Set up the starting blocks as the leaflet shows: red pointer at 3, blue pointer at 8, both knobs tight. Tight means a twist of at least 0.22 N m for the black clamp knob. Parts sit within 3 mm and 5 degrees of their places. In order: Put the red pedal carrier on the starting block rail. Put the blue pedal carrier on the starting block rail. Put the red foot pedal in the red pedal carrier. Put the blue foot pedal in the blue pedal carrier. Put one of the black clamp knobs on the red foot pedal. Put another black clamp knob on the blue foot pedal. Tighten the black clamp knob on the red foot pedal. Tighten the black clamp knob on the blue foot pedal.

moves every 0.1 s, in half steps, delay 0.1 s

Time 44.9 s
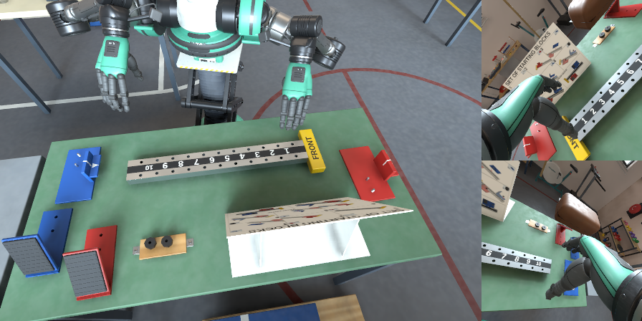C558 R430621384500600500486500401096t515488623i521606624m504606625r487607622l472604602e368609452 L535639383501600500516500599096t515512623i521394624m504394625r488393622l472396602e582643458

hold
R501492502 L501494502
R500478503e502478506 L500478503e498484501
R501460504498500501500e504458512 L500460503e495468503
R501444504e504442517 L501444504497500500500e492454503
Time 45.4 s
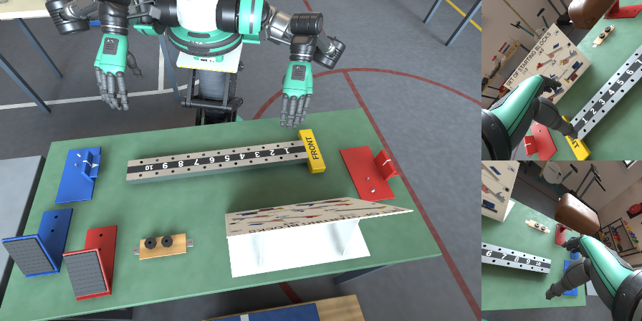C558 R430615384500600499486499401096t515488623i521606624m504606625r487607622l472604602e369604453 L535633383501600500516500599096t515512623i521394624m504394625r488393622l472396602e581639457

R501444504e507442514 L501442504e490454500
R500444503e507444514 L501442502e491454497
R499454498e505450511 L499454498e492458499
R499460496e505454511 L498460497e494460502
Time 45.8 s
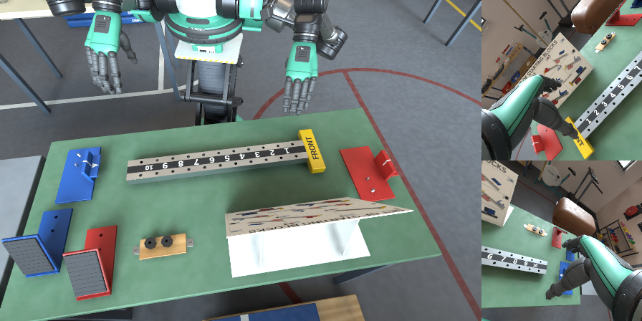C558 R430604384500600499486499401096t515488623i521606624m504606625r487607622l472604602e370593456 L535622383501600500516500599096t515512623i521394624m504394625r488393622l472396602e579630457

R499462496e504456509 L498462497e494460502
R499464498e504456509 L499464498e495462503
R499474498e501462509 L500474500501500502500e497468507
R500490500502500499500e499478506 Le496482505
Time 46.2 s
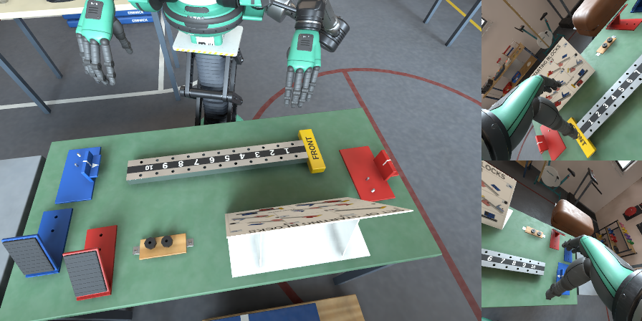C558 R430597384500600499486499401096t515488623i521606624m504606625r487607622l472604602e371584458 L535615383500600500516500599096t515512623i521394624m504394625r488393622l472396602e578622458

L500500497
hold
hold
hold
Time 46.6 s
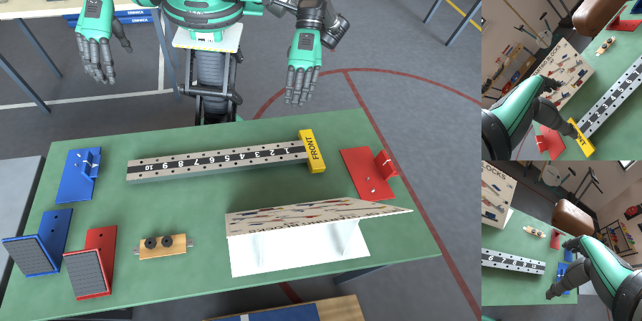C558 R430598384500600500486500401096t515488623i521606624m504606625r487607622l472604602e371583458 L535616382500600500516500599096t515512623i521394624m504394625r488393622l472396602e578622458

hold
Lr500501500
Li501500500m501500500r500518501l500505503
Li502500500r501548490l503533506
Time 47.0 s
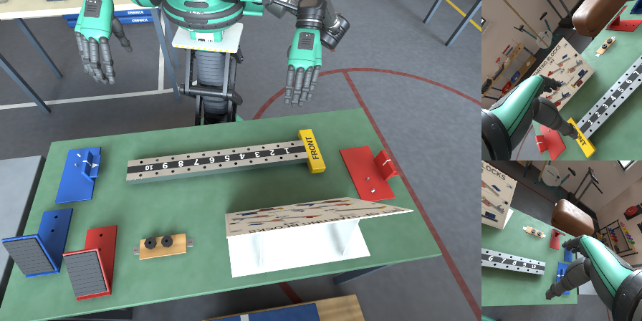C558 R430598384500600500486500401096t515488623i521606624m504606625r487607622l472604602e371583458 L535616383500600500516500599096t515512623i522394624m505394625r488405623l472399604e578622458

Li502500500m502500500r502562461l507560489
R500498500 Lr502543450l507556460
Lr501516459l502528455
Ll501504470
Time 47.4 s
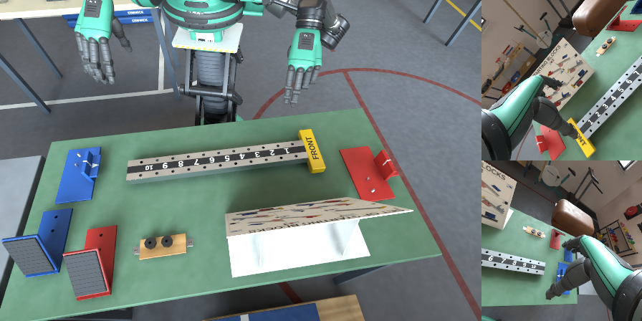C558 R430598384500600500486500401096t515488623i521606624m504606625r487607622l472604602e371583458 L535616382500600500516500599096t515512623i523394624m506394625r490460573l478462571e578622458

Lr500500494l500499492
Lr501500498l501500498
Rr500499500 Lr501500498l501500498
Ri501500500m501500500r500482501l500495503
Ri502500500r501452490l503467506 Lr500500499
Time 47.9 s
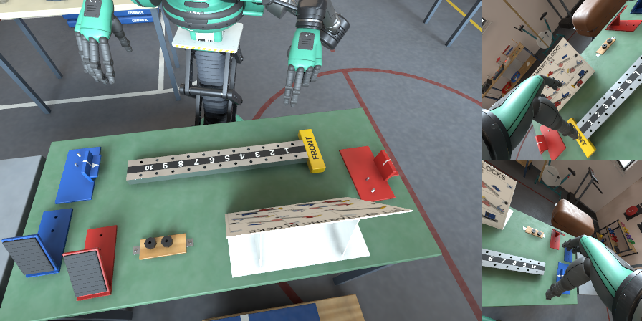C558 R430598384500600500486500401096t515488623i522605624m504606625r488594623l472601604e371583458 L535616382500600500516500599096t515512623i523394624m506394625r490460566l479461560e578622458

Ri502500500m502500500r502438461l507440489
Rr502457450l507444460
Rl502472455
Rr501498481
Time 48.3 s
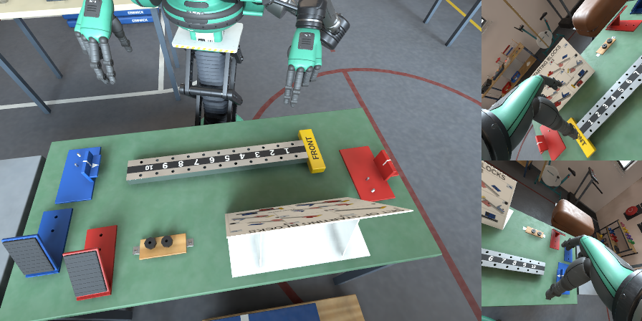C558 R430598384500600500486500401096t515488623i523606624m506606625r490540575l479538571e371583458 L535616382500600500516500599096t515512623i523394624m506394625r490460566l479461560e578622458

Rl500502491
Rr500500495l501500496
B503501504
B509504511
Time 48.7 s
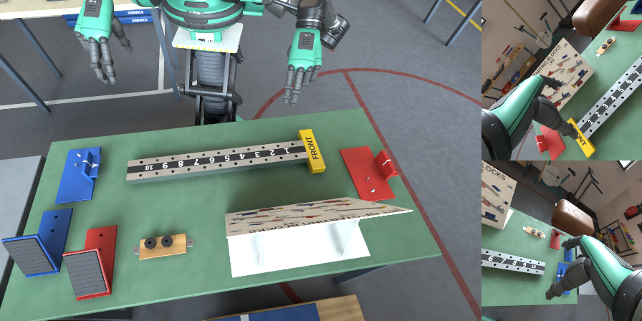C558 R430597384500600500486500401096t515488623i523606624m506606625r490540566l479539561e371583457 L536616383500600500515500599096t515512623i523394624m506394625r490460566l479461560e578622458

R500500497 B517507520
L503502493502500499500 B524511529
B530513536
B534515541
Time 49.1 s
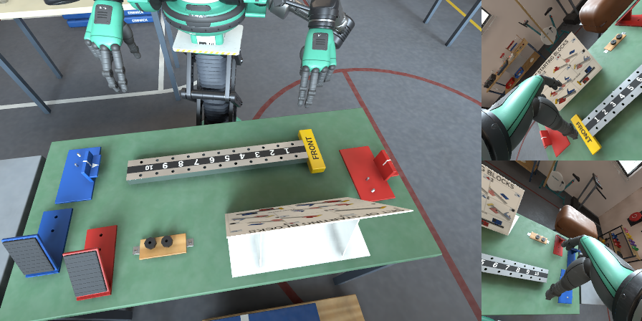C558 R446598369500600500495500400096t515488623i523606624m506606625r490540566l479539560e379583441 L551616378501600500506499600096t515512623i523394624m506394625r490460566l479461560e585622457

L503502498 B537516544
B537518546
B537517545
B535516543
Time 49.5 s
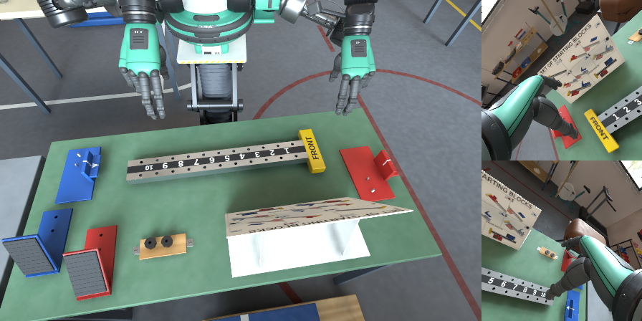C558 R470598352500600500508500400096t515488623i523606624m506606625r490540566l479539560e394583414 L573616374501600501493499600096t515512623i523394624m506394625r490460566l479461560e596622457

B532514539
B527512534
B521509526
B514506517
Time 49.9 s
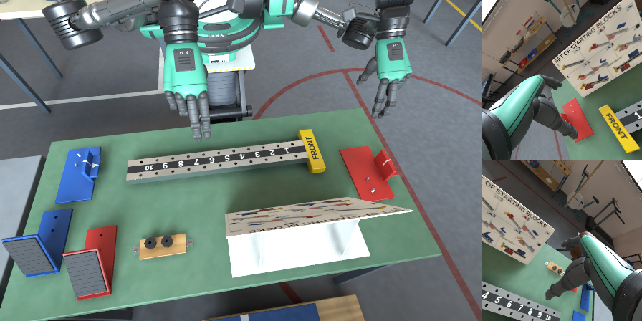C558 R487598342500600500516500401096t515488623i523606624m506606625r490540566l479539560e408583395 L587616373500600501485499599096t515512623i523394624m506394625r490460566l479461560e604622458

B507503508
hold
hold
hold
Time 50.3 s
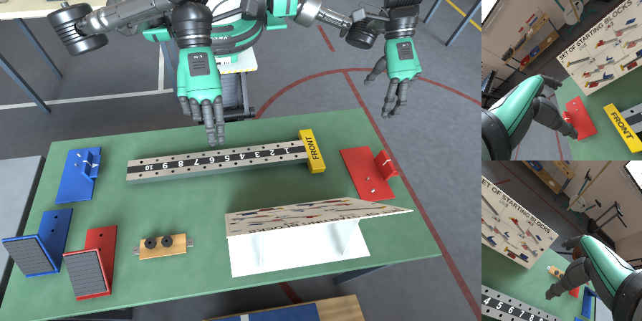C558 R489597341500600500518500402096t515488623i523606624m506606625r490540566l479539560e410583392 L589616373501600501484500599096t515512623i523394624m506394625r490460566l479461560e606622458

hold
hold
hold
hold
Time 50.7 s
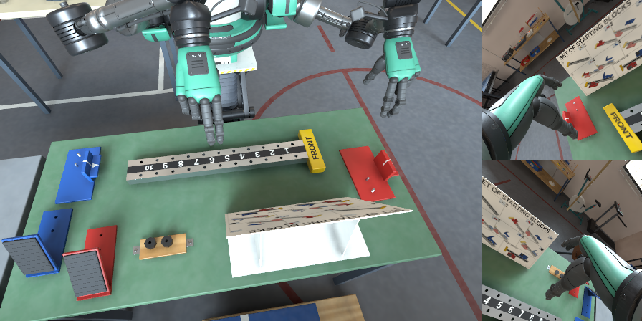C558 R489598341500600500518500402096t515488623i523606624m506606625r490540566l479539560e410583392 L590616373501600501484499599096t515512623i523394624m506394625r490460566l479461560e606622458

hold
hold
hold
R498500497502502496500
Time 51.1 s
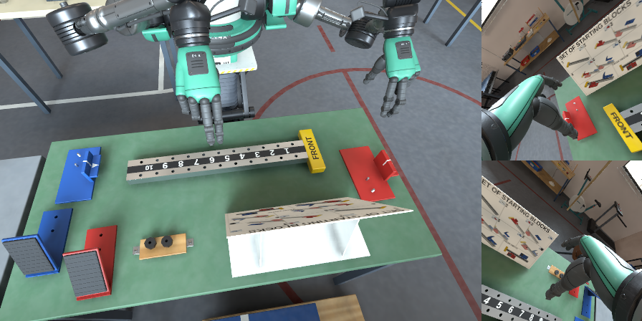C558 R489597341501600500518500402096t515488623i523606624m506606625r490540566l479539560e410583392 L589616373501600501484499599096t515512623i523394624m506394625r490460566l479461560e606622458

R492502496505504489500
R487504495509506482500e476508504
R484504494513508476500e470504509
R479502490515510470500e464508511
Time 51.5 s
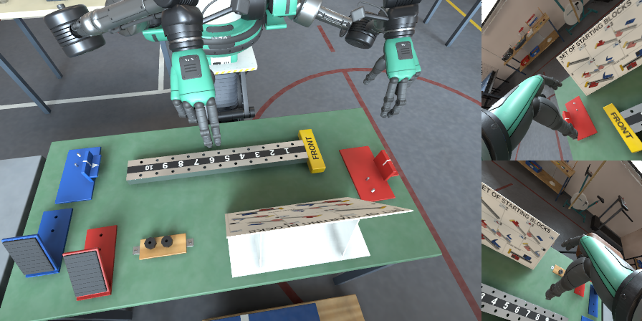C558 R487598340512599506514504401096t515488623i523606624m506606625r490540566l479539560e406584393 L589616373501600501484500599096t515512623i523394624m506394625r490460566l479461560e606621458

R476500490518514463500e458514512
R472494488520518455500e448514519
R470488489524520447500e444518522
R470482492528520439500e441522527
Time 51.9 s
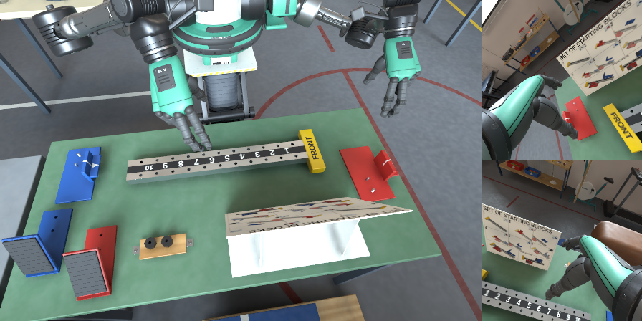C558 R483596338548586519505519402096t515488623i523606624m506606625r490540566l479539560e396587397 L589616373501600501484499599096t515512623i523394624m506394625r490460566l479461560e606622458

R477468494529518433500e443524527
R488460501530514428500e446526530
R505444511528508425500e455524526
R522440521527502423500e466528521
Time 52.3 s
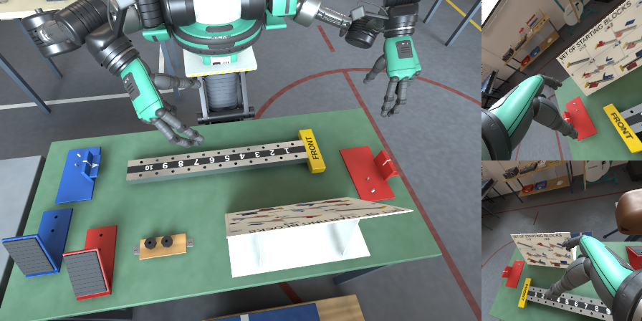C558 R482587338581552527509534406096t515488623i523606624m506606625r490540566l479539560e385592402 L589616373501600501484499599096t515512623i523394624m506394625r490460566l479461560e606622458

R541422530524496420500e473522514
R550414536523492418500e486522507
R553410541523490418500e494522502
R551410538526492418500e503526493
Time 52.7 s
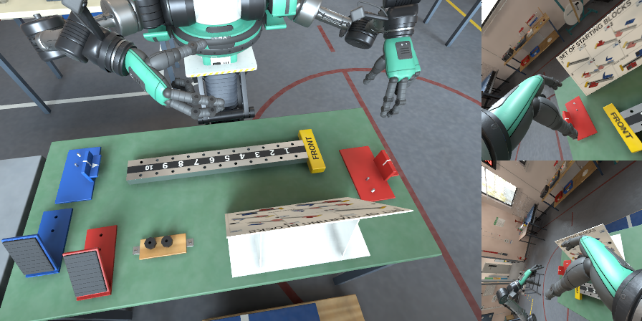C558 R493565347592487536538538416096t515488623i523606624m506606625r490540566l479539560e381597404 L589616373501600501484499599096t515512623i523394624m506394625r490460566l479461560e606622458

R542414529533498421500e509526489
R534434513541504425500e512530486
R522446497547510431500e515524487
R515480480558516440500
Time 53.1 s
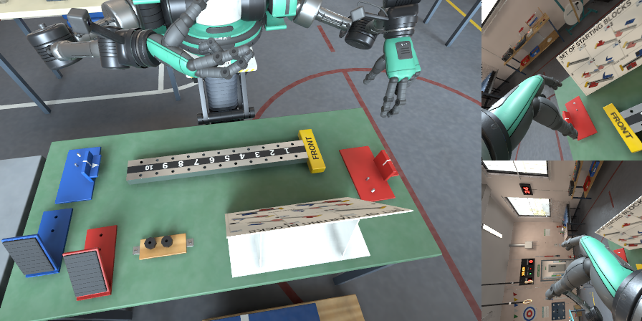C558 R498550348576440524553538424096t515488623i523606624m506606625r490540566l479539560e383601402 L589616373501600501484499599096t515512623i523394624m506394625r490460566l479461560e606621458

R509516464567520453500e515534487
R504548453577522464500e516532489
R496584445585526475500e510530493
R483608444592526482500e508530497
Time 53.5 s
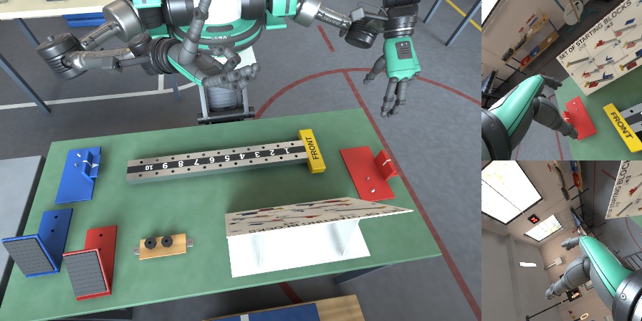C558 R497558337557422474555560442096t515488623i523606624m506606625r490540566l479539560e386608400 L589616373501600501484500599096t515512623i523394624m506394625r490460566l479461560e606621458

R464634445600526486500e500530503
R440640449606528485500e488524511
R415650455610534479500e478520518
R390644464613540473500e473516524
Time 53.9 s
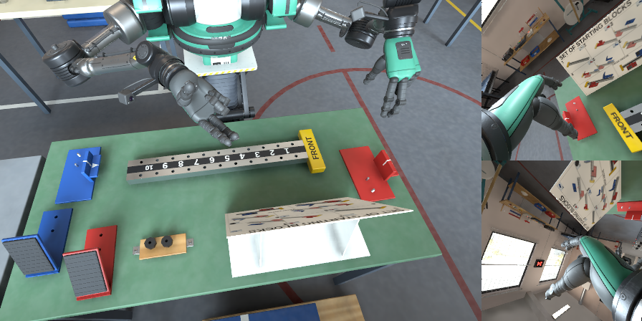C558 R486589324539459417556582486096t515488623i523606624m506606625r490540566l479539560e384614402 L589616373501600501484499599096t515512623i523394624m506394625r490460566l479461560e606622458

R369634477612546466500e466512531
R356620493610554458500e460506537
R350604512604562454500e460500540
R354580528598566451500e461496542
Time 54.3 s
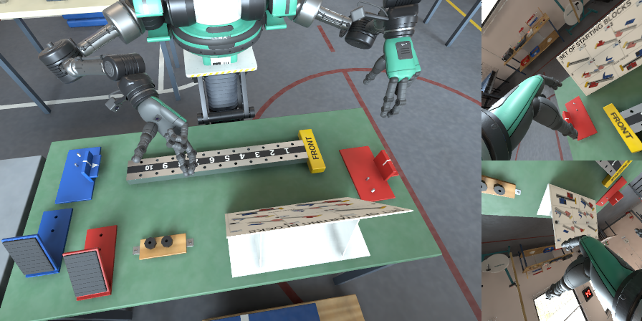C558 R456617321503528404578559520096t515488623i523606624m506606625r490540566l479539560e376615410 L589616373501600501484499599096t515512623i523394624m506394625r490460566l479461560e606622458

R365558540591568452500e462494543
R379538550583566455500e465492544
R394520557574562459500e470488541
R411506557567556463500e473488538
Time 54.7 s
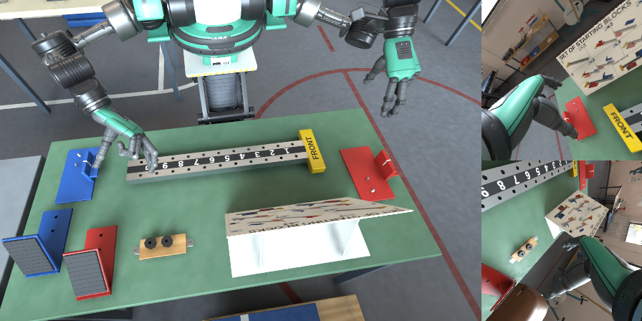C558 R428629334485584447598519501096t515488623i523606624m506606625r490540566l479539560e368614419 L589616373501600501484499599096t515512623i523394624m506394625r490460566l479461560e606622458

R425496557559550466500e476488536
R439488552551544472500
R450482547544536476500
R461482539537530479500
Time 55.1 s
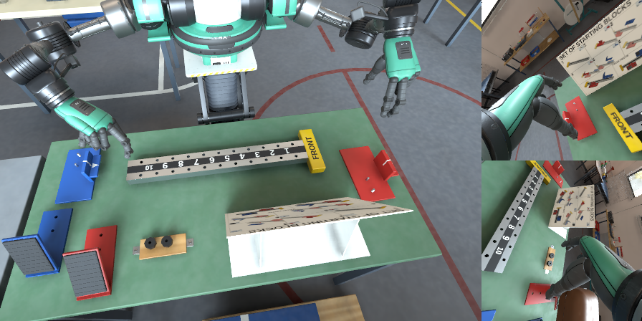C558 R417628345491598480598504479096t515488623i523606624m506606625r490540566l479539560e363611426 L589616373501600501484499599096t515512623i523394624m506394625r490460566l479461560e606622458

R468482532530524484500
R477484526522518490500
R485488517514512493500
R492494510509506496500
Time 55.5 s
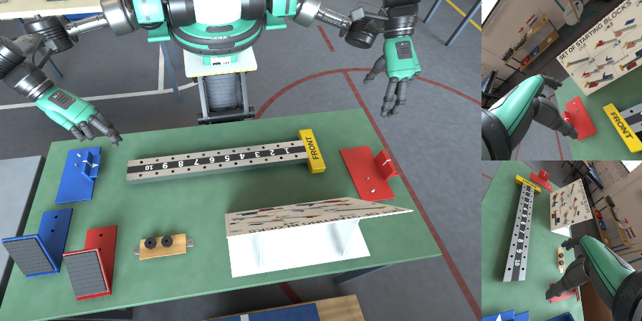C558 R412625352499600498594500466096t515488623i523606624m506606625r490540566l479539560e362609430 L589616373501600501484499599096t515512623i523394624m506394625r490460566l479461560e606622458

hold
R500498500
hold
hold
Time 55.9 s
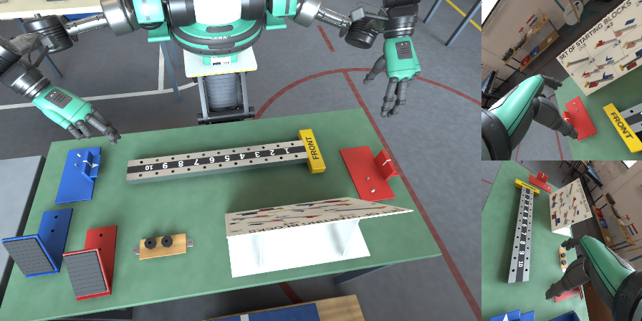C558 R412625352500600500594500466096t515488623i523606624m506606625r490540566l479539560e362609429 L589616373501600501484499599096t515512623i523394624m506394625r490460566l479461560e606622458

R500520500504492509500t500503501i500494501m500497500 L513518498503486500500t500497501i500506501m500503500
R503540500506484520500t500508501i500489501m500492500 L527536496507472503500t500492501i500511501m500508500
R506550498508480526500t500512501i500486501m500488500 L534544493509464503500t500488501i501514501m500512500
R506548498507478527500t500511500i501488500m500488500 L534542493509464503500t500489500i501512500m500512500
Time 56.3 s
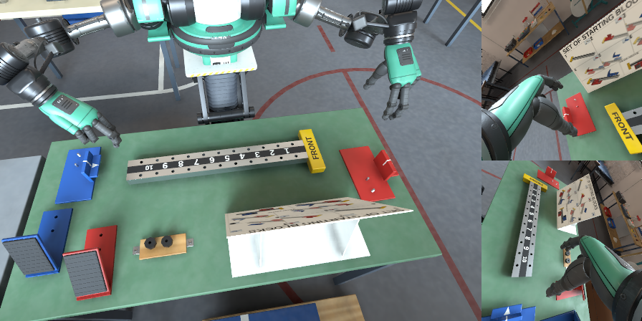C558 R412631352488599503596512474085t515496624i523594626m506598625r490540566l479539560e364611425 L594621373499600504468495595085t515504624i523406626m506402625r490460566l479461560e606622459

R504550499507478527500t500511500i501489500m500488500 L533542494507464503500t500489500i500511500m500512500
R504548502504478527500t500512500i500489500m500488500 L532542497507464503500t500488500i500511500m500512500
R504546502504480527500t500514500i500488500m500488500 L530542498508464504500t500486500i500512500m500512500
R504542502502482523500t500512500i500488500m500488500 L532542497508464504500t500488500i500512500m500512500
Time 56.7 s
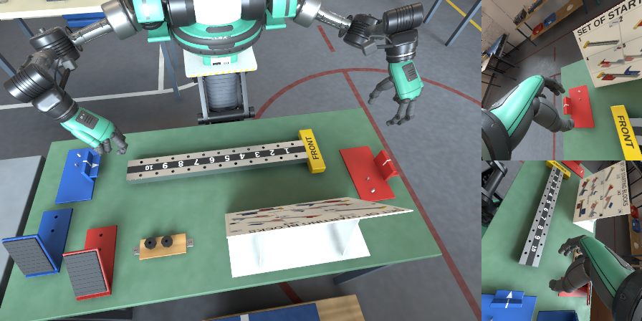C558 R412642352467594503594533491051t515513624i524577626m506581625r490540566l479539560e368614420 L601631372493599509443488581051t515487624i524423626m506419625r490460566l479461560e605624459

R503526500502488513500t500510500i500493500m500488500 L533542494508464504500t500489500i500507500m500512500
Rt500509500i500494500m500495500 L534542496506464505500t500491500i500506500m500505500
Rt500502500m500495500 L532542497506464505500t500498500m500505500
Rt500503500m500497500 L532542497506464505500t500497500m500503500
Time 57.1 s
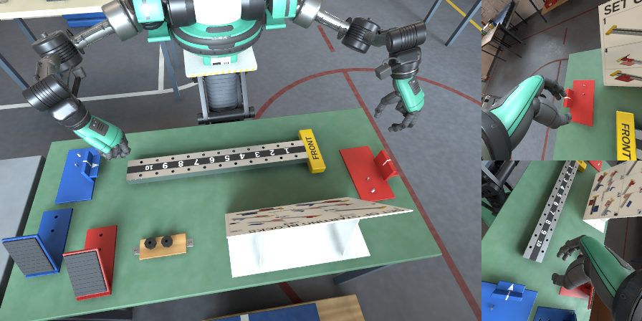C558 R412645352463593502593537495035t515522624i524570626m506573625r490540566l479539560e369615418 L607639371488599512426483565034t515478624i524430626m506427625r490460566l479461560e604626457

Ri500498500m500498500l500500499 L532540497505464507500i500502499l500500499
R500500500t500510499i499495499m500496499r500500498l500500498 L534540496505464507500t500490498i499505499m500505499r500500498l500500498
Rt500501500i500499500m500499500r500501500l500500499 L532542497506464508500t500499500i500501500m500501500r499500500l500500499
Rt500499500i500502500r500500501 L532542497504464509500t500501500i500498500r500500501l500500501
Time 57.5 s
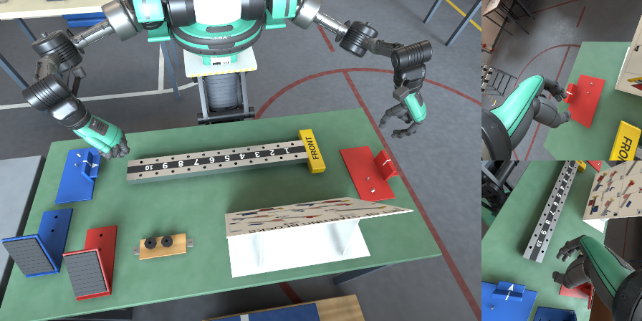C558 R412645352463593502593537495025t515527624i523567625m506569625r490540565l478539559e369615418 L613648371479597511413477543024t515473624i523433625m506432625r490460565l479461559e603629455

Rt500497500r500500501l500500501 L532542497503464508500r500500501l500500501
Rt500499500 L532542497503464508500
L533542499503462508500
L533542499501464509500
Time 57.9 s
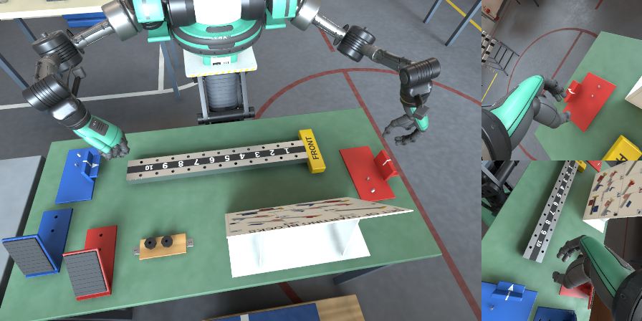C558 R412645352463593502593537495030t515524624i524570625m506569625r490540566l478539560e369615418 L621658370470595505406469515030t515476624i524430625m506431625r490460566l479461560e601631452

L533542499500464507500
L530544498500464507500
L530544498500464507500
L528546498500468507500
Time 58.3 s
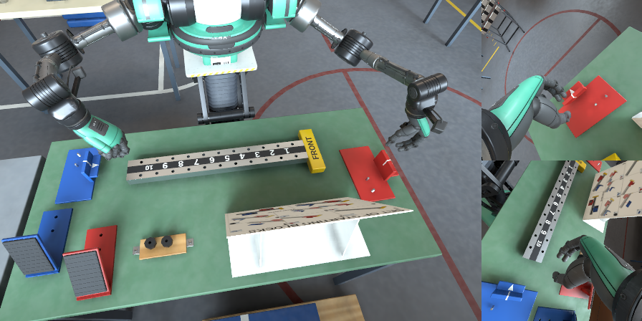C558 R412645352463593502593537495030t515524624i524570625m506569625r490540566l478539560e369615418 L627667369464593497407464491030t515476624i524430625m506431625r490460566l479461560e598633449

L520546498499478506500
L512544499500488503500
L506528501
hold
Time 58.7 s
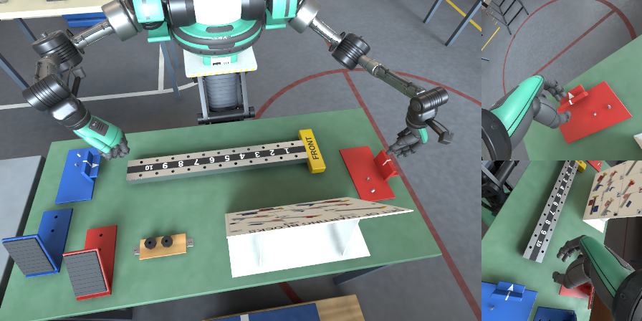C558 R412645352463593502593537495030t515524624i524570625m506569625r490540566l478539560e369615418 L629674369462592494409462484030t515476624i524430625m506431625r490460566l479461560e597635448

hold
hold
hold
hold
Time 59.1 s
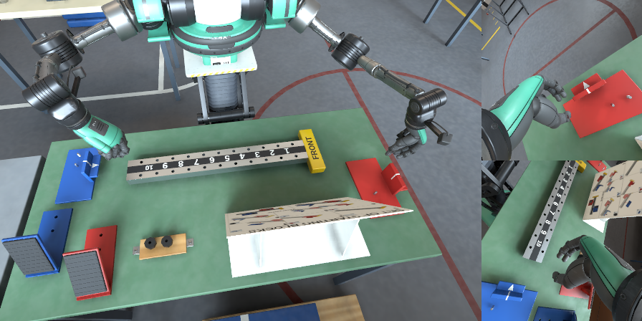C558 R412645352463593502593537495030t515524624i524570625m506569625r490540566l478539560e369615418 L629674369463593494409462484030t515476624i524430625m506431625r490460566l479461560e597635448

L502476479
L505454455
L506444435499502498500
L506456432
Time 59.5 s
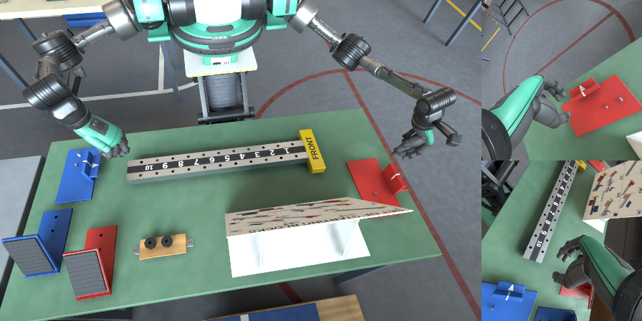C558 R412644352463593502593537495030t515524624i524570625m506569625r490540566l478539560e369615418 L631667361463593494409462485030t515476624i524430625m506431625r490460566l479461560e594629438

L504494446
L503536469
L504556488
L503550498
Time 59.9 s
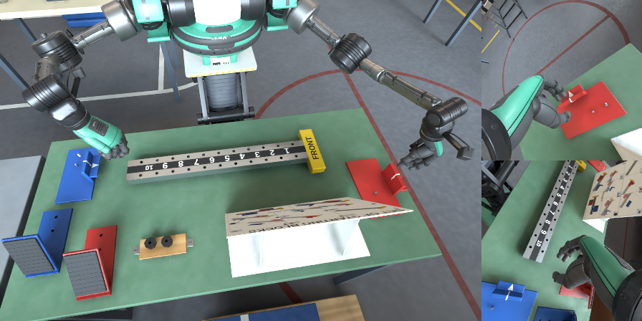C558 R412645352463593502593537495030t515524624i524570625m506569625r490540566l478539560e369615418 L632671354463593494408463485030t515476624i524430625m506431625r490460566l479461560e588624429

L500528500
L500510500
hold
hold
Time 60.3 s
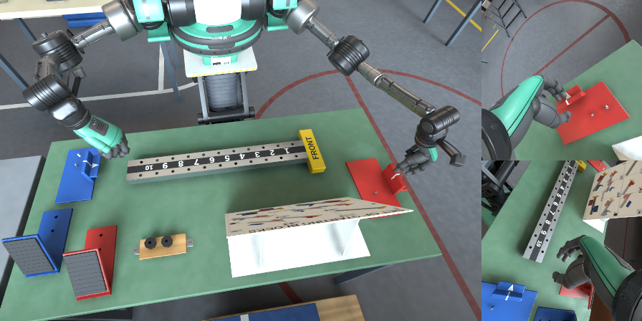C558 R412645352463593502593537495030t515524624i524570625m506569625r490540566l478539560e369615418 L632675354463593494408463485030t515476624i524430625m506431625r490460566l479461560e588626430

L501514502
L504530502t500498500i500501500m500503500
L503538500t500495500i500503500m500505500
L502536499m500505500
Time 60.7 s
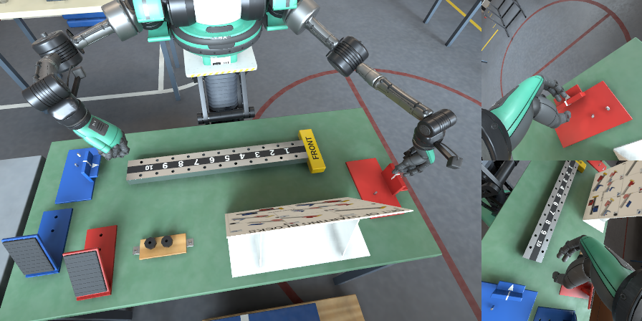C558 R412645352463593502593537495030t515524624i524570625m506569625r490540566l478539560e369615418 L632680354463593494408463485026t515474624i524432625m506434625r490460566l479461560e587627429

L500532500t500496500i500503500
L498526501i500503500
L500514500t500501500i500499500
Lt500495499i500501500m500503499r500500499l500500499
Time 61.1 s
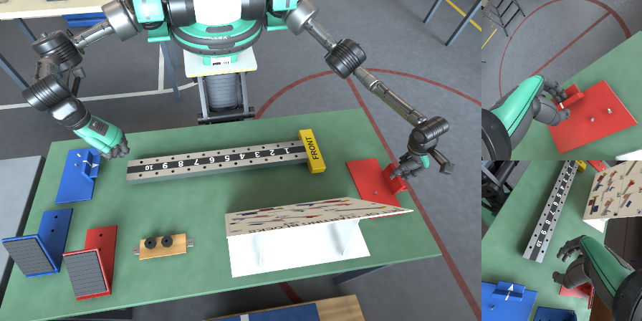C558 R412645352463593502593537495030t515524624i524570625m506569625r490540566l478539560e369615418 L632685354463593494408463485020t515471624i524435625m506436625r490460566l479461560e586628429

Lt501488497i499504499m500506498r500500497l500500497
Lt501483494i499508498m500509496l501500497
Lt502478491i499511497m499512495r500500497
Lt503475489i499510496m499514493r500500497l501499498
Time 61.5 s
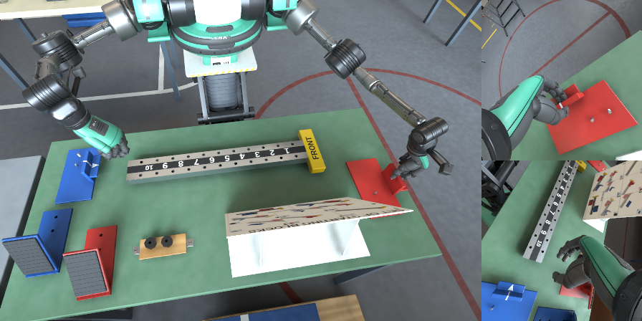C558 R412645352463593502593537495030t515524624i524570625m506569625r490540566l478539560e369615418 L632685354463593494408463485010t515464623i523440624m506439624r490460563l479461557e586628429

Lt503475489i499510497m499515493l501500498
Lt503474489r500500497l500500498
Lm500516493l500500498
L501500502501500502500r500499497l500500498
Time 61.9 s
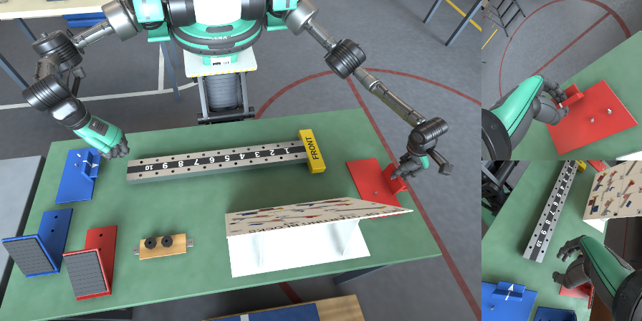C558 R412645352463593502593537495030t515524624i524570625m506569625r490540566l478539560e369615418 L632685354464593494408463485009t516464623i523441624m507440624r490460559l479460554e586628429

hold
L500500500t503473488l500499498
L500496500r499499498
L500478500
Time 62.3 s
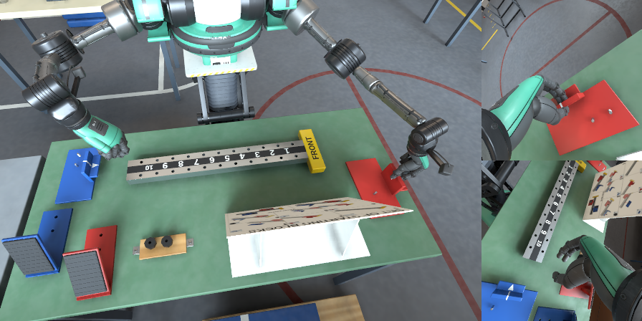C558 R412645352463593502593537495030t515524624i524570625m506569625r490540566l478539560e369615418 L632685354464593495408463485009t516464623i523441624m508440625r490459557l479459552e586628428

L501456502
L500444500t503474488i498510496r500498499l500499499
L498442501
L498462501
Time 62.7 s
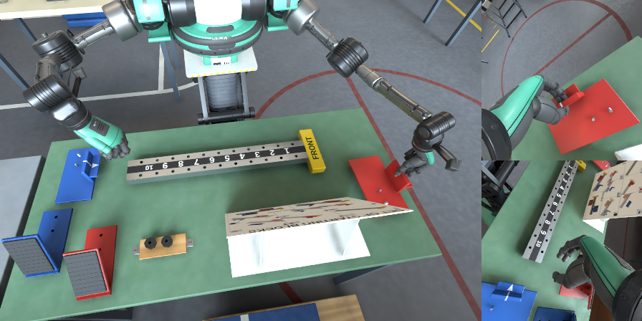C558 R412645352463593502593537495030t515524624i524570625m506569625r490540566l478539560e369615418 L632677354464593494408463485009t516464623i523440624m508439625r490457556l478458551e587626429

hold
hold
L501494502
B500499501
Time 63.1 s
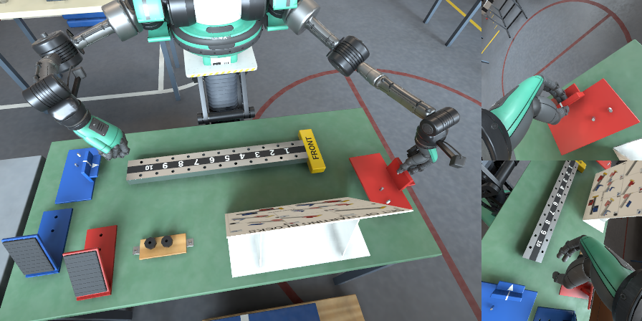C558 R412645352463593502593537495030t515524624i524570625m506569625r490540566l478539560e369615418 L633676354464593495408463485009t516464623i523440624m508439625r490457556l478458551e587625429

B497494511
B492485528
B487476546
L492486506498500501500 B485470556
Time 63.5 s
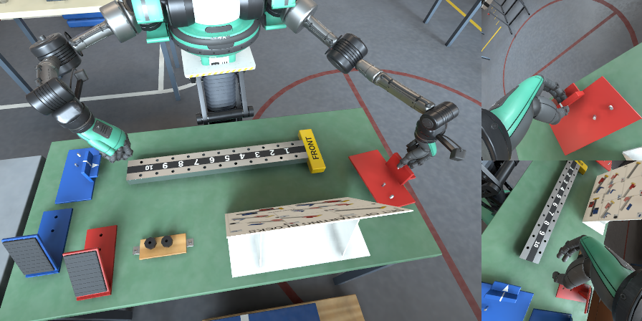C558 R417645348463593499593537503030t515524624i524570625m506569625r490540566l478539560e367615412 L636676370464593491410463476009t517464623i523440624m508440625r490457556l478458551e585625438

L492486506 B485470555
B488476545
L500498497 B493486527
hold
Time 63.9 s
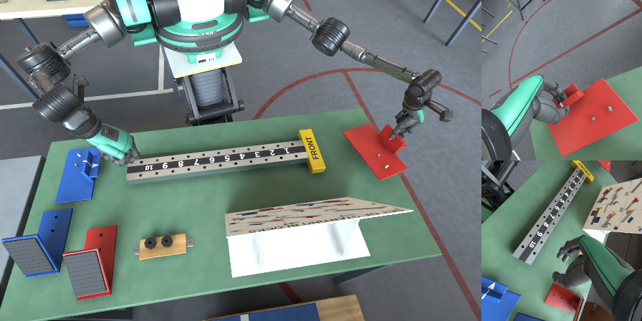C558 R420645345464593495592536513030t515524624i524570625m506569625r490540566l478539560e366615401 L636674391466593487413463467009t517464623i523440624m508440625r490457556l478458551e578626456

hold
Lt501475488m498517491
hold
hold
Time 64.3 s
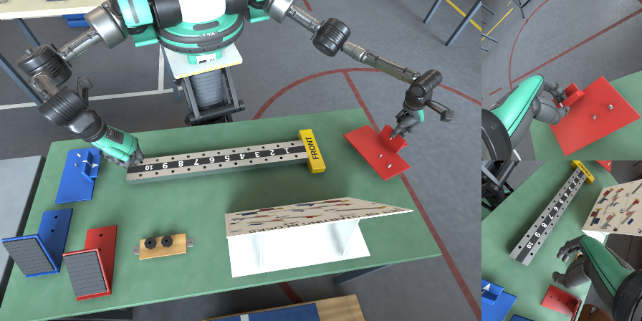C558 R422645344463593495592537513030t515524624i524570625m506569625r490540566l478539560e366615401 L638676390465593487413463467009t517464623i523440624m509440625r490457556l478458551e578625455

hold
hold
hold
hold
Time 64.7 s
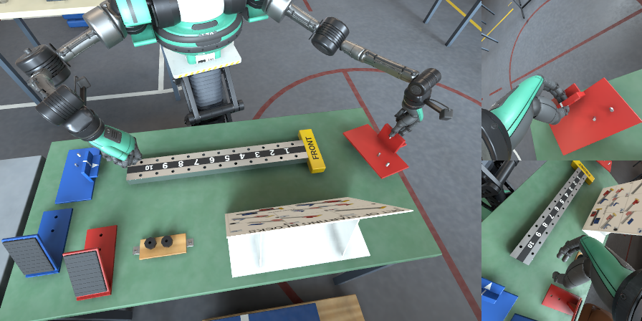C558 R422645345464593495592537513030t515524624i524570625m506569625r490540566l478539560e366615401 L637675390465593487413463467008t517464623i523441624m509440625r490457556l478458551e578625455

hold
L470482502498512501500
L441472502498524501500
L420470504498532501500i499509497
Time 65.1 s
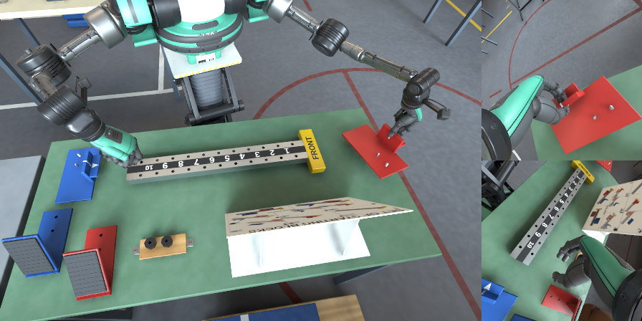C558 R422645345464593495592537513030t515524624i524570625m506569625r490540566l478539560e366615401 L630673390465593491410463477008t517464623i523441624m509440625r490457556l478458551e579630460

L416470505498536501500
L415472503500538503500
L415474503500538503500
L415476503500538503500
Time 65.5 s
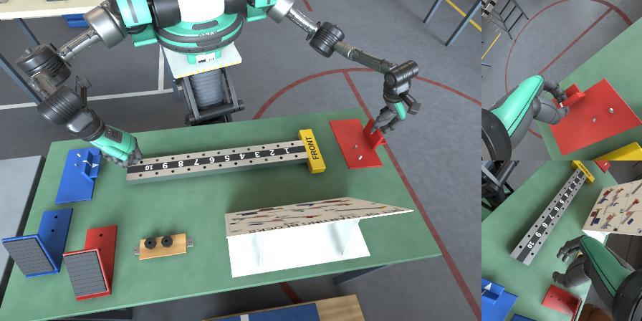C558 R422645345464593495592537513030t515524624i524570625m506569625r490540566l478539560e366615401 L612669391464593500407464501008t517464623i523441624m509440625r490457556l478458551e580637469

L412478503500538503500
L413480502500538503500t502474488i499508497m496518490e501510519
L412484503500538503500e500508514
L412486503500538503500e497510509
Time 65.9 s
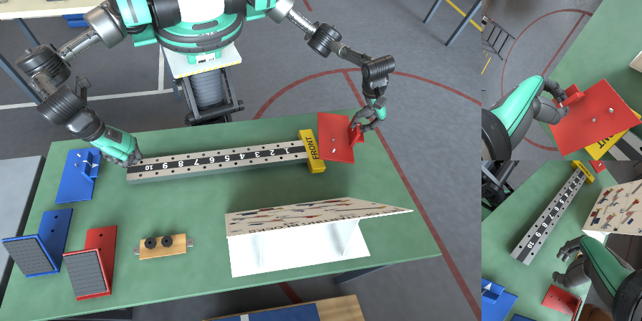C558 R422645345464593495592537513030t515524624i524570625m506569625r490540566l478539560e366615401 L594666392465593510410464526008t516464623i523440624m506441624r490457556l478458551e580640473

L411488501500538503500m499516492e502502506
L412490500501538502500e506492505
L412490500501538502500e509486503
L412492500500538503500e507486500
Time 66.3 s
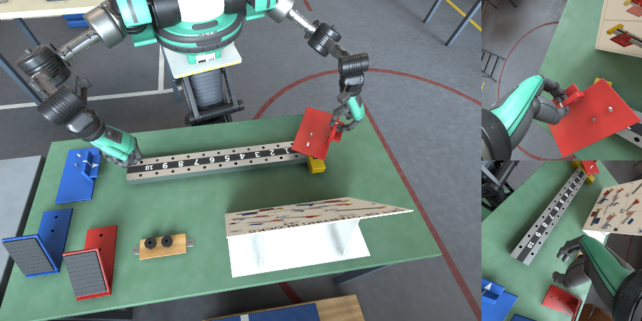C558 R422645345464593495592537513030t515524624i524570625m506569625r490540566l478539560e366615401 L576665392470593519421464549008t516464623i524441624m508440625r490457556l478458551e581639475

L411496501501538504500e501496494
L412496503501538502500e494504487
L411496501501538502500e495500482
L411498501501536502500e498492480
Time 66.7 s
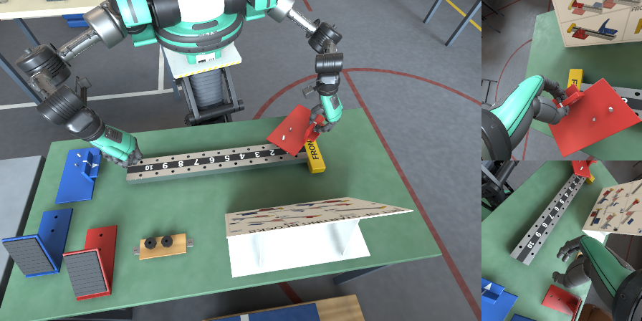C558 R422645345464593495592537513030t515524624i524570625m506569625r490540566l478539560e366615401 L558666392476593527437464569008t516464623i524441624m508440625r490457556l478458551e581639473

L411498501500536503500e494496477
L411500501500538503500e486506473
L411502501501538502500e478512469
L411506501501538502500e476514466
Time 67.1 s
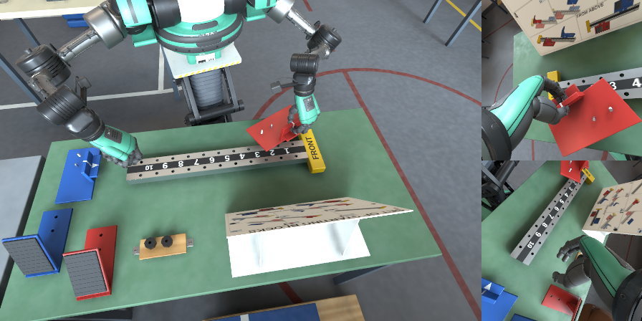C558 R422645345464593495592537513030t515524624i524570625m506569625r490540566l478539560e366615401 L542667393482593531455464582008t516464623i524441624m508440625r490457556l478458551e578640468

L412508503501536502500e474514467
L413512505501536502500e474514467
L416512502501534502500
L428520501501528502500
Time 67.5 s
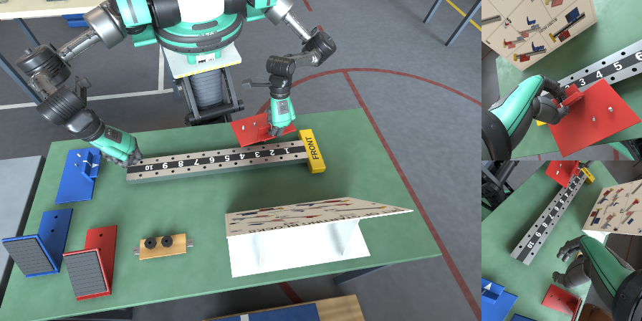C558 R421645345464593495592537513030t515524624i524570625m506569625r490540566l478539560e366615401 L524670393491593535477464590008t516464623i524441624m508440625r490457556l478458551e573643462

L442524501501520502500t503474488m497517491
L465528502501510502500
L485528503
L498518501502502499500m502513494
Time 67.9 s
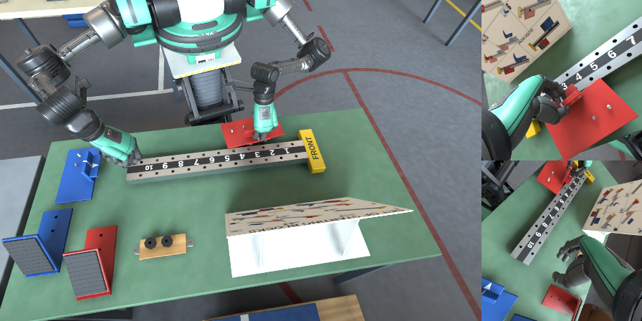C558 R421645345464593495592537513030t515524624i524570625m506569625r490540566l478539560e366615401 L516676394494593535486464592008t517464623i524440624m503442624r490457556l478458551e570646460

hold
hold
L500496500503498500500t500474488i498509497m499514493
hold
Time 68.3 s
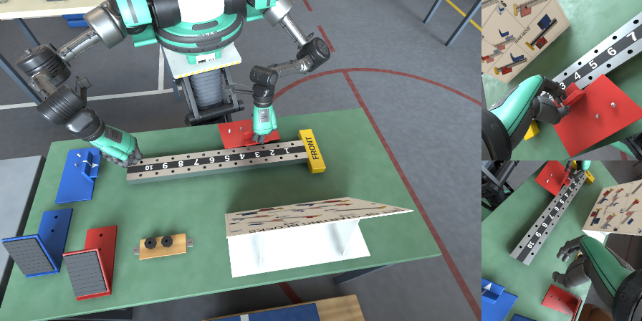C558 R421645345464593495592537513030t515524624i524570625m506569625r490540566l478539560e366615401 L516678394495593536486464592008t519464623i524440624m506442624r490457556l478458551e570647460

L500494500503500500500
L500496497502506496500
L500498493503510493500
L499498491501512492500
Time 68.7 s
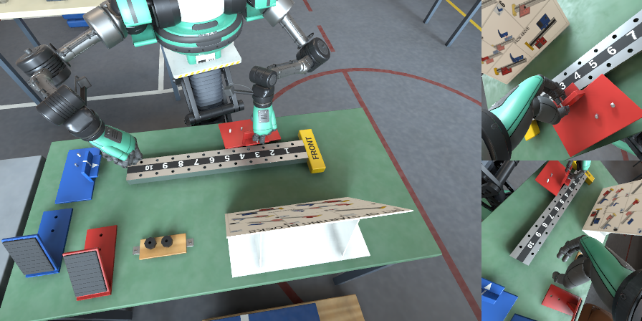C558 R421645345464593495592537513030t515524624i524570625m506569625r490540566l478539560e366615401 L516678393498593537489463592008t517464623i523441624m504442624r490457556l478458551e569646459

L499500491500512490500t500474488m501513493
L500502493500512490500
L499502496501512492500
hold
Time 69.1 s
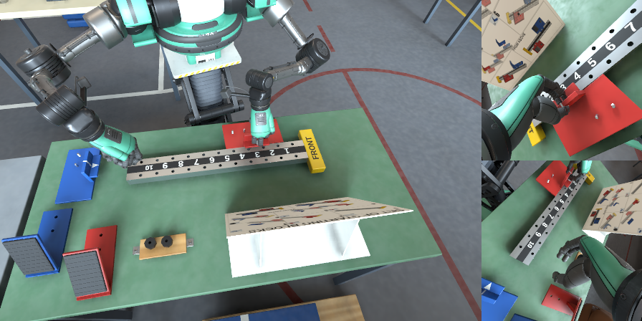C558 R421645345464593495592537513030t515524624i524570625m506569625r490540566l478539560e366615401 L516679391508593536494464593008t517464623i523440624m506442624r490457556l478458551e568645457

hold
hold
hold
Lt498474488
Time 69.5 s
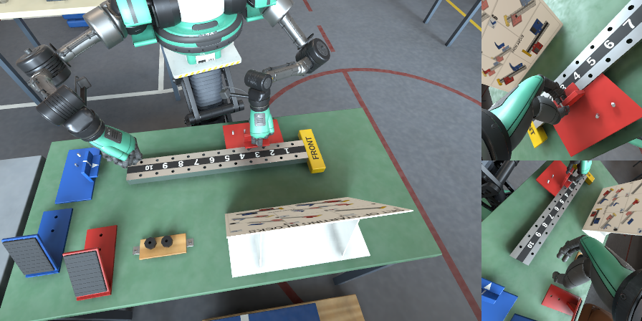C558 R421645345464593495592537513030t515524624i524570625m506569625r490540566l478539560e366615401 L516679391509593536495464593008t517464623i523440624m506442624r490457556l478458551e568645457

hold
hold
hold
hold
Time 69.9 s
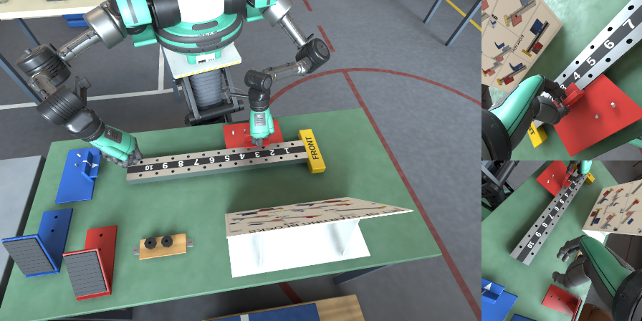C558 R421645345464593495592537513030t515524624i524570625m506569625r490540566l478539560e366615401 L516679391508593536495464593008t517464623i523440624m506442624r490457556l478458551e568645457

L498494501
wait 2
L498494501502502499500
hold
Lt497474488
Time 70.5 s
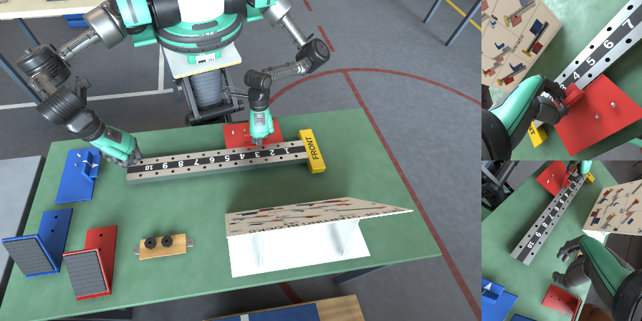C558 R421645345464593495592537513030t515524624i524570625m506569625r490540566l478539560e366615401 L516679392509593536496464593008t517464623i523440624m506442624r490457556l478458551e568645457

L500496500
L499498498501502502500
L499500498
L498504501
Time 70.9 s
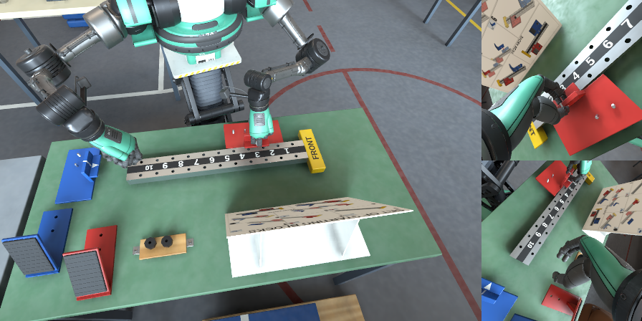C558 R421645345464593495592537513030t515524624i524570625m506569625r490540566l478539560e366615401 L516679391509593536497464593008t516464623i523440624m506441624r490457556l478458551e568645457

L498506501
L500508500
L500506500
L500504500
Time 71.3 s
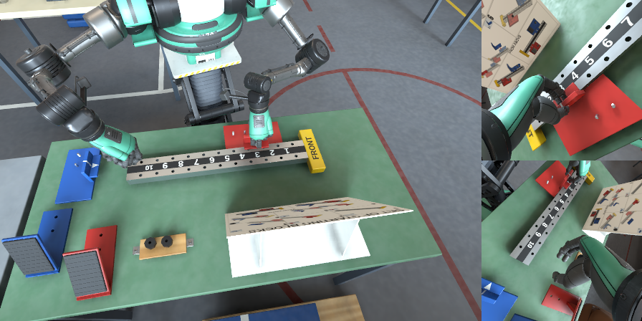C558 R421645345464593495592537513030t515524624i524570625m506569625r490540566l478539560e366615401 L516682391509593536497464593008t516464623i523440624m506441624r490457556l478458551e568646457

L500500500
L500498500
hold
hold
L500496500502498499500
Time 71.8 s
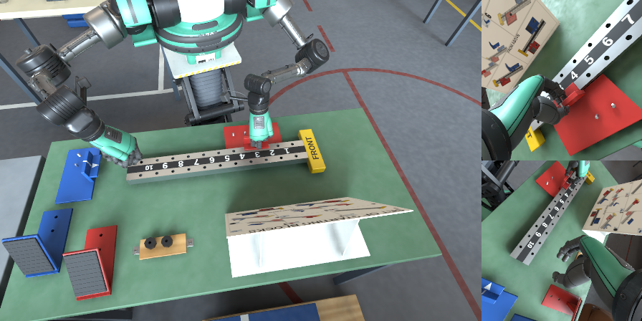C558 R421645345464593495592537513030t515524624i524570625m506569625r490540566l478539560e366615401 L516683391509593536497464593008t516464623i523440624m506441624r490457556l478458551e568646458

L500500500502496499500
L497504500
L497506500
L498504501t497474488
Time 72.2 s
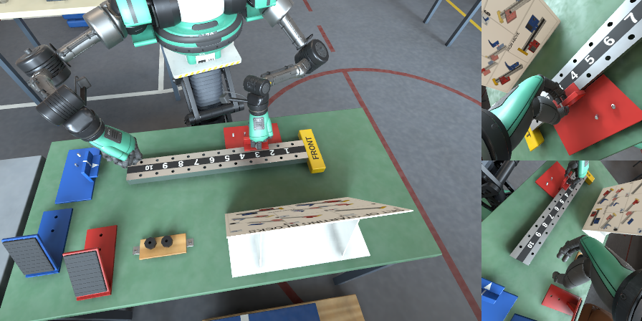C558 R421645345464593495592537513030t515524624i524570625m506569625r490540566l478539560e366615401 L516684391509593536495464593008t516464623i523440624m506441624r490457556l478458551e568647458

L500506503500500500500t497480492i499507498m500510496
L500502503t499493498i500502499m500503499
Lt501500500i500499500m500499500
L500500500t500501500i500498500m500498500
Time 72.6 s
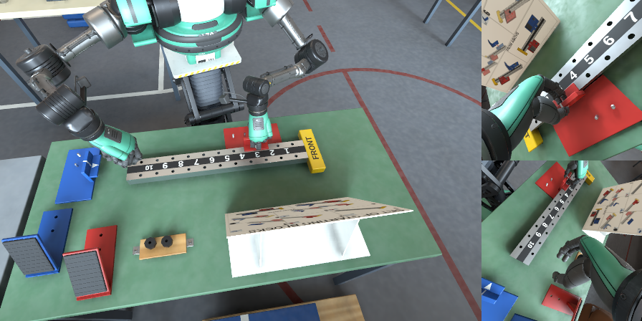C558 R421645345464593495592537513030t515524624i524570625m506569625r490540566l478539560e366615401 L516685392509593535495465594010t516466624i523440624m506441624r490457556l478458551e568647458

L500498500t500501499i500498500m500497500
Lt500501499i500497500m500497500
L500496500t500503499i500496500m500496500
L500482500t500503500i500498500
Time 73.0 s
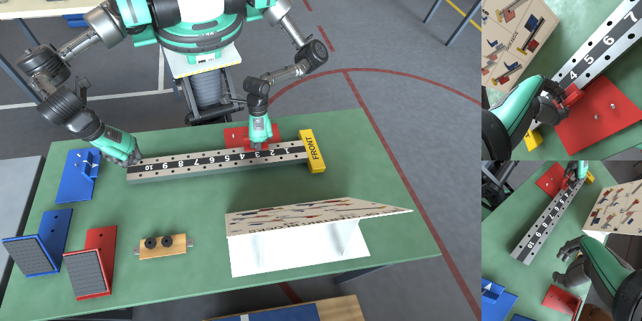C558 R421645345464593495592537513030t515524624i524570625m506569625r490540566l478539560e366615401 L516684391509593536495464593017t516469623i523436624m506437624r490457556l478458551e568647458

L500464500t499505501i500498501m500496501r500501501l500501501
L500446500t499505501i500498501m500496501r500501502
L500440500i500498501r500502506l500501504
L501458502i500498500m500498500r500501504l501502505
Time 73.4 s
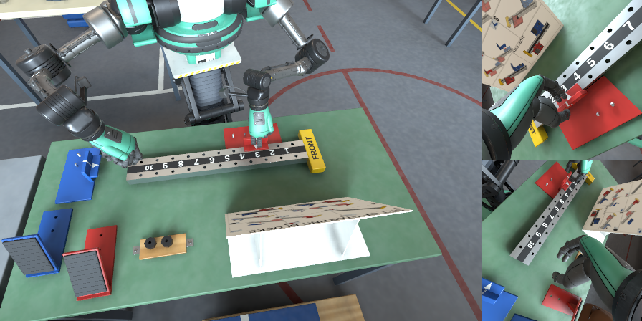C558 R421645345464593495592537513030t515524624i524570625m506569625r490540566l478539560e366615401 L516674391509593536495465593025t515474624i523434625m506433625r490459560l478460553e568644455

L500482500i500498500r500501507l501501505
hold
L500500500t500501500r500501503l500500503
Lr500500502
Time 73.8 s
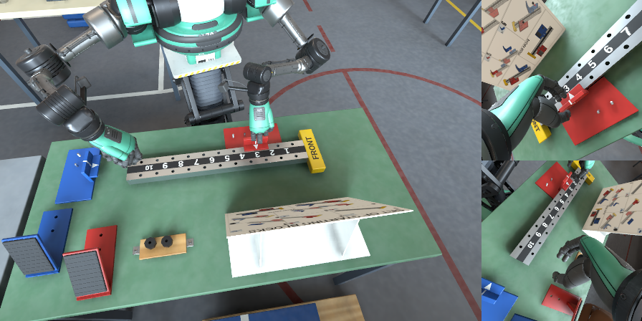C558 R421645345464593495592537513030t515524624i524570625m506569625r490540566l478539560e366615401 L516673391509593536495464593027t515474624i523432625m506432625r490460565l478461559e568644454

hold
R486506507 L518494505
R461518517 L547482511l501500501
R436530527 L574470519e547474543
R420538536 L592462526
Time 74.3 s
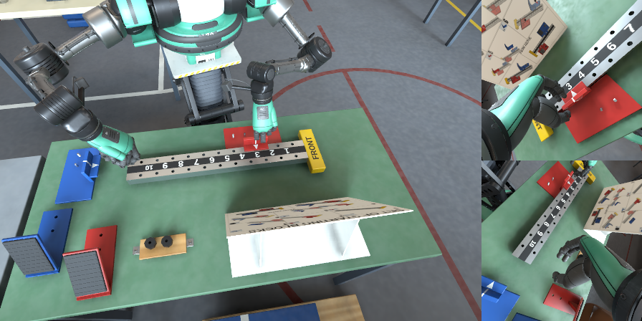C558 R416647347464593495592537513030t515524624i524570625m506569625r490540566l478539560e360613407 L522671393509593536495464593027t515475624i523432625m506432625r490459566l479461559e573641459

R411542540 L602460527
R408546540 L604460527501500502500
R410544538 L604460527
R410544536 L603458526500500500500
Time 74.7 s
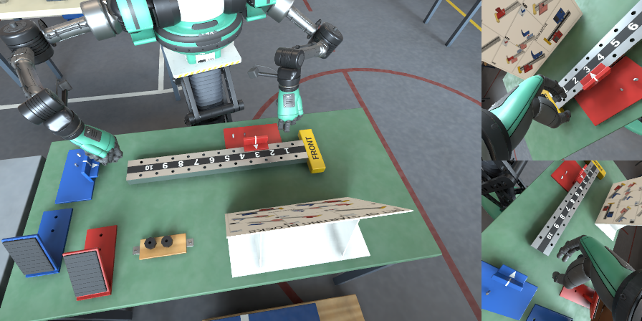C558 R398656354464593495592537513030t515524624i524570625m506569625r490540566l478539560e349602423 L543663398508593536495464593027t515475624i523432625m506432625r490459566l479461560e583634473

R413544536501498502500 L603460526
R416542537 L604460527
R425538533 L603460526
R435536526 L598462525
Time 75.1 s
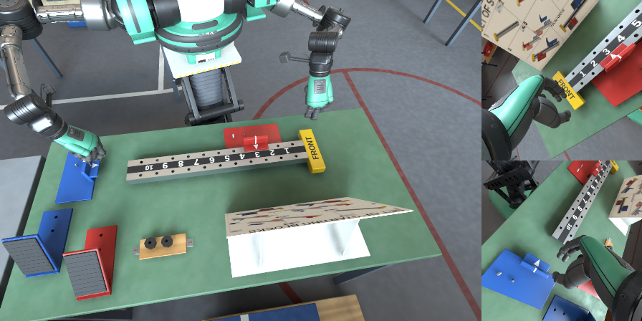C558 R380666361463593495592537514030t515524624i524570625m506569625r490540566l478539560e346592433 L564654404509593536495464593027t515475624i523432625m506432625r490459566l479461560e589627485

R452538519 L589466523500500500500
R472542512 L580470520
R487532506 L566474515
R497516502 L555478513
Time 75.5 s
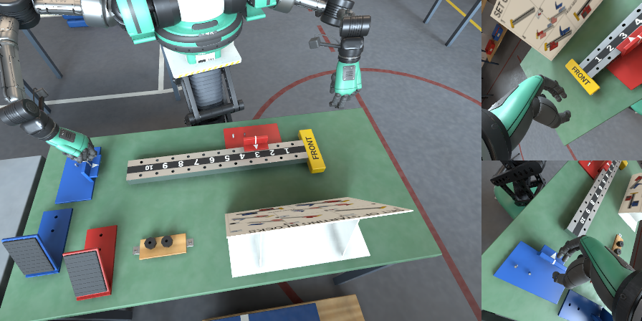C558 R371674365463593495592537514030t515524624i524570625m506569625r490540566l478539560e346591435 L584647409508593536495464593027t515475624i523432625m506432625r490459566l479461560e591621492

L538484510
R500500500
hold
hold
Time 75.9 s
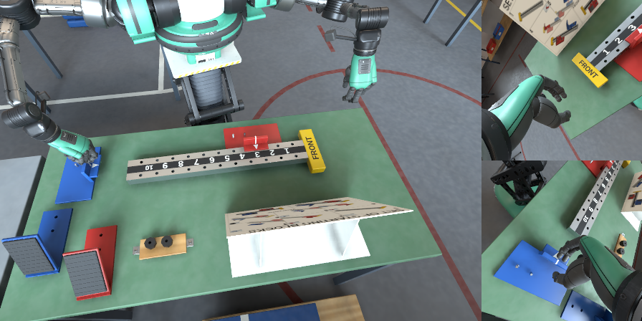C558 R371675365463593495592537514030t515524624i524570625m506569625r490540566l478539560e346591435 L589645410509593536495464593027t515475624i523432625m506432625r490459566l479461560e591620494

L500500500
hold
hold
L502500499
hold
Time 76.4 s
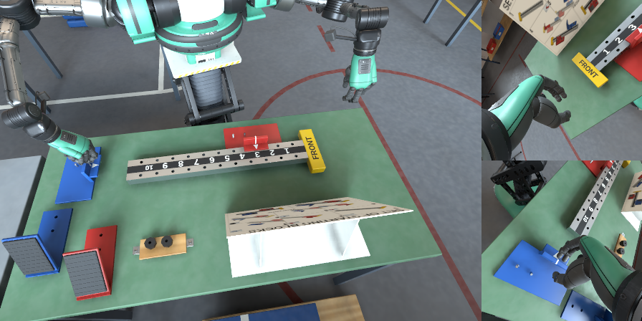C558 R371675365463593495592537514030t515524624i524570625m506569625r490540566l478539560e346591435 L589645410509593536495464593027t515475624i523432625m506432625r490459566l479461560e591620494

hold
hold
R506512501
R510526500t500502500i500497500m500497500
R508534501498500501500t500505500i500495500m500495500
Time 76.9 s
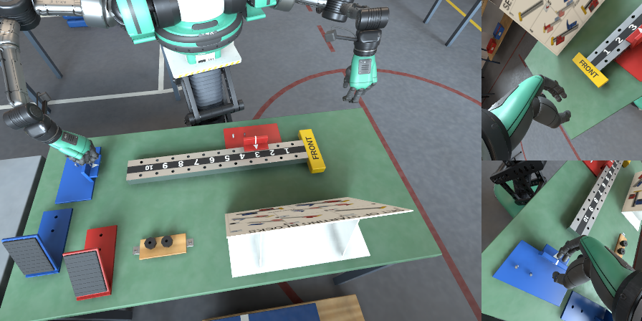C558 R372677365463593495592537514029t515524624i524569625m506569625r490540566l478539560e346592434 L589645410509593536495464593027t515475624i523432625m506432625r490459566l479461560e591620493

R504534502i500495500m500495500
R503530500t500504500i500496500
R500524500t500506499i500496499m500497499r500500499l501500499
R500512500t500501500i500499500m500499500r500501500l501500500
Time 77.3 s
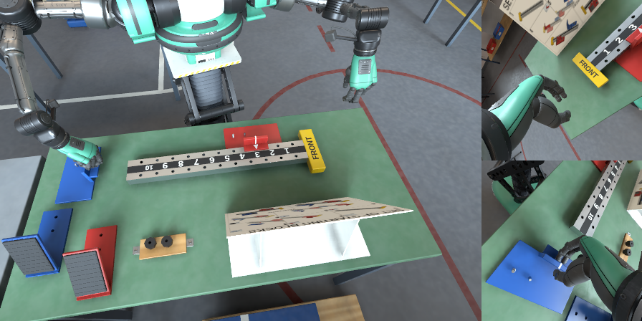C558 R373684365463593494591538514016t515531624i524562625m506563625r490540566l479539559e347594432 L589645410509593536495464593027t515475624i523432625m506432625r490459566l479461560e591620493

R500504500t500503499i500498499m500498499r500500499
Rt501509498i499495499m500495499r500500497l500500498
Rt500500501i500498500m500498500r500499500l500500501
Rt500496501i500500501m500497501r500500501l500500501
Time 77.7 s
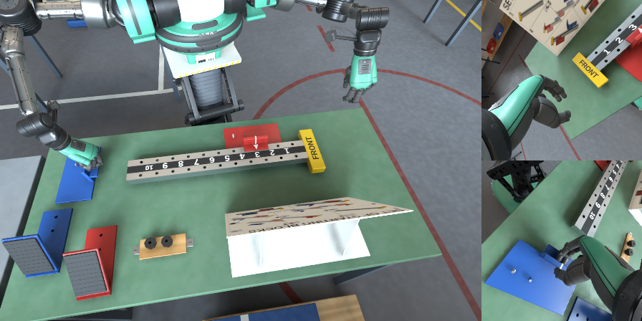C558 R373684365463593494592538514013t515533624i523561625m506561625r490540565l479539559e347594432 L589645410509593536495464593027t515475624i523432625m506432625r490459566l479461560e591620493

Rt500508498i500498499m500497499r500500501l500500501
Rt502521492i499491497m500492496r500501498l500500497
Rt503530487i498487495m499488493r500500497l501500497
Rt503527488m499487493r500500497
Rt503528488i498487495m499485493r500500497l501501497
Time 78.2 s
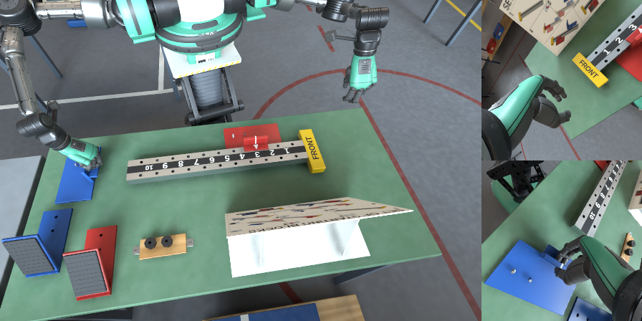C558 R373684365463593494592538514009t515535623i523559624m506559624r490540563l479539557e347594432 L589645410509593536495464593027t515475624i523432625m506432625r490459566l479461560e591620493

R500498500500500500500r500500497
Rr500500497l500500498
Rm500486493r500500497l500500498
hold
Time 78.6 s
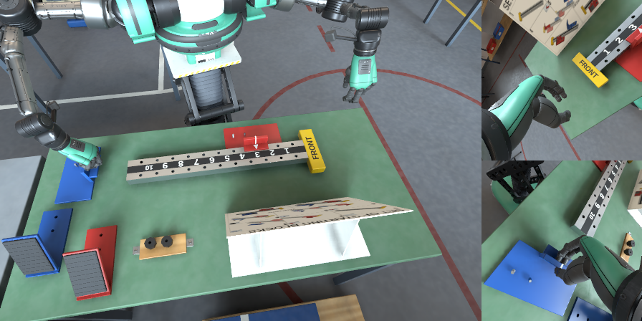C558 R373684365464593494592537514009t515535624i524558624m506559624r490540559l479540554e347594432 L589645410509593536495464593027t515475624i523432625m506432625r490459566l479461560e591620493

hold
Rt503528487r500501498l500501498
R503498500
hold
Rr499501499l500501499
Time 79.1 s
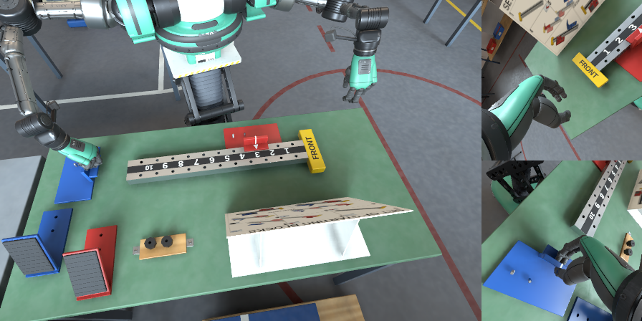C558 R373684365463593494592537514008t516535623i524558624m507559624r490541557l478541551e347594432 L589645410509593536495464593027t515475624i523432625m506432625r490459566l479461560e591620493

R501498502
hold
Rr500502499
R503486500
R507466500
R518448497498490501500
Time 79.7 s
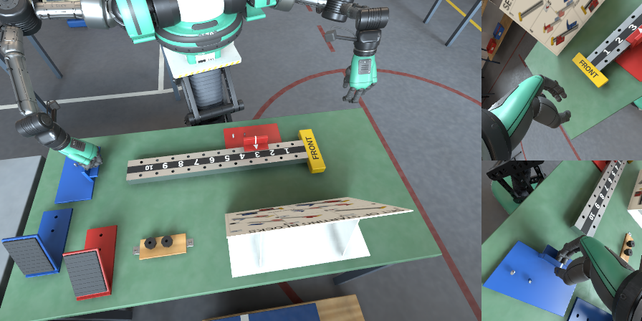C558 R373683365464593494592537514009t516535623i524558624m507560625r490543555l478542551e346593433 L589645410509593536495464593027t515475624i523432625m506432625r490459566l479461560e591620493

R538438495500478503500
R555442496500468503500
R560450495501464502500
R559460493501462502500
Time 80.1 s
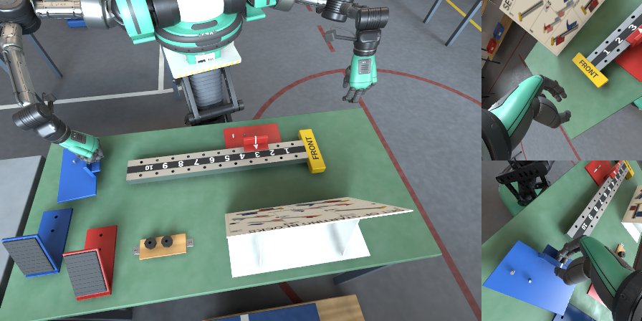C558 R381672364465593488588537529009t516535623i524558624m507560625r490543555l478542551e347594432 L589645410509593536495464593027t515475624i523432625m506432625r490459566l479461560e591620493

R560466492500462500500
R564472494498462501500
R567476495500462503500
R569480494500462503500
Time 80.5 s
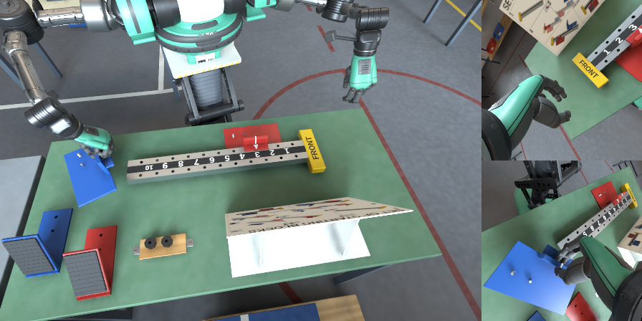C558 R396666362470593478575537555009t516535623i524558624m507560625r490543555l478542551e349601425 L589645410509593536495464593027t515475624i523432625m506432625r490459566l479461560e591620493

R568484492498464501500
R568490492498464501500
R566492493500462500500
R566494493500462500500
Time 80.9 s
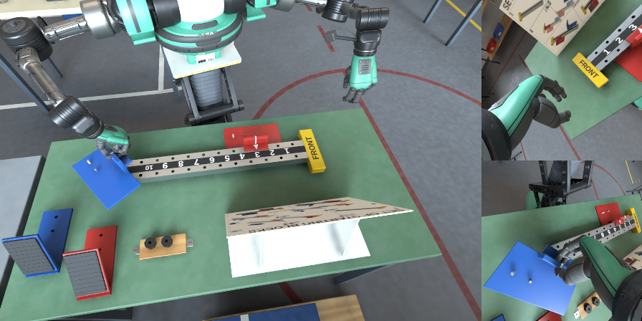C558 R408665360476593472561537570009t516535623i524558624m507560625r490543555l478542551e354611415 L589645410509593536495464593027t515475624i523432625m506432625r490459566l479461560e591620493

R568494492498462501500e537540452
R569496494498462501500e542534451
R569496494497464502500t504528487e544534455
R567500495497464502500e550528453
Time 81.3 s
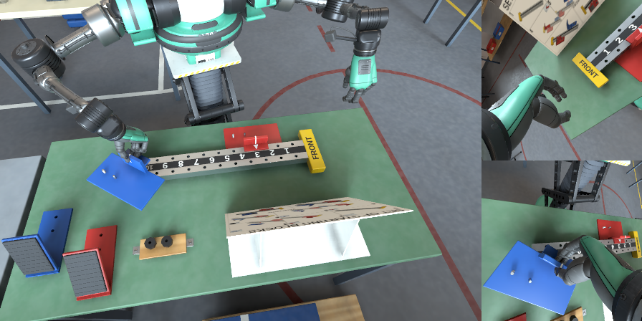C558 R422665358485593466539537584009t516535623i524558624m507560625r490543555l478542551e362619405 L589645410509593536495464593027t515475624i523432625m506432625r490459566l479461560e591620493

R566502493498462501500
R566502493498462501500
R566504493497462500500
R566508493497462500500
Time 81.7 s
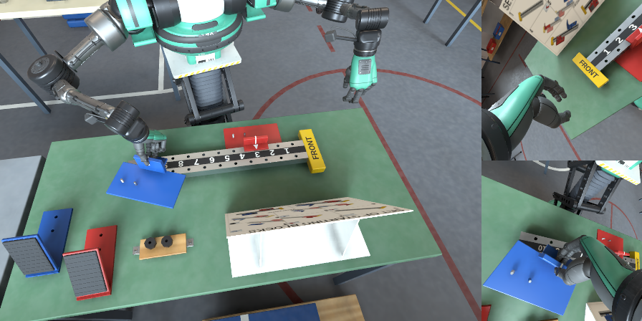C558 R436666357494593463515537592009t516535623i524558624m507559625r490543555l478542551e373624397 L589645410509593536495464593027t515475624i523432625m506432625r490459566l479461560e591620493

R563512493498464501500e553508468
R560518492498466501500e550500470
R554522494497472500500e544502476
R539530497497482500500e531510486
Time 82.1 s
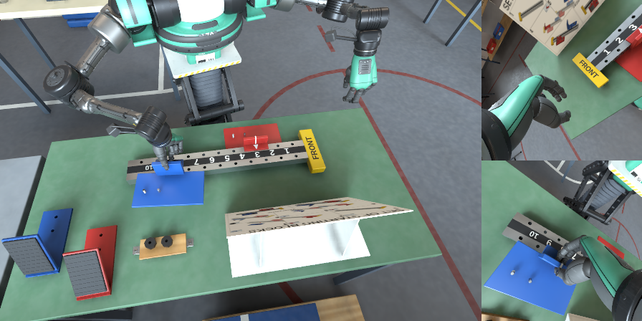C558 R450670355503593463491537592008t516535623i524558624m507559625r490543555l478542551e384626391 L589645410509593536495464593027t515475624i523432625m506432625r490459566l479461560e591620493

R520532498497492500500e517512496
R506524501e507510500
Re498502501
hold
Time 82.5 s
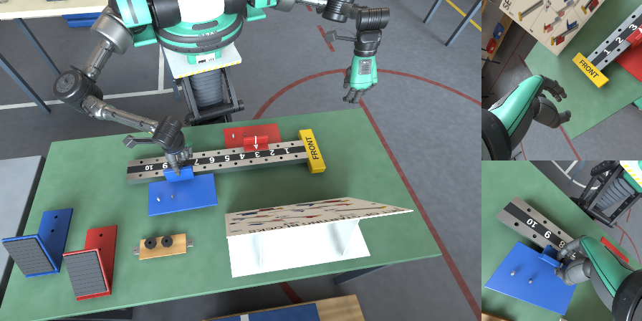C558 R454677354505593463486537592008t516535623i524558624m507559625r490543555l478542551e387628390 L589645410509593536495464593027t515475624i523432625m506432625r490459566l479461560e591620493

hold
hold
R498498511
R495500521499502498500
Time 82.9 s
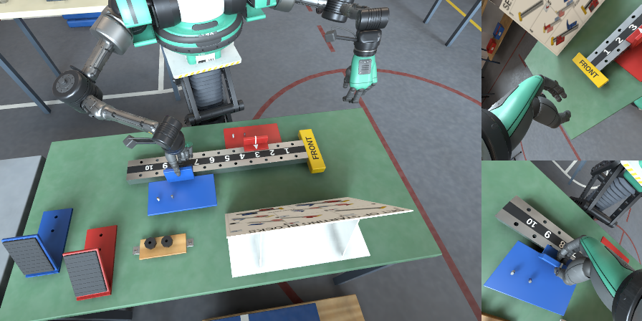C558 R454677354505593463486538592008t516535623i524558624m507559625r490543555l478542551e386628390 L589645410509593536495464593027t515475624i523432625m506432625r490459566l479461560e591620493

R494500523
R497500517497504500500
R500498510
hold
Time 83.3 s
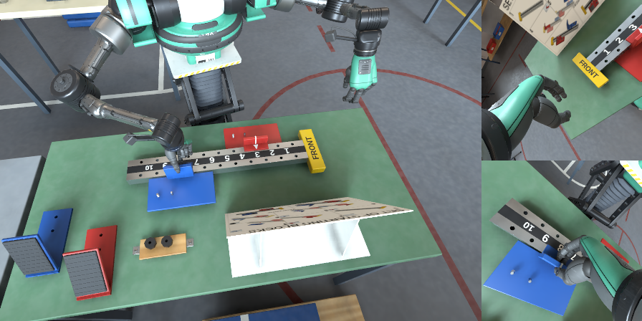C558 R453678358505593463488538592009t516535623i524558624m507560625r490543555l478542551e384628392 L589645410509593536495464593027t515475624i523432625m506432625r490459566l479461560e591620493

hold
Rt505528487m498485492
hold
hold
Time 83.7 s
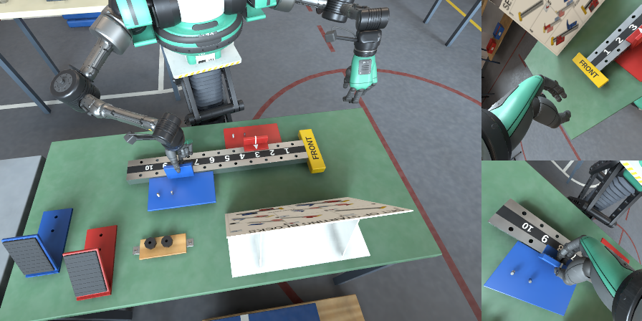C558 R453678358505593463488538592008t516535623i524558624m507559625r490543555l478542551e384628392 L589645410509593536495464593027t515475624i523432625m506432625r490459566l479461560e591620493

R500496503
R498498501
R498500501
R498502501
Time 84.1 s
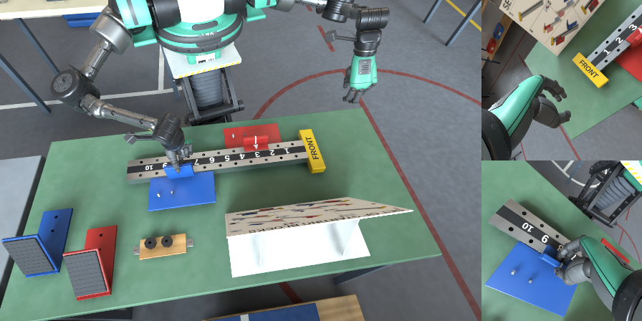C558 R453678358505593463488538592008t516535623i524558624m507559625r490543555l478542551e384629392 L589645410509593536495464593027t515475624i523432625m506432625r490459566l479461560e591620493

R500504503
R501506502
R501506502
R500506503
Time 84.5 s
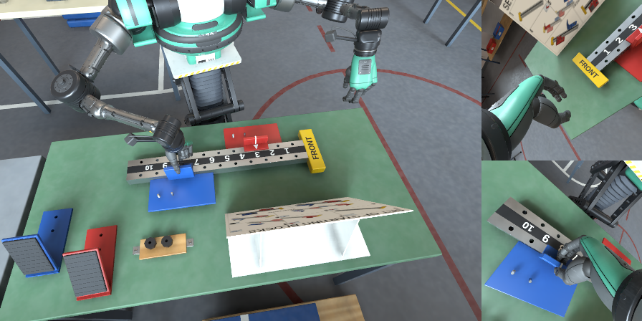C558 R453681358505593463488538592008t516535623i524558624m507559624r490543555l478542551e384629392 L589645410509593536495464593027t515475624i523432625m506432625r490459566l479461560e591620493

R500502503
hold
hold
hold
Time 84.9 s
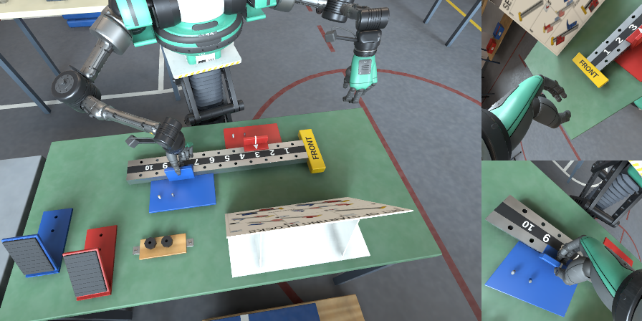C558 R453682358505593463488538592008t516535623i524558624m507559624r490543555l478542551e384630392 L589645410509593536495464593027t515475624i523432625m506432625r490459566l479461560e591620493

R500498503499498498500
R500502503499496498500
R500504503498496501500
R501506502
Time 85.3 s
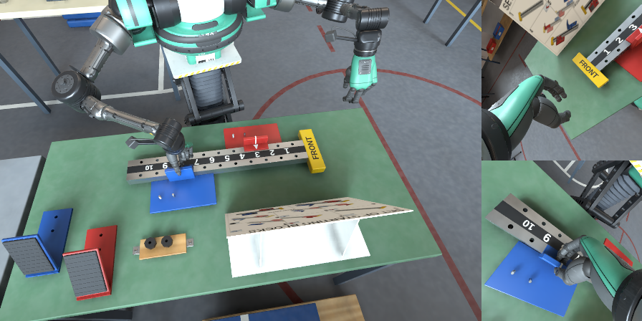C558 R453683358506593463487537592008t517535624i524558624m507559624r490543555l478542551e384630392 L589645410509593536495464593027t515475624i523432625m506432625r490459566l479461560e591620493

R501504502
R501506502500500500500t503522492i498491497m499489495
Rt501508498i499497499m499496499
R500500503t500500499i500501500m500501500
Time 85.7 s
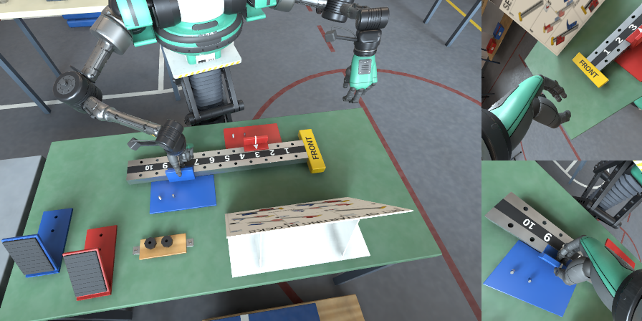C558 R453684358506593463486537592010t516533624i524558624m507558624r490543555l478542551e385630392 L589645410509593536495464593027t515475624i523432625m506432625r490459566l479461560e591620493

Rt500500499i500502500m500502500
Rt500500499i500503500m500503500
R500498500t500499500i500503500m500503500
R500494500t500496500i500505500m500505500r500499501l500499501
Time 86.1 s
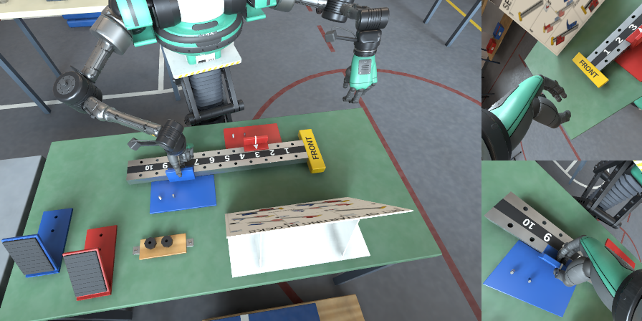C558 R453684358506593463486537592014t516532624i524561624m507561624r490543555l478542551e385630392 L589645410509593536495464593027t515475624i523432625m506432625r490459566l479461560e591620493

R498480501t500495501i500504501m500505501r500499502l501497503
R498464501t499495501i500504501m500504501r500499505l500499504
R500448500i500504501m500504501r500497505l500499503
R500440500t499498500r500498506l501500505
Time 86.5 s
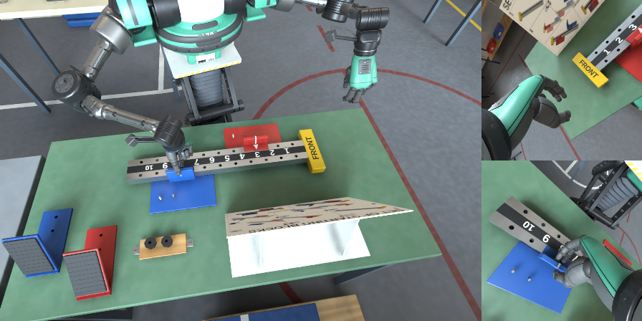C558 R453676358506593463486538592026t515526625i524567625m507568625r490540561l478540555e384628392 L589645410509593536495464593027t515475624i523432625m506432625r490459566l479461560e591620493

R498458501r500500504
Rr500501503l501500504
R500498500r500500502l500500502
hold
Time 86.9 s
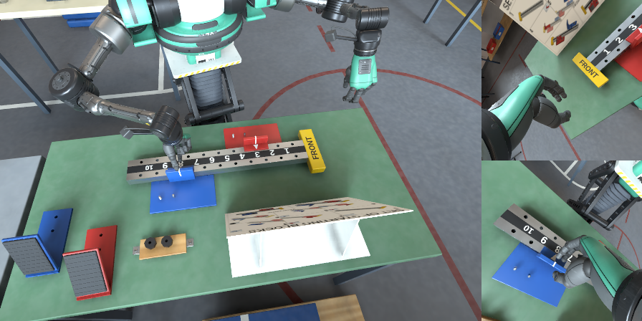C558 R453672359506593463486537592028t515526624i524568625m507569625r490541565l479539559e384627391 L589645410509593536495464593027t515475624i523432625m506432625r490459566l479461560e591620493

R499498498500504500500t500497500i500503500m500502500r500500501
R495486493504516499500t500496500i500504500m500504500r500500501
R492474489510528500500e501480494
R487474482514534500500e500474493
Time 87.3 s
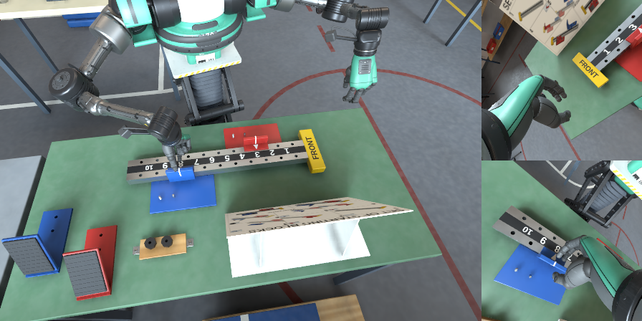C558 R452670357502594466496534594034t515522624i524571625m507572625r490540566l479539559e384625390 L589645410509593536495464593027t515475624i523432625m506432625r490459566l479461560e591620493

R482480478514536500500e497478495
R480486478513536498500
R480486475513536498500
R480490475512536496500
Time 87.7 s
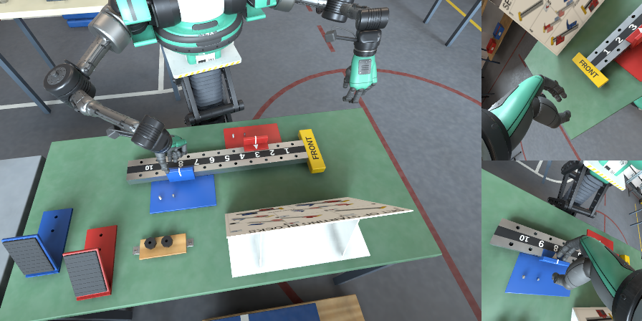C558 R447666352495597478523523594036t515522624i524572625m507572625r490540566l479539559e384623390 L589645410509593536495464593027t515475624i523432625m506432625r490459566l479461560e591620493

R478492476512536496500
R478494476511536495500
R478494476511536495500
R478494476511536495500
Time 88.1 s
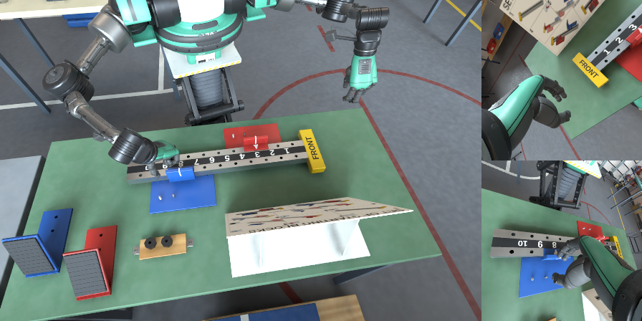C558 R444665348494599486545515588036t515522624i524572625m507572625r490540566l479539559e382622391 L589645410509593536495464593027t515475624i523432625m506432625r490459566l479461560e591620493

R477496474510536493500
R476496476511536492500
R476496476510536490500
R476498476509536492500
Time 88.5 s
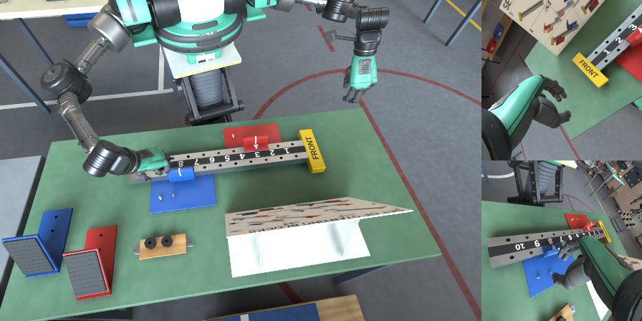C558 R439664343497600496567505574036t515522624i524572625m507572625r490540566l479539559e380623392 L589645410509593536495464593027t515475624i523432625m506432625r490459566l479461560e591620493

R476498476508536490500
R476498476508536490500
R476498476508536490500
R477500477506534488500
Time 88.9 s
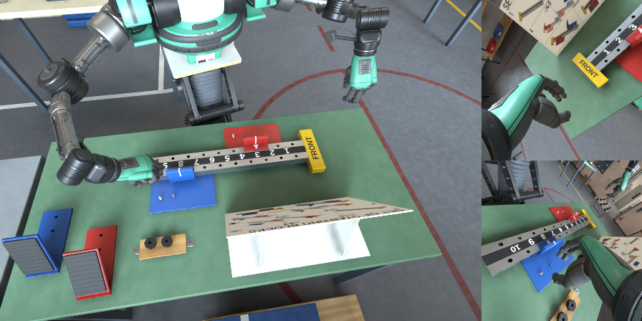C558 R434664338504600503584496554036t515522624i524572625m507572625r490540566l479539559e377623394 L589645410509593536495464593027t515475624i523432625m506432625r490459566l479461560e591620493

R477500477505534489500
R478500476504536488500
R477500474504536488500
R476502476504536488500
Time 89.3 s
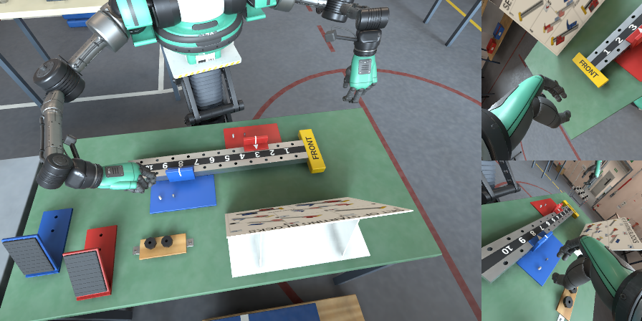C558 R430664333513599504594486531036t515522624i524572625m507572625r490540566l479539559e372623397 L589645410509593536495464593027t515475624i523432625m506432625r490459566l479461560e591620493

R477502477502536486500
R478504479502536486500
R477502477501536487500
R477502477498536487500
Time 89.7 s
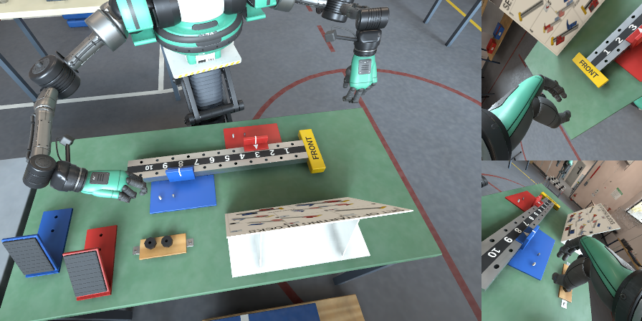C558 R425664327525597501597475503036t515522624i524572625m507572625r490540566l479539559e367624402 L589645410509593536495464593027t515475624i523432625m506432625r490459566l479461560e591620493

R478502479498536487500
R478502479498536487500
R478502479498536487500
R480502478495536486500
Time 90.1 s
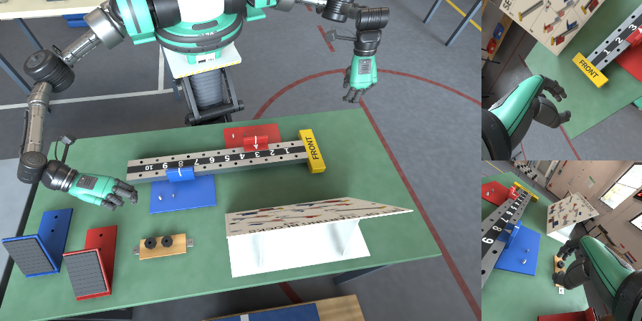C558 R421665323532595494593467481036t515522624i524572625m507572625r490540566l479539559e361622408 L589645410509593536495464593027t515475624i523432625m506432625r490459566l479461560e591620493

R480504478495536486500
R478504479494536487500
R478502479494536487500
R481502479492534489500
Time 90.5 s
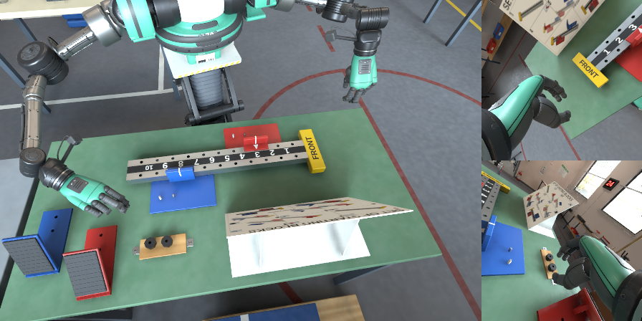C558 R417666318538591482581458459036t515522624i524572625m507572625r490540566l479539559e356620414 L589645410509593536495464593027t515475624i523432625m506432625r490459566l479461560e591620493

R481502479492534489500
R481502479492536489500
R481502479490536490500
R482504478490536490500
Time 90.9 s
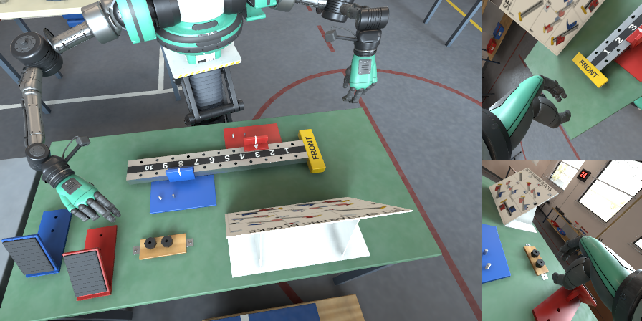C558 R413666313538586467565449443036t515522624i524572625m507572625r490540566l479539559e353616418 L589645410509593536495464593027t515475624i523432625m506432625r490459566l479461560e591620493

R484504477489536491500
R485504479490536492500
R485504479488536494500
R484504480488536494500
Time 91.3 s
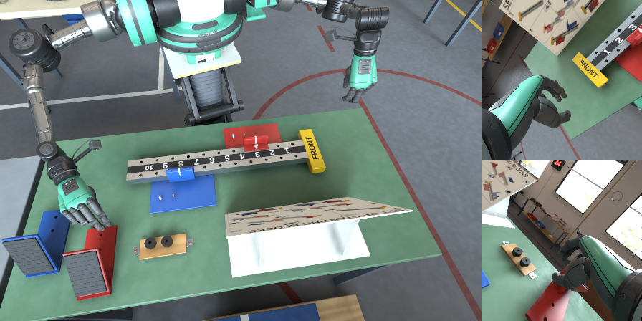C558 R410667308533581452545441433036t515522624i524572625m507573625r490540566l479539559e351617421 L589645410509593536495464593027t515475624i523432625m506432625r490459566l479461560e591620493

R481504479488536494500
R482502478487536495500e507550514
R481502477485536496500e511548509
R479502473485534496500e516544501
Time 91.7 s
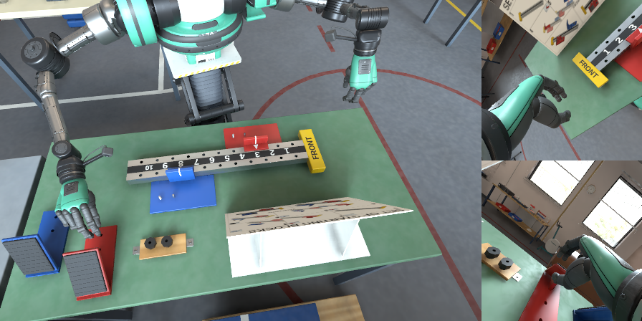C558 R404667302520574436522433429036t515522624i524572625m507572625r490540566l479539559e353627424 L589645410509593536495464593027t515475624i523432625m506432625r490459566l479461560e591620493

R476504468488532496500e518540495
R473504465492522499500e520532486
R473504465
R481502477
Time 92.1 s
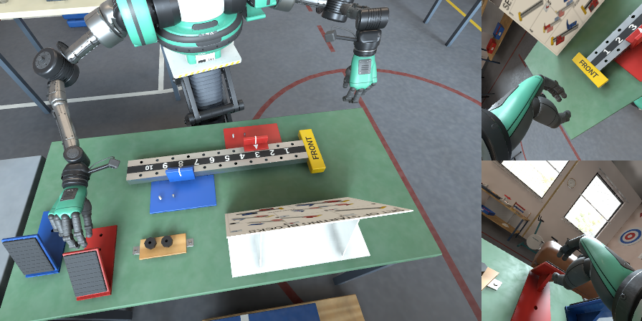C558 R399668295512571431512429430036t515522624i524572625m507572625r490540566l479539559e356633422 L589645410509593536495464593027t515475624i523432625m506432625r490459566l479461560e591620493

R493500493
hold
hold
R496512488
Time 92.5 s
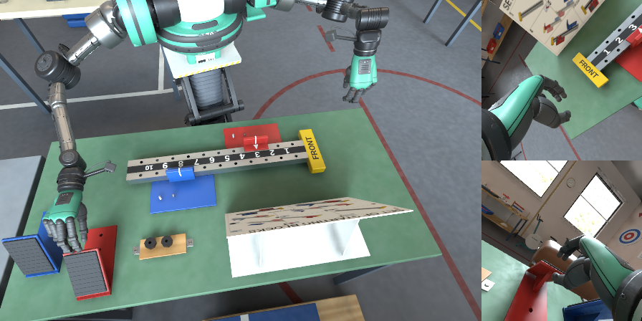C558 R398668294512571430513429430036t515522624i524572625m507572625r490540566l479539559e357634421 L589645410509593536495464593027t515475624i523432625m506432625r490459566l479461560e591620493

R493528476499500498500t500504500i500497500m500497500
R494536470t500506500i500495500m500495500
R498534470i500495500m500495500
R502528472t500505500i500494500m500495500
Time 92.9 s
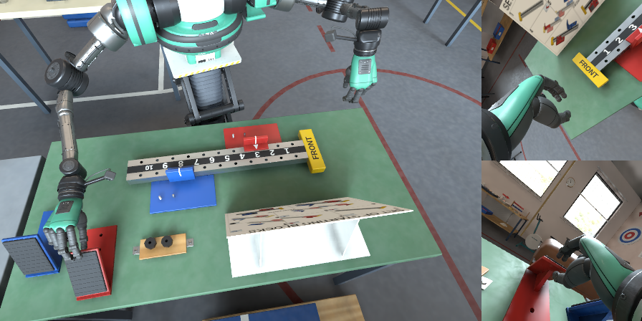C558 R398675288513571430512429431025t515527624i524567626m507568625r490540566l479539559e363642418 L589645410509593536495464593027t515475624i523432625m506432625r490459566l479461560e591620493

R504524478t500499500i500499500m500499500
R502514486t501508498i499496499m499496499r500500499
Rt500501500i500498500m500497500r499500500
Rt500505499i500497499m500497499r500500499
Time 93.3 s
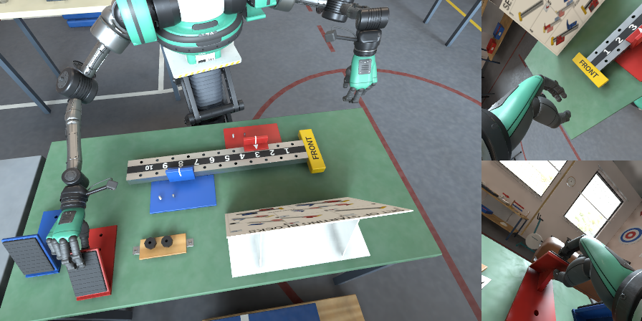C558 R398678285513570430512429431017t516531624i524563625m506564625r490540566l479539559e368645416 L589645410509593536495464593027t515475624i523432625m506432625r490459566l479461560e591620493

Rt501510497i499494498m500495498r500500497l500500498
Rt502521493i498489497m499490496l501500497
Rt503526490i498487496m499488495r500500497
Rt503525490r500500497l501501498
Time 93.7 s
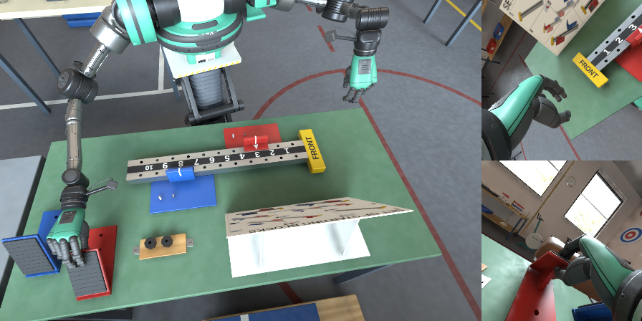C558 R398678286513571430512429431009t516535623i523559624m506559623r490540563l479539557e368645416 L589645410509593536495464593027t515475624i523432625m506432625r490459566l479461560e591620493

Rt503526489i498487496m500490496l500500498
Rr500500497l500500498
Ri498487495l500500498
Rm499490495r500501497l500501498
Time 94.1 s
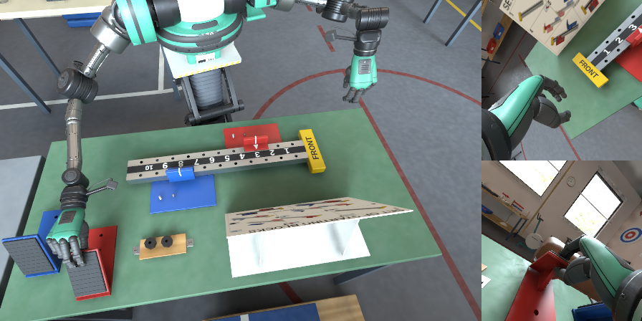C558 R398678286513570430512429431008t516535623i523558625m507558624r490540559l479540553e368645416 L589645410509593536495464593027t515475624i523432625m506432625r490459566l479461560e591620493

hold
R501494502r500501498l500501498
R503474505
R511450512500496500500
R530430533498488501500t503527488m499491496r500501499l500501499
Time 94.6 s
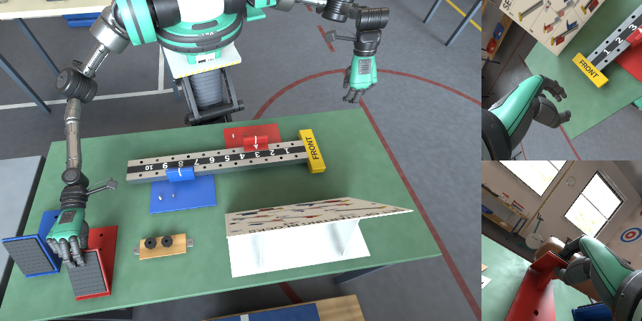C558 R399676286513571430512429430008t516535623i523558625m506558624r490541557l478541552e364641416 L589645410509593536495464593027t515475624i523432625m506432625r490459566l479461560e591620493

R550426558498480501500e444418517
R562428571500476500500
R566430574502472499500r499501499
R571438575502470499500
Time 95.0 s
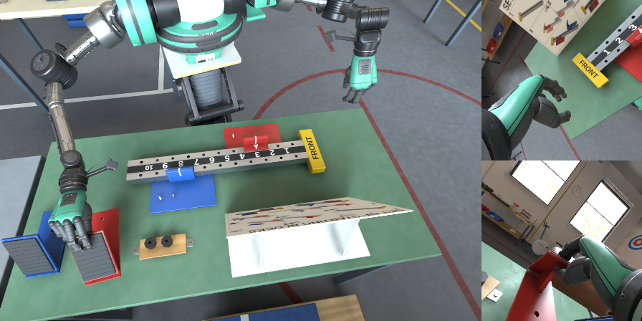C558 R409662297522571433522429433008t515535623i523558625m506558624r490542556l478542551e354625420 L589645410509593536495464593027t515475624i523432625m506432625r490459566l479461560e591620493

R574442575500470500500
R577448576500472500500e482460520
R577452576499472498500e486478522
R576460578499472498500e489488520
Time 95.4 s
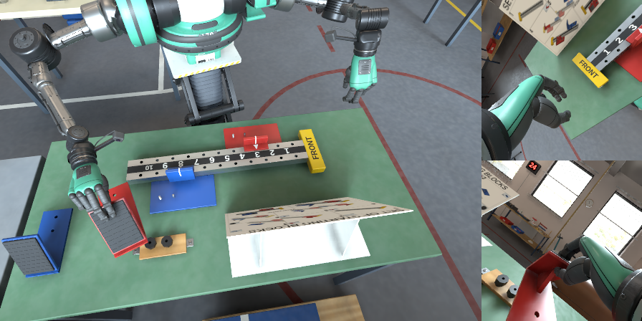C558 R426650315537571440536429439008t515535623i523558625m506558624r490543556l478542551e349615424 L589646410509593536495464593027t515475624i523432625m506432625r490459566l479461560e591620493

R576466581499470498500e493492517 Le501492502
R577474583500470500500e495498513
R577476583500472500500e497500509
R577484583499472498500e500498503
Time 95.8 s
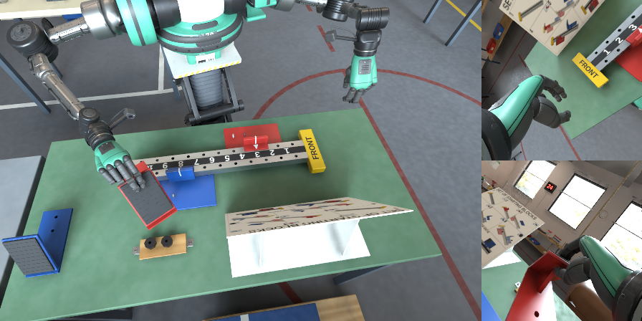C558 R442645332548571448548430448008t515535623i523558625m506558624r490543556l478542551e348613427 L589645410509593536495464593027t515475624i523432625m506432625r490459566l479461560e591619494

R577492583500472497500e500500500
R577496583502472499500
R576494581500472500500
R561496567500476500500
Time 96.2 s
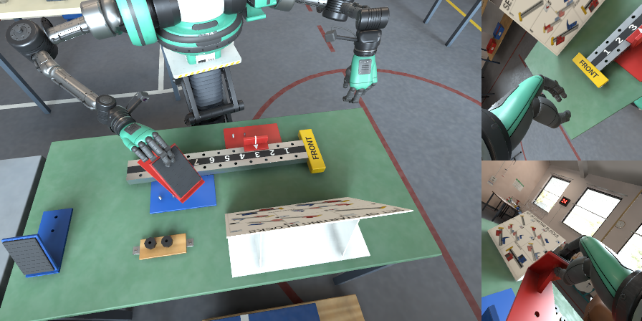C558 R457645347556571457556429457008t515535623i523558625m506558624r490543556l478542551e349612425 L589645410509593536495464593027t515475624i523432625m506432625r490459566l479461560e591619494

R544496550499482498500
R533496538499486498500
R532496536500488500500
R531496534500488500500
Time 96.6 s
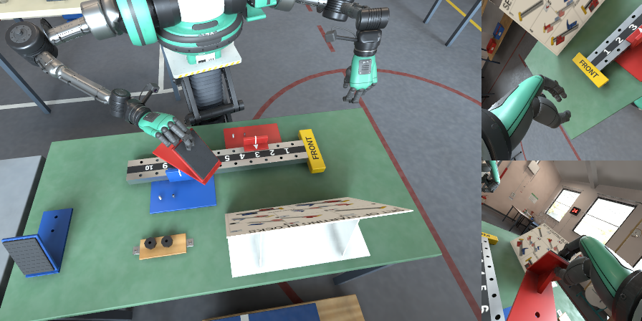C558 R468645359562571465562429465008t515535623i523558625m506558624r490543556l478542551e350612422 L589645410509593536495464593027t515475624i523432625m506432625r490459566l479461560e591619494

R532496532500490500500
R532494532500490500500
R531494530500490500500
R530494533500488500500
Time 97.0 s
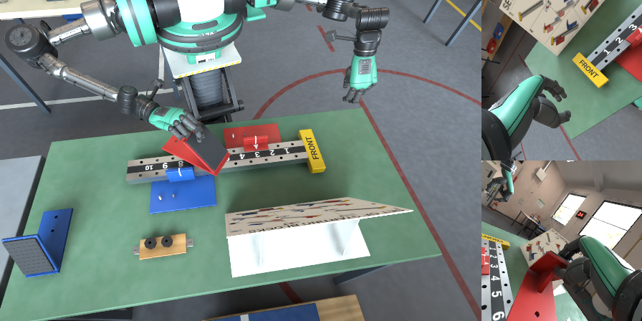C558 R475645366564571471564429470008t515535623i523558625m506558624r490543556l478542551e352613419 L589645410509593536495464593027t515475624i523432625m506432625r490459566l479461560e591619494

R536494538499486498500
R549496549499484498500
R559498561500480500500
R570496569500476500500
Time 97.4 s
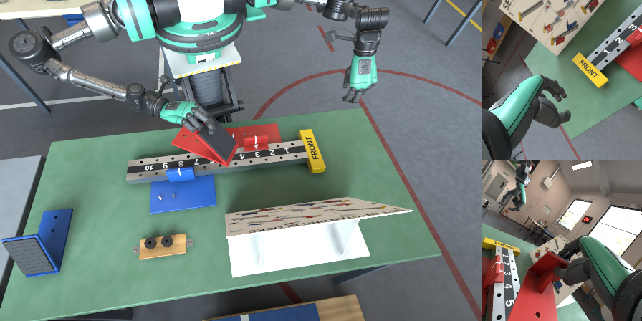C558 R484646376567571478567429478008t515535623i523558625m506558624r490543556l478542551e355616414 L589645410509593536495464593027t515475624i523432625m506432625r490459566l479461560e591619494

R575498577499474498500
R579502582499472498500
R579506582502472499500e564504434
R580508581500472500500e576498430
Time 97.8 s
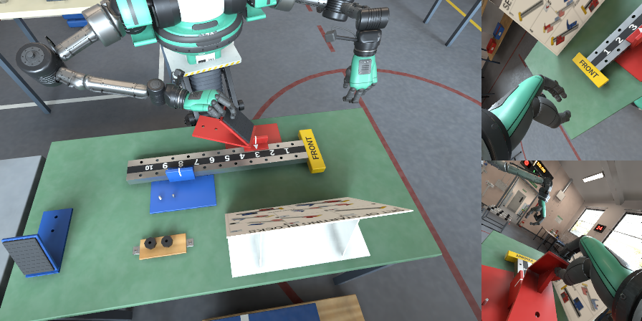C558 R501647393570570492570429491008t515535623i523558625m506558624r490543556l478542551e366618401 L589645410509593536495464593027t515475624i523432625m506432625r490459566l479461560e591619494

R579510579500472500500e584500435
R568526570500474500500t502527488e579514450
R553546556500476500500e566534469
R531560534500480500500e540558494
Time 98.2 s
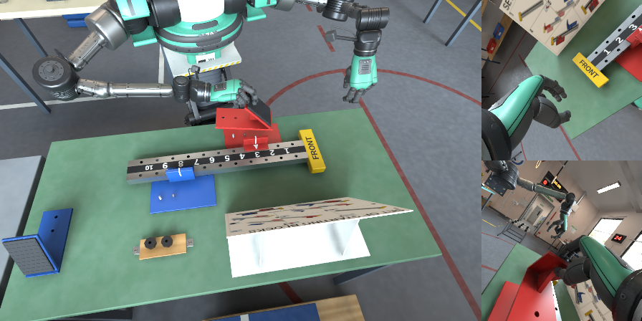C558 R514652407570571503571430503008t515535623i523558625m506558624r490543556l478542551e382621390 L589646410509593536495464593027t515475624i523432625m506432625r490459566l479461560e591619494

R512562514502486499500e514572517
R500554503500492497500
R497544500
R498524501
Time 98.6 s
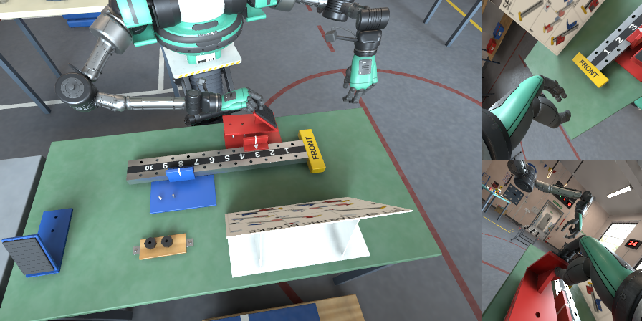C558 R517666410570570510570429509008t515535623i523558625m506558624r490543556l478542551e384635395 L589645410509593536495464593027t515475624i523432625m506432625r490459566l479461560e591619494

R498506501500500500500
hold
hold
hold
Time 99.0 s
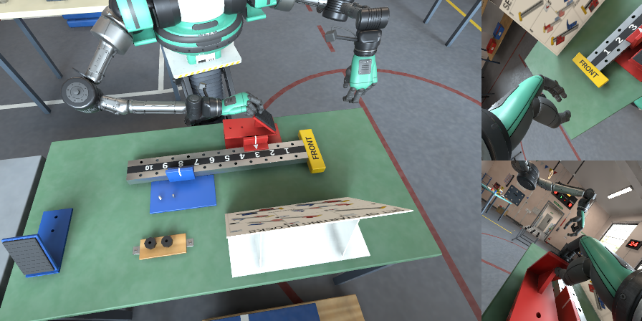C558 R517667410570570510570429510008t515535623i523558625m506558624r490543556l478542551e384636395 L589645410509593536495464593027t515475624i523432625m506432625r490459566l479461560e591619494

hold
R502500496501498494500
R503506491502500489500
R502512489502500489500e496572554
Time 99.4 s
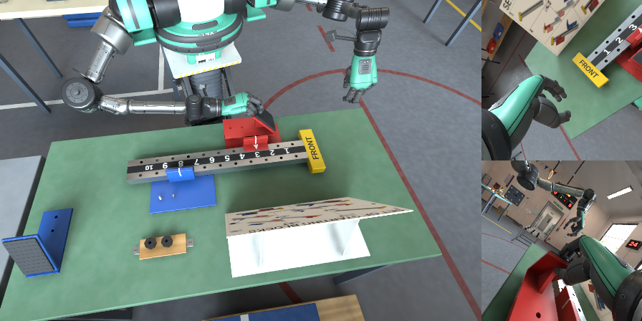C558 R518668410572569511568427510008t515535623i523558625m506558624r490543556l478542551e383642399 L589645410509593536495464593027t515475624i523432625m506432625r490459566l479461560e591619494

R500508490502500489500e500560549
R499504496e502534530
hold
R500496500
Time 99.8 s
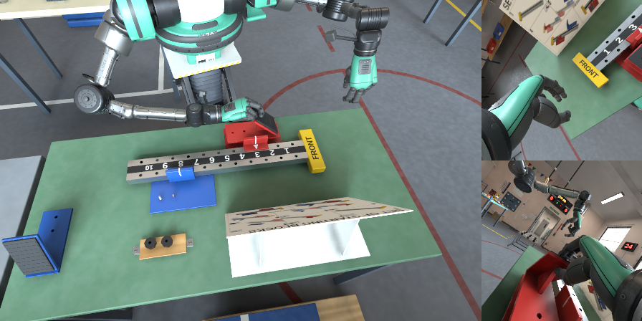C558 R518670408576564512564423508008t514535623i523558625m506558624r490543556l478542551e383650406 L589645410509593536495464593027t515475624i523432625m506432625r490459566l479461560e591619494

hold
hold
hold
R498496501500502500500
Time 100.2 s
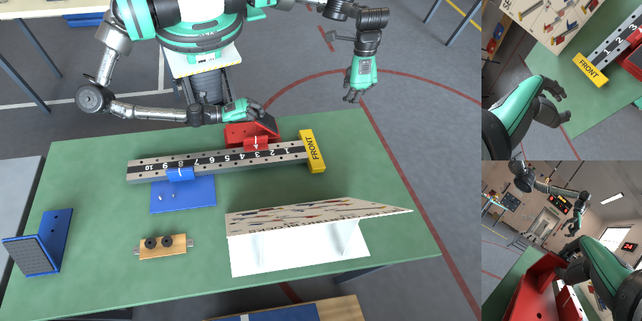C558 R518670408576564512564423508008t514535623i523558625m506559624r490543556l478542551e383650406 L589645410509593536495464593027t515475624i523432625m506432625r490459566l479461560e591619494

R500498500500504500500
R501500502
R501504502
R498506501
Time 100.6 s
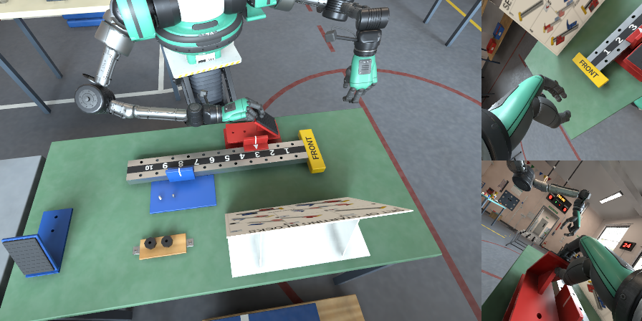C558 R519671408576564510564423507008t514535623i523558625m506558624r490543556l478542551e384651406 L589645410509593536495464593027t515475624i523432625m506432625r490459566l479461560e591619494

R497508500
R498506501
R498506501
R498504501t504526488
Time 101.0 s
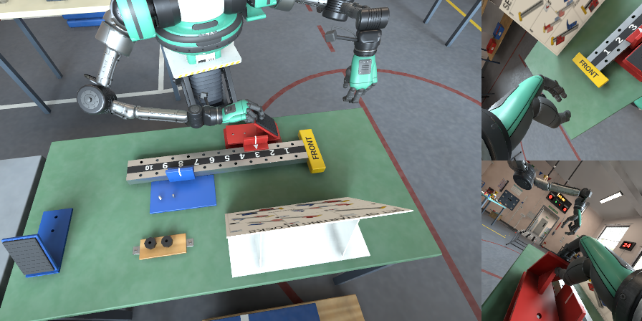C558 R519673408576564510564423507008t514535623i523558625m506559624r490543556l478542551e384653408 L589645410509593536495464593027t515475624i523432625m506432625r490459566l479461560e591619494

hold
hold
hold
R498498501
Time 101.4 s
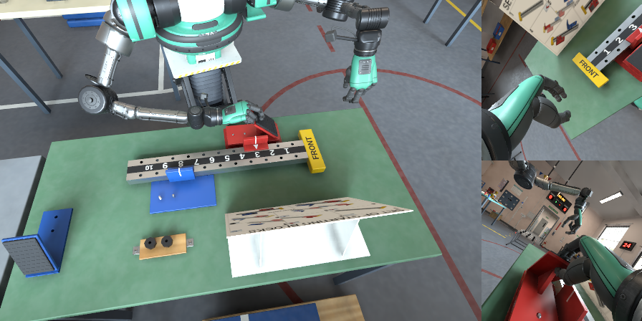C558 R519673408576564510564423507008t515535623i523558625m506558624r490543556l478542551e384653408 L589645410509593536495464593027t515475624i523432625m506432625r490459566l479461560e591619494

R498502501
R497504500500498500500
R497506500
R497504500
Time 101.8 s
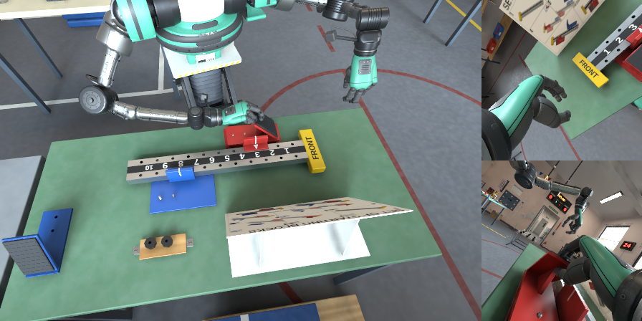C558 R518675408576564511564424508008t515535623i523558625m506558624r490543556l478542551e384654409 L589645410509593536495464593027t515475624i523432625m506432625r490459566l479461560e591619494

R500504500t503520492i499490496m500493496
Rt501507498i500496499m500497499
R498500501t500499500i499500500m499500500
Rt500498500i499501500m500501500
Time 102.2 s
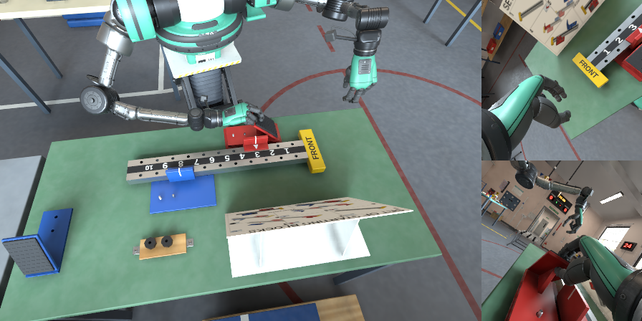C558 R518675408576564511564423508010t515535623i523559625m506560624r490543556l478542551e384654410 L589645410509593536495464593027t515475624i523432625m506432625r490459566l479461560e591619494

R500500500t500498500i500501500m500501500
Rt500498500i500502500m500502500
R497498500t500495500i500505500m500505500r500499501l500499501
R490490500i500505500r501497503l500500503
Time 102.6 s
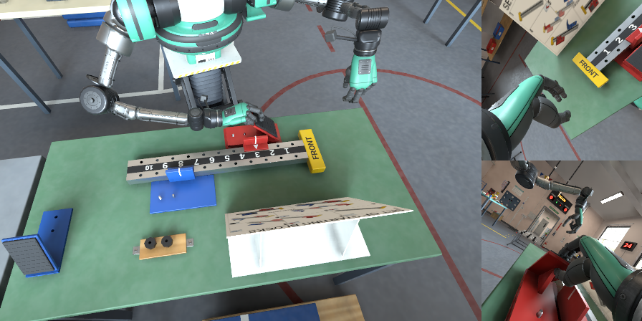C558 R518675408576564511564423508019t515530623i523563625m505564624r490542556l478542551e384654410 L589645410509593536495464593027t515475624i523432625m506432625r490459566l479461560e591619494

R482480498t500497501r500498506l500499504
R471468496t500494501i501507500m501506501r500499504l501498506
R462458495m501506501r500500503
R459456494r500501504l500500502
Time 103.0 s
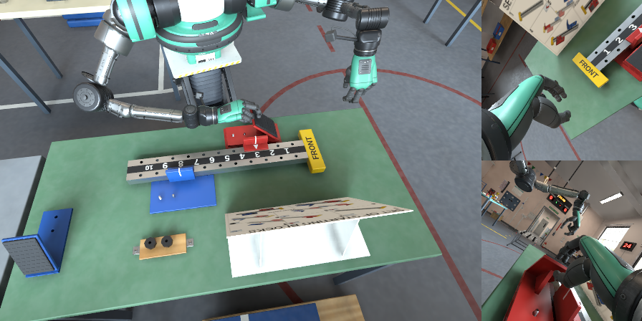C558 R511668407576564511564423508031t515524624i523570625m506570625r490540562l478540557e378650409 L589645410509593536495464593027t515475624i523432625m506432625r490459566l479461560e591619494

R463460496l500500502
R477476499r500501503
Rr500500502l501499502
hold
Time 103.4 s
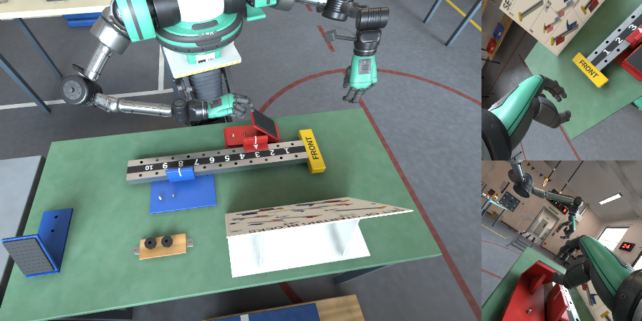C558 R507664406576564511564423508033t515523624i524571625m506571625r490541565l478539559e373645410 L589645410509593536495464593027t515475624i523432625m506432625r490459566l479461560e591619494

hold
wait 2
R497500500
hold
hold
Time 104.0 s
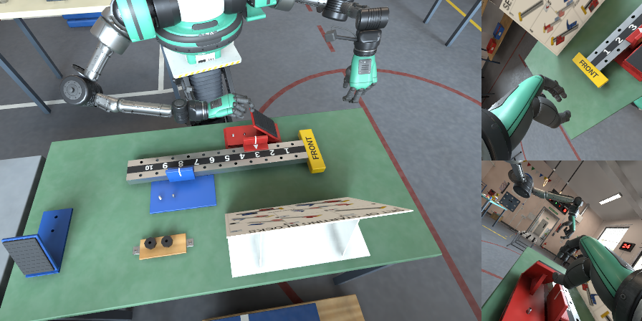C558 R507664406576564511564423508033t515523624i524571625m506571625r490541566l479539560e373645410 L589645410509593536495464593027t515475624i523432625m506432625r490459566l479461560e591619494

hold
R472498481500508500500t500499500i500501500m500501500
R442496462500516503500e449472528
R419494449499522506500
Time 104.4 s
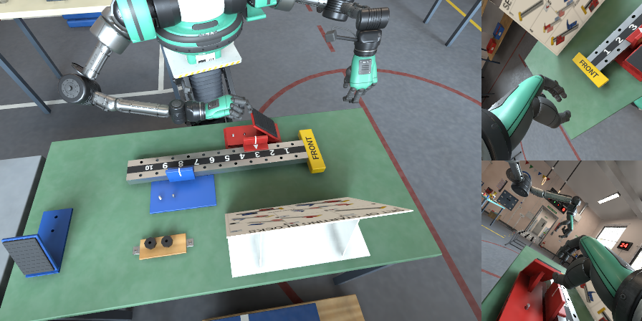C558 R500664401576565505565424503035t515522624i524572625m506572625r490541566l479539560e368643413 L589646410509593536495464593027t515475624i523432625m506432625r490459566l479461560e591619494

R412492444499524506500
R408492442500526507500e440466568
R408494442500528507500e447470574
R407494440500528507500
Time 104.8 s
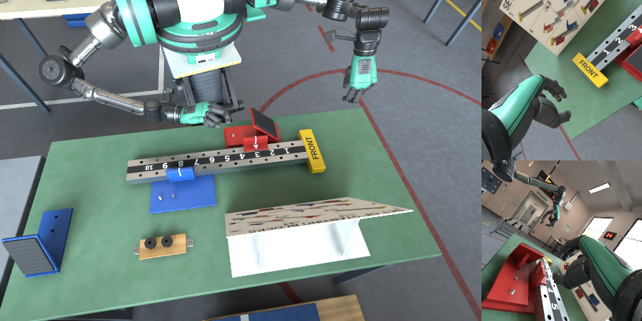C558 R483662389573568493568427492035t514522624i524572625m506572625r490541566l479539560e355635425 L589645410509593536495464593027t515475624i523432625m506432625r490459566l479461560e591619494

R409494439501528504500e464474567
R409494436502530506500e471486571
R407496436502530506500e479490568
R407496436502530506500
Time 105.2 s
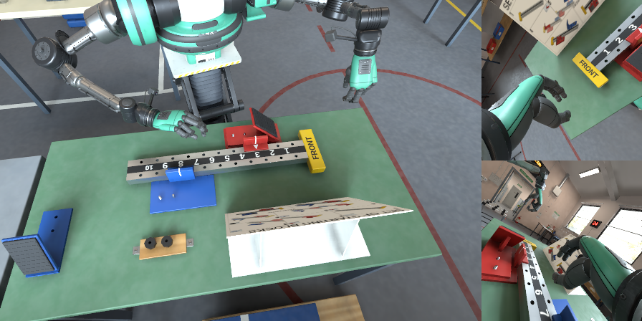C558 R464661376567572479568430477035t514522624i524572625m506572625r490541566l479539560e349631439 L589645410509593536495464593027t515475624i523432625m506432625r490459566l479461560e591619494

R407494436502530506500
R407494436502530506500
R407494436502530506500e495494538
R405494434505530507500e498502533
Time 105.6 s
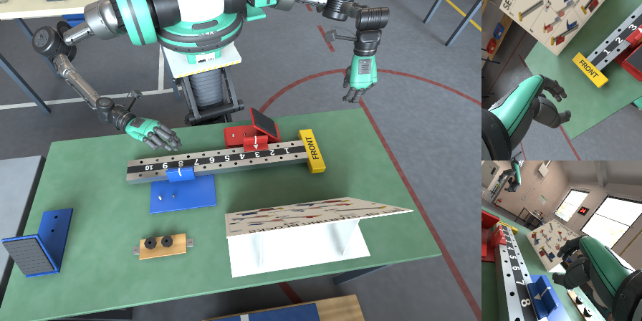C558 R442660361557575466564434461035t514522624i524572625m506572625r490541566l479539560e347629448 L589645410509593536495464593027t515475624i523432625m506432625r490459566l479461560e591619494

R405494434505530507500e499504527
R407494436503530505500
R408496437503530505500e499496508
R408494435503530505500e501502504
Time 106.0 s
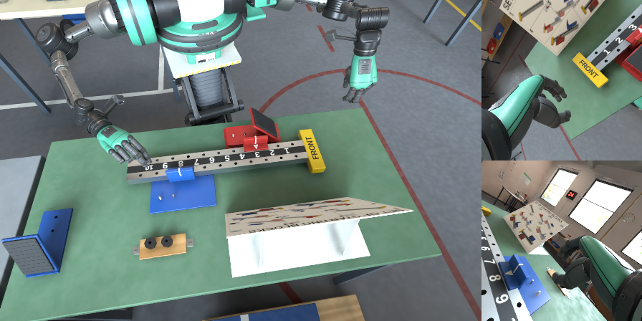C558 R422659347546578458556438446035t514522624i524572625m506572625r490541566l479539560e347629452 L589645410509593536495464593027t515475624i523432625m506432625r490459566l479461560e591619494

R408494435503530505500e500502497
R408492435503528505500e500500490
R408494437505528507500e497492485
R408492435505530507500e498490480
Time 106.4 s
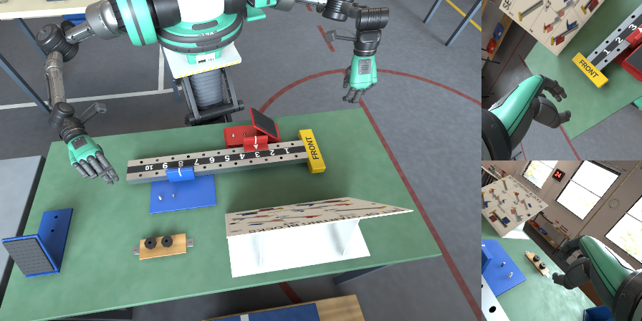C558 R405658335536580453548441435035t514522624i524572625m506572625r490541566l479539560e347629450 L589645410509593536495464593027t515475624i523432625m506432625r490459566l479461560e591619494

R409496436505530504500e496482473
R408492435503530505500e497482471
R407494436503530505500e498482465
R407494436505528504500
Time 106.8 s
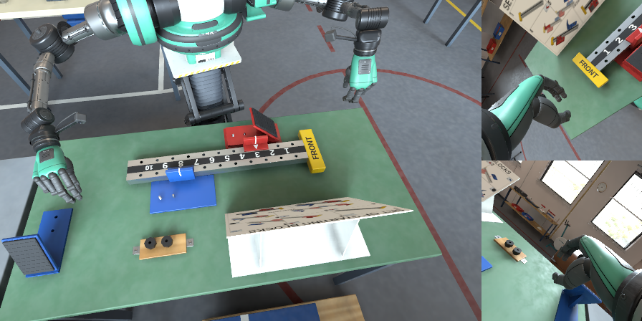C558 R383657320522583449533445423035t514522624i524572625m506572625r490541566l479539560e346626445 L589645410509593536495464593027t515475624i523432625m506432625r490459566l479461560e591619494

R408494435505528504500
R412494437505528504500
R419496439505526504500
R430504444504522502500
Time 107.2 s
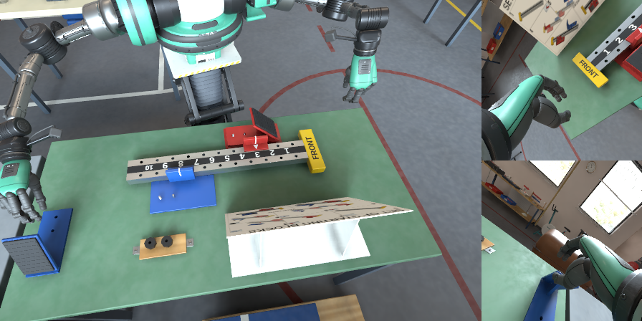C558 R367656308513586450520448417035t514522624i524572625m506572625r490541566l479539560e346620435 L589645410509593536495464593027t515475624i523432625m506432625r490459566l479461560e591619494

R443512450504516502500
R464524459501510502500
R481530469
R491522484
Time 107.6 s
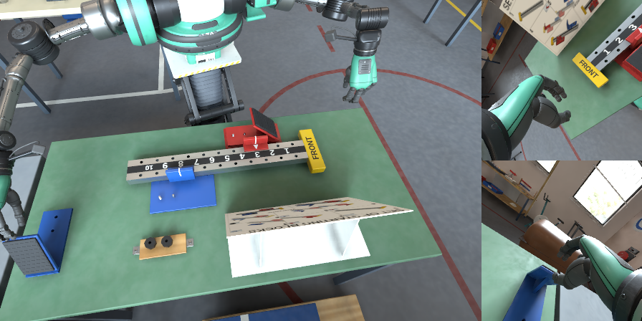C558 R359661299509586450514450415035t514522624i524572625m506572625r490541566l479539560e349613426 L589645410509593536495464593027t515475624i523432625m506432625r490459566l479461560e591619494

R495508493501502502500
R500502500
hold
hold
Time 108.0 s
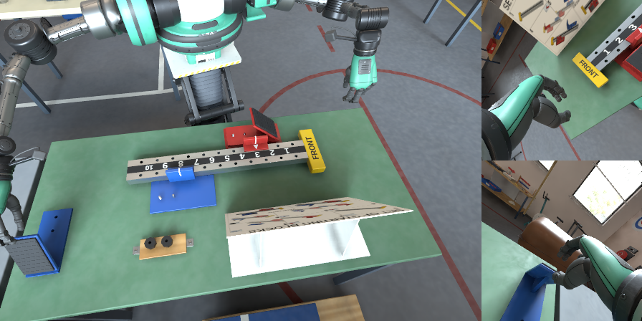C558 R359661299508587451513450414035t514522624i524572625m506572625r490541566l479539560e349612424 L589645410509593536495464593027t515475624i523432625m506432625r490459566l479461560e591619494

R494516499
R486532498t501501500m500498500
R481536494t501505500i500496500m500495500
R488534489m500495500
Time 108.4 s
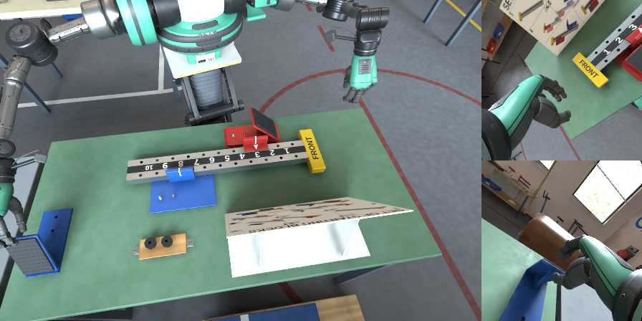C558 R357667298508587451513450414032t515523624i524571625m506570626r490541566l479539560e350614423 L589645410509593536495464593027t515475624i523432625m506432625r490459566l479461560e591619494

R496532488498500501500t500504500i500496500m500495500
R501532484t500504500i500496500m500496500
R503530483i500496500m500497500
R504518488t499500500i500499500m500499500
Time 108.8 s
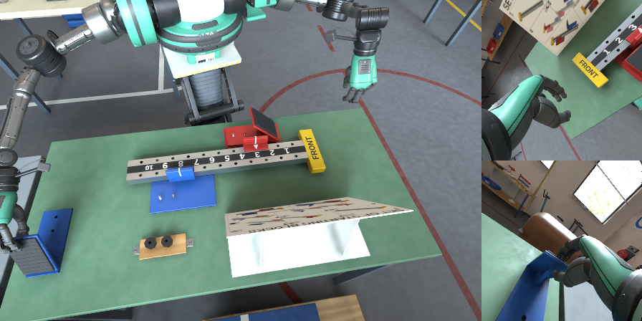C558 R357674295508586450514450415020t515529624i524565625m506564626r490541566l479539560e353623420 L589645410509593536495464593027t515475624i523432625m506432625r490459566l479461560e591619494

Rt500505499i500498500m500496499r500500499l500500499
Rt500501500i500499500m500499500r500499500l500500499
Rt500503499m500498499
Rt501512497i499494499m500494498r500500498l500500498
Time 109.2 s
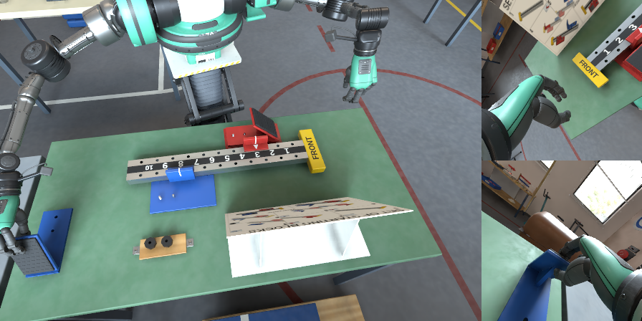C558 R357674294508586450514450415017t515531624i524564625m506562625r490540566l479539559e354624420 L589645410509593536495464593027t515475624i523432625m506432625r490459566l479461560e591619494

Rt500502500i500497500m500496500r500500501l500500501
R500500500t500498501i500497500m500501500r500500501
Rt500503499m500498499r500500501l501500501
Rt501516494i499493497m499492496r500500498l501501498
Rt503526489i498488495m499487494r500500497
Rt503525489i498488495m499487494r500500497l501500497
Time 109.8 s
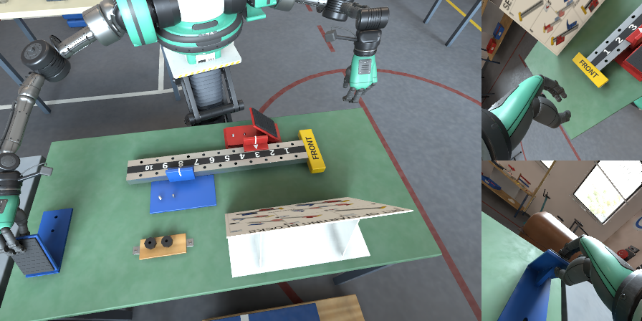C558 R357674294508586450514450415009t515536623i523560624m506560624r490540565l479540558e354624420 L589645410509593536495464593027t515475624i523432625m506432625r490459566l479461560e591619494

Rt503525489i498488495m499487494r500500497l500500498
Rr500500497l500500498
Rr500500497l500500498
Rr500500497l500501498
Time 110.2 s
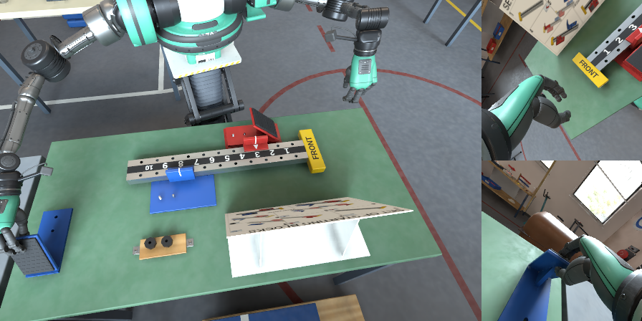C558 R357674294508586450514450415008t515536623i523560624m506560624r490540561l479540555e354625420 L589645410509593536495464593027t515475624i523432625m506432625r490459566l479461560e591619494

hold
R500496500m500487494r500501497l500501498
R504480502
R512460506500496500500
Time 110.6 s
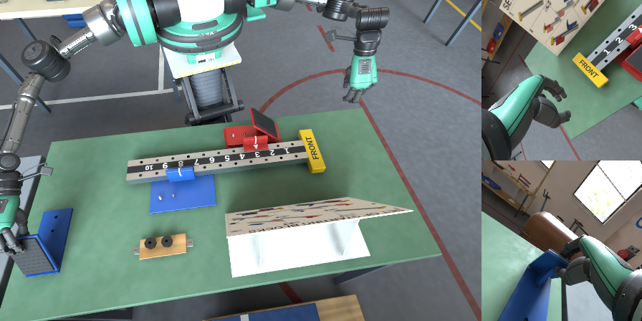C558 R357674294508586450514450415008t515536623i523560624m506559624r490540558l478541553e353623420 L589645410509593536495464593027t515475624i523432625m506432625r490459566l479461560e591619494

R540450519500486500500i499488496r500501499l500501498e481450515
R572452533502474499500e481454515
R595464541502464499500e487482519
R597468542502460499500t503527488i498490496r499501499e492508520
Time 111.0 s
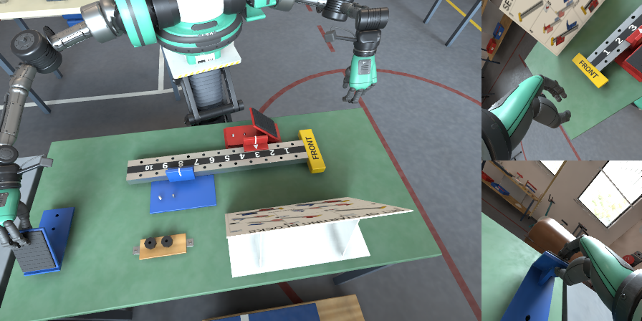C558 R367667299514587452524450417008t515535623i524558624m507558624r490541557l478542551e350616423 L588645410509593536495464593027t515475624i523432625m506432625r490459566l479461560e591619494

R593474543502462499500
R591474544503462500500
R591476544503460500500
R591472544500460500500
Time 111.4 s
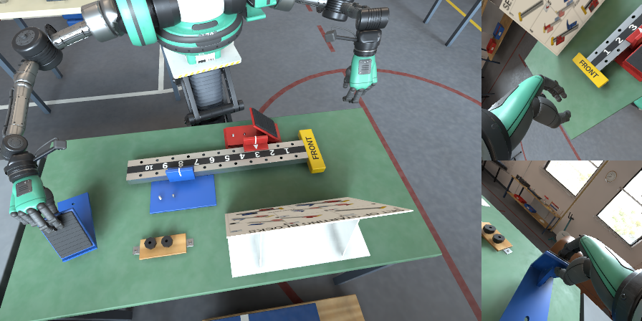C558 R389662309527588460549452427008t516535623i523559624m507558624r490542556l478542551e349619426 L589645410509593536495464593027t515475624i523432625m506432625r490459566l479461560e591619494

R593474543500462500500e503500493
R593474543503462500500e502486486
R593474543503460500500e505482479
R591476544503460500500e508496480
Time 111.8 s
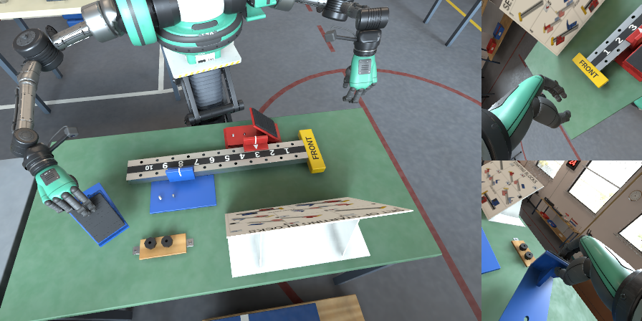C558 R406658317535588468565453441008t516535623i523559624m507558624r490542556l478542551e350618424 L589645410509593536495464593027t515475624i523432625m506432625r490459566l479461560e591619494

R590474542500462500500e513510476
R590476542502462499500
R592474541501462502500
R595476541501462502500
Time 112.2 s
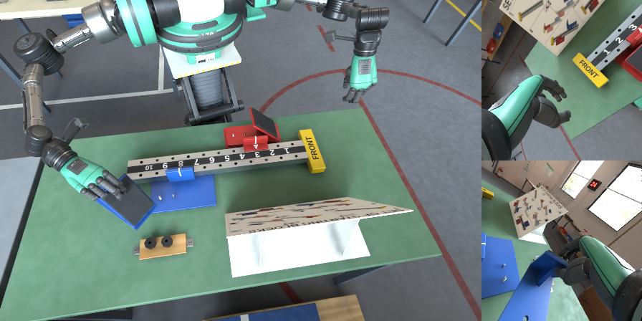C558 R428654327542589481581454464008t515535623i523559624m507558624r490542556l478542551e353622419 L589645410509593536495464593027t515475624i523432625m506432625r490459566l479461560e591619494

R593474540501462502500
R593474540500462500500
R593474540500462500500e548534454
R595478541501462502500e553530451
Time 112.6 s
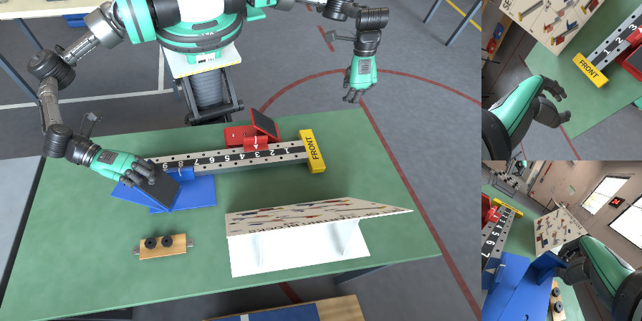C558 R448650336545589493588455487008t515535623i523559624m507558624r490542556l478542551e362630410 L589645410509593536495464593027t515475624i523432625m506432625r490459566l479461560e591619494

R584498537501464502500e557530456
R571526531500466500500e555534464
R543546519500472500500e543528478
R518556509500480500500
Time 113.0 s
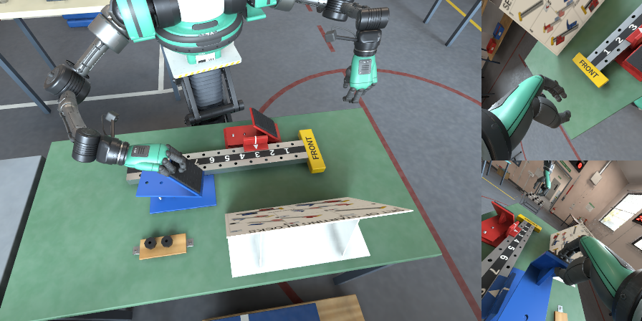C558 R463655343544590504589456509008t515535623i523559624m507558624r490542556l478542551e373637403 L589646410509593536495464593027t515475624i523432625m506432625r490459566l479461560e591619494

R501550502500490500500
R498540501
R498520501
hold
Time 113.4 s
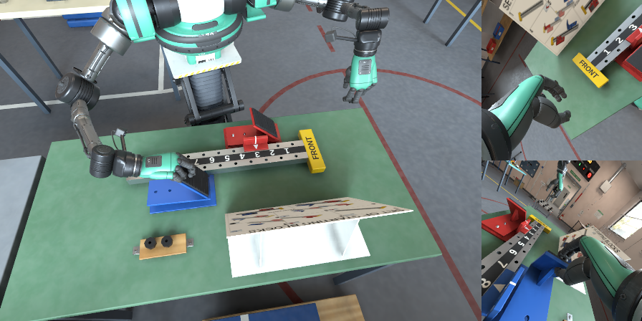C558 R463664343544590507589456513008t515535623i523558624m507558624r490542556l478542551e376640403 L589645410509593536495464593027t515475624i523432625m506432625r490459566l479461560e591619494

hold
hold
hold
hold
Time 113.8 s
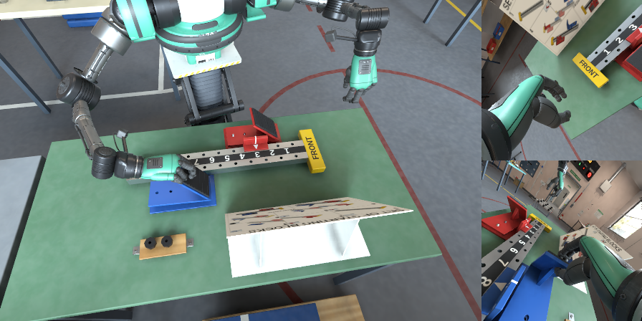C558 R463664343544590506589456513008t515535623i523558624m507558624r490542556l478542551e376640403 L589645410509593536495464593027t515475624i523432625m506432625r490459566l479461560e591619494

R498492504
hold
hold
hold
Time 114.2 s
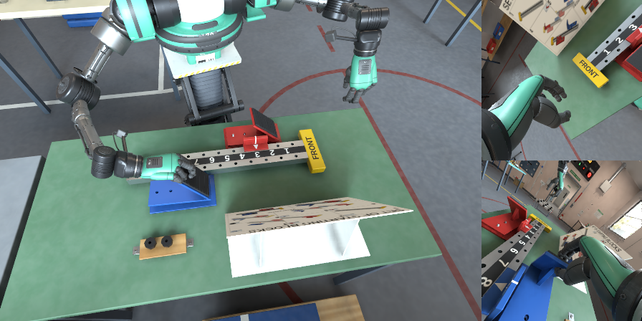C558 R463664344544590506589456513008t515535623i523558624m507558624r490542556l478542551e376640403 L589645410509593536495464593027t515475624i523432625m506432625r490459566l479461560e591619494

R502504496500496500500
R505510494500492500500
R507506495
hold
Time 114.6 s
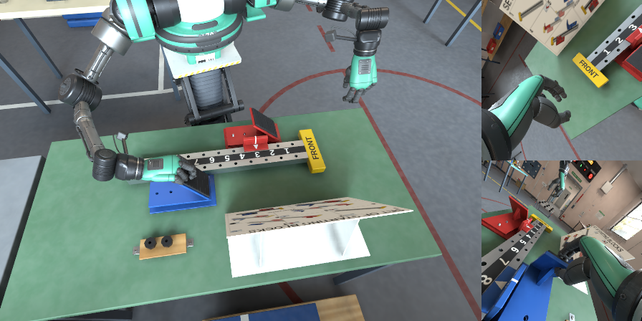C558 R464666343544590508588455516008t515535623i523558624m507558624r490542556l478542551e378641402 L589645410509593536495464593027t515475624i523432625m506432625r490459566l479461560e591619494

hold
hold
hold
hold
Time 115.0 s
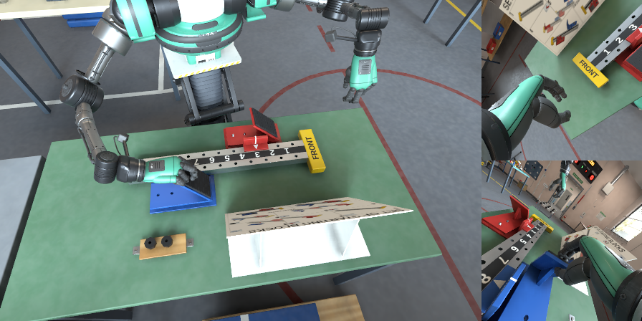C558 R464666343544590508588455516008t515535623i523558624m507558624r490542556l478542551e378641402 L589645410509593536495464593027t515475624i523432625m506432625r490459566l479461560e591619494

hold
hold
R498496501t502528487i498491497m499489495r500501500
R498500501
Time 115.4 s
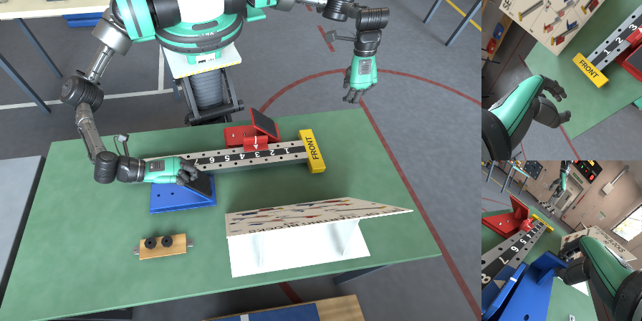C558 R464666343544590508588456516008t515535623i523558624m507558624r490542556l478542551e378641402 L589645410509593536495464593027t515475624i523432625m506432625r490459566l479461560e591619494

R498504501
R498506501
R498506501
R498506501
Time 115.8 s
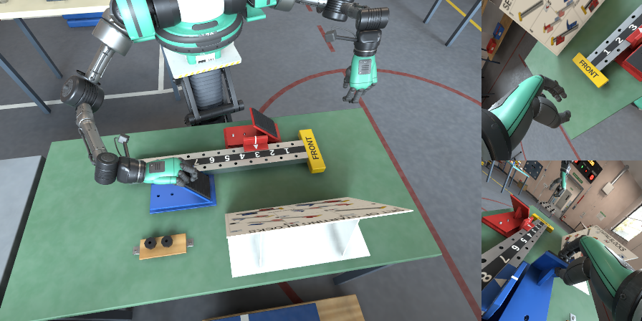C558 R464667343544589508588455516008t515535623i523559625m506559624r490543556l478542551e379642402 L589645410509593536495464593027t515475624i523432625m506432625r490459566l479461560e591619494

R498506501
hold
hold
R494502499
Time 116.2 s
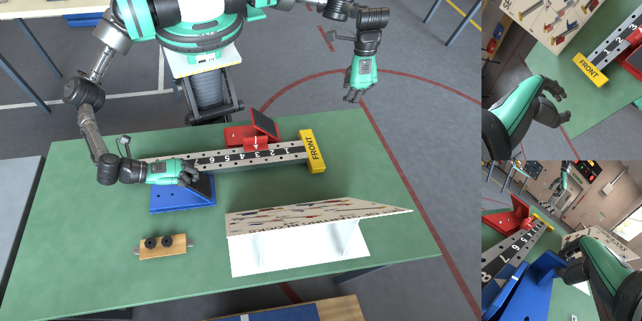C558 R465668343544589508588455516008t515536623i523560625m506559625r490543556l478542551e379642402 L589645410509593536495464593027t515475624i523432625m506432625r490459566l479461560e591619494

hold
R493500500t502525488i499488495m499487493
R496484501501500502500
R494474502500502503500
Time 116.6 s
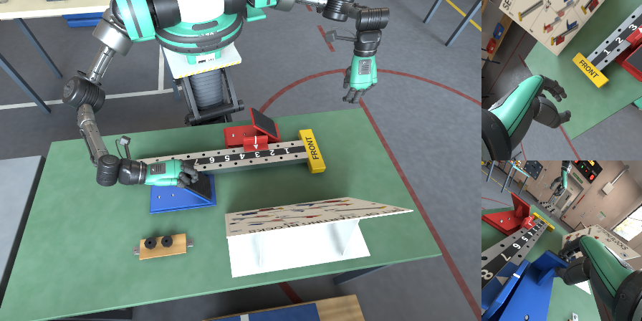C558 R464669342544590508588456516008t515535623i523559624m506558624r490543556l478542551e379642402 L589645410509593536495464593027t515475624i523432625m506432625r490459566l479461560e591619494

R496476501t503527488i498491497m499488495
hold
hold
hold
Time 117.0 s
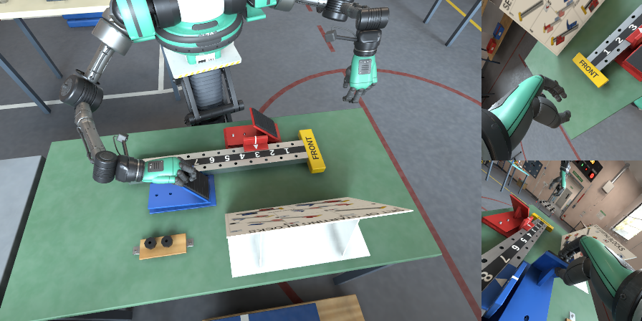C558 R463666342543590507589456515008t515535623i523559624m506558624r490543556l478542551e378641402 L589645410509593536495464593027t515475624i523432625m506432625r490459566l479461560e591619494

hold
hold
R502490499504496495500
R502488496506492491500
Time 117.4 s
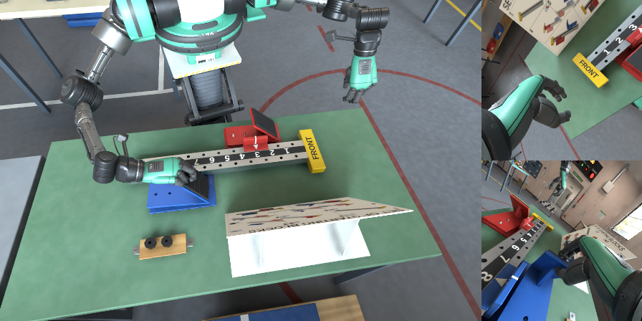C558 R464666342545589510587454516008t515535623i523559624m506558624r490543556l478542551e379641402 L589645410509593536495464593027t515475624i523432625m506432625r490459566l479461560e591619494

R502490496504494492500
hold
hold
hold
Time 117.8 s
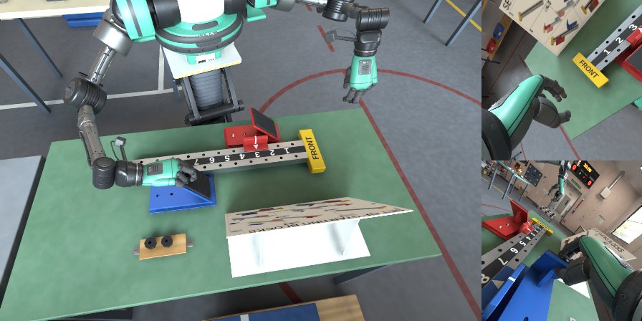C558 R464665342547588512586452517008t515535623i523559624m506558624r490543556l478542551e381642401 L589645410509593536495464593027t515475624i523432625m506432625r490459566l479461560e591619494

hold
hold
Rt502528487
hold
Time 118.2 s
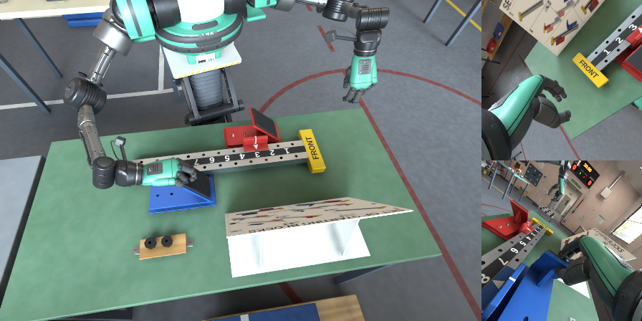C558 R464665342547588512586452517008t515535623i523559624m506558624r490543556l478542551e381642401 L589645410509593536495464593027t515475624i523432625m506432625r490459566l479461560e591619494

R497494502500498500500
R497498502
R500504503
R500508503
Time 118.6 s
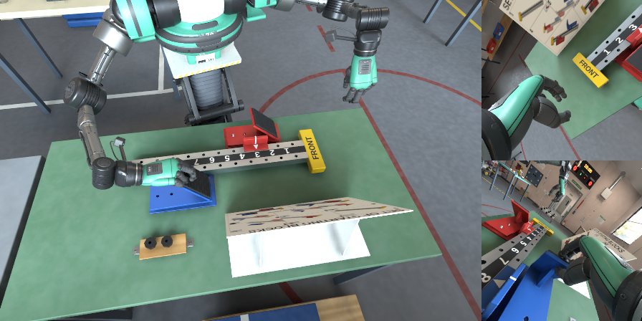C558 R464667342547588512586452518008t515535623i523559624m506558624r490543556l478542551e381642401 L589645410509593536495464593027t515475624i523432625m506432625r490459566l479461560e591619494

R498506501
R498506501
R498506501
hold
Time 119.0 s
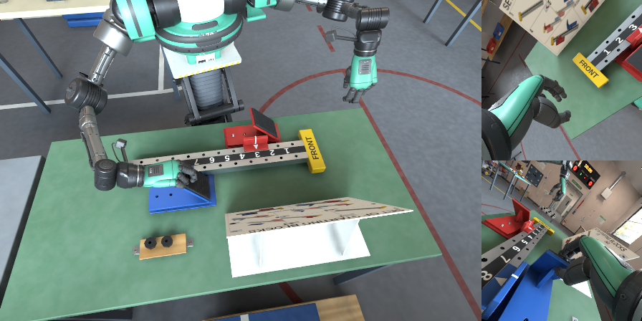C558 R464668342547588512586452518008t515536623i523559625m506559625r490543556l478542551e381643401 L589645410509593536495464593027t515475624i523432625m506432625r490459566l479461560e591619494

hold
Rt502526488
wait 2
R498492501
R497484500
R499478498
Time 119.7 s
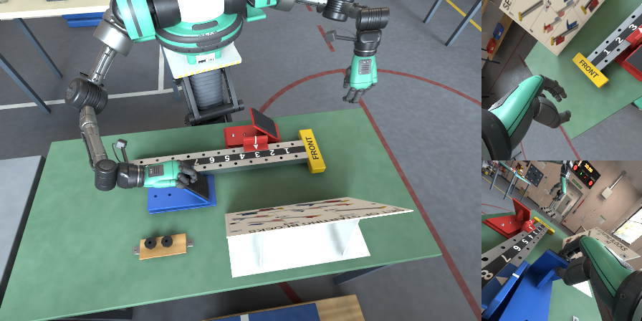C558 R463667342547588512586452518008t515536623i523559625m506559625r490543556l478542551e381643401 L589645410509593536495464593027t515475624i523432625m506432625r490459566l479461560e591619494

R500478500
R501484502
hold
hold
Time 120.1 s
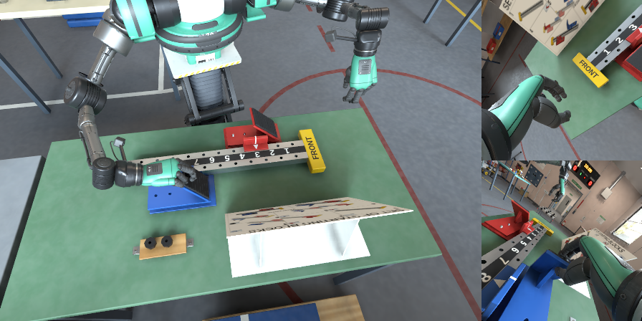C558 R464665342547588512586452518008t515536623i523559625m506559625r490543556l478542551e381642401 L589645410509593536495464593027t515475624i523432625m506432625r490459566l479461560e591619494

hold
hold
R502498503500502500500
R505500504500504500500
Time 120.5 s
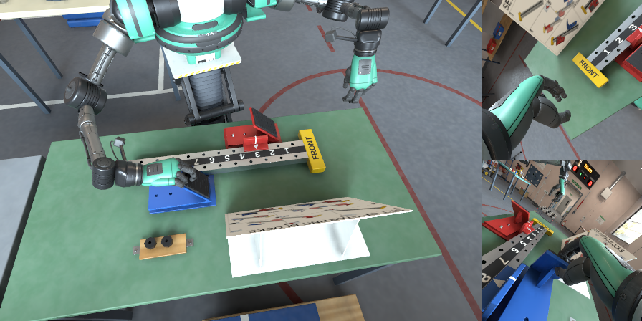C558 R464666342547587512586452517008t515536623i523559625m506559625r490543556l478542551e381642401 L589645410509593536495464593027t515475624i523432625m506432625r490459566l479461560e591619494

R503500505
hold
R498496501
hold
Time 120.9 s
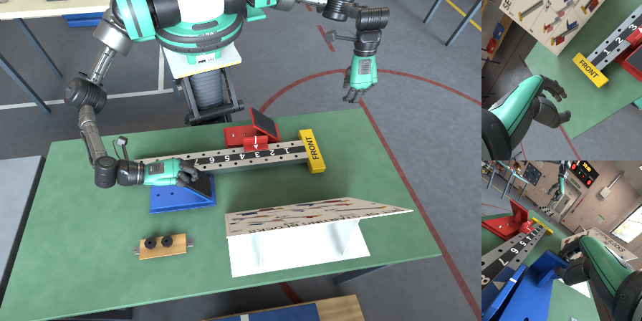C558 R464666342547588511586452516008t515536623i523559625m506559625r490543556l478542551e380643401 L589645410509593536495464593027t515475624i523432625m506432625r490459566l479461560e591619494

hold
hold
R501496502
hold
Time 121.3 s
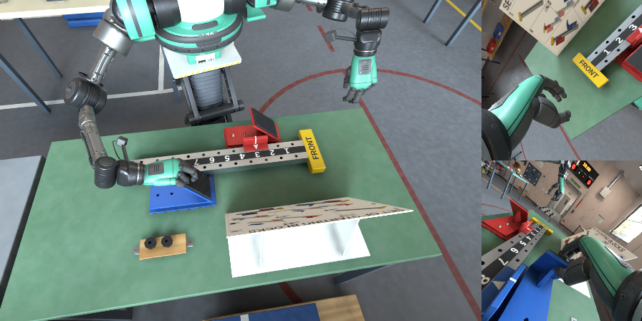C558 R465666342547587511586452516008t515536623i523559625m506559625r490543556l478542551e380643401 L589645410509593536495464593027t515475624i523432625m506432625r490459566l479461560e591619494

R501500502
R501502502e496496501
R501506502t501526488i499490496m500487493e496496501
R498506501
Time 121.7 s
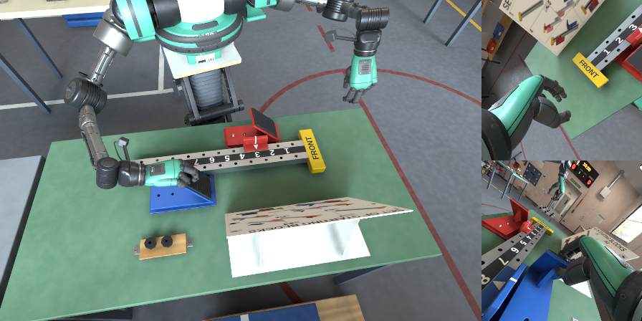C558 R465668342547587511586452516008t515536623i523559625m506559625r490543556l478542551e380643401 L589645410509593536495464593027t515475624i523432625m506432625r490459566l479461560e591619494

R498506501
R498506501
R500504503
hold
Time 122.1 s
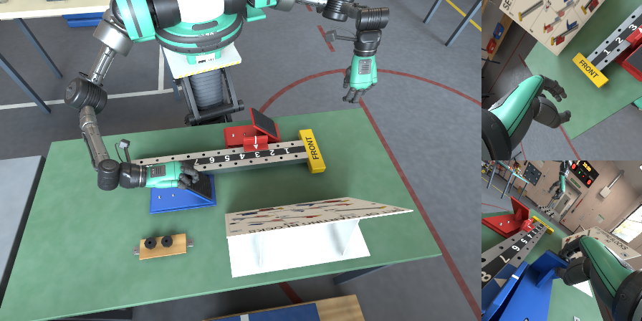C558 R465670342547587511586452516008t515535623i523559624m507558624r490543556l478542551e380643402 L589645410509593536495464593027t515475624i523432625m506432625r490459566l479461560e591619494

hold
hold
R499496498498502501500
R499498498498504501500
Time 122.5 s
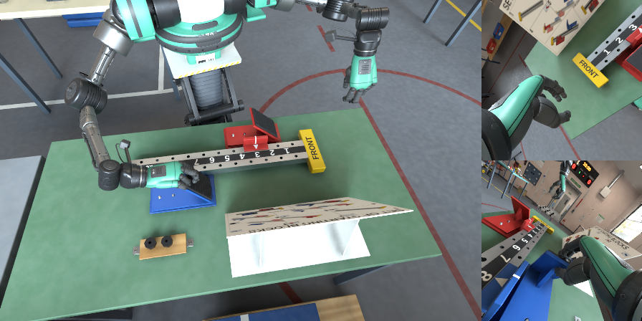C558 R465670342547588511586452516008t515535623i523559624m507558624r490543556l478542551e380643402 L589645410509593536495464593027t515475624i523432625m506432625r490459566l479461560e591619494

R497500500
R497500500
R497500500
R498502501t501520492i499493498m499490495
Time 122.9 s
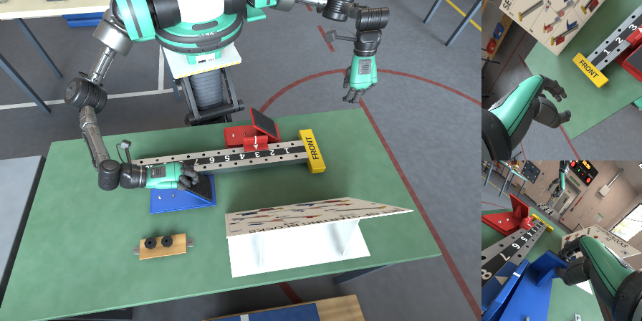C558 R465671342547588510586452515008t515535623i523559625m507559624r490543556l478542551e380643402 L589645410509593536495464593027t515475624i523432625m506432625r490459566l479461560e591619494

R498502501500500500500t500507498i500498500m499497499
R498500501t500499500i500501500m500501500
R500498500t500499500m500501500
Rt500498500i500502500m500501500
Rt500498500i500502500m500502500
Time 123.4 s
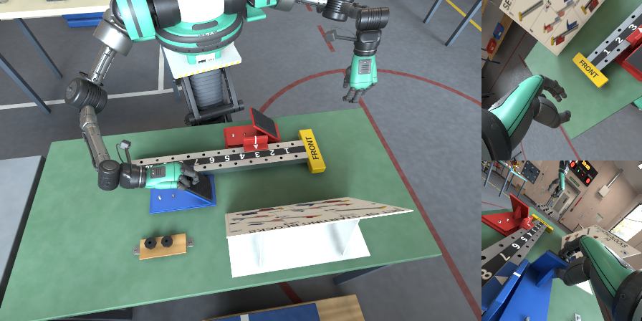C558 R465671342547588510586452515012t515533624i523561625m507560625r490543556l478542551e380643402 L589645410509593536495464593027t515475624i523432625m506432625r490459566l479461560e591619494

R498496501t500495500i500505500m500505500r500499501l500499501
R493488500m500505500r500497503
R487476499r500498506l501498505
R479460498t500494501i500506501m500506501r500499504l501499503
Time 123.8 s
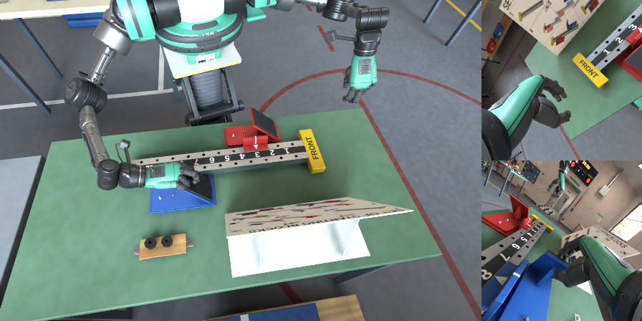C558 R464670342547588510586452515022t515528624i523565625m507565625r490540558l478541552e379643402 L589645410509593536495464593027t515475624i523432625m506432625r490459566l479461560e591619494

R472448495r500500503l501499506
R469446495m500504500r500500502
R473452497t500498500r500500502l500499504
R484470499r500500502l500500502
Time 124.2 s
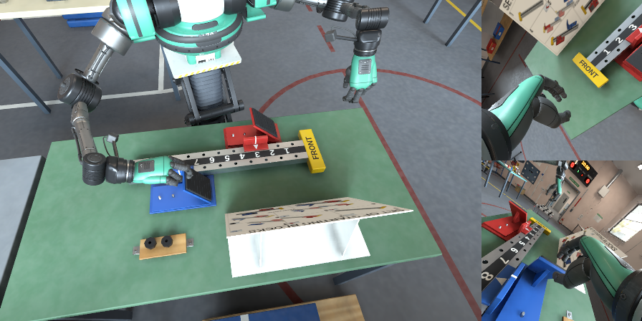C558 R458660341547588510586452515032t515523625i523571626m507570625r490540563l479539558e376639402 L589645410509593536495464593027t515475624i523432625m506432625r490459566l479461560e591619494

R496488501r500500502
Rr500500502
Rr500500502
hold
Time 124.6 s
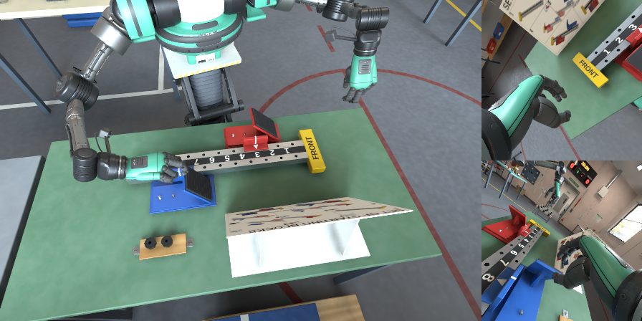C558 R457657341547588510586452515033t515523624i523571626m507571625r490540566l478539560e376638402 L589645410509593536495464593027t515475624i523432625m506432625r490459566l479461560e591619494

hold
R499500498
hold
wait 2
R495504479499514506500t500495500i500505500m499505500
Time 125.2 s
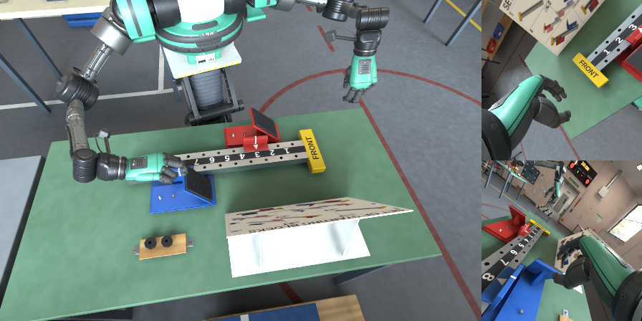C558 R457657340547588510587452514033t515523624i523571626m507571625r490540566l479539560e376638402 L589645410509593536495464593027t515475624i523432625m506432625r490459566l479461560e591619494

R491508455499526513500t500491500i500510500m499509500
R487508443499532516500m500508500
R489508442497534517500
R489510442498536518500e499480491
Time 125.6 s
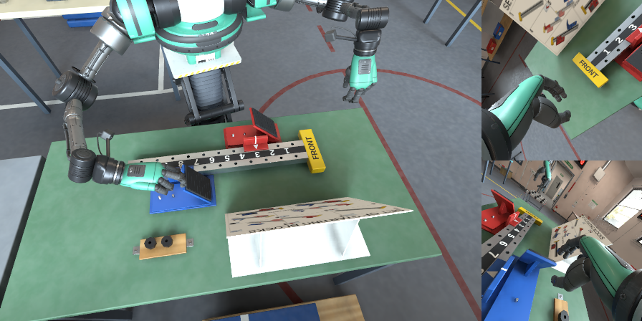C558 R454660328537593499593463494051t514514624i523580626m506580625r490540566l479539560e376636400 L589645410509593536495464593027t515475624i523432625m506432625r490459566l479461560e591619494

R490510444500534517500e502480489
R487510443501534516500
R488514445503534518500
R490514444503534518500
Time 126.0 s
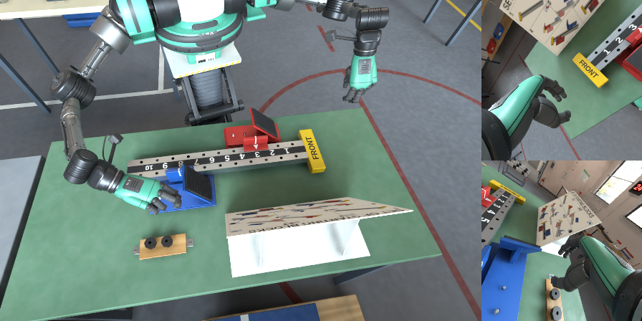C558 R452662316525597494592475471051t514514624i523580626m507580625r490540566l479539560e378633397 L589645410509593536495464593027t515475624i523432625m506432625r490459566l479461560e591619494

R490516444504534517500
R490520444506534515500
R491526448506534515500
R492534457506534515500
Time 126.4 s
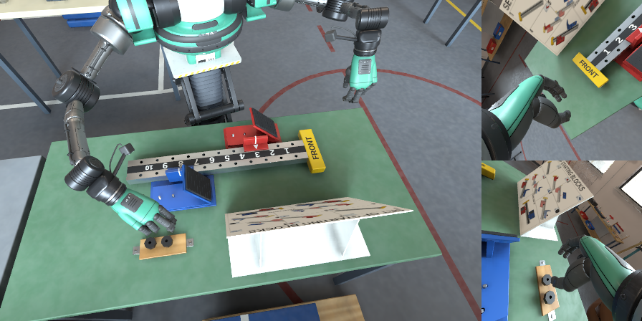C558 R449668305512599494584487448051t514514624i523580626m507580625r490540566l479539560e384631393 L589645410509593536495464593027t515475624i523432625m506432625r490459566l479461560e591619494

R494544467507536514500
R499554481507534514500
R501558494509532513500
R503556500507522510500
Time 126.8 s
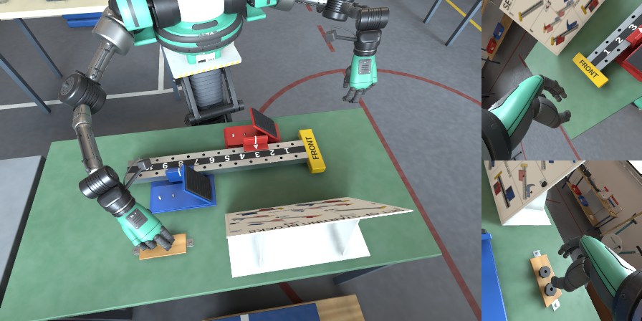C558 R449677302503600498572497431051t514514624i523580626m507580625r490540566l479539560e388632391 L589645410509593536495464593027t515475624i523432625m506432625r490459566l479461560e591619494

R500548500503512505500
R498530501
hold
hold
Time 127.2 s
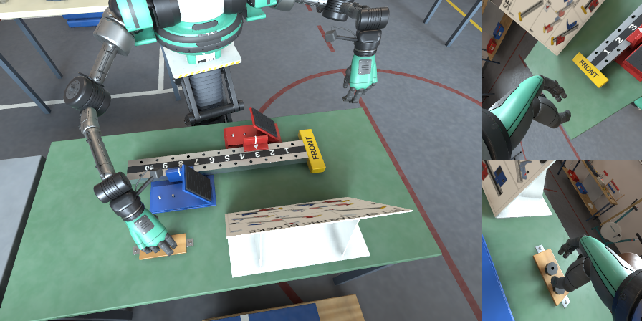C558 R449684302500600500569500427051t514514624i523580626m507580625r490540566l479539560e389634392 L589645410509593536495464593027t515475624i523432625m506432625r490459566l479461560e591619494

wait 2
R500500500
R500512500
R500530500501498502500
R500542503t501505500i500495500m500495500
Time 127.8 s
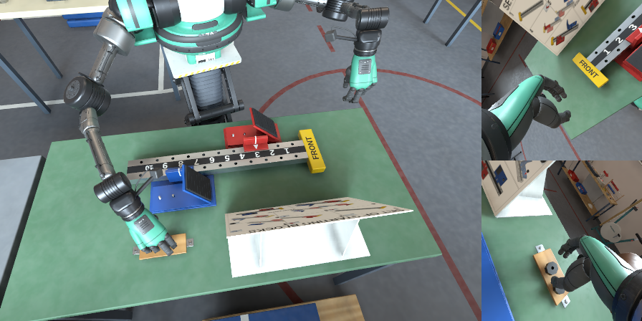C558 R449686302500600500569500427051t514514624i523580626m507580625r490540566l479539560e390635392 L589645410509593536495464593027t515475624i523432625m506432625r490459566l479461560e591619494

R498540501
R500530500i500495500
R500514500t500505500r500500499
Rt500501500m500499500r500501500
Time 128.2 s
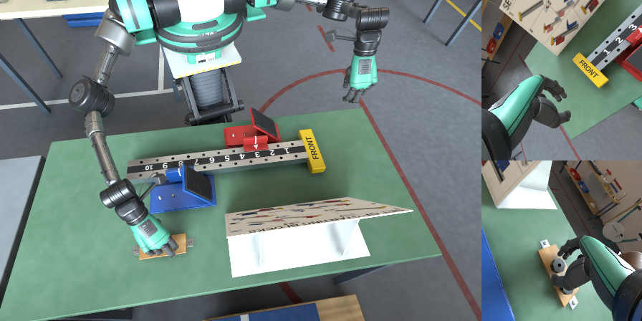C558 R449693302500600501569501428041t515519624i523575626m507575625r490540566l479539560e392637392 L589645410509593536495464593027t515475624i523432625m506432625r490459566l479461560e591619494

Rt500503499i500497499m500497499r500500499
Rt500501500i500497500m500498500r500500501
Rt500506500i500495500m500493500
Rt500508500i500496500m500496500
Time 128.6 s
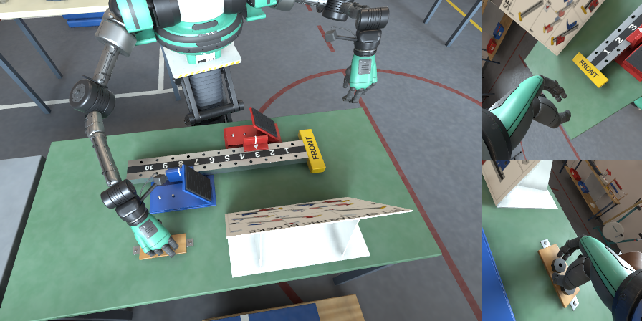C558 R449693302500600500569500428034t515522624i523571626m507572625r490540566l479539560e392637392 L589645410509593536495464593027t515475624i523432625m506432625r490459566l479461560e591619494

Rt500504500i500494500m500495500
Rt500498500i500497500m500498500
Rt500503499i500497499r500500499
Rt501511498i500497499m500497499r500500497l500500497
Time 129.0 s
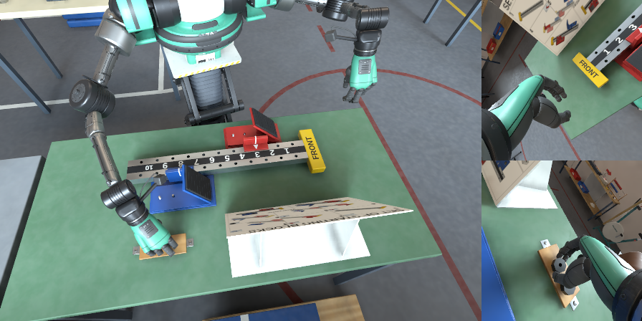C558 R449693302500600500569500428029t515524624i523568626m506568625r490540566l479539560e392637392 L589645410509593536495464593027t515475624i523432625m506432625r490459566l479461560e591619494

Rt501516496i499495498m500495498l501500497
Rt501514497r500500497
Rt501513497i499492499m499493498r500500497l501501498
Ri499492499r500500497l501500498
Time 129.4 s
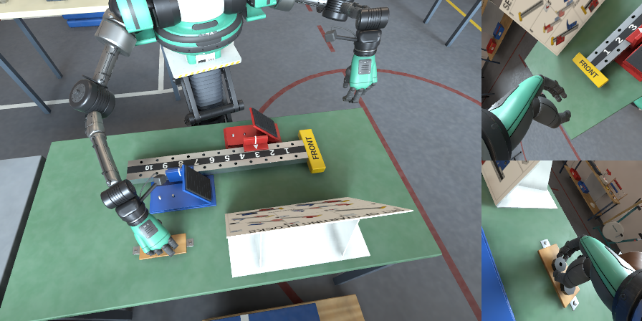C558 R449693302500600500569500428026t515527624i523569625m506568625r490540563l479540556e392637392 L589645410509593536495464593027t515475624i523432625m506432625r490459566l479461560e591619494

Rr500500497l500500498
Ri499492498m500494498r500500497l500500498
R501486502
R503464505500498500500r500501497l500501498
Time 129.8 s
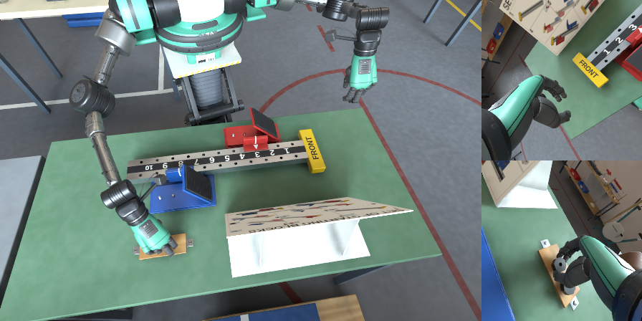C558 R449692302500600500569501428026t515527624i523568626m506567625r490540559l479540554e391637392 L589645410509593536495464593027t515475624i523432625m506432625r490459566l479461560e591619494

R507438514500490500500e477476499
R516420533500478500500
R521408548500468500500t502513497r500501499l500501499
R526404555502462499500
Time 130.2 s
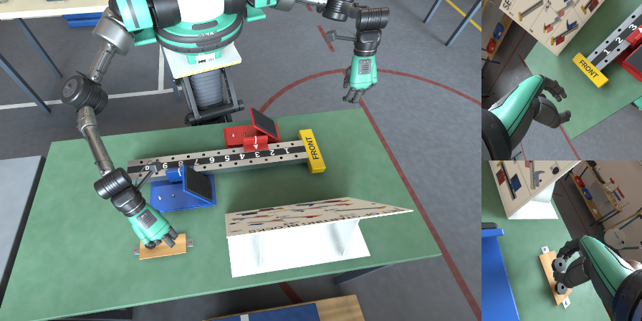C558 R451677308500600499578500438026t515527624i524568626m506567625r490541557l478541552e386632392 L589645410509593536495464593027t515475624i523432625m506432625r490459566l479461560e591619494

R529406560502460499500
R532410563502460499500r499501499l500500499
R534416569502460499500
R536424577502460499500
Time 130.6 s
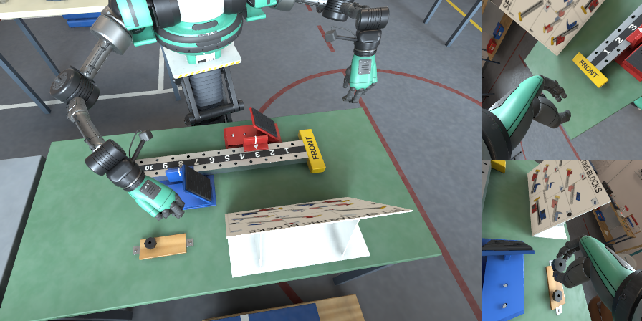C558 R458657323500600499594499465026t515527624i524568626m506567625r490542556l478542551e383628392 L589645410509593536495464593027t515475624i523432625m506432625r490459566l479461560e591619494

R541434584503460500500
R543444590503460500500
R546454595502460499500e500490497
R547468599502460499500e500494497
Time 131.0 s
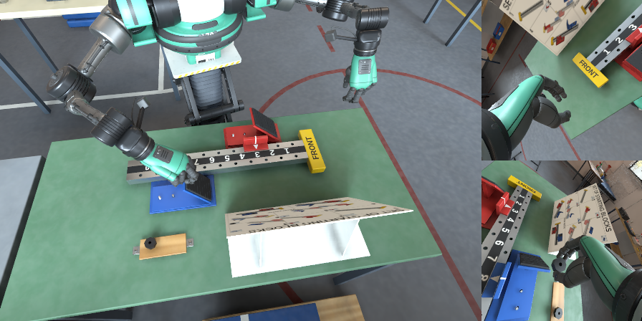C558 R466647339500600499599500489026t515527624i524568626m506567625r490542556l478542551e382626392 L589645410509593536495464593027t515475624i523432625m506432625r490459566l479461560e591619494

R549482602503460500500
R550494604503460500500
R550502604502460499500
R549512602502458499500
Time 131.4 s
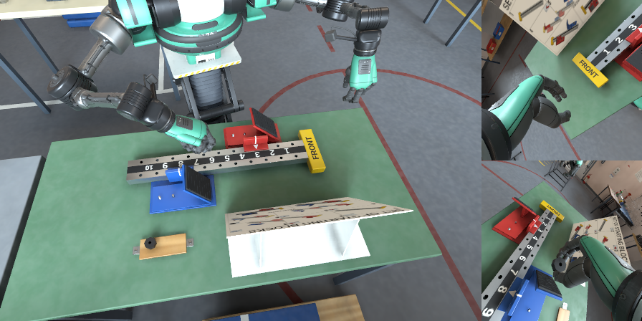C558 R475645360500600499598500517026t515527624i524568626m506567625r490542556l478542551e384627391 L589645410509593536495464593027t515475624i523432625m506432625r490459566l479461560e591619494

R548524601502460499500
R546532597502460499500
R543544594502460499500
R542556588503460500500
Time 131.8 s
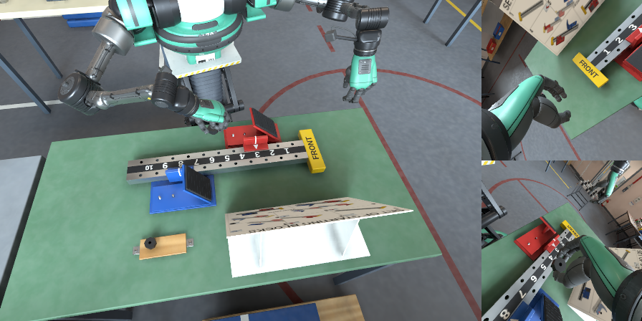C558 R486653383500600500588500548026t515527624i524568626m506567625r490542556l478542551e389632391 L589645410509593536495464593027t515475624i523432625m506432625r490459566l479461560e591619494

R539568580501462502500
R534576574500462500500
R528580565502462499500e530532508
R527578559502464499500
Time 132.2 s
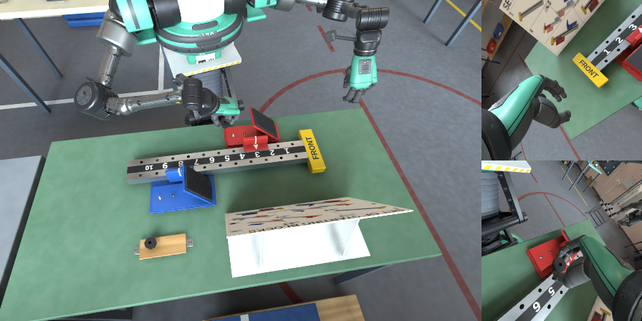C558 R492669398500600500571500570026t515527624i524568626m506567625r490542556l478542551e397640392 L589645410509593536495464593027t515475624i523432625m506432625r490459566l479461560e591619494

R521572548500470500500
R517566539500478500500
R511556526499486498500
R505546514
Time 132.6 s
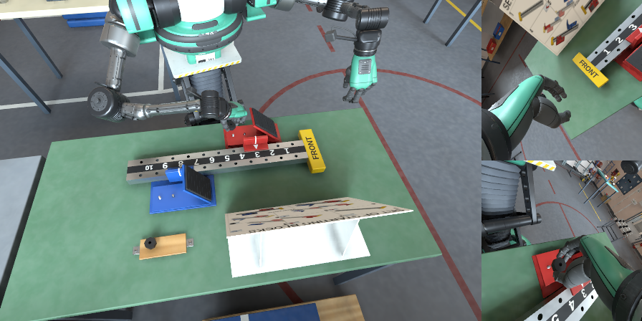C558 R496681404500600500561500579026t515527624i524568626m506567625r490542556l478542551e402645394 L589645410509593536495464593027t515475624i523432625m506432625r490459566l479461560e591619494

R501532504500498500500
hold
hold
hold
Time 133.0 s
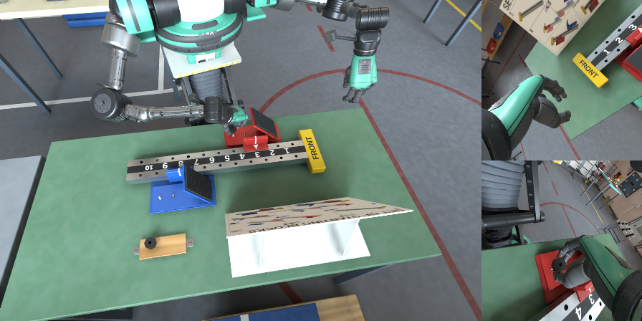C558 R496685405500600500560500580026t515527624i524568626m506567625r490542556l478542551e402647395 L589645410509593536495464593027t515475624i523432625m506432625r490459566l479461560e591619494

hold
R500500500
R502504499
R502506499
R502508499
R502508499
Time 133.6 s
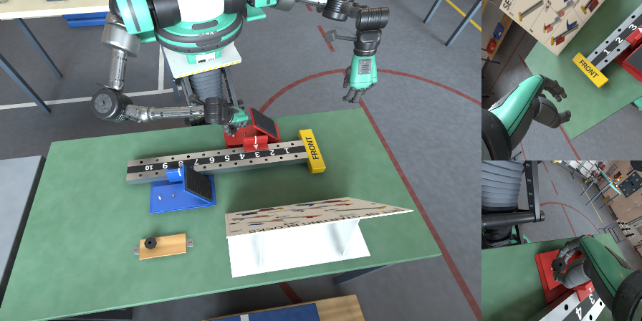C558 R496686405500600500560500580026t515527624i524568626m506567625r490542556l478542551e402647395 L589645410509593536495464593027t515475624i523432625m506432625r490459566l479461560e591619494

R502508499
R502508499
R502508499
R502508499
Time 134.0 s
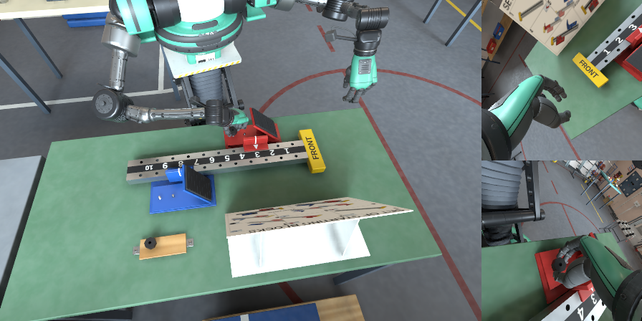C558 R496688404500600500560500580026t515527624i524568626m506567625r490542556l478542551e402647395 L589645410509593536495464593027t515475624i523432625m506432625r490459566l479461560e591619494

R500506500
hold
hold
R498500501499542498500
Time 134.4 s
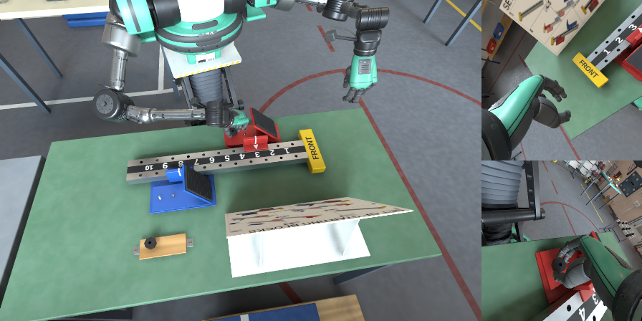C558 R497689404500600500562500579025t515527624i524568626m506566625r490542556l478542551e402648395 L589645410509593536495464593027t515475624i523432625m506432625r490459566l479461560e591619494

R500498503499584498500
R498496504499606498500
R501498504500608500500t502510497i499494498m500497499r500501500
R502498506500608500500t501503500i500498500m500499500
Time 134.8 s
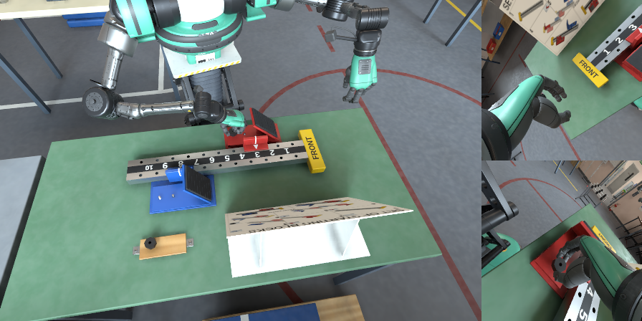C558 R496689405500600500597501526025t514527624i524567625m506566625r490542556l478542551e390650401 L589645410509593536495464593027t515475624i523432625m506432625r490459566l479461560e591619494

R503496505499600498500t501500500i500501500m500501500r500499500
R503496505499566498500t502499500i500502500r500499500
R502494503499528498500t502501500i500501500m500499500
R501482502t502501500i500501500m500500499
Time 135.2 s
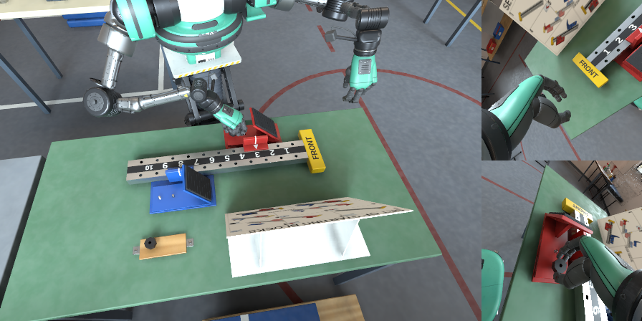C558 R497688405500600500597500477030t513523624i524569625m506568625r490542556l478542551e389654406 L589645410509593536495464593027t515475624i523432625m506432625r490459566l479461560e591619494

R501466502t502499500i500504500m500504500 L500500500
R503448500t502492500i500509500m500511500r500498502l500499501
R500442500t501491500i500509500r500499506l501498505
R500460500t500494500r500499506l501499504
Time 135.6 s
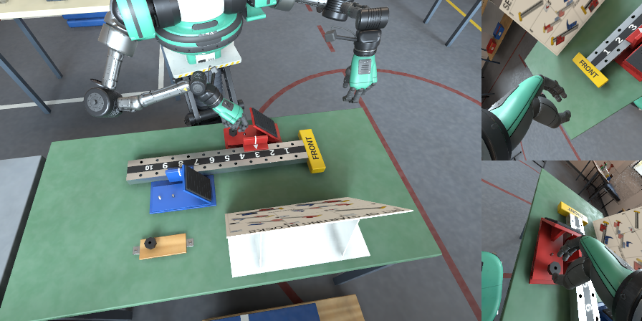C558 R497679405501600500597499477044t515517625i524577626m506577625r490540559l478540552e391653404 L589645410509593536495464593027t515475624i523432625m506432625r490459566l479461560e591619494

Ri500502500l500500504
Rr500500502l500499504
Rr500500502l501499504
R498496497t500498500i500502500m500502500r500500502 L496500501500502500500t500504500i500496500m500496500
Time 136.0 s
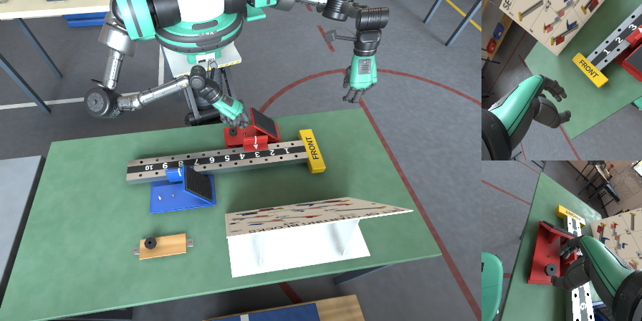C558 R497677405500600500597500478048t515515625i524579625m506579625r490540563l478539558e391652403 L589645410509593536495464593027t515475624i523432625m506432625r490459566l479461560e591619494

R487478478500504500500r500500502 L467498498498512501500t500509500i500491500m500491500
R472458453500510500500i500501500r500500502l500500501 L436498499494522502500
R460444433500516500500 L413498497492530503500
R454440423500520500500 L406498497492534503500
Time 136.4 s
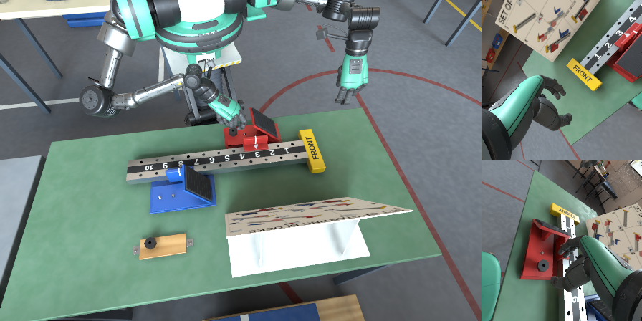C558 R492670397500600500596500471052t515514625i524580625m506580625r490540566l479539560e387648401 L578645409512594532508467594044t515483624i523423625m506423625r490459566l479461560e591620494

R452442417500522500500 L404498499492538503500
R449448413501522502500 L406498497493538505500
R450456411501520502500 L406500497493538507500
R448462407498520501500 L406500497493536507500
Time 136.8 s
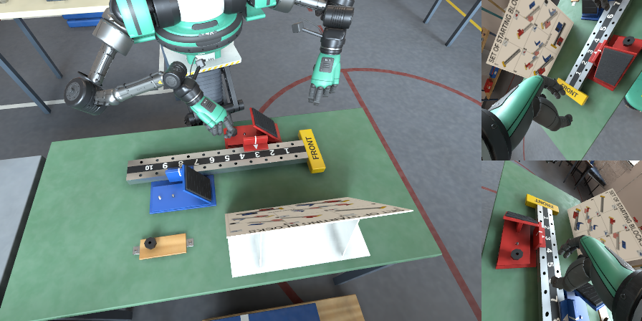C558 R481658377500600500590500456052t515513625i524580625m506580625r490540566l479539560e381640400 L556645408517596521537474589045t515484624i523423625m506423625r490459566l479461560e590623490

R445470407498520501500 L406500497493536507500
R444476405500520500500 L407498496495536506500
R443486404500520500500 L407500496495538506500
R443492404498522501500 L407500496495538506500
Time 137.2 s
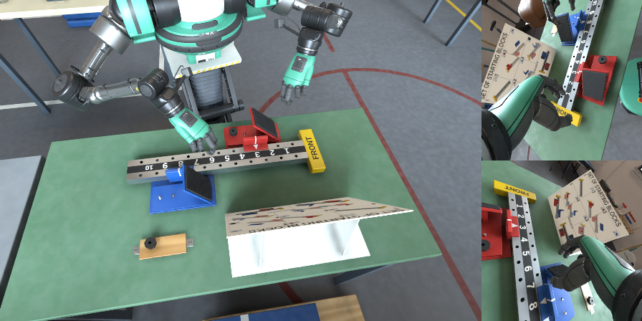C558 R471654359500600500583500445052t515513625i524580625m506580625r490540566l479539560e375635400 L539645407518598514557479579045t515484624i523423625m506423625r490459566l479461560e587628481

R443498404498522501500 L408500498496536508500
R444504402498520501500 L408500498497536509500
R444510402500520500500 L408506498497538509500
R444518405500520500500 L408514498497538509500
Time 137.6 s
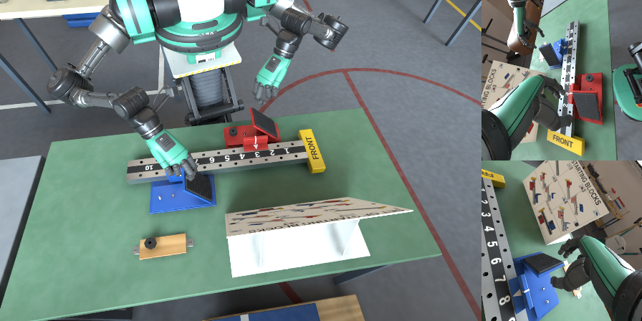C558 R458655336500600501573501432052t515513625i524580625m506580625r490540566l479539560e375633400 L517646406514599505580485559045t515484624i523423625m506423625r490459566l479461560e582634470

R445526407498522501500 L413526497497536509500
R446534408497522500500 L419538496497536509500
R449546413497520500500 L429554496499536508500
R452556417498520501500 L442568497500536510500
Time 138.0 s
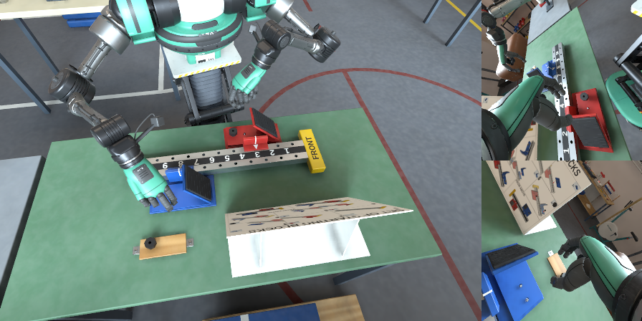C558 R447663318500600501562500422052t515513625i524580625m506580625r490540566l479539560e377634399 L501655405509600501593491536045t515484624i523423625m506423625r490459566l479461560e575640462

R457562425498520501500 L457580498500536510500
R460564433498520501500 L473586499500536510500
R466562444498516501500 L486582500500534510500
R472556453498512501500 L493576500500530507500
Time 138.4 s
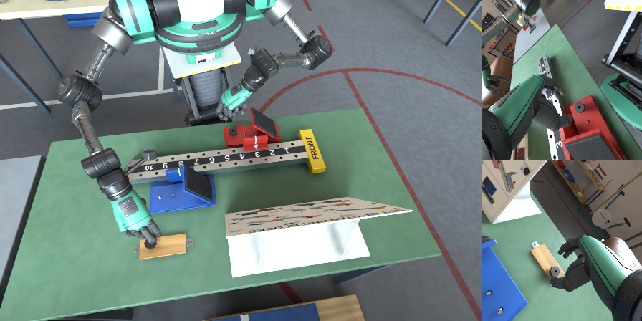C558 R440675305500600501553501415052t515513625i524580625m506580625r490540566l479539560e382637396 L495670405503600500599497514045t515484624i523423625m506423625r490459566l479461560e571647464

R483548468498508501500 L498564501499524506500
R490542482 L500550500501518504500
R498526494497502500500 L503528500
hold
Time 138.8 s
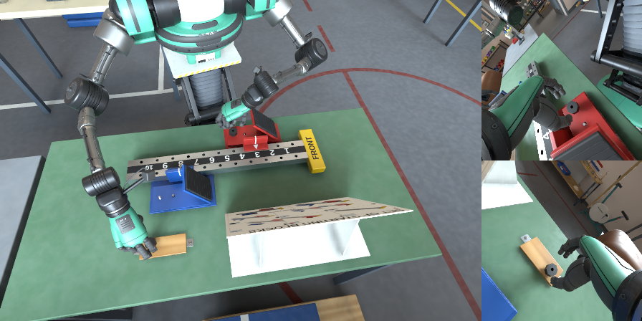C558 R437683300500600501549501413052t515513625i524580625m506580625r490540566l479539560e386639396 L495681405500600500600500501045t515484624i523423625m506423625r490459566l479461560e569650465

L500500500
hold
R500502500 L500500500500502500500
R496514501
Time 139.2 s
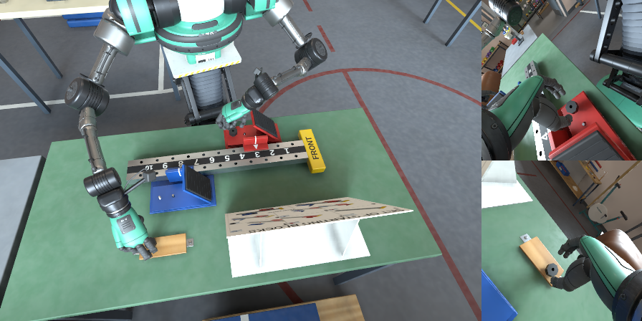C558 R437684300500600500549500413052t515513625i524580625m506580625r490540566l479539560e386639396 L495681405500600500600500501045t515484624i523423625m506423625r490459566l479461560e569650465

R494526502500502500500t500503500i500497500m500497500 L500498500500500500500
R493534505t500506500i500495500m500495500e495504503
R497532502500502500500i500495500
R496528501t500503500i500499500m500499500
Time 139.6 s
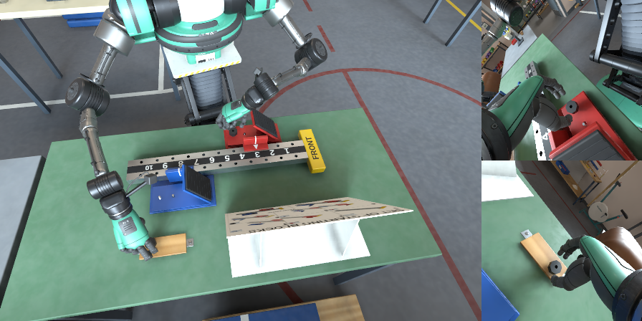C558 R436690301500600500548500412042t515519625i524575626m506576625r490540566l479539560e385640397 L495681405500600500600500501045t515484624i523423625m506423625r490459566l479461560e569651465

R500524500t500507499i500496499m500497499r500500499l500500498
R500514500t500501500i500499500m500499500r500500501l501500500
R501506502t500505499i500496500m500497500r500500499l500500499
Rt500497500i500501500m500500501r500500501l500500501
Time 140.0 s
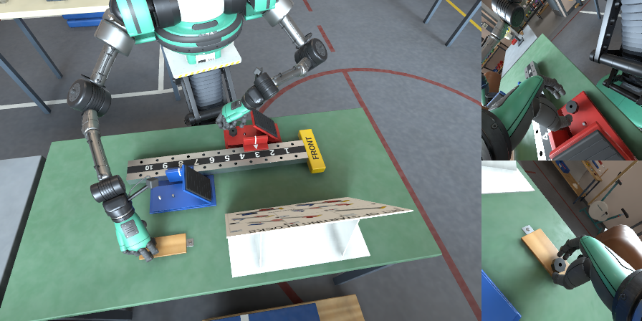C558 R436693301500600500548500412035t515523624i524573625m506574625r490540566l479539559e386641397 L495681405500600500600500501045t515484624i523423625m506423625r490459566l479461560e569650465

Rt500504500i500495500m500496500
Rm500495500
hold
Rt500504500i500495500m500495500
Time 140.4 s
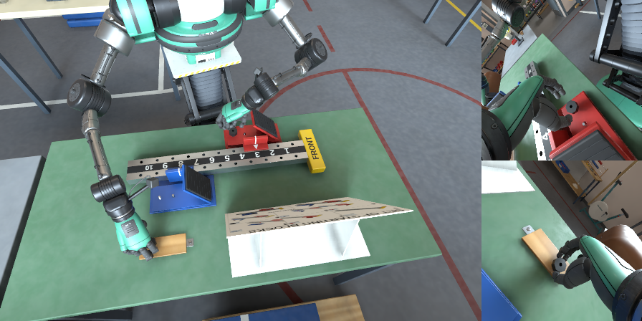C558 R436693301500600500548500412030t515525624i524569625m506569625r490540566l478539560e386641397 L495681405500600500600500501045t515484624i523423625m506423625r490459566l479461560e569650465

Rt500499500i499500500m500495500
Rt500502500i500499500m500499500r500500499
Rt501509498i499497499m500499499r500500498l501500498
Rt501512498i500495499m500498499r500500497
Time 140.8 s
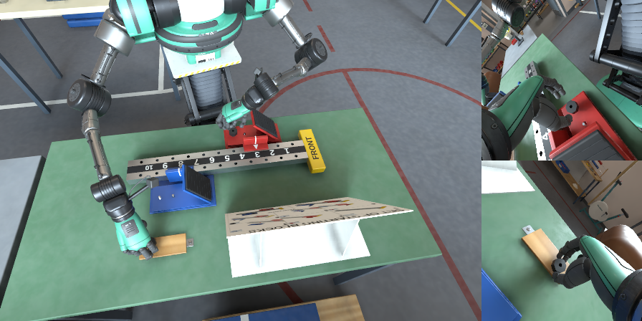C558 R436693301500600500548500412028t515525624i524569626m506568625r490540566l479539559e386641397 L495681405500600500600500501045t515484624i523423625m506423625r490459566l479461560e569650465

Rt501508498i500496499r500500497l501500497
Rt501508498i499495499m500496499r500500497
Rr500500497l501500497
Rt501509498i499493498m500495498r500500497
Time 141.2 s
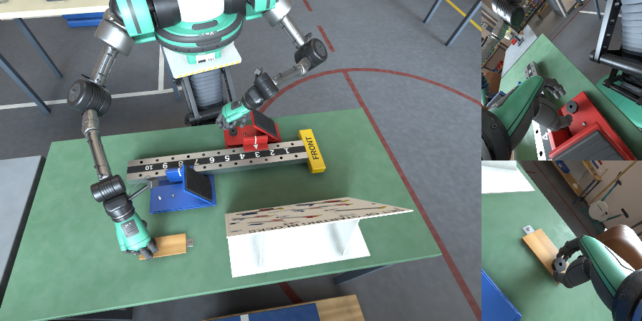C558 R436693301500600500548500412026t515526624i524569626m506567625r490540562l479539556e386641397 L495681405500600500600500501045t515484624i523423625m506423625r490459566l479461560e569650465

Rr500500497l500500498
R500488503r500501497l500500498
R501470504
R500460517500492500500t501510498i499494499r500501498l500501498
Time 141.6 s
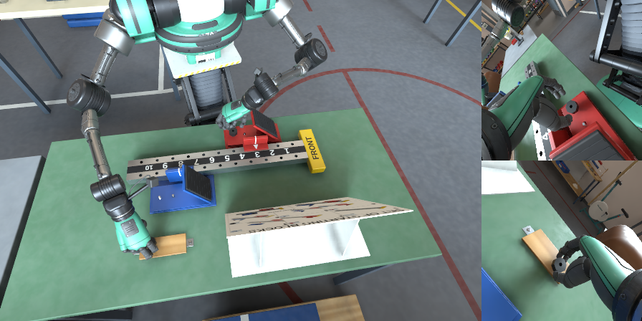C558 R436689302500600500548500412026t515526624i524568625m506567625r490541558l479539553e385640397 L495681405500600500600500501045t515484624i523423625m506423625r490459566l479461560e569650465

R501464536500478500500
R500476549500468500500
R500482549500464500500t501512497i499493498r499501499l500501499
R501486550502464499500t502514496i499492498m500495498
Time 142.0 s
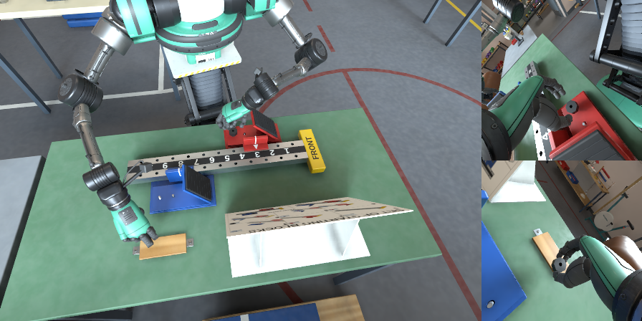C558 R436685311499600499566500425026t515526624i524568625m506567625r490541557l478541552e378638401 L495681405500600500600500501045t515484624i523423625m506423625r490459566l479461560e569650465

R501488550502462499500r500501499l500501499
R500488549502462499500r500501499l500501499
R500490549503462500500
R501490550503464500500t502514497r500501499
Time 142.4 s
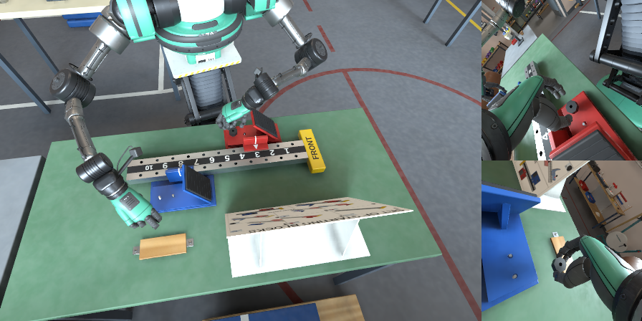C558 R436683320500600500582500443025t515527624i524568625m506567625r490542556l478542551e372637404 L495681405500600500600500501045t515484624i523423625m506423625r490459566l479461560e569650465

R500490549502464499500
R501490550502464499500
R500490549500462500500
R501494550500466500500
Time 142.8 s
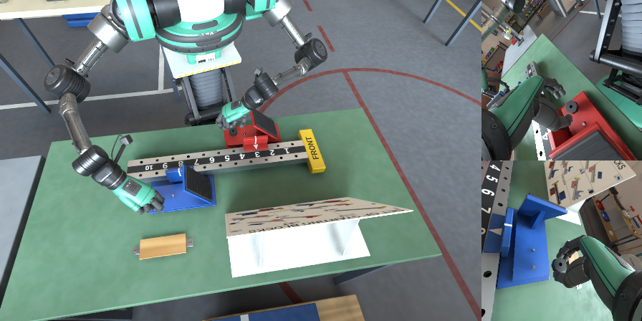C558 R436681330500600499594500466025t515527624i524568625m506567625r490543555l478542551e368635407 L495681405500600500600500501045t515484624i523423625m506423625r490459566l479461560e569650465

R501502550502472499500
R501512543503480500500t502512497m500496499
R500524524t502510498i499494499m500497500
R501526509
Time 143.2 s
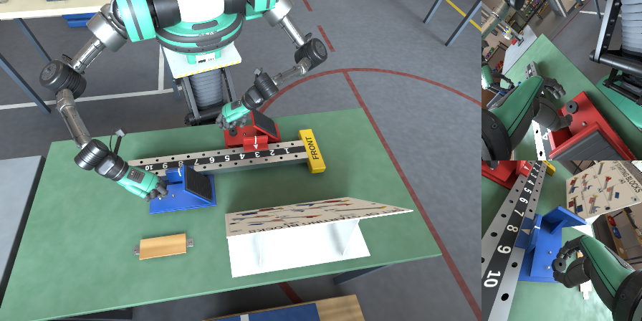C558 R436684339499600500598500480026t515527624i524568626m506567625r490543555l478542551e365634410 L495681405500600500600500501045t515484624i523423625m506423625r490459566l479461560e569650465

R501516502502500499500m500496499 L500500500
hold
hold
hold
R500500500
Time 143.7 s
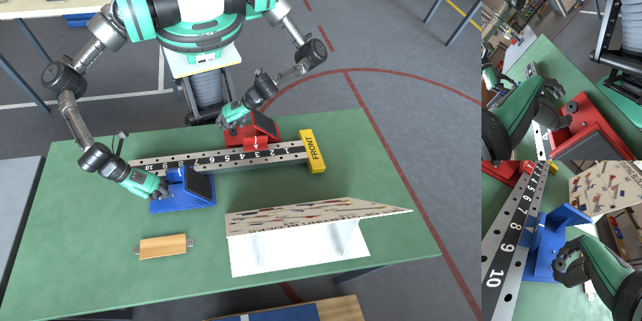C558 R436685339500600500598500480026t515527624i524568626m506567625r490543555l478542551e365635410 L495681405500600500600500501045t515484624i523423625m506423625r490459566l479461560e569650465

R500504500
R500508500
R500510500
R500508500
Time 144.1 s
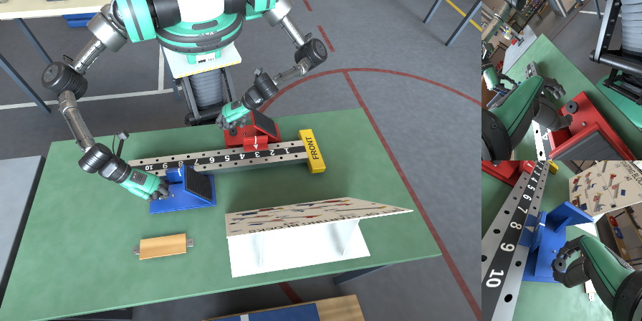C558 R436687339500600500598500480026t515527624i524568626m506567625r490543555l478542551e365636410 L495681405500600500600500501045t515484624i523423625m506423625r490459566l479461560e569650465

R500508500
R499508498
R500510500
R500508500
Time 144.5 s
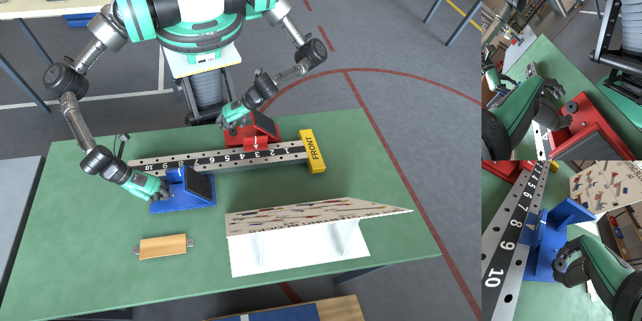C558 R436689339500600500598500480026t515527624i524568626m506567625r490543555l478542551e366636410 L495681405500600500600500501045t515484624i523423625m506423625r490459566l479461560e569650465

hold
hold
L501520502
L501538502t500497500i500502500m500502500
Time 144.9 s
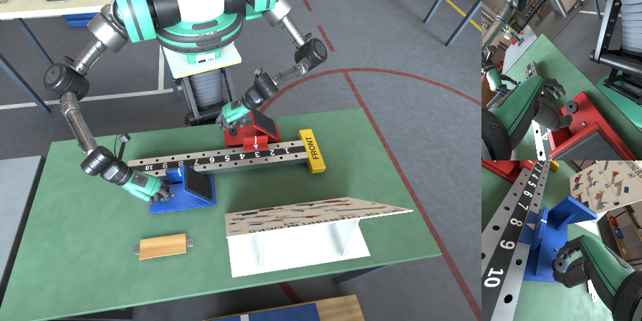C558 R436689338500600500598500480026t515526624i524568626m506567625r490543555l478542551e366636410 L495682405500600500600500501045t515484624i523423625m506423625r490459566l479461560e569651466

L501544502i500501500m500501500
L500536500t500492500i500503500m500503500r500500498l500500498
L500522500t500500501i500499500m500500501r500501500l500500499
Lt500496500i500502500m500503500r500500499
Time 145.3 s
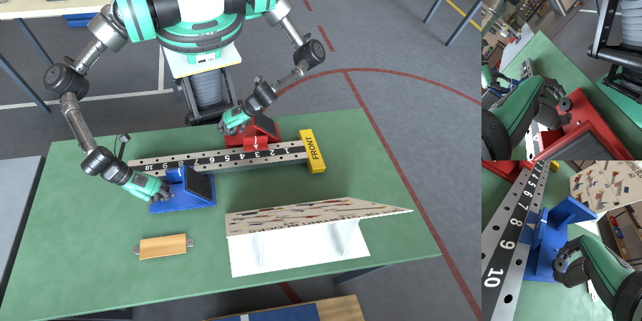C558 R436689338500600500598500480026t515526624i524568626m506567625r490543555l478542551e366636410 L495690405500600500600500501038t515478624i523425625m506425625r490460565l479461559e568653468

L500500500t500502500i500501500m500501500r500500501l500500501
Lt500498500m500503500
Lt500496500i500506500m500505500
Li500510500
Lt500496500i500506500m500505500
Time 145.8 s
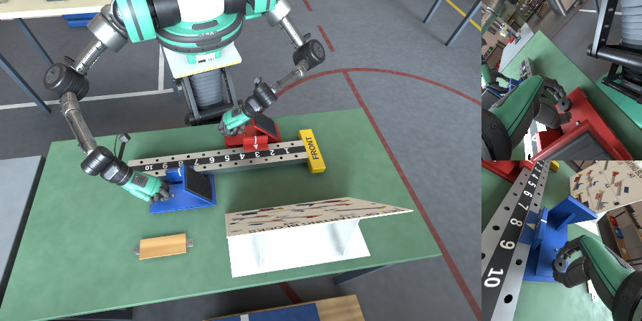C558 R436689338500600500598500480026t515527624i524568626m506567625r490543555l478542551e366636410 L495690405500600500600500501029t516475624i524431625m506431625r490460566l479461559e568653468

Lt499496500i500498500m500505500
Lt500498500i500502500m500501500
Lt500494498i500505499m500502498r500500498l500500499
Lt500493498m500503498r500500497l501500497
Lt500492498m500504498
Li499505499r500500497l501499497
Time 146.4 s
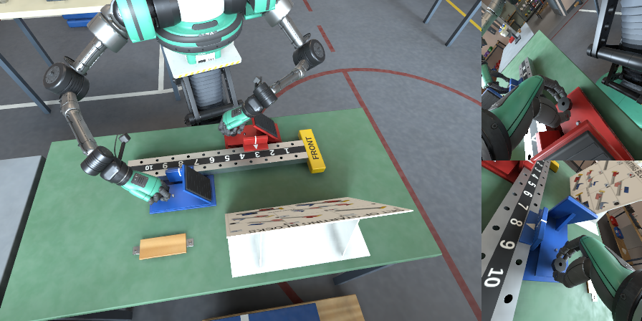C558 R436689338500600500598500480026t515527624i524568626m506567625r490543555l478542551e366636410 L495690405500600500600500501027t515474624i524431625m506432625r490460564l479461557e568653468

Lt501491498i499506499m500504499r500500497
Lr500500497l500500498
Lr500500497l500500498
hold
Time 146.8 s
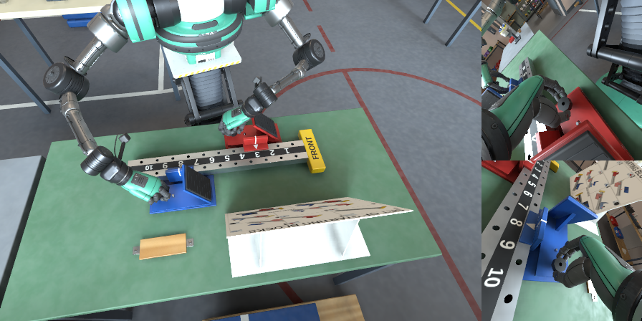C558 R436689338500600500598500480026t515527624i524568626m506567625r490543555l478542551e366636410 L495690405500600500600500501026t516473624i524431626m506432625r490460560l479460554e568653468

Lm500504499r500499497l500499498
R500500500498516501500 L500498500499522498500
R500500503498544501500 L500498500499558498500
R500498503498566501500 L500498500500586500500r499499498l500499498
R502498503499574498500 L500498500500598500500
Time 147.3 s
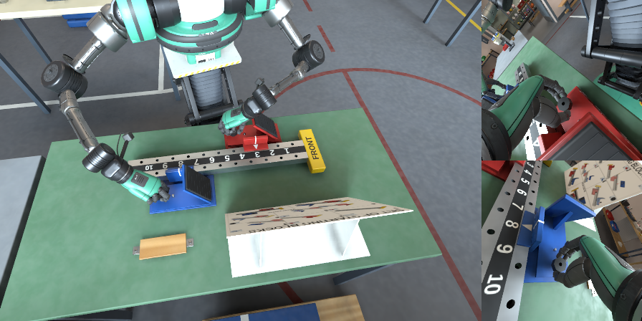C558 R436689339499600500592501461026t514527624i524568626m506567625r490543555l478542551e362634413 L495690405500600500597500475026t516473624i524431626m506432625r490459557l479459552e565651460

R503496505499576498500t503511497i499492498 L500498500500598500500t500490497i499507498m500505498r499499499
R503496505500576500500t503512497m500495498 L498498501500598500500t500492498r500498499e464458423
R505496504498576501500 L498498501500598500500m500504499e476426417
R506496501497576500500t504512497 L500496500500598500500t500490498m500504499r500499500e478404416
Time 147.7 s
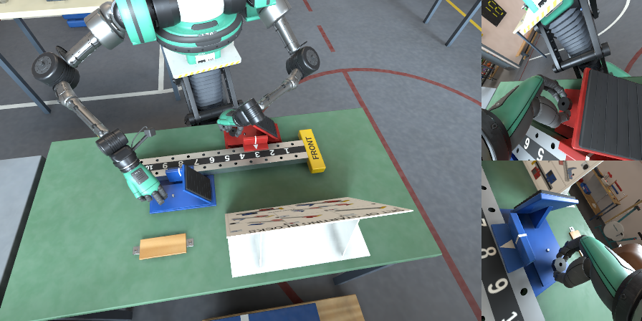C558 R436689339499600500554501416025t514527624i524568626m506567625r490543555l478542551e359632416 L495690405500600500550500413026t516474624i524431625m506433625r490457556l478458551e558643444

R506496501497578500500 L500496500500598500500t500488498i499507499m500505499e470396421
R504494499499578498500t505513497 L500496500500598500500t500487497i499508498m500506498e460402433
R506494498500576500500t502507499i499496499m500498499 L502498499500598500500t500494498i499504499m500503499e453422447
R506496498498576501500t499500500i499500500m500499500 L502498499499598498500t500501500i500501500m500500499e454440462
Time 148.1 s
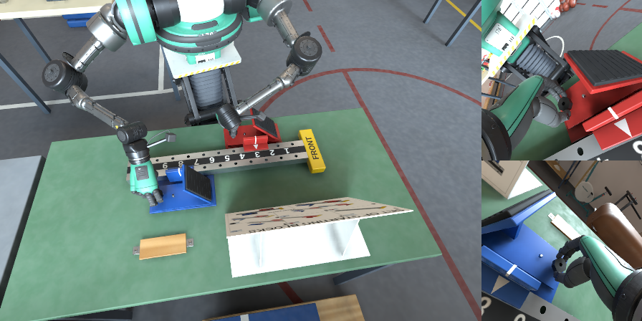C558 R436689339500600500502500400026t513526624i524567625m506567625r490543555l478542551e366642415 L495690405499600500482500402026t516473624i524431625m506432625r490457556l478458551e550624430

R506494498498560501500t500499500i500501500m500501500 L502498499499576498500t500502500i500499500m500499500e465452474
R504496499498532501500t501499500i500502500m500502500 L500498500500540500500t500502500i500499500m500499500
R503498500501510502500t502499500i501503500m500502500 Lt500502500i500498500m500498500
Rt502498500i500504500m500503500 Lt500503500i500497500m500497500
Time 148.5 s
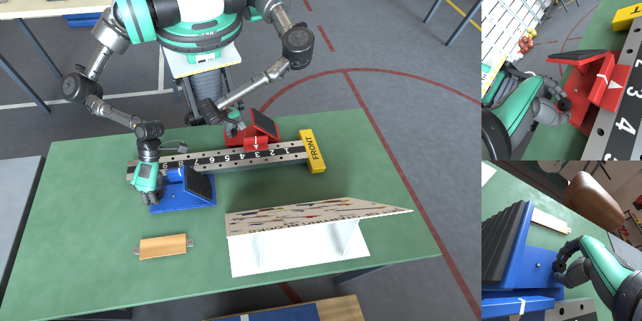C558 R436689339500600499475499403030t512524624i524569625m506569625r490543555l478542551e372648413 L495690405500600500449500414030t515475624i524429626m506431625r490457556l478458551e546618426

Rt502494500i500506500m500506500r500499504l500499503 Lt500505500i500496500m500495500r500501502l500501503
Rt502494500 Lr500502506
Rt502497500r500498507l501498506 Lt500503500r500501504l501502506
Rr500499504l501499503 L498500501m501499500r500503504l500501503
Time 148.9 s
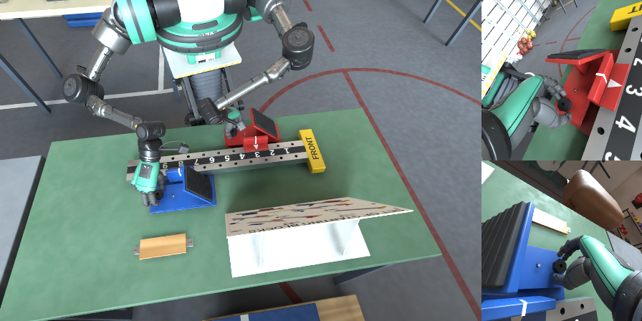C558 R437689339500600500475500403041t514518625i524575626m506575625r490542559l478541553e372648412 L495690405500600500450500414039t515480624i524425626m506426625r490459560l478459553e546618426

Rr500500504 Lr500502504
Rr500500502l500500502 Lt500501500l500500502
Rr500500502
Rr500500502 Lr500499502
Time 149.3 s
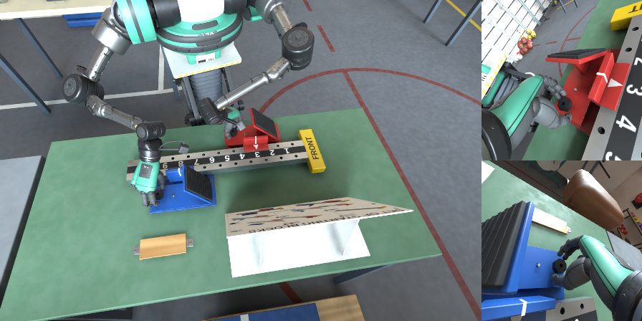C558 R437689339500600500475500403042t515518625i524575626m506575625r490541564l478540558e372648412 L495690405500600500450500414041t515481624i524425626m507425625r490461564l478461558e546618426

R500500500500492500500l500500502 L498498501500492500500l501500502
R498500501500454500500r500499501e460462509 L498500501500456500500
R497500502500412500500 L499500498500416500500e534514518
R496500505503390500500 L499500498500396500500
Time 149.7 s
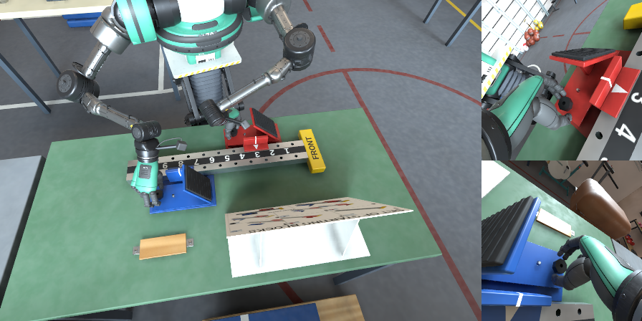C558 R436689339499600500506500400042t515518625i524575626m506575625r490540566l478540559e365641414 L494690405500600500477500403041t515481624i524425626m507425625r490460566l479461559e549620428

R498500504502386499500 L498498497498392501500e557516533
R498498501500394497500 L502500499500400503500
R498496497500404497500 L503498498500410503500e561508543
R498496497502410499500 L503500500501414502500
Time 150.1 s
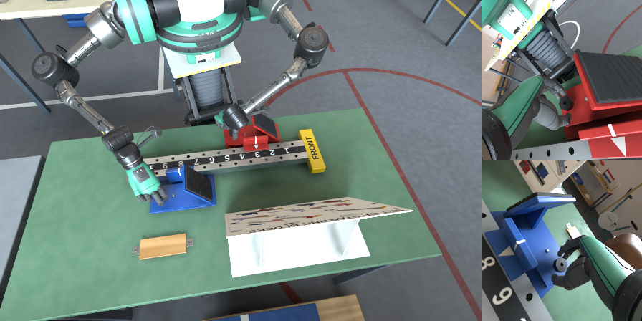C558 R436689339499600500572501431042t515518625i524575626m506575625r490540566l478540559e359630414 L494690405500600500546500411041t515481624i524425626m507425625r490460566l479461559e561622436

R499498496500410497500 L500498500500414500500
R500498497500408497500 L501500502498412501500e562500554
R502498499499398498500 L503500500498404501500
R502498499500390500500 L503500500498396501500
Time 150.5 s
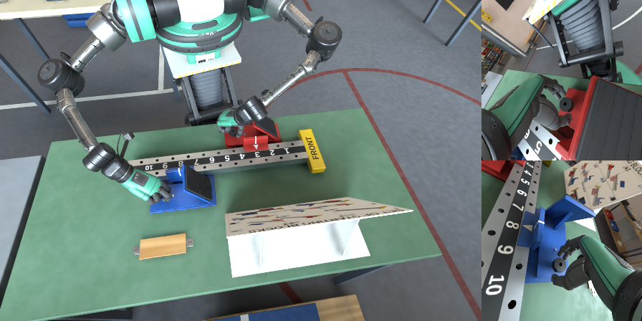C558 R436689339500600499600500501042t515518625i524575626m506575625r490540566l478540559e367636408 L494690405501600500594499466041t515481624i524425626m507425625r490460566l479461559e573623447

R502498499502390499500 L503498500498396501500e553482566
R501500502503394500500t500501500i500499500m500499500e585496433 L503500500498402501500i500501500m500501500
R501498502501398502500t500505500i500495500m500495500 L501500502498406501500t500495500i500506500m500505500
R497500500500402503500t500505500 L499502506500408503500e522528553
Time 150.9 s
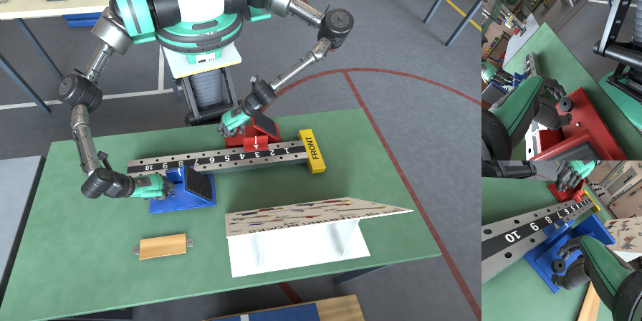C558 R437689339501600500573499568036t515521625i524572626m506572625r490540566l478540559e384637395 L495690405501600500594499534035t515479624i524429626m507428625r490460566l479461559e582619458

R499500498500402503500t500505500i500495500m500495500 L498500504500406503500i500506500m500505500e509572562
R500500500500394503500t500505500i500494500m500495500e580470457 L501502502500398500500t500501500i500505500m500505500e491600557
R501498502501400502500t500504500m500495500e565462464 L503500500499404498500t500498499i500502499m500501499
R497498500501440502500t500503499i500499499m500499499 L502498499498440501500t501492499i499502499m500502499r500500498l500500499
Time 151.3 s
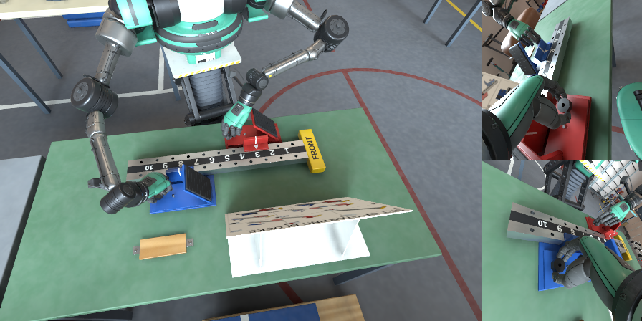C558 R437689339502600500519499598028t516524625i524567626m506567625r490540566l478540559e399631387 L495690405500600501559499581030t515478624i524434625m507433625r490460566l479461559e581634469

R494498499500492503500t500508498i499498499m500499499r500501498l501500498 L500498497497490500500t501485497i499506498m499505498r500500497l500500497
R496502501500548503500t500513496i499495498m500497498r500500497e465500510 L499502498500546497500
R497502500498588501500t501513497i499494499r500500497l501500497 L499500498500584497500r500500497l501500497e513446476
R497502500498602501500t503514497i499493499m500495499r500500497 L499500498502598499500t501486497m500504499r500500497e510422454
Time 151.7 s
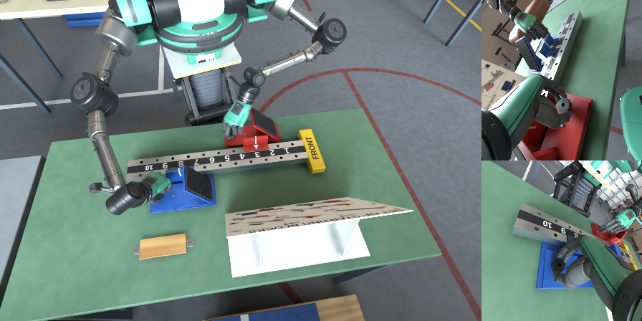C558 R437689339500600500549500587025t514526624i524567625m506566624r490540563l479540557e394630388 L495690405501600500580499560026t516476624i523434625m506434624r490460562l479460556e583631467

R498500501500602500500m500495499r500500497l500500498 L499498496500596500500i499506499l501499498e496430445
R498502501500602500500r500500497l500500498 L499498496501596502500t500486497r500500497l500500498
R498500501499604498500i499493498r500500497l500501498 L499498496501600502500l500500498
R498502501497608500500t504514497l500501498 L498498497501604502500t497487497r500499497l500500498
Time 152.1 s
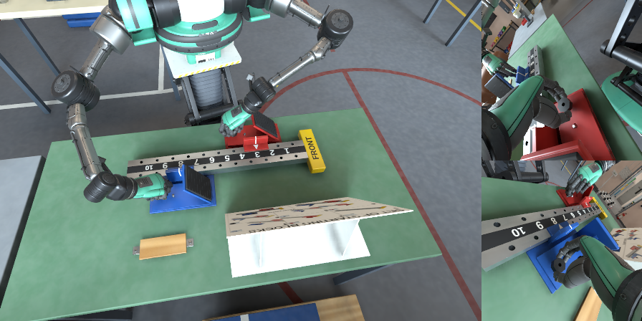C558 R437689339500600499594500533025t513526624i524566625m506565625r491540559l479540554e377632398 L495690405501600500600499496026t517475624i523434625m506435624r490460559l479460553e580623457

R498502501499614498500r500501497l500501498 L497498495501608502500e445508428
R497500502499610498500 L495498496501606502500
R498502504499598498500l500501498 L495498496500596500500t496488497r500499499l500499499
R500502503500590500500t505513497m500495498r499501499 L495498496500586500500
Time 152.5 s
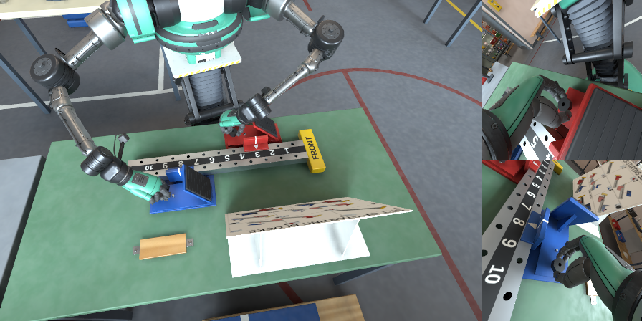C558 R436689339499600500592501462025t514527624i524567625m506566625r491541557l478541552e362625409 L495690405500600499574500433026t516475624i523434625m506434625r490459557l479459552e569624444

R501502504500586500500 L496498498500584500500e441492446
R502502506499584498500e483498521 L496498498500582500500r499499499l500499499
R503502505497584500500r500502499e495526518 L496498498502582499500
R503502505498594501500 L494498499502590499500
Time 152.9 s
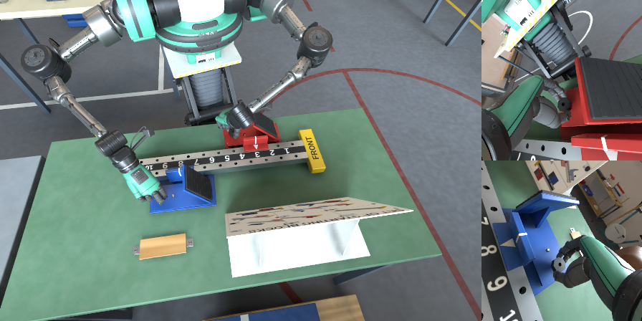C558 R436689339499600500561501421025t514527624i524567625m506566624r490542556l478542551e358625413 L495691405500600500533500406026t516474624i523433625m506434625r490458556l478458551e558623434

R503502505497606500500t504510498i499494499e526558499 L494498499500602500500t497491498i500506499m500504499
R504502502497612500500t501504499i500497499m500498499r500499500 L494498499500608500500t499497499i500502499m500502499
R504500502497610500500t500499500i500501500m500501500 L494498499502606499500t500501500i499500500m500499500e445476470
R504500502497576500500t500499500i500501500m500501500 L496498501502574499500t500502500i499499500
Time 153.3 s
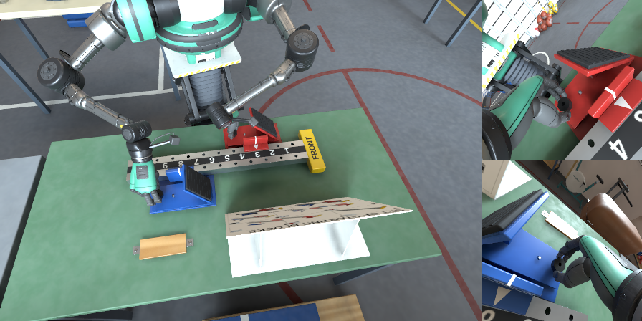C558 R436689339500600500482500402027t514525624i524568625m506567625r490542556l478542551e366638411 L494690405500600500456500410028t516475624i524431626m506433625r490458556l478458551e547620427

R504500502498530501500t501498500i500502500m500502500 L497498500502528499500t499502500i500499500m500498500
R501500502500466500500t501498500i500502500m500502500 L500498500501468502500t500503500i500499500m500498500
R500500500501416502500t501495500i500505500m500505500r500499501l500500501 L500500500501422502500t500505500i500495499m500494500r500501501l500501501
R500500500500392500500t501494500i500505500m500506500r500499502l500498504 L500500500501398502500i500495499r500501504l500500503e547518526
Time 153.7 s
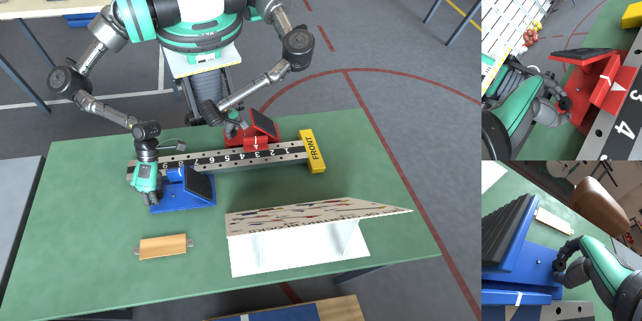C558 R436689339499600500513501401035t514522624i524572625m506571625r490541557l478542552e364636412 L494691405500600500484500401036t516479624i524427625m506428625r490458557l478459551e548621428

R500498500502388499500t501496500r500499506l500499503 L500498500500396500500t499503500m500496500l500501504
R498498501502396499500l501498505e475444503 L502498499500402500500i500499500r500501507l501503504
R499496498500408497500l500500503 L503500500501412502500l501502505
R499496496500414497500r500500502l500500503 L503500500500418503500r500500505e560506544
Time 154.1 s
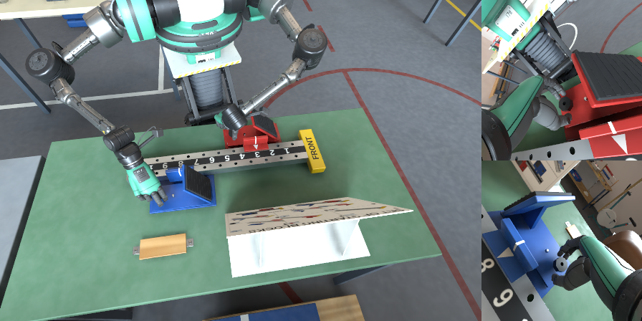C558 R436689339498600501569502428041t515519624i524575625m506575625r490541562l478540557e358625413 L494690405500600500543500410040t515481624i524425625m506426625r490460563l478461556e560624436

R499498496500412497500r500500502l500500502 L501498502498418501500r500500502
R500496497500412497500r500500502 L500498500500416500500r500500501l500500502
R502496499500406497500r500500502 L500500500501410502500r500500501e560498558
R502498499499394498500r500500502l501500501 L503500500500402503500
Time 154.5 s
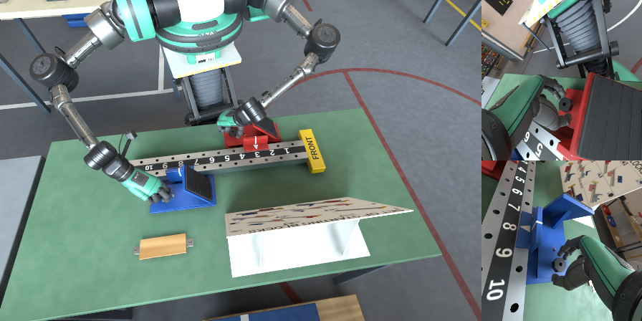C558 R436689339499600500599501483041t515519624i524575625m506575625r490541564l478540558e364630408 L494690405500600500587500451041t515481624i524425625m506426625r490460566l478461560e571624446

R502500499500390500500 L506500501498398501500
R503498500500392500500 L504500502498400501500
R501498502501396502500t500504500i500496500m500497500 L501500502500402500500t500497500i500503500m500503500
R500500500501398502500t500505500i500495500m500491500 L500500503500404500500t500491500i500509500m500504500e525508551
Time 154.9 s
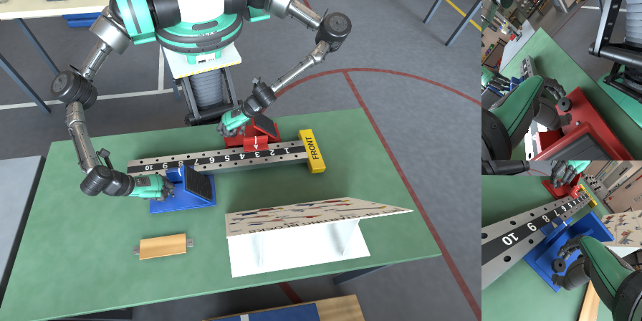C558 R437689339501600499583499556040t515520624i524574625m506574625r490541566l479540559e381635396 L495690405501600500598499520039t515481624i524426625m506426625r490460566l478461560e581622459

R499500498501398502500i500495500m500494500 L498500504498404501500t500496500i500506500m500504500e511552558
R500500500500394503500t500504500i500495500m500496500 L498502504498400501500t500497500i500504500m500504500e495590562
R500500500500394503500t500504500i500495500m500497500e576468462 L501502502498398501500t500502500i500503500m500504500e480592545
R498498501500426503500t499500500i500499500m501500500 L503500498497428500500m500504500
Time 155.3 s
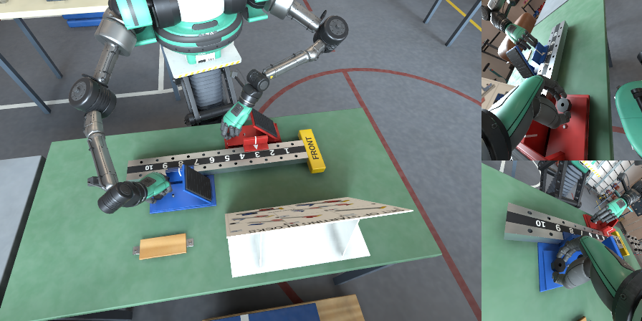C558 R437689339502600500516499599028t516523625i524567626m506567625r490541566l479540559e398631387 L494690405499600500556500583030t515477624i524432625m506432625r490460566l478461560e581636470

R497498500t499506498i499499499m500498499r500500499l500500499 L502498499499468498500t501496500i500502500m500501500r500500499l501500499
R497500500500494503500t501511497i499496498m500497498r500500497l500500497 Lt501490498i499503499m500502499r500500497l501500497
Rm500496499 L500500500t502485497i499506498m500504498
Rt501507499m500498500r500500497 L500500500500500500500t501489498i499505499m500503499r500500497l501500497
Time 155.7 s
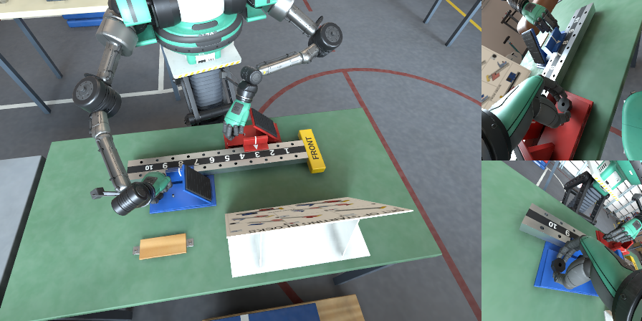C558 R437689339501600500509500600026t515526624i523567625m506566624r490540563l479540557e401630386 L495690405500600500551500586026t515474624i524433625m506434624r490460564l479461557e580638470

Rt501507499m500497500r500500497l501501498 Lt501491498r500500497l501499497
R500500500500520500500t501508499i500496500l501501498 L500500500500518500500i499506499
R499500498500560500500m500496499r500500497l500501498 L500500500502558499500m500503499r500500497l500500498
R499500498498592501500t501509498i499495499l500500498e434510524 L498500501502590499500l500500498e517436471
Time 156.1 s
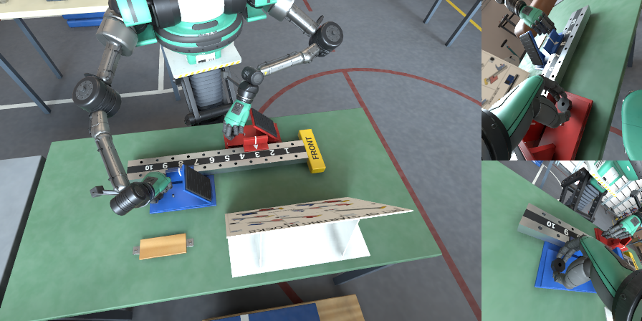C558 R437689339501600500527500596026t515526624i524567625m506566625r490541560l479541555e398631387 L495690405501600500565499576026t515474624i523433625m506434625r490460561l479460554e581636470

R499500498498602501500t501511498i499494499m500495499r500501497l500500498 L497498500500596500500t500490498m500504499r500499497l500500498e510422452
R497500500499600498500t502512497i499493498m500494498l500501498 L500498497500594500500t501488498i499507498r500499497l500499498
R498502501499600498500t502513497i499492498l500501498 L500498497501594502500t501487497i499508498m500504499
R498502501499604498500r499501498 L498498497501598502500r500499498l500499499
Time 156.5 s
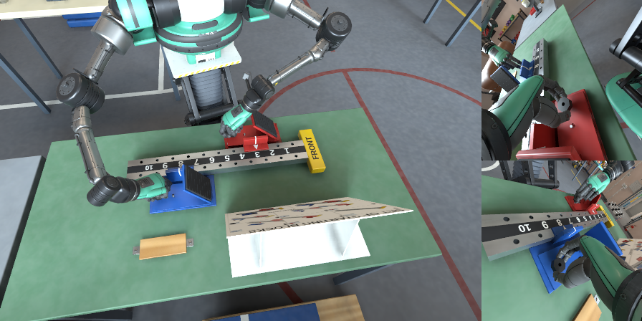C558 R437689339500600500588501547025t514526624i524566625m506566625r490541557l478542552e381633395 L495690405500600500599500511025t516474624i523433625m506434625r490459557l478459552e581625460

R498502501499610498500 L498498497501604502500t499487497l500499499e456506433
R497500502499612498500r499501499e411466562 L497498500500608500500r500499499
R498500504499606498500 L497498500500602500500
R498502504497596500500 L497498500502592499500
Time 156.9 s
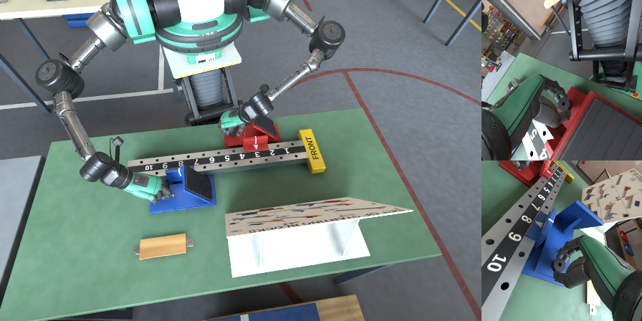C558 R436689339499600500598501481025t514526624i524567625m507566625r490542556l478542551e364627407 L495691405499600499586500449025t516474624i524433626m506434625r490458556l478458551e571626447

R500502503497588500500 L497498500502586499500
R501502504499584498500 L497498500500582497500e442492448
R501502504500584500500e487496516 L496498501499580498500t498488497r499499500
R503502505500586500500e499530516 L496498501499582498500
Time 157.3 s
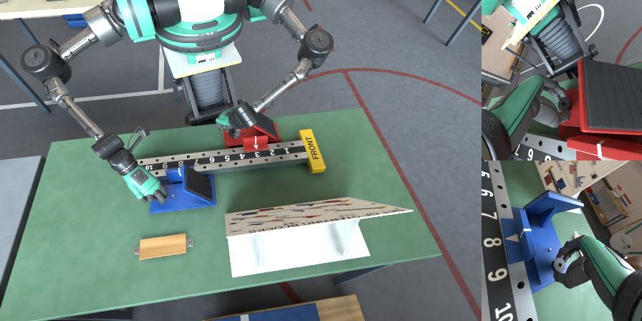C558 R436689339499600500570501428025t513526624i524567625m507566625r489542556l478542551e358623412 L495691405499600500543500410025t516473624i524432626m506434625r490458556l478458551e560625436

R503502505498596501500t505513497m499493497r500501500e512556511 L496498501500592497500
R502502503497606500500t504509498i499495499m500495498 L496498501500602497500t498492498i500506499m500503499
R502502503497612500500t501502500i500499500m500498500r500500499 L496498501499608498500t499498500i500502500m500501500
R502500503498606501500t500499500i500501500m501501500r500499500 L497500502499600498500t500501500i499500500m500499500e451472471
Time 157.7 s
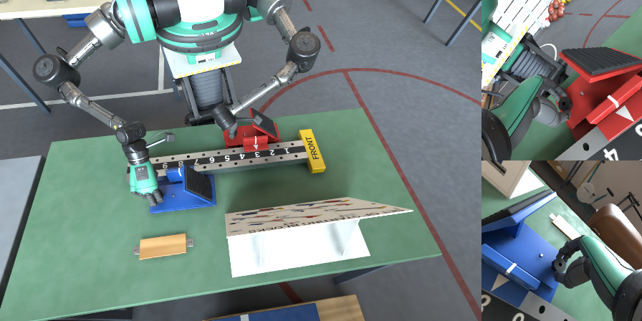C558 R436689339501600500495500400027t513526624i524568625m506567625r490543556l478542551e363635412 L494691405499600500467500406026t516473624i524431626m506434625r490457556l478458551e549623429

R504500502498568501500t500498500i500501500m500501500 L498500501500564497500t500502500i499499500
R503500500500516503500t500498500i500501500m500501500 L502500499500516497500t500503500i500499499m500497500e489480491
R501502502500454503500t500498500i500502500m500502500 L502500499499456498500t500503500i500499499m500497500e515494504
R500502503501410502500t501495500i500506500m500506500r500500502l500499501 L502500499498414501500t500506500i500495499m500493500r500501502l500501501
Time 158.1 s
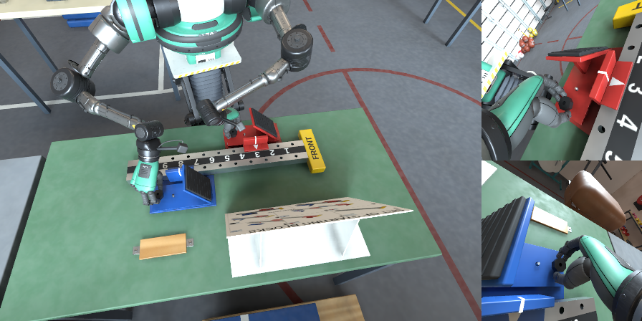C558 R436690339499600500497500400032t513523624i524570625m506570625r490542556l478542551e367639411 L494691405500600500470500405032t516477624i524429625m506431625r490457556l478458551e546619427

R498500501503390500500m500507500r500500504 L502498499500396500500r500502504l500501504e554516528
R500498500502388499500t502496500m500506500r500499503l501498505 L502498499500396500500t499504500i500497500r500501503l500501503
R499496498500398497500m500502500r500499506l501499504 L502498499500404500500r500501506l501501505
R498496497500408497500m500499500 L503500498500412503500
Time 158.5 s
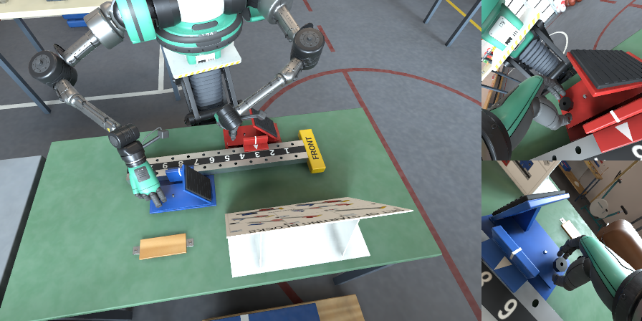C558 R436690340499600501560501420041t515519624i524574625m507576625r490541561l479540555e358627414 L494690404500600500532500405041t515481624i523424625m506426625r490459561l478460555e557622433

R499496496499414498500r500500504l500500502 L503500500500416503500i500501500r500501505l500500503
R500498497499414498500r500500502 L503500500500418500500r500500502l500500502
R502498499502412499500r500500502l500500502 L503500500500418500500r500500502
R500498497502402499500e551532457 L503500500498410501500e559498561
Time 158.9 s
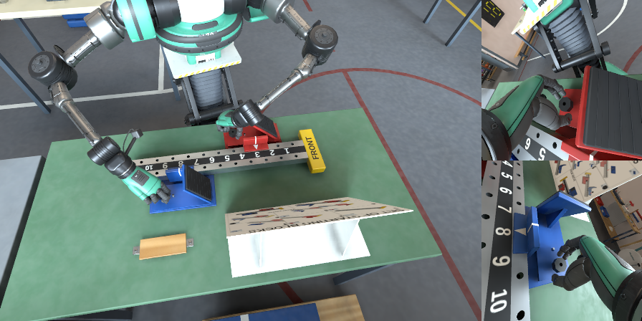C558 R436689339499600500595501469041t515519624i524574625m506575625r490540565l478539557e362630410 L494690404501600500580499440041t515481624i523425625m506426625r490460565l478460558e569625443

R502498499502392499500l500500502 L503500500498398501500l501500501
R502498499500390500500 L503500500498396501500
R503500500500394500500 L502500503500400503500
R502500499500398500500t500505500i499495500m500495500e589496438 L502500503498404501500t500495500i500505500m500504500
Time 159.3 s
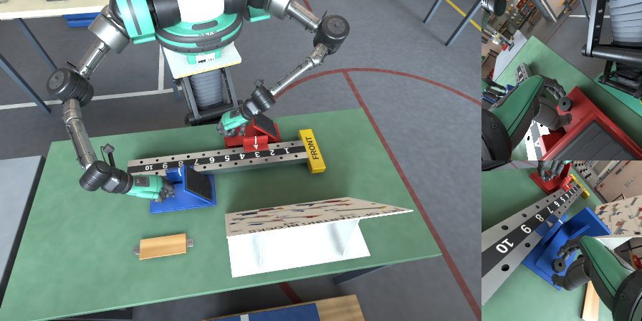C558 R437689339501600499586499551041t515519624i524574625m506575625r490541566l478539559e378635399 L495691405500600500599500516040t515481624i523425625m506426625r490460566l479460559e580623457

R500500500501400502500t500510500 L501500504500408500500e524514552
R499498498501402502500t500504500i500495500m500495500 L497500507500408500500t500495500i500505500m500504500e510558556
R500500500500396503500t500503500i500495500m500495500 L497502507500400500500t500496500i500505500m501504500e493594561
R502498499500396503500t500501500i500499500m500499500 L502500503498400501500t500496500i500505500m501504500
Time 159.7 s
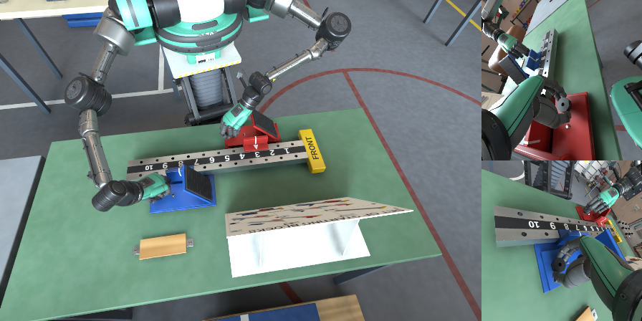C558 R437689339502600500540499592030t515524624i524569626m506569625r490541566l478539559e395632389 L494691406501600501574499567030t515476624i523432625m506431625r490460566l479460559e582632468

R500498500500430503500t500507499i499497499m500498499r500500499l501500499e548478479 L503496500498432501500t500499500i501500500m500499500
R497500500501478504500t501513497i499495498m500496498r500500497l501500497 L502498499499478498500t500495499i500502499m499502499r500500499
R496502498500538503500t501513496i499494498 L502502499500536497500t501490497i499505498m499505498r500500497l500500497
R497502500498584501500t501509498i500494499r500500497l501500497e439510521 L499502498502580499500
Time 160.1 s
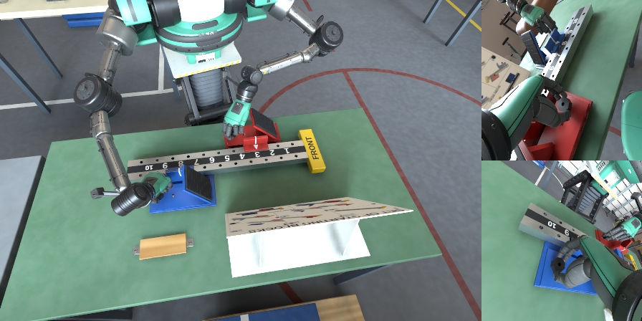C558 R437689339501600500520500598025t515527624i523568625m507567624r490540563l479540557e400630386 L495690406501600500560499580026t516473624i524433625m506431625r490460565l479460559e581636470

R497502502498602501500t502509498i500493499m499496499r500500497 L500500497500596500500t500491498i499505499m500505499r500500497e513430459
R497502502500600500500t502511498l500500498 L499500496500596500500t499490498i499506499r500500497l501499498e504426443
R498502501500602500500t503513497i499493499m500495499r500500497l500500498 L500500493500596500500t499488497m500505499l501499498
R498502501500606500500t504514497m500496499l500500498 L500498493501600502500r500500497l501499498
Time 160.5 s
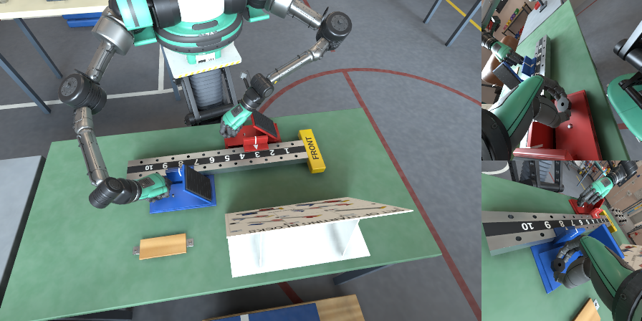C558 R437689339500600500579500561025t513526624i524567625m506566624r490540560l479540554e383632394 L495691405501600500597499526025t517473624i524433625m506433625r490460561l479460555e582624460

R497502502497610500500r500501497l500501498 L498498494501606502500t498488497m500504499l500500498
R498502504497614500500l500501498 L497498495501610502500t497488497r500499497l500500498e445508428
R498502504499612498500 L495498496501606502500
R498502504499600498500t505514497r500501498l500501499 L495498496501596502500t496488497r500499498l500499498
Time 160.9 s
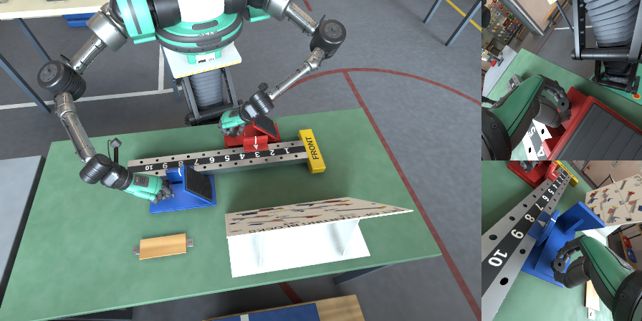C558 R436689338499600500597500478025t513527624i524567626m506566624r490541557l478541552e365628407 L495691405500600500584500446025t518473624i524433625m506433625r490459558l479459553e572626448

R499502506499590498500 L495498496501588502500e441496439
R502504506499586498500 L494498499500584500500r500499498
R503504505499584498500t505512497i499493498r499502499 L494498499500582500500
R505504507500582500500t505511497e496520515 L493498500500582500500
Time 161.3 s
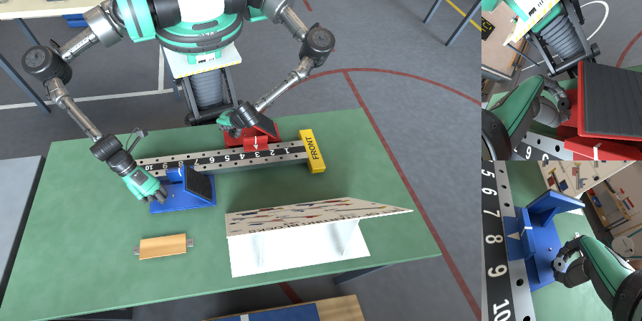C558 R436689339500600500567500426025t514527624i524567625m506566625r490543556l478541551e358623412 L495691405500600500541500409025t517473624i524433625m506432625r490458556l478458551e561625437

R505504507498592501500m500496499e510548510 L493498500500590500500t495489497r500499499
R503504505498604501500t504510498i499494499m500497499e526564502 L493500500500600500500t496490498i499505499m500504499e434482458
R505502504497612500500t502504500i500498500m500499500 L494500502502606499500t499496499i500502499m500502499
R505502504497612500500t500499500i500501500m500501500 L494500502502606499500t501500500i500499500m500500499r500501500
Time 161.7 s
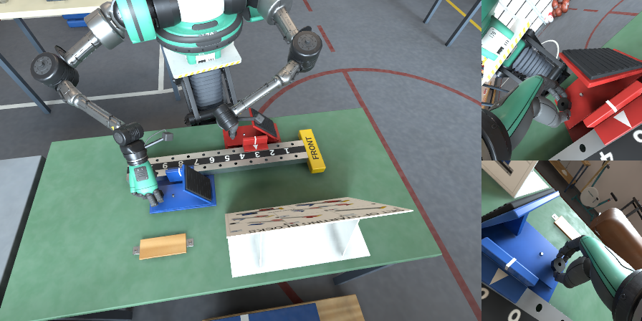C558 R436689339500600501511501401025t514526624i524568626m506566625r489543556l478542551e362634412 L495691405500600499482499402025t516473624i524433625m506432625r490457556l478458551e549622429

R505502504497580500500t500499500i500501500m500501500 L494500502502576499500t501501500m500499500e464482479
R504500502498536501500t501498500i500502500m500501500 L496498501502536499500t499502500i500498500m500498500
R503500500t501498500i500502500m500501500 Lt499502500i500498500m500497501
Rt501496500i500504500m500504500r500499500 Lt499505500i500496500m500495500r500500501
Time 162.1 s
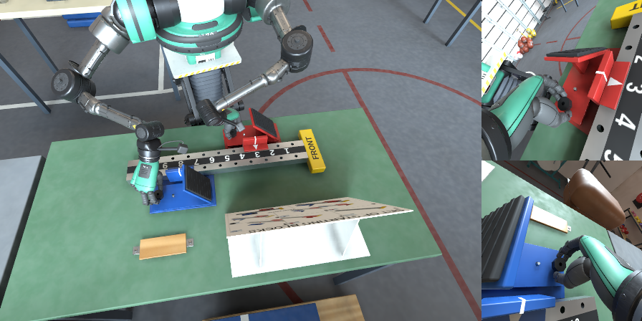C558 R436690339500600500475500403030t514524624i524570626m506569625r489543556l478542551e369641410 L494691405500600500450500413030t517475624i524429625m506430625r490458556l478458551e545620426

Rt501494500i500505500m500507500r500498504l501499504 L500500503t499505500i500495500r500501504l500502504
Rr500499504l500499503 Lt498504500i500497500m500497500r500501503l500501503
Rt501498500m500503500r501498504l501498506 Lt498503500r500501506l501502506
Rr500499505
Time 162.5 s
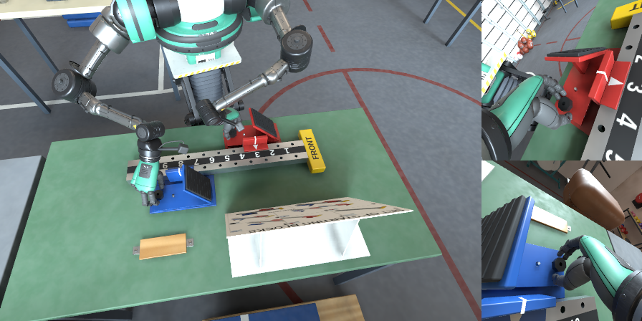C558 R436690339500600500475500403041t515519624i524575626m506575625r490541560l478540555e369642410 L494691405500600500450500414040t516480624i524425625m506426625r490460560l478460555e545620426

Rr500499505l501499504 Lr500501503l501501504
Rr500500504 Lr500500502l500500502
Lr500500502
R500500500500472500500 L500500500498474501500
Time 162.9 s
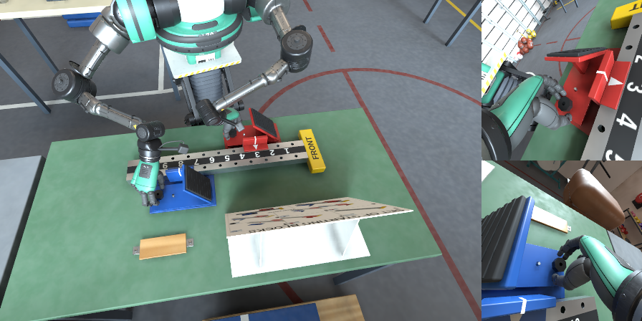C558 R436690339500600500477500403041t515519624i524575626m506575625r490540565l479539559e369642410 L494691405500600500451500413041t515481624i524425625m506425625r490460565l479461559e545620426

R500500500500428500500r500500501 L500500500498432501500r500500502
R497498500501398502500 L502498499500402500500
R498498501503388500500e451424514 L502498499501394502500e554516533
R497498500502394499500 L503498498501398502500
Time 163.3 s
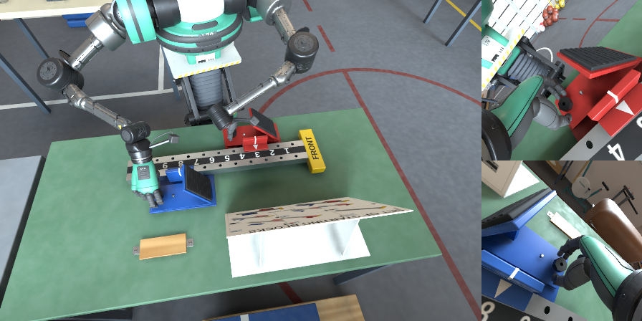C558 R436690340498600501536502407041t515519624i524575626m506575625r490540566l479539559e360630413 L494691405500600500507500400041t515481624i524425625m506425625r490460566l479461559e553624431

R498496497500404497500 L503498498500408503500
R498498497500412497500 L502500499498416501500
R499496496500414497500 L500500500498418501500e558504545
R499498496500412497500 L502500499501418502500
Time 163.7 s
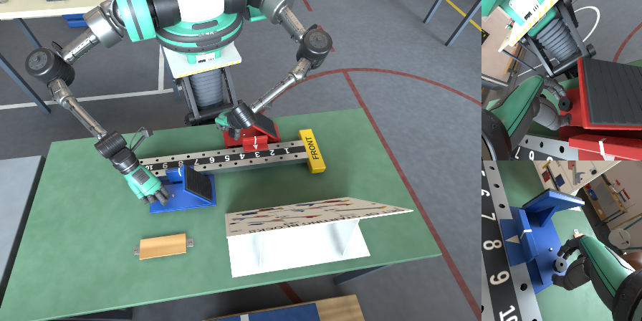C558 R436690339499600500585501448041t515519624i524575626m506575625r490540566l479539559e360627412 L494691404500600499564499424041t515481624i524425625m506425625r490460566l479461559e564626440

R500498497500408497500 L503498500501414502500
R502498499499398498500 L503500500498404501500e559498564
R502498499500388500500 L503500500498396501500
R502498499500386500500 L504500502498394501500
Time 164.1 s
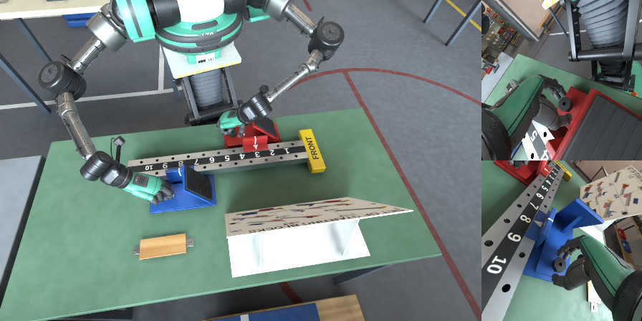C558 R436690339500600499599500517041t515519624i524575626m506575625r490540566l479539559e371634403 L494691404501600500598499481041t515481624i524425625m506425625r490460566l479461559e576625453

R503498500503390500500t500503500i500496500m500497500 L504500502498396501500t500497500i499503500m500503500
R502500499501396502500t500505500i500494500m500492500e593490438 L501500504498400501500t500495500i499505500m500505500e529506555
R500500500500400503500i500494500m500494500 L499500506500406500500t500495500i500505500e512544555
R499498498500400503500t500504500i500494500m500495500 L499500506500406500500t500496500i500505500m500505500e499562552
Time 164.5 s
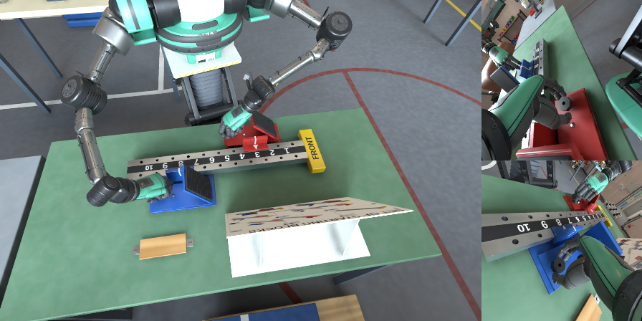C558 R437690339502600500561499580031t515523624i524570626m506569625r490540566l479539559e390634391 L495691405501600500587499549032t515477624i524430625m506430625r490460566l479461559e583628465

R500498500500396503500t500504500m500496500 L501500504500402500500t500496500i500505500m500505500
R499498498500418503500t500501500i500499499 L501498502498420501500t500496500i500499500m501500500
R499500498500458503500t500504499i499496499m500499499r500500499 L502500499497458500500t500499500i500502500m500501500
R497500500500510503500t500510498i499494499m500498499r500500497l500500498e492492499 L502502499499510498500t501495499i499504499m500504499r500500498l500500499
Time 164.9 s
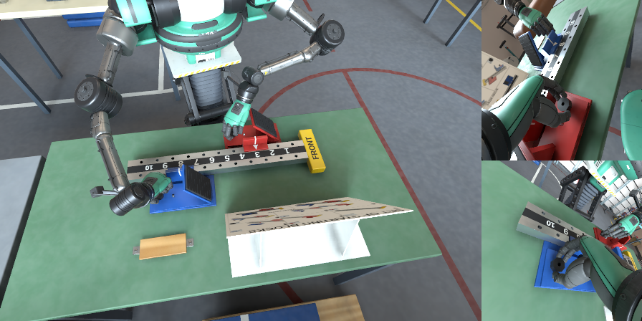C558 R437689339502600500510500599028t515525624i524569625m506566625r490540566l479539559e402631386 L495690405500600500551500586029t515475625i524430626m506430626r490460566l479461559e581637470

R497502500500562503500t500509498i499493499 L500502500500560497500t501490497i499508498m500507498r500500497l501500497
R497502500498596501500t501510498i499493498m500496499r500500497l501500497 L499502498502590499500i499507498m500505498e515432465
R497502500500602500500t502511498i499492498m500495499r500500497 L499500498502598499500t500491498i499507498m500505498r500500497l501499497e506422445
R496502501500600500500t503512497i499492498m500495498r500500497l501501498 L500498497500594500500t501489497i499507498r500500497
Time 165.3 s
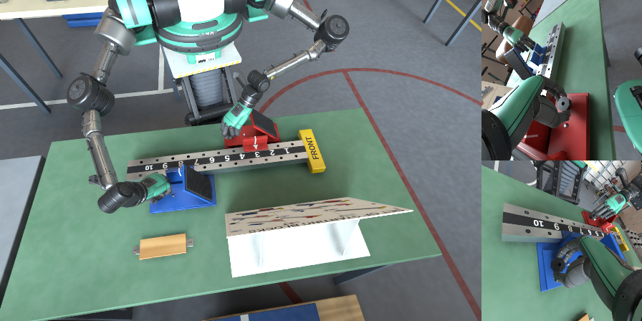C558 R437689339500600500567500574025t514526624i524567625m506565625r490540562l479539556e390632391 L495691405501600500591499541025t516473624i524432625m506433625r491460562l479460556e583626464

R497500502500602500500t503513497i499492498r500500497l500500498 L500498497501596502500t501488497l500500498
R497500502497606500500r500500497l500500498 L499498498501600502500t500488497i499508498r500500497l500500498
R497502502497610500500t504513497l500500498 L496498498501604502500t499489497l500500498e454506434
R498500504497612500500r500501498l500501498 L497498500501608502500r499500497l500499498
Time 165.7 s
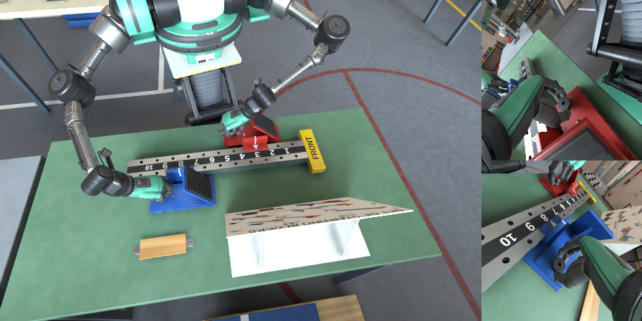C558 R436689338499600500600501508025t513526624i524567625m506565624r491540559l479540553e371633402 L495691404500600499596500472025t516473624i524432625m506433625r491460559l479460553e577625453

R498500504499608498500 L497498500502604499500
R499502506499598498500 L496498501502594499500
R499502506499590498500t505513497r499501499l500501499 L497496502502586499500r500499499l500499499e440494442
R500502507499586498500 L497498502500584500500
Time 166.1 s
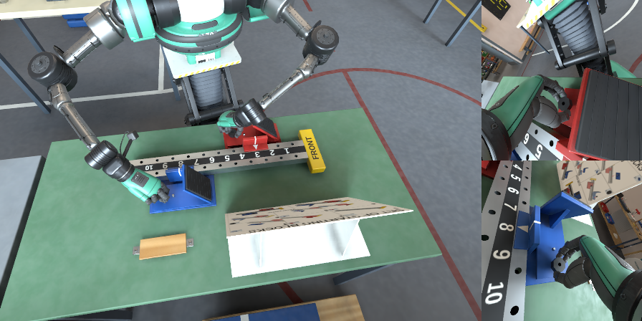C558 R436690338499600500586501449025t514526624i524567625m506565624r490541557l479541552e360625411 L494691404499600500565500424025t516473624i524432625m506433625r490460558l478459552e565626440

R503502508499584498500e488502518 L498498501500582500500
R505502507498588501500i498491498m500495499r500501499l500501499e502532513 L497498502500584497500t499489497r500499499
R505502507498598501500e516552506 L497498502500594497500
R505502504497608500500t503508498i499495499m500497499 L497498502499604498500t499493498i500505499m500503499
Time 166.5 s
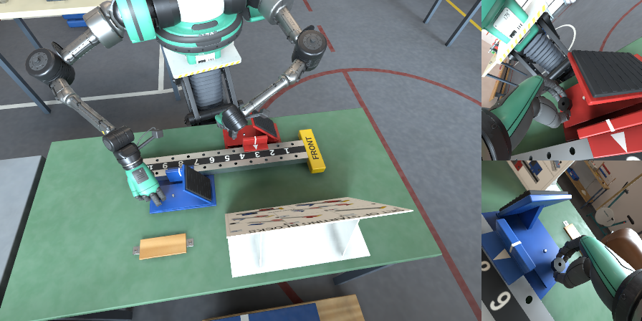C558 R435690339499600501530501405025t514526624i524567626m506566625r490542556l478542551e359630414 L494691405499600500500500400025t516473624i524432625m506433625r490459557l478458551e554624431

R505500504497614500500t501501500i500499500m500499500r500500501l500499501 L497498502499608498500t500499500i500501500m500501500r500501500e443476467
R505500504497600500500t500499500i501501500m500501500r500499501 L497498502500594497500t500501500i500499500m500499500
R505500504498558501500t500499500i500501500m500501500 L500498500500554497500t500501500i500498500m500498500
R504500502500502503500t501498500i500502500m500502500 L502498499502502499500t500502500i500498500m500497500
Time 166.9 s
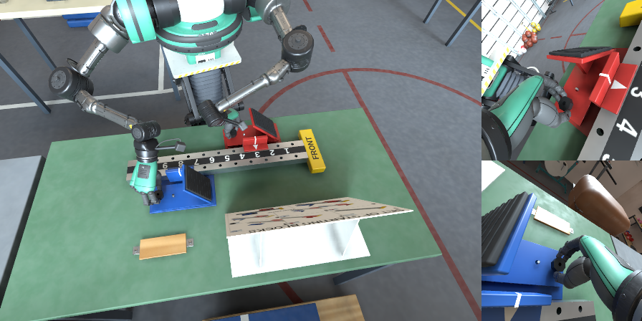C558 R436690339500600500476500403029t513524624i524569626m506568625r490541557l478541552e369642411 L494691405500600500451500413029t516474624i524429625m506432625r490460557l478458551e545620427

R503500500501444502500t501497500i500502500m500502500 L502500499500446500500t500503500i500498500m500497500
R500500500500404500500t501494500i500506499m500506499r500500502l501500502 L502500499500410500500t500505500i500496500m500494500r500500502l500501501e539516521
R498500501502390499500t501495500m500506499r500499504l501499504 L502500499500396500500t499505500i500497500r500499505l501503503
R498498501502392499500t501497500m501504500l500499503e462434509 L502498499500396500500r500500505l500502505
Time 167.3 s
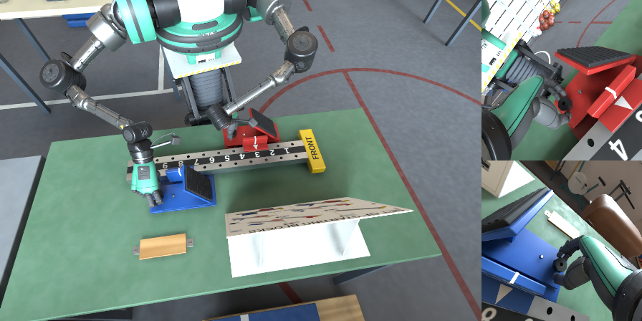C558 R436690340499600501531501405039t514520624i524574625m506573624r490541559l478540554e360632414 L494691405500600500501500400037t516479624i524426625m506427625r490460559l478460553e552623430

R499496498500400497500l501498503 L503500500500406503500l500500504
R499494496499410498500m500500501r500500502l501498503 L503498500500414503500t500501501r500500502l500500503e561508543
R499496496499414498500r500500502 L503500500498418501500r500500502
R500498497500412497500r500500502 L502498499500416500500r500500502l500500502
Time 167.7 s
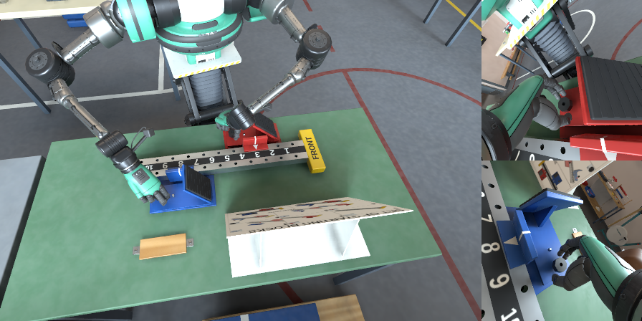C558 R436690339499600500583501444041t515519624i524575625m506575625r490540563l479538558e359627412 L494691404500600500561499421040t515481625i524425625m506425625r490460563l478461557e564625439

R500498497500410497500r500500502l500501501 L500500500501414502500r500500502e557502553
R502498499502400499500r500500502 L502500499498408501500r500500502l501500502
R502498499500392500500r500500502l500501501 L503500500498398501500l501500501
R503500500500388500500l500500501 L504500502498396501500
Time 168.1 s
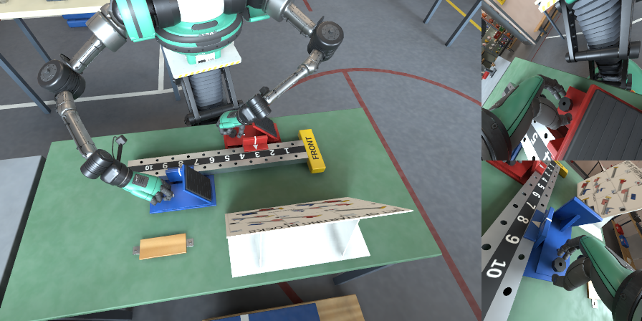C558 R436690339500600500599500511041t515519624i524575625m506575625r490540565l479539559e370634404 L494691404501600500597499475040t515481625i524425625m506425625r490460566l479461559e576625451

R503500500500392500500m500499500r500500501e591506434 L504500502498398501500t500498500i500501500e547484560
R502500499501394502500t500506501i499494501m500495500 L501500504498402501500t500494500i500505500m500504501e533502558
R499498498501398502500t500510501i499490501 L499498506500404503500e517542563
R500500500501396502500t500505500i500495500m500495500 L497502507501402502500t500494500i500505500m500505500e501582568
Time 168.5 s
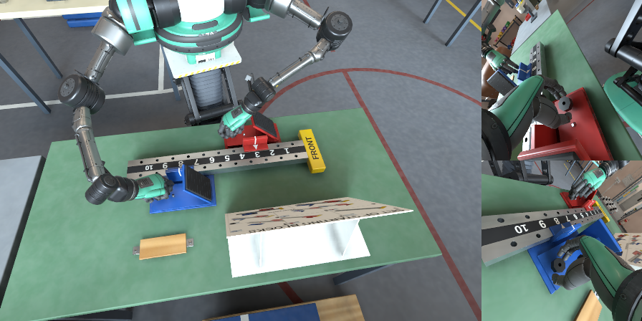C558 R437690339502600500565499576032t515523625i524570626m506571625r490540566l478539559e388634392 L495691405500600500590500544032t515476625i524429625m506428626r490460566l479461559e582627464

R500498500500390503500t500505500i500495500m500495500 L501502504500396500500t500495500i500505500m500506500e484588555
R500498500500406503500t500505498i500496499m500498499e566472469 L502500503497410500500t500497499i500501500m500502499
R499498498501448504500t500512497i499493498m500497498r500500498l500501498 L502498499497448500500t500493498i499502499m500503498r500500499l500500499
Rt500516496i499492498m500496498r500500497l501500497 L502498499499482498500t501489496i499505498m500506497r500500497l500500497
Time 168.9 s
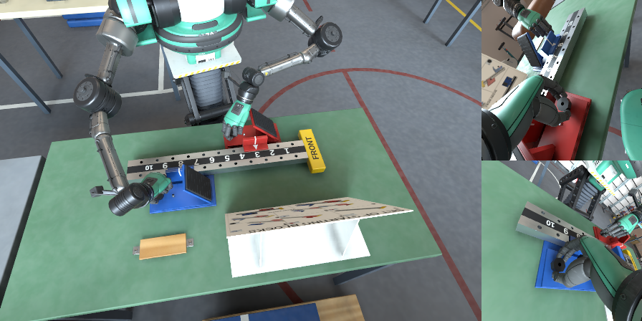C558 R437690339501600501510499599027t516525625i524568626m506568625r490540565l478539559e401630386 L494691406499600500551500586027t515473624i524431626m506430625r490460566l479461559e580640472

Rt499513497i499493498m500496499l501501497 Lt501488496i499507498m500507497
Rt499510498i499494499m500497500r500500497l501501497 Lt501487497m500507498r500500497l501500497
R500498500498520501500m500497499r500500497 L502500499502520499500t500488497r500500497l501499498
R500500500497560500500r500500497l500500498 L502500499502558499500l501499498
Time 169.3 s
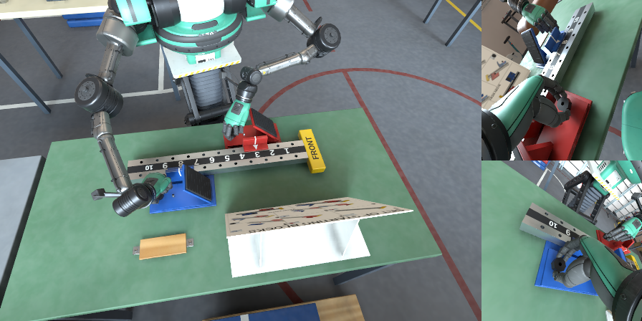C558 R437690339500600500520500598027t515526625i524568626m506568625r490540561l479540555e401630386 L494691406500600500558500581025t516472624i524432625m506431625r491460561l479460555e580639471

R500500500497592500500r500500497l500500498 L500500497502590499500i499507499r500500497l500500498e517446471
R500500500499604498500 L499498496500600500500e513424449
R500500500499604498500r500501497l500501498 L499498496500598500500r500499497l500500498
R498500501500604500500 L501498494501600502500
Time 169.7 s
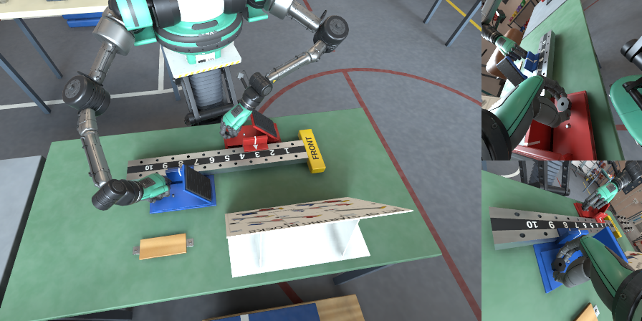C558 R437690339500600499574500567027t514526625i524568626m506568625r490540558l479540553e385634393 L495691405501600500594499535025t517473624i524433625m506432625r491460559l479460553e582628463

R498500501500608500500e403492560 L499498496501606502500e465498436
R500500500499612498500t502511497r499501499l500501499 L499498496501610502500r499499499l500499499
R500500500499612498500t503512497i499494498 L498498497501610502500
R498500501499604498500t503513497m500496499r499501499 L496498498501602502500
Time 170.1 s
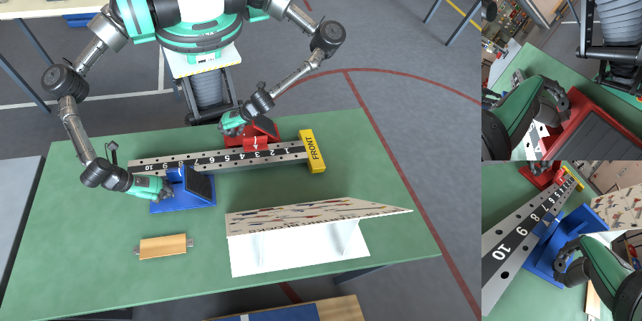C558 R436690339500600500599500486026t514526624i524567625m506568625r490542556l478542551e366630406 L495691405500600500588500453025t517473624i524432625m506432625r490458557l479459552e573629450

R498500501497594500500t503514496i499493498m500495499r500502499 L496498498501592502500t498487496r500499499l500499499e441494436
R500500503498588501500t503515496 L497498500500584500500
R501502502500584500500 L496498501500582500500
R502502503499582498500i499492498e491504516 L496498501500580500500t497488497r500499499
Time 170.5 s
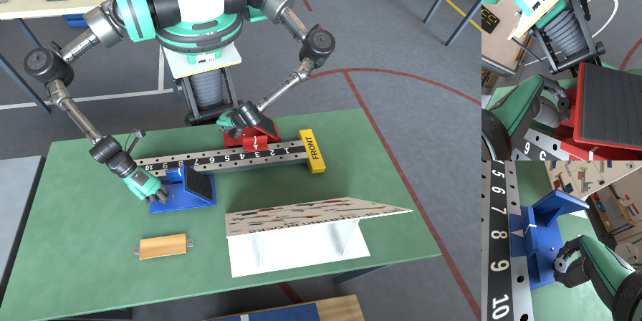C558 R436690339499600500577501437026t514527624i524567625m506568625r490543556l478542551e358624412 L495691405500600499553500415025t517473624i524432625m506432625r490458556l478458551e562628439

R504502502498586501500t504514496e505538514 L496498501502586499500
R504502502498600501500e521566510 L496498501502598499500
R501500502498614501500t503508498i499496499m500497499 L494498502500608500500t499493498i499503499m500503499
R500500500498618501500t501501500i499500500m500499500 L494498502500612500500t500499500i500501500m500501500e441460461
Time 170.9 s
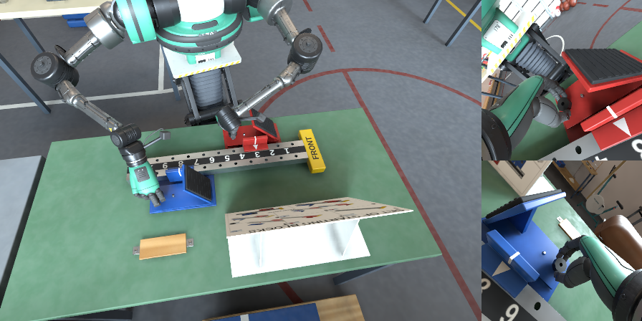C558 R436690339500600500519500402026t513527624i524568625m506569625r490543556l478542551e362634414 L495691404500600500490500400025t516473624i524432625m506432625r490457556l478458551e550625430

R501500502498598501500t500499500i500501500m500501500 L495498503500594500500t500501500i500499500m500499500e454452466
R501500502500554503500t500498500i500501500m500501500 L497498502502552499500t499502500i500499500m500498500
R498502501501498504500t500497500i500502500m500501500 L498498501502498499500t499502500i500498500m500498500
R497502500502440503500t500497500i500502500m500501500 L498498501500442500500t499502500i500498500m500497500
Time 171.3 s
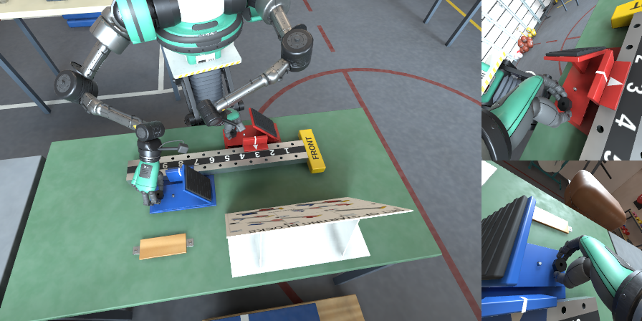C558 R436690339500600500480500402030t513525624i524570625m506571625r490543556l478542551e369643411 L494691405500600500454500411030t517475624i525430626m506430625r490457556l478458551e545619426

R497500500501402502500t501494500i500506500m500505500r500499502l500499501 L500500500501406502500t499505500i500494500m500496500r500502504l500501501e542518522
R498500501502388499500i500505500r500498506l501498505 L502500499501394502500t499505500i499495500m500496500l501502505
R497498500502392499500t502496500i500503500m500502500r500499504l500499503e465432505 L502498499500398500500t499504500i499497500r500502507l500501504
R498498497502402499500r500497504l501498503 L503498500501408502500t499502500l501502504
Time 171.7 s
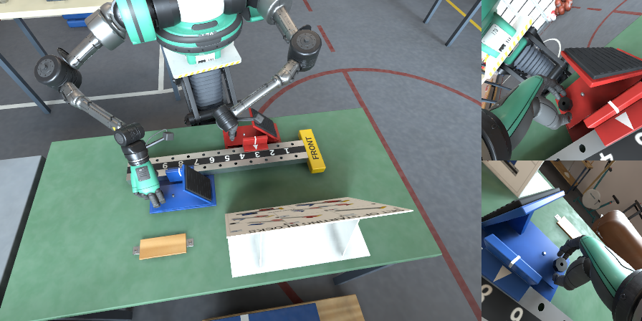C558 R436691340499600501550501414041t514519624i524575626m506576625r490542560l478540555e359630414 L494691405500600500521500402040t516480624i524424626m506425625r490459560l478460555e555623432

R497496495499412498500r500498504l501498503 L502498499500416503500i500501500l501502503
R498500497499414498500 L503500500498418501500t499501500r500500502l501501503
R499500498502410499500 L503500500498416501500r500500502
R500498497502406499500r500500502l500500501 L503500500500410500500r500500502
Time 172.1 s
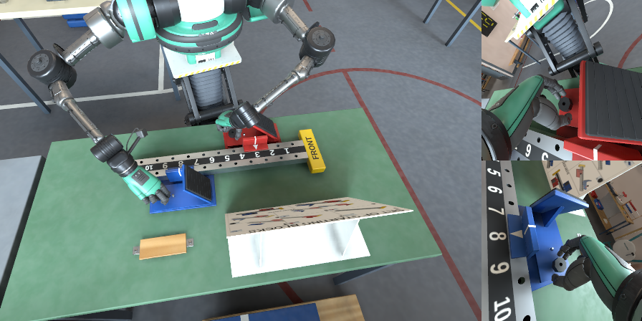C558 R436690339499600500595501468041t515519624i524575626m506575625r490540564l479538558e361629411 L494691404500600500578499438041t515481624i524425626m506425625r490460565l479461558e567625442

R503498498502396499500 L502500499500402500500r500500502l500500501
R503498498502388499500l500501501 L503500500498396501500l500500501
R503500500502386499500r500501501 L503500500498394501500e555486569
R503500500500388500500t500502500i500497500m500497500l500501501e591498432 L502500503500396503500t500497500i500504500m500503500e545492564
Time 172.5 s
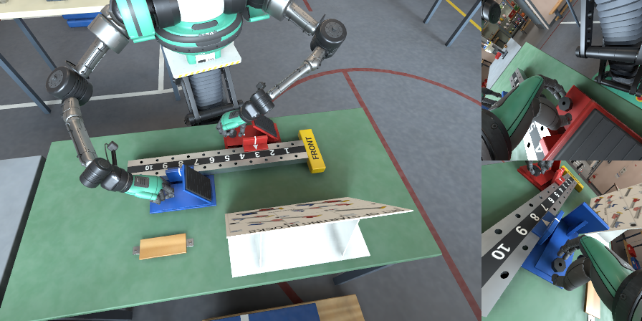C558 R437690339501600500590499543041t515519624i524575626m506575625r490540566l479539559e376636400 L495691404501600500600499507041t515481624i524425626m506425625r490460566l479461559e579625456

R500498500501392502500t500508500i500495500m500495500 L499498506500398503500t500495500i500506500m500505500e528526568
R499498498500394503500t500504500i500494500m500495500 L499500506498400501500i500506500e512560570
R500498500500394503500t500504500i500494500m500495500 L501500504499398498500t500496500i500506500m500505500
R500500500500394503500t500499500i500499500m500499500 L501502504499398498500t500496500i500501499m500505500
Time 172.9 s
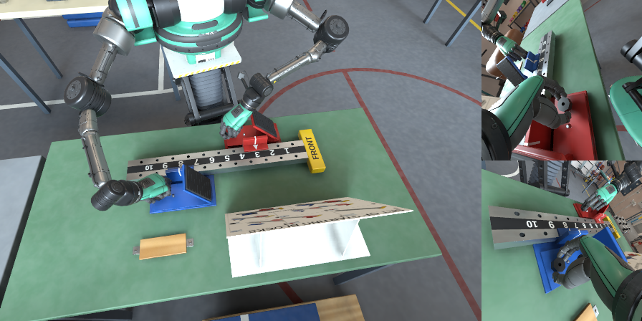C558 R437690339502600500544500590030t515523624i524569626m506569625r490540566l479539559e394633389 L494691405500600501577499564031t515476624i524431626m506430625r490460566l479461559e582633468

R500498500501420504500t500505499i499498499m500497499r500500499e558478474 L501498502497424500500m499500500
R499498498501462504500t501510498i499495498m500496498r500500497l500500497 L502498499497462500500t500501500i499503500m500501500
R496500498500516503500t501514497i499492498m500494498l501500497 L502500499499516498500t500496499i499506500m500504499r500500499
R497502500498568501500r500500497e451504514 L500502500502566499500t501491498i499508499m500506498r500500497l500500497
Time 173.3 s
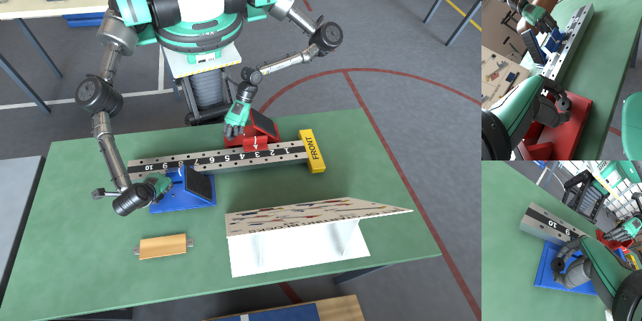C558 R437690339501600500516500599026t515527624i524569625m506567624r490540564l479539557e401631386 L495691405500600500556500583028t515475624i524432626m506431626r490460566l479461559e581637470

R497500500498598501500i499491498m500495498r500500497l501501498 L500502500502594499500t500494499i499506499m500503499l501500497
R496500501500604500500t503512497r500500497l501501498 L499502498502600499500t500493499i499507498m500503499r500500497e505436451
R497500502500604500500r500500497l500500498 L500500497500598500500t500492498i499508498m500504499r500500497l501499497e492446440
R497500502500608500500r500500497l500500498 L499500496501600502500t501489498
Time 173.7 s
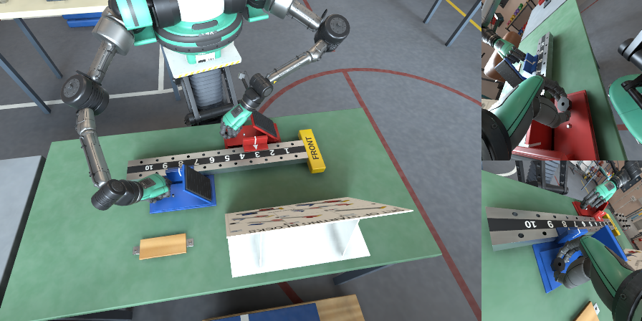C558 R437690339500600500576500566025t513527624i524568625m506566624r490540560l479540555e384633393 L495691405501600500595499531026t515474624i524432626m506433625r490460562l479461556e582626462

R497500502499612498500 L500500497501604502500t500488497i499509498m500504499r500500497l500500498
R498500504499614498500t505512497m500496499r500501497l500501498 L499498498501608502500t500488497r500500497l500500498e449506431
R498500504499612498500 L497498500500608500500
R499500506499604498500 L497498500500600500500m500504498r500499498l500499498
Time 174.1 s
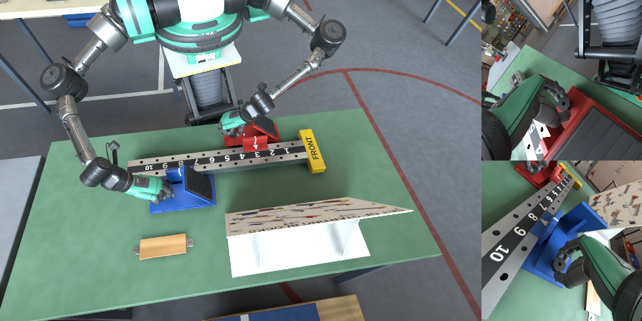C558 R436690338500600500600500492025t513527624i524568625m506566624r490541557l479541552e366630406 L495691404500600499591500458025t516473624i524432626m506433625r491460559l479460553e573626449

R499500506497594500500m500495499r499501499l500501499 L498498501502590499500r499499498
R502500506498586501500 L498498501502584499500e441494443
R502502506500584500500e480490521 L498500501502582499500
R505502507499582498500t506512497i499491498r500502499e491514518 L498498501500580500500t499488497m500504499r500499499l500499499
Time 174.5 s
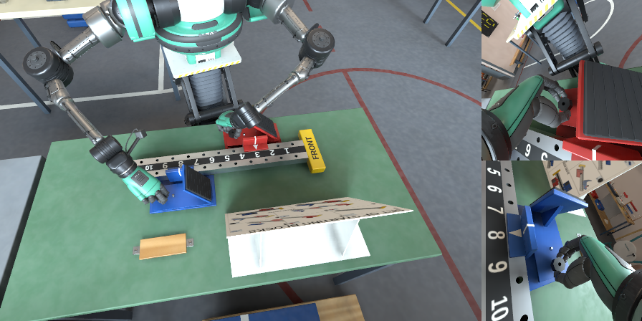C558 R436690339499600500576501435025t513527624i524568625m506566625r490542556l478542551e359624412 L494691404499600500550500414025t516473624i524432626m506434625r490459557l479460552e561626437

R505502507499590498500e504540517 L498498501499586498500
R505502507497600500500e519558506 L497500502499594498500
R506500505497610500500t503506499i499496499m500498499r500499500e539570493 L497500502500604497500t500494499i499505499m500502499
R507500503497614500500t499500500i499500500m500499500 L498500501500608497500t501500500i499500500m500500499r500501500l500501501
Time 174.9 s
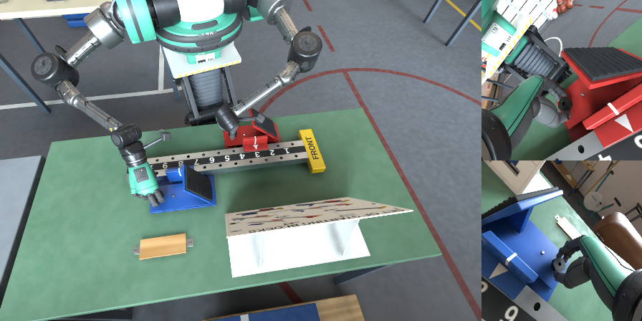C558 R435690339499600500517500401025t514527624i524568625m506566625r490543556l478542551e362634413 L494692405499600500487500401025t516474624i524432626m506434625r490458556l478459551e550623429

R507500503497592500500t500499500i500501500m500501500 L498500501499586498500t500501500i500499500m500499500
R505500504498550501500t501498500i500502500m500501500 L498500501500546500500t500502500i500499500m500498500
Rt501498500i500503500m500502500 Lt499503500i500499500m500497500
Rt501497500i500503500m500502500 Li500498500m500497500
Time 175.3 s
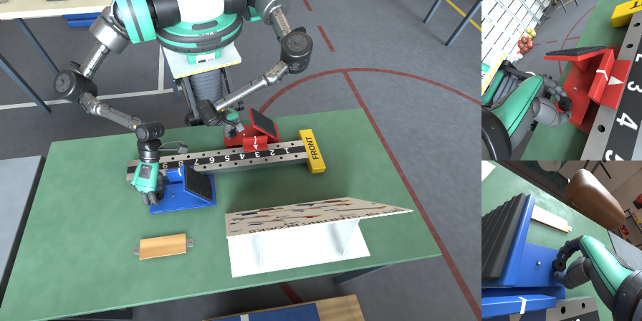C558 R436690340500600500475500403030t513525624i524570625m506569625r490542556l478542551e370643411 L494692405499600500449500414030t516476624i524430626m506431625r490459557l478460552e545622427

Rt501495500i500504500m500506500r500499504l500499503 Lt499505500i500493499m500495500r500501502l501500502
Rm500507500r500499503 Li500495499m500495500r500499505l501501505
R500498500500502500500m500504500r500499507l501497504 L501500502500502500500i500497499r500500505
R500498500500506500500t501498501i500501500r500499505l501498503 L501500502500504500500t500502500m500498501e498492497
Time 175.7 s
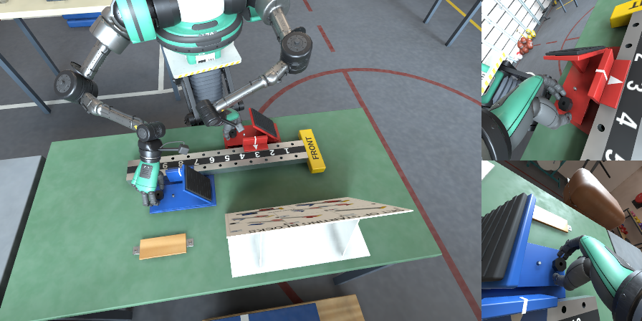C558 R436690340499600500475500403040t514520624i524574625m506576625r490541560l478540554e370643411 L494692405499600500449500414040t515480624i524424625m506426625r490459561l479461556e545622427

Rr500499504l501499503 L500498500500504500500i500501500r500500502l500500502
R500500500500500500500r500500502 L500498500500500500500r500500502
R499500498500464500500r500500502l500500502 L500500500500466500500r500500502l500500502
R500500500502418499500r500500502l500500502 L500500500500422500500r500500502
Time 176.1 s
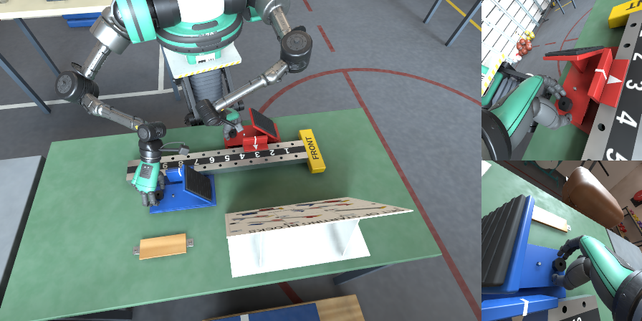C558 R436690339499600500481500402041t515519625i524575625m506575625r490540565l479539558e369642411 L494692405500600500455500411041t515481624i524425625m506425626r490460564l478461558e545621427

R498500501503390500500 L502498499500396500500r500500502l500500502e548520527
R498498501502384499500l500500501e450420513 L503498498500392500500
R499498498500394497500 L503498498498400501500
R498496497499406498500 L503500500500410503500
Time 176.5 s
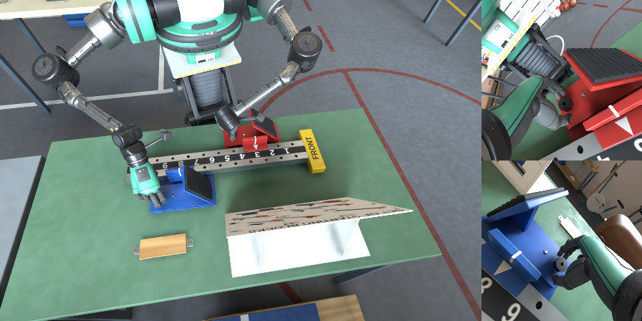C558 R436691340499600501555501417041t515519625i524575625m506575625r490540566l478539559e359628414 L494691404500600500526500403041t515481624i524425625m506425626r490460566l478461560e556625433

R499498498499412498500 L503500500500416503500
R499496496500414497500 L502500499500418500500e558504545
R500498497500412497500 L502500499500416500500
R500498497502406499500 L502500499500410500500
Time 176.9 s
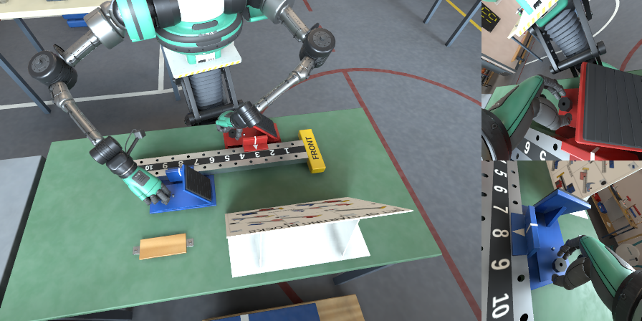C558 R436691339499600500593501464041t515519625i524575625m506575625r490540566l478539559e362630411 L494692404501600500576499435041t515481624i524425625m506425626r490460566l478461560e568627443

R502498499502394499500 L503498500498402501500e562496569
R502498499502388499500 L504500502498396501500
R503498500500386500500 L504500502498394501500
R502498499500390500500t500506500i500495500m500495500 L501502504500396503500t500495500i500504500m500506500
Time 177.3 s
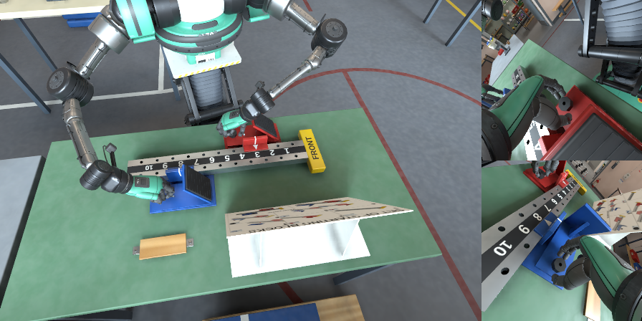C558 R436690339501600500592499539041t515519625i524575625m506575625r490540566l478539559e377636400 L495691404501600500600499503041t515481624i524425625m506425626r490460566l478461560e579626457

R502498499501394502500m500490500 L499500506500400503500i500510500e524530566
R500500500501398502500t500506500i500495500m500495500 L499500506498404501500i500505500m500506500e510556564
R500500500500398503500t500505500i500495500m500495500 L502500503499402498500t499496500i500505500m500505500
R500500500500400503500t500501500i499500500m500499500e573470464 L501500502499404498500i499500500
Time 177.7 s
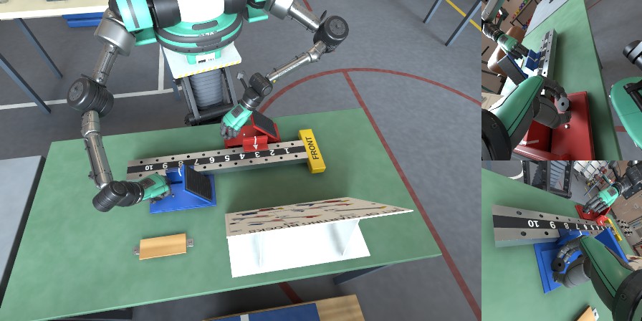C558 R437690339502600500533499594029t516524625i524568625m506567625r490540566l478539559e396634389 L494691405500600501569499572029t515475624i524432626m506431626r490460566l478461560e582633468

R500498500500432503500t500506498i499499499m500497499r500500499 L503498500497434500500t500496500i499500500m500501499
R499498498501476504500t500512497i499496499m500496498r500500497l501501498 L503500500498476501500t500498499i500502499m500503498
R497500500500534503500t501512497m500495498e479498505 L502502499500532500500t501493499i500506499m500506498r500500498l501500498
R497500500498578501500t501508498m500497499r500500497l501501497 L499502498500576497500t501489497i499509498m500509497r500500497
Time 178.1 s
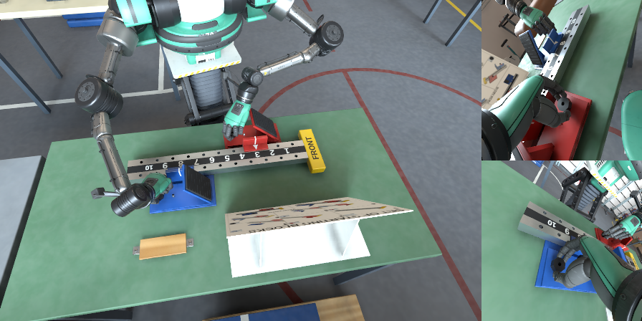C558 R437690339501600500530500596025t515527624i523569625m506566625r490540563l479540557e400631387 L495691405500600500566500575026t516474624i524432625m506432625r490460565l479461559e581636470

R496500501498600501500t501509498i500495499m500495499r500500497 L499500498500596497500t500488497l501500497e511428456
R498500501500600500500t502511498i499494499r500500497l500500498 L500500497500596500500r500500497e502430443
R498500501499600498500t503513497m500494498r500500497l500500498 L502498496501594502500r500500497l501500498
R497502502497604500500t503514497r500500497l500500498 L501498494501598502500t499488497r500500497l500500498
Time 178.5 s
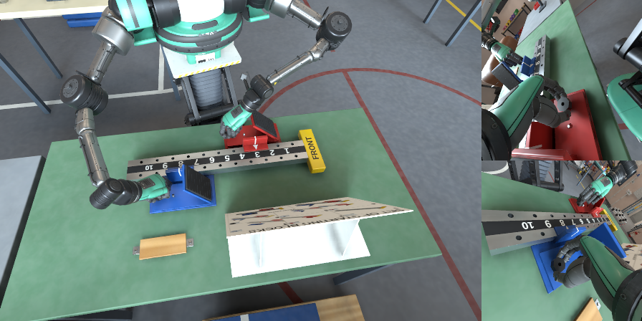C558 R437690339500600500579500561025t514526624i523567625m506565625r490540560l479540555e383634394 L495692405501600500597499526025t516473624i524433625m506433625r490460561l479461556e582624460

R497500502498610501500l500501498 L499498496501604502500r500500497l500500498
R498502504500614500500r500501498l500501498 L498498497501610502500
R500502503499612498500r500501498l500501498 L498498497500608500500t498488497r500499497l500499498e440504427
R499502506497602500500t504512497 L496498498500598500500
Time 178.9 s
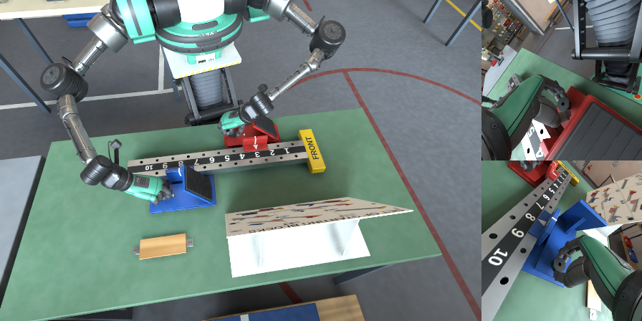C558 R436690338499600500597501478025t514527624i523568625m506566625r490541557l478541552e365630407 L495692405500600499584499446025t517473624i524433625m506433625r491459558l479460553e572627447

R499502506497592500500m500495499r499501499l500501499 L496498498500590500500
R502502506499588498500t504511497 L497498500501584502500m500506498r499499499l500499498
R503502505499584498500r499501499e482492520 L497498500500582500500e441488451
R505502507499582498500r500502499e495520518 L496498501500582500500
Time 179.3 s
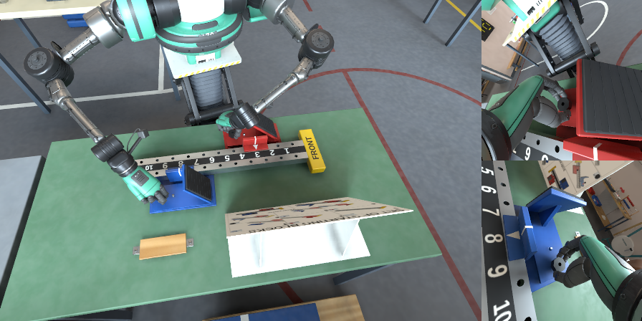C558 R436690339499600500567501426025t514527624i523568625m506566625r490542556l478542551e358625413 L495692405500600499540499408025t516473624i524433625m506433625r490458557l478459551e561626437

R505502507500592500500e512550514 L496498501502590499500t497488496r500499499
R505502504498606501500t503509498i500495499m500496498r500501500 L496498501502602499500t498490498i499506499m500505499
R505502504497616500500t501503499i500498499m500498499r500499500 L496498501500610500500t499496499i500502499m500502499
R505500504496612501500t500499500i500501500m500501500 L494498502500606500500t501500500i500499500m500499500r500501501e448478471
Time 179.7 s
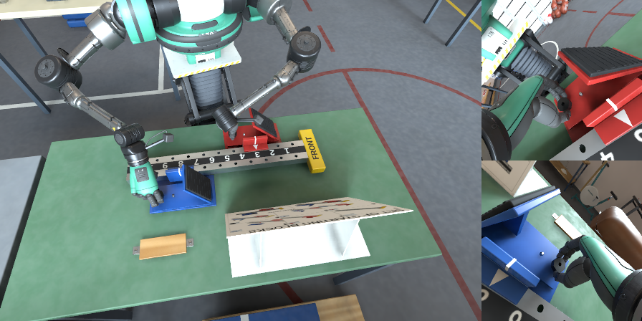C558 R436691339500600501509501400025t514526624i524568625m506566625r490543556l478542551e363637413 L494692405500600500480499402026t516474624i524432625m506432625r490458556l478459551e549623429

R505500504498576501500i500502500 L496498501502572499500t500501500i500499500
R506500501498528501500t501498500i500502500m500501500 L497498502502528499500t499502500i500498500m500498500
R503500500500466500500t501498500i500502500m500502500 L498498501500468500500t499502500i500498500m500497500
R501500502501416502500t501495500i500505500m500506500r500500501l500500501 L500498500500420500500t499505500i500495500m500495500r500500501l500500501
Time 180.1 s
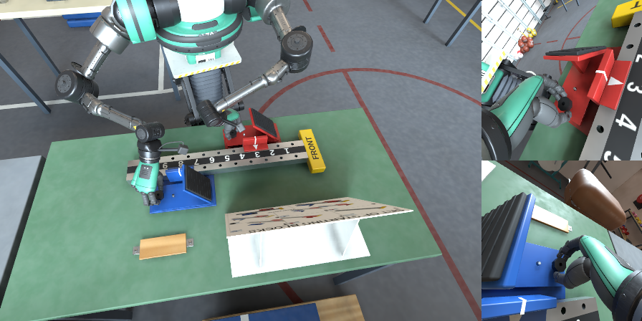C558 R436691339500600500493500400032t514524624i524571625m506570625r490542556l478542551e368642412 L494692405500600500466500406032t517476624i524429625m507429625r490459557l478459551e546621427

R498498501501392502500t501495500m500507500r500500503l501498503 L502500499501398502500t499505500m500495500r500502503l500501501e548518527
R500498500502388499500r500499504l501497504 L502500499501396502500r500501506l501502505
R500498500500396497500m500502500r500498507l500499504e473440499 L502498499498402501500t499502500r500500504l500501503
R499498498500406497500r500499505l500500503 L502498499498412501500r500501503l500501503
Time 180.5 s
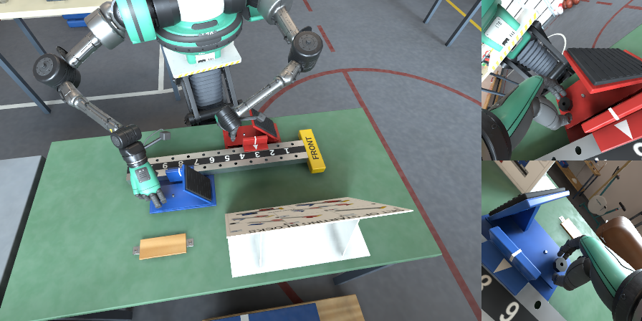C558 R436691340499600501557502418041t515519624i524575625m506576625r490541561l478540555e359629414 L494692405500600500529500404040t516481624i524425625m507425625r490460562l478460555e557625434

R497496495499414498500m500499500r500500504l500500503 L502498499501418502500r500500502l500500502
R498498497499414498500r500500502 L502500499501418502500r500500502e556504546
R500498497500412497500r500500502 L503500500500416500500r500500502l501500502
R502496499502404499500l501500501 L503500500498410501500r500500502
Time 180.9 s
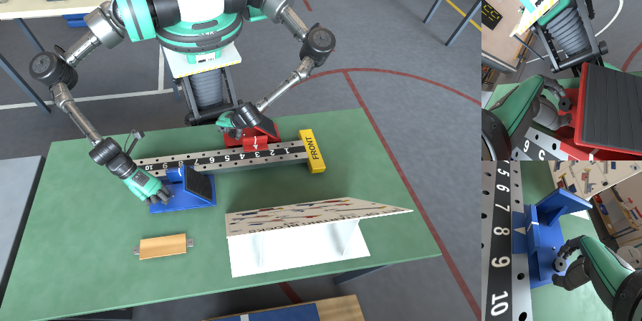C558 R436691339499600500594501466041t515519624i524575625m506575625r490540565l478540558e362630410 L494692404501600500578500437041t515481624i524425625m507425625r490460564l478461557e568626443

R502498499502394499500 L503500500498402501500l500500502e562498569
R502498499502388499500l500500501 L503500500498396501500l500500502
R503500500502388499500 L504500502498394501500
R503498500500390500500t500505500i500495500m500495500e594494432 L501500504498396501500t500495500i500505500m500505500e540506567
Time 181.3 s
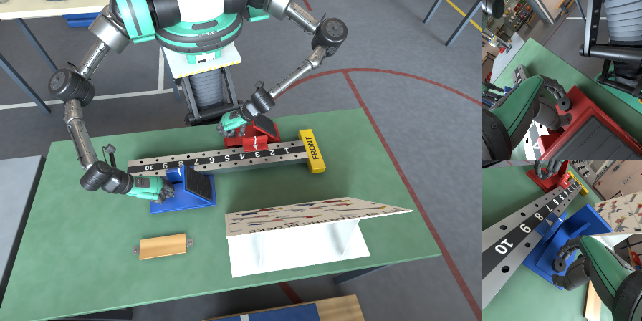C558 R436690339501600500591499541041t515519624i524575625m506575625r490540566l478540559e378636399 L495692404501600500600499505041t515481624i524425625m507425625r490460566l479461559e579625457

R502500499500392503500 L499500506500398503500e522542570
R499498498500392503500m500495500 L497500507498398501500i500505500m500505500e501580572
R500500500500388503500t500504500i500496500m500495500 L501502504499394498500t500496500i500506500m500505500e485590562
R500498500500400503500i500496500m500496500 L503500500497402500500m500505500
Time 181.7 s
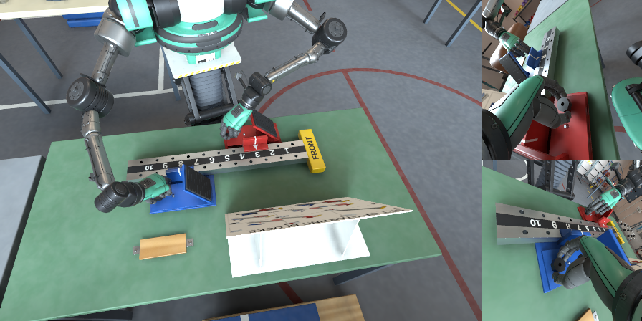C558 R437691339502600500536500593030t515524624i524570625m506568625r490540566l478540559e396633388 L494691406500600501571499570030t515476624i524431626m507430626r490460566l479461560e581638471

R500498500501440504500t501500500i500499500m500499500 L504498499497440500500t500496500i499501500m500501500
R499498498501478504500t501505499i499498499m500498499r500500499l501500499e516488491 Li499503499m500502499
R497500500t501511498i499496499m500496498r500500497l501500497 Lt501493498i499506498m500505498r500499498l500500498
R497500500500500500500t501513497i499494499m500495498 L500500500t501492498i499508498m499506498r500500497l501500497
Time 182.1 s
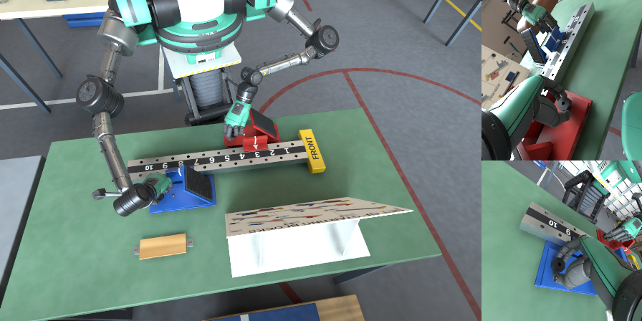C558 R437690339500600500510500600026t515526624i523569625m506567625r490540565l479540558e402630386 L495691405500600500550500586027t515474624i524431626m507431626r490460565l479461559e579643473

Rt501512497i500492498m500493498r500500497l501500497 L500500500500500500500t501490497i499508498m499506498r500500497
Rt501512497i500491498r500500497 Lt501489497i498509498r500500497l501499497
Rm500493498l500500498 Lt501488497m500506498r500500497
R500500500498512501500r500500497l500500498 L500498500500512500500r500500497l500500498
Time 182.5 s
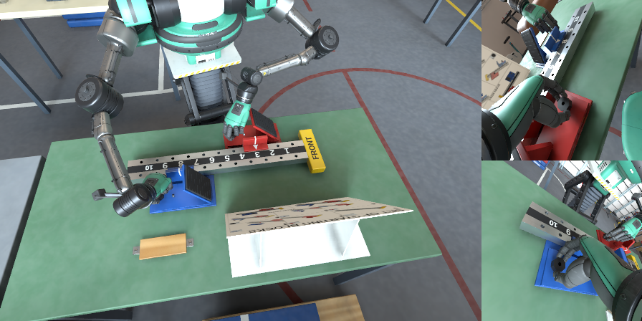C558 R437690339501600500510499600025t515527624i524567625m506566625r490540561l479540555e402630386 L495691405500600500550500586025t515473624i524432626m506433625r490460561l479460555e579643473

R500500500498552501500 L500500500502550499500r500500497l500500498
R497500500500588500500i498493498r500501497l500501498 L500500500500586497500l500500498
R497500500499604498500 L499500498500600500500e510450462
R497500500499608498500 L500500497501602502500r500499498l500499498
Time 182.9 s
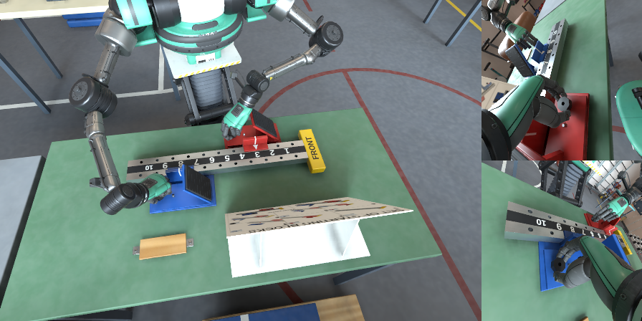C558 R437690339500600500557500582025t514526624i524567625m506566625r490541558l479540553e391633390 L495692405501600500585500552025t516473624i524432626m506433625r490460558l479460553e581635469

R497500502499610498500t503513497r499501498l500501499 L500500497500604500500
R497502502499614498500e396494565 L499500498500608500500
R500502503498616501500 L499498498502612499500t499488497m500504498r499499499l500499499
R498500504500616500500r500502499l500501499 L497498500503612500500
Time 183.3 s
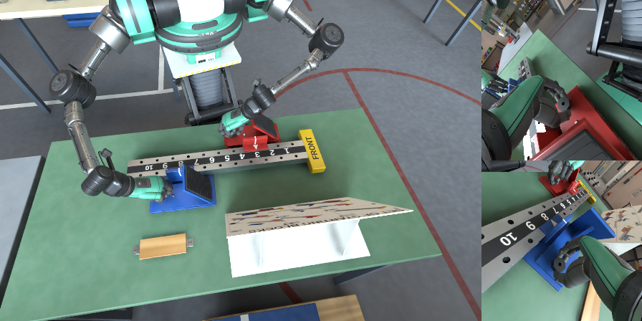C558 R436690339499600500600501506025t514526624i523567625m506565625r490542556l478542551e371633403 L495692405500600499596499471025t516473624i524432626m506433625r490459556l478458551e575633456

R498500504499606498500 L497498500501604502500
R499502506499596498500 L497498500500594500500m500504499r500498499
R501502504497590500500 L498498501500586500500e445486438
R502502506497586500500 L498498501500582497500e447476442
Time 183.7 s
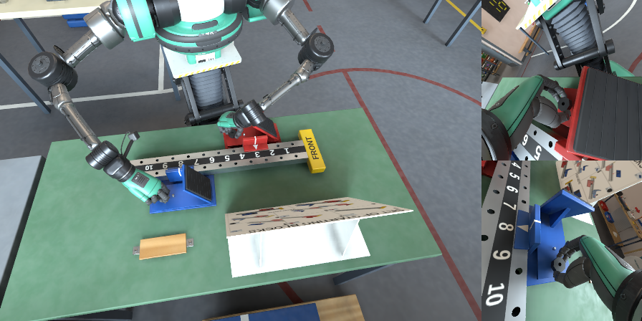C558 R436691339499600500581501441025t514527624i523567625m506566625r490543556l478542551e360626411 L495692405499600500558500419025t516473624i524432626m506433625r490457556l478458551e564633442

R505502507499582498500e488506518 L498498501500582497500
R505502507499588498500e505544518 L497498502499586498500
R503502505498602501500e522570511 L497498502500598500500e440478456
R505500504498612501500t503506499i500496500m500496499 L497498502500608500500t499494499i500504499m500502499e437458451
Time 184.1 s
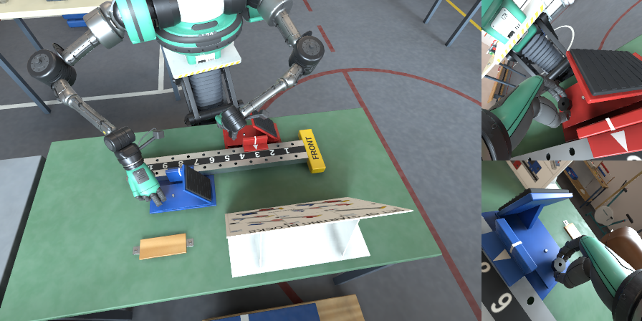C558 R436691339499600500527501404025t513527624i523567625m506566625r490543556l478542551e360632414 L494692405499600500497500400025t516473624i524432626m506433625r490457555l478458551e553628433

R504500502497616500500t501500500i500499500m500499500 L497498502500610497500t499500500i499500500m500499500e442444455
R504500502497594500500t501499500i500501500m500501500 L497498502500588497500t500501500i500499500
R504500502498550501500t501499500i500502500m500501500 L500498500500546497500t500502500i500499500m500498500
R504500502500492503500t502498500i500503500m500502500 L502500499500490500500t500503500i500499500m500497500
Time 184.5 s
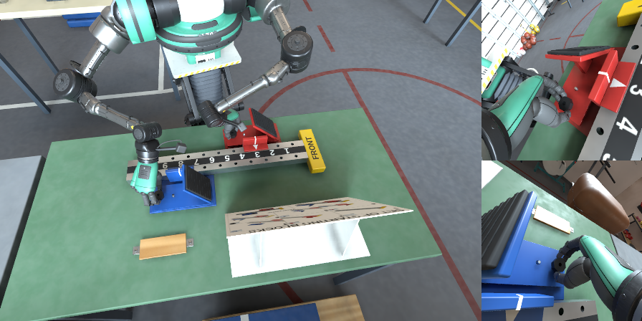C558 R436691339500600500476500403029t513524624i524569625m506568626r490543556l478542551e370644412 L494692405500600500450500413029t516475624i524430626m506432625r490457555l478458551e545621427

R501500502501438502500t501498500i500503500 L502500499500438500500t500503500i500498500m500497500e524512513
R500500500503404500500t501495500i500505500m500507499r500498504l500498503 L502500499500406500500t500505500i500495499m500494500r500502504l500501503
R498498501502394499500t501495500m500507499r500499503l500499503 L502500499500394500500e556516532
R500498500500396500500r500498507l500499503 L502498499500396503500i500498500r500502507l501502506
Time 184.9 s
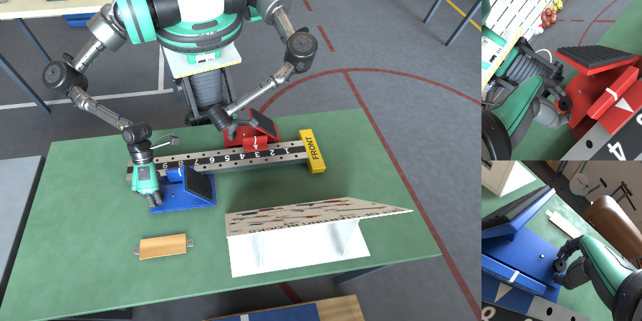C558 R436691339499600501532501405039t514520624i524574625m506574625r490542558l478541553e361634414 L494692405500600500504500400038t516479624i524425625m506426625r490459559l478459553e552624431

R500498500499404498500m500501500r500500504l501498504 L503498500500404503500t500502500r500500504l500501503
R500496497500412497500t501504500i500497500m500498500r500499506l501498506 L503498500501412502500t499497500i500502500m500503500r500501506l501501505
R498498497500414497500t501506500i500495500m500492500r500499504 L503500500500414500500t499495500i500505500m500505500
R498498497502414499500i500495500m500490500 L502500499498414501500i500505500
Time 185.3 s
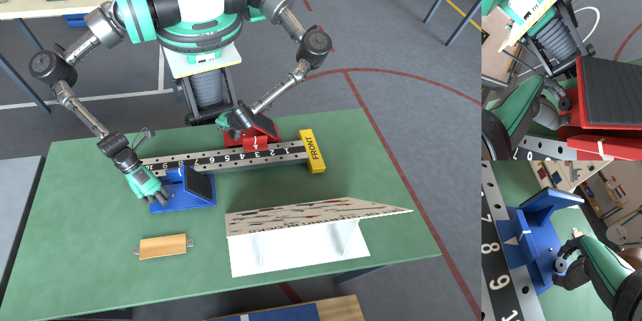C558 R436691339499600500583501444035t515522624i524572625m506573625r490541565l479539559e360629413 L494692404500600500565500424035t515478624i524427625m506428625r490460565l479461559e564627440

R500500497500410500500t500504500i500495500m500496500 L502500499498410501500t500496500i500505500m500505500
R502498499500400500500t500503500i500495500m500501500 L503500500498402501500t500497500i500505500m500504500
R503498500500416497500t500499500i500499500m500499500 L503498500500418503500t500497500i500501500m500504500e549494556
R503498500500454497500t500504499i499498499m500497499r500500499l500500499 L501498502500456503500i500502500m501500500
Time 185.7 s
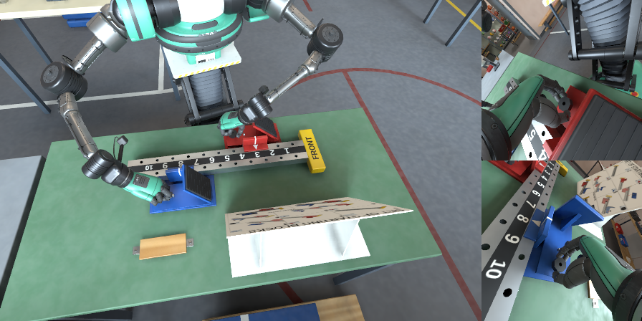C558 R436690339501600499600499504030t515524624i524568626m506569625r490540566l479539560e369636406 L495692404500600500597500477027t514474624i524431626m506433625r490460566l479461559e576628453

R500500500500510500500t500510498i499496499m500494499r500500497l501500497e492490503 L500500500500510500500t502493499i499504499m500502499r500500498l500500498
R498502501500562503500t500512498i499495499m500495499 L498500501500564500500t502488497i499508498m500505498r500500497
R498500501498590501500t500507499i500498500m500498500r500500497l501501497 L496500501500592500500m500506498r500500497l501500497
R500500503499594498500t503507499i500497499m500497499r500500497l501500497 L497500502502594499500t501487497i499510498m500507498r500500497
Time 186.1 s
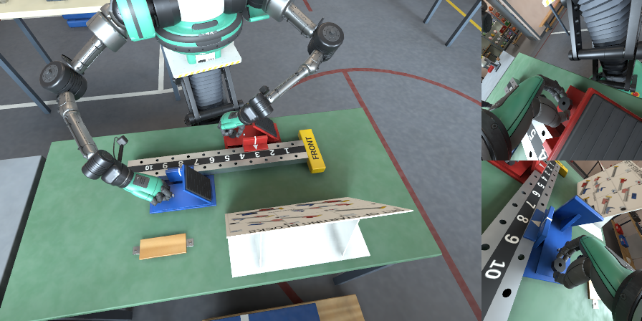C558 R436691339499600499596500473026t512526624i524567625m507567625r490540563l479539556e363632410 L494692404499600499586500448025t516473624i524432626m506434625r490460563l479461557e571628447

R500500503499590498500t505508498i499496499m500496498l500500498 L500498503502590499500r500500497l501499498
R502500503500588500500t507510498i499495499m499495498r500500497l500500498e482498523 L500500503502590499500t498487497m500504499r500500497l500500498e440488445
R504500502498588501500t505508498i499496499l500500498e500540524 L498500501499590498500r500500497l500500498
R500498500497578500500i499498499m499493498r500501497l500501498e510554522 L498500501499576498500t497488497r500500497l500500498
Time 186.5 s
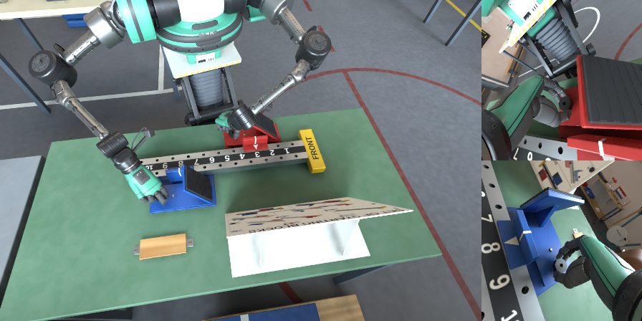C558 R437691340500600500557500418026t513526624i524565625m506569625r490540559l479540553e359631415 L494692405499600500531500405024t519472624i524431626m506436625r490460560l479460554e558627435

R496498498497558500500t505509498i499498499m500492497l500501498 L500500500500556500500t496489497i499508498m500502499l500499498
R499500498501474502500t504510498m500490497r500501498e496480491 L502500499500474500500t494490497i500508498r500499498l500499498
Ri499496499m499489496r500501499l500501499 L502500499t493490497
Rt499509498m500490497 Ll500499499
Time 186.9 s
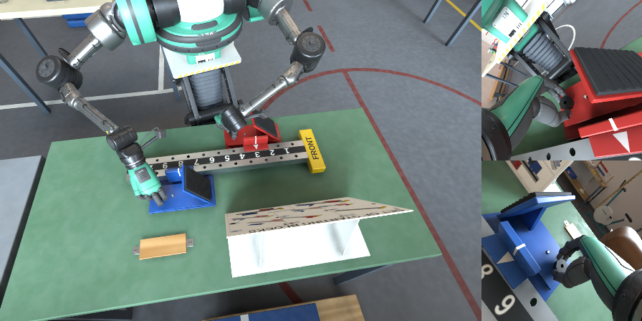C558 R437691339499600500561500421024t520527624i523565624m506568625r490541557l478541551e359632415 L494692405500600500537500407024t514472624i524431626m506435625r491459557l479459552e558627435

Rt495509498r499501499l500501499 Lt499491497r499499499l500499499
Ri500498500r499501499
Rt498505499i500499500m500496499 Lt499491498i499509498r500499499
Rt501500500i500501500m499500500r501499501l500499501 Lt499489497i499510497m500503499r500498499
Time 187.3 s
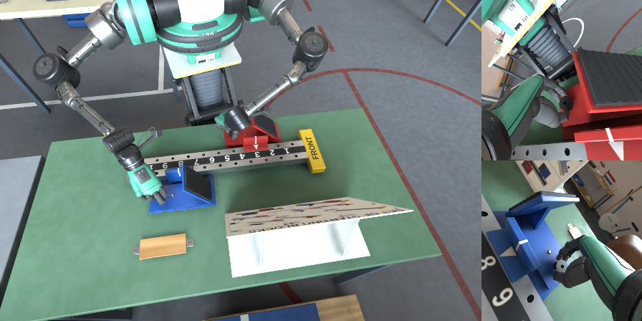C558 R437691340499600500561500421026t520526624i523565624m506569625r491541557l478541552e359632415 L494692405499600500537500407023t515472624i525431625m506436624r490457556l478458551e558627435

Rt501499500m499501500r501499501 Lt499488497
Rt500498500i500502500m500501500 Lt499487497
Rt500498500i500503500m500502500 Li498510498
Rt500497500i500503500m500502500
Rt498495500i500506500m500505499r500499502l501500502
Rt497495500i500506501m500504500r499501504l501500503
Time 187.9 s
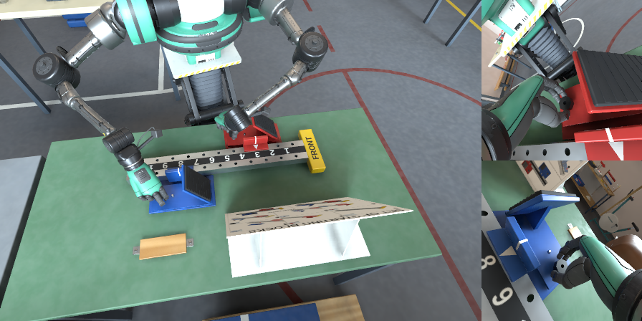C558 R437691340499600500561501421035t519522624i523570624m506573625r491540558l478541553e359632415 L494692405499600500537500407023t514472624i524431626m506436624r490457556l478458551e558627435

Rt497496500i500506501r499499505l500499503 Lt499489497i499509498m500502500
Rt497497501l501498503 Lt499490497i499508498
R497500500i501502500r500500502l501498503
R496500498t499499500r500500502l501499503 Lt499491497m500501499
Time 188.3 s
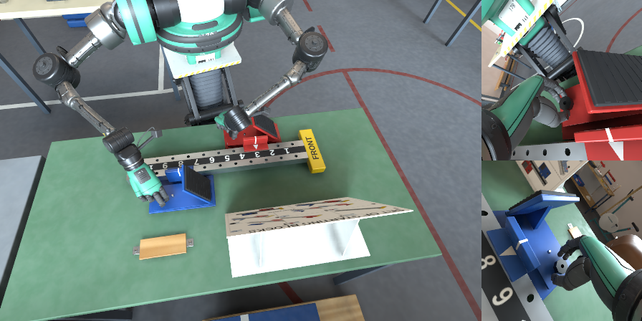C558 R436691340499600500561501421042t516518625i523575625m506575625r490540563l479539556e359632415 L494692405499600500537500407024t514472624i524431626m506436625r490457556l478458551e558627435

R493500497499500498500r500500502 Lt499491498
Rm501501500r500500502 Li499509498
R496500498r500500502l500500501 Lt499488497m500503499
Lt500487497i499510498
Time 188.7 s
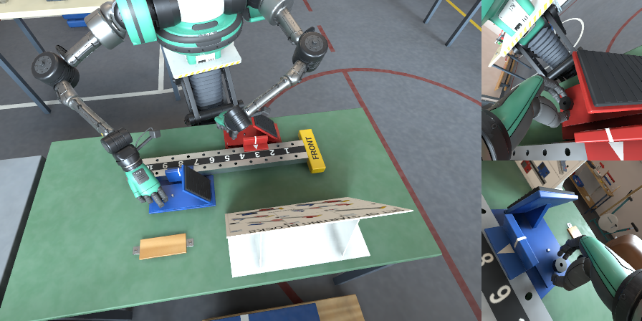C558 R435691339500600500561500421042t515518624i524575625m506575625r490540565l479538559e359631416 L494692405499600500537500407024t514473624i524431626m506436624r490457556l478458551e558627435

Rt500505500i500495500m500494500l500501501
Rt500510500i500490500m500490500
Rt500504500i499498500m500498500 Lt499489497m500502500
Ri500499500m500499500 Lt499490497i499508498
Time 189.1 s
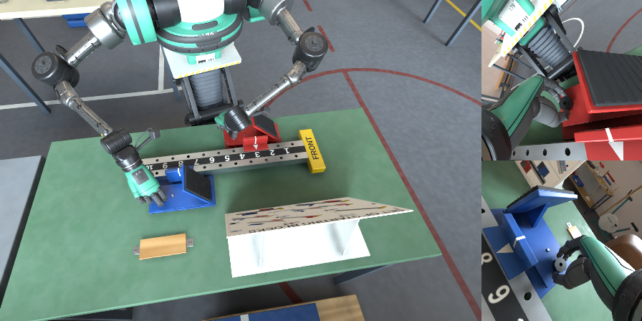C558 R435691339500600500561500421029t515525624i524569625m507569625r490540566l479539560e359631416 L494692405499600500537500407023t515472624i524431626m506436625r490457556l478458551e558627435

Rt499500500i500498500m500498500 Lt499491498m500501500
Rt500506499i500495499m500495499r500500499l500500499 Lt499492498
Rt501510498i499494499m499494498r500500497l500500497 Li499507498
Rt501510498l501500497 Lt499492498
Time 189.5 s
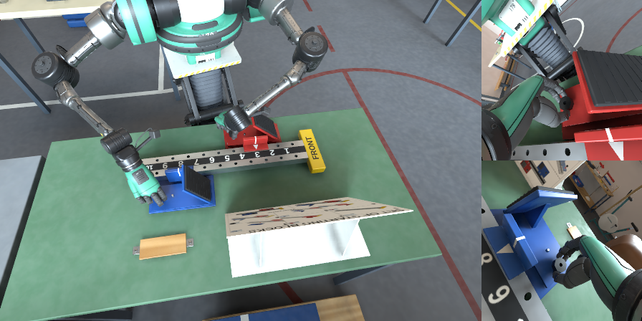C558 R435691339500600500561500421027t515526624i524568625m506568625r490540564l478539558e359631416 L494692405499600500537500407024t514473624i524431626m506435625r490457556l478458551e558627435

Ri499495499r500500497 Li499508498
Ri499494499m500495499r500500497l501501498 Lt499491498
Rt501510498l501500498 Li499509498
Ri499493499m500494499r500500497l500500498
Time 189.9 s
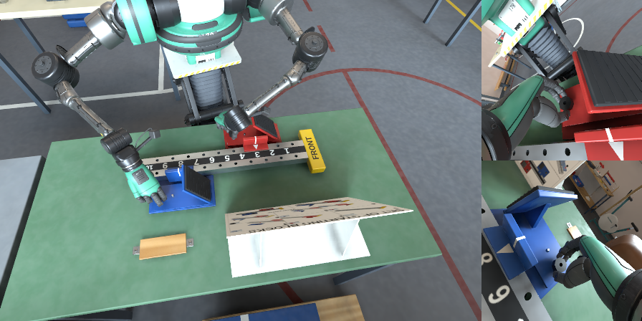C558 R435691339500600500561500421026t515526624i523567625m506567625r490540561l479540555e359631416 L494692405499600500537500407024t514473624i524431626m506435625r490457556l478458551e558627435

Rl500500498
R500498503500506500500t501517495i499491497m500492497r500501497l500500498
R500500503500514500500t502521494i499489497m500490496l500501498
R498500501500522500500t502522493i499488496m500489495
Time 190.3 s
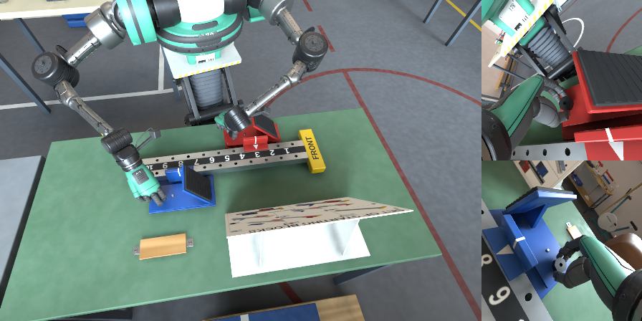C558 R435691339500600500556500417025t514527624i524567625m506567625r490541558l479540552e359631416 L494692405499600500537500407024t514472624i524431626m506435625r490457556l478458551e558627435

R500498500500526500500t503523492i498487496m500488495r500501498l500501499
R500498500500528500500l500501499
R500498500500528500500t506523492r499501499
R498498501500524500500
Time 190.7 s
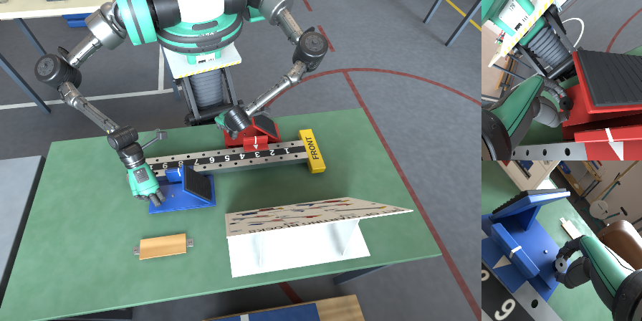C558 R436691339501600500540500408024t510527623i524566625m507567625r490542556l478542551e360634416 L494692405499600500537500407024t514473624i524431626m506435625r490457556l478458551e558627435

R498498501500522500500
R498498501500518500500t510523493m499487495r500502499
R498498501500514500500
R497498500500510500500
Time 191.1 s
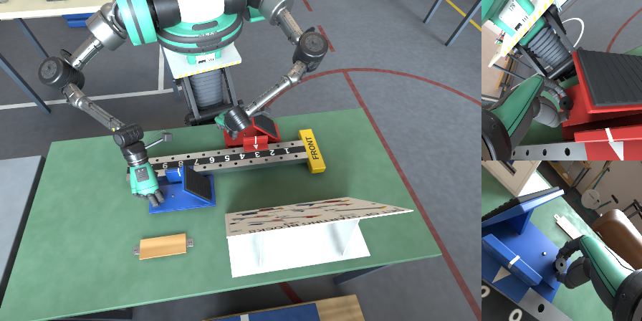C558 R436691339501600500530499405024t509528623i524566625m507567625r490543556l478542551e361636416 L494692405499600500537500407024t514472624i524431626m506435625r490457556l478458551e558627435

R497498500501508502500t512523493m499486495
R498498501501508502500
R498498501498508501500t513523493
R498498501498508501500
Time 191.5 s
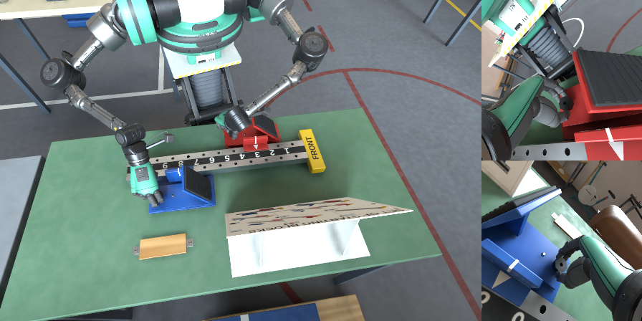C558 R436691339500600499525499403024t510528623i524566625m507567625r490543556l478542551e361637416 L494692405499600500537500407024t514473624i524431626m506435625r490457556l478458551e558627435

R498498501500508500500t514524492
R500500500500500500500
hold
Rt515524492
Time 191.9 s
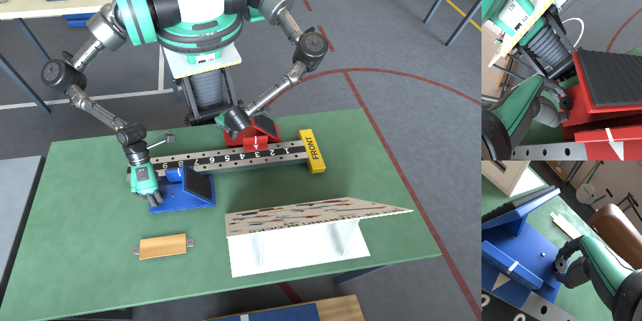C558 R435691339500600499525499403024t511528623i524566625m507567625r490543556l478542551e361637416 L494692405499600500537500407024t514473624i524431626m506435625r490457556l478458551e558627435

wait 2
L500500500500502500500
Rt516524492i497487496 L500500500500510500500t501485495i498512497m500504498r500500501
L498500501499520498500t502476492i498516496m500508497
L498500501499526498500
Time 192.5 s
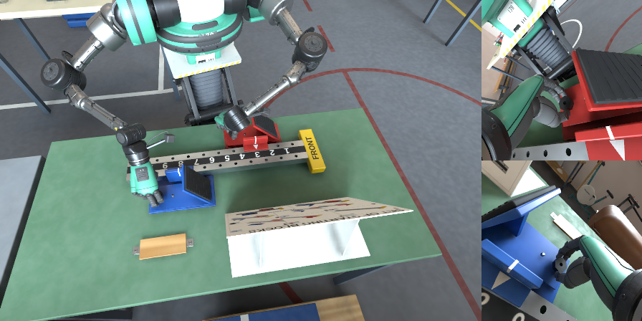C558 R435691339500600499526499403024t512527624i524566625m507567625r490543556l478542551e361637416 L494692405500600500528500404023t516472624i524431626m506437624r490457557l478458551e557627434

L500500503502528499500t500476492i498517495r500500499
L501500502500528500500
L501500502500526500500i498518495
L503500500500518500500
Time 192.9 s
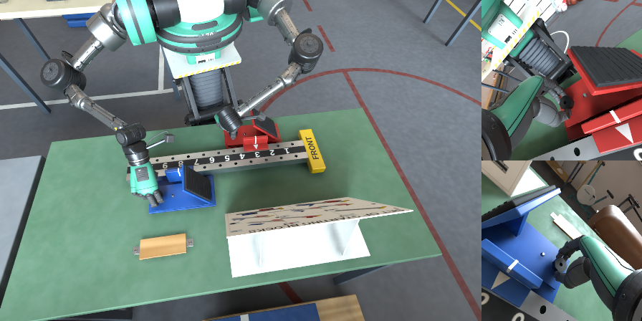C558 R435691339500600499526499403024t512527624i524566625m507567625r490543556l478542551e361637416 L494692405500600500512500401022t519472624i523431626m506438624r490457556l478458551e554626432

L502500499500512500500t495476491m500505498
L502500499499508498500
R500500500500500500500 L500500500500498500500
Lt493477491
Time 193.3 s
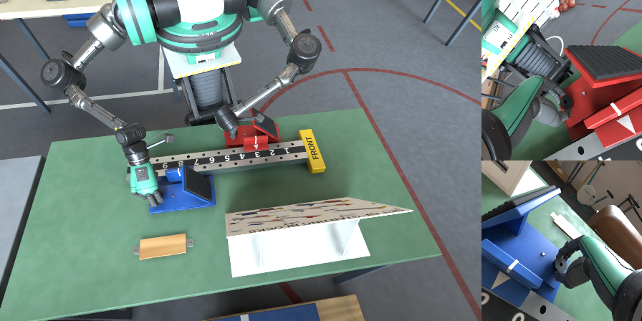C558 R435691339500600499527499404024t512527624i524566625m507567625r490543556l478542551e361637416 L494692405500600500510500401022t519471624i523430626m505438624r490457556l478458551e553626432

hold
hold
Lt492477491
R501500502500496500500t513519494i497489497m498490496
R500498500500484500500t512515496i498491498m498491497
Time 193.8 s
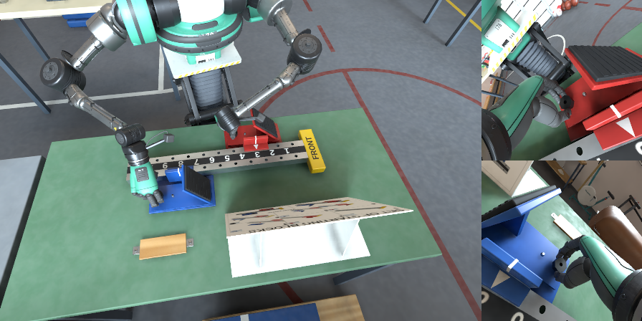C558 R435691339500600499528499404024t512527624i524566625m506567625r490543556l478542551e361636416 L494692405500600500511500401022t518472624i523430626m505438624r490457556l478458551e553626432

R500500500500474500500t510513497i498493498m499493497
R500500500500470500500t509511498i499493498m500494498 Lt492477491
R503500500500474500500t507510498i499494498m500496498
R506500501500486500500t507512497i499492498m500495498 Lt491476491
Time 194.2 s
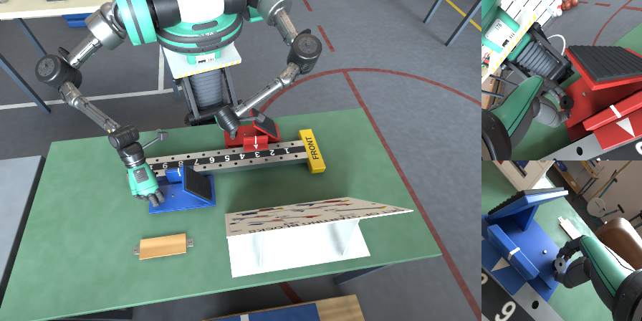C558 R435691339500600499547499412025t516526624i524567625m505566625r490543556l478542551e359633416 L494692405500600500511500401022t518472624i523430626m505438624r490457556l478458551e553626432

R507500500t505514496
R510500500t505516495i498490497m501494498 Lt496478492i499520494m501506498
Lt505484495i498521493
R506500501t504516495
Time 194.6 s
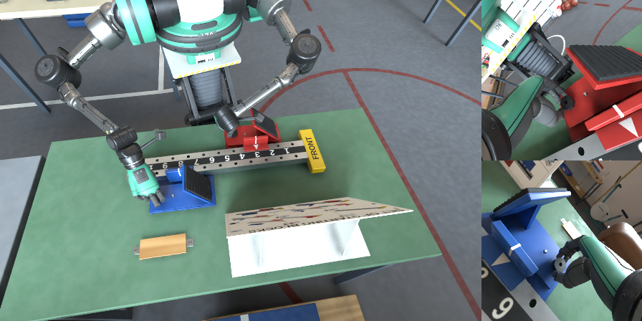C558 R436691339500600499548499412025t516526624i523567625m506565625r490543556l478542551e360634416 L493692405499600501510501400005t504459619i525434625m506442623r490457556l478458551e553627432

R503500500t504516496 Lt512487497i497516496m499506498
Lm499506498
hold
Lt511489497
Lt511493499i497514497m500502500
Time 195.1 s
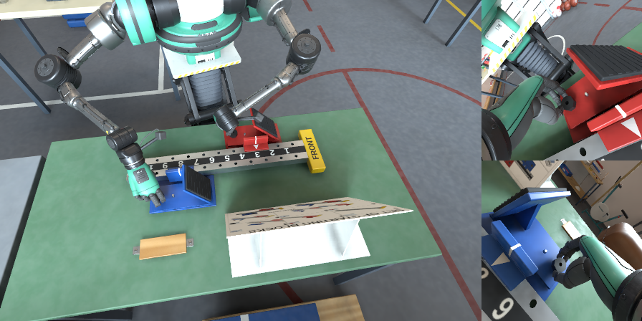C558 R436691339500600499548499412025t516526624i523567625m506565625r490543556l478542551e359633416 L493692405499600501510501400004t505459620i525434626m506445623r490457556l478458551e553627432

R503498500500500500500t502509498i500495499m500497499 L508500497t511495499i497513496m500501500
R502498499500498500500t500501500i500499500m500499500 L504500499t509503501i498506497m500495501r500501504l500500502
Rt500499500i500501500m500501500 L500500500t508509503i499503499m500492502r500502508l501502507
Rt500499500i499501500m500502500 Lt507517503i500495499m501485502r500501506l501502505
Rt500498500i500502500m500503500 Lt508523503i500488500m501483502l500501503
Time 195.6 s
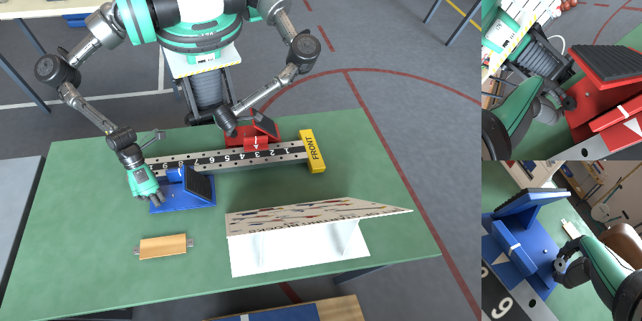C558 R436691339501600499549499413029t516524624i523569625m506567625r490543556l478542551e359633416 L492692406500600500509500400022t509470623i524432625m506433625r490459563l479460556e552627432

R500500500t500498500i500503500m500503500 Lt510523502i500488500r500500502l500500502
Rt500494500i500506500m500507500r500499502l500499502 Lt505511501i500494500m500494500
Rt500494500m500507500r500498506l500499503 Lt501501500r500500502l500500502
Rt499496500i500504500r500499504l501497504 Lt498496500i500501500r500500502
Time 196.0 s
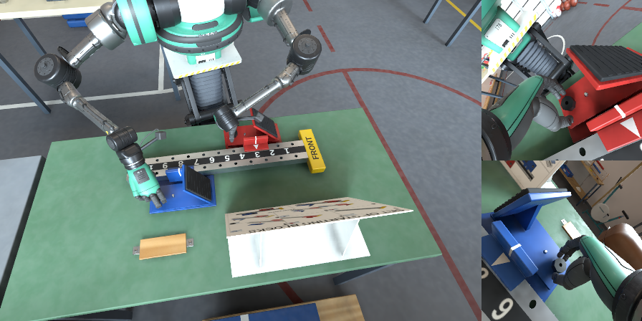C558 R436691339501600499549499413041t516518624i523574625m506574625r490542560l478540554e359633416 L493692405500600500510500400045t516485624i524423625m507424625r490459565l478460559e553627432

Ri501502500r500497504l501499505 Lr500501501
R500492500t500498500i501504500m501503500r500498504 L500492500t499501500i500498500m500497500r500501501
R500478500t500498500l500500503 L501478502l501501501
R500456500t500498500i500502500r500500502 L500456503
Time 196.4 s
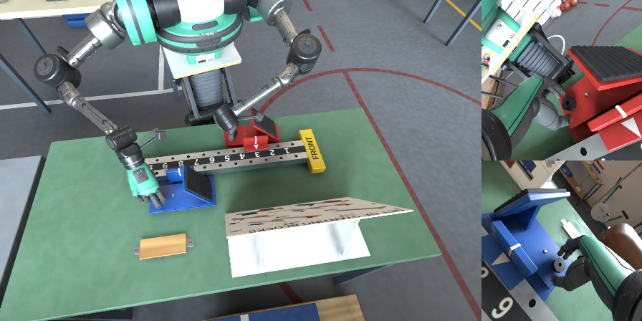C558 R436688339500600499549499413047t515516624i524578625m507578625r490540564l478539558e359632416 L493689405500600500510500400047t515484624i524422625m507422625r490460566l479461559e553626432

R498434504m500501500r500500502l500500501 L498434504
R493416507l501500501 L492418506e508464494
R486406512r500501501 L486406512e506446491
R479402515t500495500i500505500m500505500r500501501 L478402518t500505500i500496500m500496500e502434489
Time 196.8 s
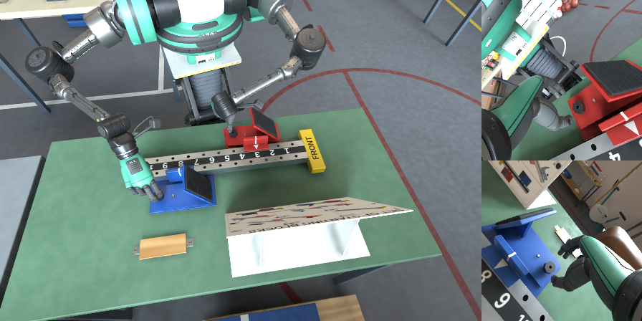C558 R434674340500600499549499413048t515515624i524578625m506578625r490540565l479539559e356624416 L491674407500600500510500400048t515485624i524422625m507421625r490460566l479461560e555618431

R472400519t500489500i500510500m500511500 L472402522t500510500i500490500m500490500e498440490
R470406523t500485500i500515500m500515500 L468408524t500515500i500485500m500485500e490456490
R470412523t500483500i500514500m500517500 L470414523501500502500t500517500i499485500m500483500e489450491
R473422521t500484499i500515499m500516500 L473422521t500517499i500485500m500484500e492440496
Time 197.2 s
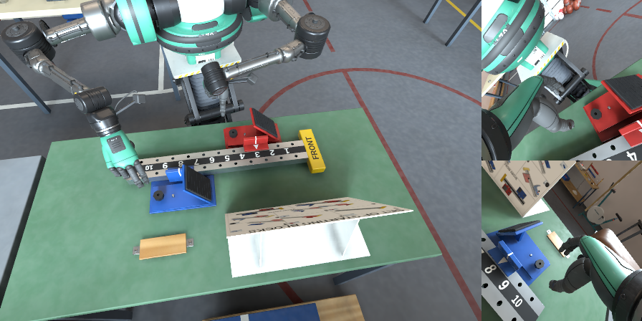C558 R428654344500600499549499413079t515500624i524594626m507594625r490540566l479539559e350604421 L485655411499600500510500400078t515500625i524406626m507406626r490460566l479461560e554607429

R478432518 L477432519e489454495
R484448511 L483450514i500495499e491472497
R492476506i500502500 L492476506
hold
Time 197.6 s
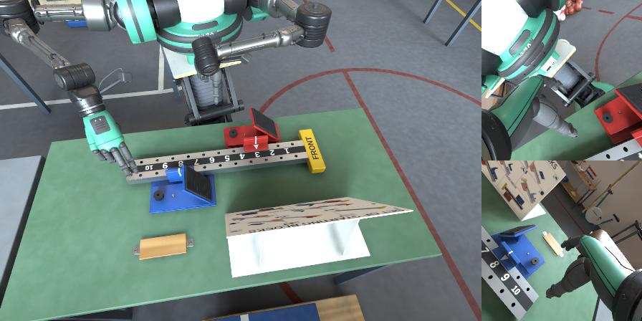C558 R425643347501600499549499413096t515490623i524604625m507604625r490540566l479539559e349591426 L482644414499600500510500400096t515511623i524397625m507396625r490460566l479461560e552600428

hold
hold
L501500502
hold
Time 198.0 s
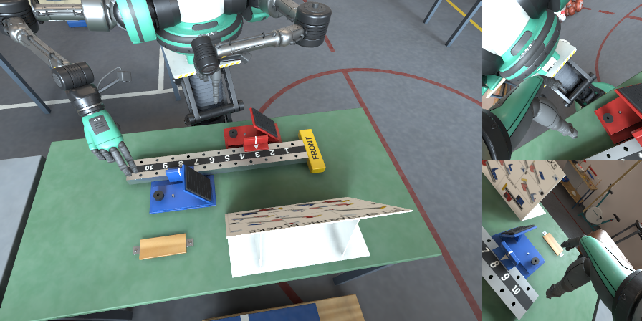C558 R425644347500600499549499413096t515490623i524604625m507604625r490540566l479539559e349591426 L482644414499600500510500400096t515511623i524396625m507396625r490460566l479461560e552600428

hold
hold
hold
hold
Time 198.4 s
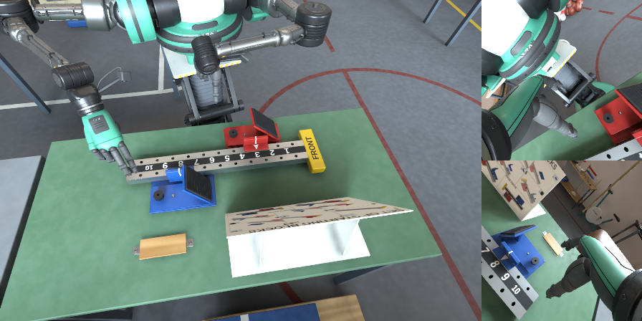C558 R425644347500600499549499413096t515490623i524604625m507604625r490540566l479539559e349591426 L482644414499600500510500400096t515511623i524396625m507396625r490460566l479461560e552600428

hold
hold
hold
hold
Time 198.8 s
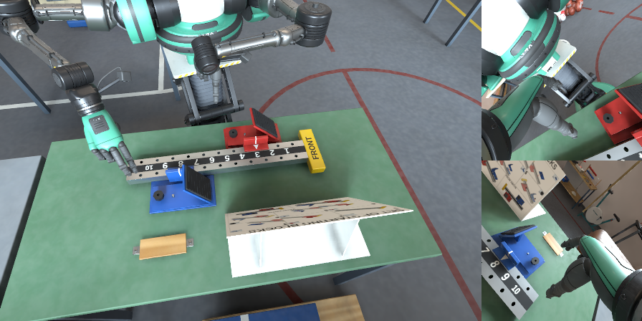C558 R425644347500600499549499413096t515490623i524604625m507604625r490540566l479539559e349591426 L482644414499600500510500400096t515511623i524396625m507396625r490460566l479461560e552600428

done
